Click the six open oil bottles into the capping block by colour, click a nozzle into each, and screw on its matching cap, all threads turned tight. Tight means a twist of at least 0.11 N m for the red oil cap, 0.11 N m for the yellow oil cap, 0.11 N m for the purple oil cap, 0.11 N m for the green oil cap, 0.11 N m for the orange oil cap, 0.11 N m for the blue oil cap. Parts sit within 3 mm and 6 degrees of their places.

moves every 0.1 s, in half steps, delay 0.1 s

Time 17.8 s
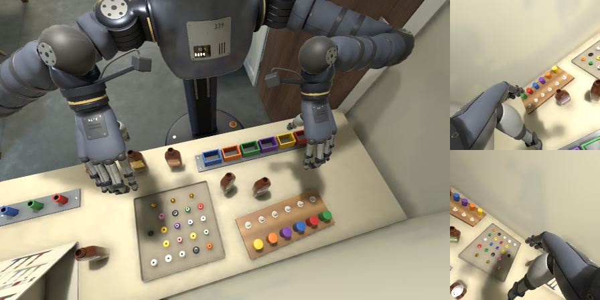C563 R453612296500600500527500404096t515488623i521606624m504606625r487607622l472604602e377604330 L554628316500600500473500596096t515512623i521394624m504394625r487393622l472396602e617600377

hold
R500498500 L500498500
R500490500e500492500 L500490500e500492500
R500482500e500480500 L500482500e499482502
R499474502e499472502 L500474500e500472500
R499466502e500466500 L499466502e500466500
R500458500e501462498 L500458500e500460500
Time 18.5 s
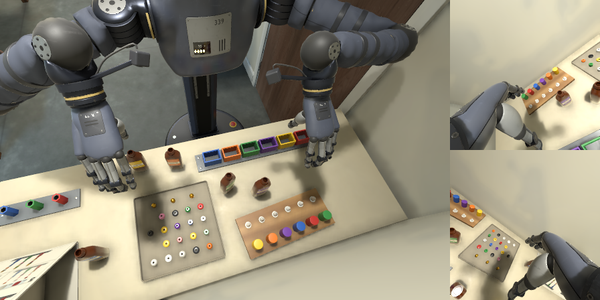C563 R453608296500600500527500404096t515488623i521606624m504606625r487607622l472604602e377601330 L554624316500600500473500596096t515512623i521394624m504394625r487393622l472396602e617596377

R500452500e504458495 L500452500e500458500
R500456500e503460497 L500456500e498460499
R500458500e503458499 L500458500e498460499
R500458500e500456500 L500458500e499458502
R500462500e500462500 L499462502e500462500
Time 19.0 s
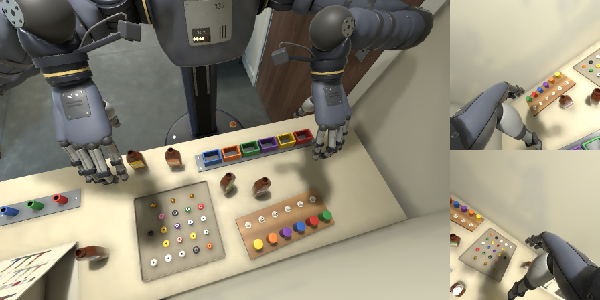C563 R453596296500600500527500404096t515488623i521606624m504606625r487607622l472604602e378589329 L554612316500600500473500596096t515512623i521394624m504394625r487393622l472396602e617585377

R500466500e500466500 L499466502e500466500
R500466500e500466500 L500466500e500466500
R500464500e500466500 L500464500e500466500
R500460500e500462500 L500460500e500460500
R502456501e500456500 L500458500e500456500
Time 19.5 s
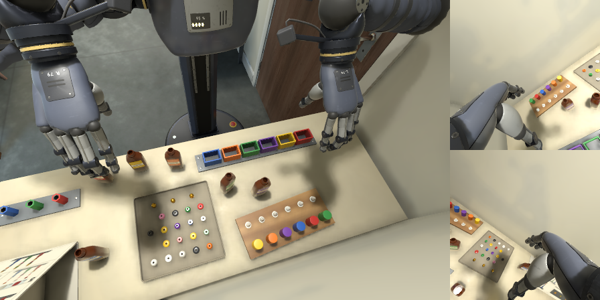C563 R453586296500600500527500404096t515488623i521606624m504606625r487607622l472604602e378579329 L554602316500600500473500596096t515512623i521394624m504394625r487393622l472396602e617575377

R501456503e500456500 L502456501e500456500
R499456502e500456500 L502456501e500456500
R500466500e499464502 L500466500e500464500
R500466500e499464502 L500464500e500464500
R500456500e500458500 L500456500e500456500
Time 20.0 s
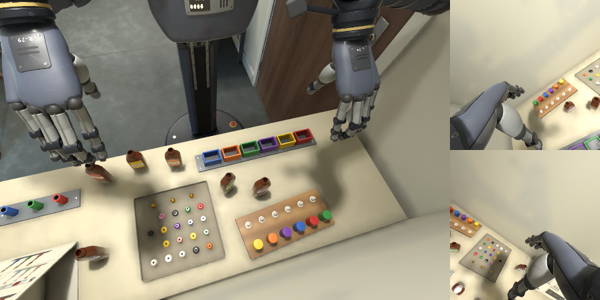C563 R453575296500600500527500404096t515488623i521606624m504606625r487607622l472604602e378568329 L554591316500600500473500596096t515512623i521394624m504394625r487393622l472396602e617563377

R500452500e500454500 L500454500e500454500
R500456500e500456500 L499456502e500456500
R500460500e499458502 L499458502e500458500
R500458500e500458500 L500458500e500458500
R500456500e500458500 L500458500e500458500
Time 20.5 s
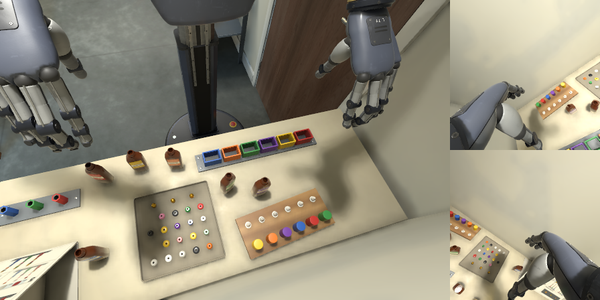C563 R453563296500600500527500404096t515488623i521606624m504606625r487607622l472604602e378556329 L554578317500600500473500596096t515512623i521394624m504394625r487393622l472396602e617551377

R500456500e500456500 L500456500e500456500
R500456500e500456500 L500456500e500456500
R499458502e499456502 L500458500e498458499
R499460502e499458502 L500460500e500458500
R500464500e497460503 L500464500e501460503
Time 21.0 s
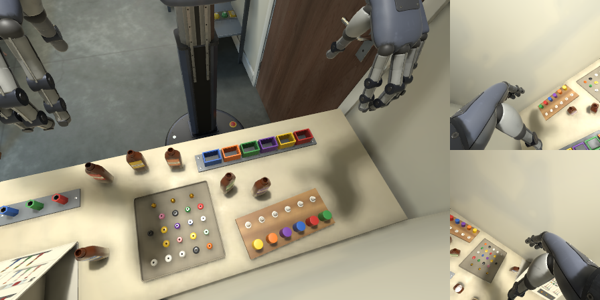C563 R453550296500600500527500404096t515488623i521606624m504606625r487607622l472604602e378544329 L554566316500600500473500596096t515512623i521394624m504394625r487393622l472396602e617539377

R500470500e496464505 L500470500e501466503
R500480500e497474503 L500480500e499476502
R500490500 L500488500
R500496500
hold
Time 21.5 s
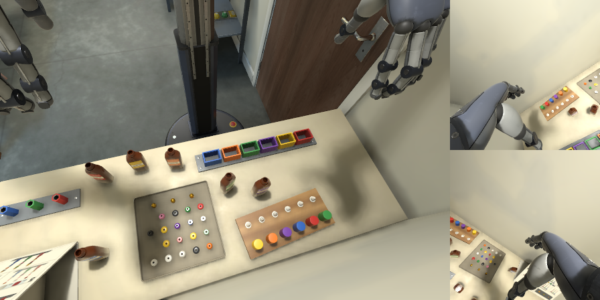C563 R453544296500600500527500404096t515488623i521606624m504606625r487607622l472604602e377536330 L554560317500600500473500596096t515512623i521394624m504394625r487393622l472396602e617531377

hold
hold
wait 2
Ri501500500r500494501l500499500
Ri502500500m501500500r500467498l502482507 L500500500
Rm502500500r502438474l505451500
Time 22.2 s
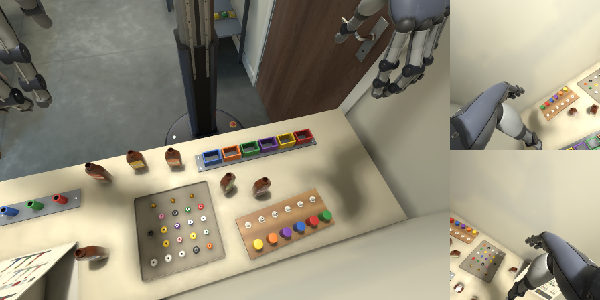C563 R453544296500600500527500404096t515488623i521606624m504606625r487606622l472604602e377536330 L554559316500600500473500596096t515512623i521394624m504394625r487393622l472396602e617531377

Ri502500500m502500500r502444453l507437475
Rr503469452l505456455
Rl503483458
Rl500499479
Rl501500496
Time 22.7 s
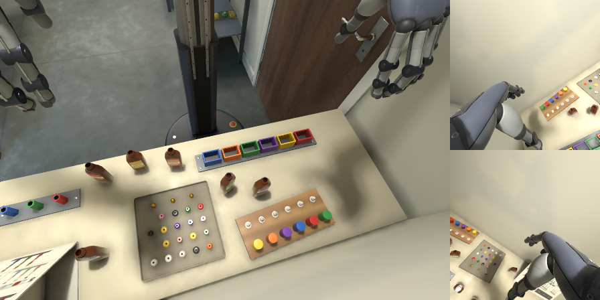C563 R453544296500600500527500404096t515488623i524605624m506606625r490540572l478538567e377536330 L554559316500600500473500596096t515512623i521394624m504394625r487393622l472396602e617531377

R511510500t500507501i500490501m500492500r500500496l501501498
R530532502t500512501i500485501m500488500
R550558504t500512501i500486500m500488500
R572580504t500513500i500489500m500488500l500500499
R584594502t500513500i500488500m500488500
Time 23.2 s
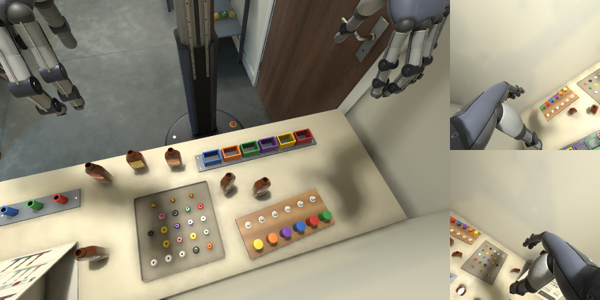C563 R459551297500600500527500404080t515499624i524591625m506595625r490540567l479539560e381539327 L554559317500600500473500596096t515512623i521394624m504394625r487393622l472396602e617531377

R588600502t500513500i500489500m500488500
R587600504t500510500i500495500m500489500
R585598505t500504500i500497500m500495500
R585598505t500503500m500496500
R585600505t500505500i500496500m500497500r500501499e571556491
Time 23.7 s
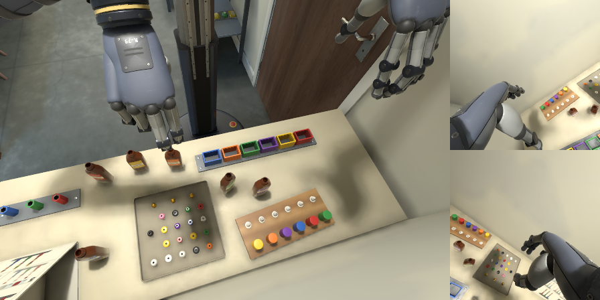C563 R483578298500600500527500404050t515515624i524579625m506579625r490540567l479539560e399555318 L554560316500600500473500596096t515512623i521394624m504394625r487393622l472396602e617531377

R585600503t500501500i500499500m500499500e571550495
R585598503
R585600503t500499500
R585600503498498499500
R584600502e574544514
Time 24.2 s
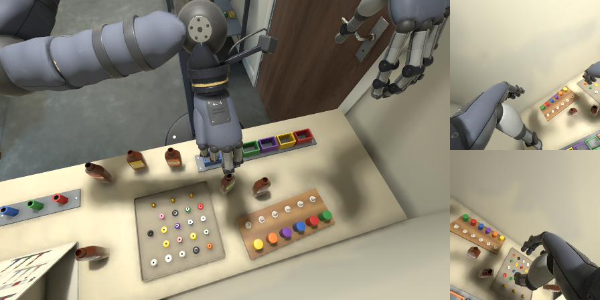C563 R507605299500600500527500404046t515516624i524577625m506578625r490540566l479539559e420570317 L554560316500600500473500596096t515512623i521394624m504394625r487393622l472396602e617531377

R581600503e576538516
R581600503e578536521
R577598502
R563586500
R541568500
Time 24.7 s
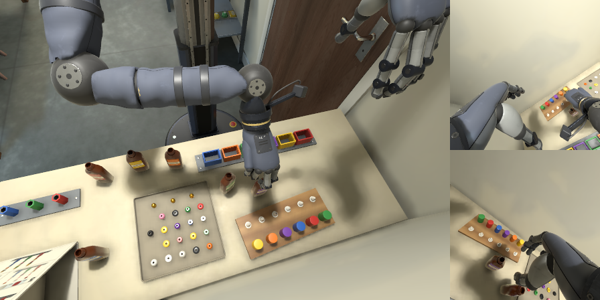C563 R530633300500600500528500404046t515516624i524577625m506578625r490541566l479539559e442581323 L554559316500600500473500596096t515512623i521394624m504394625r487393622l472396602e617531377

R520544500
R503520497
hold
hold
hold
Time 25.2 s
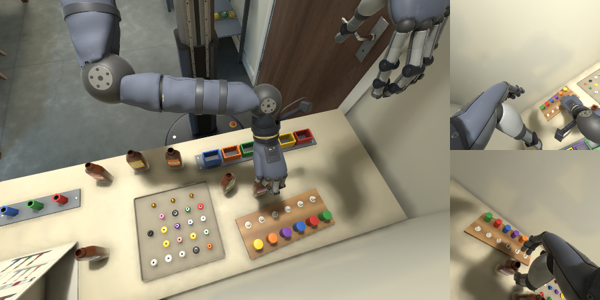C563 R536644300500600500528500404046t515516624i524577625m506578625r490541566l479539559e448585327 L554559316500600500473500596096t515512623i521394624m504394625r487393622l472396602e617531377

R500522500500496500500
R499544502500494500500
R499558502500496500500e506510511
R500560500500498500500t500504500i500496500m500496500
R498554499t500512500i500488500m500488500
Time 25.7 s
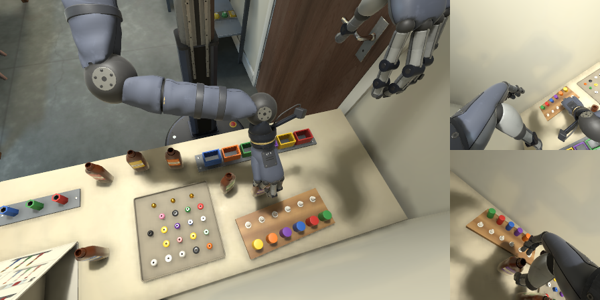C563 R536652301500600500531500405046t515516624i524577625m506578625r490541566l479539559e449586329 L554559316500600500473500596096t515512623i521394624m504394625r487393622l472396602e617531377

R499544502t500512500i500488500m500488500
R500524500t500505500i500495500m500495500
Rt500506499i499497499m500497499r500500499l500500499
Rt501513496i499494498m500494497r500500497l500500498
Rt502521493i499489497m500490496l501500497
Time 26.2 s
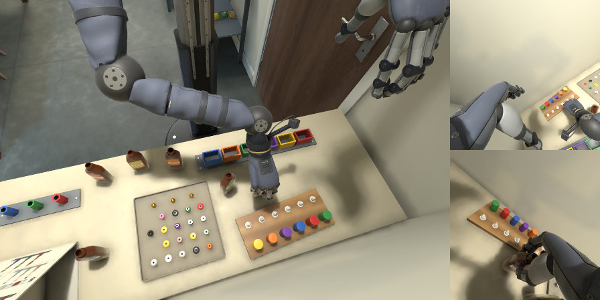C563 R536661301500600500531500405026t515526624i524567625m506567625r490541566l479539559e451589332 L554559316500600500473500596096t515512623i521394624m504394625r487393622l472396602e617531377

Rr500500497
R500500500t502520494i498488497m500489496r500500497l501501497
hold
R501496503r500500497l500500498
R502476505i499489497r500501497l500500498
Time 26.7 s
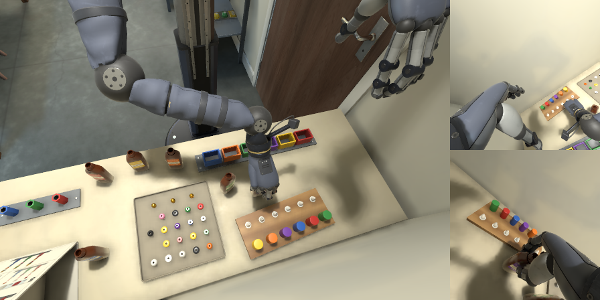C563 R536661300500600500531500405022t515528624i523566625m507566625r490540561l479540555e451589332 L554559316500600500473500596096t515512623i521394624m504394625r487393622l472396602e617531377

R503452514
R511438546500502500500r500501497l500501498e498492490
R522436583e513500501
R529450607500502500500e526512520
R531468617499504502500r500501499l500501499e538520533
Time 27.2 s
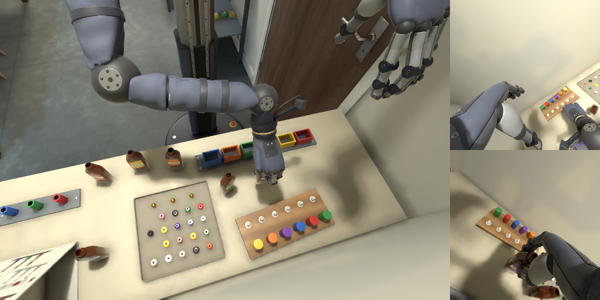C563 R538649311501600500531500405022t515528624i524565625m507566625r490541557l478541552e450588331 L554560316500600500473500596096t515512623i521394624m504394625r487393622l472396602e617531377

R531486617499504502500e545522543
R529498607502504501500e546522545
R520512578
R512522544500502500500
R505516519
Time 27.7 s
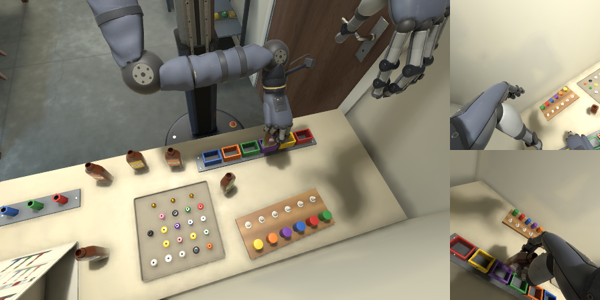C563 R545646339500600500527500404022t515528624i524565625m507566625r490542556l478542551e460594341 L554560317500600500473500596096t515512623i521394624m504394625r487393622l472396602e617531377

hold
hold
R498516499t502523492i498488496m499489496r500501499
R498534499t503525491i498487496m499488496e495512517
R497542501t503526490m499488495e494520530
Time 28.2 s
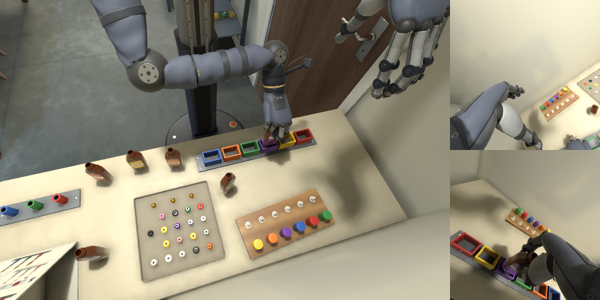C563 R546650341500600500527500404022t515528624i524565625m507566625r490542556l478542551e461595344 L554559316500600500473500596096t515512623i521394624m504394625r487393622l472396602e617531377

R499540502t503528489i498486495m499487494
R500534500t503529489i498485495m499486494
R500530500
R500526500 L500500500
R496528500
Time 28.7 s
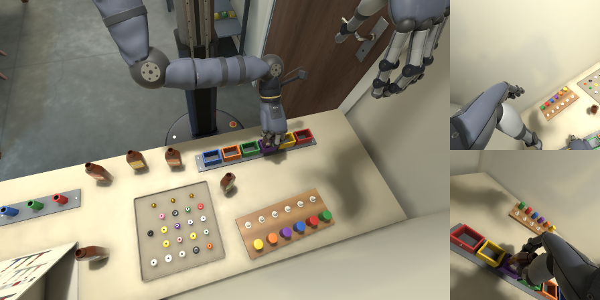C563 R546660342500600500527500404022t515529624i524565625m506565625r490543556l478542551e461598349 L554559316500600500473500596096t515512623i521394624m504394625r487393622l472396602e617531377

R494528500
hold
hold
hold
R496516500
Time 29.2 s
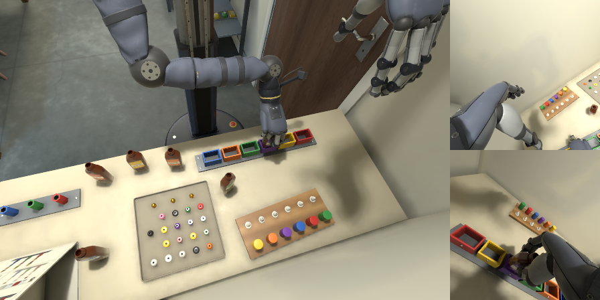C563 R546660342501600499527499404021t515528624i524564625m506565624r490543556l478542551e461598350 L554559317500600500473500596096t515512623i521394624m504394625r487393622l472396602e617531377

R496506500
R496498498
R498490499
R497490501
hold
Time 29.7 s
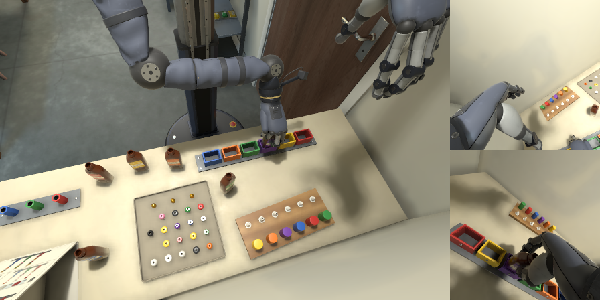C563 R546660342500600500527500404022t515528624i524565625m506565624r490543556l478542551e460599350 L554560316500600500473500596096t515512623i521394624m504394625r487393622l472396602e617531377

hold
R498492499t501516495i499492498m500493497
R498492499500502500500t500499500i500499500m500499500
Rt500498500i500501500m500501500
R500488500t500498500i500503500m500503500
R499468502t500497500i500504500m500504500
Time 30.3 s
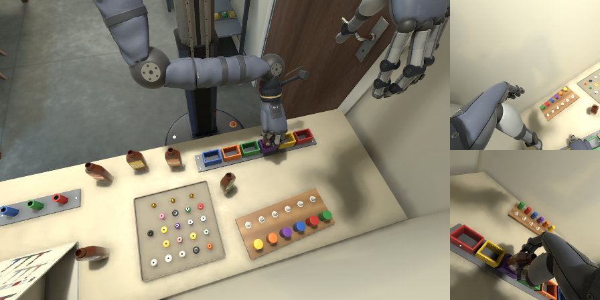C563 R546659341500600500526500403026t516526624i524566625m506567625r490543556l478542551e461599350 L554559316500600500473500596096t515512623i521394624m504394625r487393622l472396602e617531377

R499444502t500494500i500506500m500506500r500499502l500499501e498490480
R500426500500498500500t499495500m500504500r500497503l500500503e500486474
R500418500r500498506l500499503e503486477
R498426499r500499504l501497504e506486481
R498442499l501498505
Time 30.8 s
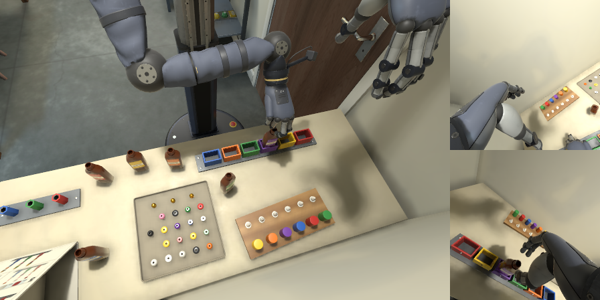C563 R546641342500600500527500404037t515520624i524573625m506572625r490540560l478541554e461596345 L554560316500600500473500596096t515512623i521394624m504394625r487393622l472396602e617531377

R500466500r500501504l500500503
Rl500501503
Rr500500502
Rr500500502
Rr500499501l501499501 B499500499
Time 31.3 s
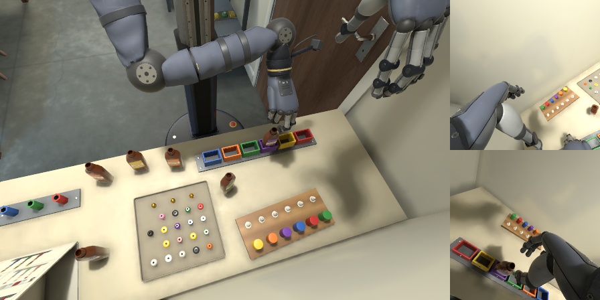C563 R546635342500600500527500404038t515520624i524573625m506572625r490541565l478540559e462594343 L554559316500600500473500596096t515512623i521394624m504394625r487393622l472396602e617531377

B492500489
B481500472
B472501459
R492496508 L492494510 B471501458
B479501470
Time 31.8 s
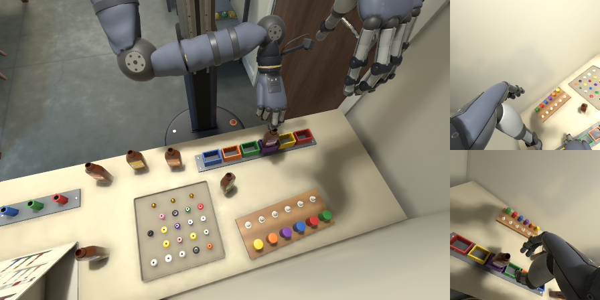C563 R537635345500600500518500402038t515520624i524573625m506572625r490540566l479539560e454594352 L543560319500600500482500598096t515512623i521394624m504394625r487393622l472396602e612531375

Rt500501500 B491500488
R508506490
hold
R504502495
hold
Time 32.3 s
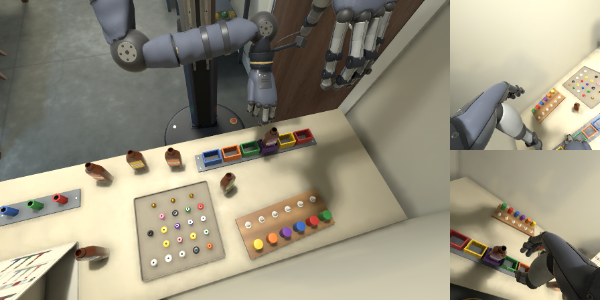C563 R534635346500600500514500401037t515521624i524573625m506572625r490540566l479539560e449594359 L539560320500600500485500599096t515512623i521394624m504394625r487393622l472396602e608531374

L493494512
hold
hold
hold
hold
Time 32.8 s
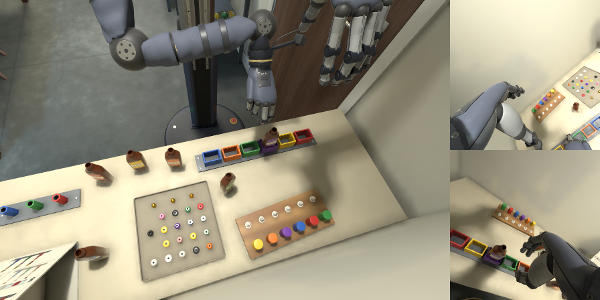C563 R533635347500600500515500401037t515521624i524573625m506572625r490540566l479539560e450594359 L538559321500600500485500599096t515512623i521394624m504394625r487393622l472396602e608531374

R485490479500490500500t500495500i499504500m500505500
R470484453500478500500
R455488421500470500500
R444498395500466500500e408462445
R438506383503466499500e405456447
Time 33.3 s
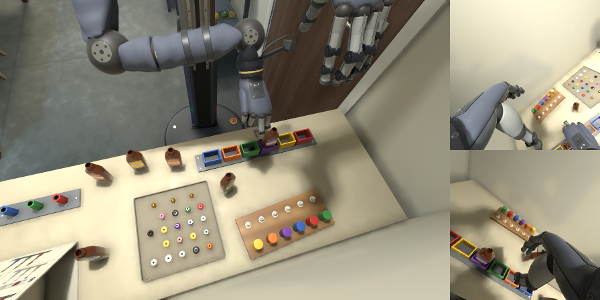C563 R526633334500600499532500405046t515516624i523577625m506577625r490540566l479539560e440591352 L538559322500600500485500599096t515512623i521394624m504394625r487393622l472396602e608531374

R439512386503466499500e412456461
R442524396501468498500e427460472
R448534407499470497500
R465544438498476499500
R484546470500486500500
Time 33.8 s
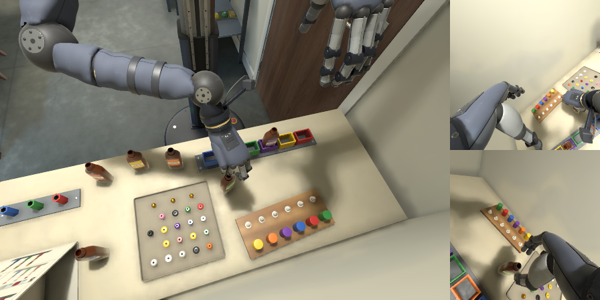C563 R511639305500600500559500419046t515516624i523577625m506577625r490540566l479539560e419580342 L538559321500600500485500599096t515512623i521394624m504394625r487393622l472396602e608531374

R495530491500494500500
hold
hold
hold
R497522501500492500500
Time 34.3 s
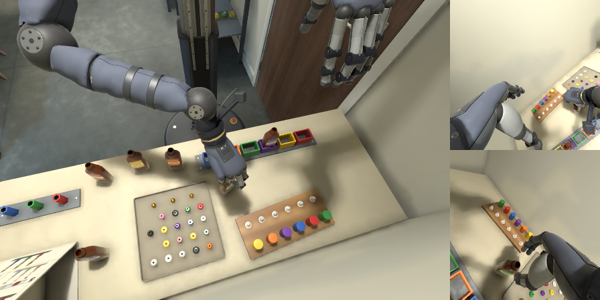C563 R510644303500600500562500422046t515516624i523577625m506577625r490540566l479539560e418580342 L538559321500600500485500599096t515512623i521394624m504394625r487393622l472396602e608531374

R499546502500486500500
R499558502
R499560502500496500500t500505500i500496500m500496500
R501554503t500513500i500488500m500489500
R499544502i500488500m500489500
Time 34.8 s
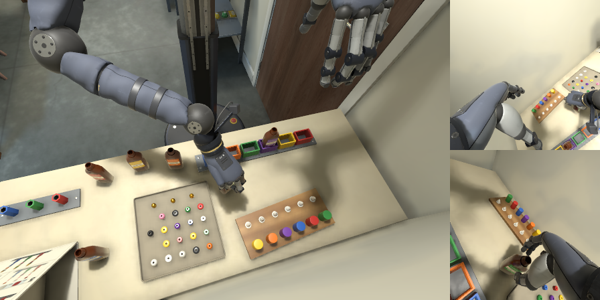C563 R510657303500600500568500427042t515518624i523575625m506575625r490540566l479539560e420584345 L538559321500600500485500599096t515512623i521394624m504394625r487393622l472396602e608531374

R500526500t500501500i500498500m500498500e507504503
R500508500t501506499i500498499m500498499r500500499l500501499
Rt501514496i499494498m500495498r500500497l500500498
Rt502524493i499488497m500489497l501500497
Rt502520494i499488497m500490497r500500497l501500497
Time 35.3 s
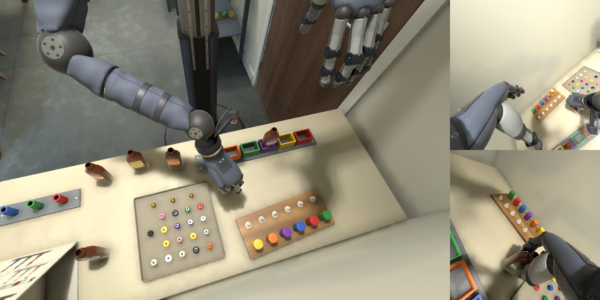C563 R510662304500600500568500427024t515529624i523567625m506567624r490540564l479539558e422585346 L538559321500600500485500599096t515512623i521394624m504394625r487393622l472396602e608531374

Ri499488497r500500497
Rt502520494m499490497l500500497
R500496500r500500497
R503476503500504500500l500500498
R506452511500508500500r500501497l500501498
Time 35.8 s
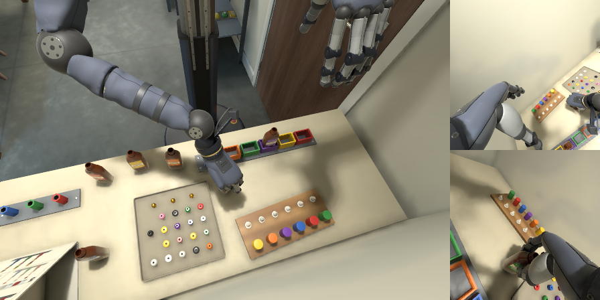C563 R510661304500600500567500426022t515529624i524566625m506566625r491540560l479539554e422585346 L538559321500600500485500599096t515512623i521394624m504394625r487393622l472396602e608531374

R523438538500518500500
R540436566500526500500
R555448588500532500500r499501499l500501499e542528524
R561466599500534500500e563534531
R563486600500534500500e576540542
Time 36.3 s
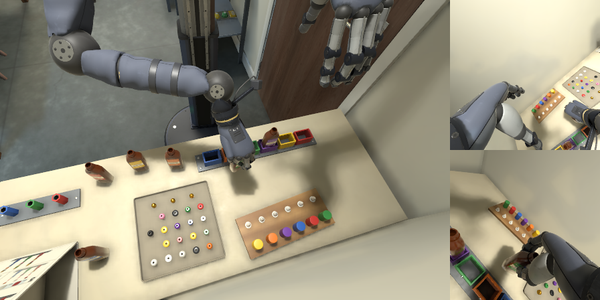C563 R519646319501600500550500413022t515529624i524566625m506566625r490541557l479541552e424588349 L538559321500600500485500599096t515512623i521394624m504394625r487393622l472396602e608531374

R556500590499534502500r500501499l500501499e578538547
R539512564499526502500e561526541
R520520536500518500500e538516529
R506516516
hold
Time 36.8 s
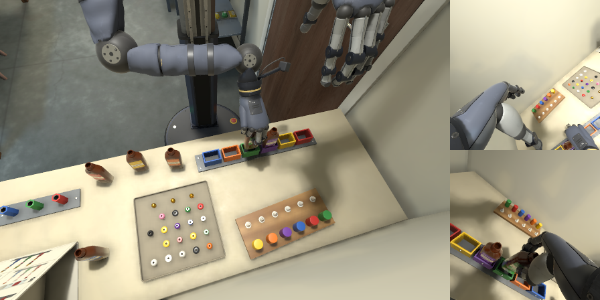C563 R529648337500600500527500404022t515529624i524566625m506566625r490542556l478542551e441597359 L538559321500600500485500599096t515512623i521394624m504394625r487393622l472396602e608531374

R500500500
hold
R502502501t503523492i498488496m500489495r500501499
R500516500t503525491i498487496m500488495
R499532502i498486496
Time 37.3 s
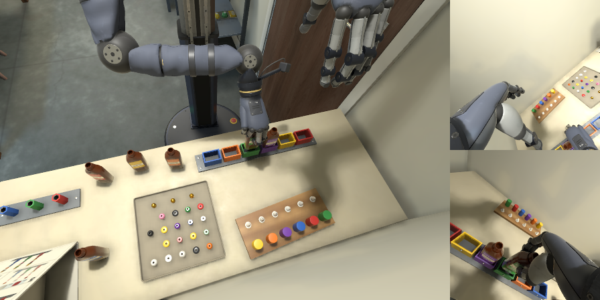C563 R530649337500600500527500404022t515529624i523566625m506566625r490543556l478542551e441597360 L538559321500600500485500599096t515512623i521394624m504394625r487393622l472396602e608531374

R499540502t503526490
R500540500t503528489i498485495m499487494
R500534500t503529488i498484495m499486494
R500528500
R500524500
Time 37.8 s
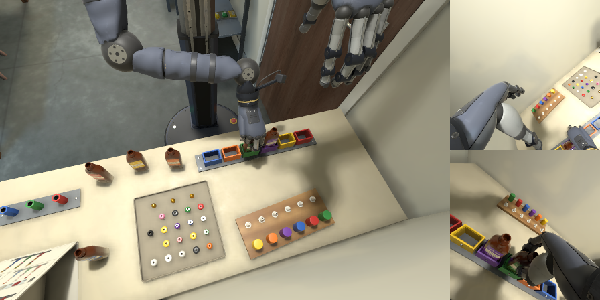C563 R530660337500600500527500404022t515529624i523566625m506566625r490543556l478542551e442599363 L538559321500600500485500599096t515512623i521394624m504394625r487393622l472396602e608531374

R497526501
R496526500
hold
hold
R497506501e500498496
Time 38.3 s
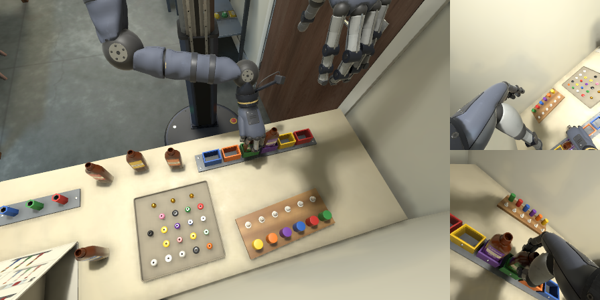C563 R530661337501600499527499404021t515529623i523565625m506565624r490543556l478542551e443599364 L537559322500600500485500599096t515512623i521394624m504394625r487393622l472396602e608531374

R497492501e498496490
R498490499
hold
hold
hold
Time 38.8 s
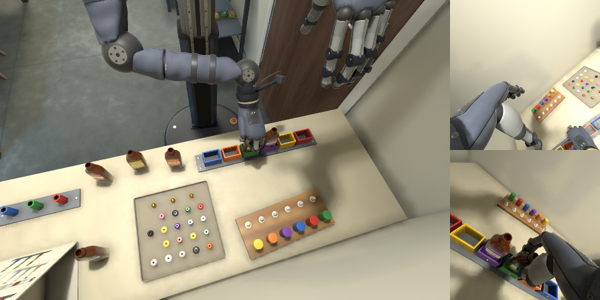C563 R530660337500600500527500404022t515528624i523565625m506565624r490543556l478542551e442599363 L538560321500600500485500599096t515512623i521394624m504394625r487393622l472396602e608531374

R500494500500502500500t502523492i499489496m500490496
Rt500508498i500496499m500496499
R500494500500502500500t500499500i500501500m500501500
R500490500
R499468502t500499500i499502500m500502500
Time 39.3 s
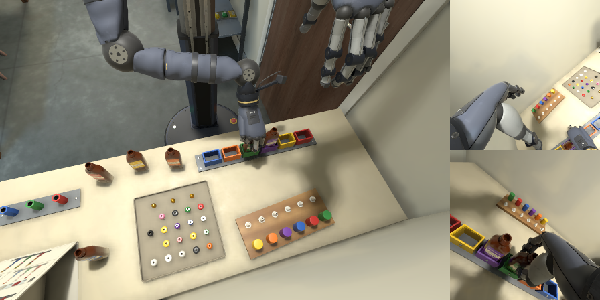C563 R530660337500600500526500403025t515526624i524566625m506567625r490543556l478542551e443599363 L538559321500600500485500599096t515512623i521394624m504394625r487393622l472396602e608531374

R497446501t500498500i500503500m500503500
R496438498t500492500i500508500m500508500r500499502l500499501
R490440498t500490500i500509500m500509500r500498504l501498503e489488480
R460452492500502500500i500507500l501498506e464490478
R426466485502506501500r500499506l501498504e434496486
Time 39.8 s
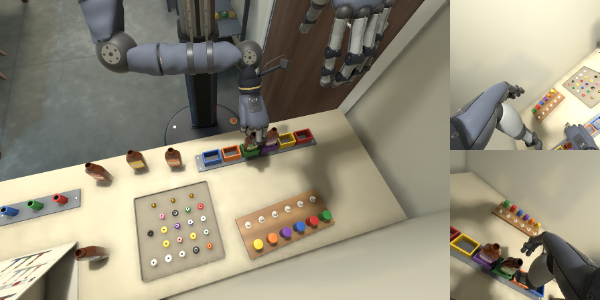C563 R528645337501600500526500403042t515518624i523575625m506575625r490541558l478540553e441597360 L538559321500600500485500599096t515512623i521394624m504394625r487393622l472396602e608531374

R399478477502508501500r500499505l500500502e411496491
R383486475500510500500r500500504l500500502e396490496
R379492473500510500500r500500502l500500502e389484501
R379496473500508500500r500500502e389478506
R379500473499508502500l500500502e391472513
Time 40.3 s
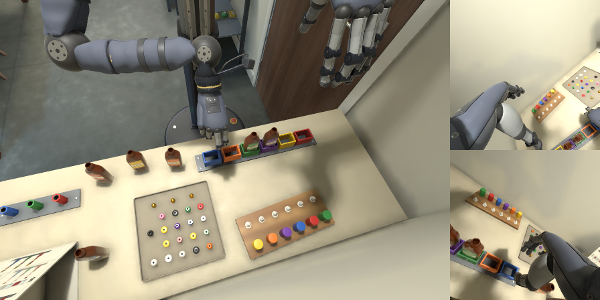C563 R498640330501600500518500402046t515516624i523577625m506577625r490541564l479539558e415594357 L538559321500600500485500599096t515512623i521394624m504394625r487393622l472396602e608531374

R381502474501510503500e396466520
R391506476502510501500r500500501e406464522
R404510480500508500500e422466522
R436518487500506500500
R468524493500504500500
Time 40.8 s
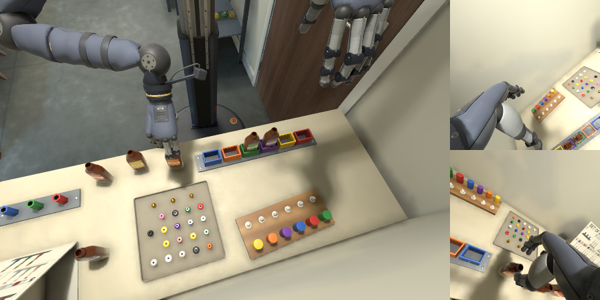C563 R469641323500600500510500400046t515516624i523577625m506577625r490540566l478539559e388585362 L538559321500600500485500599096t515512623i521394624m504394625r487393622l472396602e608531374

R488518497
hold
hold
hold
R499522502
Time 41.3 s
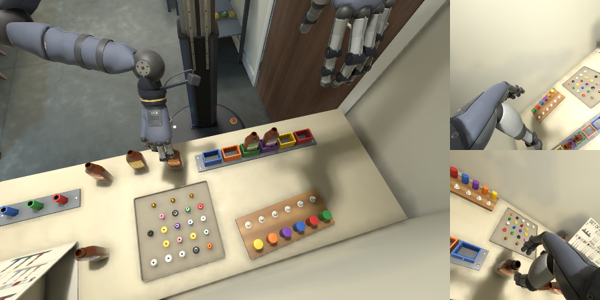C563 R466644322500600500509500400046t515516624i523577625m506577625r490540566l478539559e385584364 L538559321500600500485500599096t515512623i521394624m504394625r487393622l472396602e608531374

R501544503
R502556501
R500558500t500504500i500496500m500496500
R499554502t500512500i500488500m500489500e512512507
R500544500i500488500m500489500
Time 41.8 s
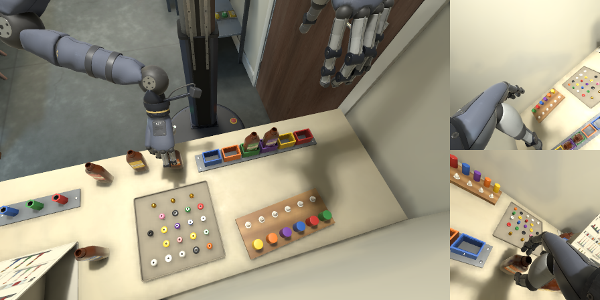C563 R466657323500600500508500400043t515518624i523575625m506575625r490540566l478539559e388588367 L538559321500600500485500599096t515512623i521394624m504394625r487393622l472396602e608531374

R500524500t500510500i500494500m500490500
Rt500502500i500496500m500495500
Rt500502499i500497499m500499499
Rt501511497i499493498m500496498r500500498l501500498
Rt502520494i499490497m500493497r500500497
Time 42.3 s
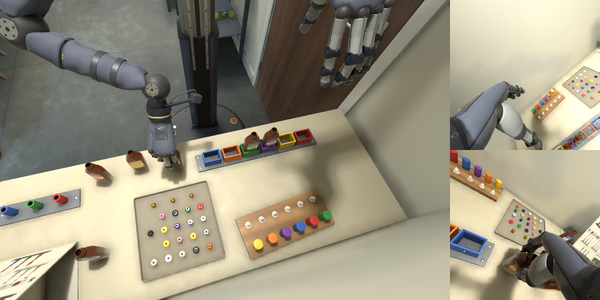C563 R467662323500600500509500400025t515525624i523565625m506566625r490540566l478539559e389589367 L538559321500600500485500599096t515512623i521394624m504394625r487393622l472396602e608531374

Rt502521494i499490497m499491497l501500497
R500500500t502521494i499488497m499490497r500500497
R500496500r500500497l501500498
R502480501m500490496l500500498
R511460500500498500500r500500497l500500498
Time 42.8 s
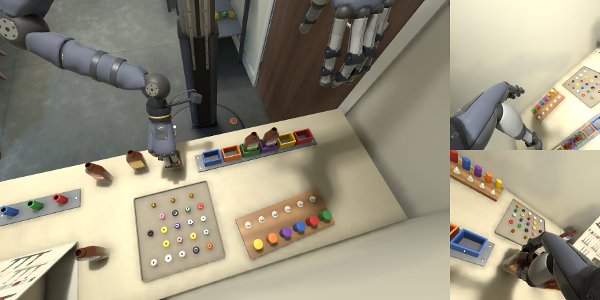C563 R466661323500600500508500400022t515527624i524564626m506565625r491540561l479539556e389589367 L538559321500600500485500599096t515512623i521394624m504394625r487393622l472396602e608531374

R541444506500494500500
R570440514500492500500r499500497l500501498e538506472
R592450519500490500500e561516467
R604464521500490500500e579524472
R610478522500488500500t503521493r500501498l500501498e592526477
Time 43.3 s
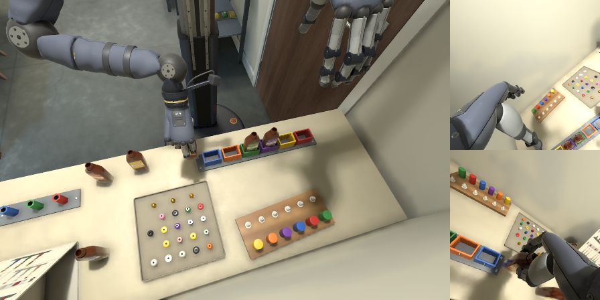C563 R483648326500600500515500401022t515527624i524564626m506565625r490540558l479540553e397590362 L538559321500600500485500599096t515512623i521394624m504394625r487393622l472396602e608531374

R610486522500488500500e596522483
R602496521500490500500e592516488
R590504518500490500500r500502499l500501499
R562514513500492500500
R534518508500494500500
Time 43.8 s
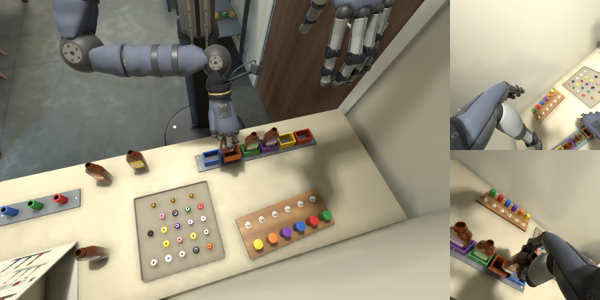C563 R511646332500600500525500403022t515527624i524564626m506565625r490542556l478542551e421596358 L538559321500600500485500599096t515512623i521394624m504394625r487393622l472396602e608531374

R514514504
hold
hold
hold
R498516499
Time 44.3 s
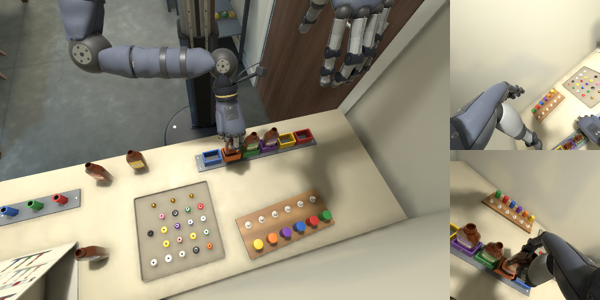C563 R513649333500600500527500404022t515527624i524564626m506565625r490543556l478542550e426597359 L538559321500600500485500599096t515512623i521394624m504394625r487393622l472396602e608531374

R498532499
R497540501
R499540502t502525491i498486495m499489495
R499536502t503529489i497484494m499486494e503504503
R499528502t503530489
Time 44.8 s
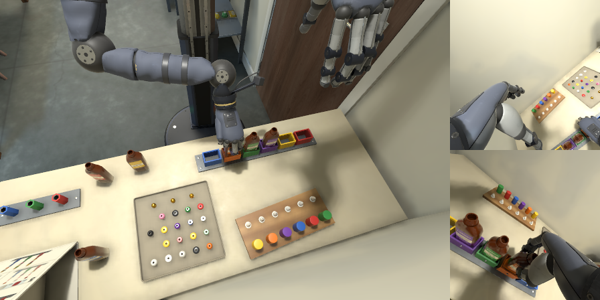C563 R513658332500600500527500404022t515528624i524564626m506565625r490543556l478542550e426599362 L538559321500600500485500599096t515512623i521394624m504394625r487393622l472396602e608531374

R500524500i498484494
R497528501
R495528502
hold
hold
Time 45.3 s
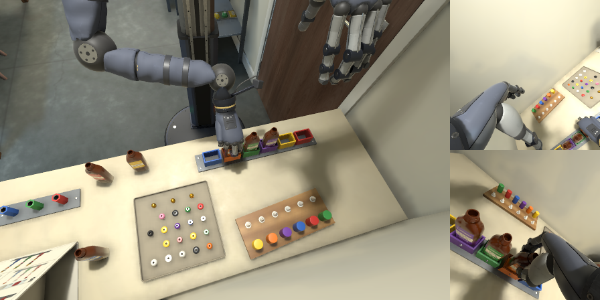C563 R513660332501600499527499404021t515528624i524564625m506564624r490543556l478542550e427599362 L538559322500600500485500599096t515512623i521394624m504394625r487393622l472396602e608531374

hold
R497506503
R497490503
R497490501
hold
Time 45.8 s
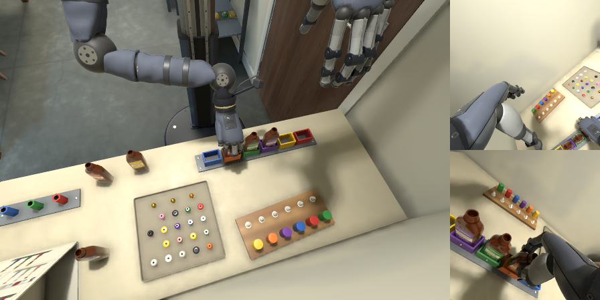C563 R513660332500600500527500404022t516528624i524564625m506565625r490543556l478542550e426599362 L538560321500600500485500599096t515512623i521394624m504394625r487393622l472396602e608531374

hold
R499492502t502523492i498488496m499489495
R499492502500502500500t500508498i499495499m500496499
Rt500499500i500501500m500501500
R499488502
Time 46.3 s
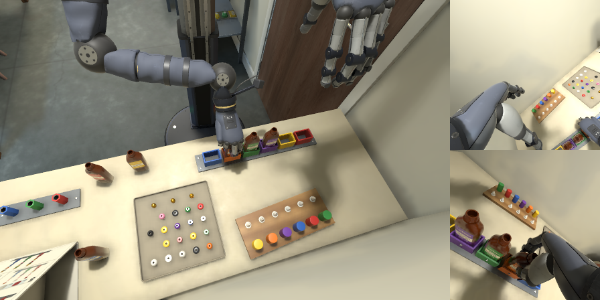C563 R513660332500600500526500403023t516527624i524565626m506566625r490543556l478542550e426599362 L538559321500600500485500599096t515512623i521394624m504394625r487393622l472396602e608531374

R499466502t500498500i500501500m500501500
R499444502t500497500i500502500m500502500e492486482
R498438499500498500500t500492500i500507500m500507500r500499502l500499501
R490444492t500490500i500511500m500510500r500499504l500499503
R468458472499498502500t500493500i499509500l501498506
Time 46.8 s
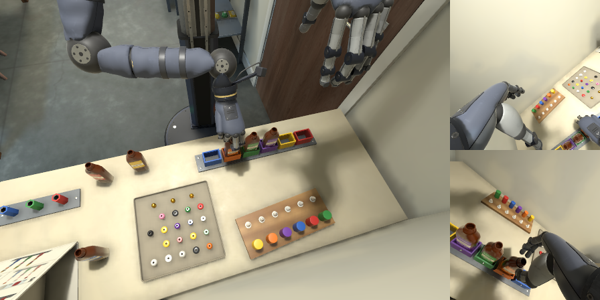C563 R513647332500600500527500404035t516521624i524571626m506571625r490542557l478541551e425597359 L538559321500600500485500599096t515512623i521394624m504394625r487393622l472396602e608531374

R444472453500500504500r500499506l501499504
R421482435500500506500e436468476
R409486423498500506500r500500503l500500502e425462477
R403490421498500504500r500500502e422460485
R405494421500500504500r500500502e427460489
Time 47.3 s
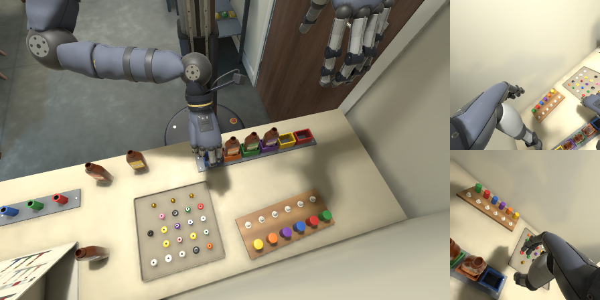C563 R494641316496600499527500404047t516516624i523578626m506577625r490541563l478540557e411590353 L538559321500600500485500599096t515512623i521394624m504394625r487393622l472396602e608531374

R405494421500498504500l500500502e433460494
R405494421498498504500r500500502e439458496
R404496419498500504500r500499501e445458497
R404498419498500504500e453462498
R403500421498500504500l501499501e459466500
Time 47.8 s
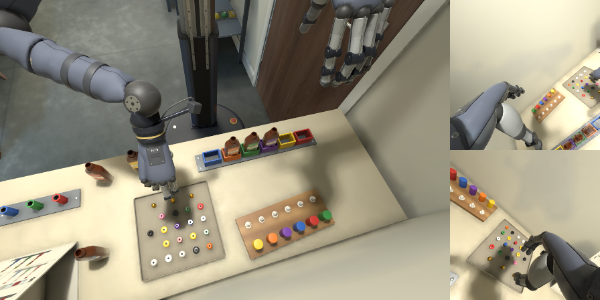C563 R467639293492600498528500404047t516516624i523578626m506577625r490540566l478540559e393578351 L538559321500600500485500599096t515512623i521394624m504394625r487393622l472396602e608531374

R403500421498500504500e466466499
R405500421498500504500
R406500420498500506500
R405502421498500506500
R407502422498500504500
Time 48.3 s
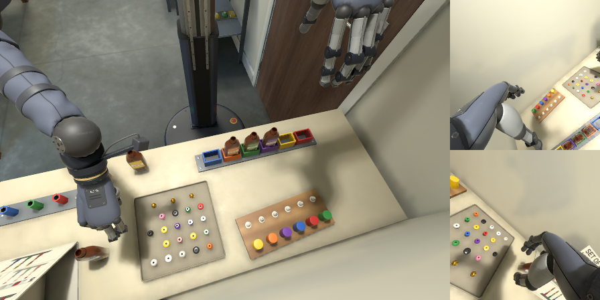C563 R441640271487599497528501404047t516516624i523578626m506577625r490540566l479539560e385570350 L538559321500600500485500599096t515512623i521394624m504394625r487393622l472396602e608531374

R411506426498500504500
R421510435498500506500
R447516456e516492483
R472522478497498503500
R489514491
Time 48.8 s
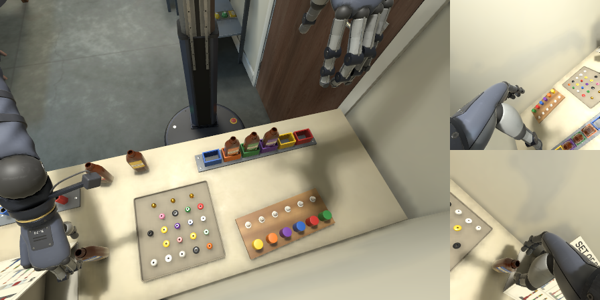C563 R421643254484599496529501404047t516516624i523578626m506577625r490540566l479539560e387566346 L538559321500600500485500599096t515512623i521394624m504394625r487393622l472396602e608531374

hold
hold
hold
hold
R500522500500498500500
R499546502500494500500
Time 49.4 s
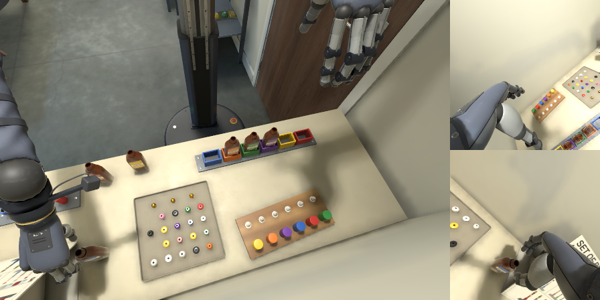C563 R420644253484598495529500404047t516516624i523578626m506577625r490540566l479539560e388566346 L538559321500600500485500599096t515512623i521394624m504394625r487393622l472396602e608531374

R501558503
R500558500500498500500t499504500i500495500m500495500
R500554500t499512500i500488500m500488500
R500544500i500488500m500488500
R500524500t500510500i500494500m500494500
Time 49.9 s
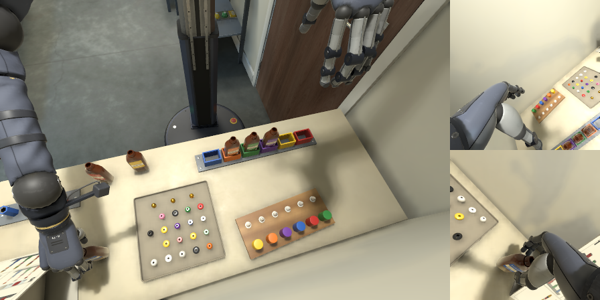C563 R420659253484599495532500405038t515520624i523573626m506573626r490540566l479539560e396573345 L538559321500600500485500599096t515512623i521394624m504394625r487393622l472396602e608531374

R500508500t500503500i500495500m500496500
Rt501503499i500497499m500497499
R499502502t501512497i499492498m500493497r500501498l500500498
Rt502521493i499490496m499490495r500500497
Rt502522493i499490497m499490496r500500497l501500497
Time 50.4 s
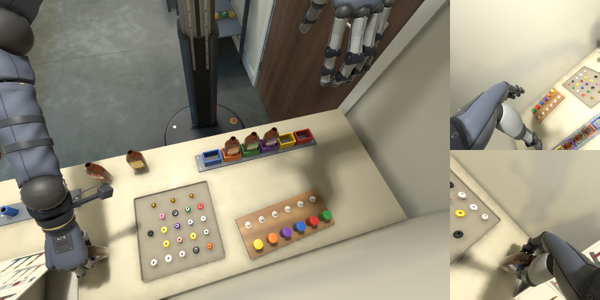C563 R420662253484599494532500405024t515526624i524565625m507565625r490540565l479539559e399574344 L538559321500600500485500599096t515512623i521394624m504394625r487393622l472396602e608531374

Rt502523493i499488497m499489496r500500497
R502496501t501515496i499492498m500492498r500500497l501501497
R507480505i499491498r500500497
R514462512r500500497l500500498
R537452537t501515496i499492498r500500497l500500498
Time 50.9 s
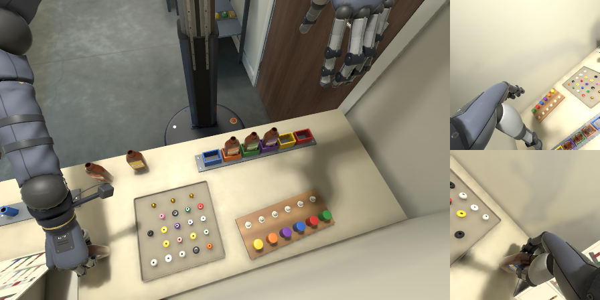C563 R421660254484599495532500405023t515527624i524565625m506565625r490540561l479540555e397574345 L538559321500600500485500599096t515512623i521394624m504394625r487393622l472396602e608531374

R563452561500502500500
R578460573t502516495i498491497r500501498l500501498e467498523
R584470578t502518495m499491496
R588480580502502501500i498490497m499490496
R587484582r499501499l500501499
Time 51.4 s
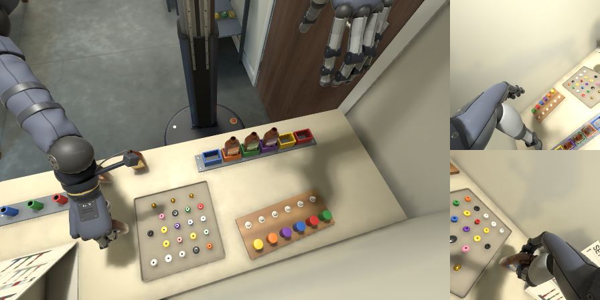C563 R437649270484598494531499405023t515527624i524564625m506565625r491541558l479540552e386573351 L538559321500600500485500599096t515512623i521394624m504394625r487393622l472396602e608531374

R587488582t502520494
R587490582500502500500r499501499e522524505
R587492582r500501499l500501499e530526502
R587494582r500502499e538532503
R587496582e546536504
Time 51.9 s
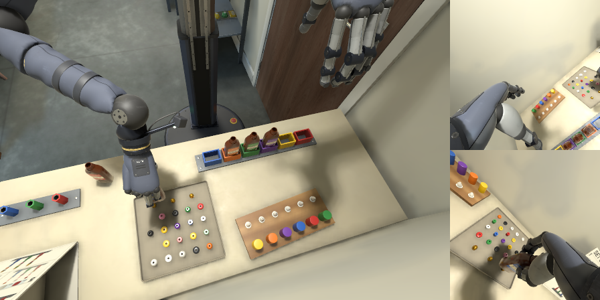C563 R461646293483598494529499404022t515527624i523565625m506565625r490542556l478542551e391579354 L538559321500600500485500599096t515512623i521394624m504394625r487393622l472396602e608531374

R587496582502502501500e553538503
R587498582e561540504
R587502582500502500500e566538508
R583504578
R574506572
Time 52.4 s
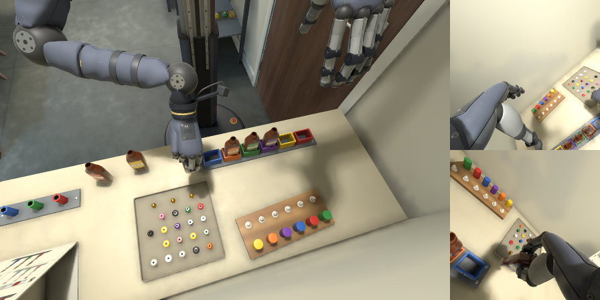C563 R485645316483598495528500404022t515527624i523565625m506565625r490543556l478542551e406590356 L538559321500600500485500599096t515512623i521394624m504394625r487393622l472396602e608531374

R554514553
R531518530502502501500
R512512512
hold
hold
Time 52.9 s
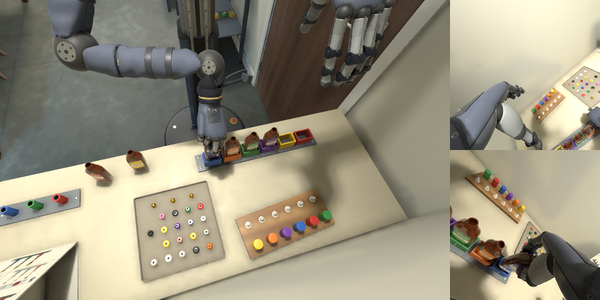C563 R497648328483598496526500404022t515527624i523565625m506565625r490543556l478542551e418596360 L538559321500600500485500599096t515512623i521394624m504394625r487393622l472396602e608531374

hold
R500516500
R500534500
R499542502e502504505
R497540501t501524492i499488496m500489495
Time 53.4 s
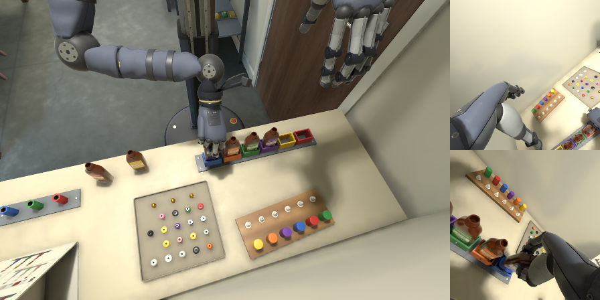C563 R497652328483598496526501404022t515527624i523565625m506565625r490543556l478542551e418597361 L538559321500600500485500599096t515512623i521394624m504394625r487393622l472396602e608531374

R498534499t502530489i498484495m500485494
R499530502t502531488
R499526502t503532487i498483494m499484493
R495528502500500500500
R493528501t505532488
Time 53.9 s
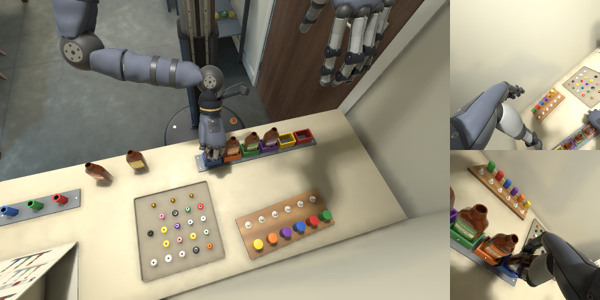C563 R498660328484599495527500404021t514528624i523564625m507564625r490543556l478542551e419598362 L538559322500600500485500599096t515512623i521394624m504394625r487393622l472396602e608531374

R493526501t505532488
hold
hold
R495508502
R497492503
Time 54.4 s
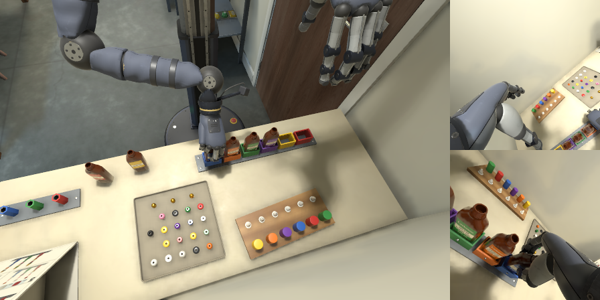C563 R498660328484599495526499404021t513527624i524563625m506564624r490543556l478542551e419598362 L538559322500600500485500599096t515512623i521394624m504394625r487393622l472396602e608531374

R497490501
hold
hold
Rt503531488
R499494502t502523492i497488496m499488495
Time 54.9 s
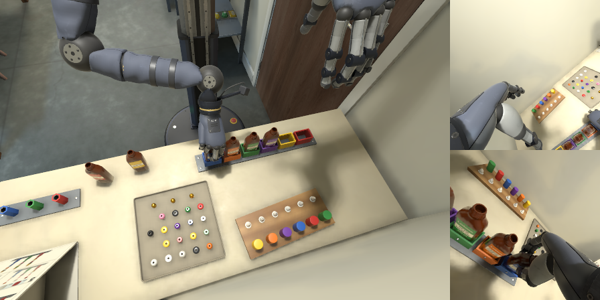C563 R497660328483598496527500404022t515528624i525564625m507565625r490543556l478542551e419598362 L538559321500600500485500599096t515512623i521394624m504394625r487393622l472396602e608531374

Rt500508498i499496499m500496498
R499494502500502500500t500499500i500501500m500501500
Rt500498500i501502500m500502500
R499490502t500497500i500503500m500503500
R499468502t500496500i500503500m500503500e495492487
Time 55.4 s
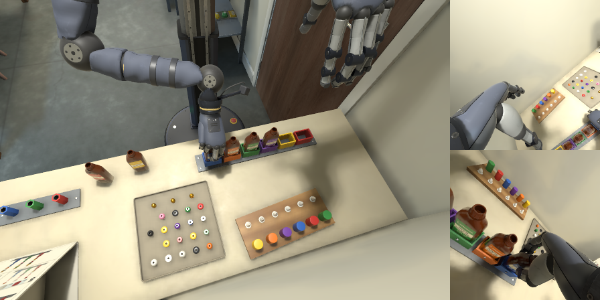C563 R497659328483598496526500403026t515526624i525566626m507567626r490543556l478542551e419598362 L538559321500600500485500599096t515512623i521394624m504394625r487393622l472396602e608531374

R500444500t500494500i499507500m500506500r500498504l500498503e492486482
R501426498500498500500t500496500i499505500r500499503l500499503e493484480
R500416500t500498500m500503500r500498507l501498506e494484478
R499424502r500500504l500499503
R500440500r500499503l501498504
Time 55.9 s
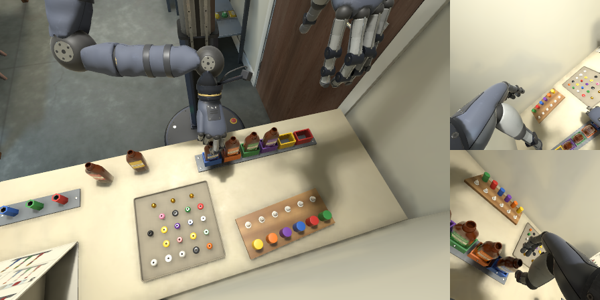C563 R497643328484599495527500404038t515520624i524573626m507573626r490542560l478541554e417595358 L538560321500600500485500599096t515512623i521394624m504394625r487393622l472396602e608531374

R500466500r500500502l501499503
Rr500500502
Rr500500502
Rr500500502l500500501
B500500499
Rr500499501 B499500490
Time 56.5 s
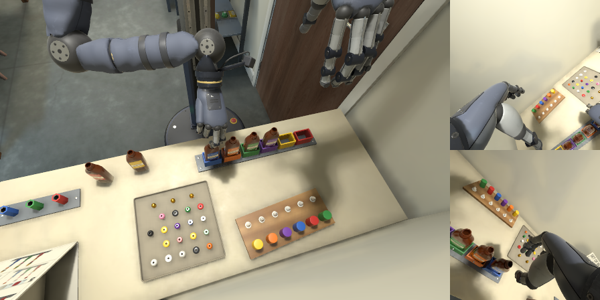C563 R497635328483598495527500404038t515520624i524573626m507573626r490541565l479539559e418594356 L538559321500600500485500599096t515512623i521394624m504394625r487393622l472396602e608531374

B496500474
R496500498 B494500457
L493498501 B493500445
B492500438
R497500501 B492500437
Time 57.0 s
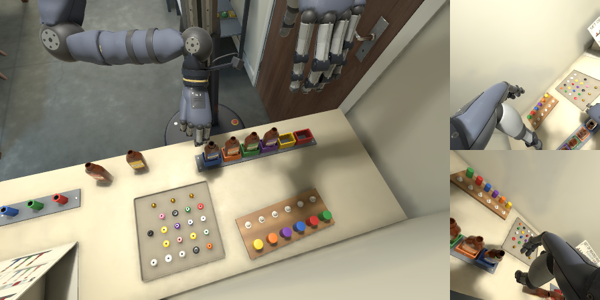C563 R485635329483598497515500401038t515520624i524573626m507573626r490540566l479539559e409594366 L525559318500600500497500600096t515512623i521394624m504394625r487393622l472396602e600531362

L500500500 B493500443
B494500454
L504500500 B496500470
B498500488
R504500500 L504500500
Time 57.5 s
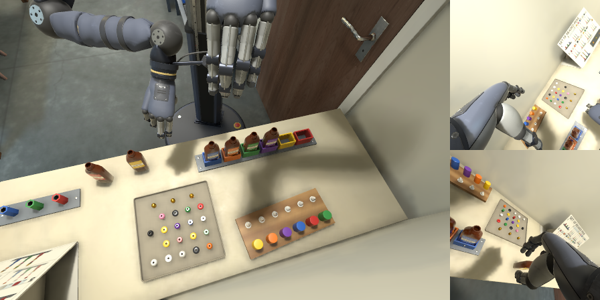C563 R464635334483599500496500400038t515520624i524573626m507573626r490540566l479539559e397594385 L501559316500600500516500599096t515512623i521394624m504394625r487393622l472396602e584531344

hold
hold
hold
hold
hold
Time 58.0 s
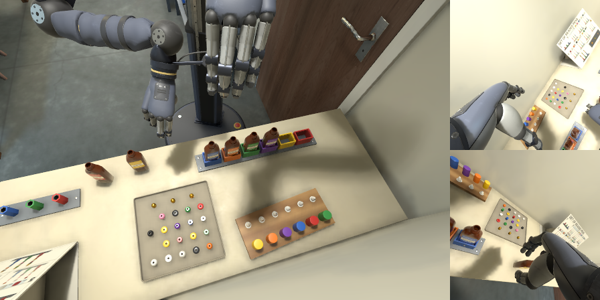C563 R465635335483598501496500400038t515520624i524573626m507573626r490540566l479539559e398594385 L502559316500600500516500599096t515512623i521394624m504394625r487393622l472396602e585531344

Lr500502500
Li501500500m501500500r500520501l501508504
Li502500500r501552487l503537506
Li502500500m502500500r502563457l507561486
Lr502543447l506555457
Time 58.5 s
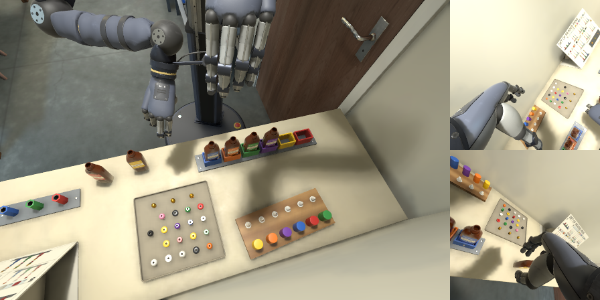C563 R465635335483598501496500400038t515520624i524573626m507573626r490540566l479539559e398594385 L502559316500600500516500599096t515512623i522395624m505394625r488417622l473408608e585531344

Lr502515460l505527453
Li501500500r501501486
Lr500500498l500499493
R500496500 Lr500500498l500500498
R497472497 Ll500500498
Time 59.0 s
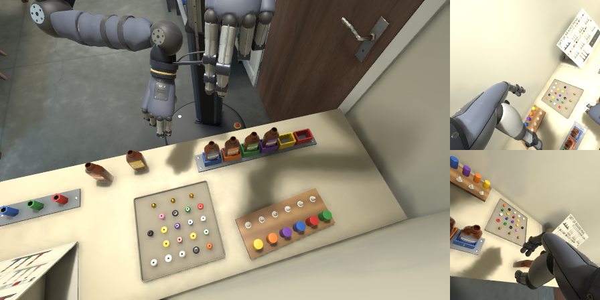C563 R465635335483598501496500400038t515520624i524573626m507573626r490540566l479539559e398594385 L502559316500600500516500599096t515512623i524395624m506394625r490460569l479461561e585531344

R493442491501500498500 Ll500500498
R482418475 Lr500500498
R470404457499500497500e480462464
R459408442500500496500e472454462
R450418427500500494500
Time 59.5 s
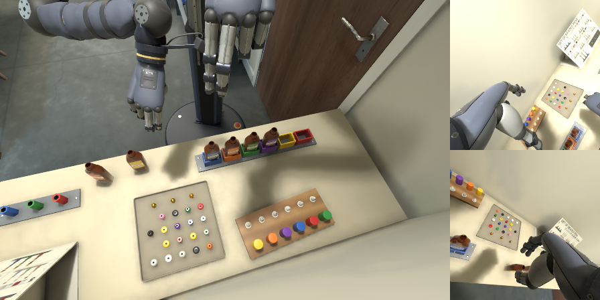C563 R461618329484599500496499400038t515520624i524573626m507573626r490540566l479539559e395588380 L502559316500600500516500599096t515512623i524395624m506394625r490460566l479461560e585531344

R441430417500500494500
R439438412500500496500 L497502501t500496501i500507501m500504500
R436448409500500496500 L482520501500494500500t500488501i500515501m500512500
R436456409499500493500 L464544502500488500500t500489501i500514501m500512500
R437464413499500493500e478462484 L445570503500486500500t500487500i500511500m500512500
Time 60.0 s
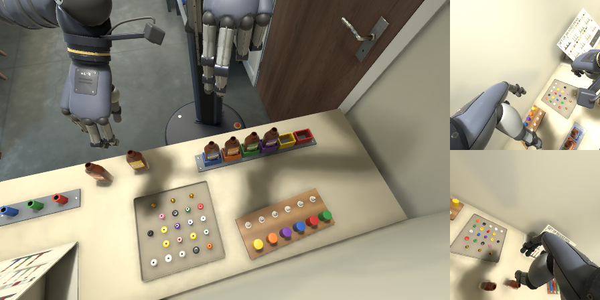C563 R446599306489599501496500400038t515520624i524573626m507573626r490540566l479539559e388576372 L500561316500600500514500599092t515508624i524402626m506398625r490460566l479461560e583532343

R443472422499500491500 L429586505500486500500t500488500i500511500m500512500
R461488449498500488500 L422594506500486500500t500487500i500511500m500512500
R478500474496500488500 L422596506500486500500t500488500i500505500m500512500
R492504492497502492500 L423594509498488499500t500496500i500505500m500505500e410552482
R500500500499502497500 L424594510498488499500t500497500m500505500e411548489
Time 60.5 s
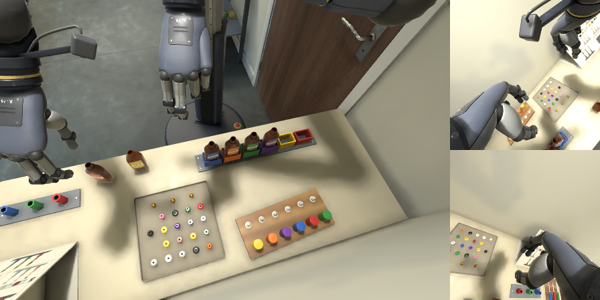C563 R434593288499600500497500400038t515520624i524573626m507573626r490540566l479539559e384570370 L481585317500600501501499600054t515488624i524420626m506418625r490460566l479461560e562545334

L425596508499486502500t500498500i500502500m500502500e414552499
R500500500 L424596505499486502500t500486498i499506499m500508498r500499498l500499498e415554506
L422596505500488500500t500498500i500502500m500502500r500499500l500499500e412554513
L424596505500488500500i500499500m500499500e414554520
L424596505497488501500i500497500r500500501e415550527
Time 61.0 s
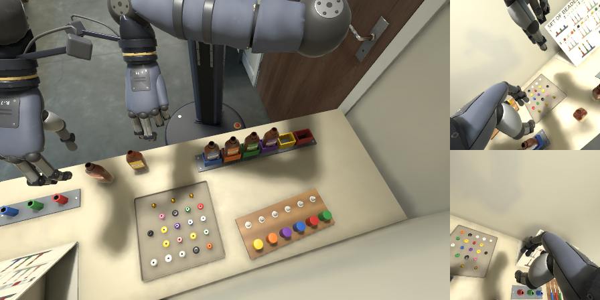C563 R434594288500600500496500400038t515520624i524573626m507573626r490540566l479539559e384571371 L460611318500600501488499599037t515478624i523425625m506426624r490460565l478461558e537559334

L426596506497488501500e414548536
L430592506499486502500e417556548
L438586504499486502500e424558557
L458570502500488500500
L480550502500492500500
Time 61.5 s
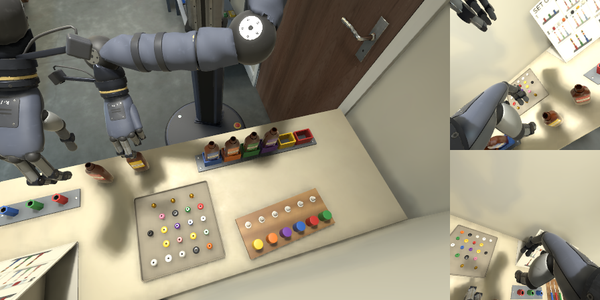C563 R434594288500600500496500400038t515520624i524573626m507573626r490540566l479539559e384571371 L440637320500600500476500597046t515483624i523422625m506423625r490460566l478460560e514574346

R502500501 L494526500
hold
L503498499499500502500
hold
L500500500
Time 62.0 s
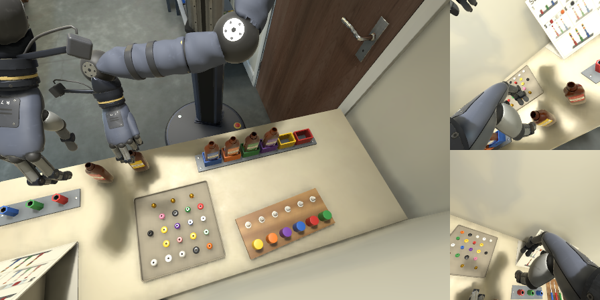C563 R434594288500600500496500400038t515520624i524573626m507573626r490540566l479539559e384571371 L437644320500600500472500596046t515483624i523422625m506423625r490460566l478460560e509577350

hold
hold
L497522501e494514515
L497544503e490530528
L498556506
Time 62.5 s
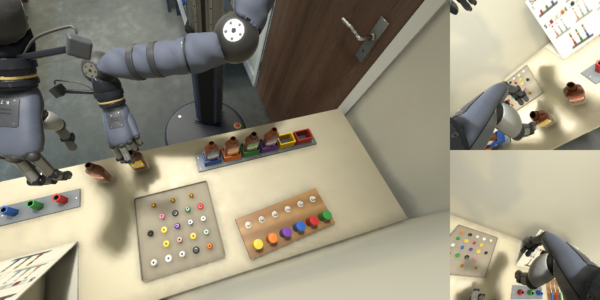C563 R434594288500600500496500400038t515520624i524573626m507573626r490540566l479539559e384571371 L437646320500600500472500596046t515483624i523422625m506422625r490460566l478460560e509578351

L499560502t500495500i500504500m500504500
L500556500t500487500i500511500m500512500
L499544502i500511500
L502524501t500496500i500505500m500504500
Lt500494498i500502499m500502499r500500499l501500499
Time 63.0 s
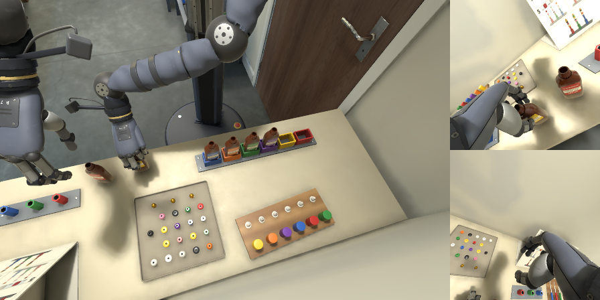C563 R434594288500600500496500400038t515520624i524573626m507573626r490540566l479539559e384571371 L437661320500600500472500596027t515474625i523431625m506432625r490460566l478460560e504584358

Lt501486496i499505499m500505498r500500497l501500498
L500500500t502478493i499510497m500510496l501500497
Lt502481494r500500497
Lt502481494i499511497m500511496r500500497l500500498
Lr500500497l500500498
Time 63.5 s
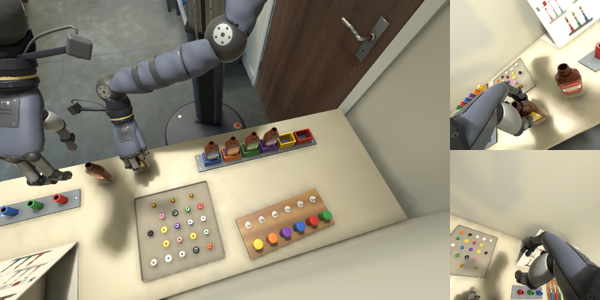C563 R434594288500600500496500400038t515520624i524573626m507573626r490540566l479539559e384571371 L437662320500600500472500596022t515470624i523433625m506433625r490460563l479460557e504584359

L502496501r500500497l500500498
L508480501r500500497l500499498
L522462505
L557456513r500499497l500499498e574496463
L590458524e603500461
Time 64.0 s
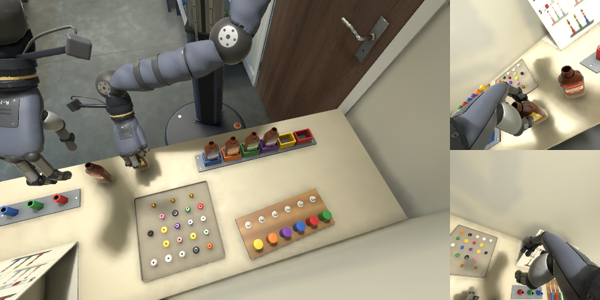C563 R434594288500600500496500400038t515520624i524573626m507573626r490540566l479539559e384571371 L439658321500600500472500596022t516471624i523434625m507433624r490460559l479459554e509584356

L608468532e616504472
L614476539r499499499l500499498e615504485
L614484543e613500495
L612488544e610496502
L612490544r500498499e607492508
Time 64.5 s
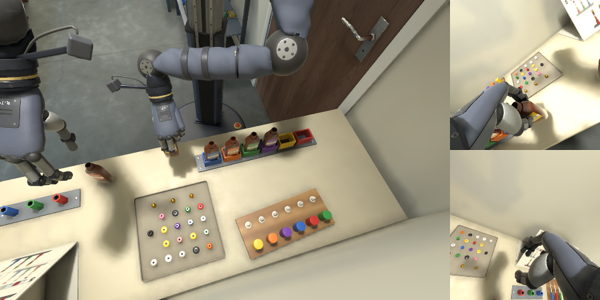C563 R434594288500600500496500400038t515520624i524573626m507573626r490540566l479539559e384571371 L467649330500600499472500596022t516471624i524434625m507433624r490458556l478458551e539584350

L613490545e606486516
L615492546e606482522
L613494545e603476528
L613496545e603470534
L612494544e603462539
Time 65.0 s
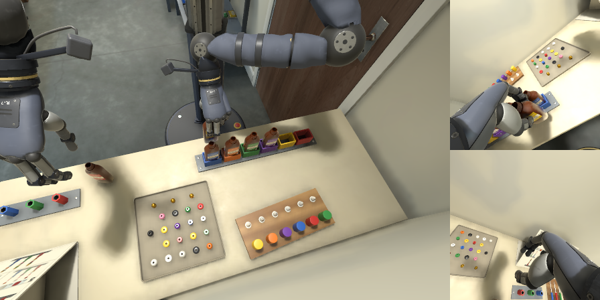C563 R434594288500600500496500400038t515520624i524573626m507573626r490540566l479539559e384571371 L498646342500600500472500596022t516471624i524434625m507433624r490457556l478458551e569580355

L612494542e601454544
L615496537e598444551
L616496533e595434559
L617498527e590426565
L617498516e582418569
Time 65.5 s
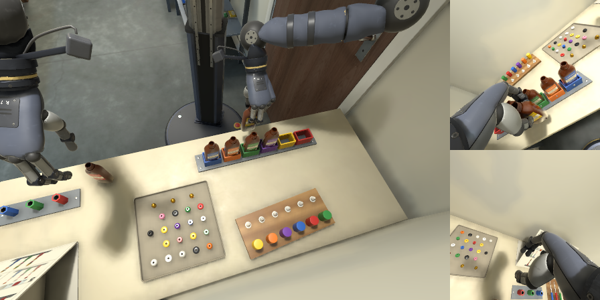C563 R434594288500600500496500400038t515520624i524573626m507573626r490540566l479539559e384571371 L530645354500600500472500596022t516471624i523434625m507433624r490457556l478458551e597566369

L617498501e569412568
L604502474
L583506452500502500500
L551514454
L524518464
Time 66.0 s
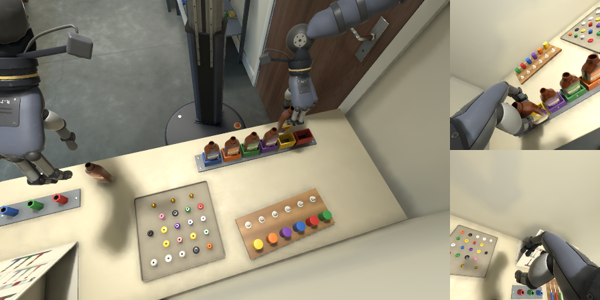C563 R434593289500600500496500400038t515520624i524573626m507573626r490540566l479539559e384571371 L559646351500600500473500596022t516471624i523434625m507433624r490457556l478458551e613545385

L506512481
hold
hold
hold
L499518502t502476492i499512497m499512496
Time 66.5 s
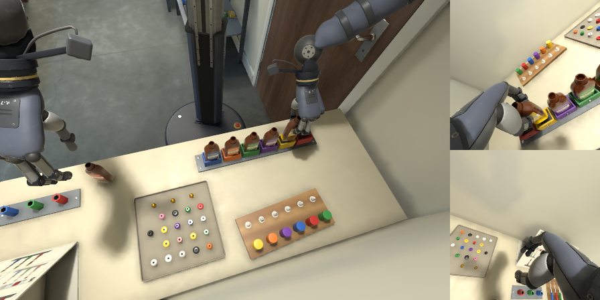C563 R434594288500600500496500400038t515520624i524573626m507573626r490540566l479539559e384571371 L562649346500600500473500596022t516471624i523434625m507433624r490457556l478458551e613545385

L499534502t503472489i498514496m499514495
L499540502t503471489
L499540502t503470488i498515495m499515494
L499536502i498516495
L500528500
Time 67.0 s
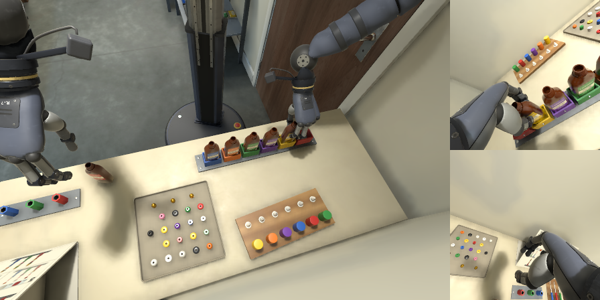C563 R434594288500600500496500400038t515520624i524573626m507573626r490540566l479539559e384571371 L562657346500600500473500596022t516470624i523434625m506434625r490457556l478458551e610551382

L500524500
L501526503
L502526501
Le490510487
hold
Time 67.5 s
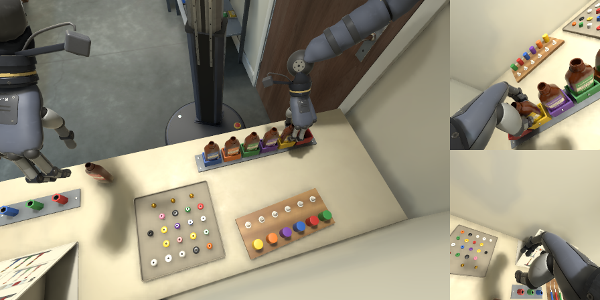C563 R433593289500600499496499400038t515520624i524573626m507573626r490540566l479539559e384571371 L561660346500600499473501596021t515471624i523434625m506434624r490457556l478458551e609554381

R502502494
L502520501
L502506501
L502490501
R504500495 L502490501
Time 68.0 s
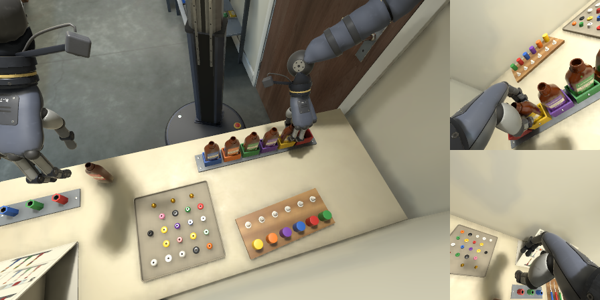C563 R433594289500600500496500400038t515520624i524573626m507573626r490540566l479539559e384571371 L562660346500600499473501596022t515471624i523435625m506435624r490457556l478458551e609553380

L502492501
hold
hold
R489520511500498500500t500496500i500504499m500504499 Lt502476492i499511497m500511496
R478544521 L502494501500502500500t500492498i500504499m500504499
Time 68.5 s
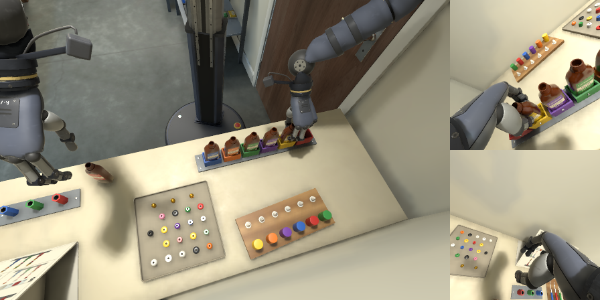C563 R434594288500600500496500400038t515520624i524573626m507573626r490540566l479539559e384571371 L562660346500600500474500596022t516471624i523434625m506434624r490457556l478458551e609553380

R464566535i500504500 Lt500501500i500499500m500499500
R455580542 L500490500t500502500i500498500m500498500
R451590545 L500470500t499503500i499497500m500497500
R452592543500498500500 L500450500500498500500t500503500i500496500m500496500
R452594543 L500436500t499506500i500494500m500494500r500502504l500502504
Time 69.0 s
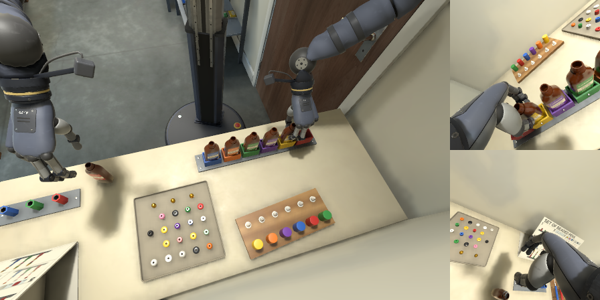C563 R424612297500600500497500400046t515516624i524578626m507577625r490540566l479539559e376578385 L562657346500600500474500597027t516474624i523432625m507432625r490457556l478458551e610551381

R455594542e470514561 L499428497t499504500i500497500m500497500l500501503
R455590540500498500500 L498420478m500498500r500502507l501502506
R459584535 L499420454l501501502
R472570525 L499436435l500500502
R486550512 L499456428r500500502l500500502
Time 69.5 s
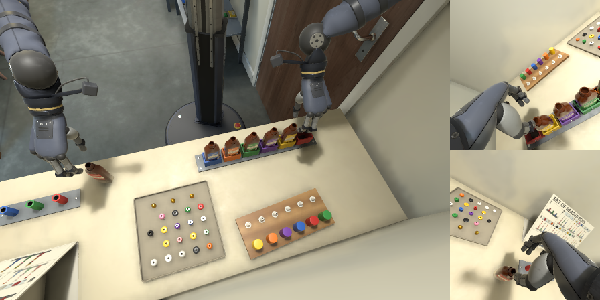C563 R412637308500600500498500400046t515516624i524578626m507577625r490540566l479539559e369582400 L562636341500600500473500596037t515479624i523428625m507427625r490459562l479460556e615539389

R497526503 L500480442r500500502
L500498463r500500502
L500502485r500500502l500500502
hold
Lr500501501
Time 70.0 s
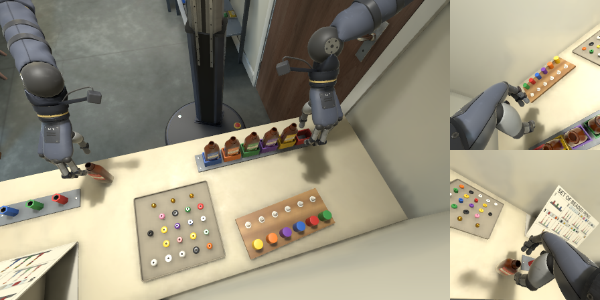C563 R410644310500600500498500400046t515516624i524578626m507577625r490540566l479539559e369584403 L562631328500600500474500596037t515479624i523428625m507427625r490459565l478461558e614539386

Ll501500501
R501504498
R501522498
R498544499
R498556499 L500500500
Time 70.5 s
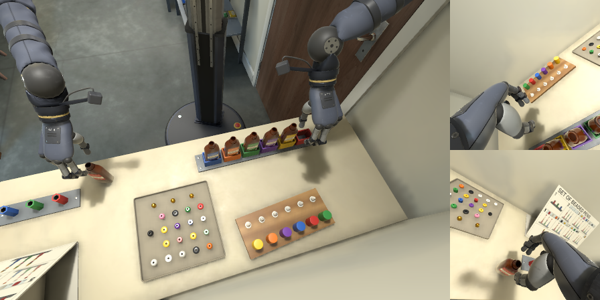C563 R410646309500600500498500400046t515516624i524578626m507577625r490540566l479539559e370585403 L562631328500600500474500596037t515479624i523428625m507427625r490460566l479461560e614539386

R500560500t500505500i500496500m500497501
R500554500t500513500i500488500m500489501
R502544501i500488500m500488500
R499526502t500501500i500498500m500498500
Rt501506499i500497499m499497499r500500499l500500499
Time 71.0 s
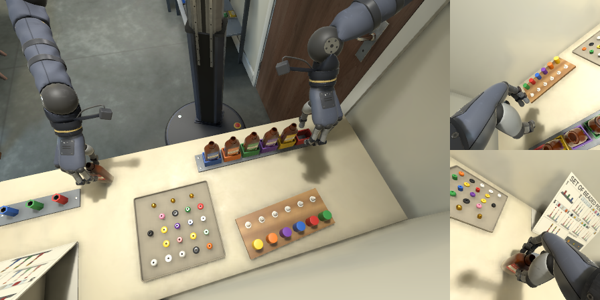C563 R410661309500600500498500400027t515526624i524568626m507568626r490540566l479539559e375590403 L562631328500600500474500596037t515479624i523428625m507427625r490460566l479461560e614539386

Rt502515496i499493498m499494497r500500497l500501498
R500500500t502524493i499488497m499488496l501500497
Rt502521493i499488497r500500497l501501497
Rr500500497
Rr500500497l501500498
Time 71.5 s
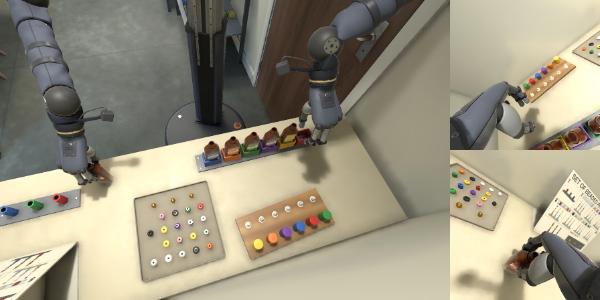C563 R410662309500600500498500400022t515529624i524567625m506566625r490540563l479539557e376590403 L562631328500600500474500596037t515479624i523428625m507427625r490460566l479461560e614539386

R500496500r500500497l500500498
R500476500r500500497l500500498
R500452500
R500430500i498488497r500501498l500501498e470474498
R500414500e467468495
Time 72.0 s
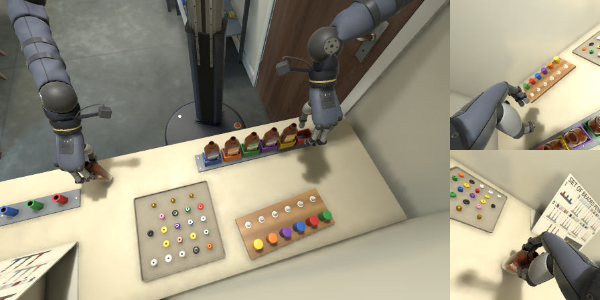C563 R410657309500600500498500400022t515529624i524567625m506567625r490540559l479540553e374589403 L562631328500600500474500596037t515479624i523428625m507427625r490460566l479461560e614539386

R501406498e470468494
R500406500r499501499l500501499
R498408499
R500410500
R500422500r500501499
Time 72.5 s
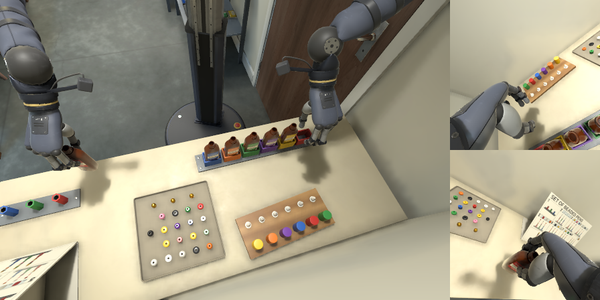C563 R410632309500600500498500400022t515529624i524567625m506566625r490541557l478541552e366580402 L562631328500600500474500596037t515479624i523428625m507427625r490460566l479461560e614539386

R500440500
R500468500
hold
hold
hold
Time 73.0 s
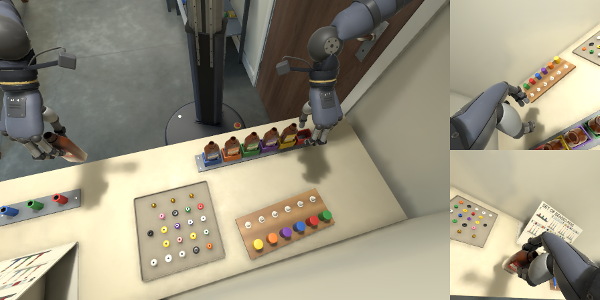C563 R409619309500600500498500400022t515529624i524567625m506566625r490542556l478541551e364576400 L562631328500600500474500596037t515479624i523428625m507427625r490460566l479461560e614539386

L495532502
L488562504e481530462
L465564505
R501500498 L438546509
L409512516
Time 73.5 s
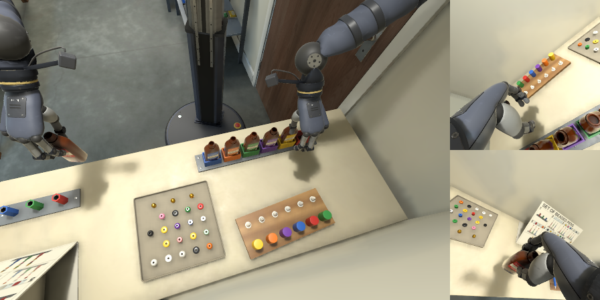C563 R410619309500600500498500400022t515529624i524567625m506566625r490542556l478541551e364576400 L556642329500600500474500596037t515479624i523428625m507427625r490460566l479461560e611545379

L390474519
L382448523e449538440
L382438523e439536433
L386434520e427536431
L388436519e413536429
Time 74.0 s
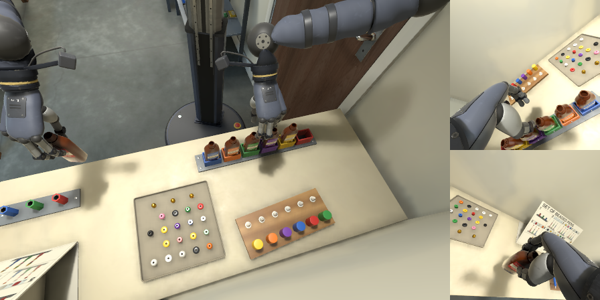C563 R410619309500600500498500400022t515529624i524567625m506566625r490542556l478541551e364576400 L526632334500600500473500596037t515479624i523428625m507427625r490460566l479461560e598557364

L386442520e397536429
L388456520e389538439
L404488518e398540460
L427524513e419540481
L458548508e453534498
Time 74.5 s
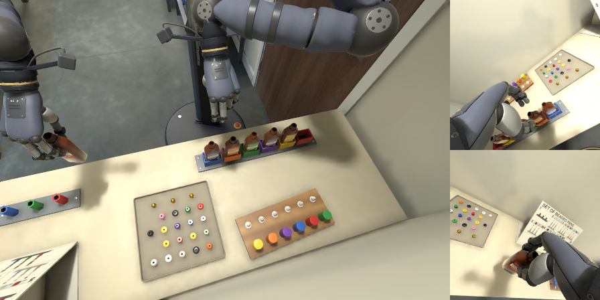C563 R409619309500600500498500400022t515529624i524567625m506566625r490542556l478541551e364576400 L496623339500600500473500596037t515479624i523428625m507427625r490460566l479461560e571567347

L483554504e480524507
L497534501
hold
hold
L500500500
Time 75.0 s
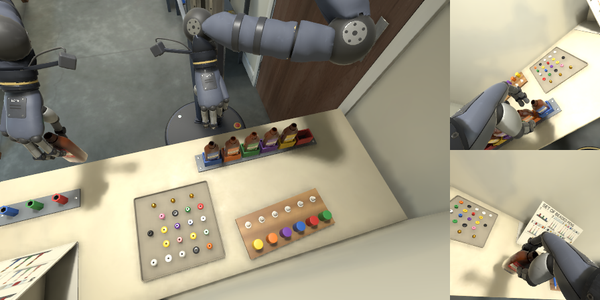C563 R410619309500600500498500400022t515529624i524567625m506566625r490542556l478541551e364576400 L493631340500600500473500596037t515479624i523428625m507427625r490460566l479461560e564573347

B501500500
B510500500
B525500500
B537500500
B541500500
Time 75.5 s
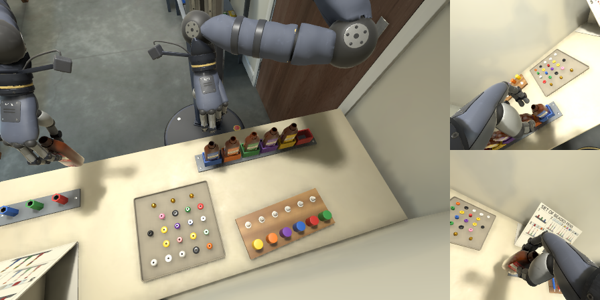C563 R409618304500600499498499400022t515529624i524567625m506566625r490542556l478541551e363576395 L492630334500600499474501596037t515479624i523428625m507427625r490460566l479461560e563573342

B536500500
B522500500
B507500502
B499500508
Rt501519494i498487496r500501499 B498500517
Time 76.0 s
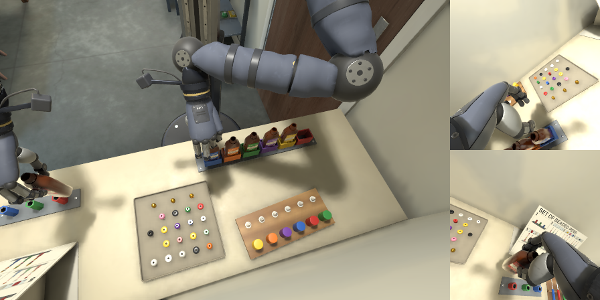C563 R406620287500600501499501400022t515529624i524567625m506566625r490542556l478541551e360576380 L489632318500600501473499596037t515479624i523428625m507427625r490460566l479461560e561573327

B499500526
L501502492 B500500534
R501510481 B501500542
L500504489 B501500549
R504496502 B500500556
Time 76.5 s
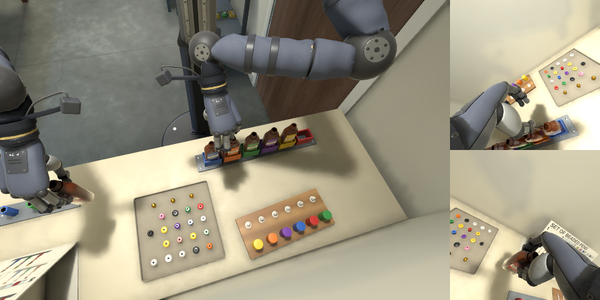C563 R423620280500600500511500401022t514529624i524566625m506566625r490543556l478541551e365576368 L502632321500600500461500592037t515479624i523428625m507427625r490460566l479461560e570573337

L504496512 B499500562
B499500567
R502500501500498500500 L502500501500498500500 B500500571
Rt503520494 B501500575
B500500578
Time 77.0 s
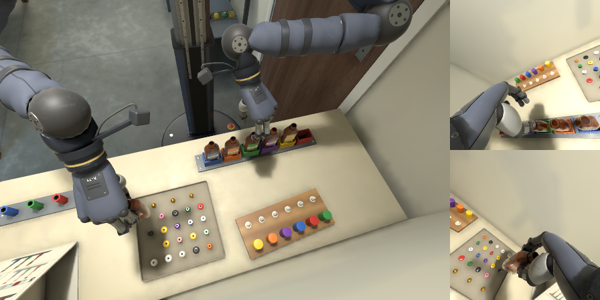C563 R460619272500600500537500407022t514529624i524566625m506566625r490543556l478541551e381576341 L526631331500600500439500579037t515479624i523428625m507427625r490460566l479461560e587573361

B500500580
B500500581
B500500580
B500500579
B500500577
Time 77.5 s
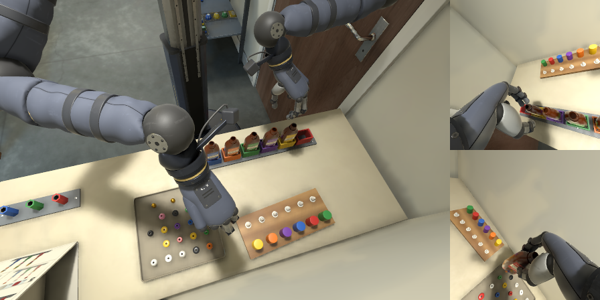C563 R506619273500600500563500423022t514529624i524566625m506566625r490543556l478541551e409576315 L550631349500600500418500557037t515479624i523428625m507427625r490460566l479461560e600573397

B500500574
B500500570
B500500565
B500500559
B500500552
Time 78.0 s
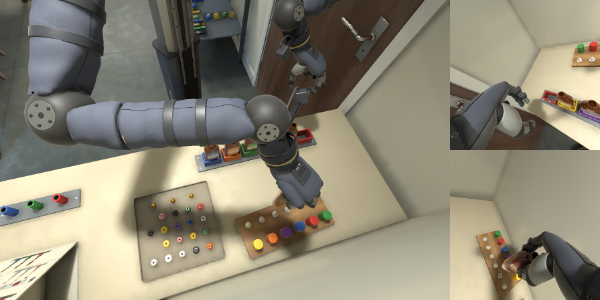C563 R544619285500600500582500442022t514529624i524566625m506566625r490543556l478541551e441576299 L566631371500600500405500532037t515479624i523428625m507427625r490460566l479461560e601573430

B500500546
B500500538
R498498499 L498500499 B500500530
B500500522
R496498498 B500500513
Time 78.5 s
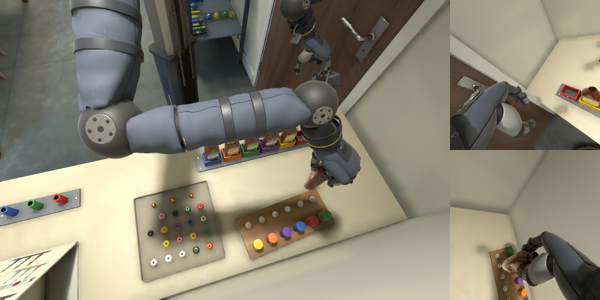C563 R563619296500600500590500455022t514529624i524566625m506566625r490543556l478541551e461576294 L572631384500600500402500518037t515479624i523428625m507427625r490460566l479461560e597573450

R496500498501502498500 L499500497500502500500
hold
R498500499500500500500
hold
hold
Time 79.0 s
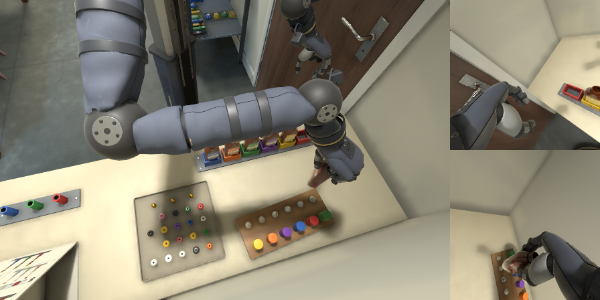C563 R565619297500600500590500456022t514529624i524566625m506566625r490543556l478541551e463576294 L572631385500600500401500517037t515479624i523428625m507427625r490460566l479461560e596573453

R502500505500502500500 L498502504499502497500
R508508523500514500500 L493510512497510486500
R516522546500528500500 L487524525494520474500
R531536571500540500500 L480544544488528460500
R547546591498544499500 L475560561482532454500
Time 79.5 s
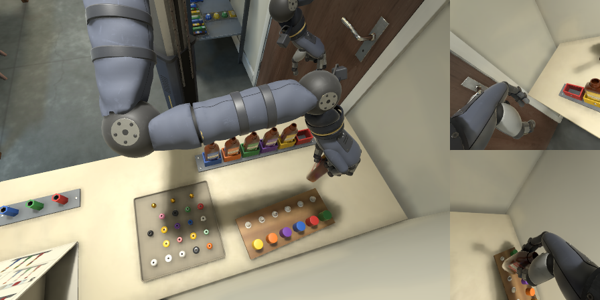C563 R567623303500600501582500443022t514529624i524566625m506566625r490543556l478541551e467580297 L571635388515599496405515527037t515479624i523428625m507427625r490460566l479461560e596574454

R553552602497546501500 L472566566480534455500e461548557
R552554604497546501500 L475564561478534458500e449552576
R542554608498544499500 L481552546480528466500e456540564
R526552610500542500500 L487536527484520476500e467526543
R508550605500538500500 L494518510492510488500e483512521
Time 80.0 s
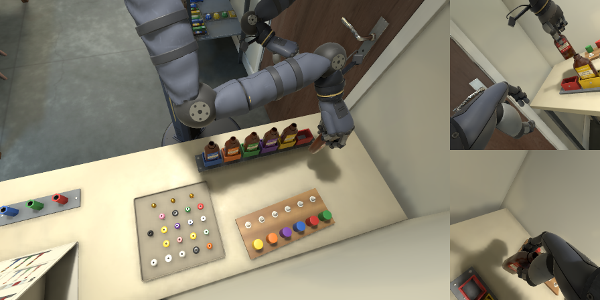C563 R580638332500600500551500414022t514529624i524566625m506566625r490543556l478541551e489596321 L566651402546584471429554545037t515479624i523428625m507427625r490460566l479461560e585586468

R495546595500534500500
R492538566500528500500
R494530536499518502500 L500500500500500500500
R496518516499508502500t504521493m500492497
R498506504500502500500
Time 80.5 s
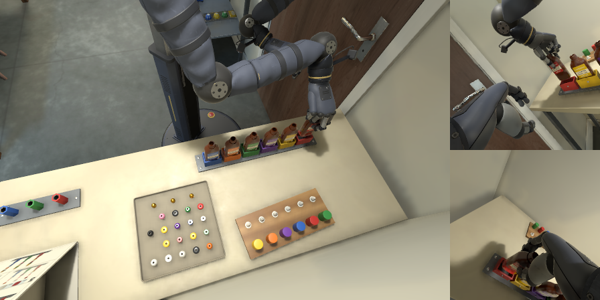C563 R579648351500600500527500404022t514529624i524566625m506566625r490543556l478541551e497602343 L566652403547582468432557546037t515479624i523428625m507427625r490460566l479461560e583587470

hold
hold
R498516499t503523492i498486495m500491497
R499532497t503525491i498485495m500490497e498502499
R500540500e499502502
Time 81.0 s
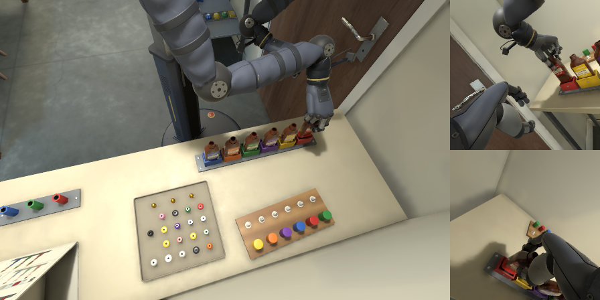C563 R578652351500600500527500404022t515529624i523566625m506566625r490543556l478541551e497602344 L566652403547582468432557546037t515479624i523428625m507427625r490460566l479461560e583587470

R500540500t504528490i498484495m499488496e500502506
R500534500t504529488i498483494m499487495e500502506
R500528500e500500506
R500524500t504530488e500500506
R496526498e500502504
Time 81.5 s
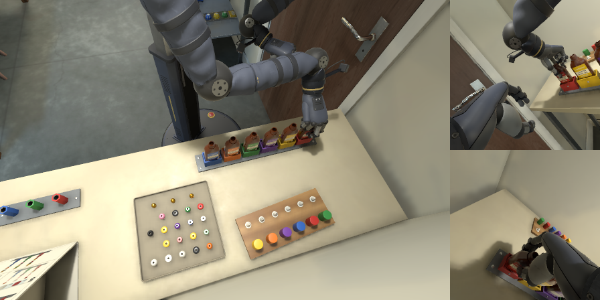C563 R579660350500600500527500404022t515529624i524565625m506566625r490543556l478541551e497602345 L566652403547582468432557546037t515479624i523428625m507427625r490460566l479461560e583587470

R496526498
Rt504530488i498486495m499487494
hold
hold
R496506498
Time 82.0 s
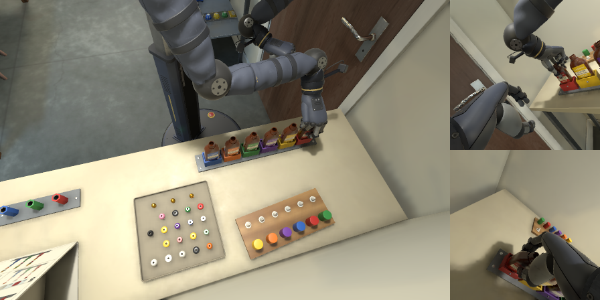C563 R579661351501600500527499404021t514529623i523565624m506565624r490543556l478541551e497602345 L565652403548582468432558546037t515479624i523428625m507427625r490460566l479461560e583587470

R496490498
R499490497
hold
R498490499
hold
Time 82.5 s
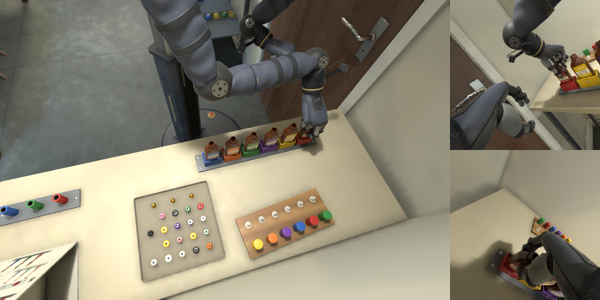C563 R579660351500600500527500404022t515529624i524566625m506566624r490543556l478541551e497603345 L566652403547582468432557546037t515479624i523428625m507427625r490460566l479461560e583587470

Rt502523492i498489497m500489496
R501492498500502500500t501508498i499496499m500496499
Rt500499500i500501500m500501500
Rt500498500i500502500m500502500
R498490499t500498500i500504500m500503500
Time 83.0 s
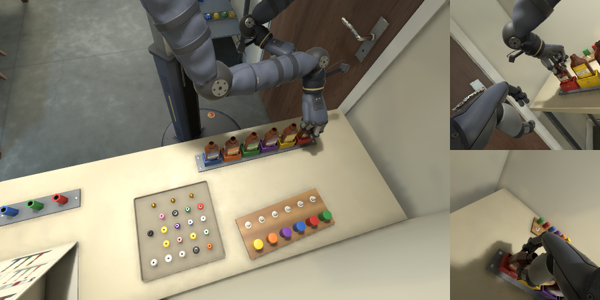C563 R579659350500600500526500404025t514526624i524567625m506567625r490543556l478541551e497602345 L566652403547582468432557546037t515479624i523428625m507427625r490460566l479461560e583587470

R498472499t500497500i500504500m500504500
R500450500t500494500i500504500m500504500r500498504l500499502
R500438500500496500500m500503500l500498505
R499438493498490499500t501505500i500497500m500496500r500498510l501498508e500492474
R499454467498478499500t501505500m500496500e487490447
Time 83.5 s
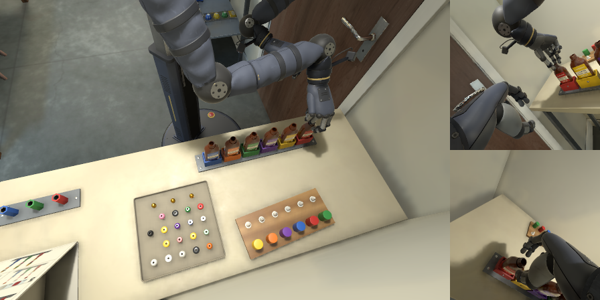C563 R579648350500600500529500404036t514521624i523572625m506572625r490541559l478540554e497602343 L566652403547582468432557546037t515479624i523428625m507427625r490460566l479461560e583587470

R498474436498464499500m500496500
R500498407496454498500t500504500i500497500m500496500
R501518388496450498500i500497500
R499532383497450497500i500497500
R498538384498452495500t500506499m500497499r500500499e445462419
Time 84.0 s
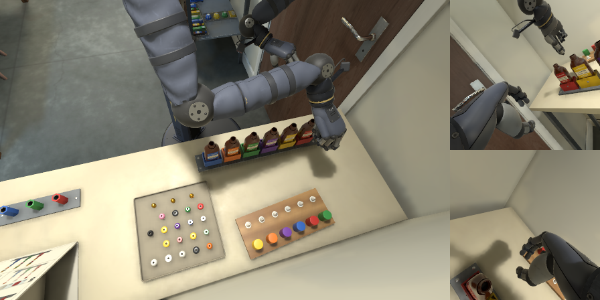C563 R579645328502600497563496422022t515528624i524566625m506565625r490540566l479539559e488598323 L566652403547582468432557546037t515479624i523428625m507427625r490460566l479461560e583587470

R499546387498454495500t500501500m500500501r500499500e456458430
R500554392498454495500t500506498i500498499m500497499r500500499l500500499e469462444
R499564404498454495500t500498501i500500501m500501501r500500501l500499500e485468459
R498568417498458495500i500500501l500500501
R499560445500470496500l500500501
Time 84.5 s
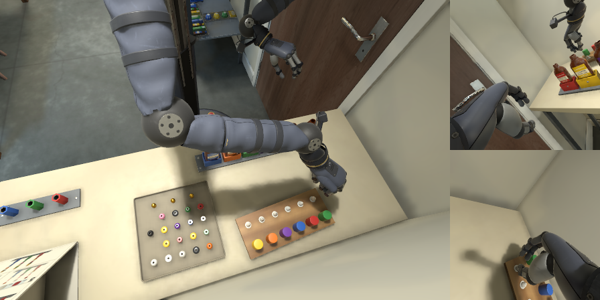C563 R579660299507600496590492457017t515532624i524564625m506563625r490540566l479539559e478587305 L565652403547582468432557546037t515479624i523428625m507427625r490460566l479461560e583587470

R499548476499484497500
R500528494501492498500
hold
hold
hold
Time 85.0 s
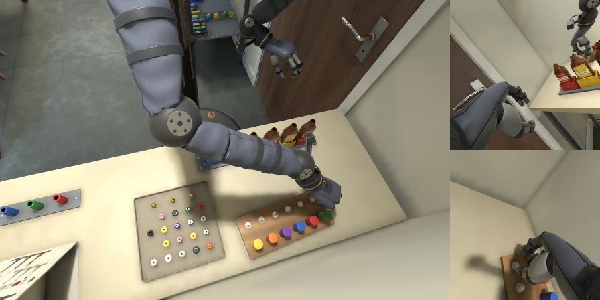C563 R580668294509600497594490468020t515529625i524564626m506564626r490540567l479539560e481585304 L566652403547582468432557546037t515479624i523428625m507427625r490460566l479461560e583587470

R497514501
R497526501
R497530501
R500526500t500505500i500495500m500495500
R500516500498502499500t500506500i500494500
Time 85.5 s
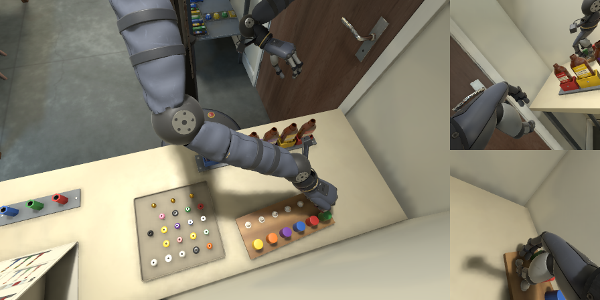C563 R579673294509600497594490468020t515530625i524564626m506564626r490540567l479539560e483587306 L566652403547582468432557546037t515479624i523428625m507427625r490460566l479461560e583587470

Rt500506500i500494500m500494500
R497502501500502500500t500506500i500494500m500494500
Rt500506500i500494500m500494500
Rt500501499i500498499m500494499
R501500498t501505498i499497498m500498498r500500499l500500499
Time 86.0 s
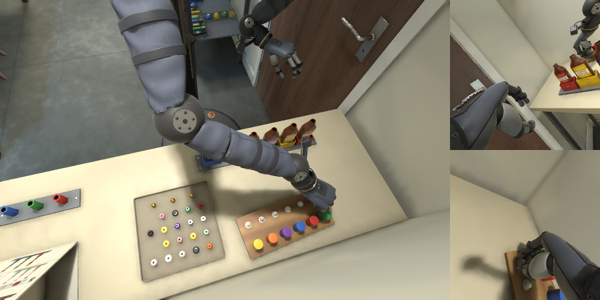C563 R579674294510599497594490467006t515535626i524557626m506556626r490540567l479539560e483588308 L565652403547582468432557546037t515479624i523428625m507427625r490460566l479461560e583587470

R500486500t501510496i499496498m500497497r500500497l500500498
R501466503500498500500t501515495i499494498m500496497l501500497
R502442512500502500500r500500497
R500426526500506500500t501512496r500500497l501501497
R499420556500510500500i498493498r500500497e472496488
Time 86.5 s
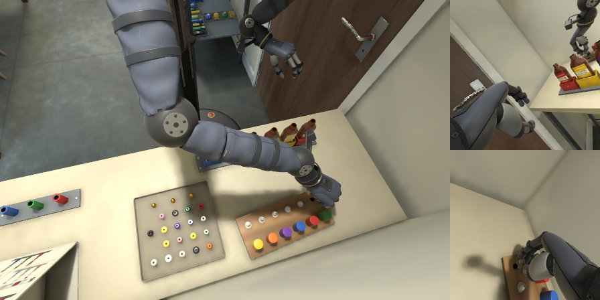C563 R579665296509600497593490465004t515537624i524556626m506556625r490540563l479539557e480587305 L566652403547582468432557546037t515479624i523428625m507427625r490460566l479461560e583587470

R499422582499514502500r500500497l501500498e483504499
R501432598499516502500r500500497l500500498
R500442608500516500500
R500454615502518501500r500501497l500500498
R501462617502518501500
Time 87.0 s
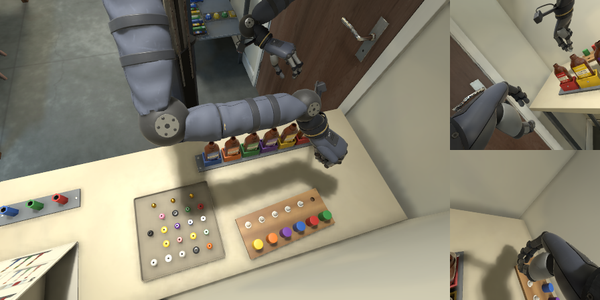C563 R579646320509599495588490453004t515537624i524556626m506556625r490540559l479540554e476590307 L566652403547582468432557546037t515479624i523428625m507427625r490460566l479461560e583587470

R501468617500520500500l500501498e541534558
R500474615499522502500
R501480591499524502500r499501499
R501490565499526502500
R501508533500526500500l500501499
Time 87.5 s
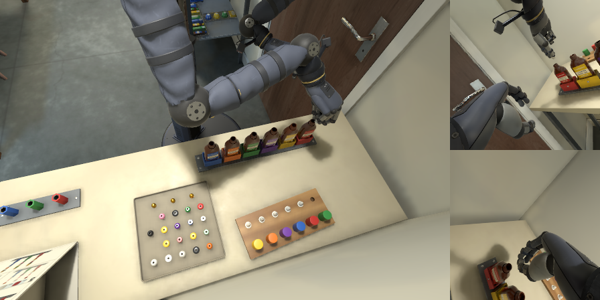C563 R578639348507600494576490435004t515537624i524556626m506556625r490541557l478541552e485599324 L566652403547582468432557546037t515479624i523428625m507427625r490460566l479461560e583587470

R500520511500524500500t502512496r500501499
R499516502500516500500
R500506500
hold
hold
R498514499
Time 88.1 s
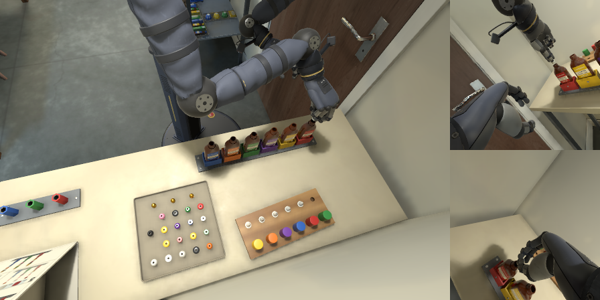C563 R578641351506600493565490425004t515537624i524556626m506556625r490542556l478542551e489602332 L566652403547582468432557546037t515479624i523428625m507427625r490460566l479461560e583587470

R500528500
R500532500
R498530499
R498526499e499500497
hold
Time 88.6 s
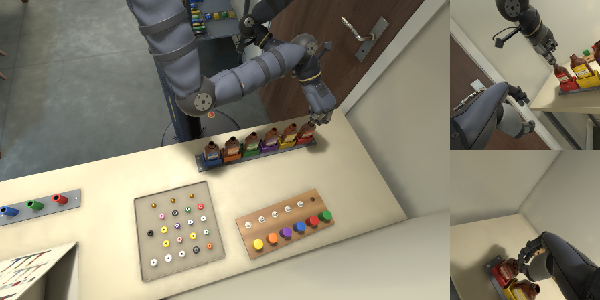C563 R578646351507599492565489425004t515537624i524556626m506556625r490542556l478542551e488602333 L565652403548582468432557546037t515479624i523428625m507427625r490460566l479461560e583587470

hold
R498506499
R497494501
R497494501
hold
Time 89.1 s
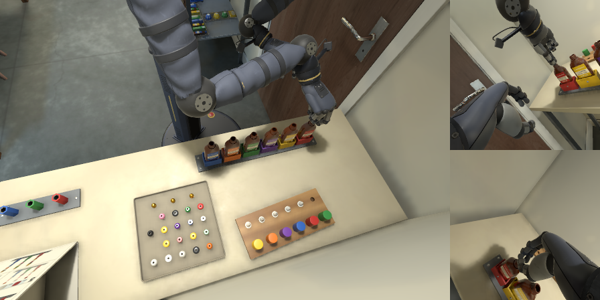C563 R578645351507600493565490425004t515537624i524556626m506556625r490542556l478542551e488602332 L565652403547582468432557546037t515479624i523428625m507427625r490460566l479461560e583588470

hold
R500496500500502500500t501508498i499494498m500496499
Rt500503499i500498499m500499499
Rt500499500i500501500m500501500
R500492500t500498500i499502500m500502500
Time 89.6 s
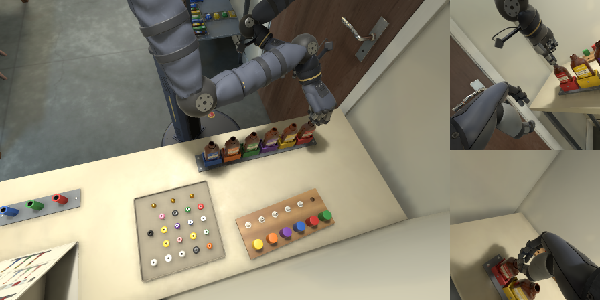C563 R578645351506600493565490424005t515537624i524556626m507556625r490542556l478542551e489602333 L566652403547582468432557546037t515479624i523428625m507427625r490460566l479461560e583587470

R499478497500498500500t500497500i500503500m500503500
R498468490500492500500t500496500i500504500m500504500
R492486462500486500500t500495500i500507500m500506500r500500503l500498504
R488510430500480500500r500499504l500499503
R482530402500476500500i499503499r500498507l501498506e445472423
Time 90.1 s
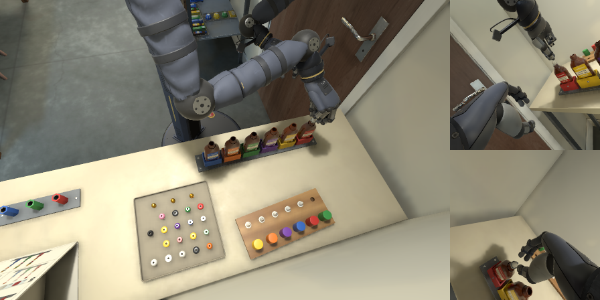C563 R578641347507600493569490428015t515532624i524562626m507561625r490542556l478541551e486601328 L566652403547582468432557546037t515479624i523428625m507427625r490460566l479461560e583587470

R480542386500474500500r500500504e441464419
R478548380502476501500r500500504l500500503e443462429
R480548381503476499500r500500502l500500502e450460438
R481550384501476498500r500500502l500500502e461460447
R480554386500476500500r500500502
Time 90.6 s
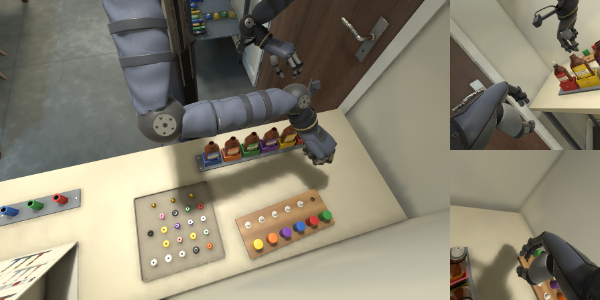C563 R573652317508600495584491446020t515530624i523565625m507564625r490541564l478540558e472592309 L565652403547582468432557546037t515479624i523428625m507427625r490460566l479461560e583587470

R482554393500476500500
R483552406501476498500r500499501
R487544436501482498500
R494536467500490500500
R498520490500494500500
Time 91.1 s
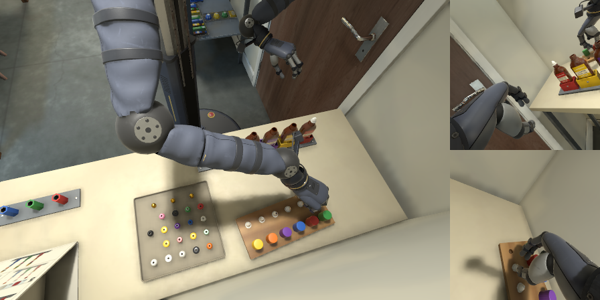C563 R569666291509600497593490465020t515530624i523565625m507564625r490540566l478539559e470583300 L565652403547582468432557546037t515479624i523428625m507427625r490460566l479461560e583587470

R498506499
hold
hold
R500514500
R502526501
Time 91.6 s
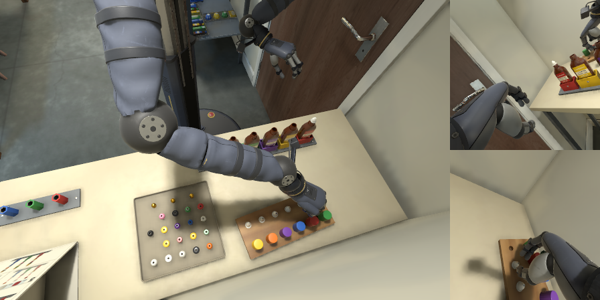C563 R568668290509600497594490468020t515530624i523565625m507564625r490540566l478539559e471583300 L565652403547582468432557546037t515479624i523428625m507427625r490460566l479461560e583587470

R500528500
R500524500t500504500i500497500m500495500
R500516500498502499500i500496500
Rt500504500m500494500
Rt500504500i500496500m500494500
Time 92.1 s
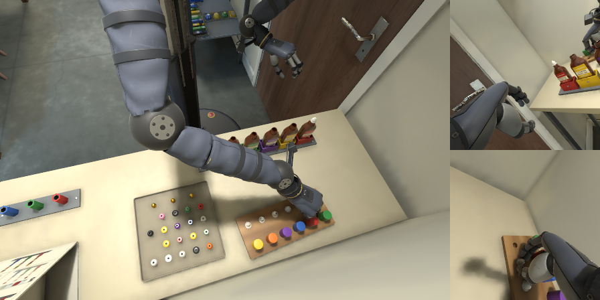C563 R569674289509600497594490467015t515532624i523562625m507561626r490540566l478539559e474586303 L566652403547582468432557546037t515479624i523428625m507427625r490460566l479461560e583587470

Rt500504500i500496500m500494500
Rt500504500i500496500m500494500
R500500500t500501500i500496500m500495500
R500486500t500504499i500499500m500498499
R499466502t501508498i500498499m499497498r500500499l501500499
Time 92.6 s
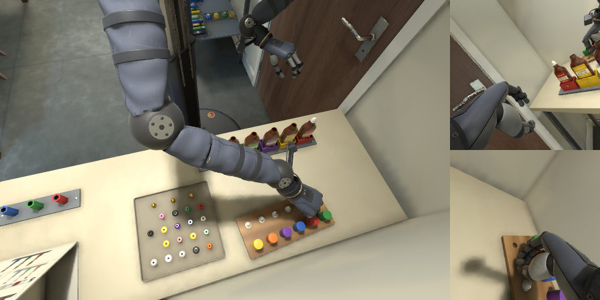C563 R569674290509600496594490467007t515534625i524558626m507554626r490540566l478539559e474586303 L566652403547582468432557546037t515479624i523428625m507427625r490460566l479461560e583587470

R499442513500502500500t501510497r500500497l501500497e478476476
R497426527500506500500i499497498
R495418554502510501500t500509497i499493498m500497498r500500497
R490422580502514501500i498492497m500496498r500500497l501500498
R490432598500516500500t501509497i498491497l501501498
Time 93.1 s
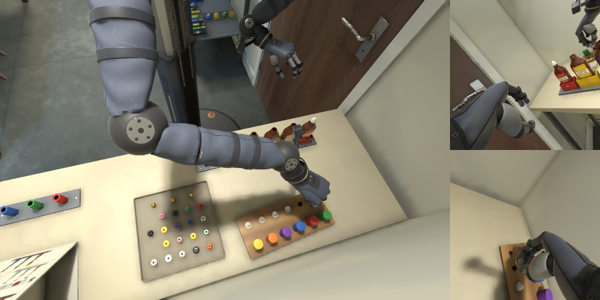C563 R568658296509600496592490463003t515538624i524559625m506552625r490540563l479539556e467582299 L566652403547582468432557546037t515479624i523428625m507427625r490460566l479461560e583587470

R490442606500516500500t501510497r500500497l500501498
R490454613499516502500r500500497l500500498e509532530
R488462616499518502500m500498499l500500498e522538540
R488470616500520500500r500501498l500501498e530546554
R490474613500522500500e535548562
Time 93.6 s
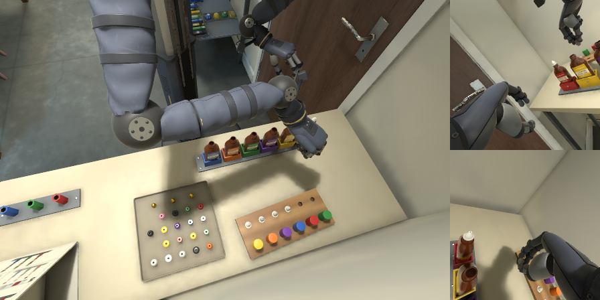C563 R564643325509599495585490449002t515537624i523558625m506551624r490540559l479540553e466590306 L565652403547582468432557546037t515479624i523428625m507427625r490460566l479461560e583587470

R491482594499524502500
R495490565501526503500r500501499l500501499
R497506533502528501500
R500520511500526500500
R499518502500516500500r499501499
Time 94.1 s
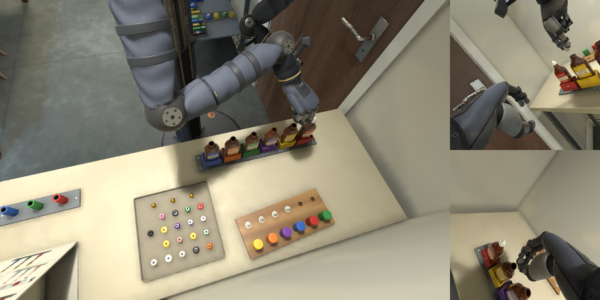C563 R562639346507600493570490429002t515537624i524558625m506551624r490542557l478542551e473601322 L566652403547582468432557546037t515479624i523428625m507427625r490460566l479461560e583587470

hold
R500500500
hold
hold
hold
R502516501
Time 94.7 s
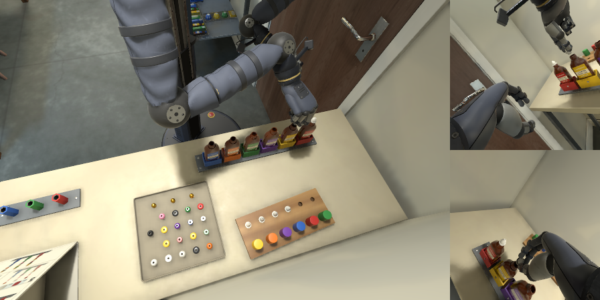C563 R562641346507600493565490425002t515537624i524558625m506551624r490542556l478542551e474602325 L566652403547582468432557546037t515479624i523428625m507427625r490460566l479461560e583587470

R502530501
R501530503t501511496i499491497m500499500r500501499
R499532502
R501532503i499495499m500497499
hold
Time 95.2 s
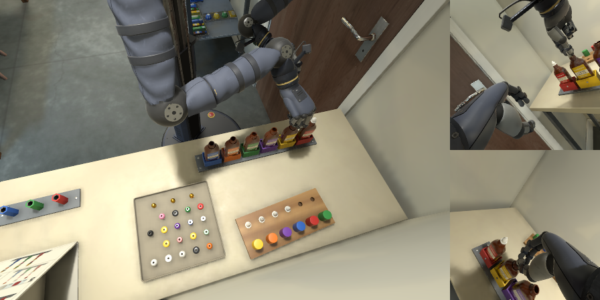C563 R562644346508599492565489425002t514536624i524556624m506550623r490543556l478542551e474603326 L565652403548582468432558546037t515479624i523428625m507427625r490460566l479461560e583587470

hold
hold
R500518504500498504500
R502506505e506498496
R503496503
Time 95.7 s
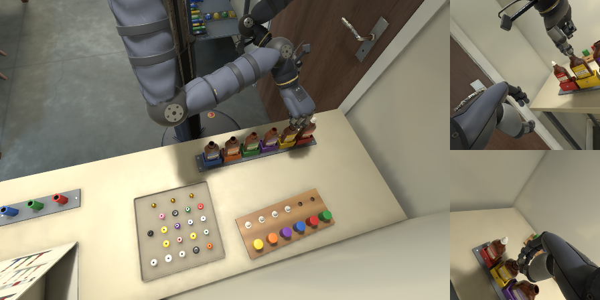C563 R562644346508599492565489425002t514536624i524557625m506550623r490543556l478542551e473603326 L565652403548582468432557546037t515479624i523428625m507427625r490460566l479461560e583587470

R501488503501500503500
R500488500
Rt501507498i499495498m500498500
hold
hold
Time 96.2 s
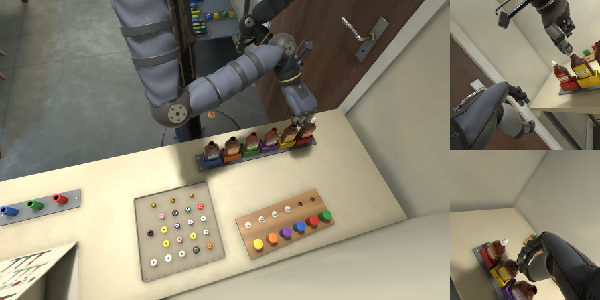C563 R562642346506600493565490425002t515537624i524558626m506550624r490543556l478542551e475602325 L565652403547582468432557546037t515479624i523428625m507427625r490460566l479461560e583587470

R502500501502500512500t500508498
R502498501504500521500
R502498501505500515500
hold
hold
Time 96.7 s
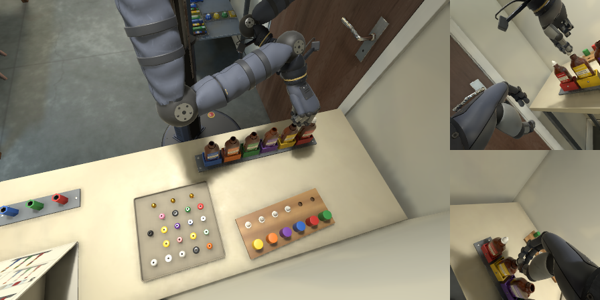C563 R562642347496600495566499425002t515536624i524558625m506550624r490543556l478542551e478602326 L566652403547582468432557546037t515479624i523428625m507427625r490460566l479461560e583587470

R498512499
R500524500
R500528500
R499530502
R499530502t502511497m500499500
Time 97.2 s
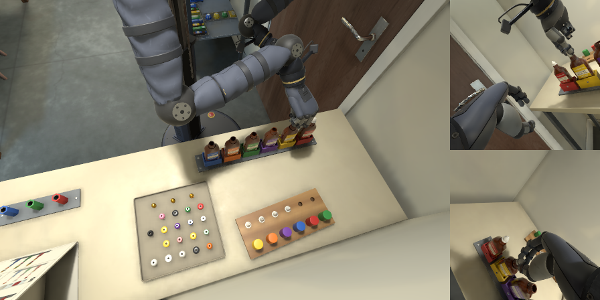C563 R562644346497600495566498425002t514535624i524556625m506549623r490543556l478542551e478602326 L565652403548582468432558546037t515479624i523428625m507427625r490460566l479461560e583587470

Rt503512496i499496499
Rt503513496m500498500
hold
R498526504
R498516504
R500506504
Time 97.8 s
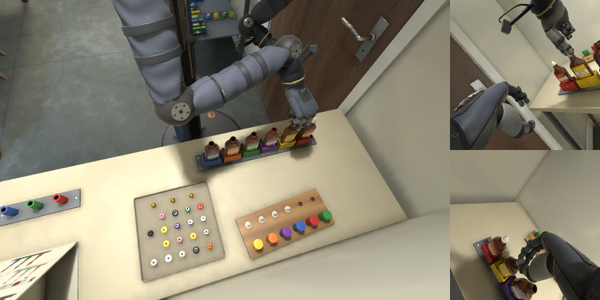C563 R562644346498600495566497425002t513535624i523556625m506548623r490543556l478542551e477602326 L565652403548582468432558546037t515479624i523428625m507427625r490460566l479461560e583587470

R500496504e506496496
R499486502
Rt501510497m500499499
R498494499t500508498
hold
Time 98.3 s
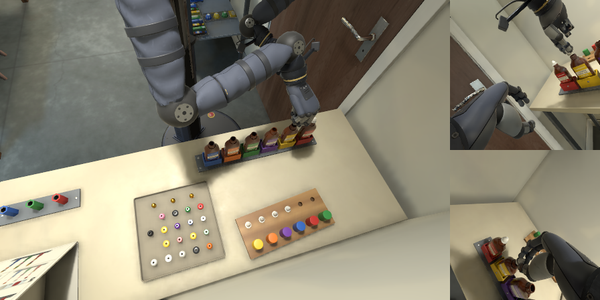C563 R562642346496600495566499425002t515537624i524558626m506549624r490543556l478542551e478602325 L566652403547582468432557546037t515479624i523428625m507427625r490460566l479461560e583587470

hold
R499504497493500495500
R497506497489500491500
R496504498490500492500
hold
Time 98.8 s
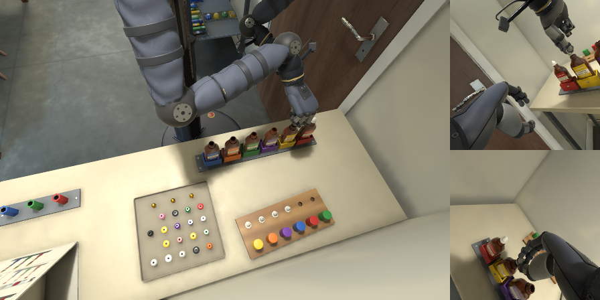C563 R562643346500600491566493425002t515536625i524558626m506550624r490543556l478542551e477602325 L566652403547582468432557546037t515479624i523428625m507427625r490460566l479461560e583587470

hold
hold
R501514498
R499526497
R498528499
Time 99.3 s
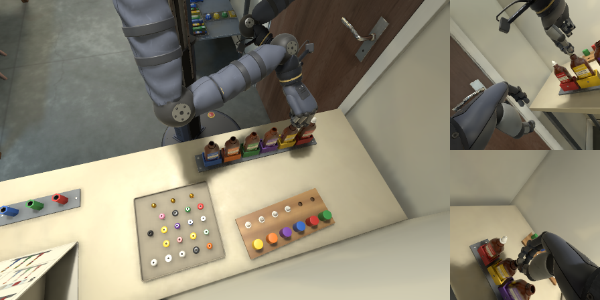C563 R562644346501599489566491425002t514536625i524558625m506549624r490543556l478542551e476602326 L566652403547582468432557546037t515479624i523428625m507427625r490460566l479461560e583587470

R496534498t501510497i499496499m500500501
R497534497t502512496m500500501
hold
Rt503510498i499495499m500503503r500500501
Rr500499502l500499502
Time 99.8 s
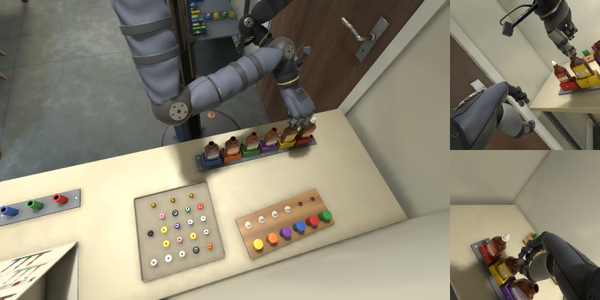C563 R562646346503599489566490425003t513534625i524559626m506546621r490543556l478542551e476602326 L565652403548582468432558546037t515479624i523428625m507427625r490460566l479461560e583587470

R502520496r500499503
R502508496
R501496498
R501494498
Rt502511497i499494498m500501501
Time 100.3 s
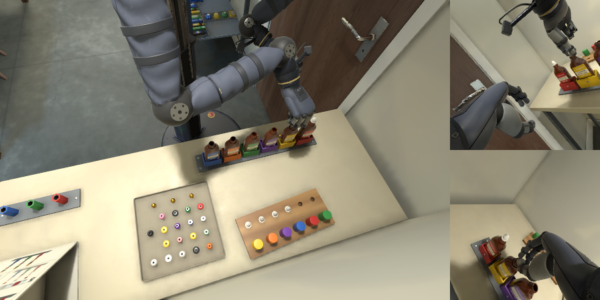C563 R561645346501599489566491425004t513534625i524559626m506546622r490542559l478541553e476603326 L565652403547582468432557546037t515479624i523428625m507427625r490460566l479461560e583587470

Rt502512496i499493497m500500499r500500499l501500500
Rt502511496r500501498l501500499
R500496500t502512496i498491497m500498499
R500490500m500497500r500501498l500501498
R501482498
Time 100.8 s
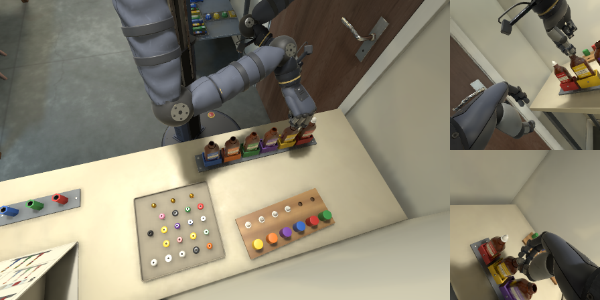C563 R561645346501599489566491425003t514536624i524560626m506548622r490543557l479541552e476603326 L566652403547582468432557546037t515479624i523428625m507427625r490460566l479461560e583587470

R500486500
Rm500499500
Rt501511497
hold
Rm500499499
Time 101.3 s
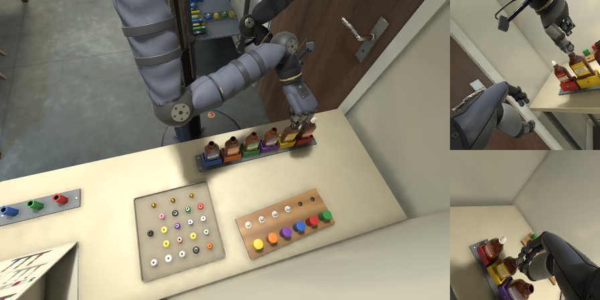C563 R562642346501599489566491425000t514537624i524558626m506547623r490543556l478542551e476602326 L566652403547582468432557546037t515479624i523428625m507427625r490460566l479461560e583587470

R500508500t502511496i499491497e504498495
R500516500t501509497i499493498
R500512500500502500500t500503499i500498499m500499500
Rt500499500i499501500m500501500
Rt500498500i499503500m500502500
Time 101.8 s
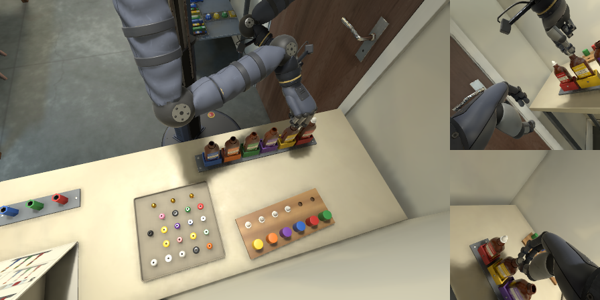C563 R562644346501599489565491425000t513537624i524558626m506547623r490543556l478542551e477602326 L565652403547582468432557546037t515479624i523428625m507427625r490460566l479461560e583587470

Rt500497500i499504500m500504500
Rt500496500i500505500m500505501
Rt501493500i500509500m500517502r500499502l500498504
R502500501504500495500i500505500m500514502r500498506l500499503
R502500501506498490500t502495500i500500499r500499504l501498506
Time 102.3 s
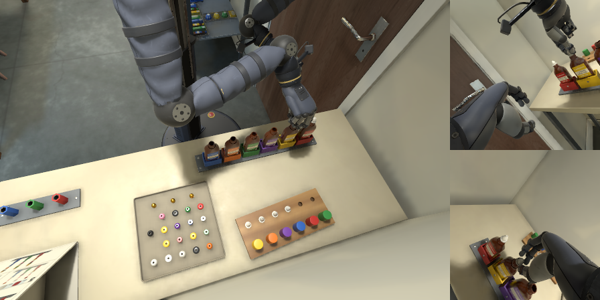C563 R562645346501599489565491425012t513532624i524565626m506554624r490543557l478541551e477602326 L566652403547582468432557546037t515479624i523428625m507427625r490460566l479461560e583587470

R500500500506498492500t501499500i500497500l500500503
Rr500498503l500500503
Ri500499500r500498504l500500502
hold
R501498503498500499500r500500502
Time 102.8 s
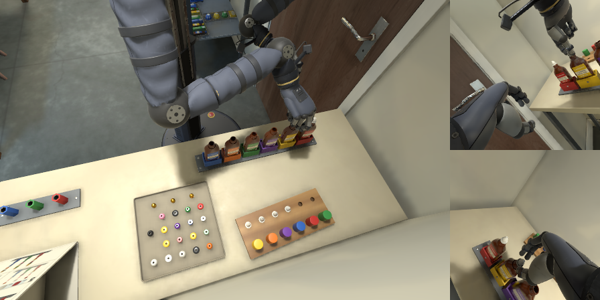C563 R562645346506600493565490425021t515529624i524565626m506564625r490540563l478540557e474602325 L565652403547582468432557546037t515479624i523428625m507427625r490460566l479461560e583587470

R500498506486500496500l501500501
R497498507474500494500t500504500i500496500m500496500r500501501l501499501
R498498506481500494500t500505500m500495500
R500498504494502498500t500505500i500495500
R500500500t500505500i500495500m500495500
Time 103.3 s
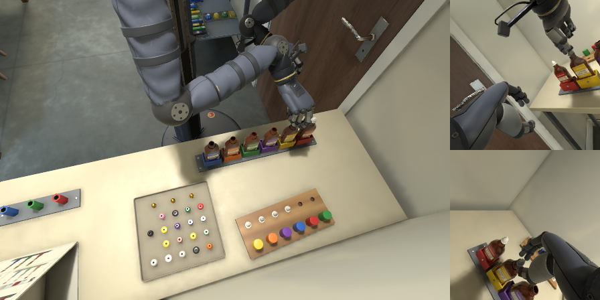C563 R562644347510598481565479427015t515531624i524562625m506561625r490540566l479539559e475603327 L566652403547582468432557546037t515479624i523428625m507427625r490460566l479461560e583587470

Rt500504500i500495500m500495500
Rt500504500i500495500m500495500
R500500500502500501500t500499500i500495500m501500500
R500500496514500504500i500494500
R501500492523498507500t500505498i500499499m500497498
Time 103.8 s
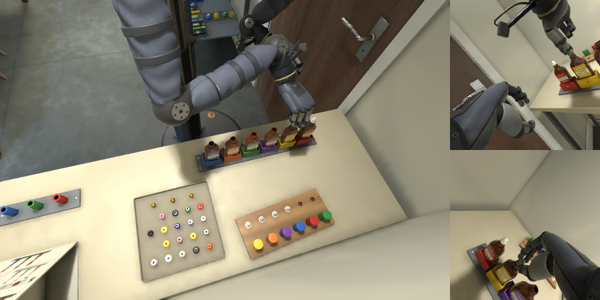C563 R562644347510598481564479426007t515534625i524556626m506557626r490540566l479539559e475603327 L565652403547582468432557546037t515479624i523428625m507427625r490460566l479461560e583587470

R501500492517498505500t501511497i499498498m499495498r500500499l500500499
Rt501513497r500500497l500500497
Rt501511497l501500497
Ri499497499m500495498r500500497
Ri499496499r500500497l501501498
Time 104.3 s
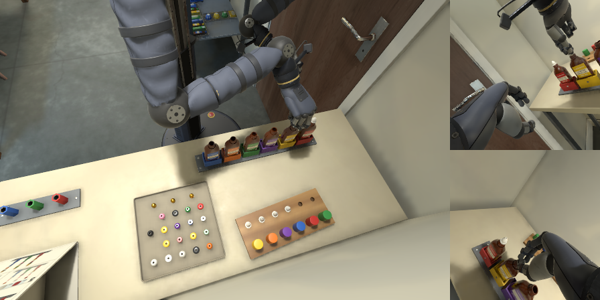C563 R562644346506600492565490425005t515536625i524555625m506557625r490540563l479539557e474603325 L566652403547582468432557546037t515479624i523428625m507427625r490460566l479461560e583587470

Rm500494498l500500498
R500504500r500500497l500500498
R500514500t500510497r500500497l500500498
R499526502t500511497l500501498
R499534502t501512496i499495498r500501498l500501498
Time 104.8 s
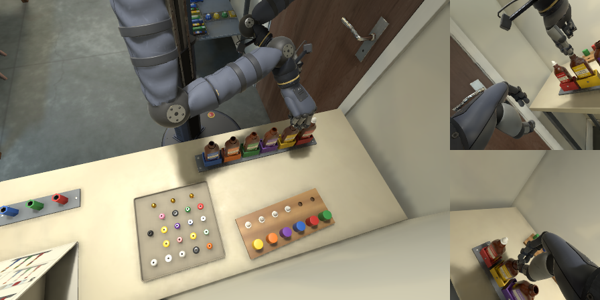C563 R562644346507599492565490425004t515536624i524555625m506556625r491540559l479539554e474603326 L565652403547582468432557546037t515479624i523428625m507427625r490460566l479461560e583587470

R498534499e498500499
Rm500494498r499501499l500501499
Rr499501499l500501499
hold
hold
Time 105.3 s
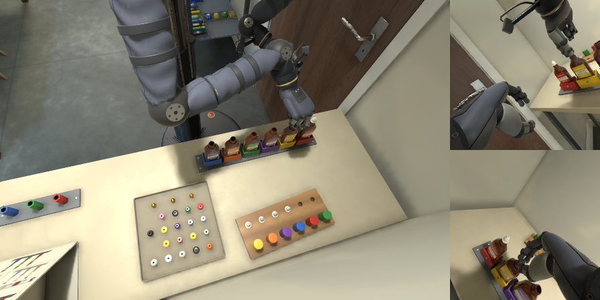C563 R562646346508599492565489425004t515536624i524554625m506555624r490541557l478541552e474602325 L565652403548582468432558546037t515479624i523428625m507427625r490460566l479461560e583587470

R498508499r500501499
R497494501
R498492499
Rr500501499
hold
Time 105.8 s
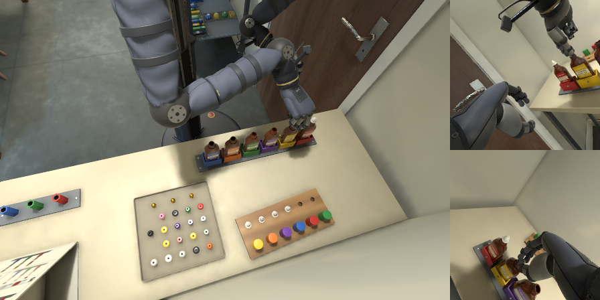C563 R562645346506600492565490425004t516536624i524555625m506556625r490542556l478541551e474603325 L566652403547582468432557546037t515479624i523428625m507427625r490460566l479461560e583588470

hold
Rt500509498i499496499m500495498
R500496500500502500500t500503499i500499499m500498499
R500496500t500499500i500501500m500501500
R500494500t500498500i500502500m500502500
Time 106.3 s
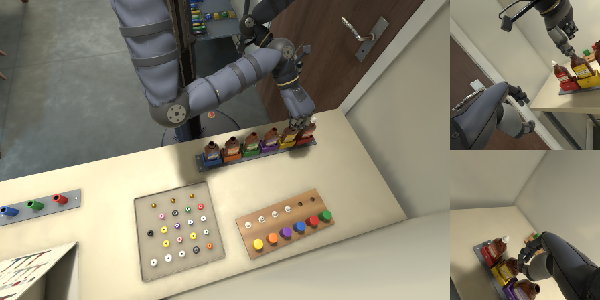C563 R562645346506600492565490424005t516536625i524555625m506556626r490543556l478541551e474603326 L566652403547582468432557546037t515479624i523428625m507427625r490460566l479461560e583587470

R499478497500496500500t500497500i500504500m500503500
R499468491500492500500t500497500i500505500m500504500
R496486462500486500500t500496500i500507500m500506500r500498504l500500503
R492512430502480501500r500499503l500499503e463468439
R491532403502476501500r500498507l501498506e452456428
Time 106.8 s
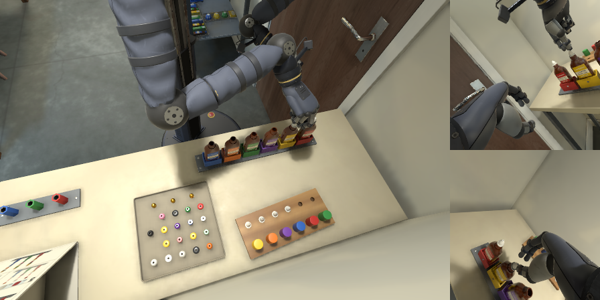C563 R562641343507599492569490428015t516531625i524561625m506561626r490542556l478541551e472601321 L566652403547582468432557546037t515479624i523428625m507427625r490460566l479461560e583587470

R490542388500476500500r500499504l500499504e449450431
R489548381500476500500l500500503e452450439
R489550381501476498500r500500502l500500502e459452446
R490550383501476498500r500500502
R489554385500476500500t499499499r500500502
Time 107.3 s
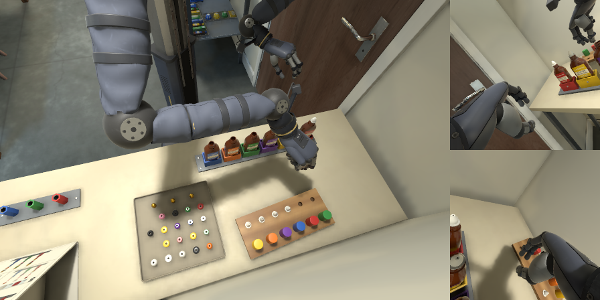C563 R560652313508600494584490446019t516530625i524564625m506564626r490540563l478540557e461588304 L565652403547582468432557546037t515479624i523428625m507427625r490460566l479461560e583587470

R490554394502476501500r500500502l500500501
R491552407503476499500t499500500r500500502
R495544435501482498500
R497536466498488499500
R498520488l501499501
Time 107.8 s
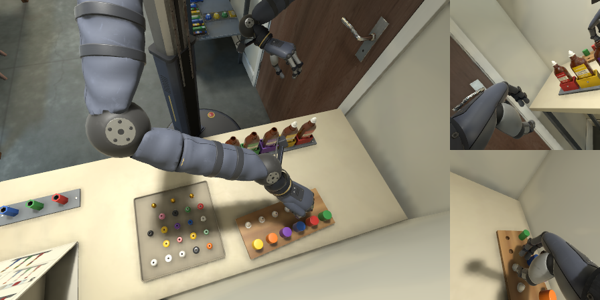C563 R558666287509600497593491465020t515529624i524564625m506564626r490540566l478540559e462580296 L566652403547582468432557546037t515479624i523428625m507427625r490460566l479461560e583587470

hold
hold
hold
R499514502
R499526502
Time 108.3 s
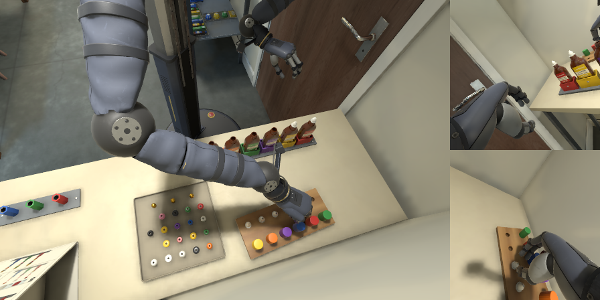C563 R558668285509600497594490468019t515530625i524564625m506564626r490540566l479539560e463580297 L566652403547582468432557546037t515479624i523428625m507427625r490460566l479461560e583587470

R501530503
R501526503t500505500i500496500m500495499
R499516502m500494499
R498504499500502500500t500505500i500495500m500494500
Rt500505500i500495500m500495500
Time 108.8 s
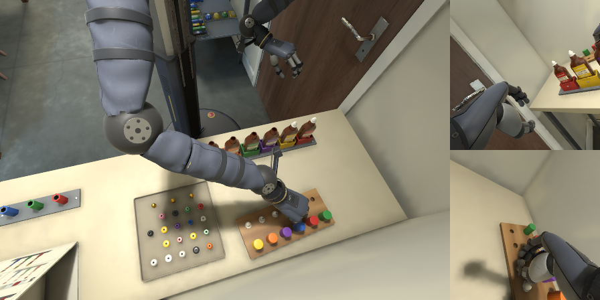C563 R558674286509600497594490468013t515532625i524561625m506560625r490540566l479539560e465583299 L566652403547582468432557546037t515479624i523428625m507427625r490460566l479461560e583587470

R501504498t500505500i500495500m500495500
Ri500495500m500495500
R500500500t500501499i499494500m500500499
R500488500t500505499i499499500m500498499
R500468500t501510497i499498499m500496498r500500498l500501498
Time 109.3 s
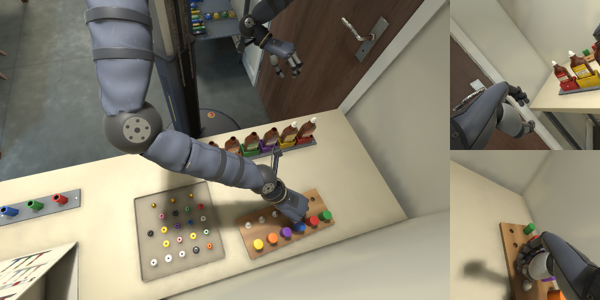C563 R558674286509600497594491467006t515534625i524555626m506556626r490540566l479539560e465583300 L565652403547582468432557546037t515479624i523428625m507427625r490460566l479461560e583587470

R498440510500502500500t502514496i499497498m499494498r500500497l501500497e476472479
R493424527500506500500t501511497e465472479
R488418556500510500500i499495498r500500497l501500497e458484491
R484422580500514500500t501511497i498494498r500500497e461496501
R482432596500516500500t501512496i498493497l500500497
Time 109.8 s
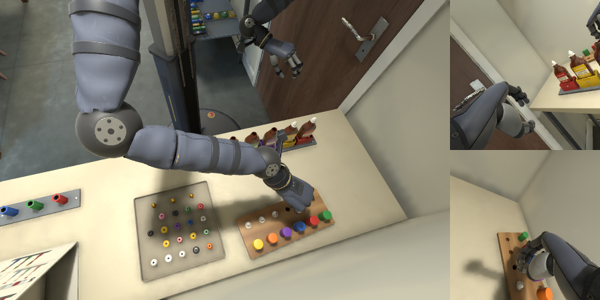C563 R556658292509600496592491463004t515537625i524556626m506555625r490540563l479539557e457578296 L566652403547582468432557546037t515479624i523428625m507427625r490460566l479461560e583587470

R480444606500516500500m500494497r500500497l500500498
R479454613500516500500l500500498
R478464616502518501500r500501497l500501498
R476470616501520503500l500501498e515548543
R477474612499522502500e524554551
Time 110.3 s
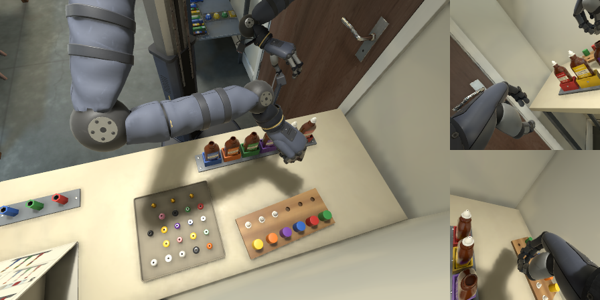C563 R550643321509599495585490448003t515537625i524556625m506555625r490540559l479540553e452585302 L565652403547582468432557546037t515479624i523428625m507427625r490460566l479461560e583587470

R484482591500524500500r499501498l500501499e527552555
R488492564500526500500
R494508534499526502500
R499520513499526502500t500512496r500502499l500501499
R499516502500516500500
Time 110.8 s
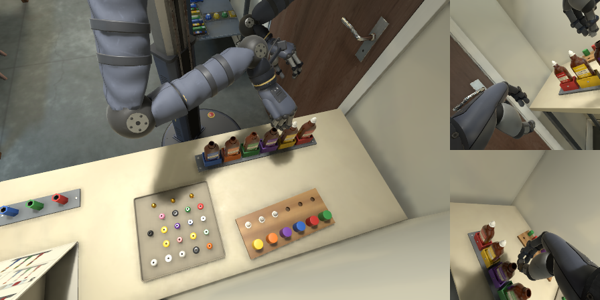C563 R546639342507599493571490430003t515537625i524556625m506555625r490541557l478541552e458597316 L566652403547582468432557546037t515479624i523428625m507427625r490460566l479461560e583587470

hold
hold
hold
R500516500
R500530500
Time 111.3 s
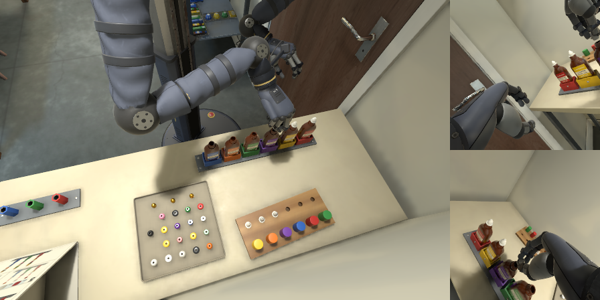C563 R546641342507599492565490425003t515537625i524556625m506555625r490543556l478542551e459599318 L566652403547582468432557546037t515479624i523428625m507427625r490460566l479461560e583587470

R499532502
R498530499
R498526499501500503500
R499520497t502513496i499495499
hold
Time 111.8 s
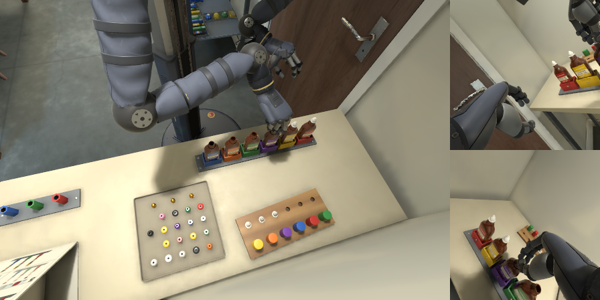C563 R546646342507599492565489425003t514537625i524555625m506555624r490543556l478542551e458600320 L565652403548582468432557546037t515479624i523428625m507427625r490460566l479461560e583587470

hold
R498506499
R498496499
R498494499
hold
hold
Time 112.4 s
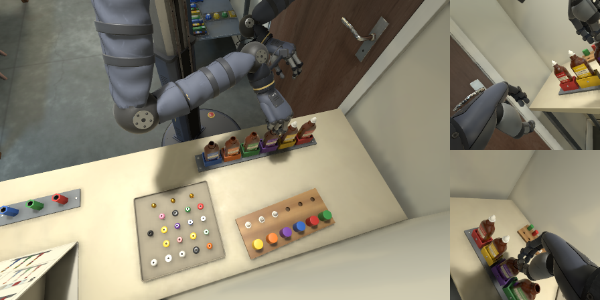C563 R545645342506600493565490425003t515537625i524556626m506555625r490543556l478542551e458600320 L566652403547582468432557546037t515479624i523428625m507427625r490460566l479461560e583587470

R500496500500502500500t501509497i499495498m500495498
Rt500503499i499498499m500498499
Rt500499500i500501500m500501500
R500494500t500498500i500502500m500502500e503496493
R499478497500498500500t500497500i500503500m500503500e504492486
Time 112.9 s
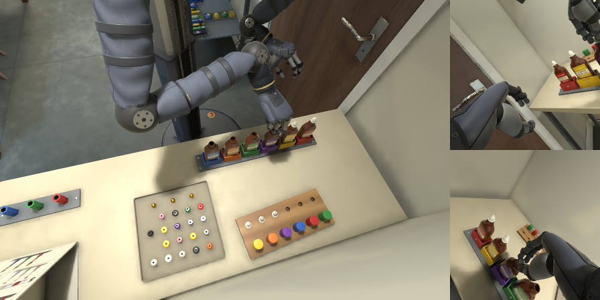C563 R545645342506600493565491424005t515536625i524557626m506556626r490543556l478542551e458600320 L566652403547582468432557546037t515479624i523428625m507427625r490460566l479461560e583587470

R499468491500494500500t500496500i500504500m500504500
R500486463500486500500t500494500i500507500m500507500r500498504l500498504
R501510431500480500500r500499504l500499503
R501530403500476500500t500498500r500498507l501498506
R501542388500474500500i499501500r500500504e461438436
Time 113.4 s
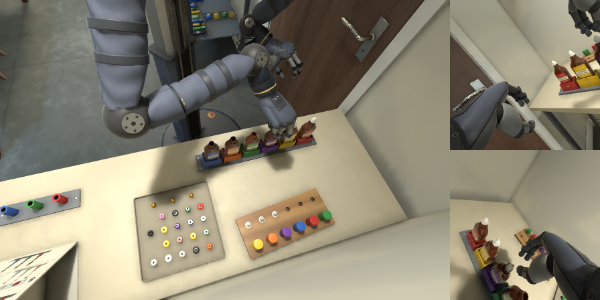C563 R546642334507600493572490431019t515530625i524564626m506563625r490541559l478540553e455594312 L566652403547582468432557546037t515479624i523428625m507427625r490460566l479461560e583587470

R500548381503474499500m501500500r500500504l500500503e469438444
R501550383503476499500r500500502l500500502e477446456
R501550383501476498500r500500502l500500502e490456466
R502552386500476500500e503466471
R501554394500476500500r500499501e516474476
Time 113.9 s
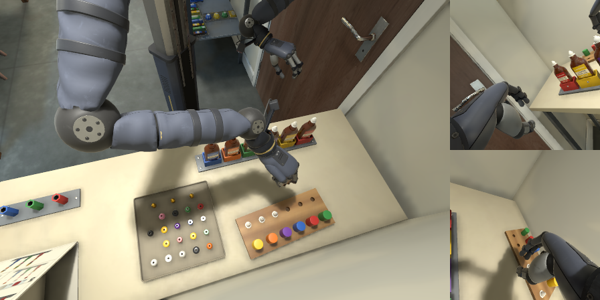C563 R547655303508600495586491450020t515529625i523565626m507564625r490541564l478540558e449579298 L566652403547582468432557546037t515479624i523428625m507427625r490460566l479461560e583587470

R500552407501476498500r500499501
R500544437499482497500
R500534468498490499500
R500520489
R501506498500498500500
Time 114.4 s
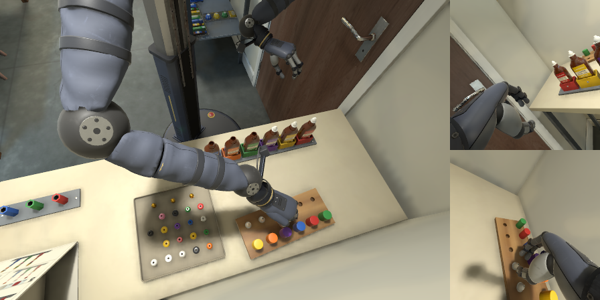C563 R547668282509600497594490467020t515529625i523565626m507564625r490540566l478539559e455576294 L566652403547582468432557546037t515479624i523428625m507427625r490460566l479461560e583587470

R499500502
hold
R500502500
R500512500
R499524502
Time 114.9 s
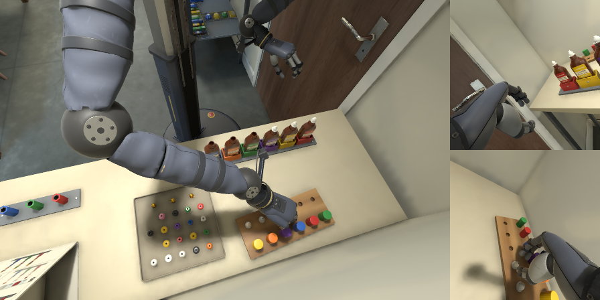C563 R547669281509600497594490468020t515529625i523565626m507564625r490540566l478539559e455576294 L566652403547582468432557546037t515479624i523428625m507427625r490460566l479461560e583587470

R499528502
R499526502t500506500i500494500m500495500
R500516500500502500500
Rt500506500i500493500m500494500
Rt500506500i500493500m500494500
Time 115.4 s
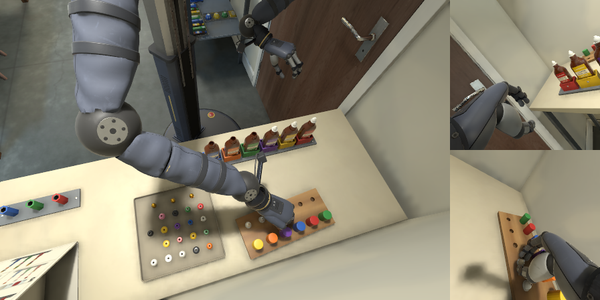C563 R547674282509600497594490467013t515533625i523561626m507561626r490540566l478539559e457580297 L565652403547582468432557546037t515479624i523428625m507427625r490460566l479461560e583587470

Rt500507500i500493500m500494500
Rt500502499i500495499m500496499
R500500500t501507497m499498498
R500488500t501512495i499496497m499496497r500500498l501500498
R499466502t502516494i499495497m499495497r500500497
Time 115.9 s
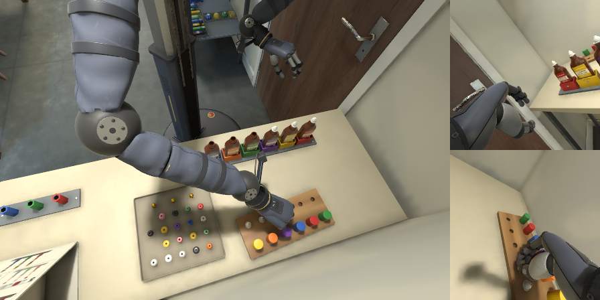C563 R547674282509600497594491467006t514534625i524555626m507556626r490540566l478539559e457580297 L566652403547582468432557546037t515479624i523428625m507427625r490460566l479461560e583587470

R495440511500502500500t502514496l501500497
R491424527500506500500t502512497i498493498r500500497
R483418556500512500500r500500497l500500498e451474493
R475422581500514500500l500500498e451482499
R472432594500514500500i498492497r500500497l500501498
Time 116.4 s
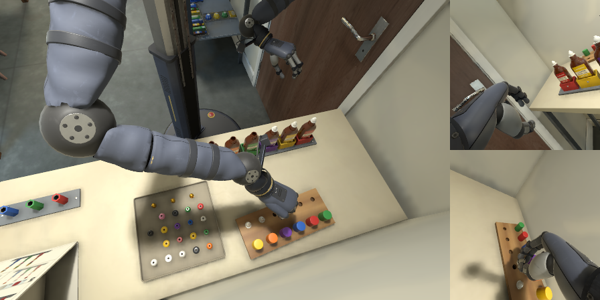C563 R545658288509600496592490462003t515538624i524556626m506556625r490540562l479540556e448573293 L566652403547582468432557546037t515479624i523428625m507427625r490460566l479461560e583587470

R470444604500516500500
R467456610500518500500r500501497l500501498
R466464614502518501500
R466470614502518501500e500542532
R467474610499522502500r500501499l500501498e509552541
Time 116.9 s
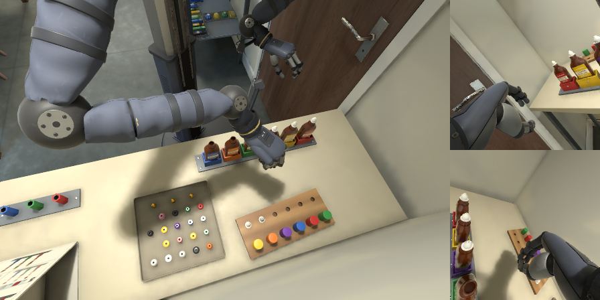C563 R536643317509599495585490448003t515537625i524555626m506556625r490541558l479541553e440576298 L566652403547582468432557546037t515479624i523428625m507427625r490460566l479461560e583587470

R473482591499524502500
R481492566500526500500
R492510536500528500500r499501499
R497522512501526503500
R499516502501516503500
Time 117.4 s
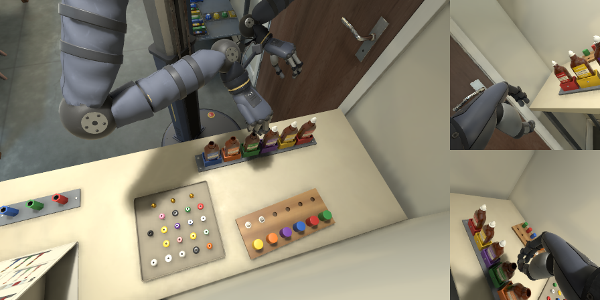C563 R529639337508599493570490430003t515537625i524555626m506556625r490542557l478542551e442590310 L566652403547582468432557546037t515479624i523428625m507427625r490460566l479461560e583587470

R500506500
hold
hold
R502514501
R501530503
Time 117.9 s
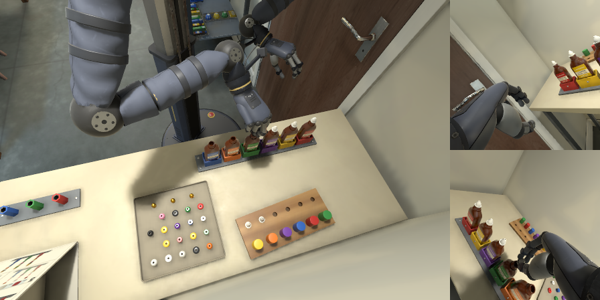C563 R529642337506600493565491425003t515537625i524555626m506556625r490542556l478542551e443593313 L565652403547582468432557546037t515479624i523428625m507427625r490460566l479461560e583587470

R499532502
R498528499
R498526499
hold
hold
R500506500
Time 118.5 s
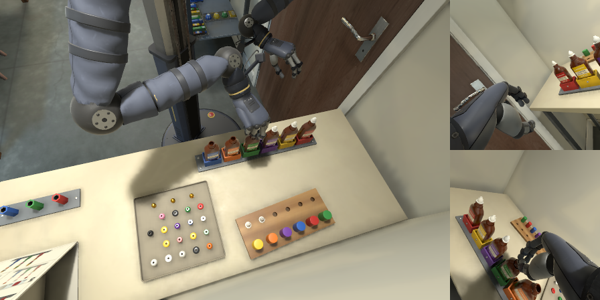C563 R529646337507599492565490425003t514537625i524554625m506555624r490542556l478542551e443593314 L565652403548582468432557546037t515479624i523428625m507427625r490460566l479461560e583587470

R497494501e503498493
R500494500
hold
R500494500
hold
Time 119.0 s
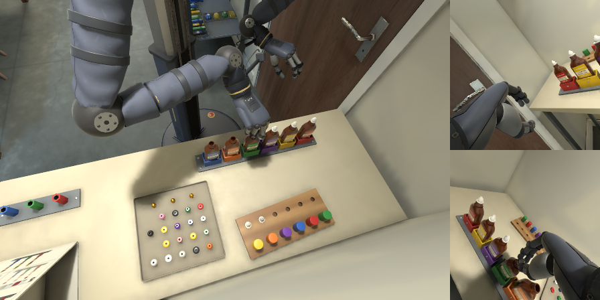C563 R529645338506600493565491425003t515537625i524555626m506556625r490542556l478542551e443593313 L566652403547582468432557546037t515479624i523428625m507427625r490460566l479461560e583587470

Rt501509497i498495498m500496498r500501500
Rt500503499i499498499m500499499
R500496500498502499500t500499500i500501500m500501500r500499500
Rt500498500i500502500m500502500r500499500
R499494502t500497500i500503500m500504500
R500480500500498500500t500496500i500504500m500504500
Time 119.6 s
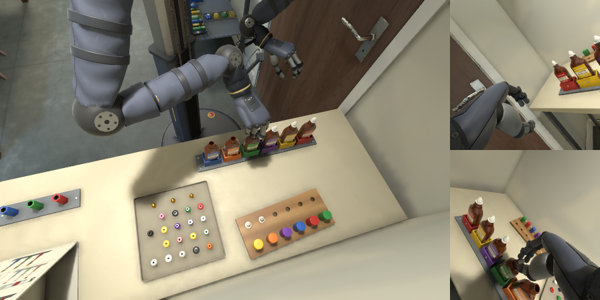C563 R529645337506599492565490424007t514535625i524557626m506557625r490542556l478542551e444593314 L566652403547582468432557546037t515479624i523428625m507427625r490460566l479461560e583587470

R499466491502494501500t500494500i500507500m500506500r500500503l500498504
R502476464502486501500r500499504l500499503
R506498433500480500500t501498499r500499507l501498506
R509522404500476500500
R513536386500474500500r500499504l500500503e476426442
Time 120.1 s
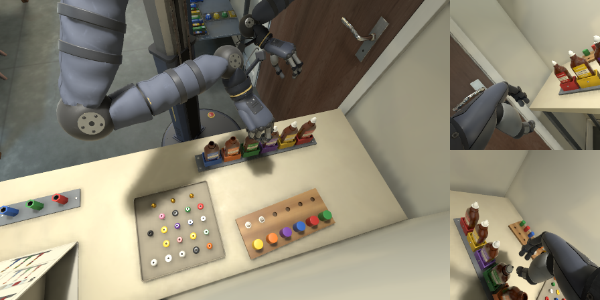C563 R530640330507600493572490431020t514529625i524564626m506564625r490541561l478540554e441586307 L566652403547582468432557546037t515479624i523428625m507427625r490460566l479461560e583587470

R513544380501474498500r500500502l500500502e485432453
R512548382501474498500r500500502l500500502
R511552385500476500500
R510556387500476500500
R510560394500476500500
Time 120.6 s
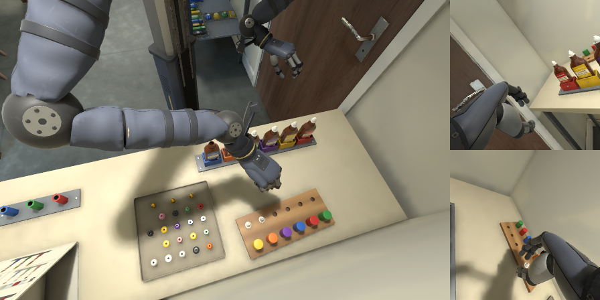C563 R534652298508600495586491450020t515529624i524564626m506564625r490540565l478539559e438571295 L566652403547582468432557546037t515479624i523428625m507427625r490460566l479461560e583587470

R508562408500476500500
R506556440501482498500
R504544469501490498500
R501524492500494500500
R499506497
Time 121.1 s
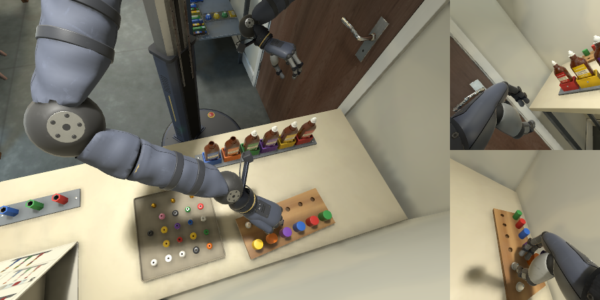C563 R536668278509600497594491467020t515529624i524564626m506564625r490540566l478539559e447572293 L566652403547582468432557546037t515479624i523428625m507427625r490460566l479461560e583587470

hold
hold
hold
hold
R501500503
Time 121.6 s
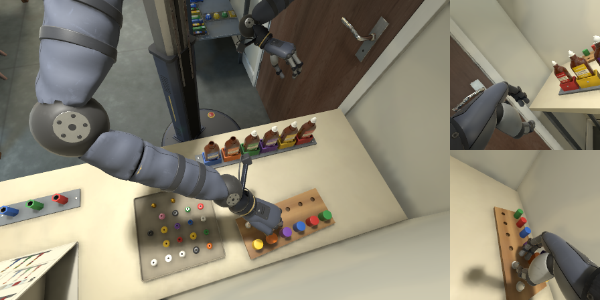C563 R536668277509600497594491468020t515529624i524564626m506564625r490540566l478539559e448572293 L566652403547582468432557546037t515479624i523428625m507427625r490460566l479461560e583587470

hold
R502500501
hold
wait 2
R498512499
R498524499
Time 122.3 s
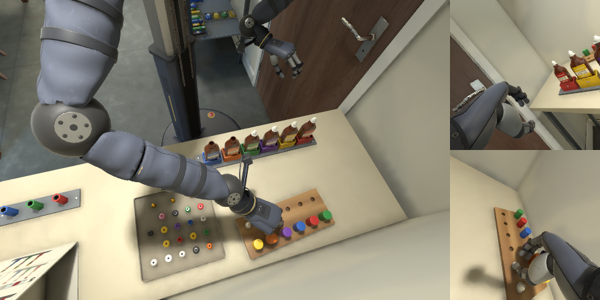C563 R537668278509600497594491468020t515529624i524564626m506564625r490540566l478539559e448572293 L566652403547582468432557546037t515479624i523428625m507427625r490460566l479461560e583587470

R498528499
R500526500t500503500i499495499m501496500
R499516502500502500500t500504500i499494499
Ri500494500m500495500
Rt500503500i500496500m500495500
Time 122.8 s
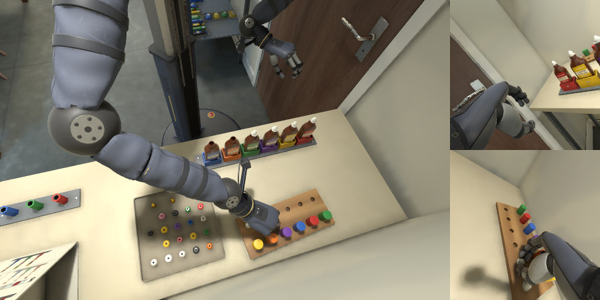C563 R536675278509600497594491467015t515531624i524561625m507561625r490540566l478539559e450576295 L566652403547582468432557546037t515479624i523428625m507427625r490460566l479461560e583587470

Rt500503500i500496500m500495500
Rt500503500i500495500m500495500
R500498500t500504500m500495500
R500484500t500501500i500499500m500499500
R499464502t500505498i499499499m500497498r500500499
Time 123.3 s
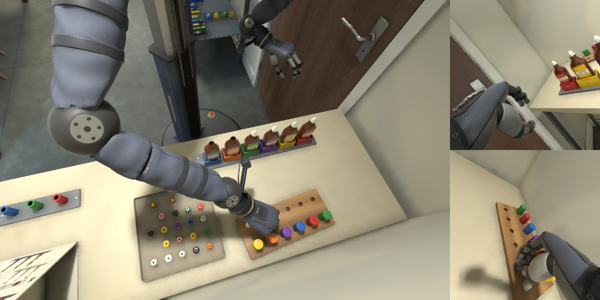C563 R536674278509600497594491467007t515534625i524555626m507556626r490540566l478539559e450576295 L566652403547582468432557546037t515479624i523428625m507427625r490460566l479461560e583587470

R493438512498506499500t501510497i499497498m499496497r500500497l501500497
R487420531500512500500t501512496i499496498m499495497e451462488
R475416559500518500500r500500497e444464494
R465422583500522500500i499495499m500494498r500500497l501500498
R459434600500524500500i499495498l501501498
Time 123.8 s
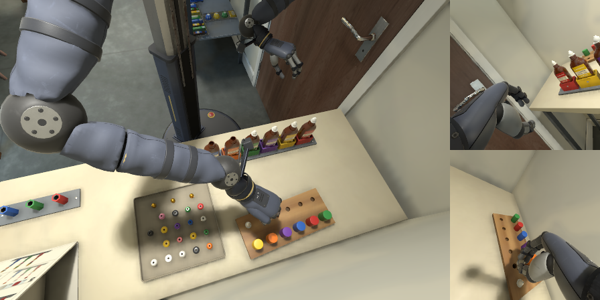C563 R533657285509600496591490459005t515536624i524555625m506555625r490540563l479539556e439568293 L565652403547582468432557546037t515479624i523428625m507427625r490460566l479461560e583588470

R458446606500524500500r500500497l500500498
R456456612500526500500l500500498
R455464613502528501500r500501497l500500498
R455472613502530501500e494546534
R457478608499534502500e501564546
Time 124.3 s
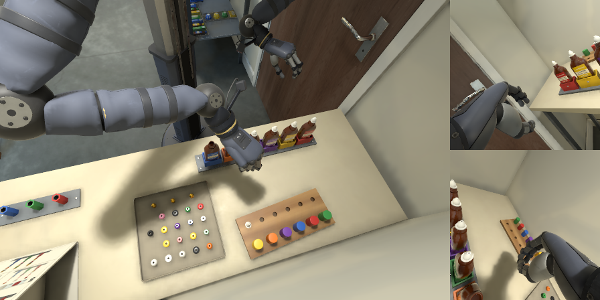C563 R521642314508599494578490438004t515536624i524555625m506555626r490540559l479540553e429570298 L566652403547582468432557546037t515479624i523428625m507427625r490460566l479461560e583588470

R467484584499538502500r500501498l500501499e509572556
R479494556501540503500e516570556
R490510528501540503500
R498522510499534502500t500510497m499494497r499501499l500501499
R499520502499520502500
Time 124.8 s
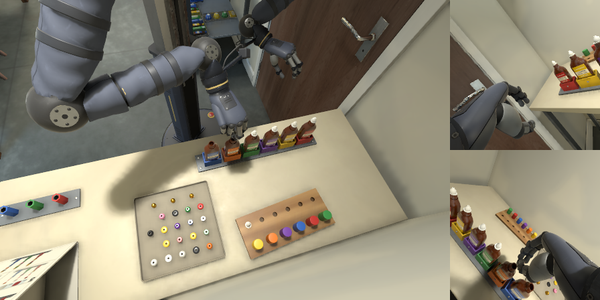C563 R513639333505600492551490415004t515536624i524555625m506555626r490542556l478541552e431587312 L565652403547582468432557546037t515479624i523428625m507427625r490460566l479461560e583587470

hold
hold
R500500500500500500500
R502502501
R503514499
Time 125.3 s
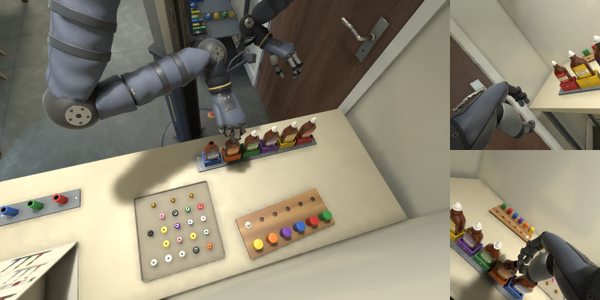C563 R513641333504600491544490411004t515536624i524555625m506555625r490542556l478542551e432590315 L565652403547582468432557546037t515479624i523428625m507427625r490460566l479461560e583587470

R503528499
R500530500
R497528501
R500526500
R500518500
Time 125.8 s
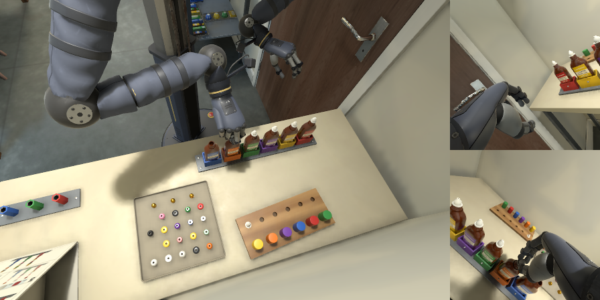C563 R513646333505599491543490411004t515536624i524554624m505555625r490542556l478542551e432591316 L565652403547582468432557546037t515479624i523428625m507427625r490460566l479461560e583587470

hold
hold
R497506501
R497494501
R499494502
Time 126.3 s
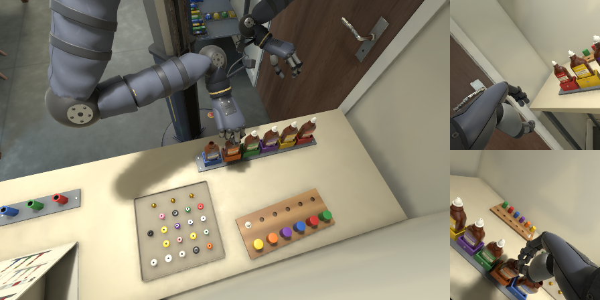C563 R513646333504599491544490411004t515536624i524554625m505555625r490542556l478542551e432591316 L565652403547582468432557546037t515479624i523428625m507427625r490460566l479461560e583587470

hold
hold
hold
R500496500t501507498i499496499m500495498
R500496500500502500500t500502499i500499499m500498499
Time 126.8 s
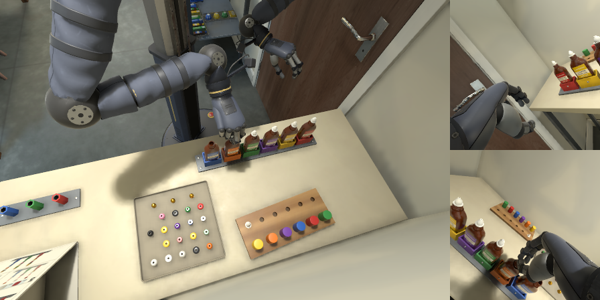C563 R513645333504600491544490411004t515536624i524555625m505555625r490542556l478542551e432591316 L566652403547582468432557546037t515479624i523428625m507427625r490460566l479461560e583587470

Rt500499500i500501500m500501500
R500494500t500498500i500502500m500502500
R498478499500496500500t500497500i500504500m500503500e500490485
R501464492504490502500t500496500i500505500m500504500e497476471
R509478463512474507500i500507500m500507500r500500503l500498504e491446444
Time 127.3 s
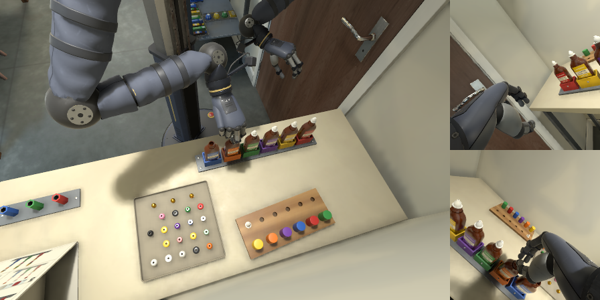C563 R513643333504600491544490411009t515533624i524557625m505557626r490542556l478542551e432590315 L566652403547582468432557546037t515479624i523428625m507427625r490460566l479461560e583587470

R516500431519460512500r500499504l500499503e487416421
R520522400520452515500t500499500r500498507l501498506
R525536383518448514500m501501500r500500504l501500503
R525542376511450509500i500501501r500500504l500500503
R525546378504454502500r500500502l500500502
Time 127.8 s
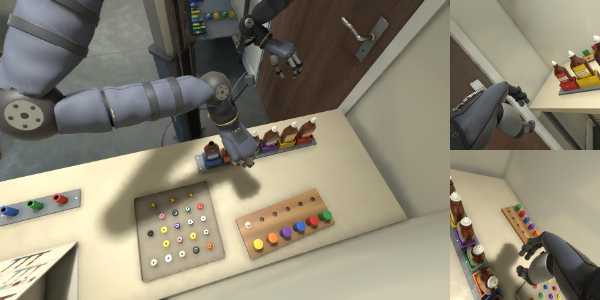C563 R517645313493600505574509433019t515530624i524564625m506564626r490541562l478540556e431570298 L565652403547582468432557546037t515479624i523428625m507427625r490460566l479461560e583587470

R523552382499458493500r500500502
R522558386494462484500r500500502
R517558397491472479500l501500501
R512556414490484476500r500499501
R506552444492492482500
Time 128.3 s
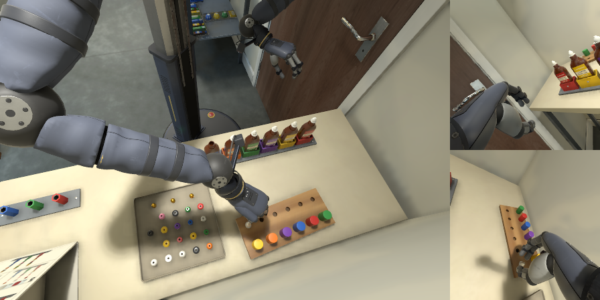C563 R524659282499600501593501464019t515530624i524564626m506564626r490541565l478540559e436566293 L566652403547582468432557546037t515479624i523428625m507427625r490460566l479461560e583587470

R503548473494496489500
R502530490496500494500
hold
hold
hold
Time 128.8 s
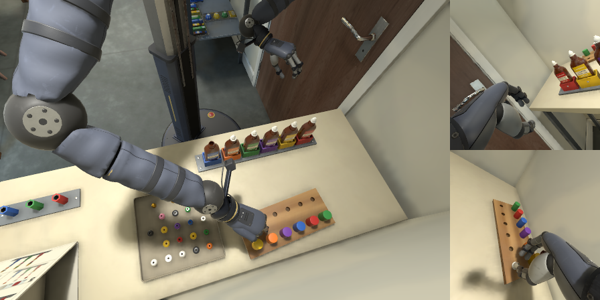C563 R526668274509600497594490468019t515530624i524564626m506564626r490540566l479540559e439572295 L566652403547582468432557546037t515479624i523428625m507427625r490460566l479461560e583587470

R498514499
R498526499
R500528500
R500524500t500503501i500494500m500495500
R500516500t500504501m500494500
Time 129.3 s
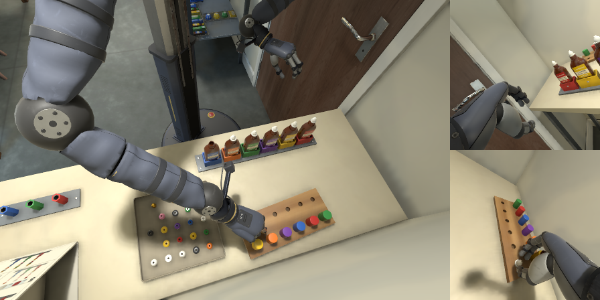C563 R526673273509600497594491467019t515530624i524564626m506564626r490540566l479540559e441574296 L566652403547582468432557546037t515479624i523428625m507427625r490460566l479461560e583587470

R499506502500502500500t500504500i499493499m500494499
Rt500507499i499493499m500494499
Rt500507500i500494500m500494500
Rt501503500i500501500
R501500498t501504498i499499499m500499499
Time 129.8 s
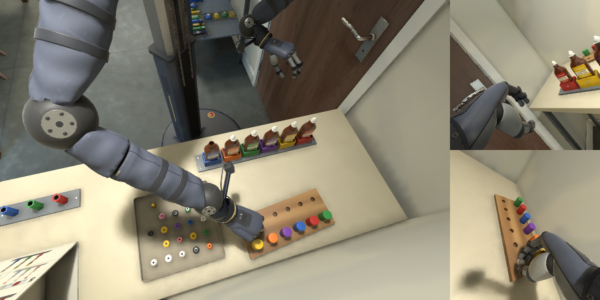C563 R526674274509600497594490467007t515534625i524556626m507556626r490540566l479540559e441576297 L565652403547582468432557546037t515479624i523428625m507427625r490460566l479461560e583587470

R501488498t501509496i499497498m499498497r500500498l500500499
R499470502t501510496i499495498m499497497r500500497l500500497
R494446510500504500500t500507498i499496499
R488430523500512500500t500507498r500500497
R476424546500520500500i499495498m500496498r500500497l501501498e434478518
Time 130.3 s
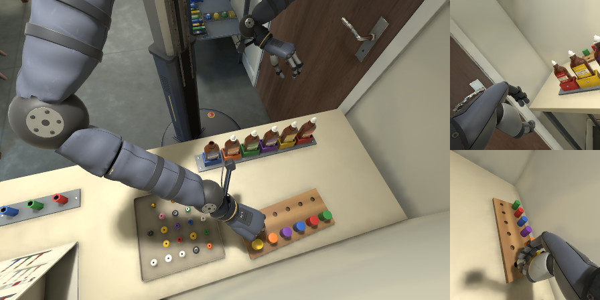C563 R525668274509600497593491465005t515536624i524556625m506556625r490540563l479540557e437573297 L566652403547582468432557546037t515479624i523428625m507427625r490460566l479461560e583587470

R463424567500526500500t501509498m500495498l501501498
R457432582500528500500t501510497i499495498r500500497l501501498
R453444591500528500500m500495498l500500498
R452454595500530500500r500501497l500500498
R450462599500532500500l500500498
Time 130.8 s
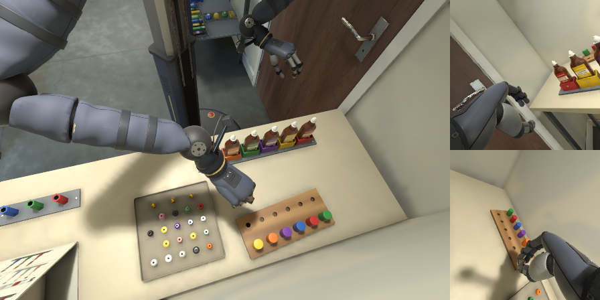C563 R515649293508600495583490445005t515536624i524555625m506556625r490540559l479541554e419567304 L565652403547582468432557546037t515479624i523428625m507427625r490460566l479461560e583587470

R449470602500534500500e462520549
R449474602500536500500
R453478597499538502500i499495498r500501499l500501499
R457482588501544503500
R470490561502552501500
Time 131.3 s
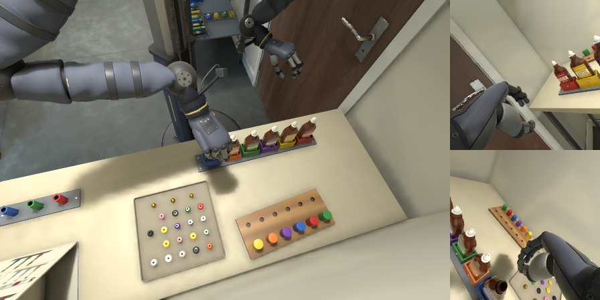C563 R501640319506599492560490421005t515536624i523556625m506556625r490541557l478541552e408574320 L565652403547582468432557546037t515479624i523428625m507427625r490460566l479461560e583587470

R485500535500554500500r500501499
R496514516499546502500e528560574
R502522505501534503500
R502516501502518501500
hold
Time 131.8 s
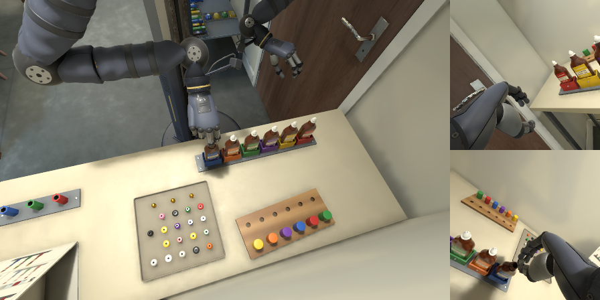C563 R497641328502600490521490403005t515536624i524555625m506556625r490543556l478542551e410590342 L566652403547582468432557546037t515479624i523428625m507427625r490460566l479461560e583587470

hold
hold
R502516501
R502530501
R502532501
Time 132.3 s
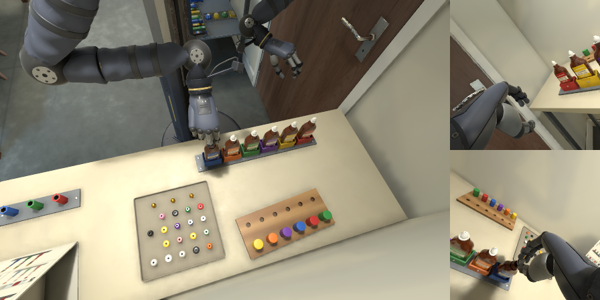C563 R497643328502600491519491402005t515536624i524555625m506556625r490543556l478542551e411591343 L565652403547582468432557546037t515479624i523428625m507427625r490460566l479461560e583587470

R499528502
R499524502
hold
hold
R499506502
R498496504
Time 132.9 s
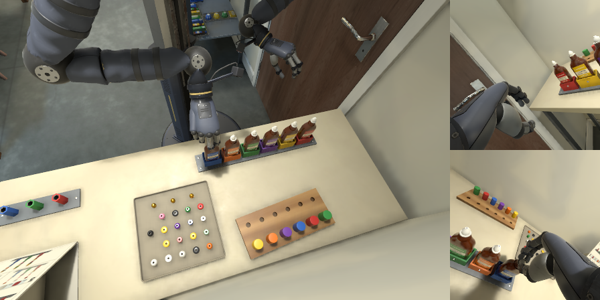C563 R497646328503599490519489402004t514536624i523555624m506556624r490543556l478542551e411591344 L565652403547582468432557546037t515479624i523428625m507427625r490460566l479461560e583587470

R499494502
hold
hold
Rt501507498i499496499m500496498
R500496500500502500500t500502499i500498499m500498499
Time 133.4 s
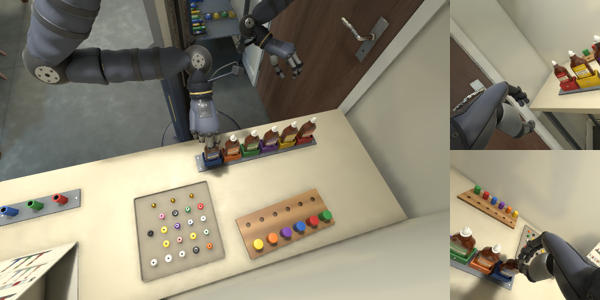C563 R497645328502600491519491402005t515537624i524556625m506557625r490543556l478542551e411591344 L566652403547582468432557546037t515479624i523428625m507427625r490460566l479461560e583587470

Rt500499500i500501500m500501500
R499494502
R502478501t500499500i500502500m500502500
R506464496500498500500t500497500i500502500m500502500e504500484
R528472475504498502500t500492500i500508500m500508500r500499502l500499502
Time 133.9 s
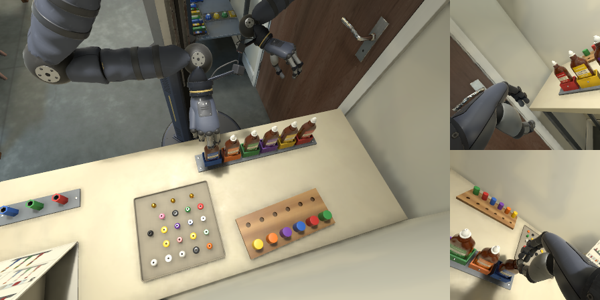C563 R497643328502600491518491402008t515535624i524557625m506558625r490543556l478542551e411591345 L566652403547582468432557546037t515479624i523428625m507427625r490460566l479461560e583587470

R552490452506500502500t500489500i500513500m500512500r500499504l500499503
R573506433508500501500t500491500r500497505l501497504
R586516423508500501500t500494500m500506500r500499506l501499505e583536461
R591520421506500500500e591532458
R591522421506500500500r500501503l500500503e593526463
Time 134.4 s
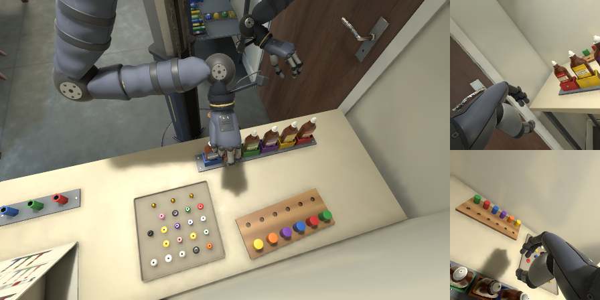C563 R512641315501600496519496402032t514524624i524570625m506570625r490540561l479539555e426599337 L566652403547582468432557546037t515479624i523428625m507427625r490460566l479461560e583587470

R589526420506500500500r500500502e592520467
R589528420506500500500r500500502l500500502e594512467
R591530423506500500500e595506470
R589532422504500500500e597498471
R588536424504500500500
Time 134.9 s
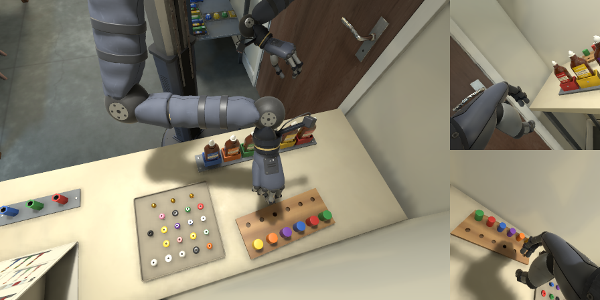C563 R538649293499600503519503402033t514523624i524571625m506571625r490541565l478539559e453604327 L566652403547582468432557546037t515479624i523428625m507427625r490460566l479461560e583587470

R585540425506500500500
R579542429506498500500
R568542440504500500500
R544542462503500499500
R521538481500500500500
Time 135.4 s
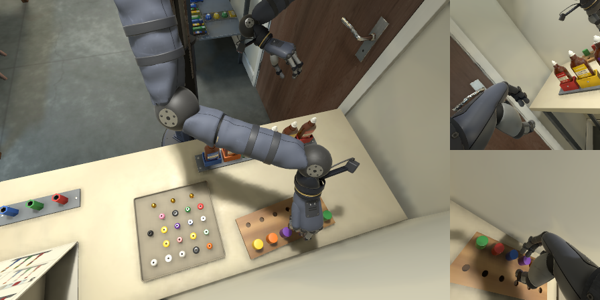C563 R561659274498600510519510402033t514522624i524571625m506571625r490541566l479539559e481599321 L566652403547582468432557546037t515479624i523428625m507427625r490460566l479461560e583587470

R503524493500500500500
hold
hold
hold
hold
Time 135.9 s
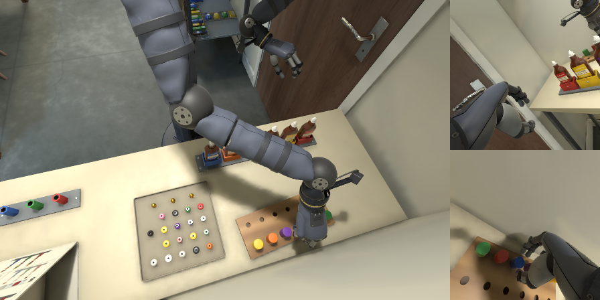C563 R564664271498599511519511402033t514522624i524571625m506571625r490541566l479539559e486597321 L565652403547582468432557546037t515479624i523428625m507427625r490460566l479461560e583587470

hold
R501512498
R501526498
R501530498
R500526500t501503500i500497500m500496500
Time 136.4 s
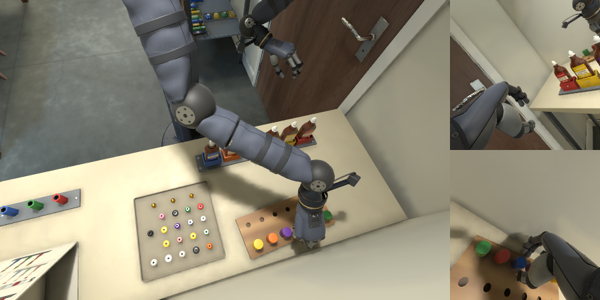C563 R564668271498599510519511402033t514522624i524571625m506571625r490541566l479539559e488597322 L565652403547582468432557546037t515479624i523428625m507427625r490460566l479461560e583587470

R502514501t501504500i500496500m500495500
R502504501500502500500m500495500
Rt500503500i500496500m500495500
Rt500503500i500496500m500495500
Rm500495500
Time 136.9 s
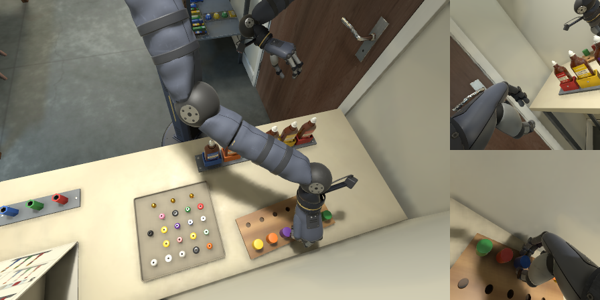C563 R564671271498599511518511402024t515526624i524566625m506565626r490541566l479539559e490597323 L566652403547582468432557546037t515479624i523428625m507427625r490460566l479461560e583587470

R498496499498498499500t500498500i500496500m500500499
R497482501498484499500i500496500m500501499
R496464505500466500500i500496500
R486450512502440501500i500496500e427498463
R476442520500418500500t500502500i499500500e405488447
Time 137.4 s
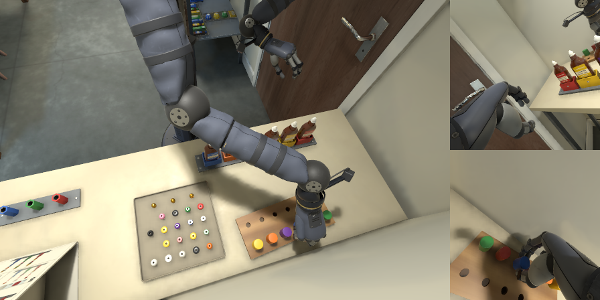C563 R563665272496599509536510407024t515524624i524561625m506565625r490541566l479539559e484597321 L566652403547582468432557546037t515479624i523428625m507427625r490460566l479461560e583587470

R466446529501404498500t501507499i499499499m500498499r500500499l500500499
R462454534503400499500t501512498i499497499m500496499r500500497l500500497
R459460537503400499500t501512497i499495498m500495498l501500497
R455462540503400499500t501510498i499494498r500500497
R452466543503398499500i499492498m500494498r500500497l501501498
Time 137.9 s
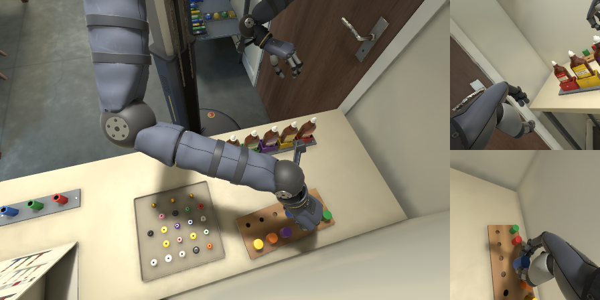C563 R553652280490600502595510472020t515528624i524562625m506564625r490541563l479540557e460590306 L565652403547582468432557546037t515479624i523428625m507427625r490460566l479461560e583587470

R452468543503398499500l500500498
R450472542503400499500t501510498r500500497l500500498
R449474544504400500500i499494498m500496499r500500497l500500498
R449476546504400500500
R447478545503400499500r499501497l500501498
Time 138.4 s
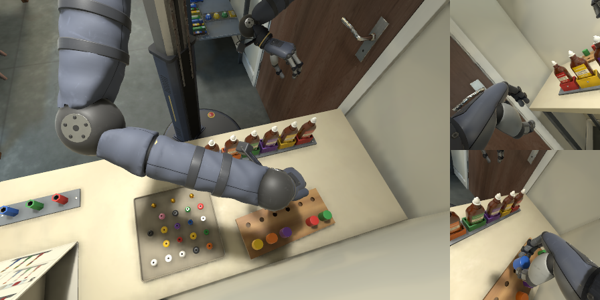C563 R539644292493600493578510562020t515527624i524560625m507563625r491541559l479540554e451578296 L566652403547582468432557546037t515479624i523428625m507427625r490460566l479461560e583587470

R447480545503398499500
R447480545504398502500
R447482545503400503500r500501499l500501499
R447484545501400503500
R447484543501400503500
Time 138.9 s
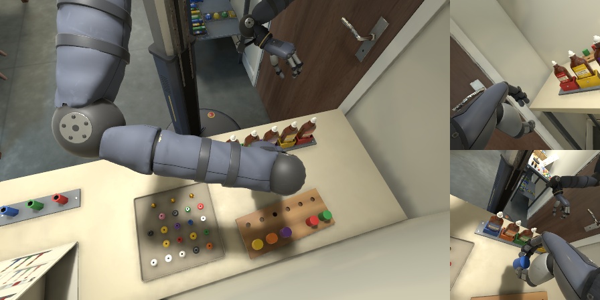C563 R524639305501600491493509599020t515527624i524560625m507563625r490542556l478541552e453574293 L566652403547582468432557546037t515479624i523428625m507427625r490460566l479461560e583587470

R446486542501400503500
R447488543501400503500
R448488541501398503500e514484488
R451488540501398503500e522468479
R453488539499400502500e529452471
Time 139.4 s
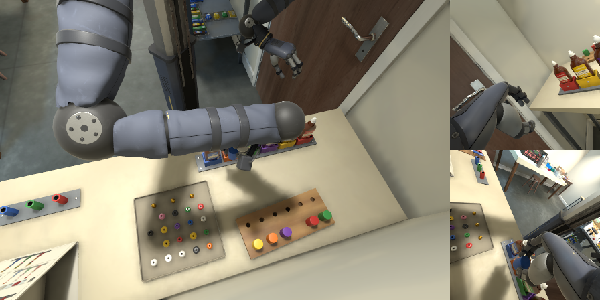C563 R510636317507600496414508551020t515527624i524560625m507563625r490542556l478542551e456572291 L565652403547582468432557546037t515479624i523428625m507427625r490460566l479461560e583587470

R456490538499400502500e540446471
R458490534498402504500e550446473
R464492528500408504500e558452481
R471496523501418503500e559456488
R483508515499446502500e546474493
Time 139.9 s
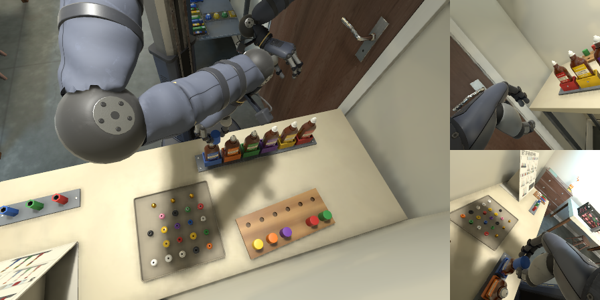C563 R498633326507600503408507462020t515527624i524560625m507563625r490542556l478542551e467558285 L565652403547582468432557546037t515479624i523428625m507427625r490460566l479461560e583587470

R491518505499474502500e528494501
R496514500t502509498i499495499r500501499e513498501
R498506499500498500500t502507499i499496499m499497499
Rr500501500
R499500502
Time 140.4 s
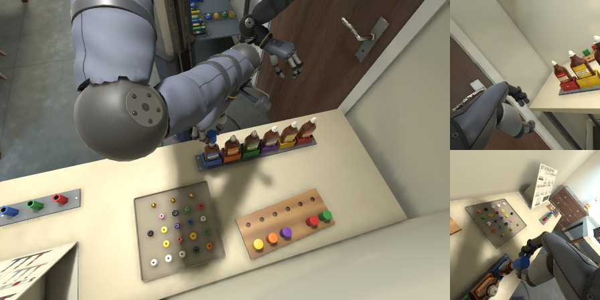C563 R496636328506600504417507445020t515527624i524561626m506563625r490543556l478542551e474555284 L566652403547582468432557546037t515479624i523428625m507427625r490460566l479461560e583587470

R502502501t501509498i499494498
R501514498t501511497m500496499
R500526496t501512497
R500532496t501513497i499492498m500494498
R500532500500506500500
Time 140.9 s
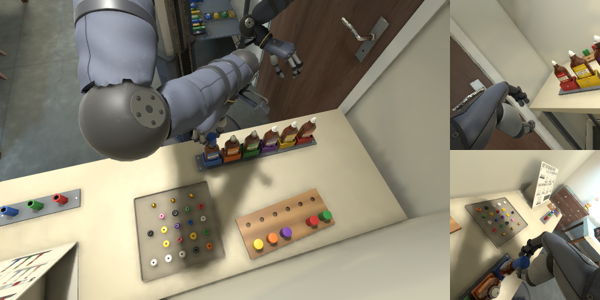C563 R497640327506600503417507445020t515527624i524561626m506563625r490543556l478542551e474556285 L566652403547582468432557546037t515479624i523428625m507427625r490460566l479461560e583587470

R499520502500532500500
R499506502500562500500
R497502501500588500500t502514497m500494498
R497502501501604498500t503516496i498492497m500493498
R497502503501610498500t503518495i498491497m500492497
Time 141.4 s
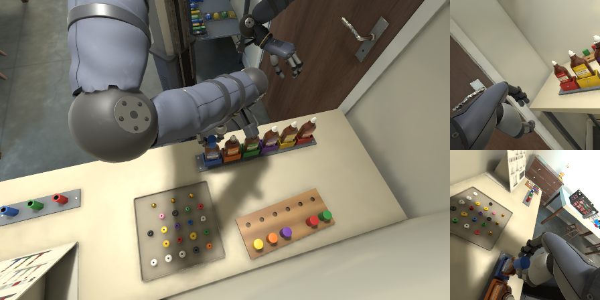C563 R496644328506600500400506495019t514527624i524559626m506562625r490543556l478542551e470559285 L566652403547582468432557546037t515479624i523428625m507427625r490460566l479461560e583587470

R497502503500612500500t504518495
R498502504500614500500i498491497e432482498
R501502503501614498500
R501502503501612498500
R501502503501612498500
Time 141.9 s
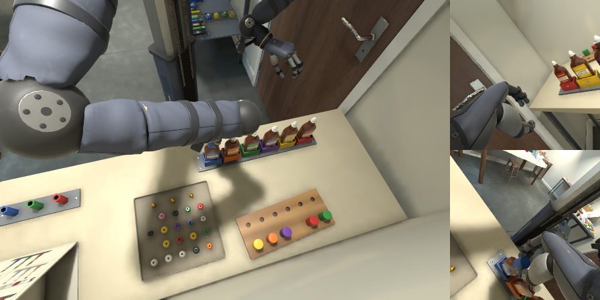C563 R496644328503600494448507585019t514527624i524559626m506562625r490543556l478542551e452555284 L566652403547582468432557546037t515479624i523428625m507427625r490460566l479461560e583587470

R501502503499612497500
R502502501498610499500
R502502501500602500500
R503502499499592497500
R501502498499580497500
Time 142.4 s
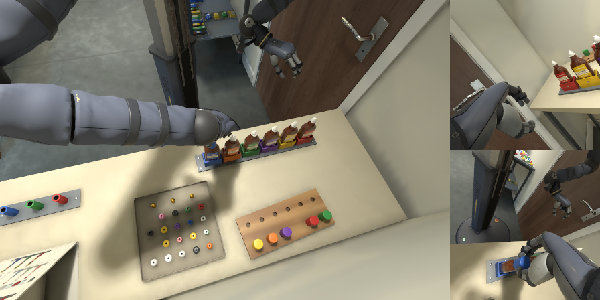C563 R497644329496600494546508589019t514527624i524559626m506562625r490543556l478542551e433548287 L566652403547582468432557546037t515479624i523428625m507427625r490460566l479461560e583587470

R501502498499568497500
R500502500500552500500t503512497i498494498m500495498
R500502500500528500500t501503500i500499500m500499500
R500500500498502499500t500499500i500501500m500501500
R499496497497472501500t500498500i500502500m500502500
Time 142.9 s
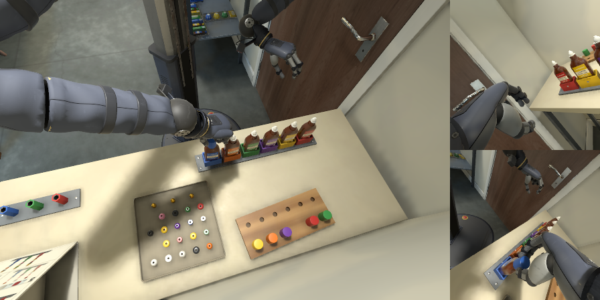C563 R497644329494600496581507558020t515526625i524560626m506562625r490543556l478542551e426544289 L566652403547582468432557546037t515479624i523428625m507427625r490460566l479461560e583587470

R499492497497448501500t500497500i500503500m500504500
R500492500499428502500t500495500i500507500m500506500r500500501l500500501e532506485
R499494502497414503500t500495500i500510500m500507500r500498503l501498503
R501496503497406503500t500499500i499508500r500497504l500499503
R498498504497400503500r500499505l501498505
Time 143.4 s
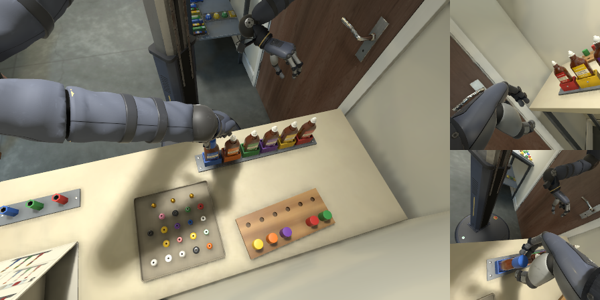C563 R497643328497599490532510594034t514520625i524569626m506570625r490542558l478541553e432546287 L565652403547582468432557546037t515479624i523428625m507427625r490460566l479461560e583588470

R497498501496398500500r500499504
R498500499494396500500i500500499l500500503e564522487
R496500498494396500500r500500502l500500502
R496500498494396498500r500500502l500500502
R496502498496398498500r500500502
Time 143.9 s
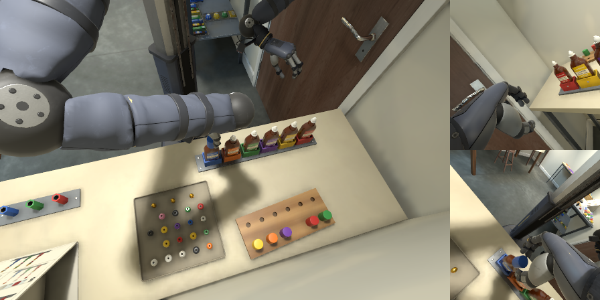C563 R496642328510599488440515579035t515522625i524571625m506571625r490540563l478540558e449553284 L566652403547582468432557546037t515479624i523428625m507427625r490460566l479461560e583587470

R499500497497398497500r500500502e555510497
R499502497496398494500
R500504496496400494500t500504499i500499500m500498500
R500506496499416497500t500507499i500496500m500495500
R499506497498436499500t500506500
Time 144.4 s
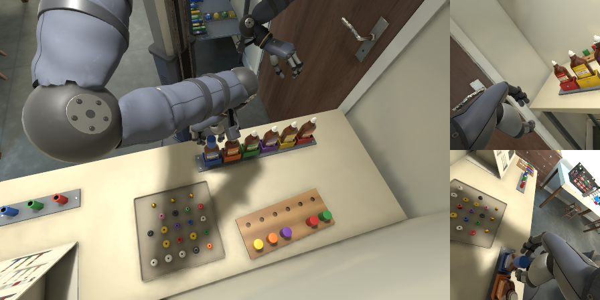C563 R496643328520598501402520497032t515524624i524571625m506570625r490540566l478539559e461556284 L566652403547582468432557546037t515479624i523428625m507427625r490460566l479461560e583587470

R500504500498464499500i500497500m500495500
Rt500498500i500497500m500495500
R500500500500524500500i500497501m500498500
R499500502501558498500i500496501m500501500
R500500504501586498500i500496500
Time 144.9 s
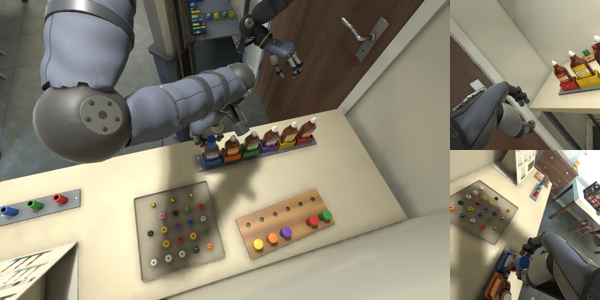C563 R496644328520598502403521488026t515525624i524566626m506566626r490540566l478539559e463556284 L566652403547582468432557546037t515479624i523428625m507427625r490460566l479461560e583587470

R500500504500606500500i500493499
R502502505500614500500t501503500i500497499m500497499e454490501
R504502506500616500500t501510498i499495498m500494498r500500499l501500499
R506500507501614498500t502516496i498493497m500491497r500500497l501500497
R505500504501614498500t501516496i498493498
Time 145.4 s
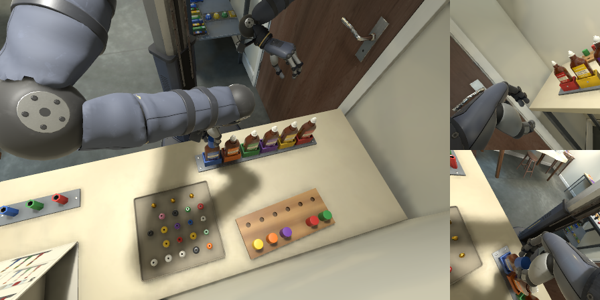C563 R497644328512598483440521577020t515527624i524561625m506565625r490540565l479539559e452555284 L565652403547582468432557546037t515479624i523428625m507427625r490460566l479461560e583587470

R504500502498616499500m499492497r500500497
R504500500498614499500t501515496r500500497l500500498
R505500498499610497500l500500498e449472509
R504502495499608497500r500500497l500501498
R503502497501600498500e447492519
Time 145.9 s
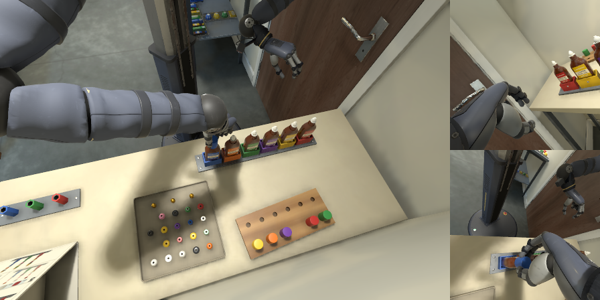C563 R497644328491598480540521589019t515529624i523560625m506565625r490540561l479540555e436549286 L565652403547582468432557546037t515479624i523428625m507427625r490460566l479461560e583587470

R503500499500592500500r500501497l500501498e451506523
R501500498500586500500e458510524
R502502496498586499500e461516525
R500502496498586499500r499501498l500501498
R500500496498588499500
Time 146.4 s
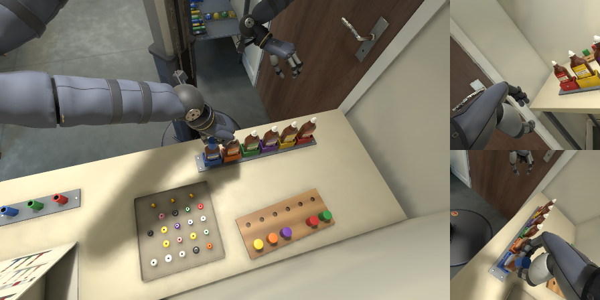C563 R497644328480598494594521528019t515529624i523560625m506565625r490541557l479541553e424551292 L566652403547582468432557546037t515479624i523428625m507427625r490460566l479461560e583587470

R500502494500594500500
R500502494500600500500t501514496r500502499
R498500495497608501500
R497502497497614501500
R496502498500616500500
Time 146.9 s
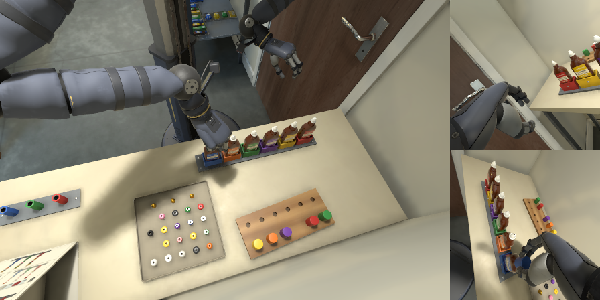C563 R497644327484598513577521439019t515529624i523560625m506565625r490543555l478542551e420560298 L566652403547582468432557546037t515479624i523428625m507427625r490460566l479461560e583587470

R494500500499612502500
R496500500499594502500
R497502503499572502500t500512497i500495499m500493498
R497502501501542503500t500504499i500498499m500497499
R499500502501516503500t500499500i500501500m500501500
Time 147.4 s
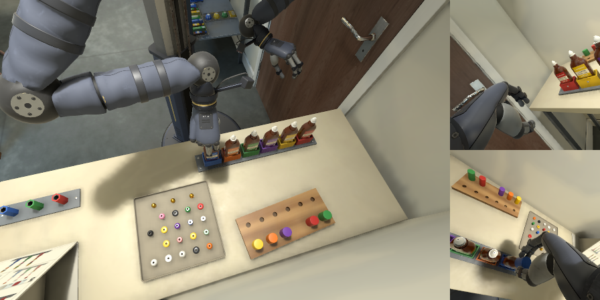C563 R497644327500598521503521402019t514529624i524560625m506565625r490543555l478542551e421580312 L566652403547582468432557546037t515479624i523428625m507427625r490460566l479461560e583587470

Rt500498500i499502500m500502500
R499502502500500500500t501497500i499504500m500503500
Rt501496500i500504500m500504500
Rt501496500i500509500m500504500r500499502l500499501
Rt500498500i501508500r500498506l501498505
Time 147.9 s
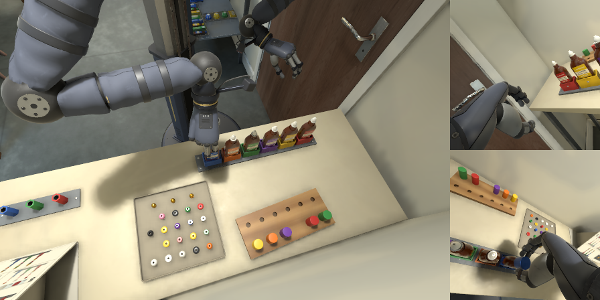C563 R497644327500598521500521402028t515524624i523565625m506569625r490543556l478542551e422582313 L566652403547582468432557546037t515479624i523428625m507427625r490460566l479461560e583587470

R500498500500490500500i500505500r500498505l500499504
R503494499500462500500r500499507l500499503
R504492500500432500500r500499505l501498503
R504494500500406500500r500499504l501498503
R504496502501390498500r500500502
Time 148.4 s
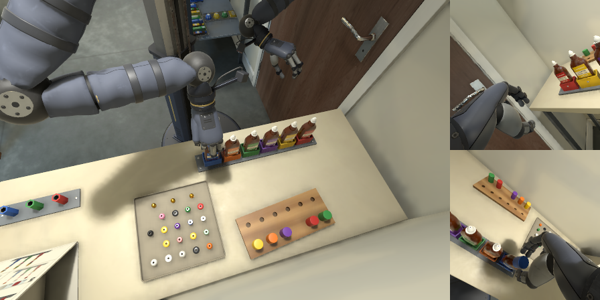C563 R497643328492598519535521409033t515523624i523571625m506571625r490540564l479539557e421576308 L566652403547582468432557546037t515479624i523428625m507427625r490460566l479461560e583587470

R503498503503384499500r500500501
R503498503502386501500l500501501
R503498503500394500500
R502500505503400499500l500501501
R500500504503408499500l500500501
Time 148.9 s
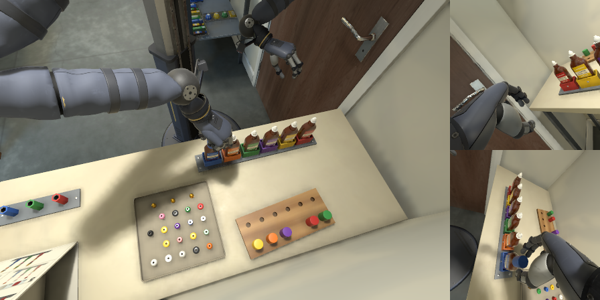C563 R497643328478598502597522486033t515523624i523571625m506571625r490540566l479539559e420555296 L566652403547582468432557546037t515479624i523428625m507427625r490460566l479461560e583587470

R501498503501416498500
R501498503503420499500
R499500502503420499500
R499500502500420500500
R498498504500418500500
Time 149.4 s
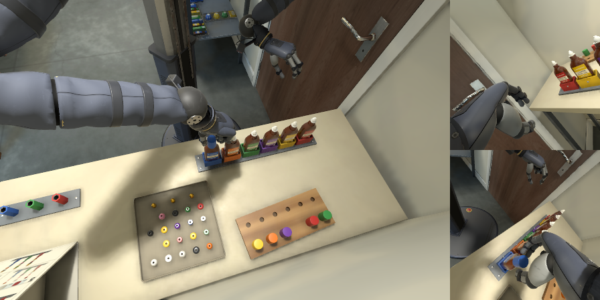C563 R497643328483598487578521559033t515523624i523571625m506571625r490540566l478539559e424550292 L566652403547582468432557546037t515479624i523428625m507427625r490460566l479461560e583587470

R497498503502408501500
R497500503502398501500e540524488
R495500502502392501500
R496500500500386500500
R496500500500384500500
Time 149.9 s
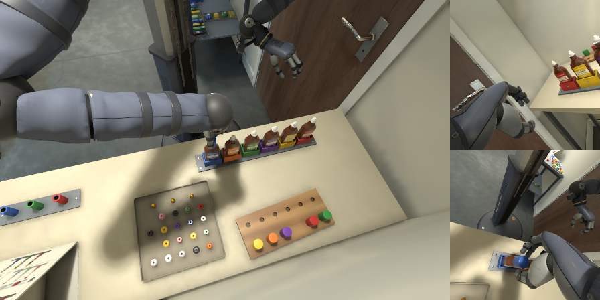C563 R497643328501598479498521598033t515523624i523571625m506571625r490540566l478539559e433556289 L566652403547582468432557546037t515479624i523428625m507427625r490460566l479461560e583587470

R494500498499384502500
R495500496499384502500
R498500495499384502500
R500502496500384500500e552510494
R500504494498384499500t500502500i501499500m501498500
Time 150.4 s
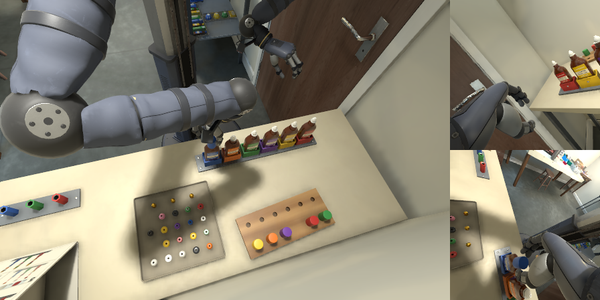C563 R496643328519598492411521542033t515523624i523571625m506571625r490540566l478539559e447564289 L566652403547582468432557546037t515479624i523428625m507427625r490460566l479461560e583587470

R500504494497402501500t500504500i501497500m501495500
R500506496497426501500i500497500
R501504498500456500500t500504500i500496500m500495500
R500502500500486500500t500503500i500497500m500495500
R499500502500524500500t500499500i500497500m499500500
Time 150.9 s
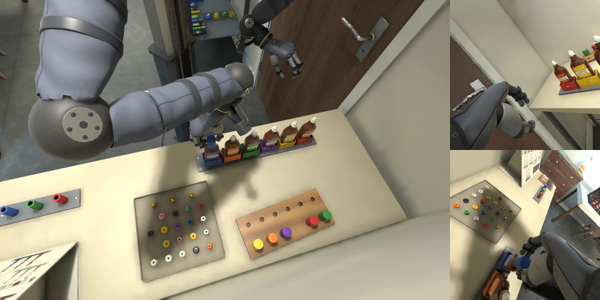C563 R496644328520598506406521475025t515526624i524567625m507566625r490540566l478539559e454565288 L566652403547582468432557546037t515479624i523428625m507427625r490460566l479461560e583587470

R498500504500558500500i500497501m500501500
R500502504498586499500i500497501
R500502504498606499500i500496500
R502500505500614500500i500493500e461484499
R503500503501616498500i500493500
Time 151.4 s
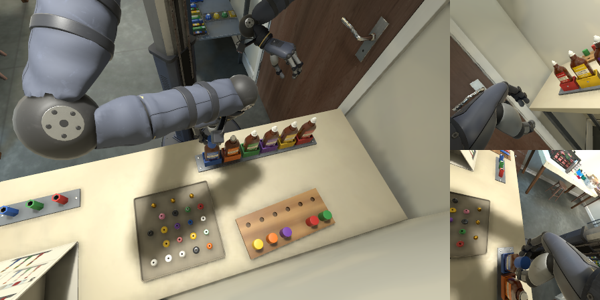C563 R496644328519598490412521544024t515525624i524562626m507566626r490540566l478539559e450565289 L566652403547582468432557546037t515479624i523428625m507427625r490460566l479461560e583587470

R505500504501616498500i500494500
R506500502501616498500t500505499i499498499m500497499
R506500500501616498500t501512498i498496498m499494498r500500497l501501498
R506500500501616498500t502517496i498494497m499491497
R507500499498610499500t501513497r500500497l501501497
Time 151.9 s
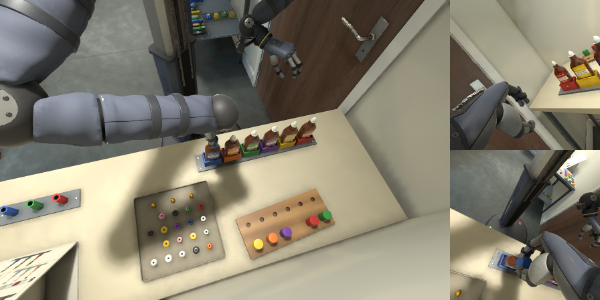C563 R496644328499598479501521598018t515529624i523557625m506566625r490540564l479539558e436558289 L565652403547582468432557546037t515479624i523428625m507427625r490460566l479461560e583587470

R507500499498604499500r500500497
R507500499501600498500t500512496m500491496r500500497l500500498
R505500498501594498500t499507498i499497499m500493498r500500497l500500498e463492517
R502500494498590499500t499509497i499496498m500492497r500500497l500500498e456508527
R501500492498588499500t499507498i499496498m500493497l500501498e459516531
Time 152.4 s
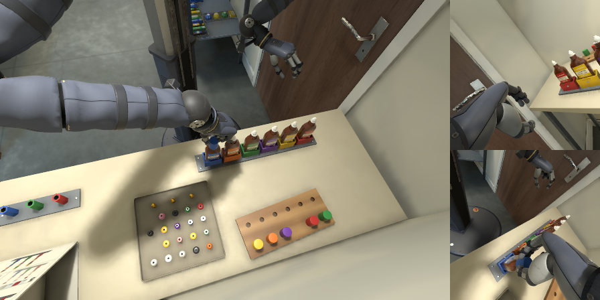C563 R497644329483598488581521555016t516530623i523556625m506566625r490540560l479540555e425552292 L566652403547582468432557546037t515479624i523428625m507427625r490460566l479461560e583587470

R499500491498588499500t500509498i499495498m499492497r500501497l500501498
R499500491499590502500t500511497i499494498m499490497l500501498
R500502489499600502500l500501498
R499502491497608501500t499514496i499493498m500489497r499501499
R497500492497614501500
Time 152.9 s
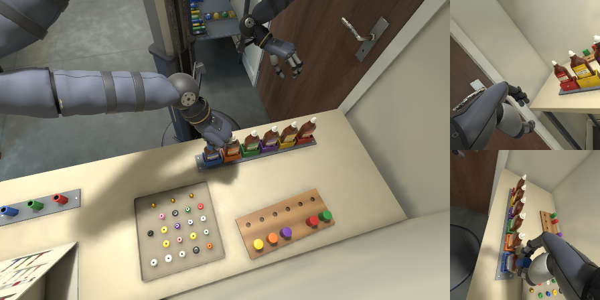C563 R497645328480598507594521472015t516530624i523556624m506565625r490541557l478541552e416559300 L566652403547582468432557546037t515479624i523428625m507427625r490460566l479461560e583587470

R496500494497616501500r499501499
R495502496497616501500t498512497i499496499m499491497r500502499
R492502499499616502500t499510498
R491500501499616502500t499511497m499490496e529596603
R490502502499610502500t499514496i499494498m500489496e542584597
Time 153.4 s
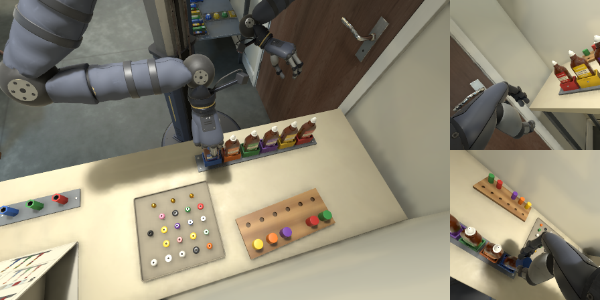C563 R498644327498598520516521403016t515530624i524555625m506565626r490543556l478542551e414584324 L566652403547582468432557546037t515479624i523428625m507427625r490460566l479461560e583587470

R491502505501590503500t499515495m500489495e543566583
R494500504501566503500t499517495i499493498m499488496e537544561
R496500505501534503500t499516495m499487495
hold
hold
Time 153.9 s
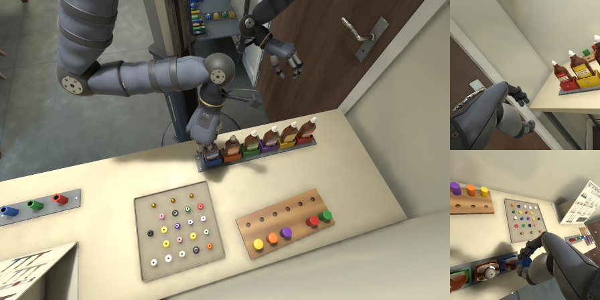C563 R497645327510598518455520413014t515531624i524554625m507566626r490543556l478542551e423599343 L566652403547582468432557546037t515479624i523428625m507427625r490460566l479461560e583587470

R498500506500500500500t499511497i498496499m499490497
Rt500503499i499499499m499497499
Rt500499500i500501500m500501500
R498500506503494499500t500498500i500502500m500502500
R500498504503474499500t500497500i500503500m500503500
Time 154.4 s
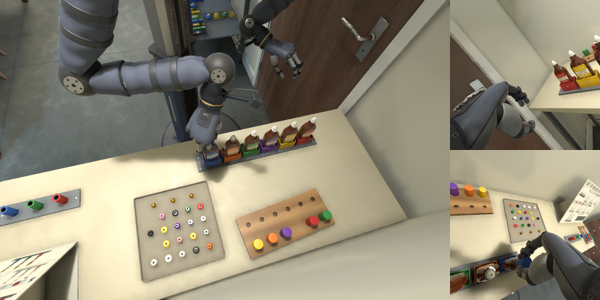C563 R497644327510598517454520413017t516529624i525556626m507567626r490543556l478542551e423599343 L566652403547582468432557546037t515479624i523428625m507427625r490460566l479461560e583587470

R501496503502448501500t499496500i500505500m500504500
R502496501502424501500t499492500i500516499m500507499r500499502l500500503e463450426
R504496500500408500500i499517499m499503499r500498506l500499504
R504500500501404498500i499511499m499500499r500498504l501497504
R506504502503406499500t500506500i499496500m499494499r500498508l501498506
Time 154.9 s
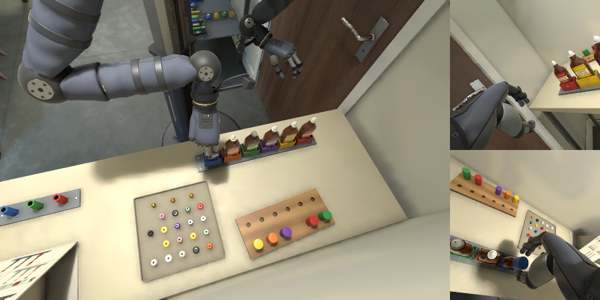C563 R497644327497598520512520403037t515521624i524573625m507574626r490542560l478541554e416589330 L565652403547582468432557546037t515479624i523428625m507427625r490460566l479461560e583587470

R505504504502422501500t500506501i500497501e489432428
R503502503500444500500t500506500i500496500m500495500
R501502503501470498500t500505500i500495500m500496500
R499500502503490499500t500506500m500496501
Rm500495500
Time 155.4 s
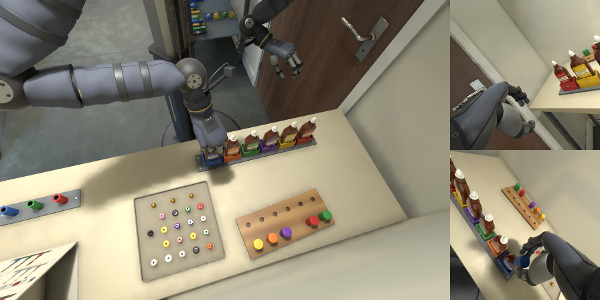C563 R497645327488598516559520422024t515528625i524567625m506566625r490540566l479539559e413575315 L566652403547582468432557546037t515479624i523428625m507427625r490460566l479461560e583587470

R500500500500502500500t500501500i500499500m500499500
R500500500500524500500t501509497i499496499m500496498r500500499l500500499
R498500499500548500500t502518494i499492498m500493497r500500497l500500497
R498500499500570500500t503524491i498489496m500490495l501500497
R496500500500586500500m500489495r500500497e522574576
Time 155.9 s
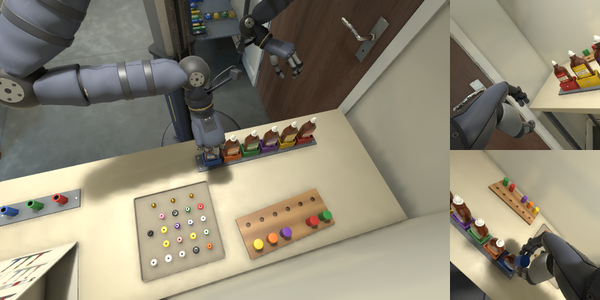C563 R497645327492598519537521410020t515530624i524565625m506565625r490540564l478539558e413579319 L566652403547582468432557546037t515479624i523428625m507427625r490460566l479461560e583587470

R495500502499594502500i498488496m499488495r500500497l501501498
R497500503499590502500m499487495l500500498
R498500504500574500500i499488497r500500497l500500498e538550566
R499500502500552500500r500500497l500500498
R500500500499528502500
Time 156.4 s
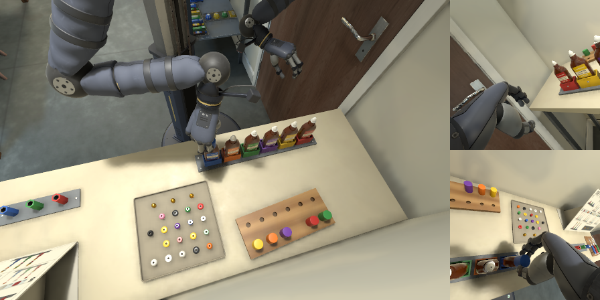C563 R496645327509598519463521410019t515531624i524565625m505565625r490540560l479540554e420597340 L566652403547582468432557546037t515479624i523428625m507427625r490460566l479461560e583587470

Rr500501497l500501498
hold
hold
Rt501511497i499494499m500494498r499500500
R500498500503496499500t499500500i500499500m500499500r500499501l500500501
R502496501503472499500t500498500i500501500m500502500
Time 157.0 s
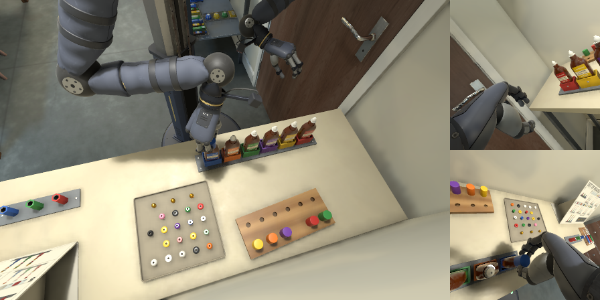C563 R496645327509598518456520413019t515531624i525565625m505565625r490541557l478541552e423599343 L566652403547582468432557546037t515479624i523428625m507427625r490460566l479461560e583587470

R503494499500440500500t500498500i500503500m500503500
R503492497500412500500t500497500i500504500m500504500e457436415
R503494497501394498500t500495500i500505500m500505500r500500502l500500501e457414395
R504498500501386498500t500495500i499503500l501498503
R506500502500384500500m501502500r500501505
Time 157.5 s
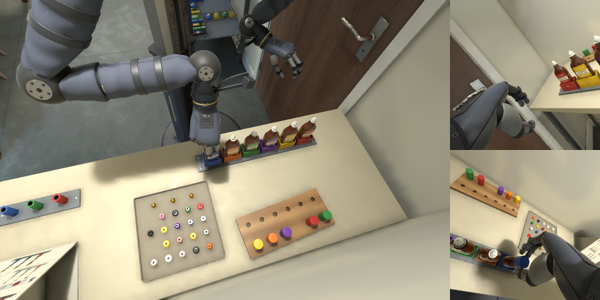C563 R497643327496598520516520403029t514526624i525569626m505570625r490540558l478541553e415586326 L565652403547582468432557546037t515479624i523428625m507427625r490460566l479461560e583587470

R505498504502386501500r500500504l500500502
R505500504503386499500l500500502
R502502505503388499500r500500502
R500502504503392499500t501504500i500496500m500497500r500500503l501500503
R501504503503410499500t501505500i500494500m500495500
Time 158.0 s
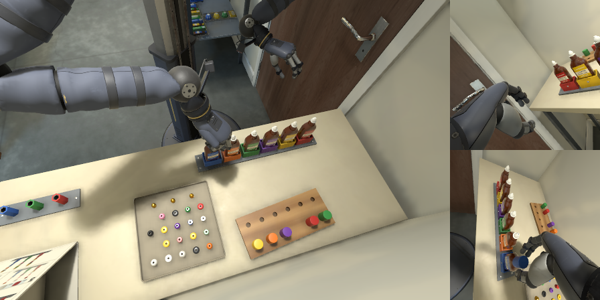C563 R497644328479598506593522470034t514523624i524571626m506572625r490540564l478539557e415562303 L566652403547582468432557546037t515479624i523428625m507427625r490460566l479461560e583588470

R502504501501432498500i500494500m500495500l500500502
R502502501501460498500t500504500i500494500m500495500
Rt500504500i500494500m500495500
Rt500499500i500499500m500495500
R498500499500504500500t500504499i499496499m500499499
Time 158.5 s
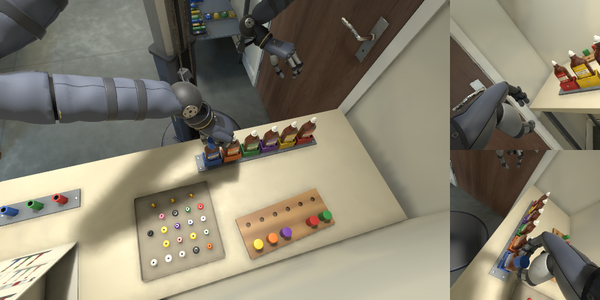C563 R497645328480598495595521522023t515527625i524564626m506565626r490540566l479539559e419555297 L566652403547582468432557546037t515479624i523428625m507427625r490460566l479461560e583588470

R499502497500528500500t501513497i499493498m500496498r500501498l500500498
R501502498500558500500t501519495i499491497m499494497r500500497l501500497
R501500498500586500500t502519494i499491497m499493497
R498500495500606500500t503520494i498490497m499491497r500500497l501501497
R498500495498614499500t504521493i497489496m500490496r500500497e480572563
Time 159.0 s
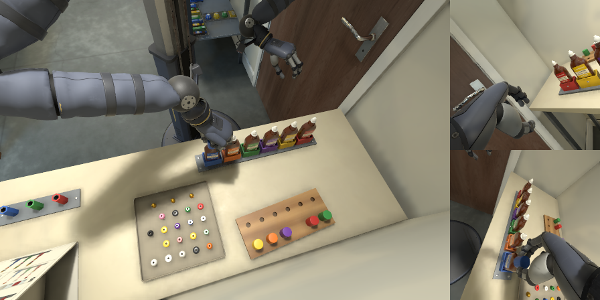C563 R497645328479598504596521483020t514528624i525562626m506564625r491540564l479539557e416560301 L566652403547582468432557546037t515479624i523428625m507427625r490460566l479461560e583588470

R495500496497614501500t505522493i497488496l500500498
R495500496499614502500m500489495r499500497l500500498
R494500498499616502500t509522493l500500498
R494500498499616502500e530600606
R494500500499612502500t512522493i498493498m499487495r500501498l500501498
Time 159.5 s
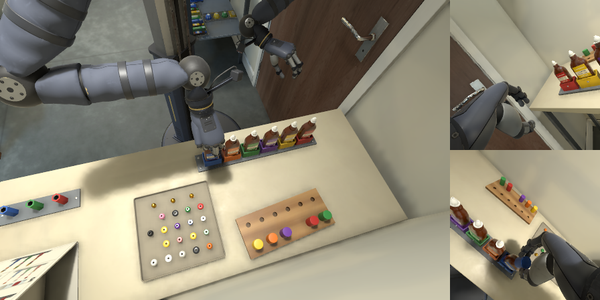C563 R497645327495598520529521407018t509529624i524559625m507566625r490540559l479540554e413583323 L566652403547582468432557546037t515479624i523428625m507427625r490460566l479461560e583587470

R495500502499594502500
R494500504500570504500t506522492m499484494r500501498e541548563
R491500505502540505500t498513495i500496499m499483493r500501498l500501499
R493500506t495510496i500494498m499489496
R494500508502500501500r500501499
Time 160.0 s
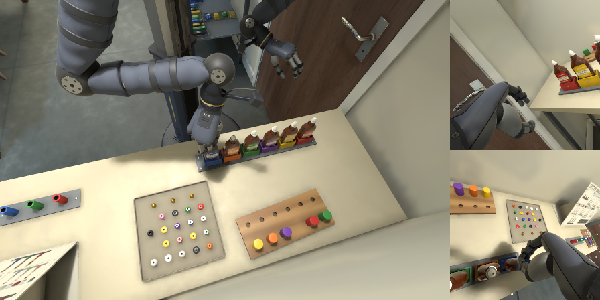C563 R497645326510598518456520412000t522544620i522555624m507561624r490541557l478541552e423599343 L566652403547582468432557546037t515479624i523428625m507427625r490460566l479461560e583587470

Rt495509497m498490497r500502499
Ri498493497r500501500
R495500511502498501500t495503499i499498499m499493498r500500501l500499501
R494502510502500501500t494490502i500508501m500502499r500499504l501498503
Rt494480504i501515502m500509500r500498508l501498507
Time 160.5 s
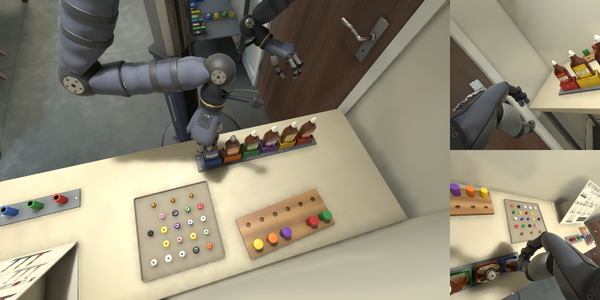C563 R497644326510598518455520413000t521544621i523554624m506561625r490543556l478541551e423599343 L566652403547582468432557546037t515479624i523428625m507427625r490460566l479461560e583587470

R495502511502496501500t493478504i501515501m500510500l500499505
R498500510502476501500t491475504m500509501
R500496504500450500500t491482501m500503500r500500502l500500502
R503494499500428500500t498495500r500500502e463452428
R504496495500412500500t501503500
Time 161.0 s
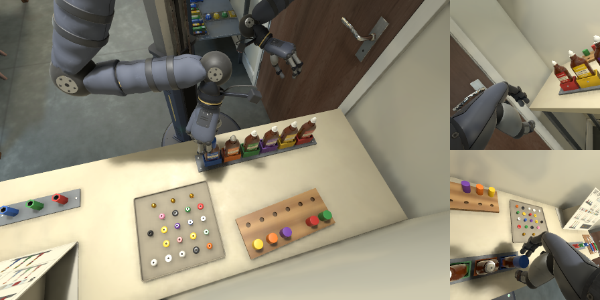C563 R497644328506598519470520407038t514519625i524571625m506572625r490540564l478539557e420596340 L565652403547582468432557546037t515479624i523428625m507427625r490460566l479461560e583587470

R506500496503406499500t502506500l501500501
R506502502503406499500t502506500i500497500m500497500
R503504503501422498500t501507500i500496500m500495500
R501504503501444498500i500496500e494448448
R499502502500470500500t500505500i500496500m500495500
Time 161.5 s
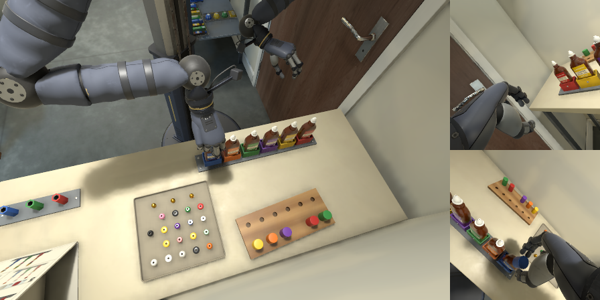C563 R497644327490598518548521415030t515524625i524569625m506569625r490540566l479539559e413578318 L566652403547582468432557546037t515479624i523428625m507427625r490460566l479461560e583587470

R500500500500490500500t500505500i500496500m500495500
Rt500503500i500496500m500495500
R500500500500502500500t500504499i500499500m500499500
R500500500500522500500t501513496i499496499m500496498r500500498l500500499
R498500499500546500500t502521493i498492497m500492496r500500497l500500497
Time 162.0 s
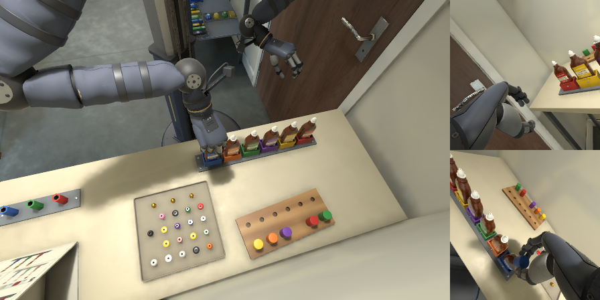C563 R497645327487598516559521422022t515527625i524565626m506564626r490540566l479539559e413575315 L566652403547582468432557546037t515479624i523428625m507427625r490460566l479461560e583587470

R498500499500570500500t502523492i498489496m500489495
R496500500500586500500r500500497e521570576
R496500500500592500500t506522493m499487495r500500497l501501498
R496500500499592502500t510522493l501501498
R497498501499576502500t515522493i498492498m498486494r500500497l500501498
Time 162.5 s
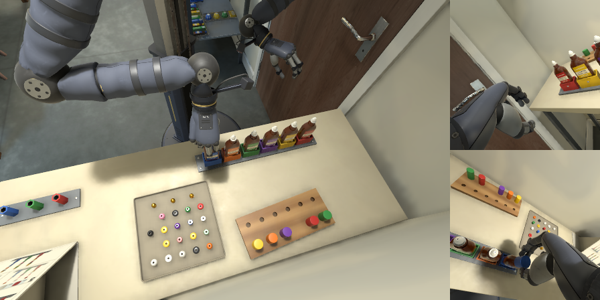C563 R497645327501598521497521402018t506531623i524562624m507566625r490540562l479540556e416591332 L566652403547582468432557546037t515479624i523428625m507427625r490460566l479461560e583587470

R499498502499554502500e533536546
R500500500502530501500t514521493i497488497m500493497r500501497l500500498
R501500498502512501500i497484495m500502502
Ri497483494r499501498l500501498
Rt510516494i498485495m500499500r499501498
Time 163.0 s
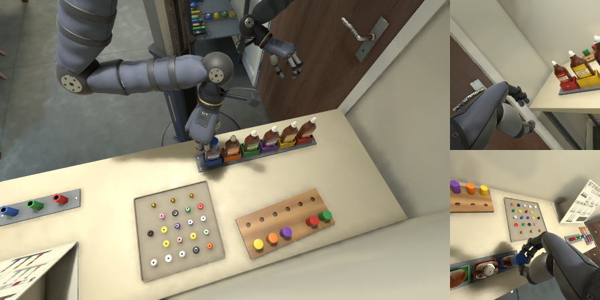C563 R496645328509598519455521413010t512535623i524566626m506554621r491541558l479540553e423599344 L565652403547582468432557546037t515479624i523428625m507427625r490460566l479461560e583587470

Rt508513496i498488497m500498499
R505500498t503505499i499496499m500499499r501500500l500499500
Rt500499500i500501500m500502501r501499501l500499501
R505500498500500500500t500498500i500502500m500504501
R503500497500498500500t501497500i500503500m500505501
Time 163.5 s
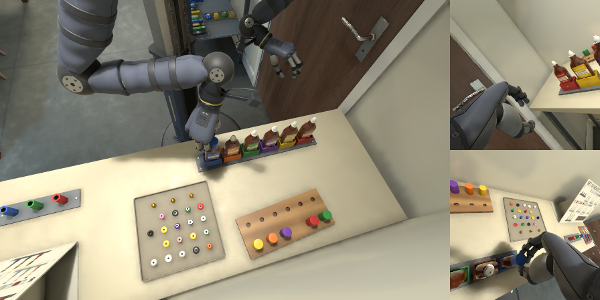C563 R496645328509598518455521413014t511533623i524567626m506556622r491541557l478541552e423599344 L565652403547582468432557546037t515479624i523428625m507427625r490460566l479461560e583587470

R504496500496476500500t502497500i500504500m500505500l501500500
R504492502488452504500t503488501i500510500m500514502r500499502l500500502
R502498501483434504500t504486500i500506500m501515502r499501504l500500503e471460440
R501508503481424503500t503489501m501513502r499500505l500499503
R501520503482426501500t501496500r500499504l500500502
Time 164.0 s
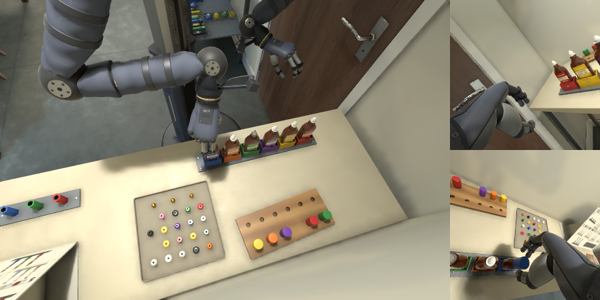C563 R497644327501599510491510401039t514520624i524576626m506572624r490541560l478540555e419595336 L566652403547582468432557546037t515479624i523428625m507427625r490460566l479461560e583587470

R500532504486436498500r500498503l500500502
R498538504491456496500t500501500r500500502
R499542502494478498500t500505500i500495499m500497500r500501503l501499503e495486485
R500544500498492499500t500512500i500488499m500489500l501499503e503502497
R500544500t500512500i500489500m500488500e503510508
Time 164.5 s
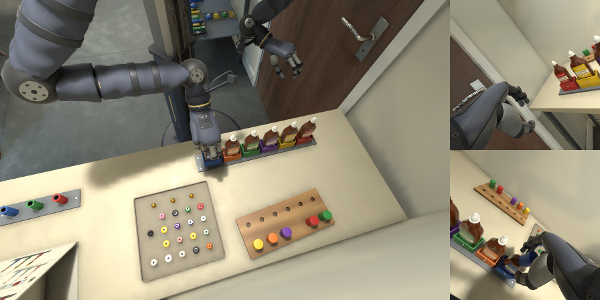C563 R497654328499600500533500406038t515520624i524573625m506574625r490540565l478540558e414585326 L565652403547582468432557546037t515479624i523428625m507427625r490460566l479461560e583587470

R499528502t500506499i499497500m500498499e501508507
Rt501515496i498494498m499496498r500500497l500500498
R500502500t503526490i498488495m499491495
Rt503528489i498484495m499487495l501500497
Rt504528489i498483495m500486495r500500497l501501497
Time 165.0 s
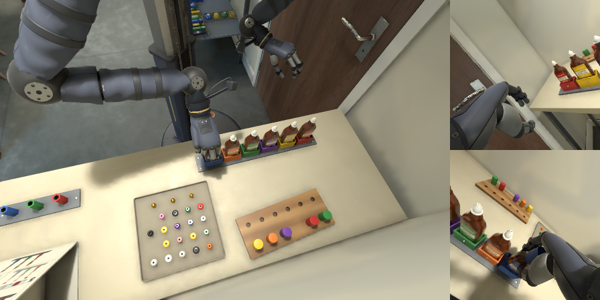C563 R497659328500600500534500406022t515530623i524567625m506567624r490540564l479539558e415587327 L565652403547582468432557546037t515479624i523428625m507427625r490460566l479461560e583587470

hold
R500508500r500500497l500500498
R500516500r500500497l500500498
R500524500500500500500
R498528499r500501497l500501498
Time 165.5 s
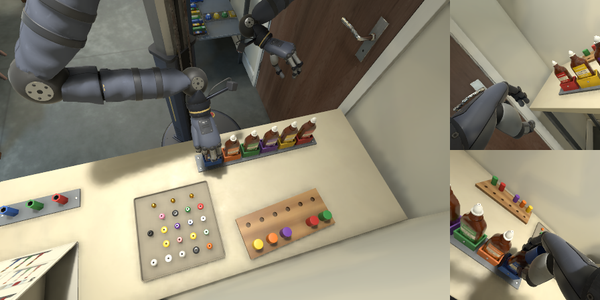C563 R497659328500600499533499406022t515529623i523566625m507566624r491540560l479540554e415587327 L565652403547582468432557546037t515479624i523428625m507427625r490460566l479461560e583587470

R498528499
hold
Rt504529489i498486496m499489497r499501498l500501498
hold
R497520501
R496506498
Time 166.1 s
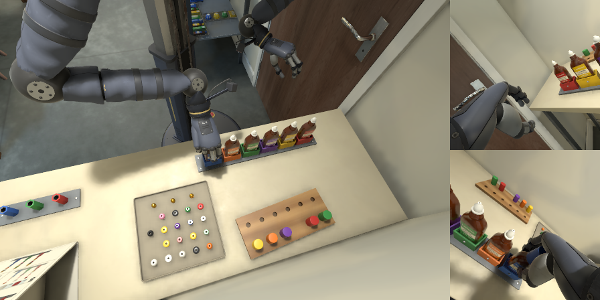C563 R497660328501600499533499406022t514528623i523565625m506565623r490542556l478541551e415587328 L565652403547582468432557546037t515479624i523428625m507427625r490460566l479461560e583588470

R496492498
R498490499
hold
hold
Rt503524492i499488496m500490496r500501500
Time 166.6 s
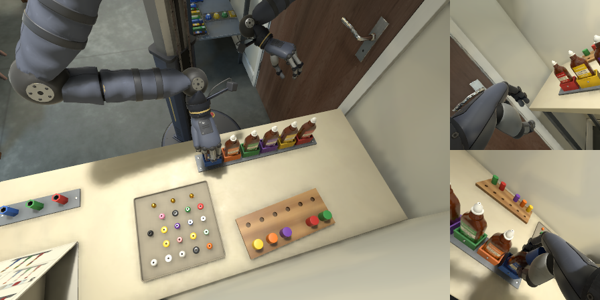C563 R497659328500600500534500406022t514528624i523566625m506565624r490542556l478542551e415587328 L566652403547582468432557546037t515479624i523428625m507427625r490460566l479461560e583588470

R501494498500502500500t501509498i500495499m500496499
Rt500499500i500501500m500501500r500499500
R500490500t500498500i499502500m500502500r500499500
R500468500508500501500t500498500i499504500m500503500
R499448497517500505500t500497500i500504500m500504500e498474462
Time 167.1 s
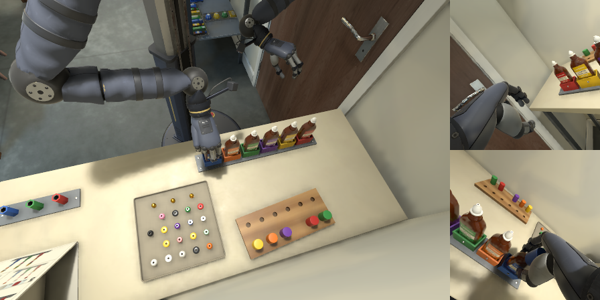C563 R497658328500600500533500406026t514526624i523567625m506567625r490541556l478542551e415587328 L566652403547582468432557546037t515479624i523428625m507427625r490460566l479461560e583587470

R500432494523500507500t500494500i501505500m500506500r500499504l500499501
R503426493523500507500m500504500r500499503l500498505
R508440490517502507500r500499507l500499504
R514460482507506503500t501501500i501500500r500500507l501499507
R532482455500514500500t501507500i500497500m500498500
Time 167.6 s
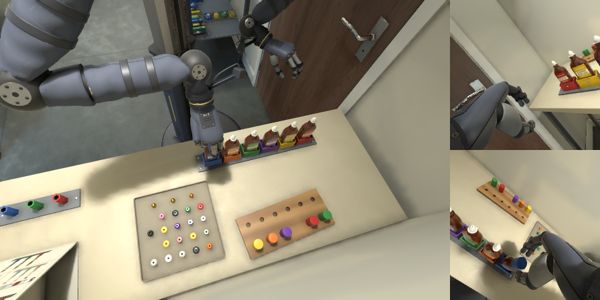C563 R497641327494598517531518407038t514520624i523573625m506573625r490540560l478540554e415580318 L566652403547582468432557546037t515479624i523428625m507427625r490460566l479461560e583587470

R550502427494518500500t501502500i500498500m500499500r500500503e546528489
R562516409492518499500t501507499i499496499m500497499
R567524402492520499500t500498500i500501500m500500501
R569528403492520499500i500501500
R568530405492518499500m500501501
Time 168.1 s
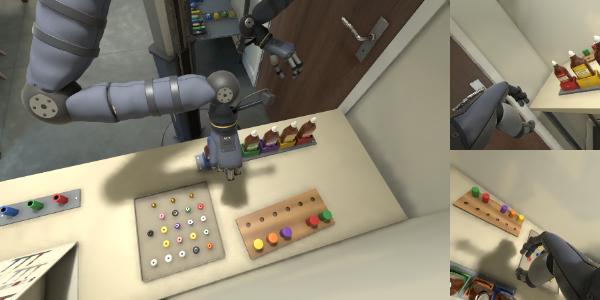C563 R511642307497599514516514402029t516526624i523570625m506570625r490540566l479539559e428588316 L566652403547582468432557546037t515479624i523428625m507427625r490460566l479461560e583587470

R566532404490518498500e578526489
R566536404490518498500e583520489 L500500500
R566540404491518501500e589518494
R565542406491518501500e595514496
R559544414489518500500e593510500
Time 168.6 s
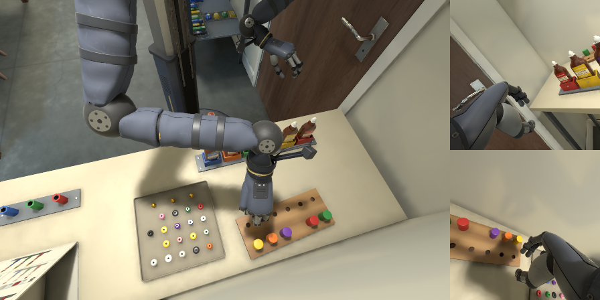C563 R530652280499600507499507400034t515523624i523571625m506571626r490540566l479539559e451595314 L566652403547582468432557546037t515479624i523428625m507427625r490460566l479461560e583587470

R551546428489518500500e590504503
R534544454492514499500
R516538476494508500500
R503524493496504500500
R498508499
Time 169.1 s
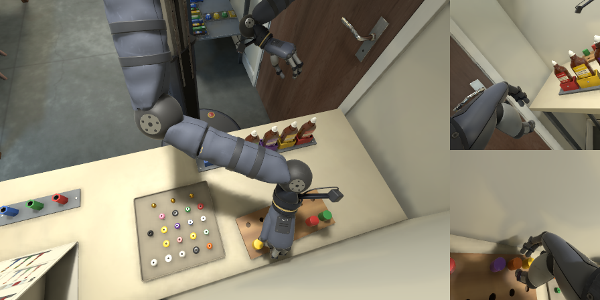C563 R542663263500600501485501401034t515523624i523571625m506571626r490540566l479539559e471596314 L566652403547582468432557546037t515479624i523428625m507427625r490460566l479461560e583587470

hold
hold
R500514500
R500528500
R500530500
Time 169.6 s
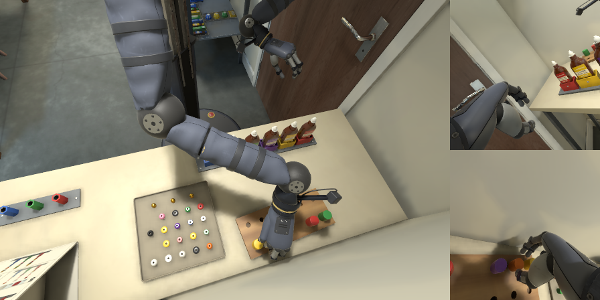C563 R542665263500600500484500401034t515523624i523571625m506571626r490540566l479539559e472597315 L566652403547582468432557546037t515479624i523428625m507427625r490460566l479461560e583587470

R500526500t500503500i500497500m500495499
R500516500t500504500i500496500
R500504500500502500500i500496500m500495500
Rt500504500i500496500m500496500
Ri500496500m500496500
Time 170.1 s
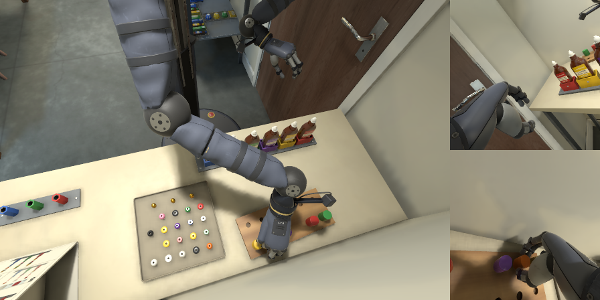C563 R542671263500600500483500401026t515526624i523568625m506567625r490540566l479539559e475597317 L566652403547582468432557546037t515479624i523428625m507427625r490460566l479461560e583587470

Rt500503500i500496500m500495500
R499496502t500498500i500496500m500501500
R498476504500490500500i500498500m500501500
R496450509503478499500t500505499m500498499
R485428531507462499500t501511498i500498499m500495498r500500498l500500498
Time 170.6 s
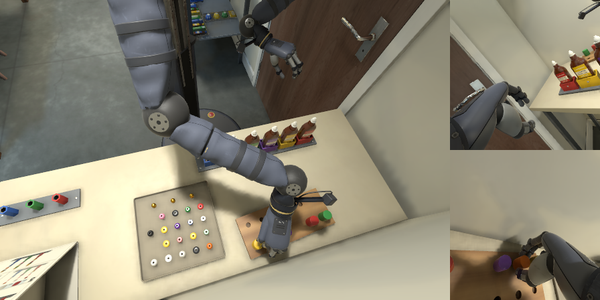C563 R542669263500600500486500401024t515525624i524563625m506565625r490540566l479539559e473597316 L566652403547582468432557546037t515479624i523428625m507427625r490460566l479461560e583587470

R474416556511446500500t501513497i499496498m500494498r500500497e396472463
R465420579514434502500i499494498m500494498l501500497
R461432594517428505500r500500497
R461444603515426506500t500510498m500493498r500500497l501501498
R461454609514426508500l500500498
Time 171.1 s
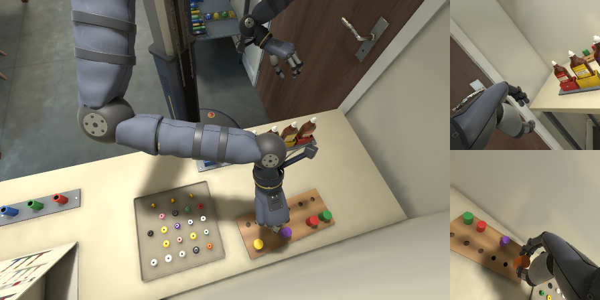C563 R535648280496600509537510408020t515528624i524563625m506564625r490540563l479539556e447589307 L565652403547582468432557546037t515479624i523428625m507427625r490460566l479461560e583587470

R458462612512424507500r500500497l500500498
R457466614508422506500
R455470618507418505500i499496499m499495498r500501497l500501498
R455474618505414504500
R456478612503410499500
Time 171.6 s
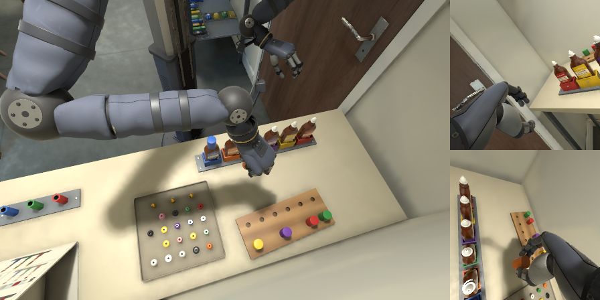C563 R522637311482598508589519458020t515528624i524562625m506563625r490540559l479540553e431574301 L566652403547582468432557546037t515479624i523428625m507427625r490460566l479461560e583587470

R461482599501406492500r499501499l500501498
R473488565504412486500
R485496531508426482500
R492510508509456478500m500494498r500501499
R497522497509484478500
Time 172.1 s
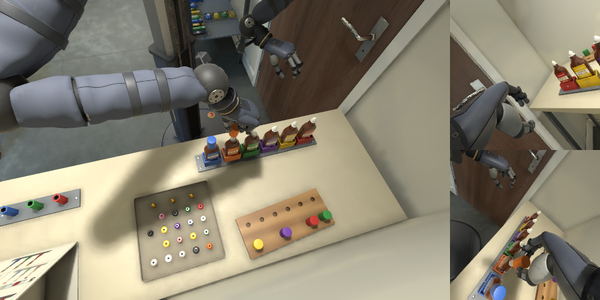C563 R513633333490599496592511536020t515528624i523563625m506563625r490541557l478541551e426561295 L565652403547582468432557546037t515479624i523428625m507427625r490460566l479461560e583587470

R499518497507496488500
Rt500507498i500497499m500496498r500501499
hold
Rr500501500
R501502498t500509498m500495498
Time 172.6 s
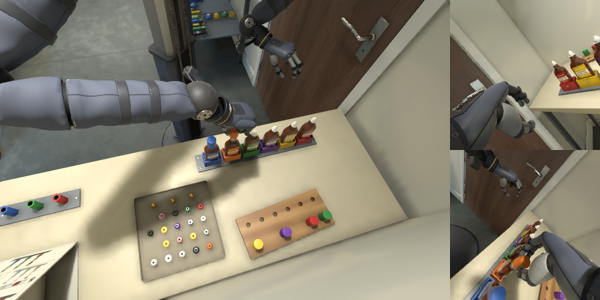C563 R513636333500600500590500544021t515527624i524563625m506563625r490543556l478542551e424558295 L565652403547582468432557546037t515479624i523428625m507427625r490460566l479461560e583587470

R500514500t500511497i499496499m500494498
R498526504t500512497
R498532504i499495499
R500530500500504500500
R502520501500524500500
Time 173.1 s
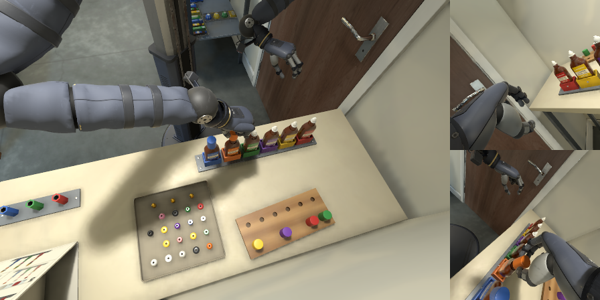C563 R513641333500600500590500543020t515528624i523563625m506564625r490543556l478542551e424561296 L565652403547582468432557546037t515479624i523428625m507427625r490460566l479461560e583587470

R502510501498548499500
R501504503498572499500t501513497m500493498
R502502501500590500500t502516496i499495498m500493497
R503502499500600500500t504518495i499494498m500492497
R503502499497606501500m500491497
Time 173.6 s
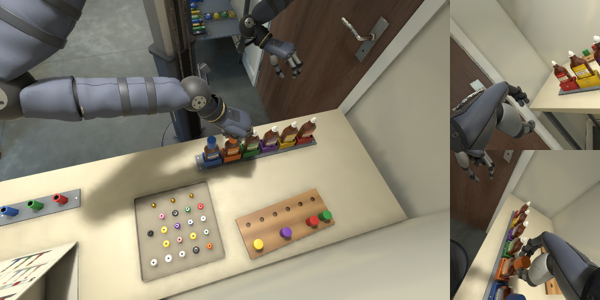C563 R514644333500600501600500493020t513528624i523562625m506563625r490543556l478542551e416573310 L565652403547582468432557546037t515479624i523428625m507427625r490460566l479461560e583587470

R501502498497610501500
R501502498497610501500e539596672
R501502498499608502500
R501502498499604502500
R500502500499590502500e585546583
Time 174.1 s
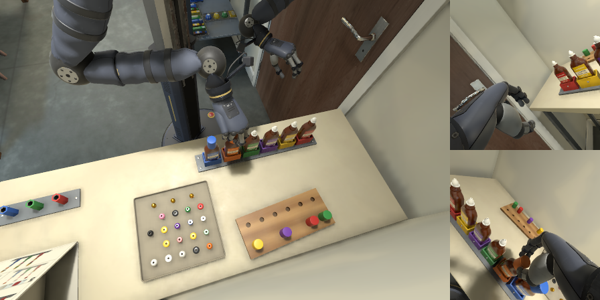C563 R514644332501600501547500412019t514528624i523562625m507563625r490543556l478542551e420599354 L565652403547582468432557546037t515479624i523428625m507427625r490460566l479461560e583587470

R502502501499568502500t503515496i499495498m499492497e567530511
R501502498499540502500t501506499i500498500m500497499e541518489
Rt500499500i500501500m500501500
R498496499502480501500t500498500i500502500m500502500
R497490501504448502500t500497500i500503500m500503500
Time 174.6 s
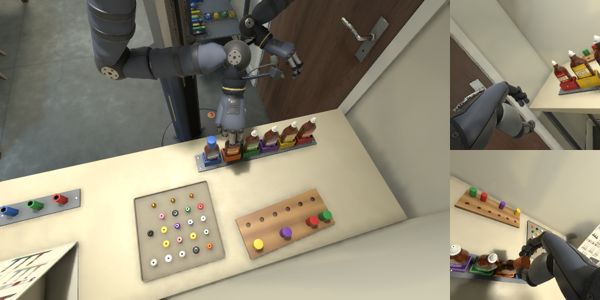C563 R514644332500600500496500400021t514527624i524562625m507564625r490543556l478542551e434607364 L566652403547582468432557546037t515479624i523428625m507427625r490460566l479461560e583587470

R498490499504418502500t500497500i500504500m500504500e429458401
R501494498506398502500t500496500i500506500m500506500r500499502l500500502e423436362
R501498498507388503500t501498500i500505500r500498506l500499503
R503498499507386503500i500504500r500499505l501498506
R504498502506386502500r500499503l500499503e490392342
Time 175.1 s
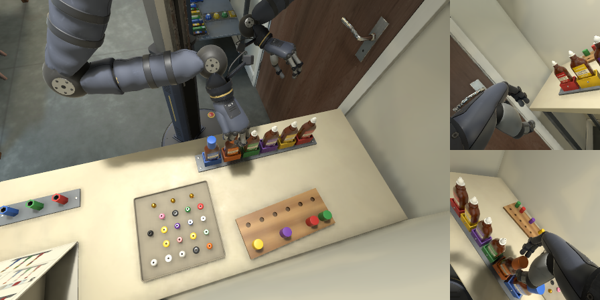C563 R513643332496600502568504427032t514522624i524569625m506570625r490542558l478541552e418593335 L565652403547582468432557546037t515479624i523428625m507427625r490460566l479461560e583587470

R503498503505386504500r500500502
R502498501502394505500r500500502l500500502
R501498498502402505500r500500502
R500498500502406505500r500500502
R500498500501408503500r500500502l500500502
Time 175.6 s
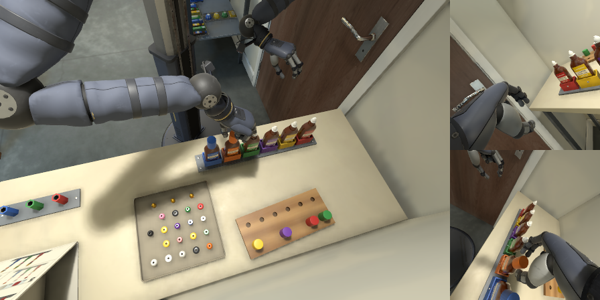C563 R513642333490599497597511521034t515522624i524571625m506571625r490541563l478540557e424569301 L566652403547582468432557546037t515479624i523428625m507427625r490460566l479461560e583587470

R502500501499408502500
R499500502498402504500r500499501
R498498504498396504500r500499501
R500498504497390503500l501499501
R498498504495386502500
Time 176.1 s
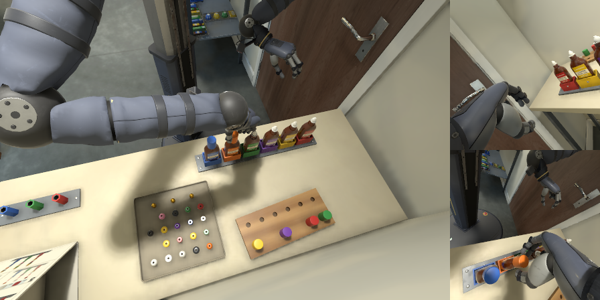C563 R513642333494599486543515589034t515522624i524571625m506571625r490540566l478540559e437567293 L566652403547582468432557546037t515479624i523428625m507427625r490460566l479461560e583587470

R497500501495386502500
R498502499496388500500t500502500i500498500m500497500
R498504499496404498500t500505500i500496500m500495500
R498506499496426500500m500495500
R498504499497458501500t500504500i500496500m500495500
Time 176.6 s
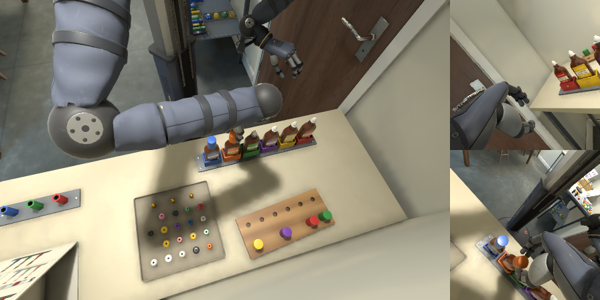C563 R513643333512598484447520582030t515524624i524569625m506569625r490540566l479539560e455573292 L566652403547582468432557546037t515479624i523428625m507427625r490460566l479461560e583587470

Rt500504500i500496500m500495500
R500500500500522500500t500499500i500496500m500498500
R502500501500554500500i500496500m500500499
R504500502500582500500t501506499i500499500m500496499l500500499
R506500502498602499500t501513497i499496499m500493498r500500497l500500498
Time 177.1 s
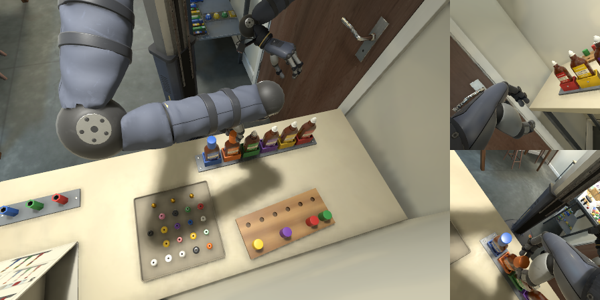C563 R513644333511598483447521583024t515526625i524564625m506565626r490540566l479539560e455573292 L566652403547582468432557546037t515479624i523428625m507427625r490460566l479461560e583587470

R506500500498610499500t502518495i499494498m499491497l501500497
R504502500500612500500i499492497m499491496r500500497
R505502498501612498500r500500497l501501497
R505500498498612499500t501517496m500491497r500500497
R503500497498610499500t501517495r500500497l500500498
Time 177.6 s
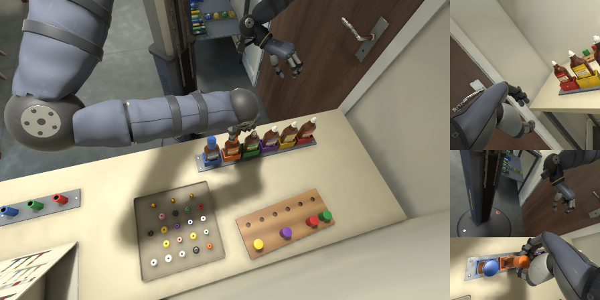C563 R513644333490598482544521588020t515529624i524563625m506564625r490540562l479539557e439570294 L565652403547582468432557546037t515479624i523428625m507427625r490460566l479461560e583587470

R504500495498608499500r500500497l500500498
R502500494500608500500
R502502494500608500500r500501497l500501498
R502502496497608501500e473556560
R500500496497610501500
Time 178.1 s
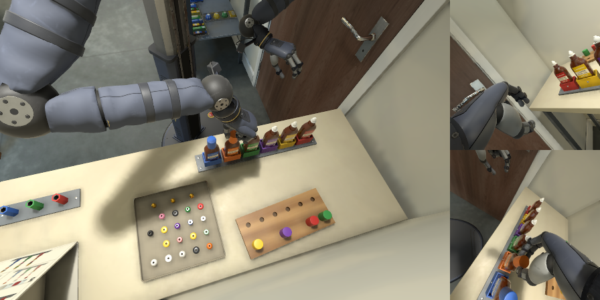C563 R514644333479598499598521507020t515528624i524563625m506563625r491540558l479540553e428573301 L565652403547582468432557546037t515479624i523428625m507427625r490460566l479461560e583587470

R500500496499612502500r499501499l500501499
R500502496499614502500
R500502496497614501500
R496502498499612502500m500491496r500502499l500501499
R495502502501598503500e541564589
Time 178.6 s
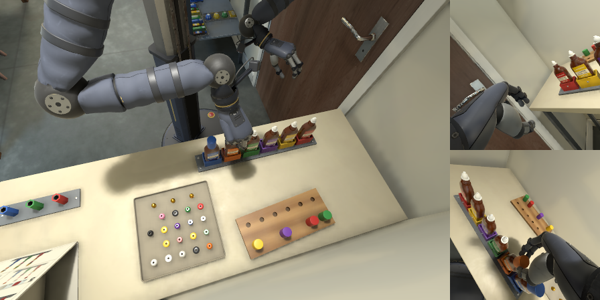C563 R514644332490598517553520418020t514529624i524563625m506564625r490541557l478541552e426593325 L566652403547582468432557546037t515479624i523428625m507427625r490460566l479461560e583587470

R496502505501576503500t502516495
R499500502499548502500t501508498i499497499m500495498r500499500
R501500503501522503500t500499500i500501500m500500501l500499501
R501500503501506503500t500498500i500502500m500502500
Rt500497500i500503500m500503500
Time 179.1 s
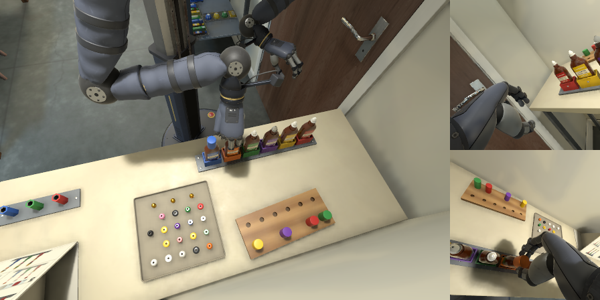C563 R513644332502598521496521402021t514528624i524564625m506564626r490542556l478542551e433604341 L566652403547582468432557546037t515479624i523428625m507427625r490460566l479461560e583587470

Rt500497500i500504500m500504500
Rt500496500i500505500m500506500r500499502l501500502
Rt501497500r500499506l500500503
R500500500500498500500l500499504
R502498501500476500500i499501501l500499502
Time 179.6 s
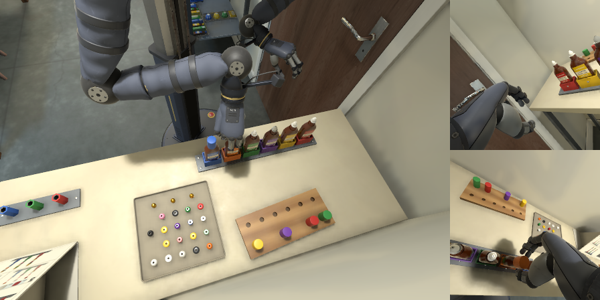C563 R513644332501598521496521402032t514523624i524570625m506571626r490541559l478541553e434604342 L566652403547582468432557546037t515479624i523428625m507427625r490460566l479461560e583587470

R502494501500444500500r500500502l501498504
R503494499500418500500r500500502e463450417
R504496500500398500500r500500502
R504498502503390499500r500500502l500500502
R503498503503388499500r500500502
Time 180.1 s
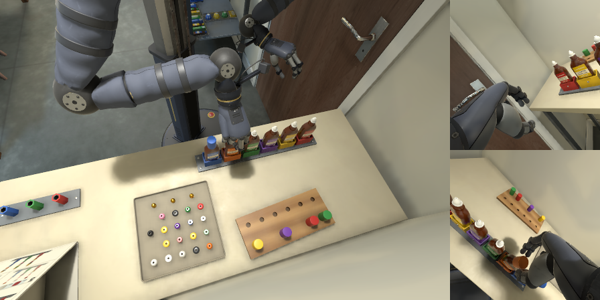C563 R514643332489598517551520416034t515522624i523571626m506572626r490541564l479539558e427594326 L566652403547582468432557546037t515479624i523428625m507427625r490460566l479461560e583587470

R502498505503386499500
R502498505503386499500
R502500505503390499500l501500500
R500500504503392499500
R499498502503394499500
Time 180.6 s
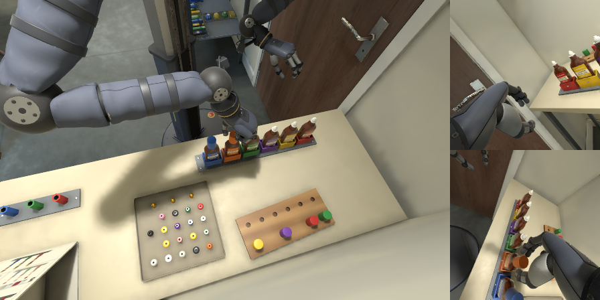C563 R514643333478598499598522505034t515522624i523571626m506572626r490541566l478539560e427575303 L566652403547582468432557546037t515479624i523428625m507427625r490460566l479461560e583587470

R499498502503394499500
R498500504503392499500
R497500503503388499500
R497498503502386501500
R497498503502386501500
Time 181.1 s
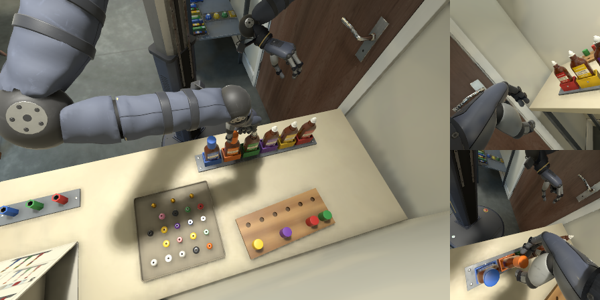C563 R513643333490598481546521586034t515522624i523571626m506572626r490541566l479539560e439569294 L566652403547582468432557546037t515479624i523428625m507427625r490460566l479461560e583587470

R496500500502386501500
R496504500500388500500i500498500m500499500
R496504498500402500500t500505500i500494500m500494500
R498504499499422502500i500494500
R501504498499452502500i500494499m500494499
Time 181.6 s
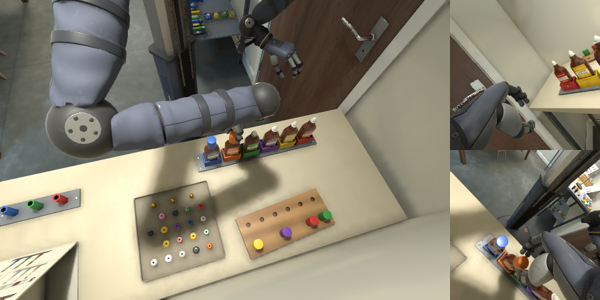C563 R513643333512598482449521584031t515523624i523569626m506570626r490541566l479539560e454573292 L566652403547582468432557546037t515479624i523428625m507427625r490460566l479461560e583587470

R500502500499480502500t500499500i500494500m500494500
R499500502500514500500i500499500m500495500
R502500501500548500500t500505499i500498499m500499499
R504502502500578500500t501512498i499495498m500496498r500500498l500500498
R504502500500600500500t502518495i499492497m499493496r500500497
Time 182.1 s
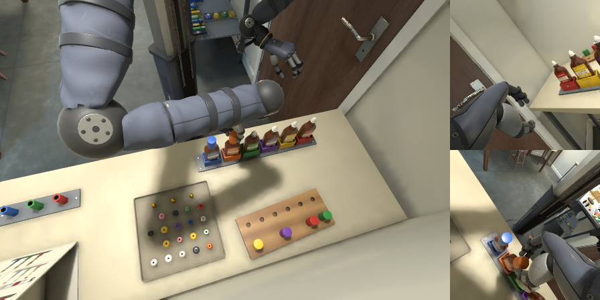C563 R513644333512598483445521581024t515525624i524564626m506564626r490541566l479539560e455573293 L566652403547582468432557546037t515479624i523428625m507427625r490460566l479461560e583587470

R506500500500610500500t502511498i499494499m500495498l501500497
R504500500500612500500t502511497i499494498m500494498r500500497
R504500500498612499500t502513497i499493498r500500497l501501497
R503502497498612499500t502515496i499492497m499493497
R503502497499610497500r500500497l500500498
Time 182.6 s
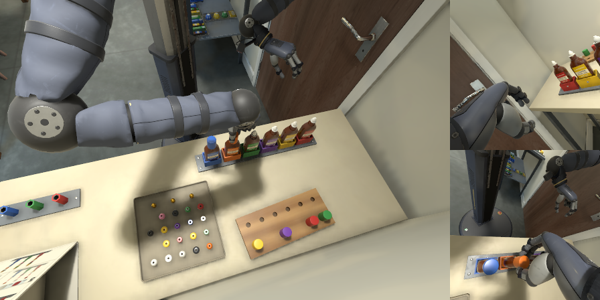C563 R513644333491598481540521589021t515528624i524563625m506564625r490541562l479539556e440570294 L566652403547582468432557546037t515479624i523428625m507427625r490460566l479461560e583587470

R502500496498608499500l500500498
R502500494500606500500i498493498r500501497l500500498
R502502494500606500500
R502500496497608501500l500501498
R500500496497612501500r499501498
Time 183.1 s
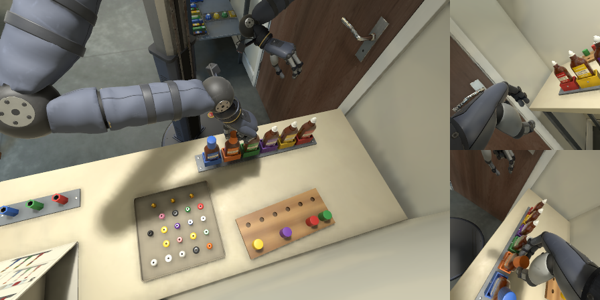C563 R514644333479598498597521512020t515528624i524563625m505563624r490541558l479540553e428573301 L566652403547582468432557546037t515479624i523428625m507427625r490460566l479461560e583587470

R500500496498614499500
R498500495497612501500
R497500497499612502500m501494498r500501499l500501499
R497500497499612502500
R496500498499602502500
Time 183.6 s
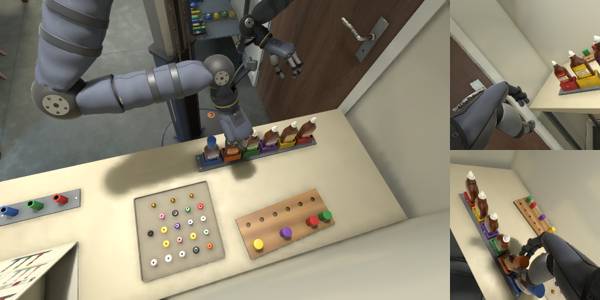C563 R514644332489598517557521420020t515528624i524563625m506563624r490542556l478541551e426592323 L565652403547582468432557546037t515479624i523428625m507427625r490460566l479461560e583587470

R497500501499582502500
R499500502501554503500t501509498i499496499m500497499e535530547
R500500500501526503500t500501500i500499500m500499500
Rt500498500i500501500m500501500
Rt500497500i500503500m500503500
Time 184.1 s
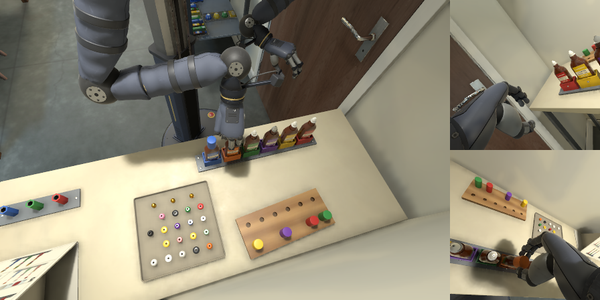C563 R513644332501598521496521402021t515527624i524563625m506563625r490543555l478542550e433603341 L566652403547582468432557546037t515479624i523428625m507427625r490460566l479461560e583587470

Rt501497500i500504500m500504500
R499500502500500500500t501496500i500506500m500506500r500499502l500499501
Rt500498500i500505500r500497503l501498505
Rt500499500r500498506l500499504
R502500501500486500500i500502500m500502500r500499504l501498504
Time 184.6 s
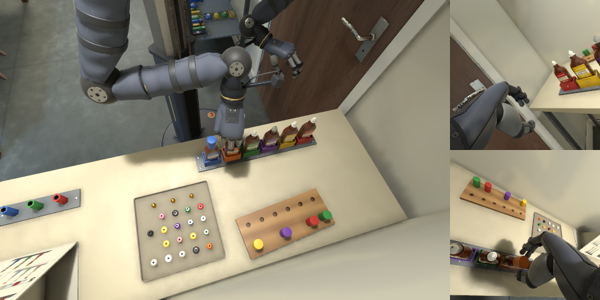C563 R513644332501598520496521402032t515522624i524569625m506569625r490541557l478540552e434604341 L566652403547582468432557546037t515479624i523428625m507427625r490460566l479461560e583587470

R502496501500458500500r500500503l500499504
R503494499500430500500r500501504l501499504
R504496500502408501500l500501503e464444409
R504496502502394501500r500500503l501500502
R503498503501390498500l500500501
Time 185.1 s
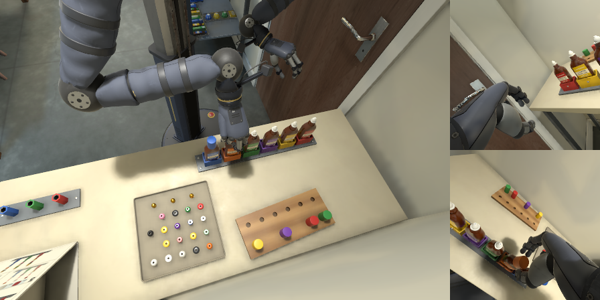C563 R514644332490598518542521412034t515522624i524571625m506571625r490541564l479539558e428596328 L566652403547582468432557546037t515479624i523428625m507427625r490460566l479461560e583587470

R502500505503390499500r500499501
R502498505503390499500r500500501
R503498503503390499500
R501500503503390499500
R498500504503392499500
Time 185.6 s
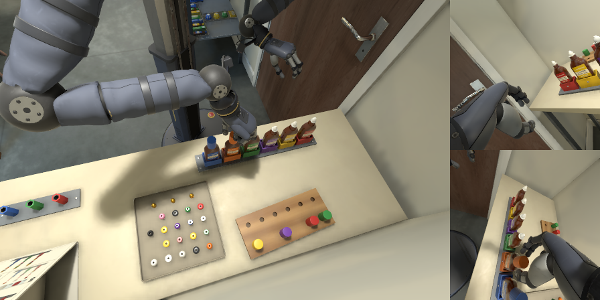C563 R514643333478598501597522494034t515522624i524571625m506571625r490540566l478539560e427576305 L566652403547582468432557546037t515479624i523428625m507427625r490460566l479461560e583587470

R498498504503394499500
R498498504503394499500
R498498504503392499500
R497500503502388501500
R497500501502388501500
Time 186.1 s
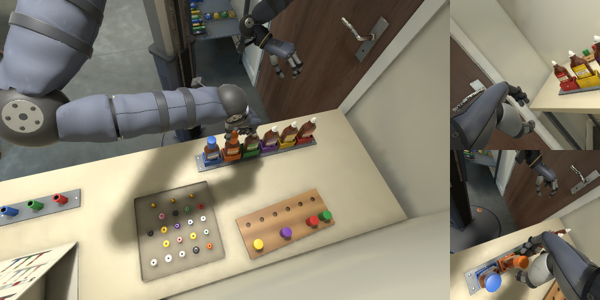C563 R513643333488598482556521580034t515522624i524571625m506571625r490540566l478539560e437569294 L566652403547582468432557546037t515479624i523428625m507427625r490460566l479461560e583587470

R497498501502390501500
R496498500502390501500
R496500500502388501500
R496502498499388502500
R499504497499398502500t500505500i500495500m500496500
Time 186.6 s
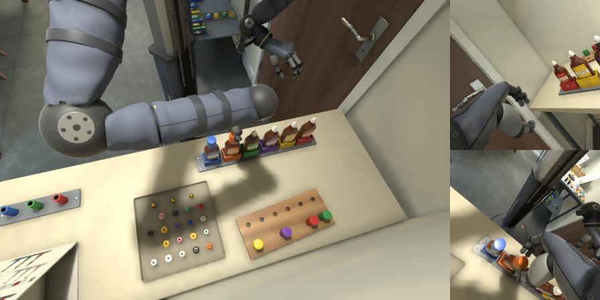C563 R513643333510598482457521588034t515522624i524571625m506571625r490540566l478539560e453572292 L566652403547582468432557546037t515479624i523428625m507427625r490460566l479461560e583587470

R499506497499418502500
R499504497499444502500t500505500i500495500m500496500
R500502500500474500500t500502500i500495500m500496500
R499502502500504500500t500499500i500495500m500496500
R499500502500540500500i500495500m500496500
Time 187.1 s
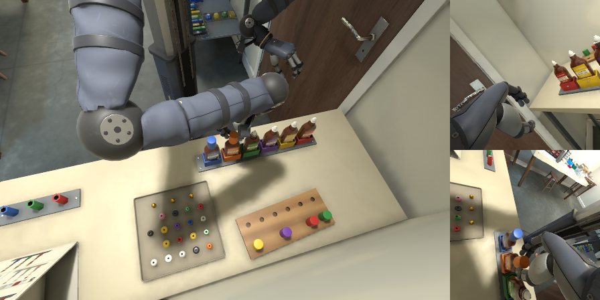C563 R513644333519598491413521544025t515526625i524565625m506567625r490540566l478539560e462574292 L566652403547582468432557546037t515479624i523428625m507427625r490460566l479461560e583587470

R501500503500570500500i500501500m500496500
R505500504500594500500m500495500
R506500502500608500500t500507499i499496499m500498499
R506500500500610500500t501514497i499492498m500496498r500500497l501501498
R504500500498612499500t502519495i498490497m499493496
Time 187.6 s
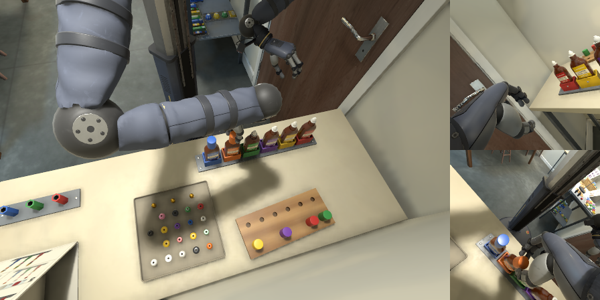C563 R513645333508598481461521590023t515525625i524564625m507563626r490540566l478539560e453573293 L566652403547582468432557546037t515479624i523428625m507427625r490460566l479461560e583587470

R504502500498612499500r500500497l501500497
R505502498499610497500i498490497m499491496r500500497l500500498
R503500497499610497500t503517495m500492497r500500497l500500498
R503500497498608499500r500500497l500500498
R502500494498606499500
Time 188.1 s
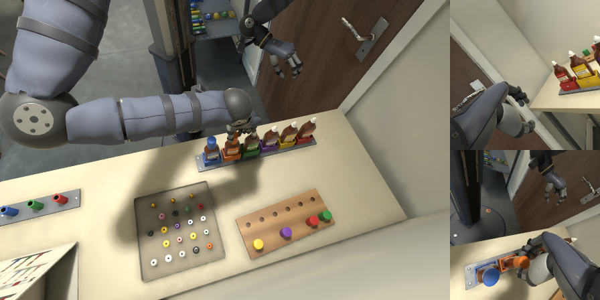C563 R514645333487598483559521578020t514527624i524562625m506563625r490540561l479540556e437570295 L566652403547582468432557546037t515479624i523428625m507427625r490460566l479461560e583587470

R502502496498606499500r500501497l501501498
R500502496500610500500
R500500496500612500500r500501497l500501498
R500500496497612501500
R497500497497612503500
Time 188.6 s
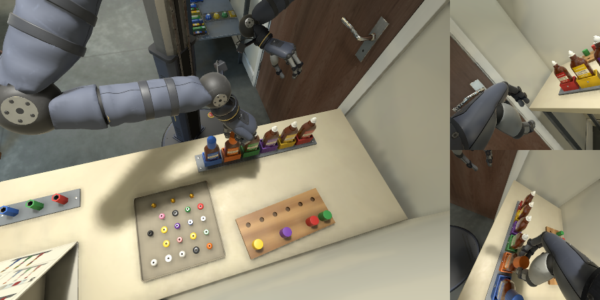C563 R514645332480598503597520489020t514527624i524562625m506563625r490541558l479541553e426576305 L566652403547582468432557546037t515479624i523428625m507427625r490460566l479461560e583587470

R497500497499614502500r499501499l500501499
R496500498499608502500
R496500500498588504500
R497500501498564504500e526544556
R499500502499534502500
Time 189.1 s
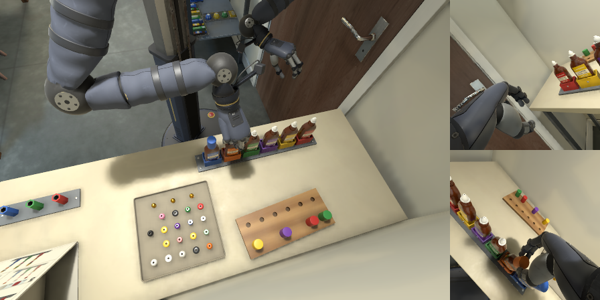C563 R514645332492598519543520412020t514527624i524562625m506563625r490542556l478542552e427595329 L566652403547582468432557546037t515479624i523428625m507427625r490460566l479461560e583587470

R499500502t503515496i499492497m500493497r500501499l500500499
Rt505516496i498491497m500492497
Rt505517495
hold
hold
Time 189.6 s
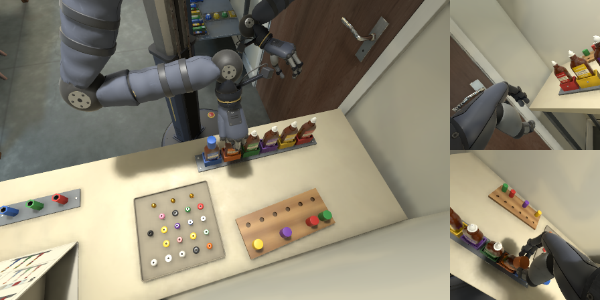C563 R514645332494598519530520407020t514527624i524562625m507563625r490543555l478542551e429598332 L566652403547582468432557546037t515479624i523428625m507427625r490460566l479461560e583587470

hold
R497498501
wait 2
R499500502502502501500t503512497i499493498m499494498
R499498502502498501500t501504499i500498499m500498499
R499496502500476500500t500499500i500501500m500501500
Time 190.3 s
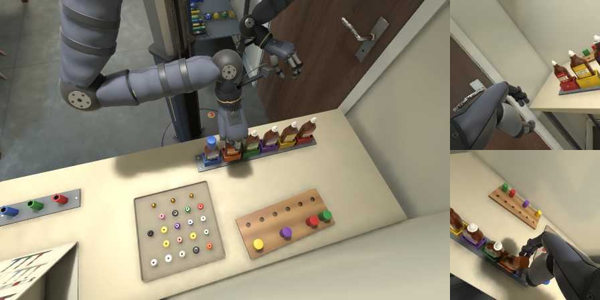C563 R513645332494598520530520407020t514527624i524562625m507563625r490543555l478542551e429598332 L566652403547582468432557546037t515479624i523428625m507427625r490460566l479461560e583587470

R501494503500450500500t500497500i500502500m500502500
R503494503500426500500t500496500i499503500m500503500
R503494503502408501500t500495500i500504500m500505500
R503496503502400501500t500497500i499507500m500506500r500499502l500499501
R504498502501400498500t501499500i500505500r500498506l501498505
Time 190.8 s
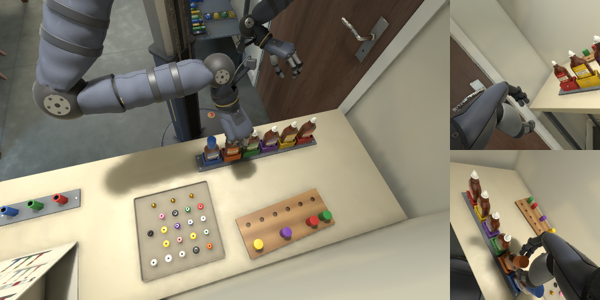C563 R513644333484598513573521435029t514523624i524567626m506567625r490543555l478542551e425588318 L565652403547582468432557546037t515479624i523428625m507427625r490460566l479461560e583587470

R501502503503400499500m500502500r500499505l501498504
R501504503503404499500t501505501i500494500m500495500r500499508l501498507
R502504501501422498500i500494500r500499506
R500504500501444498500t500505500i500494500m500494500
R499502502503470499500t500506500i500494500m500494500
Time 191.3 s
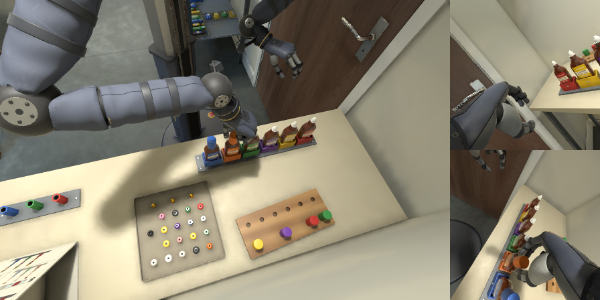C563 R514644333479598496596521517027t515525625i524567626m506568626r490540564l479539558e428573301 L566652403547582468432557546037t515479624i523428625m507427625r490460566l479461560e583587470

R500500500t500501500i500494500m500494500
R500500500500500500500i500496500m500499500
R500500500500504500500t500510497i499496498m500496498r500500499
R498502499500526500500t501520494i498492497m499492496r500500497l501501498
R499502497500552500500t502526491i498489496m499489495
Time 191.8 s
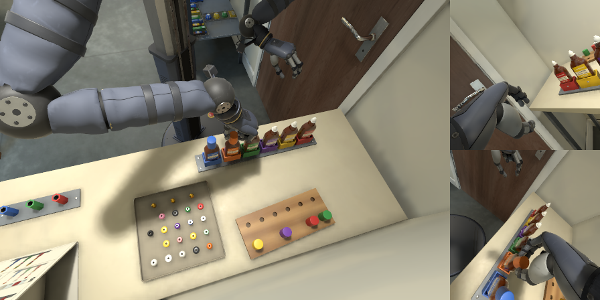C563 R514645333480598494594520529022t515526625i524563626m507564626r490540566l479539559e429572300 L566652403547582468432557546037t515479624i523428625m507427625r490460566l479461560e583587470

R500500496499576502500r500500497l501500497
R500500494499592502500t505523492m500488495r500500497l500500497
R500500496497600501500e490558561
R498500495497602501500t509522493m499487495r500500497l500500498
R498500495499600502500m499486494r500501497l500501498
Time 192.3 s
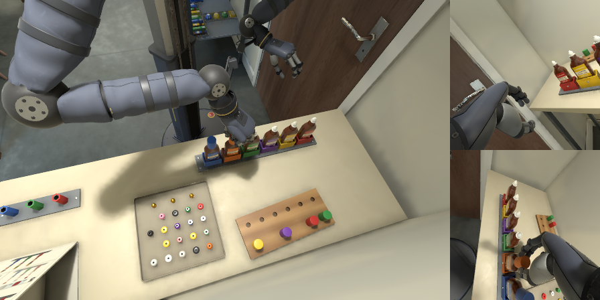C563 R514645333481598509589521459019t510530624i524561625m507566626r490540561l479539555e425582311 L566652403547582468432557546037t515479624i523428625m507427625r490460566l479461560e583587470

R495500496499596502500t512522493l501501498
R494500498499578502500
R497500503499556502500t514522493i497488496m499490496r500501498l500501498
R498500504499530502500
Rt512519493i496484494m500499500
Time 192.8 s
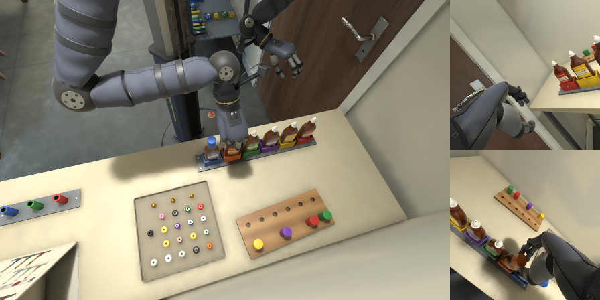C563 R513645332494598519534520408013t511533623i525564626m506557622r490541558l479541553e428597331 L566652403547582468432557546037t515479624i523428625m507427625r490460566l479461560e583587470

Ri496482493m500502501r499501499l500501499
R504502502502500501500
Rt513518493i496482494m500502501r500501499
Rt511514496i497487496m500501501
Rt504505499i499496499m500499500
R503500503499502502500t500499500i500501500m500500499
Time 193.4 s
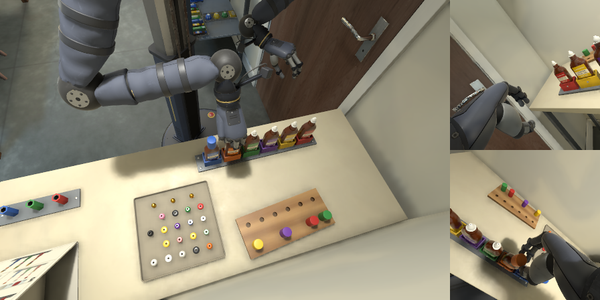C563 R513645332494598520529520407012t511533623i525565626m506556622r490542556l478542551e428598332 L565652403547582468432557546037t515479624i523428625m507427625r490460566l479461560e583587470

Rt500498500i500502500m500502499r500499501
R504502502502496501500t501497500i500503500m500503500
R504498502502474501500t501496500i500504499m500504500
R506494502500450500500t503491501i499506500m500512503r499500503l500500503
R506494502501428498500t504492501i499504500m501515503r500499503l501498505e481450427
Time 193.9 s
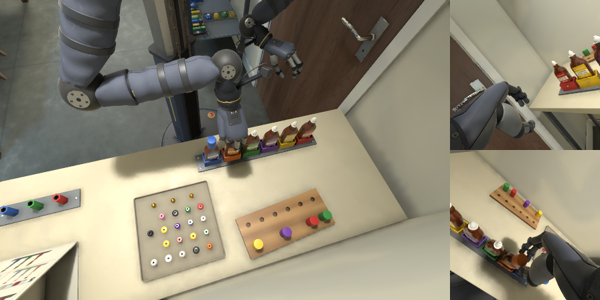C563 R513645332492598519536521409019t511530623i526569626m506559622r490541557l478542551e428597331 L565652403547582468432557546037t515479624i523428625m507427625r490460566l479461560e583587470

R504496502503412499500t503495501i499501500m501515503r500499507l501497505
R502500501502406501500i499499500m501506502l501498504
R501504503500408500500t501505501i499495500m500497501r500500505l500499504
R501506503501426498500t501506500i499494500m500495500r500500503l500500503
R499504502503448499500i500494500m500494499
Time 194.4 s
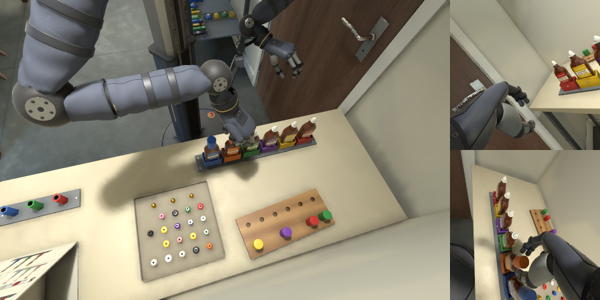C563 R514644332480598507590521462034t514523624i524571626m507574626r490540564l479539557e425582311 L566652403547582468432557546037t515479624i523428625m507427625r490460566l479461560e583587470

R499502502503472499500t501505500i500494500m500494500
Rt500504500i500494500m500494500
R500500500500498500500t500499500i500499500m500495500
R498500499500504500500t501505499i499497499m500498499
R500500500500524500500t501515496i499493498m499495498r500500498l500500498
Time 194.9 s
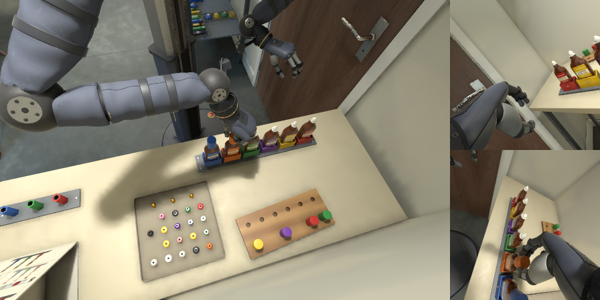C563 R514645333480598503597521486023t515527625i524564626m507566626r490540566l479539559e426577306 L566652403547582468432557546037t515479624i523428625m507427625r490460566l479461560e583587470

R501500498500548500500t502524492i498489496m499492496r500500497
R499500497500572500500t502524491i498488496m499490495l501500497
R496500498499588502500t504524492i498488496m500488495r500500497e501558565
R497500497497592501500t507522493r500500497l501501498
R497500497497590501500t511522493l500500498
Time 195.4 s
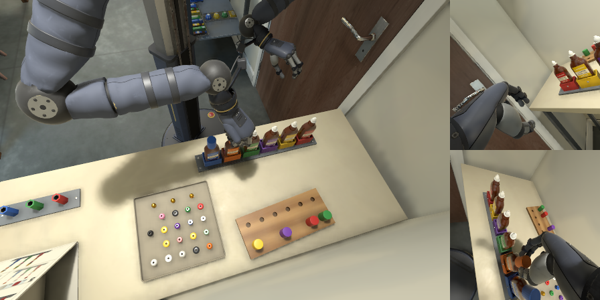C563 R514645333484598514577521440018t509531623i524562625m506567625r490540563l479539556e425587317 L566652403547582468432557546037t515479624i523428625m507427625r490460566l479461560e583587470

R494500498499574502500t515522493i498492497m499486495r500500497l500500498
R494500498499554502500t519523493i498494498l500500498
R496500498499530502500
Rt503518493m498483493r500501498l500501498
Rt494510496i499495499m498487496
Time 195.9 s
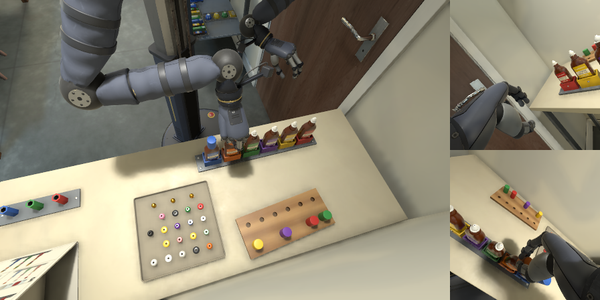C563 R514645332495598519530520407003t523542621i523555623m508566625r490540559l479540553e429598333 L566652403547582468432557546037t515479624i523428625m507427625r490460566l479461560e583587470

Ri499494498r500501498l500501498
Rt494508497
R491500501501500503500t494501499i500501499m499495497r499500501l500500501
Rt493486502i501512501m500504499r499501504l501499505
Rt492476504i501519502m500511500r500499505l500499505
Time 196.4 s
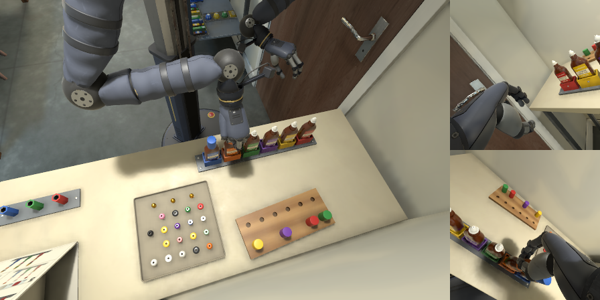C563 R515645332495598520529520406001t523543621i522555623m507564625r490541557l478541551e429599333 L566652403547582468432557546037t515479624i523428625m507427625r490460566l479461560e583587470

R491504501497498501500t491474503i501518502m500512500l500499503
R491512505483494495500t490478502m500509501r500498504l500498503e488496502
R497524507468492489500t497492500m500503500r500499503l501499503e482496508
R501536509472492490500t500499500r500500502
R501546507484496496500t502510500i500496500m500496500r500501502l500501502
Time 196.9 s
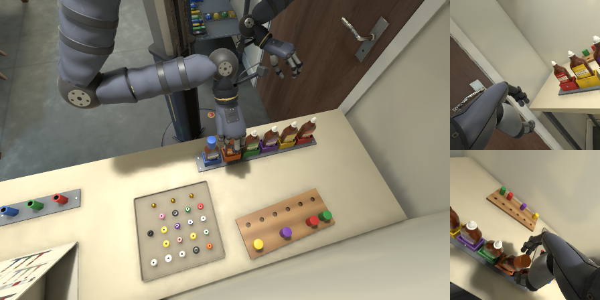C563 R513648332498600507531507405046t513515624i523575625m507576625r490539564l479538558e427598334 L565652403547582468432557546037t515479624i523428625m507427625r490460566l479461560e583587470

R501550503494498498500t501515500i500489500m500488500
R500544500i500489500 L500500500
R500526500t501507499i500496500m500496499l500500499
Rt502516495i499494498m499495497r500500497l500500497
R497502501t503527490i498488496m499490495l501500497 L500500500
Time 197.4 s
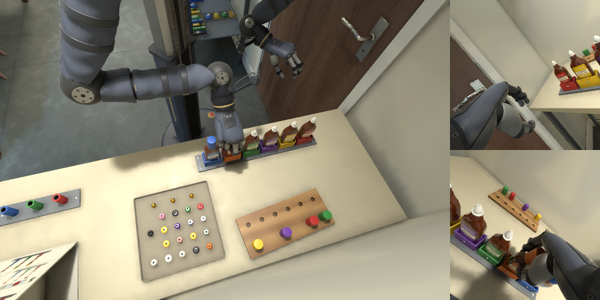C563 R513658332500600500534500406025t515527625i524567626m507566625r490540566l478539560e426599337 L566652403547582468432557546037t515479624i523428625m507427625r490460566l479461560e583587470

Rt503528489i498486495m499488495r500500497
Rt503528489i498483495m500485495r500500497l501501498
R500502500l501501498
R500510500r500500497l500500498
R500518500r500500497l500500498
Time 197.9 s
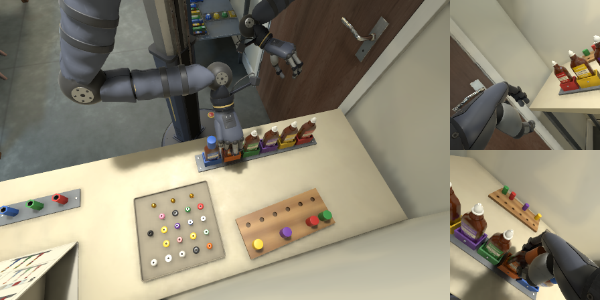C563 R513659333500600500534500406022t515530624i523567625m507566624r490540561l479540555e426599337 L566652403547582468432557546037t515479624i523428625m507427625r490460566l479461560e583587470

R500524500
R498530499t503529488r500501497l500501498
hold
hold
R497526501r499501499l500501498
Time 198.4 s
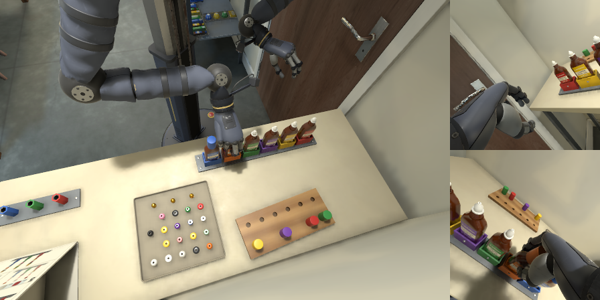C563 R513660332501600499533499406022t514529623i523566625m507565624r490541557l479541552e426599338 L565652403548582468432558546037t515479624i523428625m507427625r490460566l479461560e583587470

hold
R497522501
R497506501r500501499
R497492501e501498492
R500492500
R500492500
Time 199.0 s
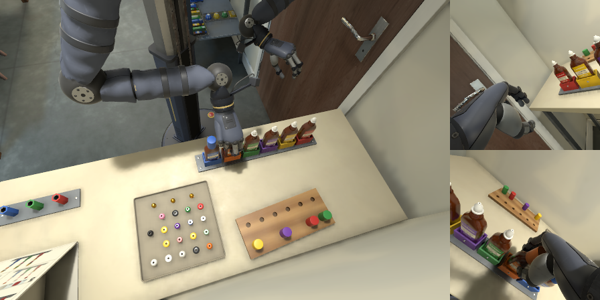C563 R513659333500600500534500406022t515529623i523567625m507566625r490542556l478542551e426599337 L566652403547582468432557546037t515479624i523428625m507427625r490460566l479461560e583588470

hold
hold
R500494500500502500500t502523492i499488496m499489495r500501500
Rt501508498i500496499m499496499r500501500
Rt500499500i500501500m500501500r500499500
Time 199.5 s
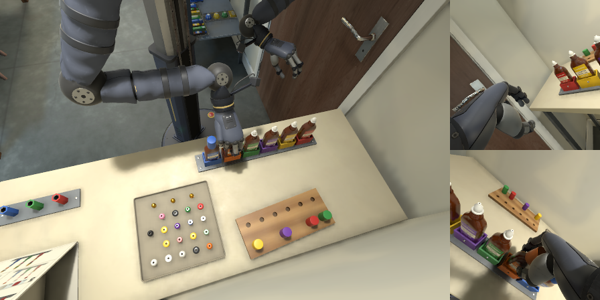C563 R513659332500600500533500406022t515529624i524566625m507566625r490542556l478542551e427599337 L566652403547582468432557546037t515479624i523428625m507427625r490460566l479461560e583587470

R499490502t500498500i499502500m500502500r500499500
R500470500508500501500t500497500i499503500m500503500
R501448498517500505500t500497500i500504500m500504500
R502434496522500509500t500494500i500506500m500506500r500500503l500499503
R502428494522498509500i500503500m500504500r500499504e515494469
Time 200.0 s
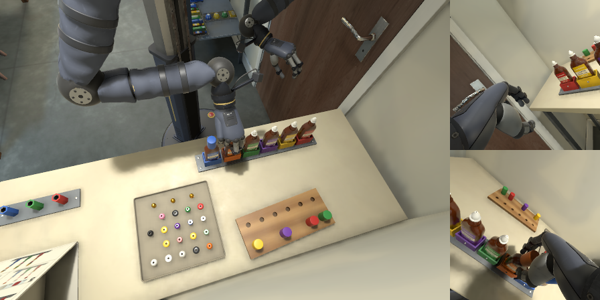C563 R513652333498600506533506406029t515525624i523570625m507569625r490542556l478542551e426598335 L566652403547582468432557546037t515479624i523428625m507427625r490460566l479461560e583587470

R507440494517492507500i500501500r500498507l501498506
R516458487509488504500t500500501m499500500r500499508l501498507
R541480469500480500500t500506500i500498500m499497500r500500505l501499505
R567498452494472498500t500502500m500498500r500500503l500500503
R586512438495470496500t500507499i500496499m500496499r500500499l500501500
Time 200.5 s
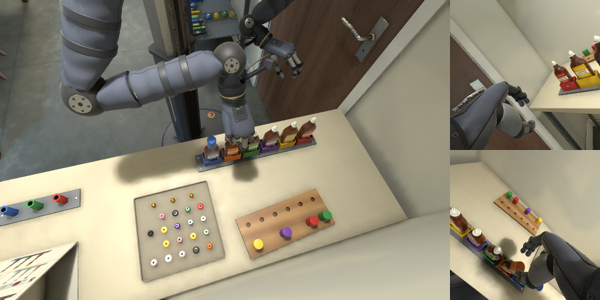C563 R518639329492598517541518411036t515522624i523573625m506573625r490540565l479539559e432597327 L565652403547582468432557546037t515479624i523428625m507427625r490460566l479461560e583587470

R596520431495470496500t500498500i500499500m500499500r500500501l500500501e563496457
R596522430493470495500m500501500e565494458
R595524429493470495500m500501501r500500501
R594528431496470494500
R594530431496472494500
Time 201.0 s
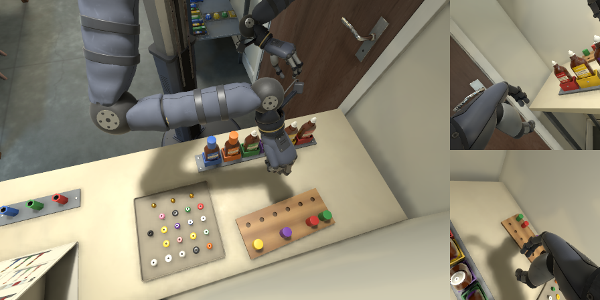C563 R543644311491599509566513426033t515523624i523571625m506571625r490540566l479539560e450597316 L566652403547582468432557546037t515479624i523428625m507427625r490460566l479461560e583587470

R594532431495472491500
R594536431495472491500
R593538433495470491500
R590540434495470491500
R582542439497470492500
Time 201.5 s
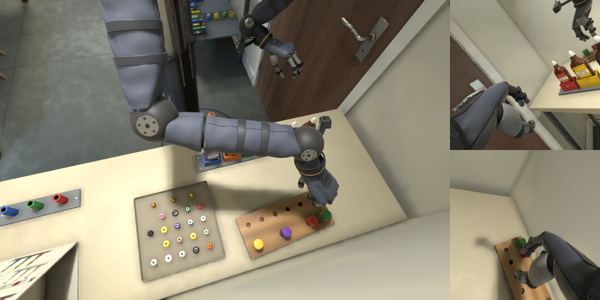C563 R569653291495600503584506446034t515522624i523571625m506571626r490540566l479539560e472594311 L566652403547582468432557546037t515479624i523428625m507427625r490460566l479461560e583587470

R569544449497472492500
R544540466496478494500
R520536484495486496500
R504522495497494497500
hold
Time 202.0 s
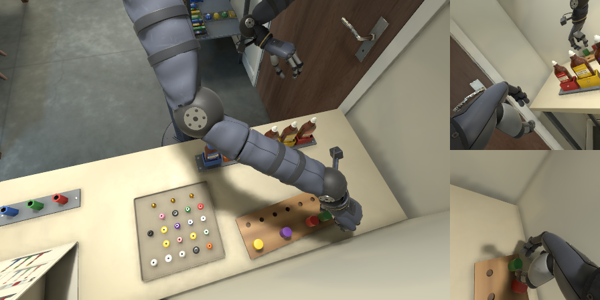C563 R585663280499600500594501467034t515522624i523571625m506571626r490540566l479539560e492588312 L566652403547582468432557546037t515479624i523428625m507427625r490460566l479461560e583587470

R499502502
hold
R499504502
R499514502
R498526499
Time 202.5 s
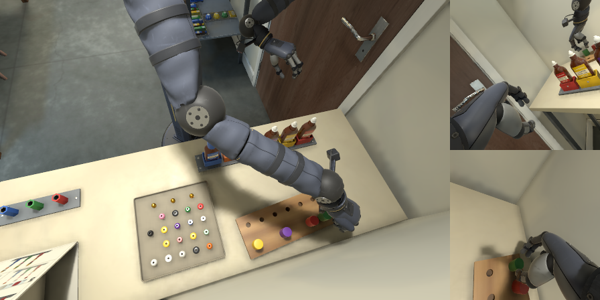C563 R585665280500600500594500467034t515522624i523571625m506571626r490540566l479539560e492588312 L566652403547582468432557546037t515479624i523428625m507427625r490460566l479461560e583587470

R500528500
R500526500t500504500i500496500m500495500
R500518500t500505500i500495500m500494500
R498506499500502500500i500495500m500494500
Rt500504500i500495500m500494500
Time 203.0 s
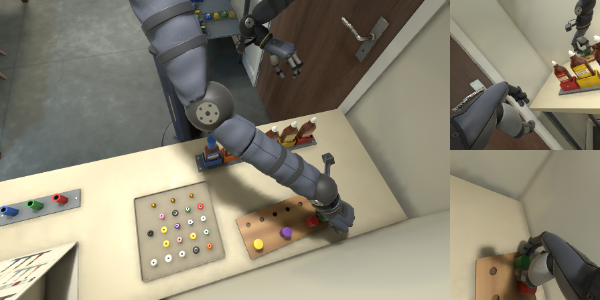C563 R585671280500600500594500467027t515525624i523568625m506567626r490540566l479539560e497588315 L566652403547582468432557546037t515479624i523428625m507427625r490460566l479461560e583587470

Rt500504500i500495500m500494499
R500500500t500499500i500495500m500499499
R500496500500498500500i500494500
R499476502500490500500t500505499i500499499m500497499r500500499l500500499
R492454508500478500500t501512498i500498499m500494499r500500497l500500497
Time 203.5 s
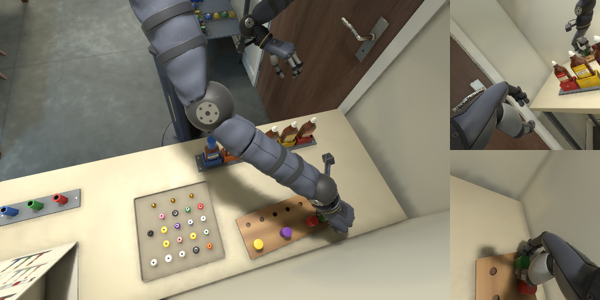C563 R585671280500600500594500467023t515525625i524562626m506564625r490540566l479539560e496588315 L566652403547582468432557546037t515479624i523428625m507427625r490460566l479461560e583587470

R475430524500458500500l501500497e434488451
R456418544500440500500i499497499r500500497
R437422563502428501500t501510497i499495498m499494497r500500497l501501497
R427432576504422502500t501511497m499493497r500500497
R423442581502420501500r500500497
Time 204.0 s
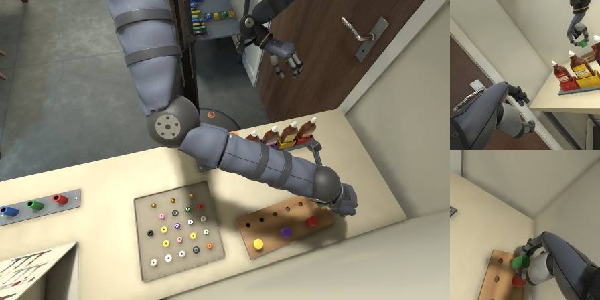C563 R576653289500600499599500510020t515528625i524563625m506563626r490540562l479539557e478585303 L566652403547582468432557546037t515479624i523428625m507427625r490460566l479461560e583587470

R422452584502418501500t501512497r500500497l500500498
R418460587504418502500l500500498
R416464588504416502500r500501497l500500498
R416470588504410502500
R416474587504406502500l500501498
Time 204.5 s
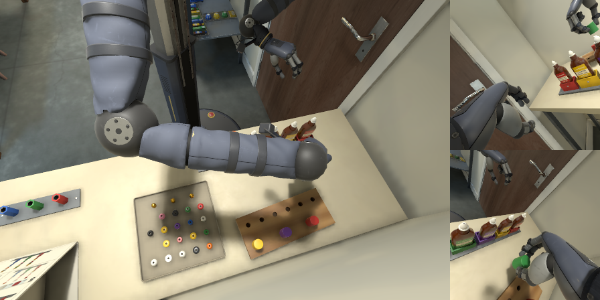C563 R554640312500600499564501577019t515528624i524562625m506562625r490540558l479540553e463580296 L566652403547582468432557546037t515479624i523428625m507427625r490460566l479461560e583587470

R420476584502402501500
R427480578501396503500r499501499
R440484566501396503500
R456488549501396503500
R475492529501396503500m500493497r500502499l500501500e574494505
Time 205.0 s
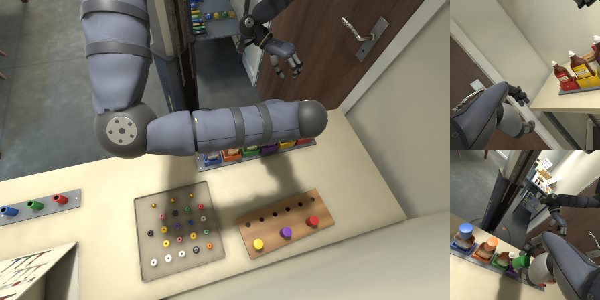C563 R533634333501600499475501597019t515528624i524562625m506562625r490542556l478541551e466578295 L566652403547582468432557546037t515479624i523428625m507427625r490460566l479461560e583587470

R491496511501396503500e588472496
R501502503501396503500e599446487
R503506499499400502500e598434489
R501512498499424502500e570454499
R501514498499452502500e543478507
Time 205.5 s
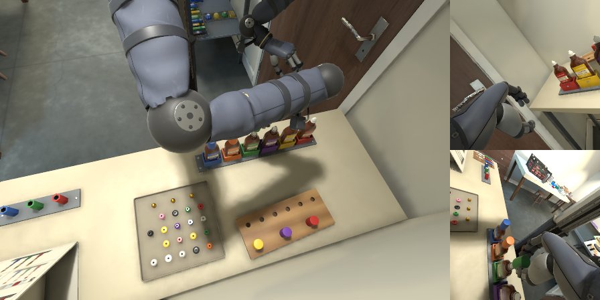C563 R529634337501600500405501533019t515528624i524562625m506562625r490543556l478542551e489568294 L566652403547582468432557546037t515479624i523428625m507427625r490460566l479461560e583588470

R498510499500478500500e522490505
R498504499500494500500
hold
hold
hold
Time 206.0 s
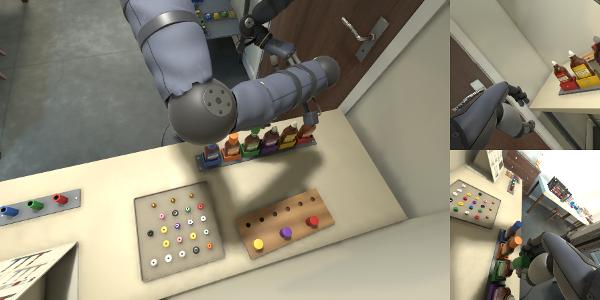C563 R529636337500600500401500511019t515528624i524562625m506562625r490543556l478542551e495565295 L565652403547582468432557546037t515479624i523428625m507427625r490460566l479461560e583587470

hold
R500514500t501516495i499493498m500491496
R500530500t501517495
R500536500500502500500
R502530501500508500500t501517495
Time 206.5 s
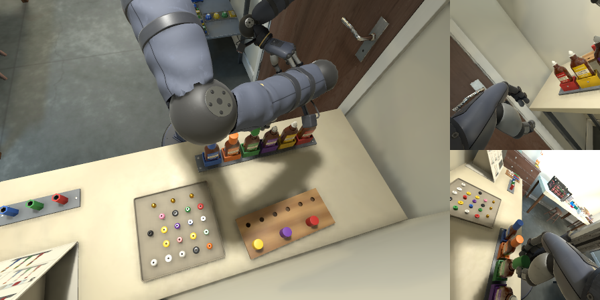C563 R529640337500600500401500511019t515528624i524562625m506562625r490543556l478542551e495567296 L566652403547582468432557546037t515479624i523428625m507427625r490460566l479461560e583587470

R500518500500538500500
R500506500501572498500
R498500499501596498500
R499500502501610498500e421502476
R501500503500614500500
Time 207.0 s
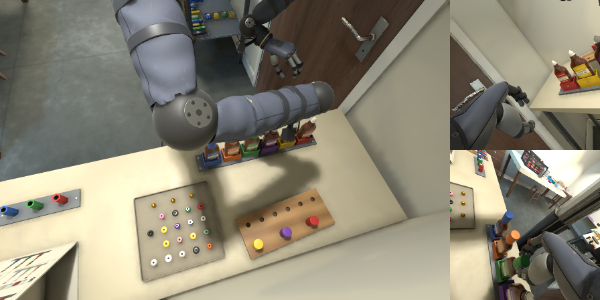C563 R529644337500600500418500557019t515528624i524562625m506562625r490543556l478542551e486570294 L566652403547582468432557546037t515479624i523428625m507427625r490460566l479461560e583587470

R501500503500616500500
R501500503498616499500
R500500500499614497500e401484489
R500500500501608498500
R500500500501602498500
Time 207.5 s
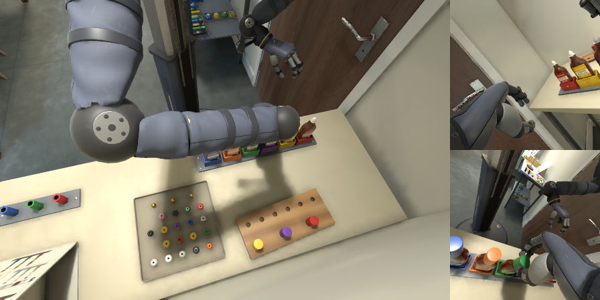C563 R530644337500600499514501599019t515528624i524562625m506562625r490543556l478542551e461569289 L566652403547582468432557546037t515479624i523428625m507427625r490460566l479461560e583587470

R501500503501594498500e423508518
R501500503499586497500e424534538
R500500500498582499500e431542545
R500502500498582499500
R501502503498582499500
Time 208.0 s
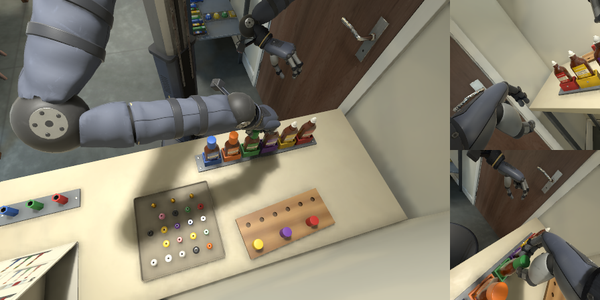C563 R530644337500600500585500552019t515528624i524562625m506562625r490543556l478542551e440573295 L565652403547582468432557546037t515479624i523428625m507427625r490460566l479461560e583587470

R501500503498588499500
R502502501497600501500
R503502499497612501500
R500500500497616501500
R498500499497616501500
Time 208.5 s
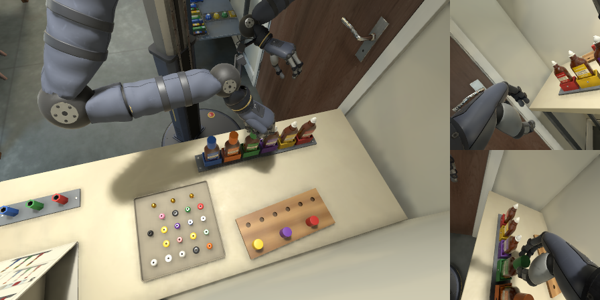C563 R530644337500600501594500466019t514528624i524562625m506562625r490543556l478542551e430592319 L565652403547582468432557546037t515479624i523428625m507427625r490460566l479461560e583587470

R500500500497618501500t503517495i498493498m499490496
R499500502498612504500e581556640
R500500504498592504500e578532593
R501498503497568503500t502512497i499495499m500493498
R501498503499536502500t500504499i500498499m500498499
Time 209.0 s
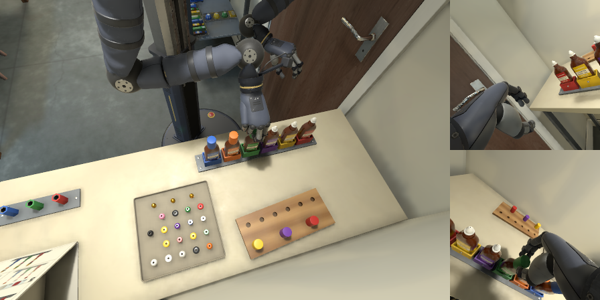C563 R530644337501600501519500402019t515528624i523562625m506562625r490543556l478542551e444609356 L566652403547582468432557546037t515479624i523428625m507427625r490460566l479461560e583587470

R501498503499506502500t499499500i500501500m500501500
R499494502502472501500t500498500i500502500m500502500
R500490500504442502500t500497500i500504500m500504500e454488438
R501490498504416502500t500496500i500505500m500505500e439474403
R501494498504400502500t500495500i500506500m500507500r500499502l500500503e435458380
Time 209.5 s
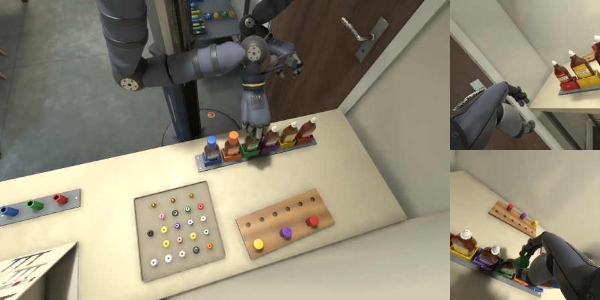C563 R530643337500600501525501403024t515525624i523565625m506565625r490543556l478542551e444609354 L566652403547582468432557546037t515479624i523428625m507427625r490460566l479461560e583587470

R500498500506394502500t500498500r500498506l501498505
R502500501505392504500i500503500r500496506l501497505
R504498502505390504500r500498506l501498504
R501498503505390504500m501500500r500501503l500500503
R499500502503392503500r500501503l500500502
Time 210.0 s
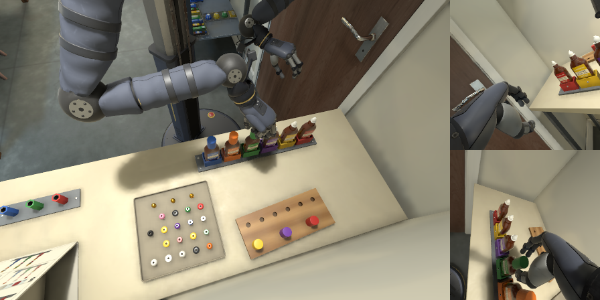C563 R530643337494600501595506469034t515522624i523571625m506571625r490540562l479539556e433594320 L565652403547582468432557546037t515479624i523428625m507427625r490460566l479461560e583587470

R500500500502394505500r500500502l500500502
R500498500500396504500
R502498501500396504500r500499501
R501500503500394504500
R501498503499392502500
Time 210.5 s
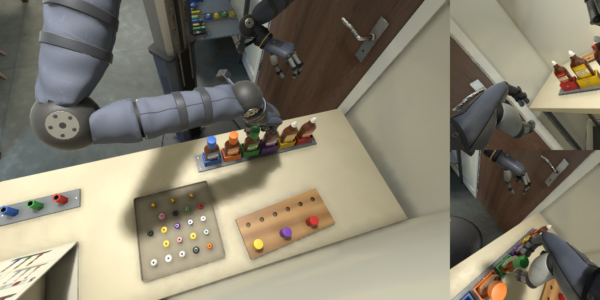C563 R530643337492599492576512564034t515522624i523571625m507571625r490540565l478539559e444577297 L566652403547582468432557546037t515479624i523428625m507427625r490460566l479461560e583587470

R498498504497392501500
R498498504497390503500
R497500501497390503500
R497500501497390501500
R497498501496390500500
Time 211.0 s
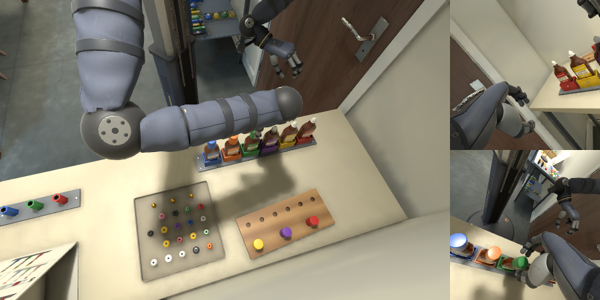C563 R529643337503599485485515598034t515522624i523571625m507571625r490540566l479539559e464576294 L566652403547582468432557546037t515479624i523428625m507427625r490460566l479461560e583587470

R498498499494392498500
R497502497496392498500
R497504497496396498500t500504500i500496500m500496500
R499506497497414497500t500505500i500495500m500495500
R501504498499438497500t500505500i500495500
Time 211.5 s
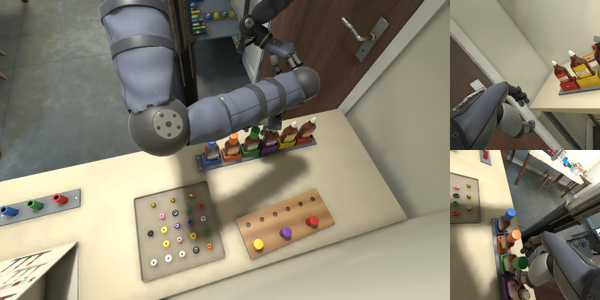C563 R529643337518598493410520538033t515523624i523571625m507571625r490540566l479539559e480575295 L566652403547582468432557546037t515479624i523428625m507427625r490460566l479461560e583587470

R501502498500466500500t501500500i500495500m500495500
R500500500499494502500t500499500i500495500m500495500
R499500502497528501500i500495500m500495500
R501500503498558499500i500501500m500495500
R503500503501582498500t500507499i500497499m499498499
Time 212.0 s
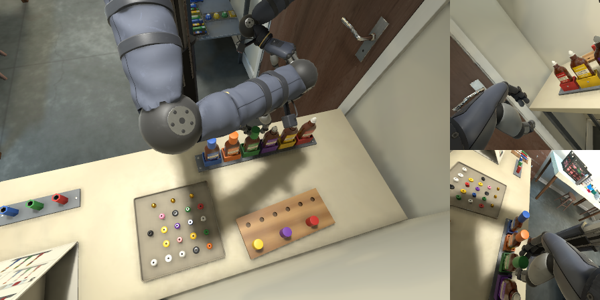C563 R529644337520598496404520518024t515524625i524564626m507563626r490540566l479539559e482575296 L566652403547582468432557546037t515479624i523428625m507427625r490460566l479461560e583587470

R503502503501598498500t501514497i499494498m499495497r500500497l500500498
R503502503500606500500t501517496i499492498m499494497l501500497
R503500503500606500500t502513497r500500497
R503500503500606500500t502514496m500493497r500500497l501501498e441500495
R504500502500606500500t503516495i498492497r500500497l501500498
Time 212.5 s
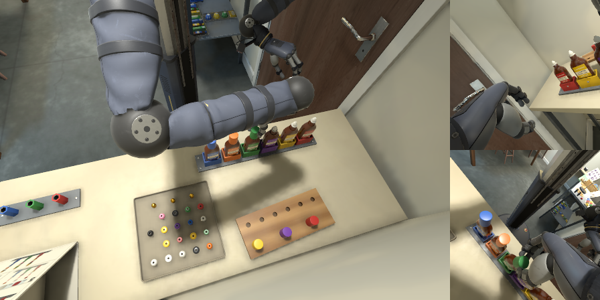C563 R529644338509598481456521587020t514527624i524563625m506562625r490540563l479539557e470578295 L566652403547582468432557546037t515479624i523428625m507427625r490460566l479461560e583587470

R504500502499606497500l500500498
R504502500499608497500r500500497l500500498
R503500499498608499500l500500498
R503500499498606499500
R503502499498606499500r500501498l500501498
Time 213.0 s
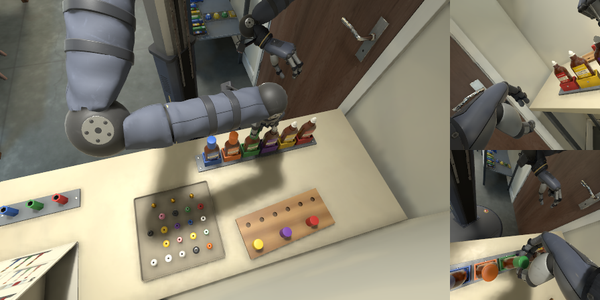C563 R530644337489598482552521583020t514527624i523562625m506562625r490540559l479540554e453578296 L566652403547582468432557546037t515479624i523428625m507427625r490460566l479461560e583587470

R501500498498606499500
R499500497498606499500
R499502497500608500500r499501499l500501499
R499500497499608502500
R498500499497606501500
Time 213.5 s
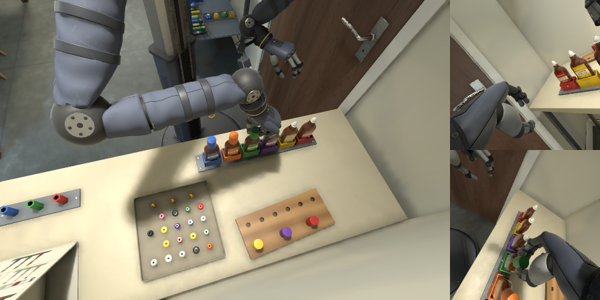C563 R530644337480598501598520499020t514527624i523562625m506562625r490541557l478541552e442586306 L566652403547582468432557546037t515479624i523428625m507427625r490460566l479461560e583587470

R498502499497606501500t503516496i499492498r500502499
R497500501499608502500
R497500501498608504500
R497500503498602504500
R497500503499584502500
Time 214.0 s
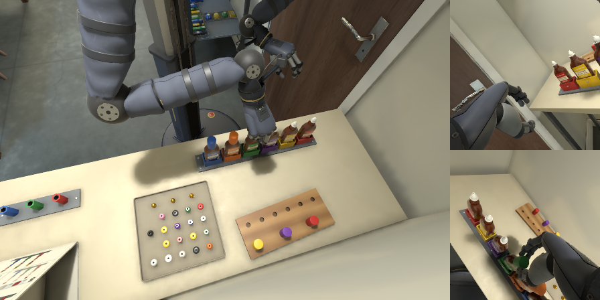C563 R530644336491598519550521416020t514527624i524562625m506563625r490543556l478542551e444602329 L565652403547582468432557546037t515479624i523428625m507427625r490460566l479461560e583587470

R497500503499562502500t502512497i499494498m500494498
R498500504499536502500t501504499i500498499m500498499
Rt500499500i500501500m500501500
R501500503501502503500t500497500i500502500m500502500e508500497
Rt500496500i500503500m500503500
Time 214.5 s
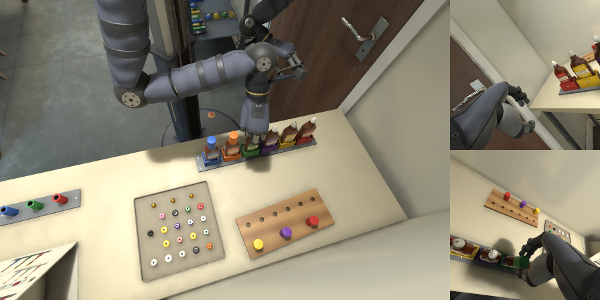C563 R530644336500598520503520402022t514527624i524564625m506564625r490543556l478542551e450608342 L566652403547582468432557546037t515479624i523428625m507427625r490460566l479461560e583587470

Rt500495500i500504500m500504500
Rt501497500i499506500m500506500r500498504l501498502
Rr500499504l500498505
R500498500500486500500i500503500r500498507l500499504
R502496501500460500500l500499503
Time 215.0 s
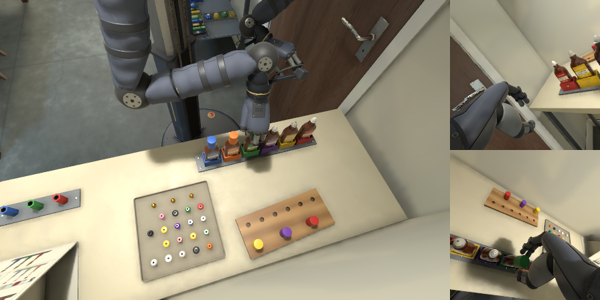C563 R530644337499598521503521402033t514522624i523570625m506570625r490541559l479540553e450608342 L566652403547582468432557546037t515479624i523428625m507427625r490460566l479461560e583587470

R503494499500434500500r500500504l500500502
R503494499500410500500r500500502e465462416
R504496502501396498500r500500502l501500502
R503498503503392499500r500500502l501500502
R502498505502392501500r500500502
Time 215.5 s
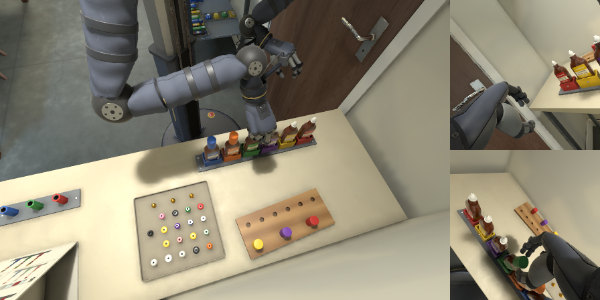C563 R530643337486598515564520426035t515522624i524571625m506571625r490541564l478540557e443600324 L566652403547582468432557546037t515479624i523428625m507427625r490460566l479461560e583587470

R502498505503392499500l500500502
R502500505503392499500
R500500504503392499500
R498500504503392499500
R498498504503392499500
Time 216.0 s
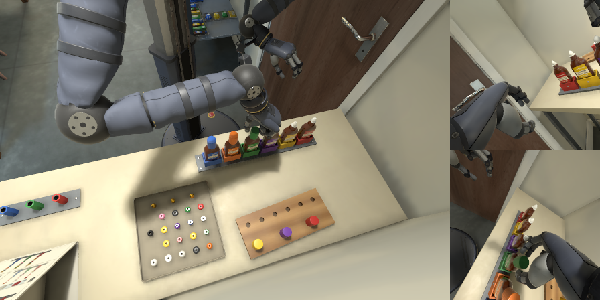C563 R530643338479598496596522517035t515522624i524571625m506571625r490541566l479539560e444585304 L566652403547582468432557546037t515479624i523428625m507427625r490460566l479461560e583587470

R498498504503392499500
R498498504503392499500
R497498503502392501500
R497500503502392501500
R496500500502392501500
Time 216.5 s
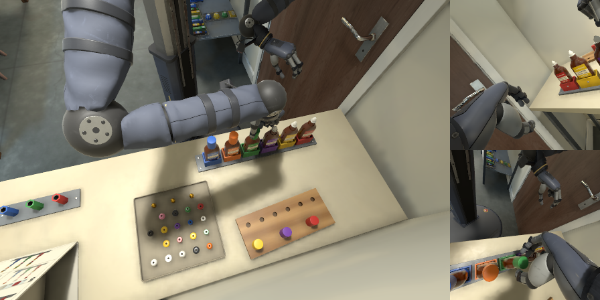C563 R530643338493598480535521591035t515522624i524571625m506571625r490541566l478539560e456577295 L566652403547582468432557546037t515479624i523428625m507427625r490460566l479461560e583587470

R496498500502392501500
R496498500499392502500
R496500498499392502500
R499500497501392503500
R499498497499392502500
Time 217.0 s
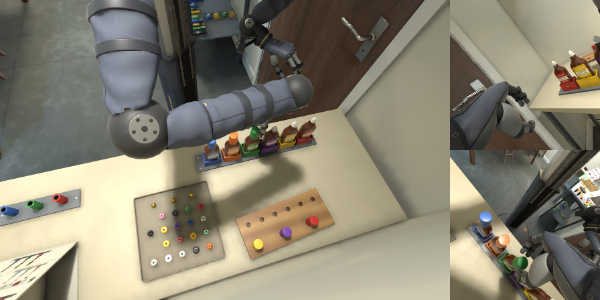C563 R529643338513598483440521577035t515522624i524571625m506571625r490541566l478539560e473576295 L566652403547582468432557546037t515479624i523428625m507427625r490460566l479461560e583587470

R498500495500392500500
R498502495500392500500
R500504496499404502500t500504500i500495500m500496500
R501506498499424502500e533482499
R503504499500450500500t500504500i500495500m500496500e526478496
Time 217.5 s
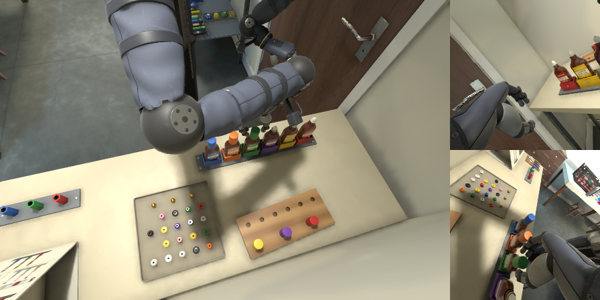C563 R529644337521598502403521491033t515522624i524571625m506571625r490541566l478539560e485573295 L566652403547582468432557546037t515479624i523428625m507427625r490460566l479461560e583587470

R503502499500478500500t500504500i500495500m500496500
R500500500500508500500t500498500i500495500m500496500e505492498
R497500501500542500500i500495500m500496500e497498497
R498500504500572500500i499500500m500495500
R500500506500594500500m500498500
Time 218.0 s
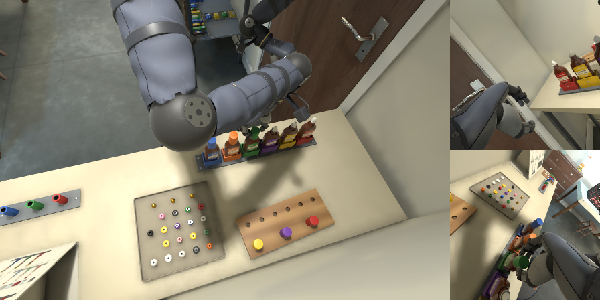C563 R529644337521598504404521482025t515524624i524563626m506564625r490541566l478539560e488570294 L566652403547582468432557546037t515479624i523428625m507427625r490460566l479461560e583587470

R501500507500604500500t501507499i499496499m500498499r500500499l500500499
R503500503500608500500t501513498i499492498m500496498r500500497l500500497
R503500503500610500500t502518496i499490497m500494497l501500497
R503502503500610500500t502516496m500494497r500500497
R503502503499610497500t502516496i498489497m500492497r500500497l501501498
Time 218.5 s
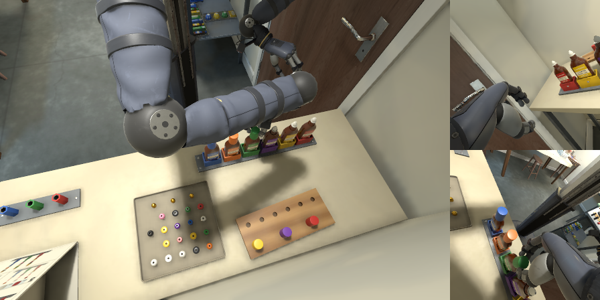C563 R529644338514598485432521570021t514527624i524562625m506562625r490541564l478539557e476574294 L566652403547582468432557546037t515479624i523428625m507427625r490460566l479461560e583587470

R504500502499610497500l501500498
R504500500500608500500r500500497l500500498
R503502499498608499500t503517495r500500497l500500498
R503502499498610499500
R502502496498610499500t504517495m499493497r500501497l500501498
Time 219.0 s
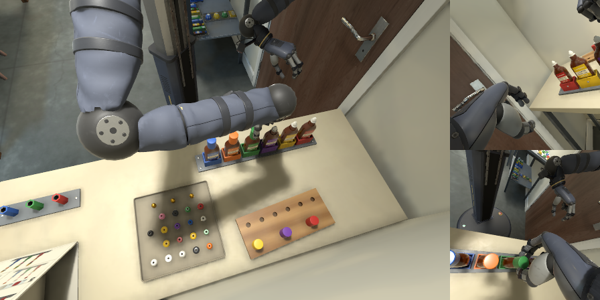C563 R530645338494598480527521594020t513526624i524561626m507562625r490540560l479540554e459576294 L566652403547582468432557546037t515479624i523428625m507427625r490460566l479461560e583587470

R502502496498610499500e442518524
R499502497498610499500
R499502497498610499500r499501498l500501498
R499502497497610501500
R499502497497610501500
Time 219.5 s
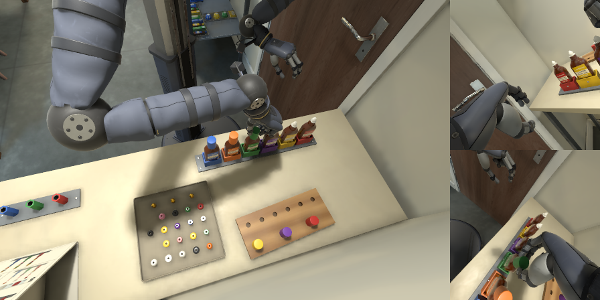C563 R530645337480598496595520523020t514527624i523561626m506562625r490541557l478541552e445581300 L566652403547582468432557546037t515479624i523428625m507427625r490460566l479461560e583587470

R496502498497610501500
R496500498497610501500
R496500500497610503500
R495500502498600504500
R495500502499580502500
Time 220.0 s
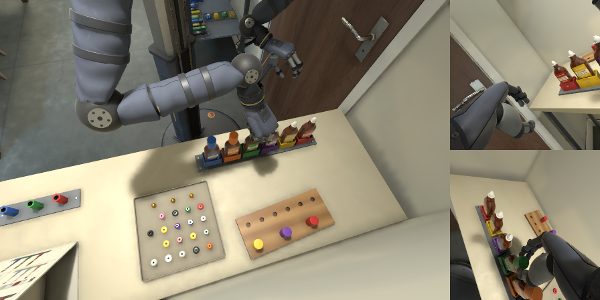C563 R530645336487598516567520428020t514527624i523562626m506562625r490542556l478542551e443597320 L566652403547582468432557546037t515479624i523428625m507427625r490460566l479461560e583587470

R497500503499552502500
R498500504499524502500
Rt505517496r500501500
hold
hold
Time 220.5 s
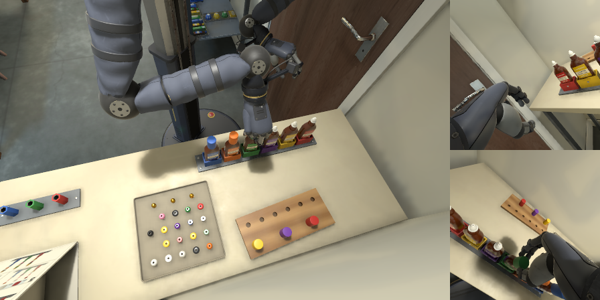C563 R530645336495598520531520407020t514527624i524562626m506562625r490542556l478542551e447604331 L566652403547582468432557546037t515479624i523428625m507427625r490460566l479461560e583587470

Rt503509498i499494498m500496499
R499500502501498503500t500501500i500499500m500499500
R501498503501476503500t500499500i500501500m500501500r500499500e496488472
R502496501500450500500t500497500i500502500m500503500
R503494499500424500500t500497500i500504500m500504500
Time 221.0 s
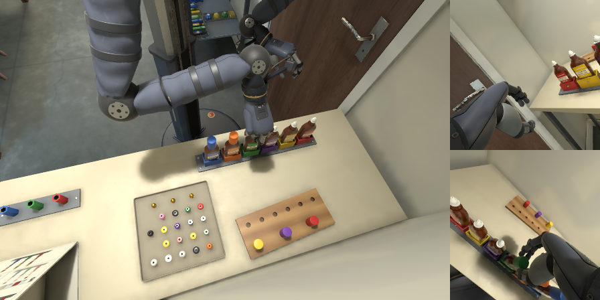C563 R530644337491598518543521412023t514525624i524563626m506563625r490542556l478542551e447603329 L566652403547582468432557546037t515479624i523428625m507427625r490460566l479461560e583587470

R504494502502406501500t500495500i500509500m500507500r500500502l500499501
R503496503503400499500t501497500i500507500r500500504l500499503
R503498503501400498500t501500500r500501505l501498504e491438423
R501500503501400498500m500502500r500499506l500500504
R501504503503404499500t501506500i500494499m501496500r500498507l501499506
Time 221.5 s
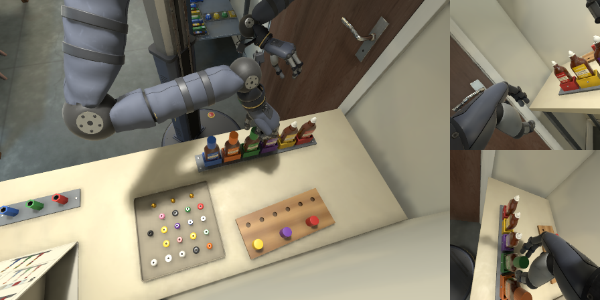C563 R530644337479598504595521479035t514521624i524571626m506570625r490542560l478540554e443590309 L566652403547582468432557546037t515479624i523428625m507427625r490460566l479461560e583587470

R501504503503422499500t501506500i500493499
R499502502501444498500
R500502500500470500500t500499500i500496500m500496500
Rt500499500i500496500m500496500
Ri500496500m500496500
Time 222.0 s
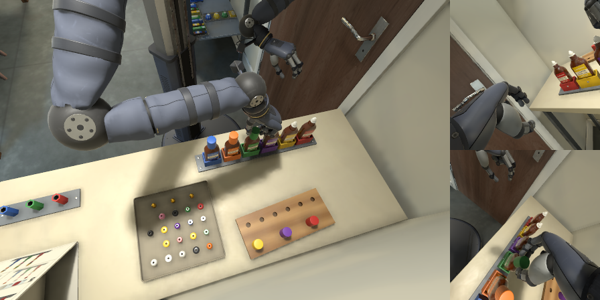C563 R530645337480598493593521531025t515525625i524564625m507565625r490540566l479539559e446581300 L566652403547582468432557546037t515479624i523428625m507427625r490460566l479461560e583587470

R500500500501504498500t500502500i499500500m499500500
R498500499500526500500t500511498i499497499m499497499r500501498l500500499
R499500497500552500500t501520495i499493498m499493497r500500497l500500497
R499500497500574500500t502523492i499489496m500489495
R500500496500592500500t503521493r500500497
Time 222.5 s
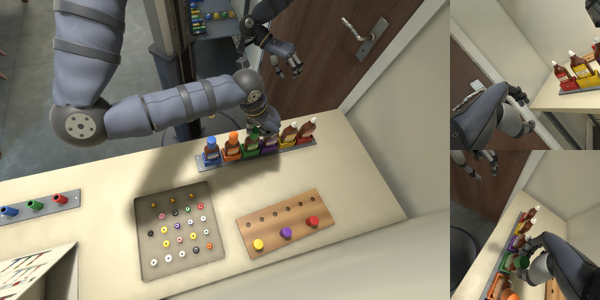C563 R530645337479598499598521505020t513528624i524562625m506564625r490540564l479539557e444583302 L566652403547582468432557546037t515479624i523428625m507427625r490460566l479461560e583587470

R500500496499600502500t505519494i498490497m500487495r500500497l501501498
R498500495497600501500t507521494m499486495r500500497l501501498
R496500494497600501500t510521493r500500497l501501498
R495500496499596502500t511522493r500500497l500500498e524552573
R494500498499578502500t513522493l500500498
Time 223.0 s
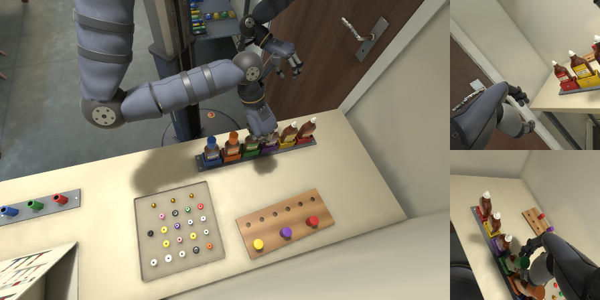C563 R530645337488598516562520424018t508529623i525560625m507565625r490540560l479540554e443598320 L566652403547582468432557546037t515479624i523428625m507427625r490460566l479461560e583587470

R496500498499558502500t515522493r500501497l500500498
R499500502501532503500t515521494i496488496l500501498
hold
Rt516522493r500501499
Ri497486495m499492497l500501499
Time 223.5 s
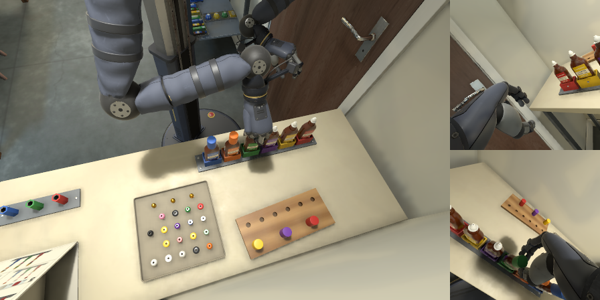C563 R530645336494598520531520407017t512529624i524563626m506560624r490541557l478541551e447604331 L566652403547582468432557546037t515479624i523428625m507427625r490460566l479461560e583587470

Rt509517495i498489496m499495498
Rt502506499i499496499m500499500
R501502503500502500500t499499500i500501500m501502500r500499500l500499501
Rt499497500i500501500m501503500
R501500503500496500500t500496500i500503500m500505500
R503498503502476501500t501496500i500504500m500505501
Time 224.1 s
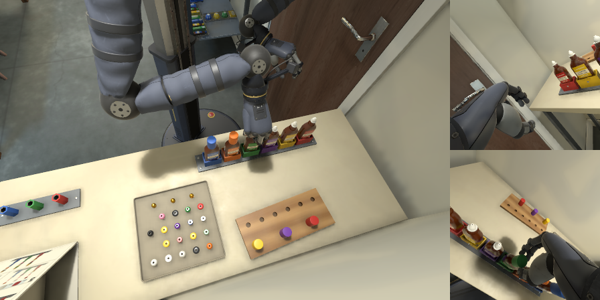C563 R530645336494598519530520407020t511527624i524565626m506560624r490541557l478541551e447604331 L566652403547582468432557546037t515479624i523428625m507427625r490460566l479461560e583587470

R504496502502452501500t502495500i500507500m500509501r500499502l501499503
R504494500500428500500t503497500i500504500r500500505e480460433
R502494501500412500500r500500505
R501500503500406500500m500502500r500500503l501498503
R502504505503408499500t501505500i500494499m500496500r499500505l500499505
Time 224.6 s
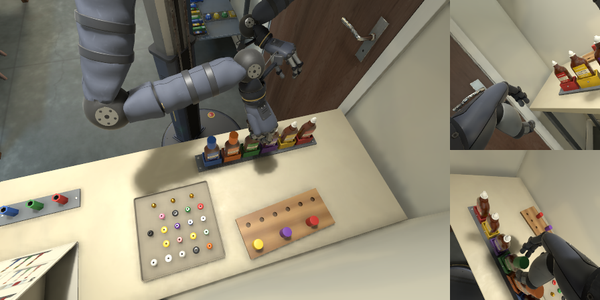C563 R530644337484598513573521434034t514522624i524571626m506570625r491540561l479540554e444596318 L566652403547582468432557546037t515479624i523428625m507427625r490460566l479461560e583587470

R501504503503426499500i500493499
R500504500501448498500
R500502500501472498500t500503500i500496500m500496500
Rt500498500i500496500m500496500
R499500502502498501500m500496500
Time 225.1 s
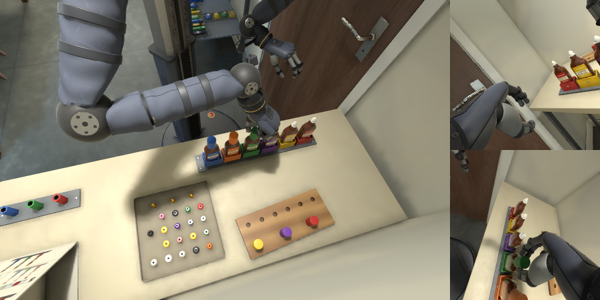C563 R530645337480598502597520487024t515526624i524565625m506566625r490540566l478539559e442587307 L566652403547582468432557546037t515479624i523428625m507427625r490460566l479461560e583587470

R499500502500504500500t500499500i499495500m500501500
R500500500500524500500i499496500
R501500498500548500500t500504500i499499500m500498500
R499500497500572500500t501511498i499497499m500494499r500500498l501501498e504538543
R496500498500588500500t501515497i499496498m499492498r500500497
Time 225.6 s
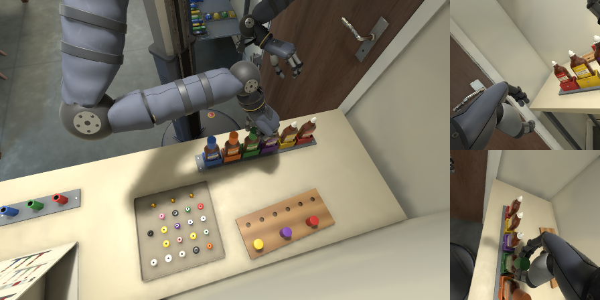C563 R530645337480598506593521470024t515524624i523560626m506565625r490540566l478539559e442590310 L566652403547582468432557546037t515479624i523428625m507427625r490460566l479461560e583587470

R497500497499592502500t502516496i499494498m499492497l501501497
R497500497499590502500t503517495i499494497m499490496r500500497
R496500498497574501500t504518495i499494498m500488495r500500497l500500498
R494500498497552501500t504519494i499494498m499487494l500500498
R494502500499528502500t502516495i500496499m499485494r500500497l500500498
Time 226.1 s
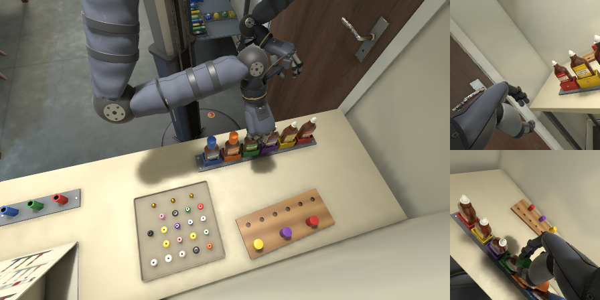C563 R530645337492598519543521412015t515530623i523556623m507565626r490540562l479540556e446602328 L566652403547582468432557546037t515479624i523428625m507427625r490460566l479461560e583587470

R494502500t500517495i500495499m498482493l500501498
Rt498514495r500501497l500501498
Rl500501498
Rt498511497i499500500m500486495
R491502501501502503500t500504499i500501500m500495498r500500501l500500501
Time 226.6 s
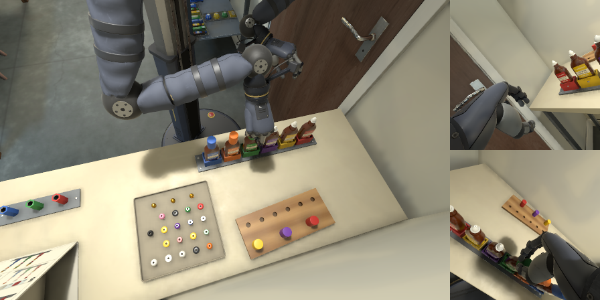C563 R531644337494598519532520407008t518534623i523550622m506564626r490541558l478541553e447604331 L566652403547582468432557546037t515479624i523428625m507427625r490460566l479461560e583587470

Rt500499500i500502500m500501500
Rt500498500i501503500m499502500r500499501
R492504499497500501500t500497500i500504501m499503500
R492514503483496495500t499496500i500505500m500503499
R493526506467494491500t498486501i501520502m500510499r500500502l500500502e485498505
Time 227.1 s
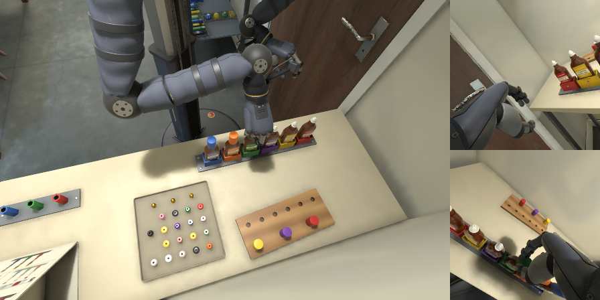C563 R530645337494598519530520407014t518531623i523553622m506568626r490540559l478541553e447605332 L566652403547582468432557546037t515479624i523428625m507427625r490460566l479461560e583587470

R493540506473496493500t497486501i502525502m500508499e487498505
R494550504484496496500t497502501i501511503m500494500r500500507l501498506e490500509
R499550502t498507500i500504501m500489500e494502508
R502544501i499501500m500489500e498502506
R502526501i500499500m500498500
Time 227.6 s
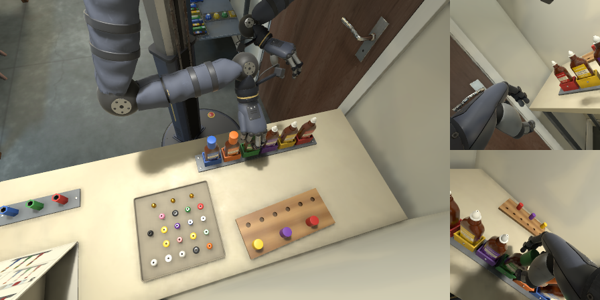C563 R529655337500600500533500406030t515525625i524573626m506568626r490540565l478539559e445605334 L565652403547582468432557546037t515479624i523428625m507427625r490460566l479461560e583587470

Rt501510498i499493499m500497498r500501499l500500499
Rt502522494i499486498m500491496r500500497l501500497
Rt504532488i498483496m499485493
Rt503530488m499484493r500500497l501501497
R500502500t503530488i499486496m499483493r500500497l501500497
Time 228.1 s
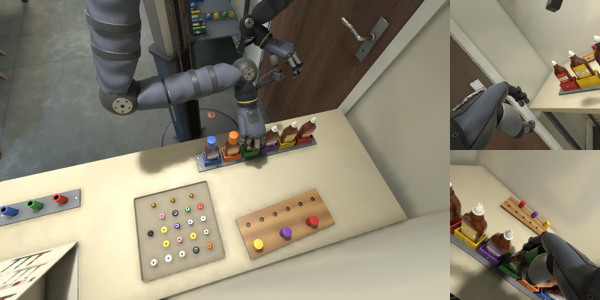C563 R530659337500600500534500406023t515530624i523569625m507567625r490540564l479539557e445605334 L566652403547582468432557546037t515479624i523428625m507427625r490460566l479461560e583587470

R500508500
R500516500r500500497l500500498
R498524499500500500500i498486496l500500498
R498528499
R501528498t504530487m499485494r500501498l500501498
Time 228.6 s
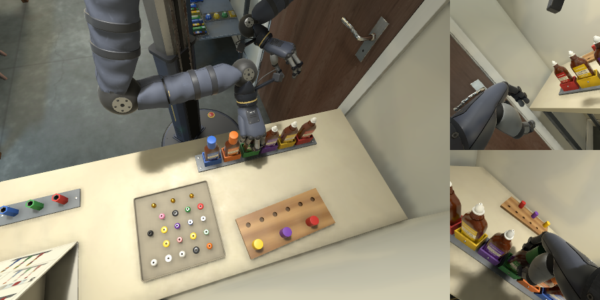C563 R530660337501600500533499406022t515530624i524568625m506566625r490540560l479539554e445605335 L565652403548582468432558546037t515479624i523428625m507427625r490460566l479461560e583587470

hold
hold
R498524499r500501498l500501499
R498522499
R498506499
R498492499r499502499l500501499
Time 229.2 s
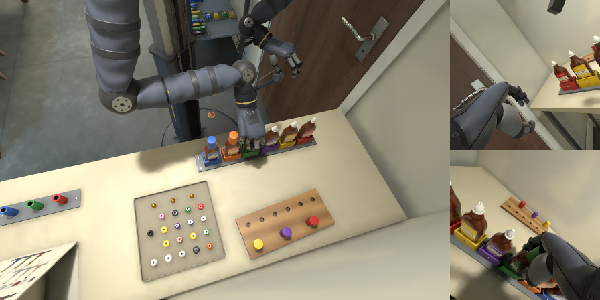C563 R530660337501600499533499406022t514530623i523567624m506565624r490541557l478541551e445605335 L565652403547582468432557546037t515479624i523428625m507427625r490460566l479461560e583587470

R500492500
hold
hold
R500494500
Rt502524492i499489497m500488496
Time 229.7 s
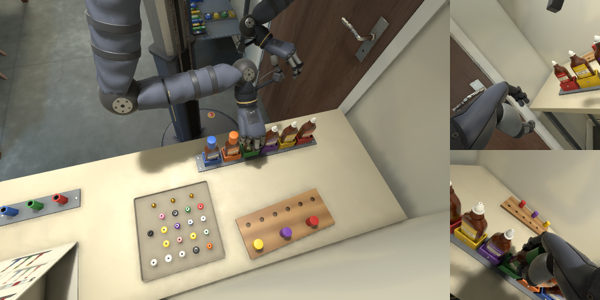C563 R530659337500600500534500406022t515530624i523568625m506566625r490543556l478542551e444605335 L566652403547582468432557546037t515479624i523428625m507427625r490460566l479461560e583587470

R501494498500502500500t501508498i500496499m500496499
Rt500499500i500501500m500501500
Rt500498500i500502500m500502500
R500492500t500498499i500504500m500504499
R499472502t500497500i500505500m500504500
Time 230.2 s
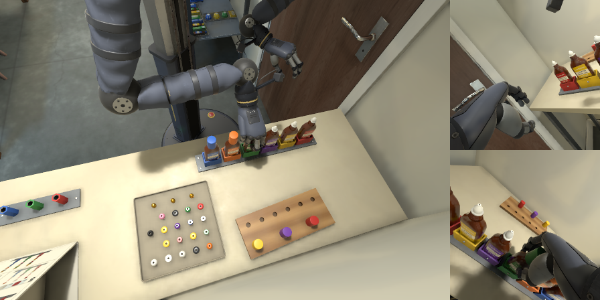C563 R530659337500600500533500406026t515527624i523569625m506567625r490543556l478542551e445605335 L566652403547582468432557546037t515479624i523428625m507427625r490460566l479461560e583587470

R500448500t500493500i500505500m500505500r500498504l500498504e503498488
R500432500t500495500i500501500r500499504l500499503e505496483
R498428499r500498507l501498506
R500442494506506502500t500499500r500500504l501500503
R506462481512516503500t500502500i500498500m500499500r500499506l501499505
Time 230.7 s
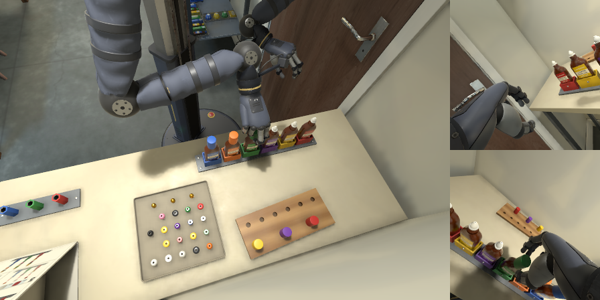C563 R530644337500600500533500406037t515521624i523573625m506573625r490541560l478540554e446604332 L566652403547582468432557546037t515479624i523428625m507427625r490460566l479461560e583587470

R516484450522528505500t501506500i500499500m500498500r500499503
R525502419530540506500t500502500r500499503
R532516396531544504500t501507499i500497500m500497499r501500500
R534524386530544502500t500498500i500500501m500500501r500500501e552498478
R532530386522544498500m500501501
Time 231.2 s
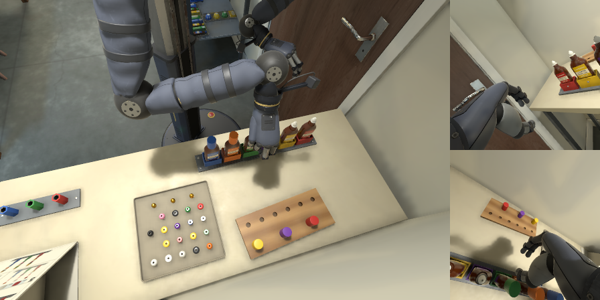C563 R535641321499598522504522402031t515525624i523571625m506571625r490540566l479539559e455606332 L566652403547582468432557546037t515479624i523428625m507427625r490460566l479461560e583587470

R532532386514542497500
R533534388507538499500
R532538392503536499500
R533542395495534502500
R531542398488530504500
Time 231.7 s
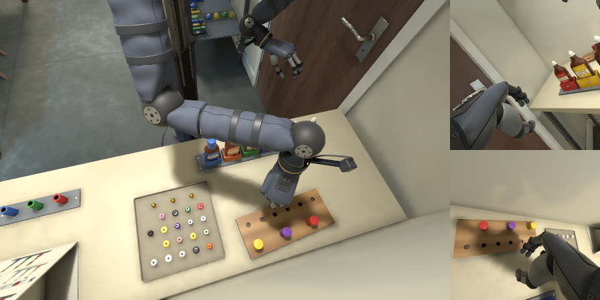C563 R545650290512593534468536412034t515523624i523572626m506571626r490540566l479539559e472603325 L566652403547582468432557546037t515479624i523428625m507427625r490460566l479461560e583587470

R530542413482520506500
R524540428479510509500
R515538452484502508500
R508536475490500504500
R502522490493500501500
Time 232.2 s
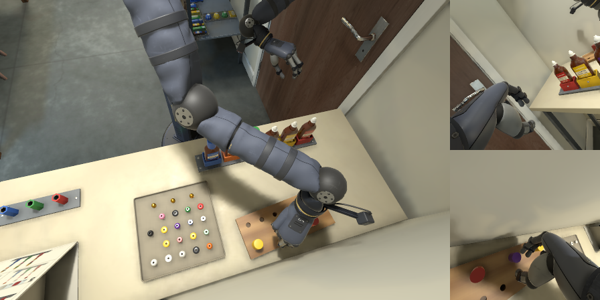C563 R552662268511597521452524415034t515523624i523572626m506571626r490540566l479540559e490595320 L566652403547582468432557546037t515479624i523428625m507427625r490460566l479461560e583587470

hold
hold
R497502501
hold
R501514498
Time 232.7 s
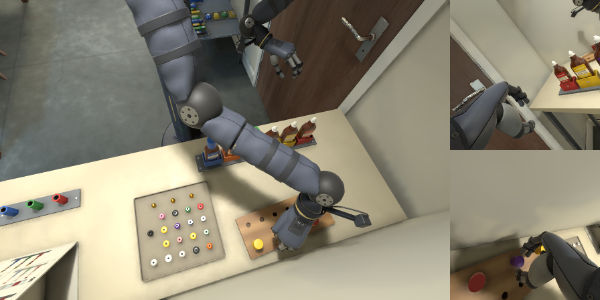C563 R552665267511598518452521415034t515523624i523572626m506571626r490540566l479540559e491595320 L566652403547582468432557546037t515479624i523428625m507427625r490460566l479461560e583587470

R499526497
R499530497
R500526500t500503501i500494500m500495500
R500514500i500493500m500494500
R500504500500502500500t500504500i500493499
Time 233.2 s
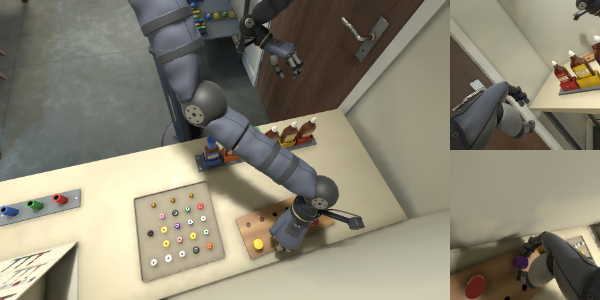C563 R552671267510598519452521415033t515523624i523571626m506571626r490540566l479540559e494594321 L566652403547582468432557546037t515479624i523428625m507427625r490460566l479461560e583587470

Rt500505500i500493500m500494500
Rt500506500i500494500m500494500
Rt499500500i500500499m500494500
R500496500t500504499i500498499m500498499
R501478503499494502500t501510497i499496498m500498498r500500498l500500499
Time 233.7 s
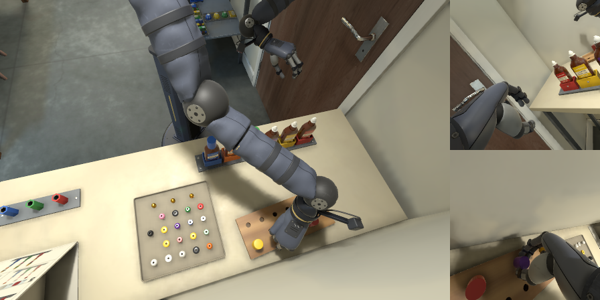C563 R552671267511598518451521415022t515526625i524563626m506563626r490540566l479540559e494594321 L566652403547582468432557546037t515479624i523428625m507427625r490460566l479461560e583587470

R501454509497486501500t501513497i499494499m500497498r500500497l500500497e462512493
R498432530498474499500t501509498i499495499e439520496
R494420556500462500500t500509498i499494499m500495498r500500497e428524502
R493424579500456500500t500510497i499493498m500494497r500500497l501501498
R493434595499452502500t501511497l501501498
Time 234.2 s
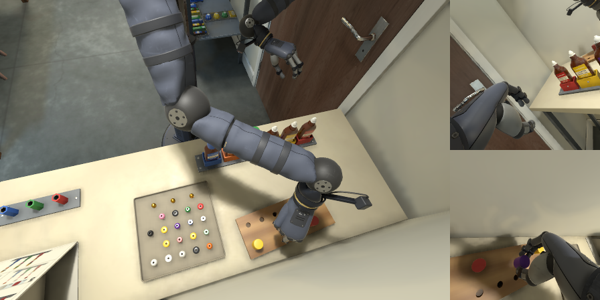C563 R552657273507598518468520407020t515528624i524563626m506563626r490540563l478540557e482598320 L566652403547582468432557546037t515479624i523428625m507427625r490460566l479461560e583587470

R494444604499450502500t501512497i499493498r500500497l501501498
R494454608500450500500l500500498
R493460612500450500500r500501497l500500498
R494464614500448500500e464504504
R494470614500444500500r500501498l500501498
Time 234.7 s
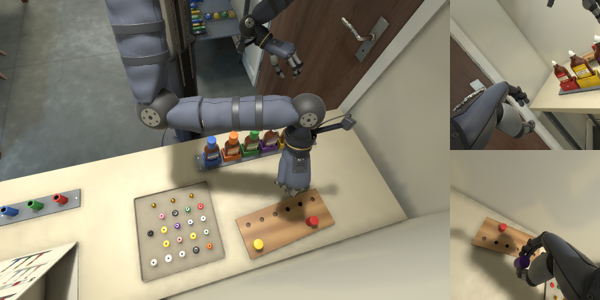C563 R550642302498598517513517402020t515528624i524562626m506563625r490540559l479541553e467602324 L566652403547582468432557546037t515479624i523428625m507427625r490460566l479461560e583587470

R493474616500440500500
R493476616500434500500
R493480612500428500500r500501499
R495484589500424500500e487486475
R498490562501420498500e485476457
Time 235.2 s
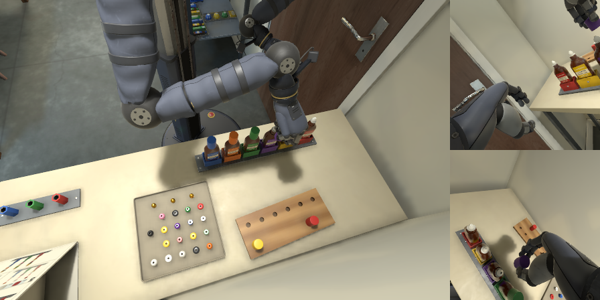C563 R547635333489599511566516427020t515528624i524562626m506563625r490541557l478541551e460602324 L566652403547582468432557546037t515479624i523428625m507427625r490460566l479461560e583587470

R500498532501414498500r499501499
R500504511502412496500
R500512500502432496500
R502516496502458496500
R501512498501480498500
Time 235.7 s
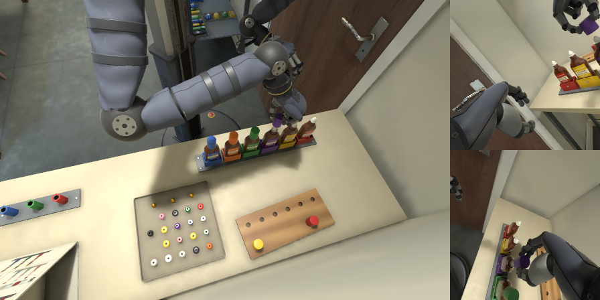C563 R546635342486599500599514492020t515528624i524562626m506563625r490542556l478542551e456594311 L566652403547582468432557546037t515479624i523428625m507427625r490460566l479461560e583587470

hold
hold
R501500498502500501500
hold
hold
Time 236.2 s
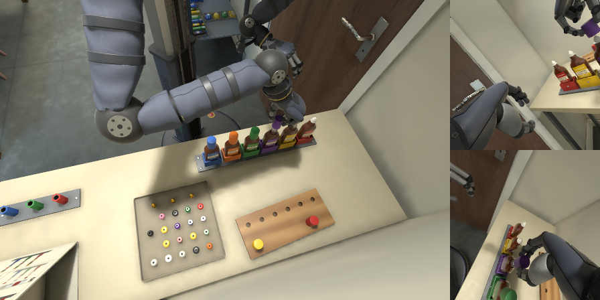C563 R546636342486599500599514501020t515528624i524562626m506563625r489542556l478542551e455592309 L566652403547582468432557546037t515479624i523428625m507427625r490460566l479461560e583587470

hold
hold
R499516502t502516496i499490497m499493498r500501500
R499530502t502517495m499492497
R500534500
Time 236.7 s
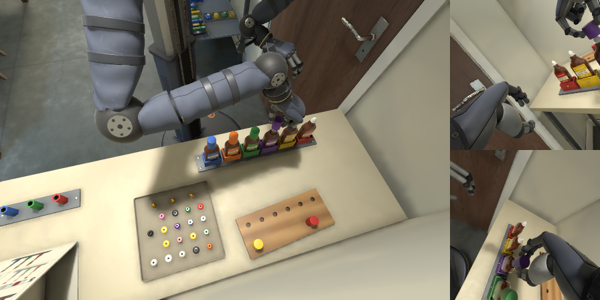C563 R546639342486599500599514501019t515528624i524562626m506563625r490543556l478542551e455592309 L566652403547582468432557546037t515479624i523428625m507427625r490460566l479461560e583587470

R500532500500504500500t502517495m500492497
R500520500500524500500
R500506500498546499500
R500500500498554499500
R500500500500550500500t502513497i498493498m500494498
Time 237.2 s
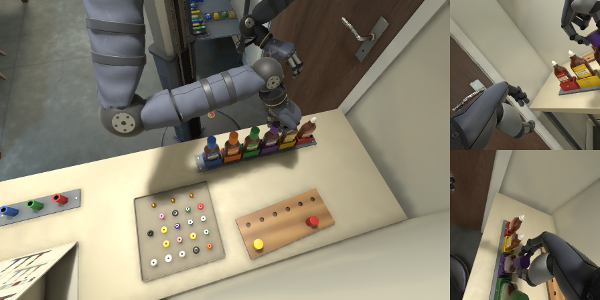C563 R546644342487599503597513478019t515528624i525561625m506562625r490543556l478542551e454597315 L566652403547582468432557546037t515479624i523428625m507427625r490460566l479461560e583587470

R500500500500532500500t501504499i499498499m500498499
R500500500500506500500t500499500i500501500m500501500
R500494500499470502500t501498500i500502500m500502500
R499490502499438502500t501497500i500503500m500503500
R501490503501410503500t500496500i500504500m500504500
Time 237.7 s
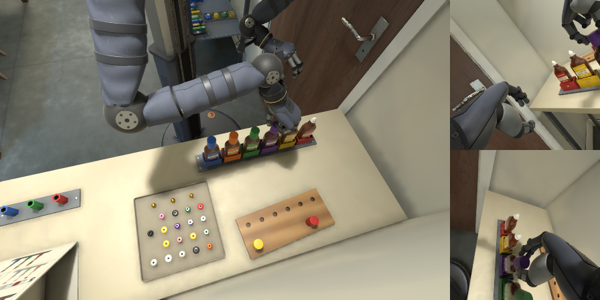C563 R546643342486599503596514476023t515526624i524564626m506565626r490543556l478542551e454599319 L566652403547582468432557546037t515479624i523428625m507427625r490460566l479461560e583587470

R501494503501392503500t500495500i500508500m500507500r500498503l500499501
R499496502501386503500t500498500i500506500r500497504l501498506
R499498502502384501500m500503500r500498507l500499504
R499498502502382501500i499501500l500499503
R497498503499382502500r500500504l500500502
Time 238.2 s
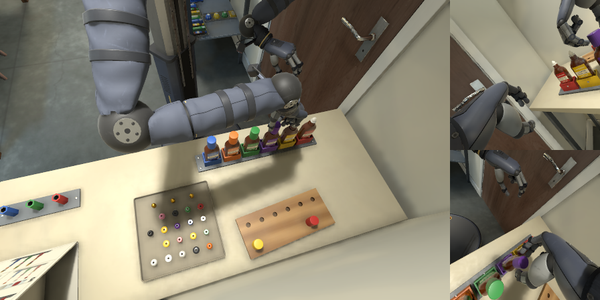C563 R546642342489599488569516570035t515522624i524571626m506572626r490540562l478540556e462585301 L566652403547582468432557546037t515479624i523428625m507427625r490460566l479461560e583587470

R497498503499384502500
R495498502501384503500r500500502
R496498500502382501500r500500502l501500502
R496498498500382500500
R496498498497382501500
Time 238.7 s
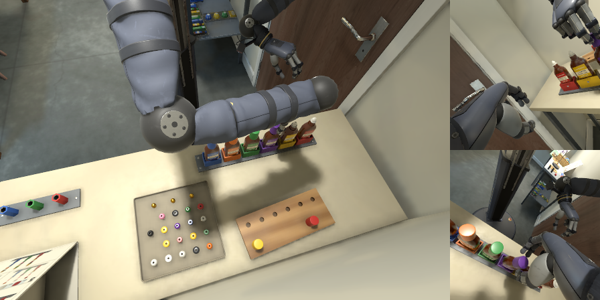C563 R546642342507598483468518593034t515522624i523571626m506571626r490540566l479540558e481579299 L566652403547582468432557546037t515479624i523428625m507427625r490460566l479461560e583587470

R496498498497382501500
R497498497498382499500
R498500495498384499500
R498502495500384500500
R500502496500388500500t500504500i500495500m500495499e540462497
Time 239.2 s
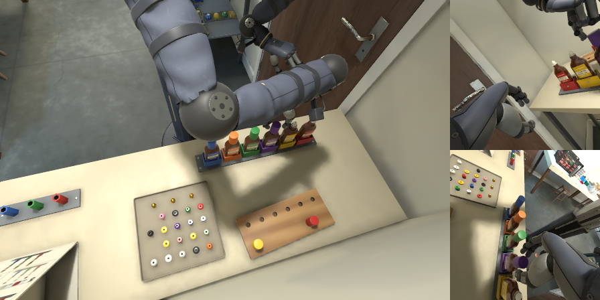C563 R545642342520598498403520511034t515522624i523571626m506571626r490540566l479540559e497574302 L566652403547582468432557546037t515479624i523428625m507427625r490460566l479461560e583587470

R502504496500406500500t500505500i500494500m500494499e540450493
R502506496500430500500i500494500m500494500e533456494
R501504498500462500500t500504500i500494500m500495500
R498500499500494500500t500499500i500494500m500495500
R497500501500528500500t500501500i500499500m500499500
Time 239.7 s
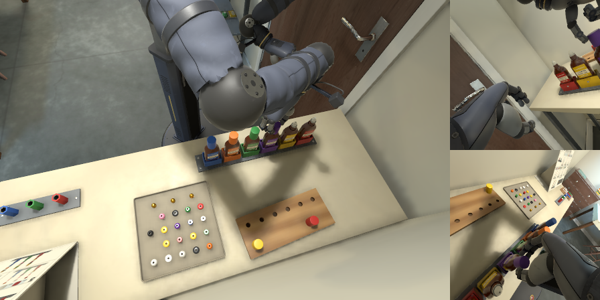C563 R546643341518598511416521450023t515526625i524564626m506565626r490540566l479540559e505565301 L566652403547582468432557546037t515479624i523428625m507427625r490460566l479461560e583587470

R499500502500558500500t500508498i500497498m500497498r500500499
R500500506500584500500t501516496i499495497m500495497r500500497l500500498
R500500506500600500500t502518495i499492498m500493497
R500500504500606500500t503514497i499494499m500494498r500500497l501500497
R500500504501608498500t502511498r500500497
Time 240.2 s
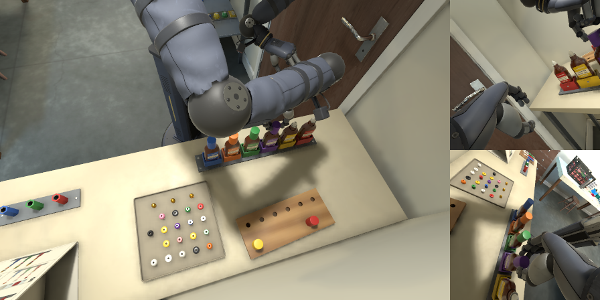C563 R545644342520598496403520516020t515528624i524563625m506564625r490540564l479540557e501569301 L566652403547582468432557546037t515479624i523428625m507427625r490460566l479461560e583587470

R500500504499608497500l501501498
R502500505498606499500t502512497r500500497l500500498
R505502504500606500500t503515496i498493498m500493498l500500498
R504502502501608498500t503517495i498492497m500492497r500501497l500500498
R504500502499608497500m500493497r500501497l500501498
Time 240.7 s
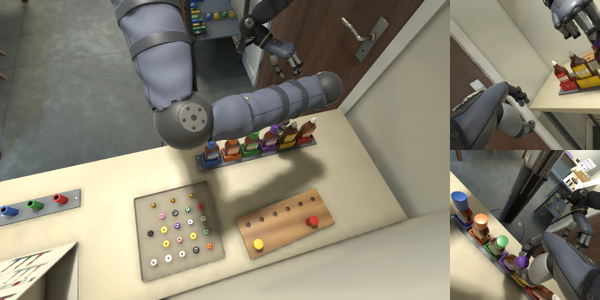C563 R546644342507598481465521591020t515528624i524562625m506563625r490540560l479540554e488575298 L566652403547582468432557546037t515479624i523428625m507427625r490460566l479461560e583587470

R504502500498606499500l500501498
R504502500498606499500r500501498
R505502498498608499500
R503502497498608499500
R503502497498608499500i499493498r500501499l500501499
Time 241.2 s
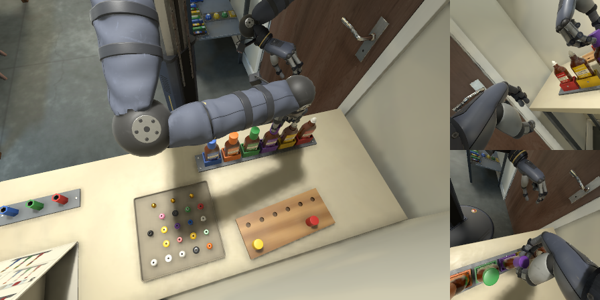C563 R546644342487598484560521577020t515528624i524562625m506563625r490541557l478541552e471579297 L566652403547582468432557546037t515479624i523428625m507427625r490460566l479461560e583587470

R502502496498608499500
R502502496498608499500
R502502496500608500500
R500502496499608502500
R500502496497608501500
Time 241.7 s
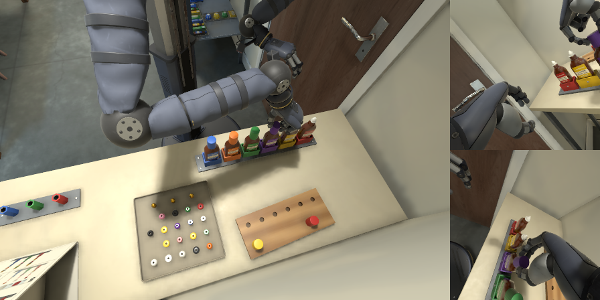C563 R546644341480598504597520488020t515528624i524562625m506564625r490542556l478542551e460589305 L565652403547582468432557546037t515479624i523428625m507427625r490460566l479461560e583587470

R499502497497604501500
R499500497499586502500
R498500499499564502500t502513496i499494498m500495498r500501500e521528543
R500500500498536504500t501504499i500498499m500498499r500501500
R500500500498512504500t500499500i500501500m500501500r500499500
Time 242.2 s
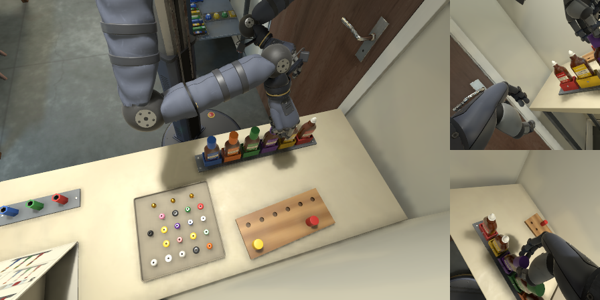C563 R546644341488598517560520423020t515528624i524562625m506564625r490543556l478542551e462601322 L566652403547582468432557546037t515479624i523428625m507427625r490460566l479461560e583587470

Rt500498500i500502500m500502500r500499500
Rt501497500i500504500m500504500
Rt501496500i500505500m500505500
Rt500496500i500506500m500505500r500500503l500498504
Rt500498500r500499504l500499503
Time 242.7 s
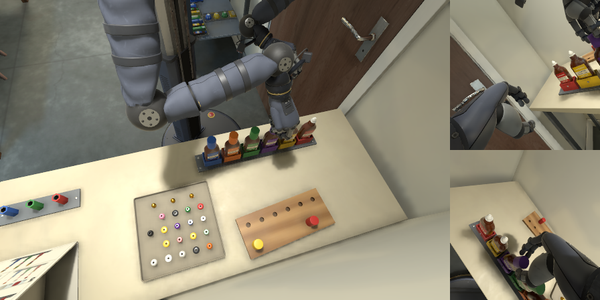C563 R546644341488598516558521421030t515523624i524567625m506568625r490542556l478542551e463602323 L566652403547582468432557546037t515479624i523428625m507427625r490460566l479461560e583587470

R500500500500490500500i499503500r500499507l501498506
R501496503500464500500l501500503
R501494503500436500500r500499504l500500503
R503494503503412499500r500500502l500500502
R503496503502398501500r500500502
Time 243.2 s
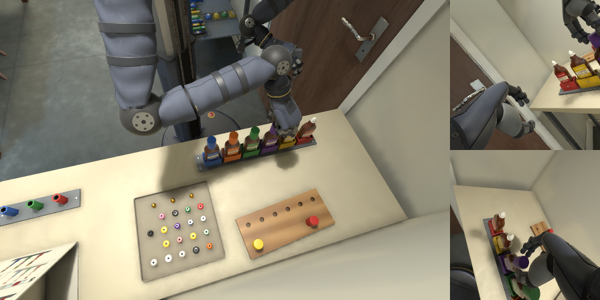C563 R546643342482598511582521446034t515522624i523571625m506571625r490540564l478540557e462599317 L566652403547582468432557546037t515479624i523428625m507427625r490460566l479461560e583587470

R501498503500392500500
R500500504503392499500l500500501e509442437
R498498504503392499500
R498498504502392501500
R498500504502394501500l501499501
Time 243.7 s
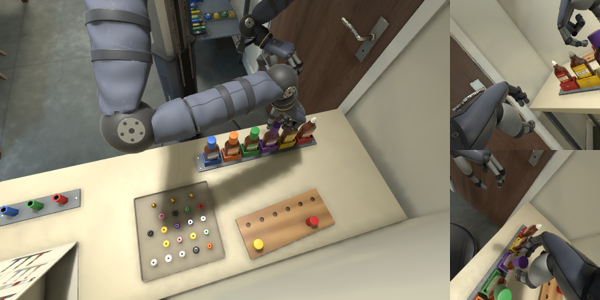C563 R546643342481598490588521542034t515522624i523571625m506571625r490541565l478540559e463585301 L566652403547582468432557546037t515479624i523428625m507427625r490460566l479461560e583587470

R497500503503394499500
R497498503502392501500
R497498503502392501500
R495498502502392501500
R496500500502392501500
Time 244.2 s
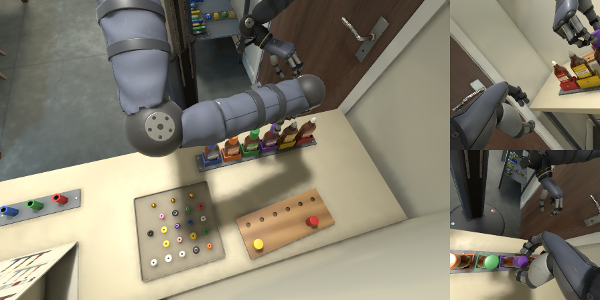C563 R546643342499598479510521597034t515522624i523571625m506571625r490540566l479539560e476577296 L566652403547582468432557546037t515479624i523428625m507427625r490460566l479461560e583587470

R496500500501392503500
R496498498499392502500
R497498497499392502500
R497500497499392502500
R497500497499392502500
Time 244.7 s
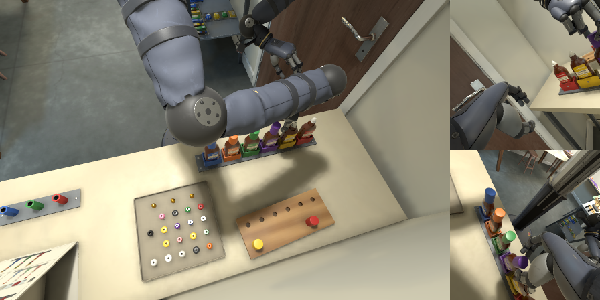C563 R545643342517598488422521558034t515522624i523571625m506571625r490540566l479539560e492573298 L566652403547582468432557546037t515479624i523428625m507427625r490460566l479461560e583587470

R498500495499394502500
R500502496500394500500e539474505
R502504496500402500500t500505500i500496500m500496500
R502504496499422502500
R501504498499448502500t500505500
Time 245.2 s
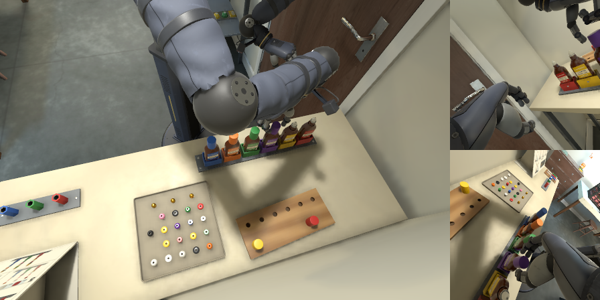C563 R545643341520598507408521468030t515524624i523569625m506569625r490540566l479539560e503567301 L566652403547582468432557546037t515479624i523428625m507427625r490460566l479461560e583588470

R501502498500476500500t500504500i500496500m500496500
R500500500500504500500t500499500m500496501
R497500501500536500500i500496501m500496501
R497502503500566500500i500496500m500501500
R500502504500588500500t500505499i500500499m500498499
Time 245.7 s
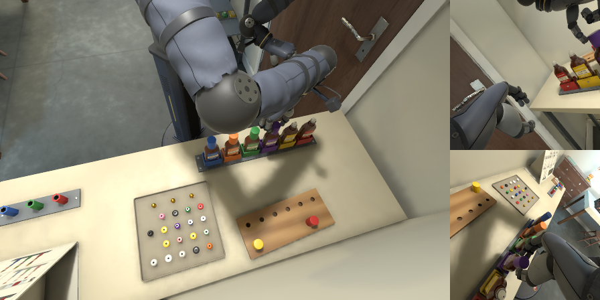C563 R545644341520598506407521470025t515525625i523564626m506564626r490540566l479539560e504567301 L566652403547582468432557546037t515479624i523428625m507427625r490460566l479461560e583587470

R501500507500602500500t501512498i500498499m500495498r500500499l500500498
R501500507500606500500t501517496i499495498m500492497r500500497l500500497
R500500504500606500500t501517496i499492498m499491497
R500500504499606497500t501512497i499493498m499492497r500500497l501500497e452512486
R502500505499606497500t501511497i499494498m499493497r499500497
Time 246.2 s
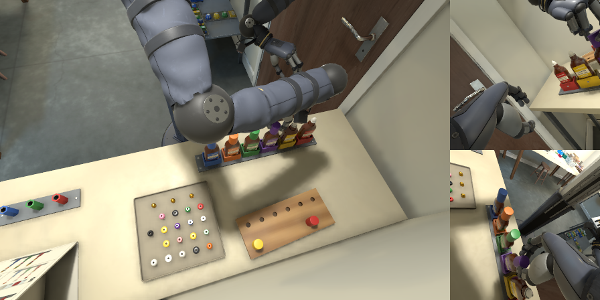C563 R546644342516598487423520561020t515528624i524563625m506564625r491540563l479539557e495574300 L566652403547582468432557546037t515479624i523428625m507427625r490460566l479461560e583587470

R503500503501606498500i499495499l501501498
R504500502500606500500t501512497m500494498r500500497l500500498
R506500502500606500500t501513497l500500498
R504500500498608499500t501515496i499494498m500493498r500501497l500500498
R504500500498608499500t501513496i499495498m500494498l500501498
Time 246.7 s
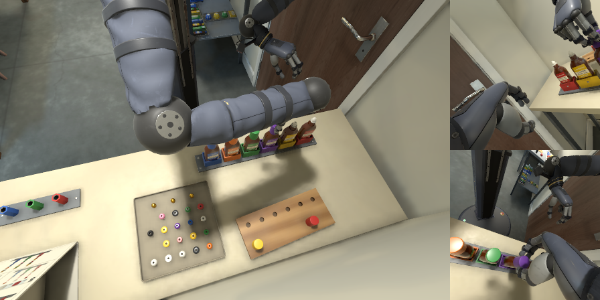C563 R546644342497598479512521597021t515528624i524563625m506563625r490540559l479539553e480577297 L566652403547582468432557546037t515479624i523428625m507427625r490460566l479461560e583587470

R504502500499606497500t501515496i499494498m500493497
R503502497499606497500t501517495i499493498m500492497r500501498l500501499
R503500497500608500500t501518495l500501499
R503502497500608500500r500501499
R502502496500608500500r499502499l500501499
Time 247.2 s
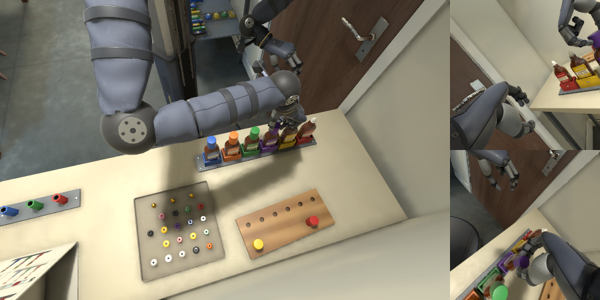C563 R546644342481598492589521540020t515528624i524563625m506563625r490542556l478541551e465583299 L566652403547582468432557546037t515479624i523428625m507427625r490460566l479461560e583587470

R500500496499608502500
R500502496499606502500
R499502497497606501500
R496502498497600503500e517548563
R496502498498580504500
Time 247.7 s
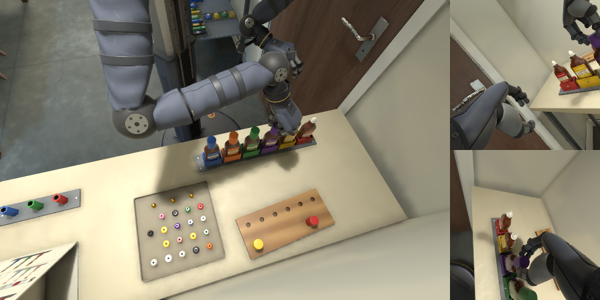C563 R547644341484598512582520446020t514528624i524563625m506564625r490543556l478542551e460596314 L566652403547582468432557546037t515479624i523428625m507427625r490460566l479461560e583587470

R498502499499554502500t502510498i499496499m500495498
R497502501499526502500t500502500i500499500m500499500
R497502501499508502500t500499500i500501500m500501500
Rt500498500i500503500m500503500
Rt500497500i500504500m500504500
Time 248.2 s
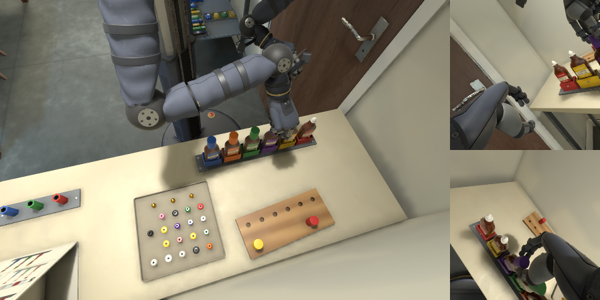C563 R546644341489598516558520421023t514526625i524564625m506565626r490543556l478542551e462602323 L566652403547582468432557546037t515479624i523428625m507427625r490460566l479461560e583587470

Rt500495500i500506500m500507500r500499501l500499501
Rt501496500m500505500r500499502
Rt501498500r500498506l500499504
R502496501500482500500i500502500r500499504l501498505
R501492503502454501500r500498507l501499506
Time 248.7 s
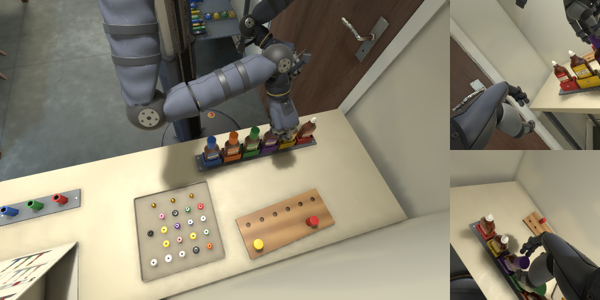C563 R546645341488598516560520422034t515522625i524570625m506571626r490541559l478540553e463602323 L566652403547582468432557546037t515479624i523428625m507427625r490460566l479461560e583587470

R501492503502428501500l501500503
R504494502500406500500r500499504l500500503
R503496503500394500500e496444427
R500498504502392501500r500500501
R498500504502392501500l501500501
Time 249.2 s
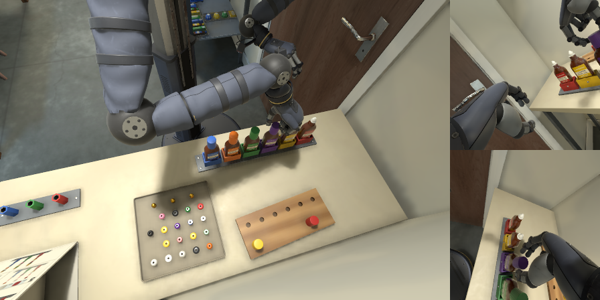C563 R546643342479598501597521489034t515522625i524571625m506571626r490540565l478539559e461592308 L566652403547582468432557546037t515479624i523428625m507427625r490460566l479461560e583587470

R500500506503392499500
R498498506503392499500
R497498503502392501500
R497500503502390501500
R497500503504390502500
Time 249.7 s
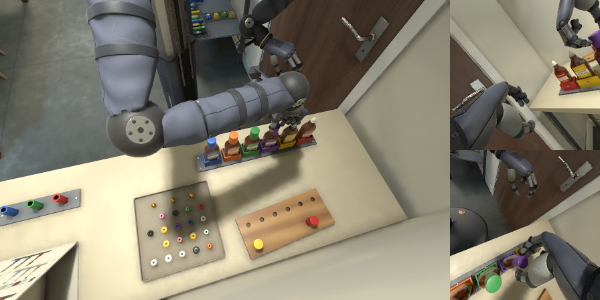C563 R546643342487598482559522578034t515522625i524571625m506571626r490540566l479539559e469579297 L566652403547582468432557546037t515479624i523428625m507427625r490460566l479461560e583587470

R497498503502392501500
R497498503502392501500
R496500500502392501500
R496500498502390501500
R496498498499390502500
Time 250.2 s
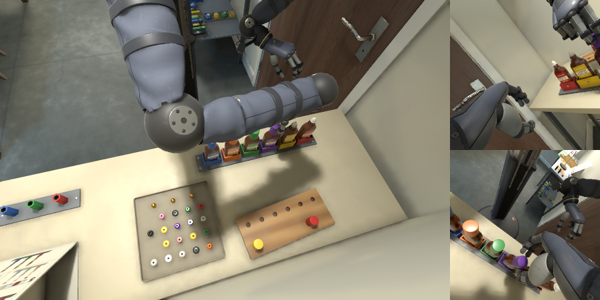C563 R546643342509598481463521590034t515522625i524571625m506571626r490540566l479539559e484575297 L566652403547582468432557546037t515479624i523428625m507427625r490460566l479461560e583587470

R496498498499392502500
R497500497499392502500
R498500495499392502500
R498500495499394502500e543474507
R500502496499394502500t500502500m500499500
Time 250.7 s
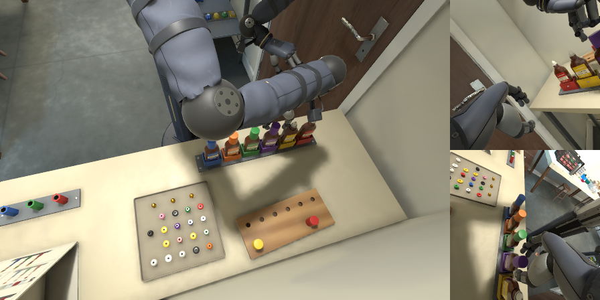C563 R545643342521598497403521513034t515522625i524571625m506571626r490540566l479539559e498571300 L566652403547582468432557546037t515479624i523428625m507427625r490460566l479461560e583587470

R502504496500406500500t500506500i500496500m500494500
R502506496500428500500
R501504498499456502500t500506500i499496501m500494500
R500502500499482502500t500502500i499496501m500494500
R499500502500514500500t500500499i500495500m500499500
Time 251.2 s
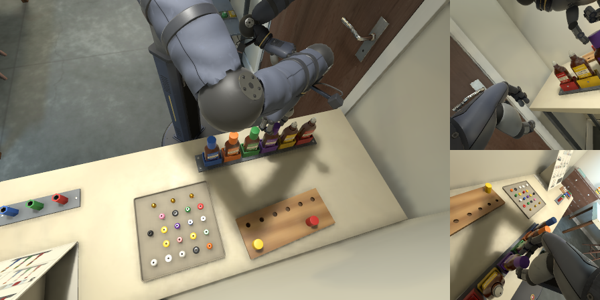C563 R546644341518598511416521450024t515527625i524567626m506566626r490540566l479539559e505566301 L566652403547582468432557546037t515479624i523428625m507427625r490460566l479461560e583587470

R499500502500548500500i500493499
R498502504500576500500m500500499
R500502506501596498500t501508499i499496499m500494498
R500500506501604498500t501514497i499494498m500491497r500500497l500500497
R501500507500608500500e464516492
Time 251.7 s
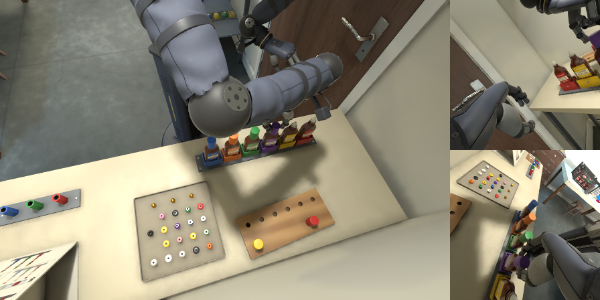C563 R545644342521598498403521509021t515527624i524563626m506565626r490540566l479539559e501570301 L566652403547582468432557546037t515479624i523428625m507427625r490460566l479461560e583587470

R502500505500608500500r500500497l501500497
R504500506501608498500r500500497l501501498
R504500506499608497500t501513497l501501498
R505500504498608499500i498494498r500500497l500500498
R506500500500608500500t501514496r500501497l500500498
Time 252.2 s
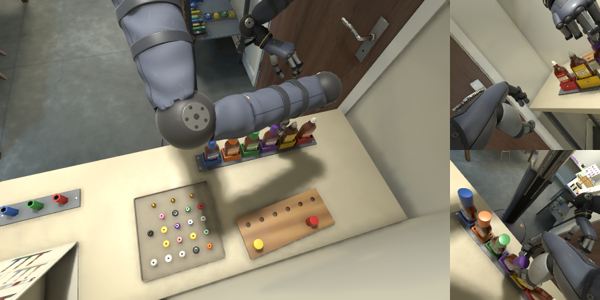C563 R546644342509598481459521589020t515528624i524562625m506564626r490540561l479540555e489575298 L566652403547582468432557546037t515479624i523428625m507427625r490460566l479461560e583587470

R504502500500608500500t501515496i498493498m499492497l500500498
R503502499498608499500t502517495m499491496r500501497l500501498
R502504496498608499500t502518495i499492497l500501498
R502504496498608499500r500501498
R502502494498608499500l500501499
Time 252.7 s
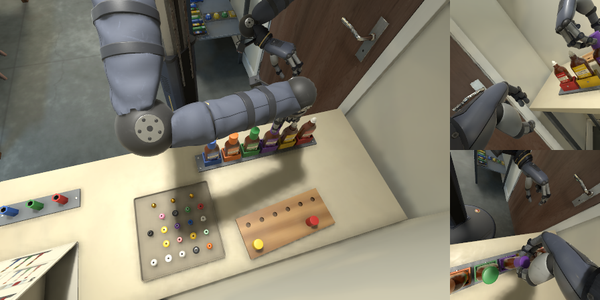C563 R546644342488598483555521581020t514528624i524562625m505564625r490541557l478541552e472579297 L565652403547582468432557546037t515479624i523428625m507427625r490460566l479461560e583587470

R502502494498608499500
R502502496498608499500i498493498r500502499
R502502496498608499500
R500502496497610501500
R497502497499610502500e499552560
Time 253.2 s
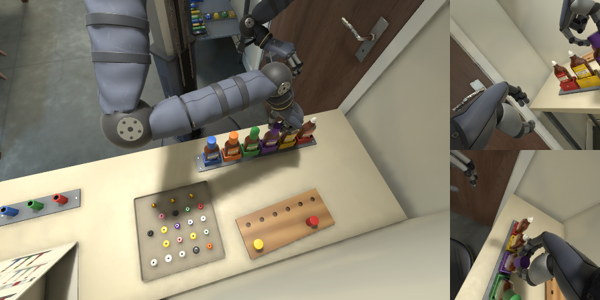C563 R547644341480598502598520494020t514529624i524562625m505564625r490543556l478542551e461588305 L566652403547582468432557546037t515479624i523428625m507427625r490460566l479461560e583587470

R497502497499608502500
R497502497497594501500
R497502497497574501500t507517495m500489496
R496502498498546504500
R498502499498520504500
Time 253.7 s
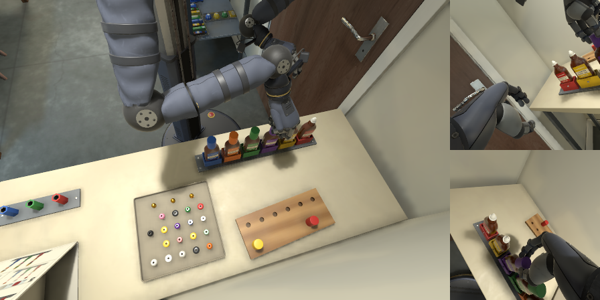C563 R547645341488598517560520422019t511529624i523559624m506565625r490543556l478542551e462601321 L566652403547582468432557546037t515479624i523428625m507427625r490460566l479461560e583587470

R498500499t508518495i499496499
hold
Rt508517495i499497499
Rt503508498i500498499m500495498
Rt499500500i500500499m500501500
R500500500502488501500t499498500i500502500m500502500
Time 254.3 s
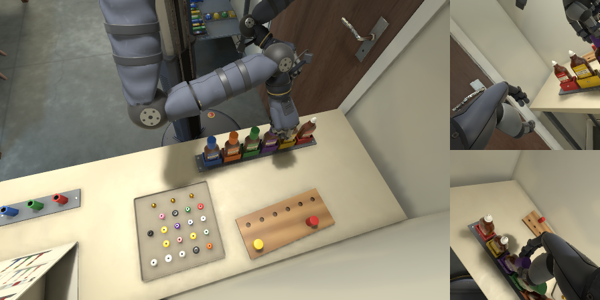C563 R546645341488598516556520420019t513528624i523559625m506565625r490543556l478542551e463602324 L566652403547582468432557546037t515479624i523428625m507427625r490460566l479461560e583587470

R500498500502464501500t500497500i500503500m500503500e492482466
R501494503500436500500t500497500i500504501m500504500
R503494503500416500500t501495500i500509501m500505500r500498502l500499502
R503498503503408499500t502497500m500503500r500499504l501498503
R500502504503406499500t503501500i500503500m500499500r500498507l501498506
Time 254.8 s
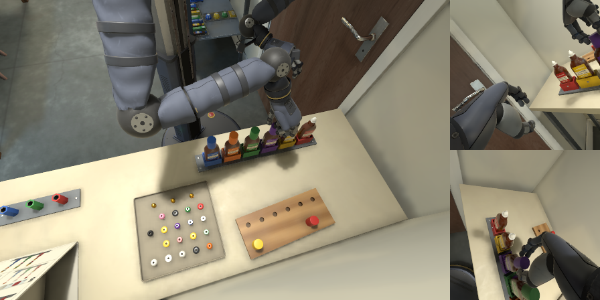C563 R546644341481598509585521451029t512524624i524565625m506570625r490543556l478542551e461597314 L566652403547582468432557546037t515479624i523428625m507427625r490460566l479461560e583587470

R500504504503418499500t502507500i500495500m500495500r500499508l501498507
R501502503503436499500t502506500i500495500m500495500e509464463
R502502501501460498500t501505500i500496500m500495500
R500500500t500499500i500498500m500495500
Rt500499500i500499500m500495500
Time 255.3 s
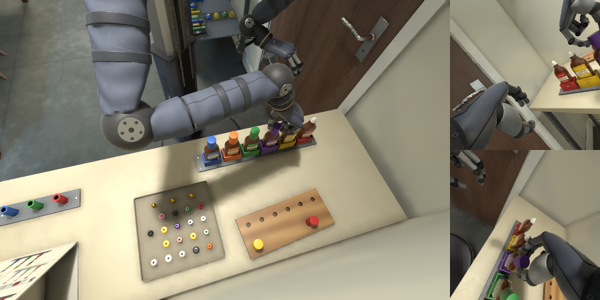C563 R547645341480598497597521514024t515527624i524565625m506566625r490541565l479539559e462587303 L566652403547582468432557546037t515479624i523428625m507427625r490460566l479461560e583587470

Rt500505499i500498500m500498499
R500500500500514500500t502516496i499494498m500496497r500500498l500501498
R501500498500538500500t502519495i499493498m500495497r500500497l501500497
R501500498500562500500t501514496i499494498l501500497
R499500497499582502500t502515496i499493498m499493498r500500497l501500497
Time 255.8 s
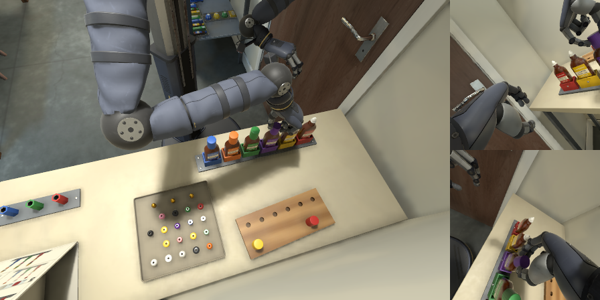C563 R547645342480598500598520502020t515529624i524564625m507565625r490541564l479539558e461589305 L566652403547582468432557546037t515479624i523428625m507427625r490460566l479461560e583587470

R497500497499592502500t505516496i498492498m499491497r500500497
R498500495500594500500t508518495i498492497m499489496l500500498e510544558
R498500495498582499500t511520494i498491497r500500497l500500498
R498500499497562501500t511522493i498489496l500500498
R498500499499538502500t512522493i498490497r499501497l500501498
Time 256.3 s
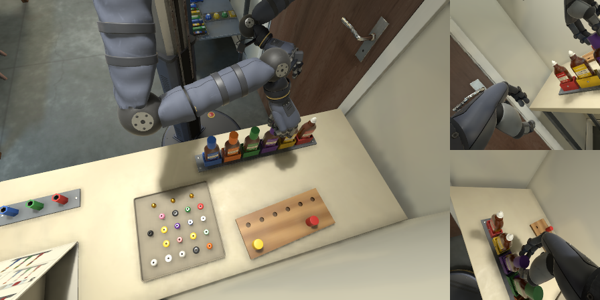C563 R546645341486598515569520431019t509530624i524563625m506564625r491540560l479539554e461600319 L566652403547582468432557546037t515479624i523428625m507427625r490460566l479461560e583588470

R499500502499516502500t510520493i497487496m500494498l500501498
hold
hold
Rt508514496i497490497m500496498r500501499l500501499
R501500503502502501500t502504499i499497499m500499499r500501500l500501500
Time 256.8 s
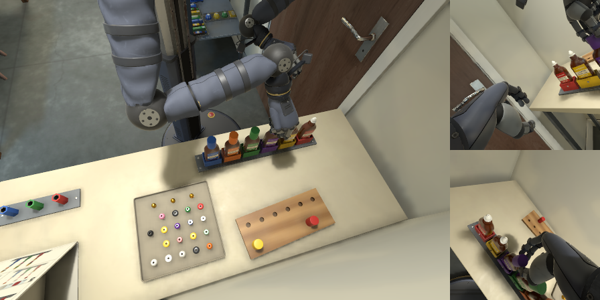C563 R546645341489598516556520420017t511531623i525565625m506562624r490541557l479540552e463602323 L566652403547582468432557546037t515479624i523428625m507427625r490460566l479461560e583587470

Rt500499500i500501500m500501500r500500501l500500501
R499502502498504499500t500498500i500502500m500502500r500499501l500499501
R498510504483522493500t501497500i500503500m500504500
R495520507473538487500t501496500i500504500m500505500
R495532507475534487500t503489501i500509500m500510501r500500503l500500502
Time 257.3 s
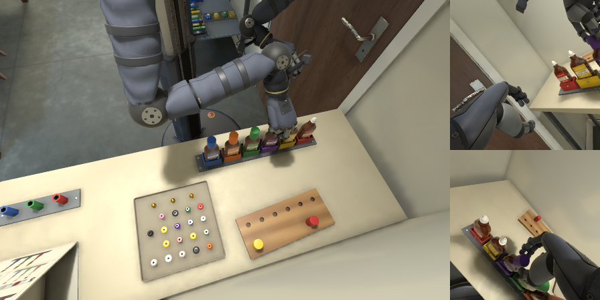C563 R546646341494599510547512412023t510528623i525568625m506565624r490541558l478540552e463604326 L566652403547582468432557546037t515479624i523428625m507427625r490460566l479461560e583587470

R498544504482522492500t505502501i499495500m500498501r500499508l501499507e503510529
R500552500491512496500t505512498i498492498m500495499r500500507l501499506e504506517
R499550497t504527493i498484497m500487497r500500502l501500502e500504511
R500532500t501501500i500499500m500501500r500500502l500500502
Rt501512497i499493499m500496499r500500499l501500500
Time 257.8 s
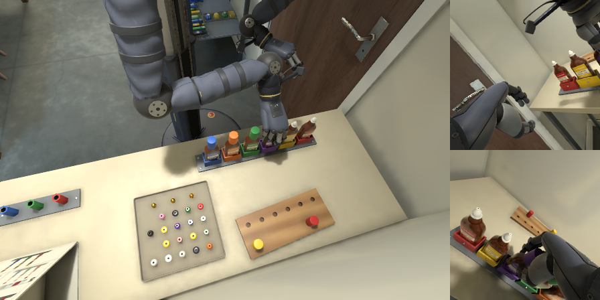C563 R546657341501600500533500406023t515528624i524567625m506566624r490540564l479539558e463607333 L566652403547582468432557546037t515479624i523428625m507427625r490460566l479461560e583587470

Rt502524492i498487496m500489496r500501498l500500498
Rt503531487i498483494m499485494r500500497l501500497
Rt503531488r500500497
R498504499i498484495r500500497l501501498
R498512499l500501498
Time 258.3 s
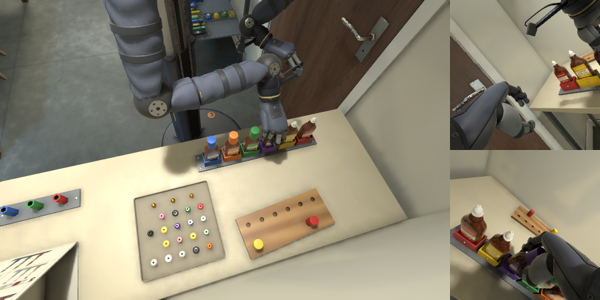C563 R546658342501600500533500406022t514529624i524566625m506565624r490540562l479539556e463607334 L566652403547582468432557546037t515479624i523428625m507427625r490460566l479461560e583587470

R498520499r500500497l500500498
R497526501t504530488r500501497l500500498
R496532498
R496532498
Rr500501498l500501498
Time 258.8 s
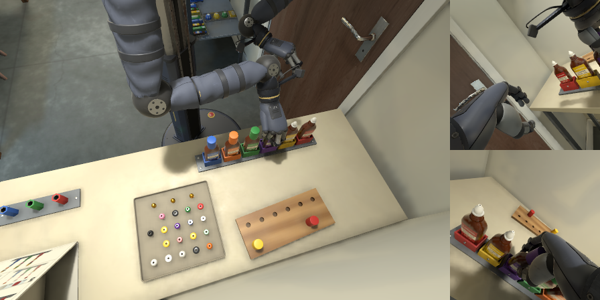C563 R547659342502600499533499406021t514529624i524566625m505565623r490541558l479540553e463607334 L565652403548582468432558546037t515479624i523428625m507427625r490460566l479461560e583587470

hold
hold
R496508500
R496492500
R498490499
hold
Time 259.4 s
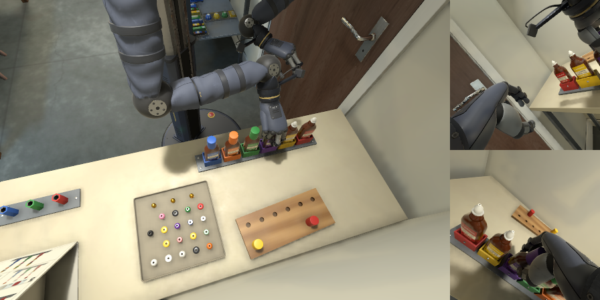C563 R546659342500600500533500406022t514529624i524566625m505565624r490542556l478541551e463607334 L566652403547582468432557546037t515479624i523428625m507427625r490460566l479461560e583588470

hold
Rt503524492i498488497m500490497l500501500
R498492499500502500500t501508498i499496499m500496499
Rt500499500i500501500m500500499l500499500
R498488499t500498500i500502500m500502500l500499500
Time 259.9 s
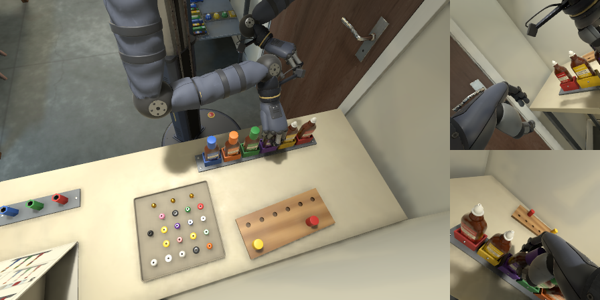C563 R546659342500600500533500406023t515528624i524566625m506566625r490542556l478542551e463607334 L566652403547582468432557546037t515479624i523428625m507427625r490460566l479461560e583587470

R497466501t500497500i500503500m500503500
R499442502t500496500i500504500m500504500e508494486
R500428500t500494500i500505500m500506500r500500503l501499503e512494481
R502426496m500504500r500499504
R499442487506508502500r500498508l501499506
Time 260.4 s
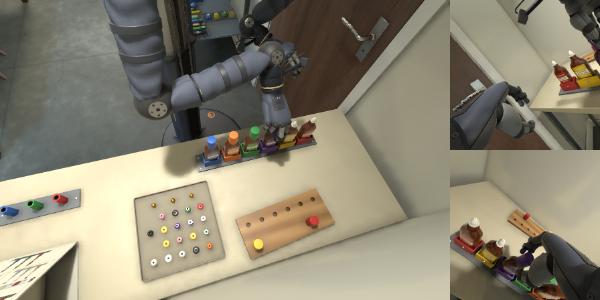C563 R546647342500600500533499405033t514523624i524571626m506571624r490542557l478540552e464606332 L565652403547582468432557546037t515479624i523428625m507427625r490460566l479461560e583587470

R496464468509520504500t501501500i499499500m501501501r500498508l500499506
R489488433516532504500t501507499i499496499m500499500r500499505
R481508399523542503500t500502500i500498500m500498500r500500502
R476520380521544502500t500506499i500497499m500497499e480488474
R475526373515542500500t500498500i500501500m500501500e483486469
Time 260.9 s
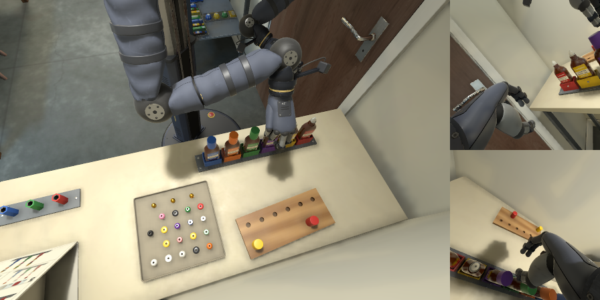C563 R544639328499599512510512401032t515524624i523570625m506572625r491540566l478539559e464605330 L566652403547582468432557546037t515479624i523428625m507427625r490460566l479461560e583587470

R474528374509542499500m500500501e487486473
R475530377504540500500t500497501e495488476
R477534378497536501500e503488477
R476538380493534501500e510488476
R476540382488532504500
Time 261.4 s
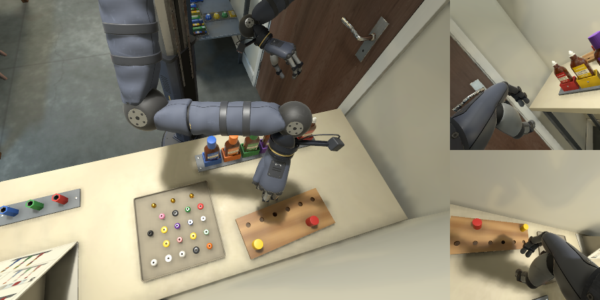C563 R537648293505598519472520406034t515523624i523571625m506571626r491540566l478539559e462602322 L566652403547582468432557546037t515479624i523428625m507427625r490460566l479461560e583587470

R477540384482528508500
R481542399479518509500
R485542416481510509500
R491542444484504508500
R496538472489500506500
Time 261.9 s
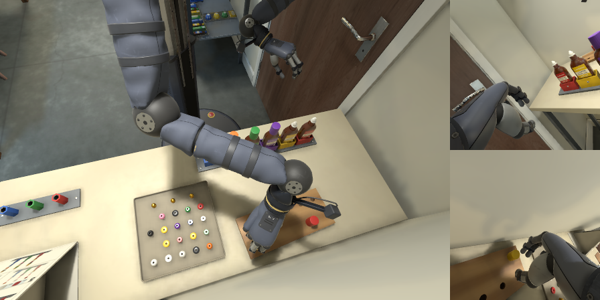C563 R532659263502600505451506413034t515523624i523571625m506571626r491540566l478539559e470598317 L566652403547582468432557546037t515479624i523428625m507427625r490460566l479461560e583587470

R499522491
R501506498
hold
R501500503
hold
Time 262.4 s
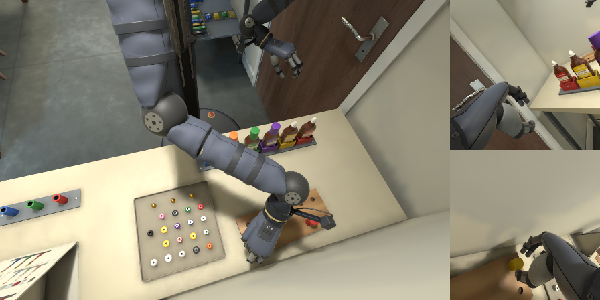C563 R531664259500600500451500413034t515523624i523571625m506571626r491540566l478539559e473598317 L566652403547582468432557546037t515479624i523428625m507427625r490460566l479461560e583587470

hold
hold
R503500499
hold
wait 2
R498512499
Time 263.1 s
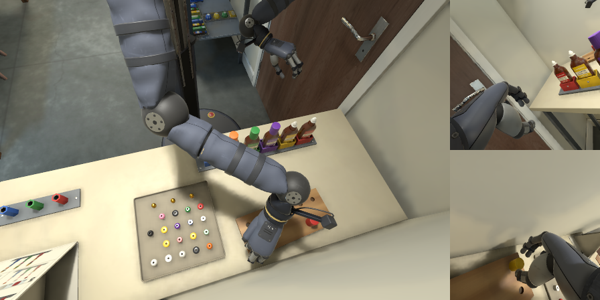C563 R532664259500600500451500413034t515523624i523571625m506571626r491540566l478539559e473598317 L566652403547582468432557546037t515479624i523428625m507427625r490460566l479461560e583587470

R498526499
R498530499
R500526500t500505500i500497501m500495500
R500516500t500506500m500494500
R500504500498502499500i500496500m500494500
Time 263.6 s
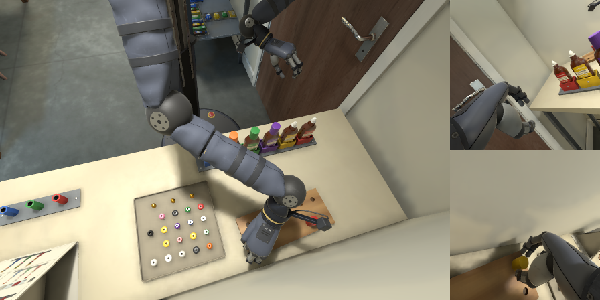C563 R531670259500600500451500413032t515523624i523571625m506570626r491540566l478539559e476598318 L566652403547582468432557546037t515479624i523428625m507427625r490460566l479461560e583587470

Rt500505500i500493500m500494500
R499500502t500505500m500494500
Rt500499500i500494500m500499499
R500498500500498500500t500502499i500498499m500497498
R501480503500488500500t500507498i500497499m500495498
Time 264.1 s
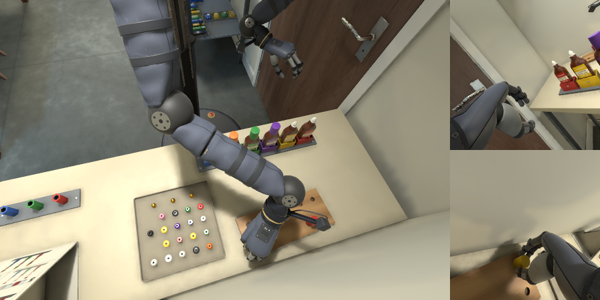C563 R531671259500600499450500413021t515527625i524564626m506564627r491540566l478539559e476598318 L566652403547582468432557546037t515479624i523428625m507427625r490460566l479461560e583587470

R501458507500474500500t501513497i499497499m500494499r500500497l501501498e452496485
R507440525502450501500t501511498m500495499e424492479
R516430546502428501500t501511497i499496499m500494498l501501497e408486477
R525430571501412498500t500511497i499494498m500493497r500500497e406478476
R532438589501404498500t500513497l500500498e416468472
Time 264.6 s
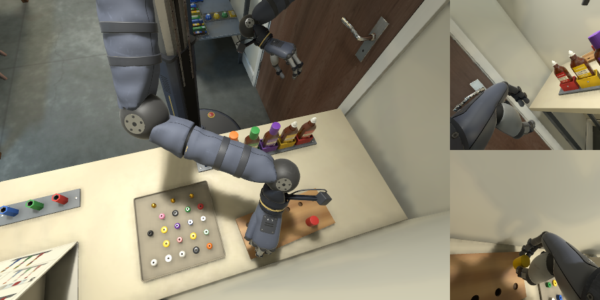C563 R533659264500600500485500401020t516529625i523563626m506564626r491540563l479540557e461597314 L566652403547582468432557546037t515479624i523428625m507427625r490460566l479461560e583587470

R537448598502402501500r499500497l500500498e435462469
R538454600502400501500r499500497l500500498e452458465
R539462603503400499500l500501498e468456463
R539466605503402499500r500501497l500501498e486458462
R538470602503402499500
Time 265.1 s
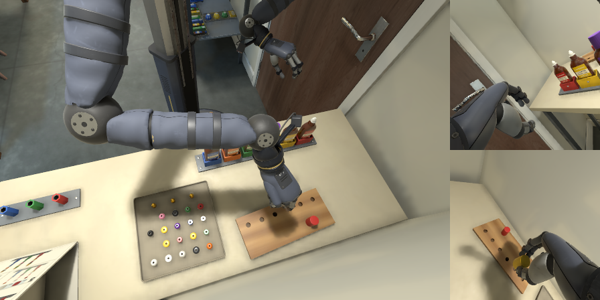C563 R543644291499600499571500429019t515529625i523563625m506563626r490540559l479540554e445586305 L566652403547582468432557546037t515479624i523428625m507427625r490460566l479461560e583587470

R538474600503400499500l500501498
R538476596503400499500
R538478592503402499500r500501499
R537480587503402499500
R535482584503402499500
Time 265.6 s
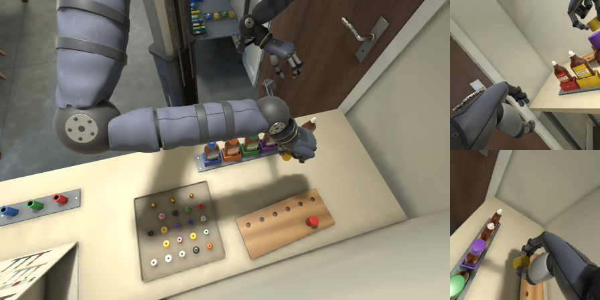C563 R552638319499600499599501516019t515529625i523563625m506563626r490541557l478542551e452577295 L566652403547582468432557546037t515479624i523428625m507427625r490460566l479461560e583587470

R531484576503402499500r500502499
R530486569503400499500
R527488561503400499500
R523490553502400501500
R519492538502402501500
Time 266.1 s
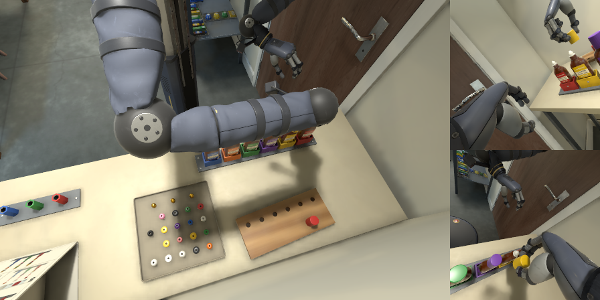C563 R559634340500600499545500589019t515529625i523563625m506563626r490543556l478542551e477575295 L566652403547582468432557546037t515479624i523428625m507427625r490460566l479461560e583587470

R513494525500402500500
R507496514500402500500
R502496505500402500500
R502498501500402500500
R503502499499402502500
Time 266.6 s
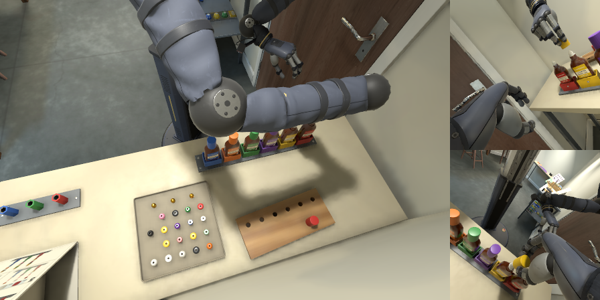C563 R562633346501600500454500589019t515529625i523563625m506563626r490543556l478542551e503573304 L566652403547582468432557546037t515479624i523428625m507427625r490460566l479461560e583587470

R503504499497402501500e570468540
R503506499497408501500e562458532
R502510496497432501500
R501514498500458500500
R500510500500478500500
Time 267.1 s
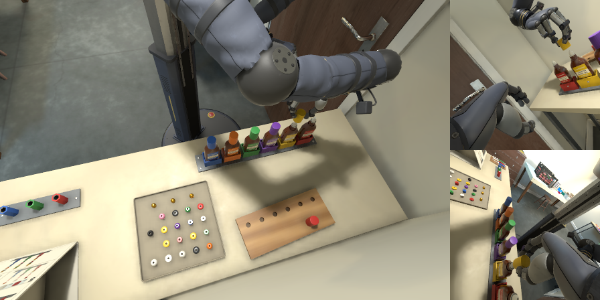C563 R562635346500600500403500524019t515529625i523563625m506563626r490543556l478542551e519566314 L566652403547582468432557546037t515479624i523428625m507427625r490460566l479461560e583587470

hold
hold
R500500500
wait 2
R498500499
hold
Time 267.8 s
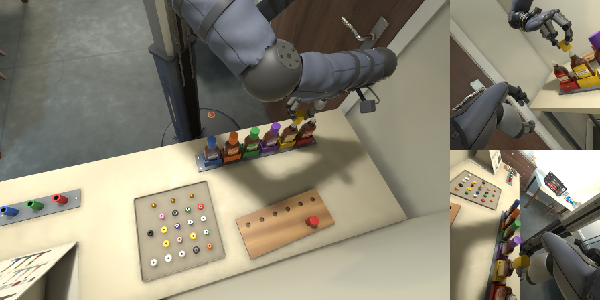C563 R562636346500600500401500515019t515529625i523563625m506563626r490543556l478542551e521566316 L566652403547582468432557546037t515479624i523428625m507427625r490460566l479461560e583587470

R497500501
hold
hold
hold
R501516498t501518494i499493498m500491496
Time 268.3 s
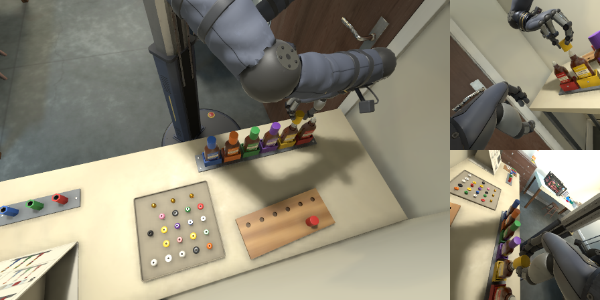C563 R562636346500600500401500515019t515529625i523563625m506563626r490543556l478542551e520566315 L566652403547582468432557546037t515479624i523428625m507427625r490460566l479461560e583587470

R501530498t501519494i499492498
R500536500
R502532501500506500500m499490496
R500520500500536500500e489508495
R500506500501570498500e472510473
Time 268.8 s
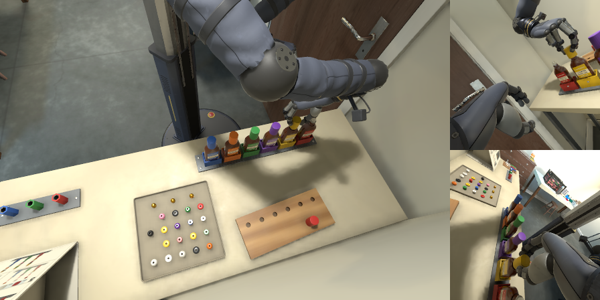C563 R562644346500600500402500520019t515530624i524563626m506563626r490543556l478542551e521569318 L566652403547582468432557546037t515479624i523428625m507427625r490460566l479461560e583587470

R498502499501594498500
R497502501501608498500
R497502501500614500500t502516495i499493498m500491497
R499502502500616500500t502518494i499492497e406520446
R499502502501618498500
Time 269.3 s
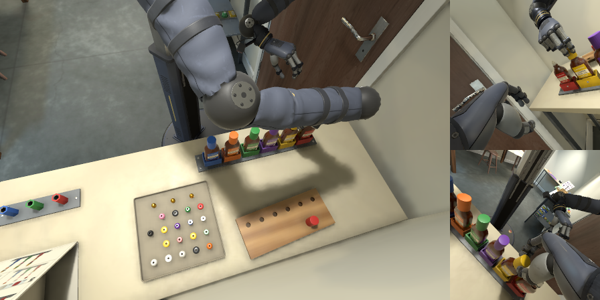C563 R562644346500600499461500592019t515529624i524562626m506563626r490543556l478542551e506574308 L566652403547582468432557546037t515479624i523428625m507427625r490460566l479461560e583587470

R500502500501616498500
R500502500501606498500
R500502500501598498500
R500502500500592500500
R502502501498586499500e440524508
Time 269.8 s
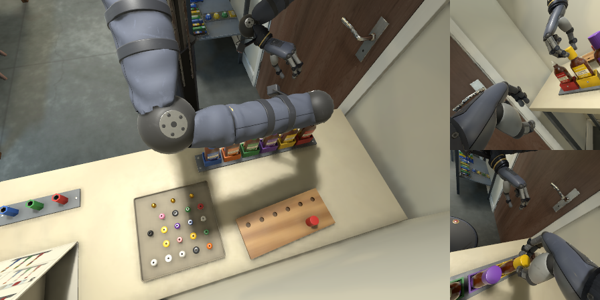C563 R562644346499600500558500581018t515530624i524563625m506563626r490543556l478542551e481578298 L565652403547582468432557546037t515479624i523428625m507427625r490460566l479461560e583587470

R502502501498584499500
R500502500498588499500
R502502501498594499500
R502502501498600499500
R502502501498608499500
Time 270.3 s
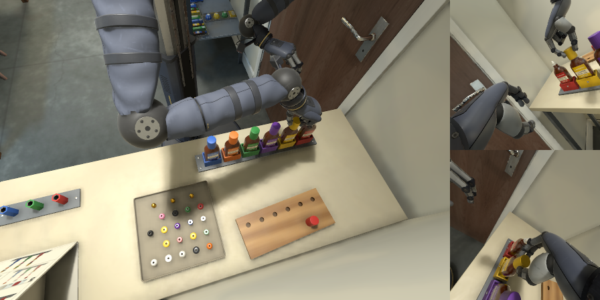C563 R562644346499600501600500510019t515529624i524562625m506563626r490543556l478542551e467589306 L565652403547582468432557546037t515479624i523428625m507427625r490460566l479461560e583587470

R502502501498614499500
R503502499497616501500
R503502499497618503500
R502500501497618503500e569532622
R500500500497608501500
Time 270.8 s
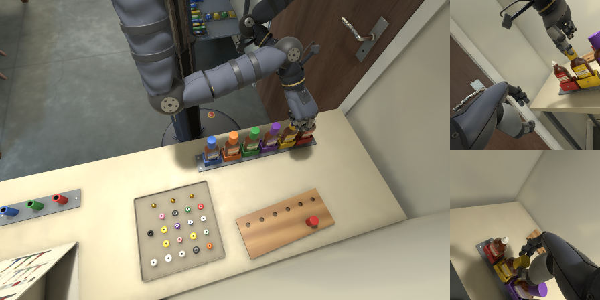C563 R562644346500600501555501416019t515529624i524562625m506563626r490543556l478542551e471607337 L565652403547582468432557546037t515479624i523428625m507427625r490460566l479461560e583587470

R500500500497588501500
R500500500499562502500t501512497i499496499m500495498e551492543
R500500500499532502500t500502500i500499500m500499500
R500498500499500502500t500499500i500501500m500501500
R500494500501466503500t500498500i500503500m500502500
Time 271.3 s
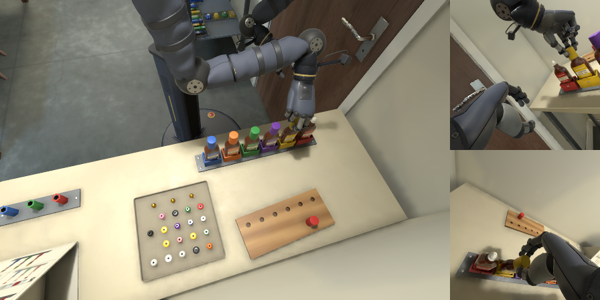C563 R562644346501600500499500400020t515528625i524563625m506564626r490543556l478542551e484608354 L566652403547582468432557546037t515479624i523428625m507427625r490460566l479461560e583587470

R500490500504436502500t500497500i500504500m500504500e460502440
R499492497504412502500t500494500i500506500m500508500r500499501l500499501e445496412
R501496498506396502500i500506500m500507499r500499502l500500503e440484399
R500498500506392502500t500498500m500504499r500498506l500499503
R502498501506392502500r500499504l501498506
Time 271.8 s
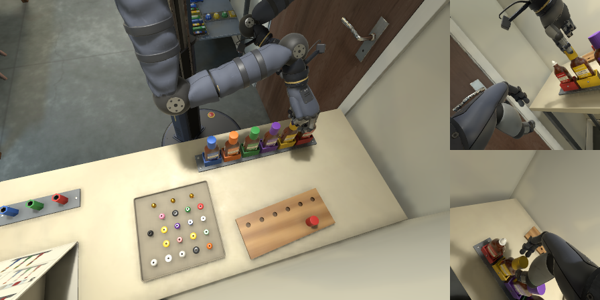C563 R563643346497600502567503426034t515522625i524570625m506572626r490542557l478541553e474607337 L566652403547582468432557546037t515479624i523428625m507427625r490460566l479461560e583587470

R502498501505392504500m500499500r500497504e478448391
R501498503503390503500r500498504l500500503
R502500501502390505500l500500502
R502500501502392505500
R502498501502396505500r500501501
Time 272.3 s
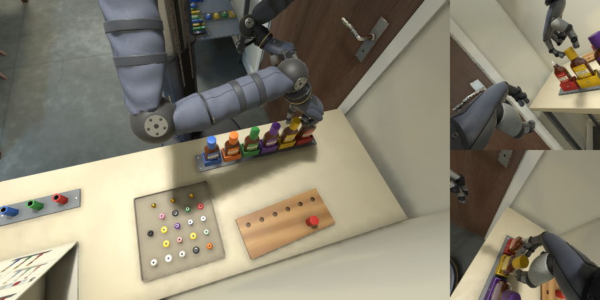C563 R562643346491600497598509520034t515522625i524571625m506571625r490539564l478540558e470593310 L566652403547582468432557546037t515479624i523428625m507427625r490460566l479461560e583587470

R501496503500396504500r500501501l501500501
R499496502500394504500r500501501
R499498502499392502500r500501501
R499498502499392502500
R498498504497392503500
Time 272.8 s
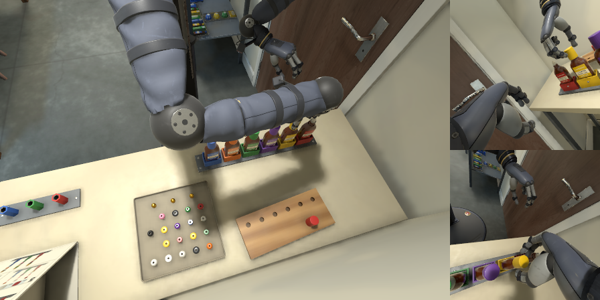C563 R562643346496599487535513593034t515522625i524571625m506571625r491540565l479539560e485580300 L566652403547582468432557546037t515479624i523428625m507427625r490460566l479461560e583587470

R498498504496392500500
R497498501496392500500
R496498498496392500500
R496500498496392498500
R496502498496392498500
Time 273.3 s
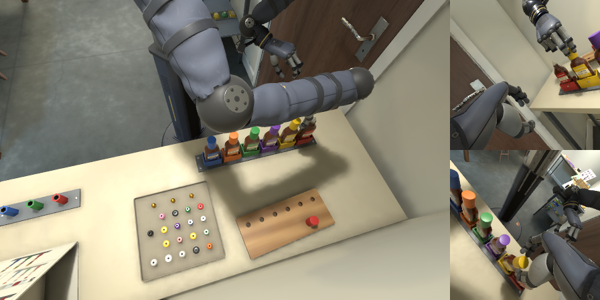C563 R562643346512598486439518577034t515522625i524571625m506571625r491541566l479539560e503575306 L566652403547582468432557546037t515479624i523428625m507427625r490460566l479461560e583587470

R499504497496398498500t500506500i499495500m500495500e544476518
R499504497496418498500
R499504497498444499500t500506500m500495500
R500502500500472500500t500501500i500495500m500495500
R500500500500500500500m500495500
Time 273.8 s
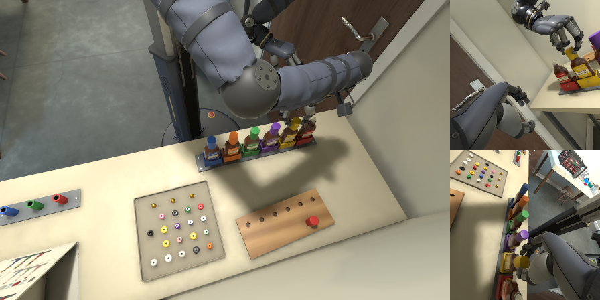C563 R562644346520598497403521515025t515527625i523566625m506566625r491541566l479539560e513570310 L566652403547582468432557546037t515479624i523428625m507427625r490460566l479461560e583588470

R499500502500534500500i500495500m500499499
R501500503500564500500t500507499i500499500m500498499
R503500503500586500500t501514497i499497499m500495498r499500498l500500498
R503500503500600500500t502520494i499495498m500491497r499500497
R503502503498606499500t503518494i499492497l500500497e453516478
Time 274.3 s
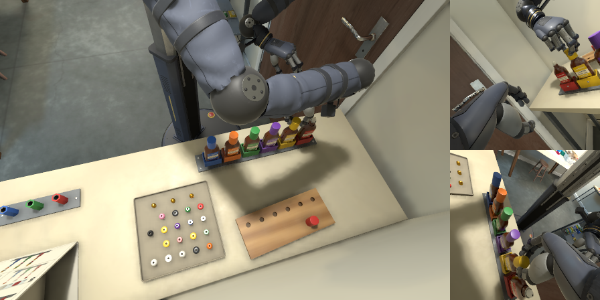C563 R562644346516598487424520561021t514528625i524564626m506565625r490540565l479540559e509573309 L566652403547582468432557546037t515479624i523428625m507427625r490460566l479461560e583588470

R503502503499608497500t503518494i499491497m499489496r500500497
R503502503499608497500r500500497l501500498
R504500502500606500500i498492498l501501498
R504500500500606500500t502519495m500491497r500501497l501501498
R504500500498606499500
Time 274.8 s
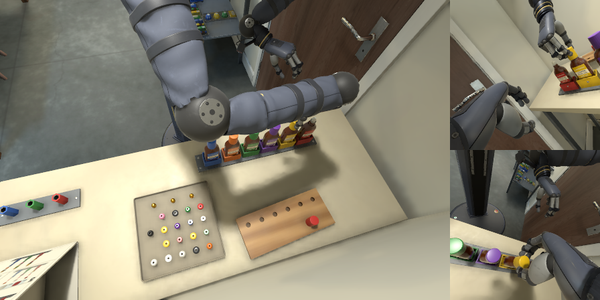C563 R562644346497598480513521597020t515529624i524563625m506564625r490540561l479540555e495578303 L566652403547582468432557546037t515479624i523428625m507427625r490460566l479461560e583587470

R505500498498608499500r500501497l500500498
R503502497498608499500
R503502497498606499500r500501498l500500498
R502502496498606499500
R502502494500608500500
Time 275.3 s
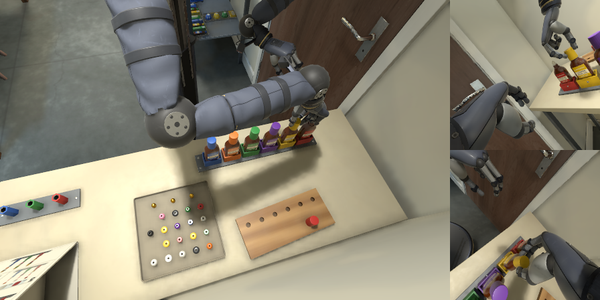C563 R563644346481598492589521540020t515529625i524563625m506564626r490542557l479541552e481585304 L565652403547582468432557546037t515479624i523428625m507427625r490460566l479461560e583587470

R502502494499608502500r500501499l500501499
R500502496497608501500
R500502496497608501500
R500502496499608502500e519540569
R497500497499608502500
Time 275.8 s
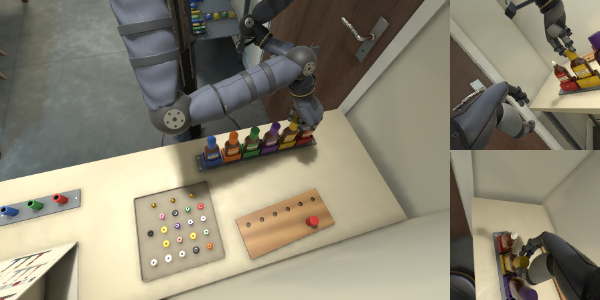C563 R563644346484598512580520444020t515528625i524563625m506564626r490543556l478542551e477598318 L566652403547582468432557546037t515479624i523428625m507427625r490460566l479461560e583587470

R496500498499606502500
R496502500500600504500e536524576
R495502502500580504500
R497502503499556502500t502512497i499495499m500493498
R498500504499530502500t501503500i500499500m500498500
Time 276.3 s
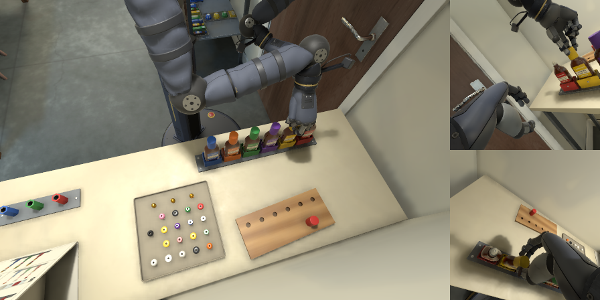C563 R562644345499598521508521402020t514529625i524563625m506564626r490543556l478542551e484605337 L566652403547582468432557546037t515479624i523428625m507427625r490460566l479461560e583587470

R498500504501510503500t500499500i500501500m500501500
Rt500498500i500502500m500503500
Rt500497500i500504500m500504500
Rt500496500i500505500m500506500r500500501l500500501
R500500500t501495499i500506499r500499502
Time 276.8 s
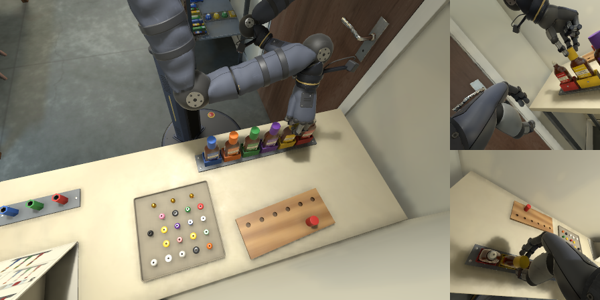C563 R562644346500598521499521402027t514525625i524566626m506567626r490543556l478542551e485606340 L566652403547582468432557546037t515479624i523428625m507427625r490460566l479461560e583587470

Rt501497499m500503499r500498506l501498505
R501498498500486500500i500502500r500499504l500499503
R503496499500460500500
R503494499500432500500r500500502l501498503e478486443
R504494502500408500500l501498503
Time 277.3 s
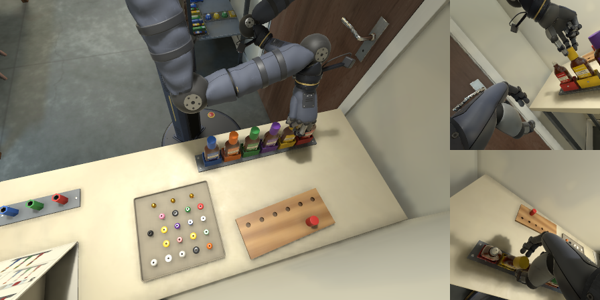C563 R563644346496598520519521404034t515522624i524571625m506571625r490541561l478540555e484605337 L566652403547582468432557546037t515479624i523428625m507427625r490460566l479461560e583587470

R504496502500394500500l501499504
R503498503503390499500r500500502l500500502e473464419
R502500505503390499500
R502500505502390501500r500500502
R500498504502390501500
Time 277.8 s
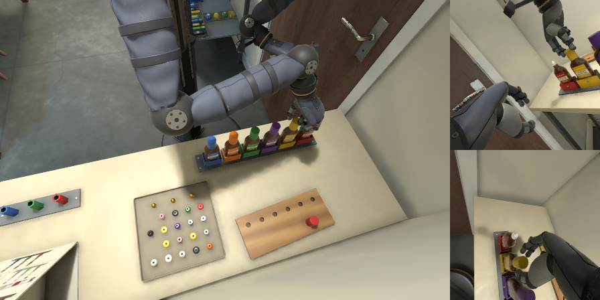C563 R563643346480598507591521466034t515522624i524571625m506571625r490541564l479539559e478597317 L566652403547582468432557546037t515479624i523428625m507427625r490460566l479461560e583587470

R500498504503390499500r500500502
R500500504503390499500
R498500504503392499500
R497498503502392501500
R497498503502390501500
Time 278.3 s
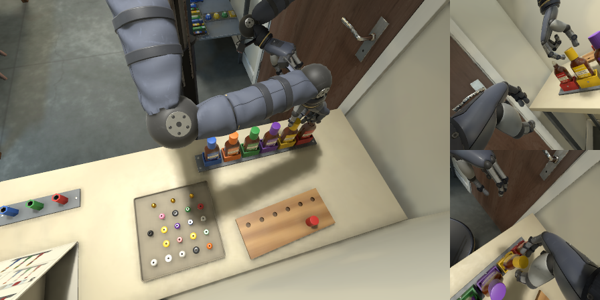C563 R562643346484598486576522562034t515522624i524571625m506571625r490541566l479539559e481584303 L566652403547582468432557546037t515479624i523428625m507427625r490460566l479461560e583587470

R498498504502390501500
R497500503502390501500
R495498502502390501500
R496498500502390501500
R496498498501390503500
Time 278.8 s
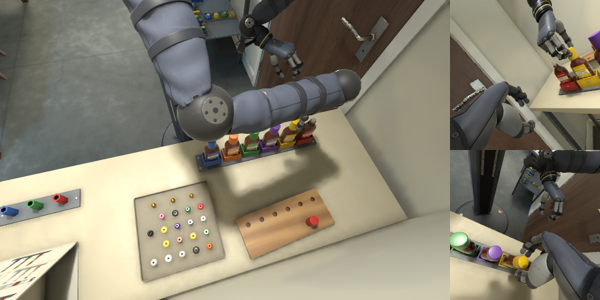C563 R562643346504598479484522596034t515522624i524571625m506571625r490541566l479539559e496577303 L566652403547582468432557546037t515479624i523428625m507427625r490460566l479461560e583587470

R496498498499390502500
R497500497499390502500e554474520
R498500495499390502500
R500500496500392500500
R500502496500392500500
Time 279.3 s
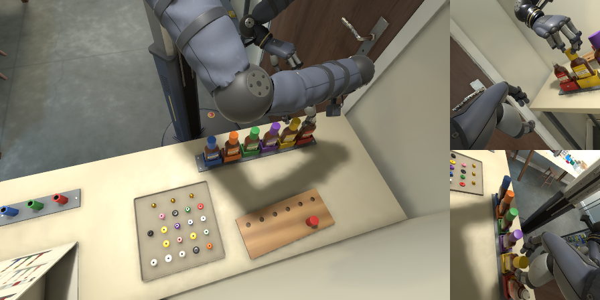C563 R562643346520598493408521533034t515522624i524571625m506571625r490541566l479539559e510571308 L566652403547582468432557546037t515479624i523428625m507427625r490460566l479461560e583588470

R500504496499402502500t500504500i500495500m500495500
R500504496499422502500
R500504500499448502500t500504500i500495500m500495500e514484504
R500502500500476500500t500504500i500494500m500495500
R500502500500508500500t500498500i500495500m500495500
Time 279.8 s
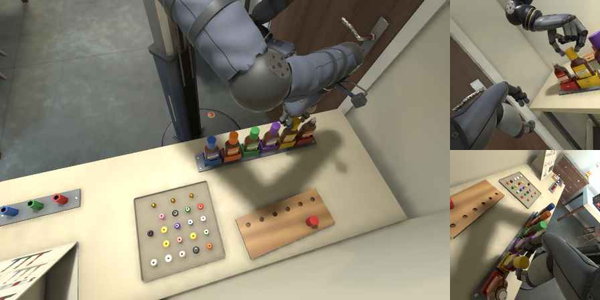C563 R562644346519598508409521464026t515525624i524566626m506566625r490541566l479539559e516566311 L566652403547582468432557546037t515479624i523428625m507427625r490460566l479461560e583587470

R499500502500544500500i500494500m500495500
R498500504500574500500t500502499i500498499m500499499
R500500506500598500500t501510498i499496498m500496498r500500498l500501499
R503502508500610500500t501516497i498494498m500494497r500500497l501500497
R504500506501612498500t501513497l501501497e464520483
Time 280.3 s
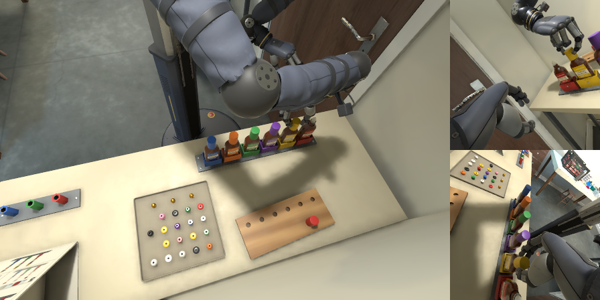C563 R562644346520598495405521524021t515527624i524562625m506564625r490541565l479539559e513570311 L566652403547582468432557546037t515479624i523428625m507427625r490460566l479461560e583587470

R504500506499614497500t500511498i499493498r499500497
R504502506500614500500t500509498r499500497l501500497
R504502502500614500500i499494498l500500498
R504502500499614497500t501512497r500500497l500500498
R504502500499614497500t501514496i499494498m499493497l500500498e438514477
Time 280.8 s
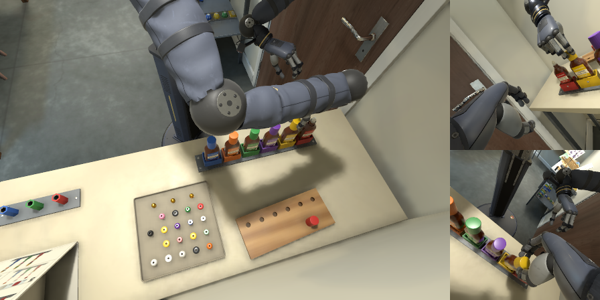C563 R562645347504598479477521595020t515527624i524561625m506564625r490540561l479539555e501576306 L566652403547582468432557546037t515479624i523428625m507427625r490460566l479461560e583587470

R503502497500614500500t502516496i499493498m499492497r500501497l500501498
R503502497500612500500l500501498
R503504497498610499500r500501498
R502504494498610499500t501515496r500501498l500501499
R502504494498612499500
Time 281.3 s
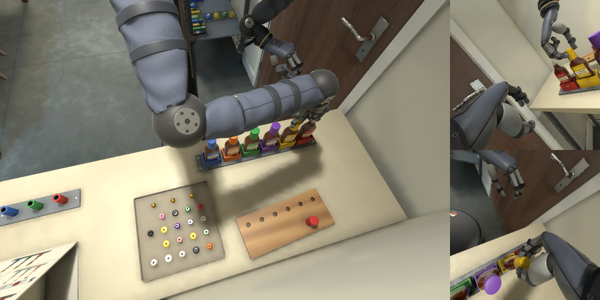C563 R563644347484598486573521565019t515528624i524560625m506563625r490541558l478540552e485581302 L566652403547582468432557546037t515479624i523428625m507427625r490460566l479461560e583587470

R500504496498612499500
R500504496497614501500
R500502496497614501500
R498502495497614501500
R496502494499614502500
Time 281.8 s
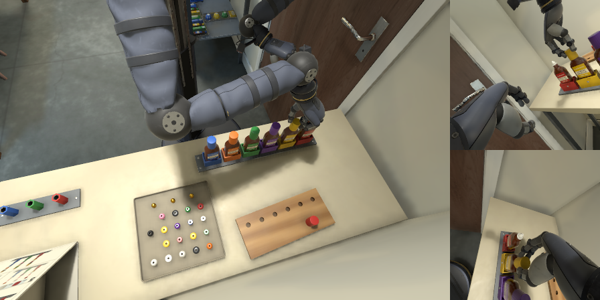C563 R563644346481598508592520467019t513528624i524560625m506564625r490542557l478541551e477593312 L566652403547582468432557546037t515479624i523428625m507427625r490460566l479461560e583587470

R495502496499614502500
R493502497497606503500t507515496i498495498r500501499l500501499
R494502500497588503500e530522564
R496502500498560504500t511515496
R496502498498528504500
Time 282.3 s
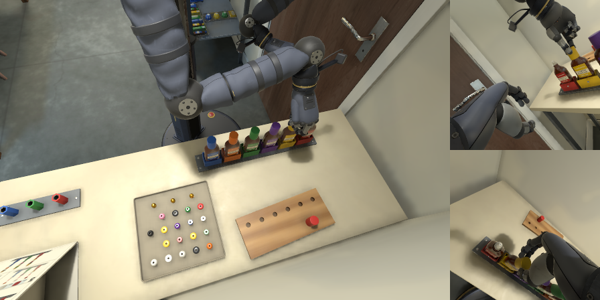C563 R563645346495598520527521406019t511528624i523558624m506565625r490543556l478542551e482604332 L566652403547582468432557546037t515479624i523428625m507427625r490460566l479461560e583587470

R496502498499508502500
Rt502515496m500488496
R497500501
Rt500509498i500499500m500493498
R497502501502502501500t500501500i500499500m499499500
R497500501502494501500t500499500i500501500m499501500
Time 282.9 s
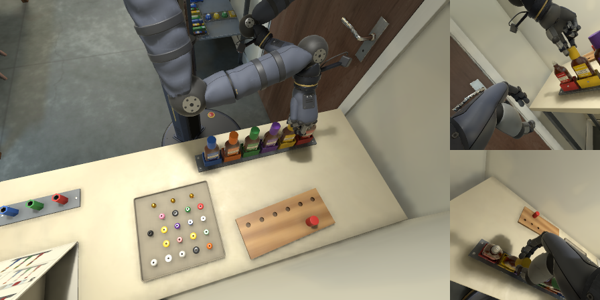C563 R563645345496598520520520404016t518530624i523557624m506564625r490543556l478542550e483604335 L566652403547582468432557546037t515479624i523428625m507427625r490460566l479461560e583587470

R499498502500470500500t500498500i500503500m500503500
R499496502500442500500t500497500i500504500m500504500
R502494501502420501500t499495500i500509501m500505500r500499501l500499501
R504496502502408501500t498494500i500510501r500499502l501497503e480470429
R503500503500404500500t497495500i500509501m500502500r500498506l500499504
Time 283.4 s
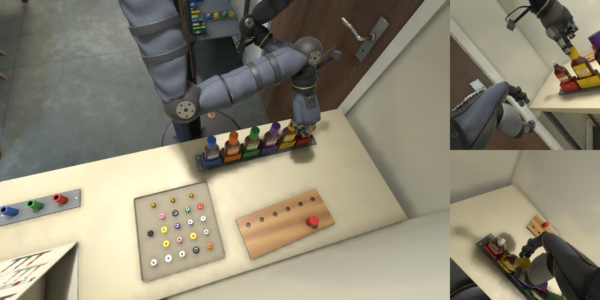C563 R563644346488598517554521418025t518526624i523562624m506569625r490543556l478542551e480602327 L566652403547582468432557546037t515479624i523428625m507427625r490460566l479461560e583587470

R503504503500410500500t498505500i500498501m501495500r500498509l501498508
R501504503503428499500t499506500i500497500
R501502503503452499500i500496500m500495500
R499500502501476498500t500501500i500495500m500495500
R499500502t500499500i501500500m500495500
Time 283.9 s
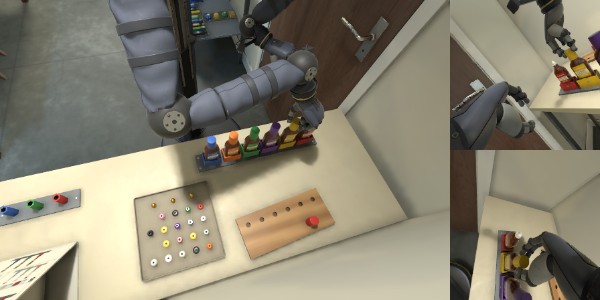C563 R563645346480598505594521473024t515527624i523566625m507566625r490540565l479539559e477595313 L566652403547582468432557546037t515479624i523428625m507427625r490460566l479461560e583587470

Ri500501500m500495500
R500500500500510500500t500504499i500498499m500499499
R500500500500532500500t501513497i499493499m500497498r500501498l500501498
R498500499500554500500t501514497r500500497l501500497e507520529
R498500499500576500500t501512498m499495498l501500497
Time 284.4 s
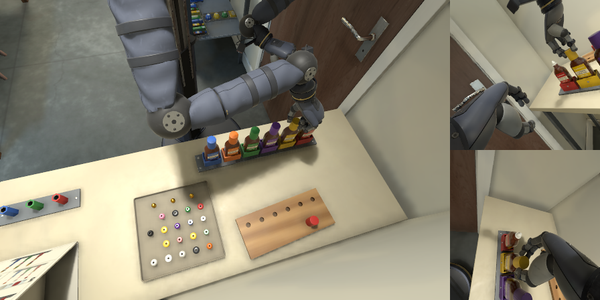C563 R563645346481598507592521466022t515526624i524564625m507563625r490540565l479539559e477596315 L566652403547582468432557546037t515479624i523428625m507427625r490460566l479461560e583587470

R497500497500590500500t503513497i499494498m499493497r500500497l501501498
R497500497499594502500t505515496i499492497m499492497r500500497l501500498
R496500498499586502500t507517495i498490497m500492497l500500498e529522562
R497500501499568502500t509519494i498490497m500492497r500500497l500500498
R497500501499546502500t508520494i497487496l500500498
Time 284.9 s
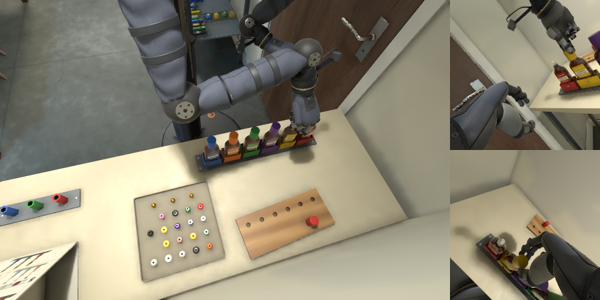C563 R563645345492598519540521411018t511529623i525564625m506560624r490540561l479539555e481603330 L566652403547582468432557546037t515479624i523428625m507427625r490460566l479461560e583587470

R499500502499522502500t510520493m500493497r500501497l500501498
Rt511519494l500501498
Ri497486495m500497499
Rm500498499r499501499l500501499
Rt506511497i498491497m500499500r500501499
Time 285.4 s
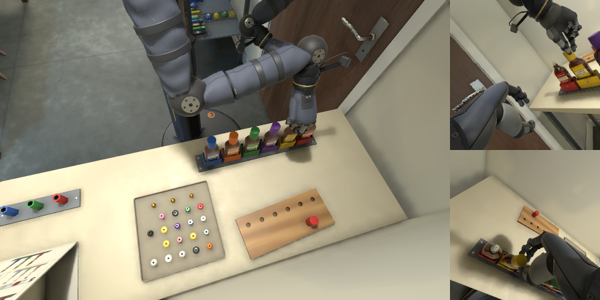C563 R562645345496598520520521404014t512531623i524564626m506557623r490541557l478541552e483605335 L565652403547582468432557546037t515479624i523428625m507427625r490460566l479461560e583587470

R502500501500500500500t501502500i500498500m500501500r500500501l500500501
R502500501500502500500t500499500i500501500r500499501l500499501
Rt500498500i500502500m500503500
R502506501494494500500t501497500i500503500m500504500
R502514505476482494500t501494500i500506500m500510501r500500501l501500501
R500526506469476491500t503488501i500509500m500517502r500500502l501499502
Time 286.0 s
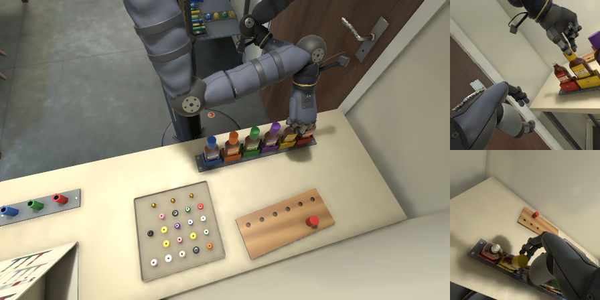C563 R562646345496599515522516404022t511527623i524567626m506561623r490540558l478540553e483605335 L566652403547582468432557546037t515479624i523428625m507427625r490460566l479461560e583587470

R498538506477482493500t504489501r500501504l501498503
R498548504487492495500t503505501i499493500m500498502r500500507l500499506
R499552502t502508500i499493499m500490500
R500542500i500493500m500489500e499500502
R500520500t500506500i500495500
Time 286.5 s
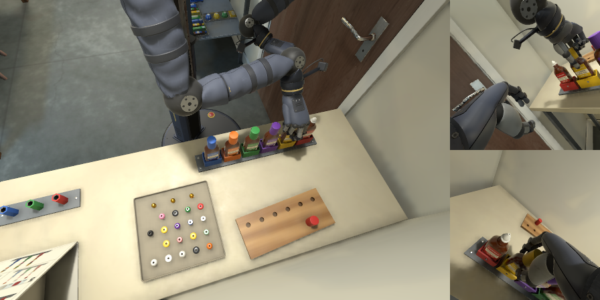C563 R562657346500600500533500406027t515525625i523568625m506566625r490540565l479539559e480606336 L566652403547582468432557546037t515479624i523428625m507427625r490460566l479461560e583587470

Rt501510498i500494499m500497499
R498502499t502523493i498489496m500492496r500500497l500500498
R498502499t503530489i498486495m499488494l501500497
Rt502526491i498487496m499489495
R500504500t503529489i498485495m499487494r500500497l501501497
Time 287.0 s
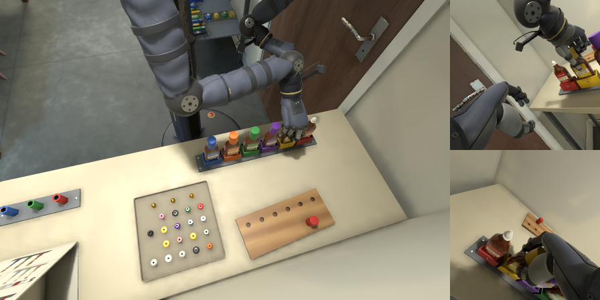C563 R562659346501600500533500406022t515528624i524566625m506565625r490540563l479539557e480605335 L566652403547582468432557546037t515479624i523428625m507427625r490460566l479461560e583587470

R500512500t503529488i498484495
R498520499r500500497l500500498
R498526499r500500497l500500498
R498530499
Rt504530489r500501497l500501498
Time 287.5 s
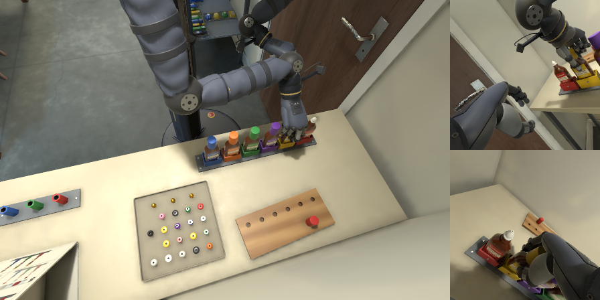C563 R563660346502600500533499406022t514528623i524565625m506564624r490540559l479540554e481605336 L565652403548582468432558546037t515479624i523428625m507427625r490460566l479461560e583587470

hold
hold
R498508499r499501499l500501499
R496492498
R498492499
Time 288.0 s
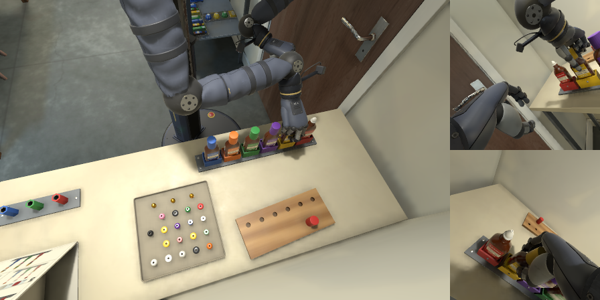C563 R562659346501600500533500406022t515528624i524566625m506565624r490542557l478541552e480606336 L565652403547582468432557546037t515479624i523428625m507427625r490460566l479461560e583587470

Rr500501499
hold
R500494500
Rt502523492i498488496m500490496
Rt500508498i499496499m500496499
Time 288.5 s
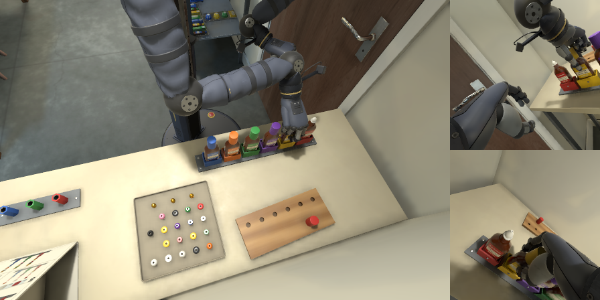C563 R562659346500600500533500406022t515528624i524566625m506565624r490543556l478541551e480606336 L566652403547582468432557546037t515479624i523428625m507427625r490460566l479461560e583587470

R500494500500502500500t500499500i500501500m500501500
Rt500498500i500502500m500502500
R500490500502500501500t500498500i500503500m500503500
R500470500509500504500t500497500i500504500m500504500
R499446497517500507500t500494500i500505500m500506500r500498504l500499502
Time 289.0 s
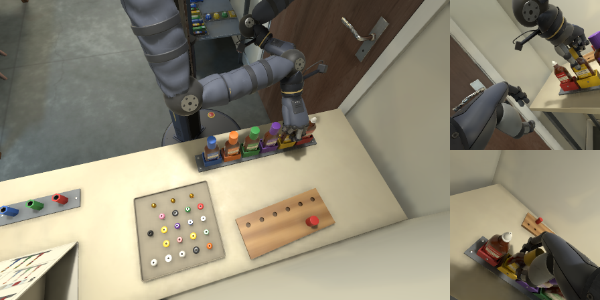C563 R562657346500600501532501405028t515525624i524569625m506568625r490543556l478541551e480605336 L566652403547582468432557546037t515479624i523428625m507427625r490460566l479461560e583587470

R500430496523498507500t500495500r500499504l501498505e508488475
R501426492525498508500r500500505l500499504e513486473
R503440482515498506500t500499500r500499505
R506464466506498502500t500501500i500499500m500501501r500499506l500499505
R511490431t500507499i500497499m500499500r500499504l501499504
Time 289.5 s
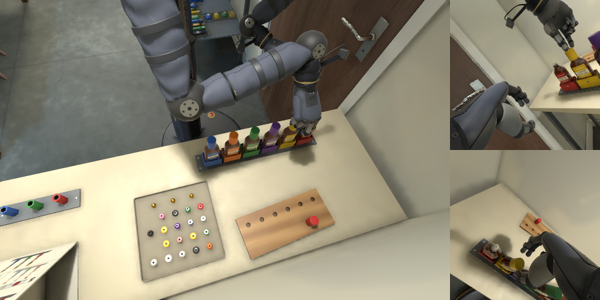C563 R563640343494598518533519408038t515520624i524573626m506573625r490541563l478540556e483603330 L566652403547582468432557546037t515479624i523428625m507427625r490460566l479461560e583587470

R516510398498500499500t500502500i500498500m500498500
R519526382496500500500t500506499i500497499m500497499
R521532377496500498500t500498500i500500501m500499500
R521536377494498498500i500501500e498476458
R518538380494498498500t500497501e505474463
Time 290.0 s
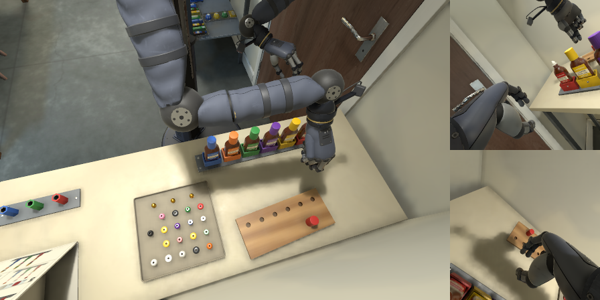C563 R568645314494599516534517407031t515524624i524570625m506571625r490540566l479539559e482598320 L566652403547582468432557546037t515479624i523428625m507427625r490460566l479461560e583587470

R517542381494500498500e512478472
R519546382495500496500e521478481
R518552388495500496500e530480486
R515552402494500498500
R511550437494498498500
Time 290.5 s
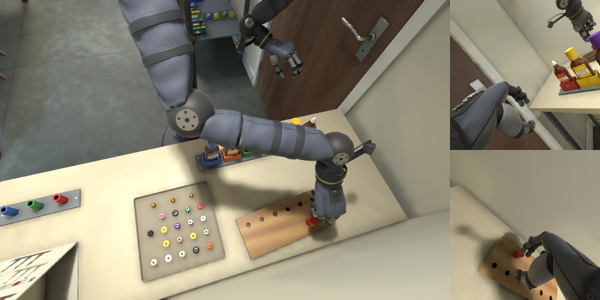C563 R573657282495599512534513407034t515522625i524572625m506571625r490540566l479539559e487591313 L566652403547582468432557546037t515479624i523428625m507427625r490460566l479461560e583587470

R507542468
R502526490
hold
hold
hold
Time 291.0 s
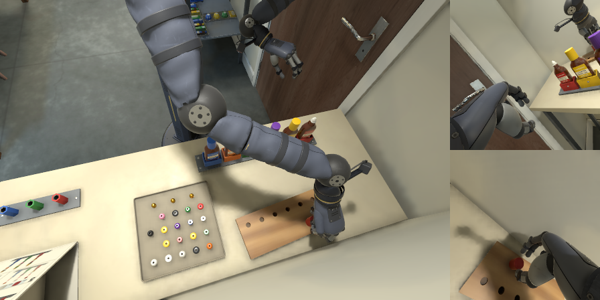C563 R575664275496599510535511407034t515522625i524572625m506571625r490540566l479539559e493590314 L566652403547582468432557546037t515479624i523428625m507427625r490460566l479461560e583587470

R500514500
R500526500
R501530503
R500526500t500505500i500497500m500497500
R500516500500502500500t500506500i500496500m500496500
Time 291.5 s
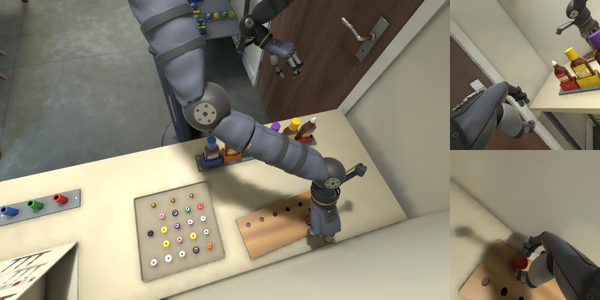C563 R575670275496599510535511407034t515522625i524572625m506571625r490540566l479539559e495590316 L566652403547582468432557546037t515479624i523428625m507427625r490460566l479461560e583587470

Rt500506500i500496500m500496500
Rt500505500i500496500m500496500
Rt500505500i500496500m500496500
Rt500499500i500496500m500496500
R500496500t500502499i500499500m500499500
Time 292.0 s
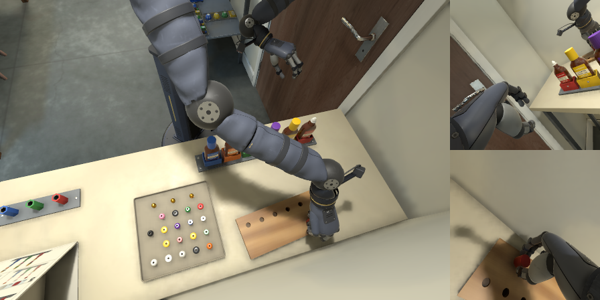C563 R575671275496599510535511407022t515529625i524566625m506566625r490540566l479539559e496590317 L566652403547582468432557546037t515479624i523428625m507427625r490460566l479461560e583587470

R499480502500490500500t501508498i500499499m500498499r500500499l500500499
R501458507500476500500t501514496i499498499m500497498r500500497l500500497
R502438527500454500500i499496499m500496498l501500497
R502424548500432500500i499494499m500494498r500500497e430488454
R502424572501418498500t500509498r500500497l501501498e436480452
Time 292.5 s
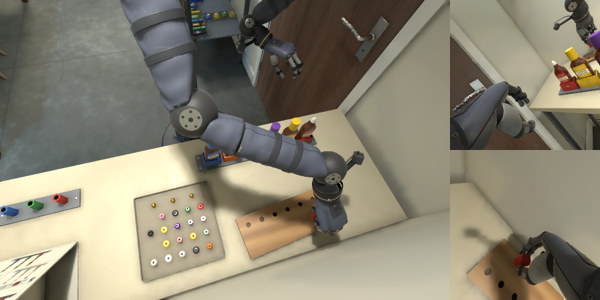C563 R575660279494599508558510419020t516531624i524567625m506567625r490540563l479539557e489590312 L566652403547582468432557546037t515479624i523428625m507427625r490460566l479461560e583587470

R505432593501408498500l500500498e452476459
R506444604502404501500r500500497l500500498e472472464
R509450608502402501500t500510497r500500497l500500498
R509458608503402499500
R507464607503402499500r500501498l500501498
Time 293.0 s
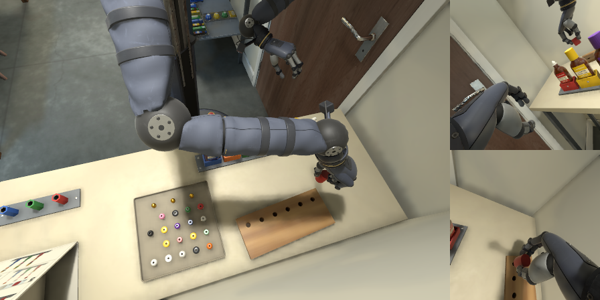C563 R576644305490600500599510493020t515530624i524566625m506566625r490540559l479540554e478583301 L566652403547582468432557546037t515479624i523428625m507427625r490460566l479461560e583587470

R506470604503402499500
R507472603503400499500
R508476596502402501500r499501499l500501499
R508480590504402502500
R507484581504402500500
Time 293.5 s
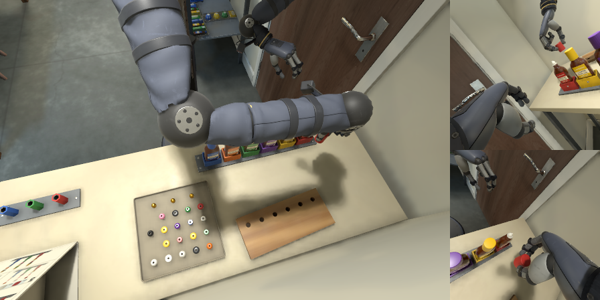C563 R577636333494600492564510576020t515530624i524566625m506566625r490541557l478541552e488578301 L566652403547582468432557546037t515479624i523428625m507427625r490460566l479461560e583587470

R505486571503402499500r500501499l500501499
R503488560502402501500
R502490548502402501500
R502494531502402501500
R503496514501404503500
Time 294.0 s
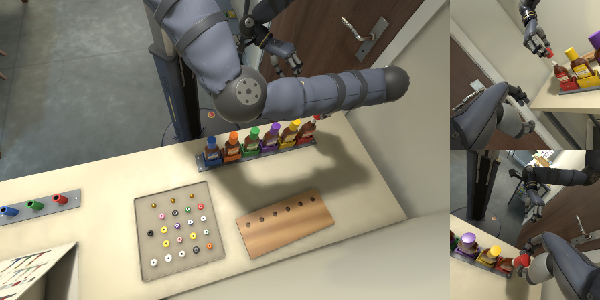C563 R578634350503600492476508597020t515530624i524566625m506566625r490542556l478542551e509575311 L566652403547582468432557546037t515479624i523428625m507427625r490460566l479461560e583587470

R500498504499404502500
R500500500500402500500e560466549
R500502500502404501500
R501506498499410502500e544466540
R501512498497432501500
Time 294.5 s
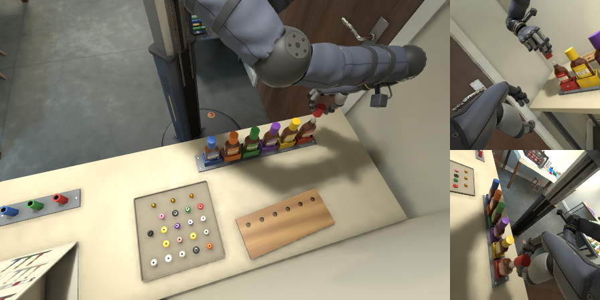C563 R578634351507600498408507539020t515530624i524566625m506566625r490542556l478542551e526567325 L566652403547582468432557546037t515479624i523428625m507427625r490460566l479461560e583587470

R501514498499458502500
R498510499500480500500
R498504499500494500500
hold
hold
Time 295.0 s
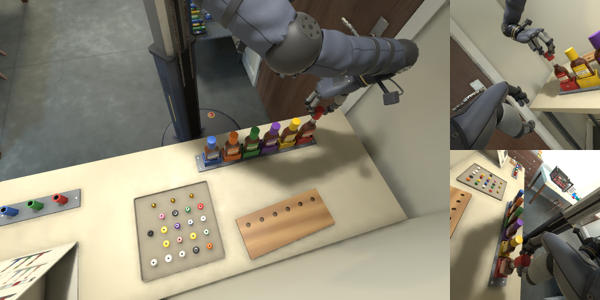C563 R578636350507600499401507512020t515530624i524566625m506566625r490542556l478542551e530564329 L566652403547582468432557546037t515479624i523428625m507427625r490460566l479461560e583587470

R504514502t501512497i499494498m500493497r500501500
R504530500t501515496i499492498m500492497
R503536499
R502532501501506498500t501516495i499492498m500492497
R500520500501536498500
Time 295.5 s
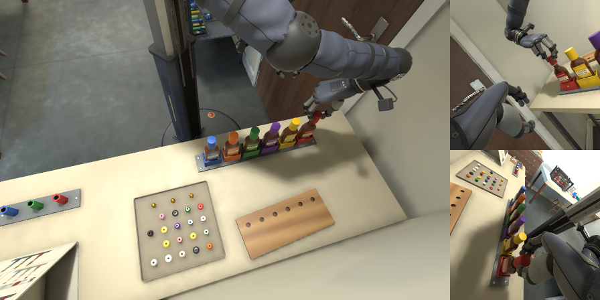C563 R579642350506600499401506513020t515531624i524565625m506566625r490543556l478542551e531566333 L566652403547582468432557546037t515479624i523428625m507427625r490460566l479461560e583587470

R498506499498568499500e484508476
R498500499500594500500
R499500502501610498500
R499500502501614498500e432528424
R499500502500616500500
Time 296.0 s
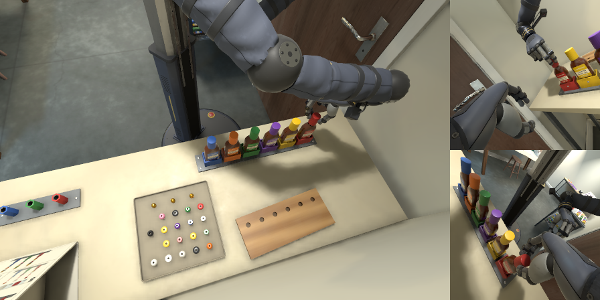C563 R579644350504600494440507580020t515531624i524565625m506566625r490543556l478542551e524570325 L566652403547582468432557546037t515479624i523428625m507427625r490460566l479461560e583587470

R499500502500616500500
R499500502501614498500
R499500502501608498500e419520451
R499500502500602500500e429522468
R502500501500596500500
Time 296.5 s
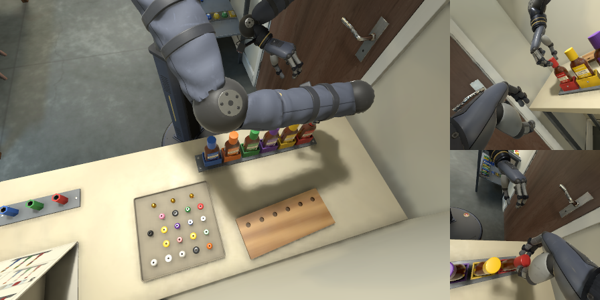C563 R578644350497600493541508591020t515531624i524565625m506566625r490543556l478542551e502578308 L565652403547582468432557546037t515479624i523428625m507427625r490460566l479461560e583587470

R502500501501592498500
R501502503500590500500
R501502503500592500500e462546530
R502500501500596500500
R502500501498604499500
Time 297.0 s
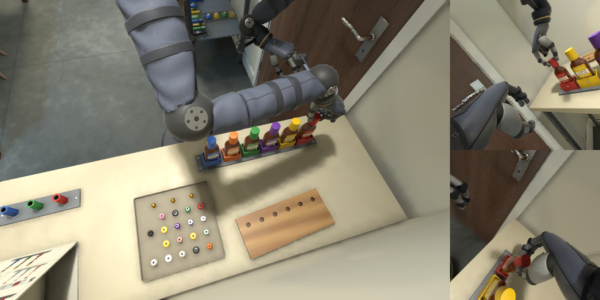C563 R578644351493600499596507526020t515530624i524564625m506566625r490543556l478542551e488587308 L566652403547582468432557546037t515479624i523428625m507427625r490460566l479461560e583587470

R502502501497612501500
R502500501497616501500
R502500501497618501500e534540601
R503500499499618502500
R503500499499616502500
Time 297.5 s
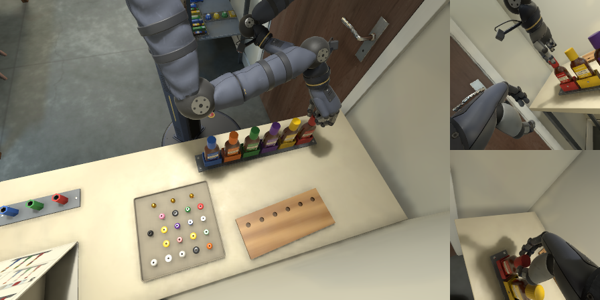C563 R579644351496600506569507428020t515530624i524564625m506566625r490543556l478542551e488601330 L566652403547582468432557546037t515479624i523428625m507427625r490460566l479461560e583587470

R499502502498602504500t503516495e562496575
R496502505498582504500e562480532
R497502501498554504500t501507498i499497499m500496499e547478507
Rt499500500i500501500m500501500
R498498499501488503500t499498500i500502500m500502500e504490469
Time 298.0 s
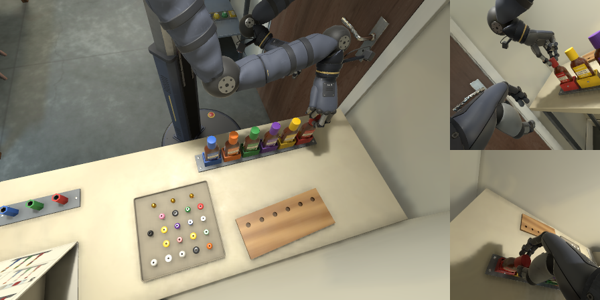C563 R579644351501600507502507400020t515530624i524564625m506566625r490543556l478542551e502600346 L566652403547582468432557546037t515479624i523428625m507427625r490460566l479461560e583587470

R499492497501458503500t500498500i500503500m500503500
R500490494502430501500t500497500i500503500m500504500
R501494498504406502500t500495500i500504500m500504500r500499502l500499502e459486416
R500498500503394503500t501495500m500502500r500497504l500499503
R500498500505392504500i500502500r500498507l501498506
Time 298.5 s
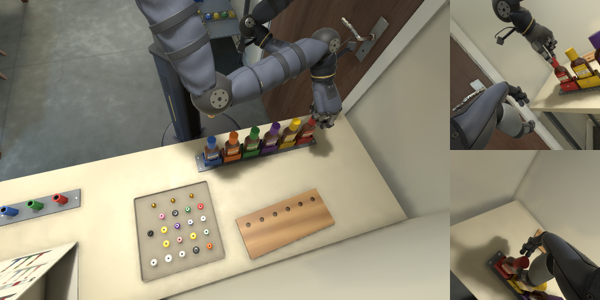C563 R579643350495600506558508419030t514525624i524569625m506571625r490542557l478542552e497598331 L566652403547582468432557546037t515479624i523428625m507427625r490460566l479461560e583587470

R501500503505392504500l501499503
R503500503504392502500i500501500r500500504
R501498503504392502500r500500502l500500502
R501498503503390503500r500500502
R502498501501394503500r500500502
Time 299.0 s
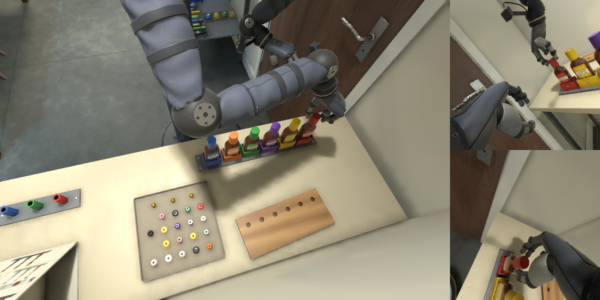C563 R579643351488599498599513508034t515522624i524571625m506571625r490541564l478540557e491587311 L566652403547582468432557546037t515479624i523428625m507427625r490460566l479461560e583587470

R502498501501402503500l500500502
R499498502501406503500
R499498502501404503500
R498498504499400502500l501499501
R498498504499396502500
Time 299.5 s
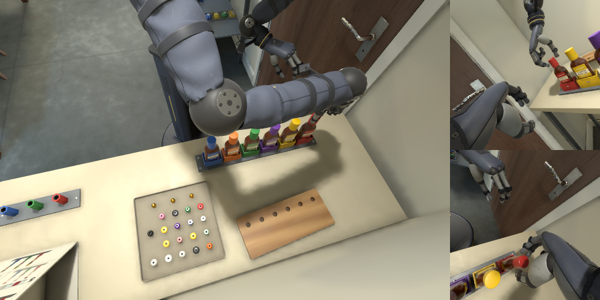C563 R579643351492599487551516584034t515522624i524571625m506571625r490541566l478540559e500575305 L566652403547582468432557546037t515479624i523428625m507427625r490460566l479461560e583587470

R498500504499394502500
R497500501497392501500
R496498500498392499500
R496498498498392499500
R496500498496392498500e552474541
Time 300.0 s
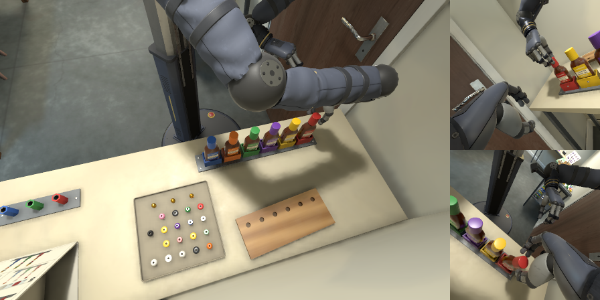C563 R578643351509598485455518588034t515522624i524571625m506571625r490540566l479539560e516571314 L566652403547582468432557546037t515479624i523428625m507427625r490460566l479461560e583587470

R497502497496392498500
R498504495496398498500t500505500i500495500m500496500
R499504497498418499500
R499504497498442499500i500495500m500496500
R499504497498470499500t500504500i500495500m500496500
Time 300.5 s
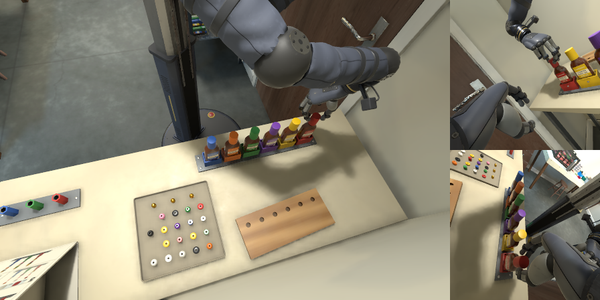C563 R578644351520598496404520519026t515526624i524567625m506568625r490540566l479539560e526566323 L566652403547582468432557546037t515479624i523428625m507427625r490460566l479461560e583587470

R500502500500498500500t500504500i500495500m500496500
R501500503500530500500t500499500i500495500m500495500
R501500503500560500500t500504499i499499499m500499499e490506487
R501500503500584500500t501511497i499497498m500497498r500500498l500500498
R503500503501600498500t502519495i499495498m500495498r500500497
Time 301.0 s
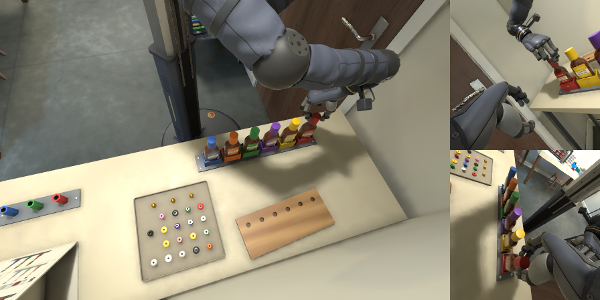C563 R578644351519598491411521541022t514526624i524563625m506564625r490540566l479539560e525566323 L566652403547582468432557546037t515479624i523428625m507427625r490460566l479461560e583587470

R502500505501606498500t503518495i499493498m500493497l501500497
R501500503500606500500i498492498r500500497e456516460
R502502501500606500500m499492497r500500497l501501497
R504502500498608499500
R504500500498608499500r500500497l500500498
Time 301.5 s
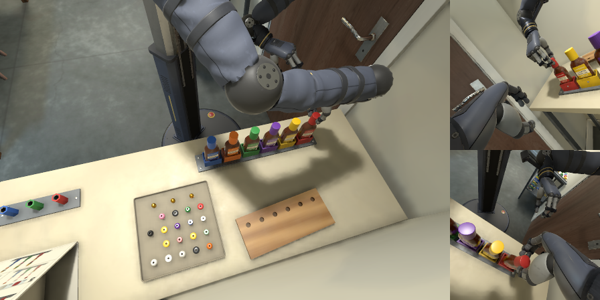C563 R579644351502598479488521597020t514529624i524564625m506565625r490540561l479540555e515572314 L566652403547582468432557546037t515479624i523428625m507427625r490460566l479461560e583587470

R504502500501606498500l500500498e449510466
R503502497501604498500r500501497l500500498e452514476
R503502497498602499500e450534495
R503502497498602499500r500501498l500501498
R502502496498604499500
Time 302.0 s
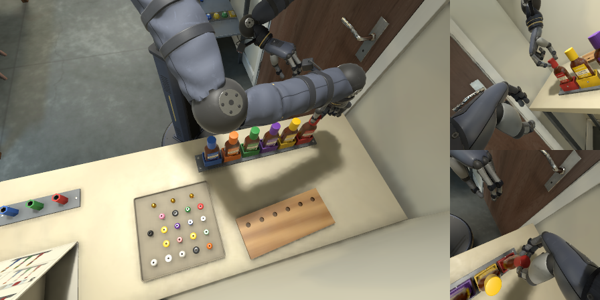C563 R579644351484598487575521563020t515529624i523564625m506565625r490541558l479540553e501577307 L566652403547582468432557546037t515479624i523428625m507427625r490460566l479461560e583587470

R500502496500604500500r499501499
R500502496500606500500
R500502496497608501500
R500502496497608501500r500501499l500501499
R499502497499608502500e513536557
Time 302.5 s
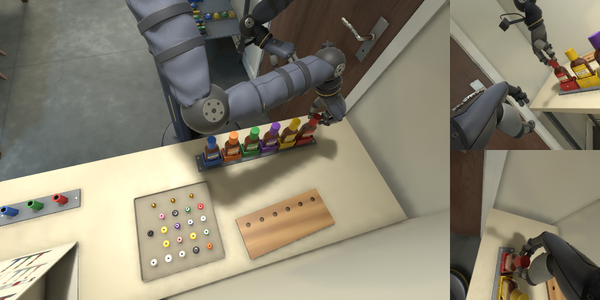C563 R579644350481598507593520470020t515529624i523564625m506565625r490542557l478541551e495588314 L566652403547582468432557546037t515479624i523428625m507427625r490460566l479461560e583587470

R496502498499608502500e525524556
R494502498499606502500
R494500500499604502500
R495500502498588504500
R497502503498564504500t502513497i499493499m500494498e527506544
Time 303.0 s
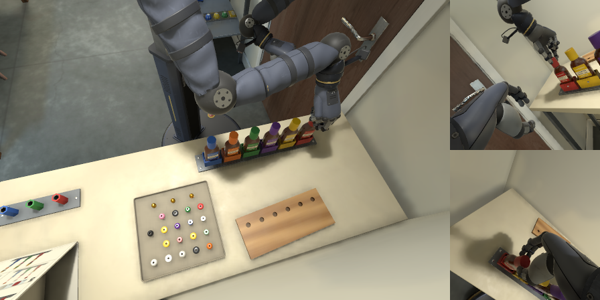C563 R579644350496598521525521406020t515529624i523564625m506565625r490543556l478542550e499596330 L566652403547582468432557546037t515479624i523428625m507427625r490460566l479461560e583587470

R497500503499536502500t501505499i500497499m500498499
R497500501499514502500t500499500i500501500m500501500
Rt500498500i500502500m500502500
Rt500497500i500504500m500503500
R501500503502500501500t500497500i500504500m500504500
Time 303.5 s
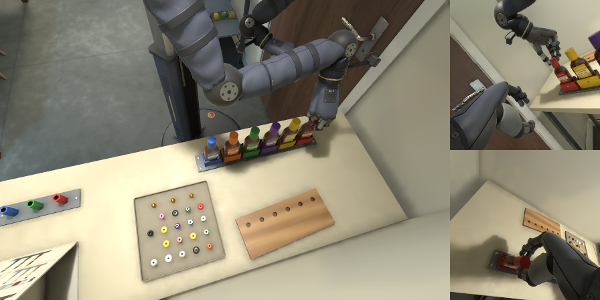C563 R579644350500598520502520402024t514527624i524565625m506566625r490543556l478542550e503597336 L566652403547582468432557546037t515479624i523428625m507427625r490460566l479461560e583587470

Rt501496500i500505500m500504500r500498503l500499501
R500500500r500498506l501498505
R501498498500490500500r500499505l500498504
R503496499500462500500m501501500r500500503l501499506
R502494501500432500500r500500502
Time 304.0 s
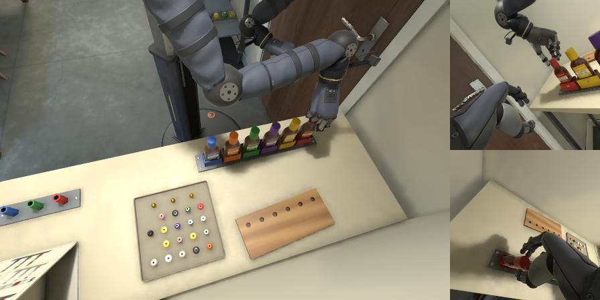C563 R579644350498598521509521403033t515523624i524571625m506571625r490541561l478540555e503597336 L566652403547582468432557546037t515479624i523428625m507427625r490460566l479461560e583587470

R503494499500408500500r500500502l501500504e474480433
R504496502500392500500r500500502l500500502
R503498503502386501500r500500502
R502500505502384501500r500500502e481462431
R502500505503384499500r500500502l500500501
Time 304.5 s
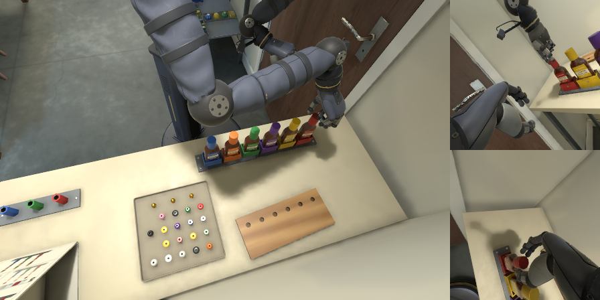C563 R579643351481598510584521451033t515523624i524571625m507571625r490541564l478539559e497591320 L566652403547582468432557546037t515479624i523428625m507427625r490460566l479461560e583587470

R500500504503386499500
R500500504503388499500
R498498504503392499500e524446462
R499498502502396501500
R499498502502398501500
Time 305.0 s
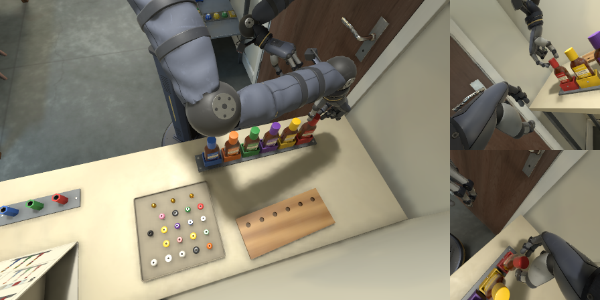C563 R579643351482598488584521550033t515523624i524571625m507571625r490541566l478539560e499579306 L566652403547582468432557546037t515479624i523428625m507427625r490460566l479461560e583587470

R498498504502398501500
R497498503502398501500
R495500502502392501500
R495500502502388501500
R496498500502386501500
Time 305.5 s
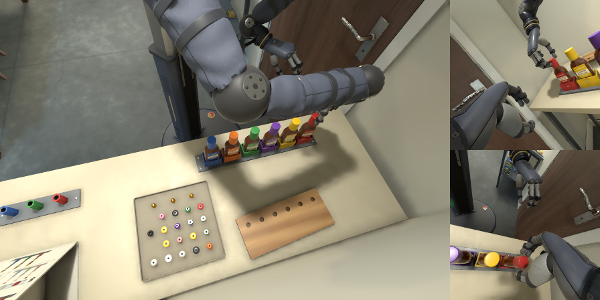C563 R579643351500598479503521598033t515523624i524571625m507571625r490541566l478539560e510572309 L566652403547582468432557546037t515479624i523428625m507427625r490460566l479461560e583587470

R496498498500384500500
R497500497500384500500e552474541
R495500496499386502500
R498500495497386501500
R499502493498386499500t500501500i500499500
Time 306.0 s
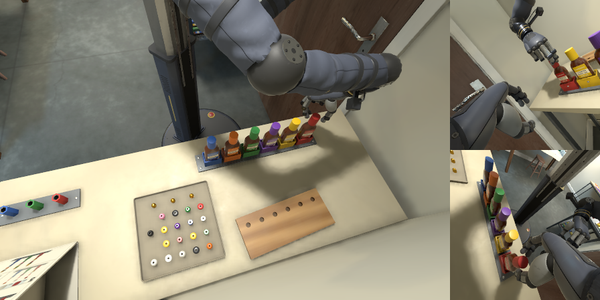C563 R578643351519598490414521547033t515523624i524571625m507571625r490541566l478539560e523567320 L566652403547582468432557546037t515479624i523428625m507427625r490460566l479461560e583587470

R499504493500398500500t500505500i500495500m500496500e522480516
R500506496499420502500
R501504498499450502500t500505500i500495500m500496500
Rt500504500i500495500m500496500
R500500500500516500500t500504500i500495500m500496500
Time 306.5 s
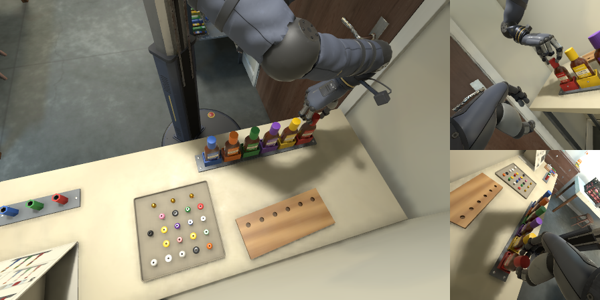C563 R578644351520598505405521477024t515527624i524566626m507567625r490541566l478539560e528563325 L566652403547582468432557546037t515479624i523428625m507427625r490460566l479461560e583587470

R499502502500550500500t500499500i500499500m500498500
R498502504498580499500t501507498i499497499m500498499l501500499
R500502506498600499500t502514496i499495498m499496498r500500497l501500497
R502500505501610498500t503519494i499492497m499494497e474516474
R503500503501614498500t502517495r500500497
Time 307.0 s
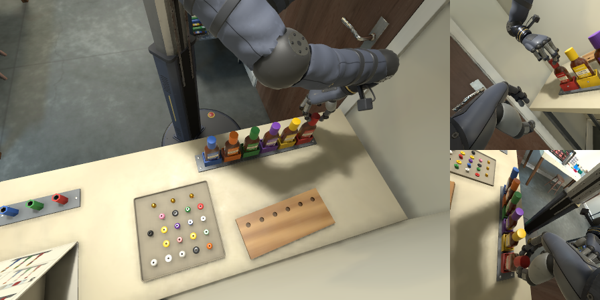C563 R578645351519598491411521540021t515529624i524564625m506565625r490541564l479539558e526567324 L566652403547582468432557546037t515479624i523428625m507427625r490460566l479461560e583587470

R503500503500614500500i498491497m500493497r500500497l500500498
R503500503501614498500m500493498l500500498e451520456
R504500502501614498500r500500497l501500498
R504502500500614500500r500500497l501501498
R505502498498610499500
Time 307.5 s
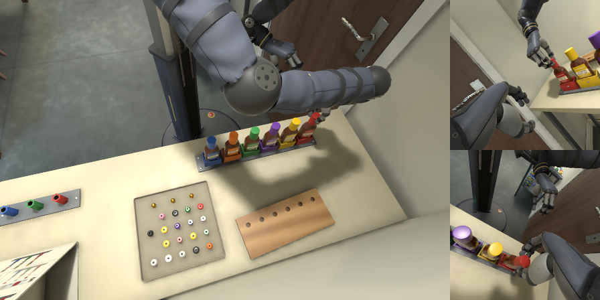C563 R579645351500598479495521598020t514530624i524564625m506565625r490541560l479540555e514572313 L566652403547582468432557546037t515479624i523428625m507427625r490460566l479461560e583587470

R503502499499606497500r500501497l500500498
R503502499499604497500t503516496l500500498
R503502497500602500500
R502502496500600500500
R502502496498600499500t503516495r499501499l500501499
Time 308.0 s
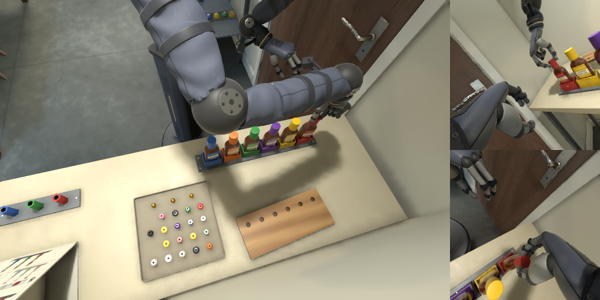C563 R579645351483598488580521557020t515530624i524564625m506565625r490541557l479540552e501577306 L566652403547582468432557546037t515479624i523428625m507427625r490460566l479461560e583587470

R502502496498604499500
R500502496500608500500
R500502496499612502500
R499500497499614502500
R497500497497614501500
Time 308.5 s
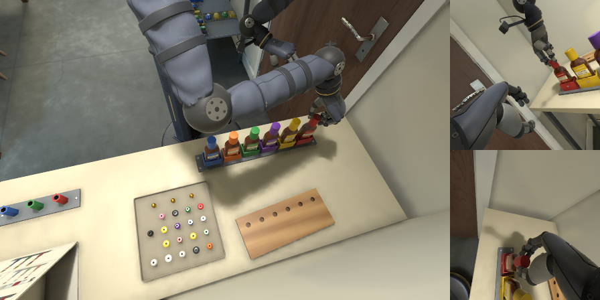C563 R579645351481598509590521462020t514530624i524564625m506565625r490542556l478541551e496587313 L566652403547582468432557546037t515479624i523428625m507427625r490460566l479461560e583587470

R495500496497616501500e525532569
R494500498499614502500t507516495m500492497r500501500
R494500498499594502500
R494500500499570502500i499496499m499489496
R496500500499540502500
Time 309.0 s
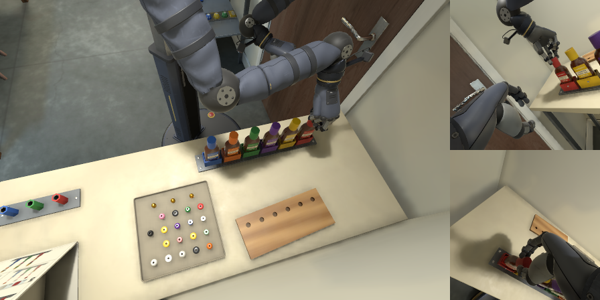C563 R579645350497598521518521404016t516531624i523559624m507567625r490543556l478541551e501596332 L566652403547582468432557546037t515479624i523428625m507427625r490460566l479461560e583587470

R495502502499514502500t500512496m499488496l500501500
hold
hold
R495500502501500503500t499506498m499494498
R496500500501498503500t500501500i501500500m500499500l500499500
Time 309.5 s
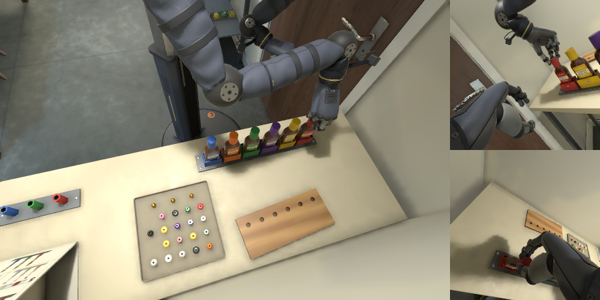C563 R580645350500598520506520402013t518534623i522557624m507566625r490543556l478542551e503597336 L566652403547582468432557546037t515479624i523428625m507427625r490460566l479461560e583587470

R496500500502476501500t500499500i500502500m500501500
R497496501502450501500t500498500i500503500m500503500e486490460
R500494500500426500500t499497500i500504500m500504500
R502496501500410500500t498494500i500508501m500505500r500499502l501500501
R501500503502404501500t496493500i500509501m500502500r500498503
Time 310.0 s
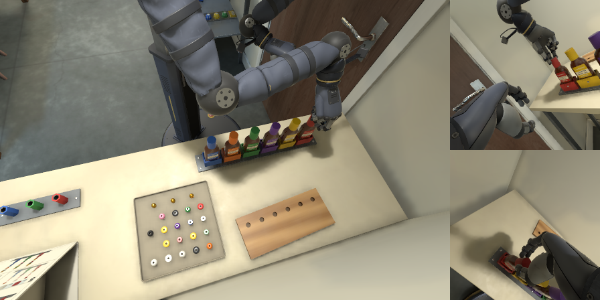C563 R579644350491598518545520413021t519530624i523561624m507570625r490543556l478541551e500595329 L566652403547582468432557546037t515479624i523428625m507427625r490460566l479461560e583587470

R503504503502406501500t496497501i501500502m500495500r500498510l501498508e481472440
R503504503500422500500t497498501i501498501m500495500
R501504503500444500500t499499501m500495500
R499502502503470499500i500494500m500495500
R499500502503490499500m500495500
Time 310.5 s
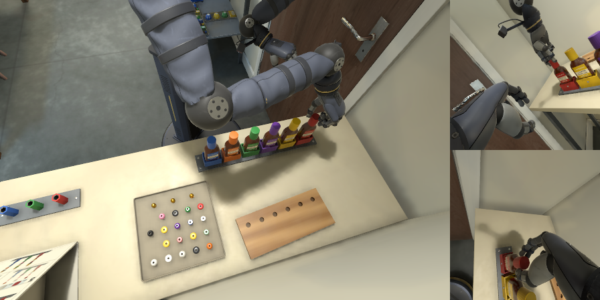C563 R579645350481598508590521461027t515524625i524564626m507567625r490541566l479539559e496589316 L566652403547582468432557546037t515479624i523428625m507427625r490460566l479461560e583587470

Ri500494500m500495500
R500500500500504500500i500499500m500495500
R498500499500524500500m500495500
R499500497500548500500t500504499i499497499m500499499
R498500499500570500500t501513498i499492498m499497498r500500498l500500499e514520538
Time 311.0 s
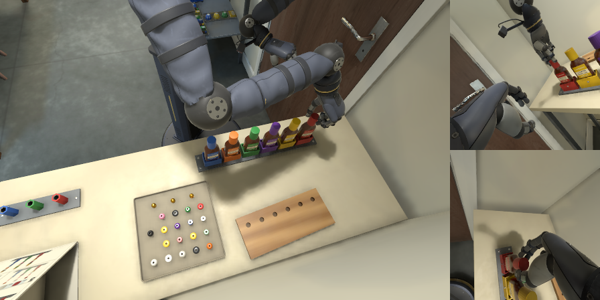C563 R579645350482598511585521451023t515522625i524560626m507560626r490541566l479539559e496590316 L566652403547582468432557546037t515479624i523428625m507427625r490460566l479461560e583587470

R496500498499586502500t502520495i498489496m499493496r500500497l501500497
R496500498499594502500t504526492i498487495m499489495
R496500500498592499500t505524493m500487495r500500497
R495498502498574499500t508524493m499485494r500500497l501500498e523510549
R495498502499552502500t511523493m499484493l501500498
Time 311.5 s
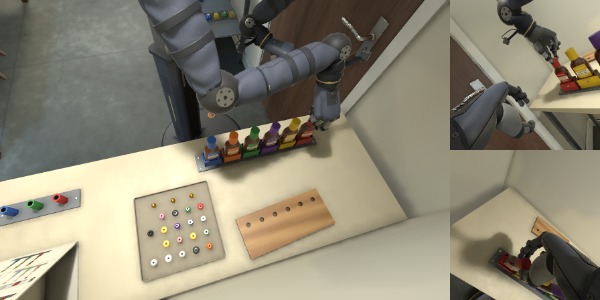C563 R579645350496598520524520405018t508527624i525556625m507563626r490541563l479539556e500596331 L566652403547582468432557546037t515479624i523428625m507427625r490460566l479461560e583587470

R497500503501528503500t513523493r500500497l500500498
Rm499483492l500500498
Rt515523493r500501497l500500498
R498498504500502500500
Rt516523493r500501497l500501498
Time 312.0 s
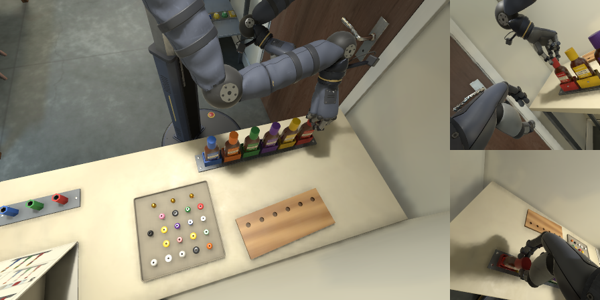C563 R579645350499598520507520402018t509527624i525556625m507564626r490541559l479539553e503596335 L566652403547582468432557546037t515479624i523428625m507427625r490460566l479461560e583587470

hold
R499500502502500501500t501518494m499483492r500501498
Rt495505499i499498500m500492497r500501500
R497496503502500501500t496494502i501502501m500501500r500500501l500500501
R496498505502502501500t496491502i501504501m500505501
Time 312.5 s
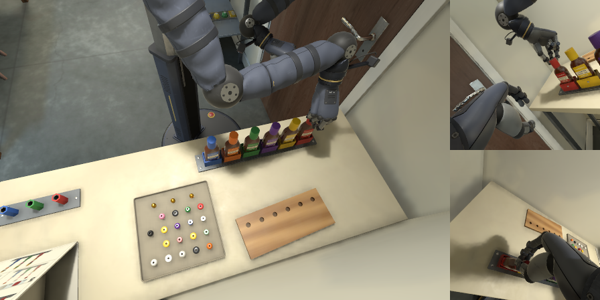C563 R579645350499598520506520402001t526539621i523551623m506559625r490542557l479540551e503596335 L566652403547582468432557546037t515479624i523428625m507427625r490460566l479461560e583587470

Rt496490502i501505501m500506501
R498502504494490500500t496490501i501505500m500506500
R498510504477468497500t496491501i501510500m500507500r500499501l500499501
R500522506470458494500t494485501i501518501m500511500r500499504l501499504
R498536506476466494500t495489501i500518501r500499504
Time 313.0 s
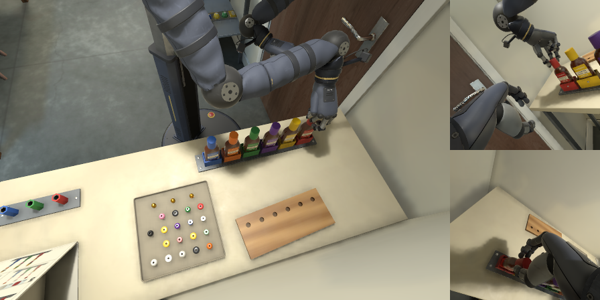C563 R579647350498600510520510403024t521525623i525560624m506568625r490541558l478540553e503596335 L566652403547582468432557546037t515479624i523428625m507427625r490460566l479461560e583587470

R498546504484478496500t495506501i499500501m500495500r500500507l501500506
R500554500t497508500i499496500m500492500l500500504
R500546500t498508500i499495500e500504506
R499524502t499504500i499498500
Rt500511497i499495499m500496498r500500499
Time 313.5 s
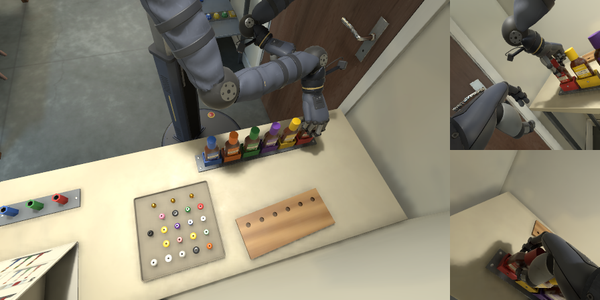C563 R579659351500600500533500406027t515525624i524568625m506566625r490541566l479539559e500598335 L566652403547582468432557546037t515479624i523428625m507427625r490460566l479461560e583587470

Rt502523493i499489497m500491496r500500497l500500498
Rt504532488i498484495m499486494l501500497
Rt504530488i498484495m499486494r500500497
R500502500t504530488i498483495m499485494r500500497l501501497
R500510500
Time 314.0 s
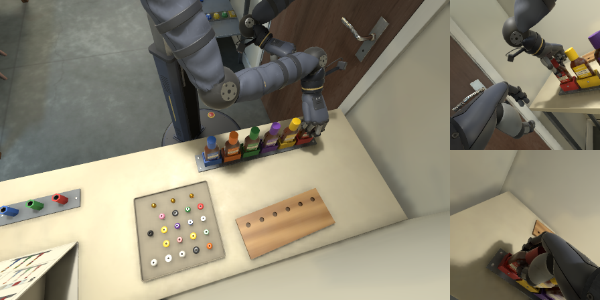C563 R579659351500600500533500406022t515529624i524567625m506566625r491541562l479539557e501598335 L566652403547582468432557546037t515479624i523428625m507427625r490460566l479461560e583587470

R500518500r499500497l500500498
R498524499r499500497l500500498
R498528499
Rt504531488r500501497l500501498
R500526500
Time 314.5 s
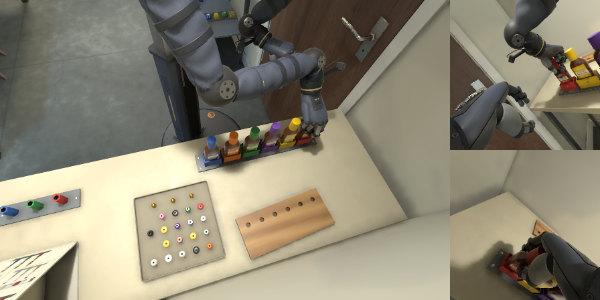C563 R579660351501600500533499406021t514529624i524566625m506565624r490540558l479540553e501598336 L565652403548582468432558546037t515479624i523428625m507427625r490460566l479461560e583587470

hold
Rr500501499l500501499
R498520499
R499502497
R501492498
R500492500
R500492500
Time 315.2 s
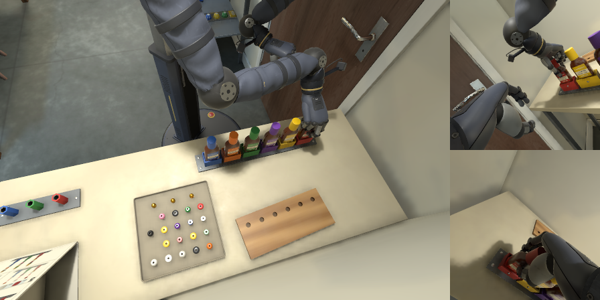C563 R579659351500600500533500406022t515528624i524566625m506565625r490542556l478542551e500598336 L566652403547582468432557546037t515479624i523428625m507427625r490460566l479461560e583588470

hold
hold
Rt502519494i498490497m500491497
R502494501500502500500t500503499i500498499m500498499
Rt500499500i500501500m500501500
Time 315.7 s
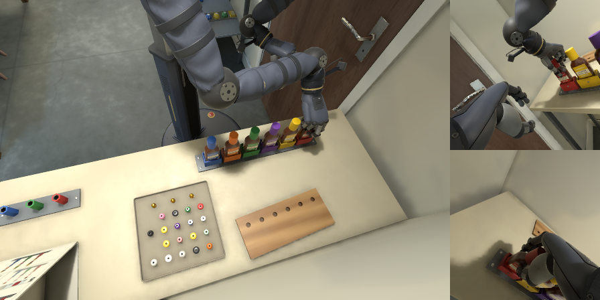C563 R579659351500600500533500406023t515528624i524566625m507565625r490542556l478542551e500598336 L566652403547582468432557546037t515479624i523428625m507427625r490460566l479461560e583587470

R500490500t500498500i500503500m500503500
R500470500508498501500t500498500i500504500m500504500
R499450497517498505500t500494500i500506500m500506500r500500501l500499501
R500434496522498509500r500499502l500498504e504484469
R500426496522498509500r500499506l500499503e509480469
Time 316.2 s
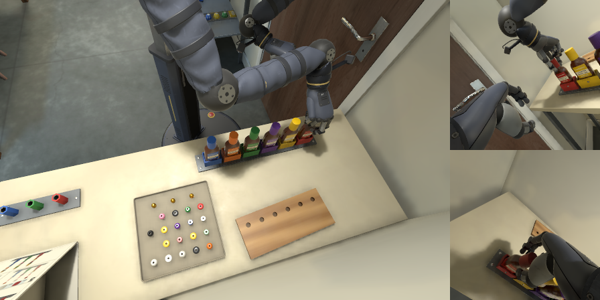C563 R579650351498600508533509406034t514523624i524572625m507571625r490542557l478541552e500597333 L566652403547582468432557546037t515479624i523428625m507427625r490460566l479461560e583587470

R501426498515496506500i499501500r500499504l501498503
R500428500504492502500t501500500l501499504
R498412504489482495500r500500502l501499504
R495396507472472488500l500501503e516470466
R489398511460456477500r500500502l500500502
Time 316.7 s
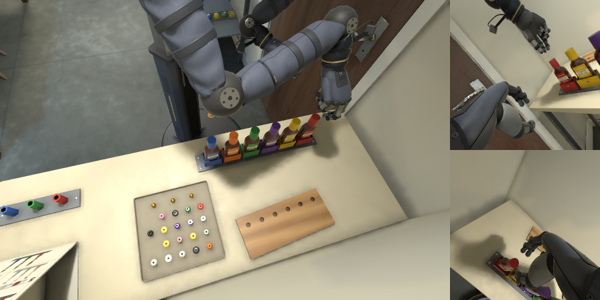C563 R579627351496599510543510410038t515520624i523573625m507573625r490541562l479539558e502592326 L566652403547582468432557546037t515479624i523428625m507427625r490460566l479461560e583587470

R485412515451442467500r500500502
R479438513449436457500r500500502
R480466511455436453500r500500502e448468427
R484488508466446458500e444472436
R487500505478458465500e446480452
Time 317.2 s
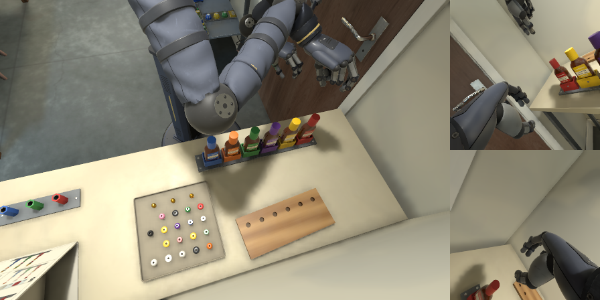C563 R576609353538589476575455451038t515520624i523573625m507573625r490541565l478539559e497583310 L566652403547582468432557546037t515479624i523428625m507427625r490460566l479461560e583587470

R494504504489476480500
R499504502499492493500
R502502501501498498500
R500502500
hold
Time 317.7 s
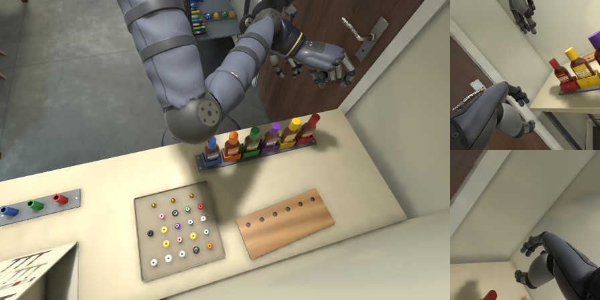C563 R575609353553582476574442466038t515520624i523573625m507573625r490541566l478539559e490580303 L566652403547582468432557546037t515479624i523428625m507427625r490460566l479461560e583587470

hold
hold
hold
hold
hold
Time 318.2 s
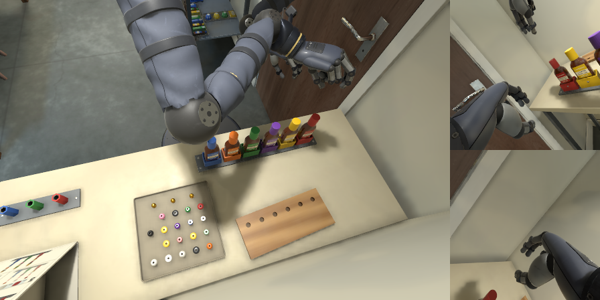C563 R575609353553582476574442466038t515520624i523573625m507573625r490541566l478539559e490580303 L566652403547582468432557546037t515479624i523428625m507427625r490460566l479461560e583587470

hold
hold
hold
hold
hold
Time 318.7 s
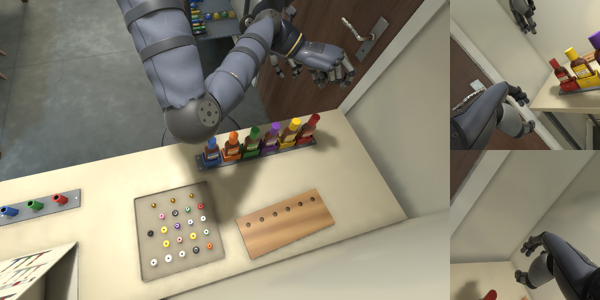C563 R575609353553582476574442466038t515520624i523573625m507573625r490541566l478539559e490581303 L566652403547582468432557546037t515479624i523428625m507427625r490460566l479461560e583587470

done
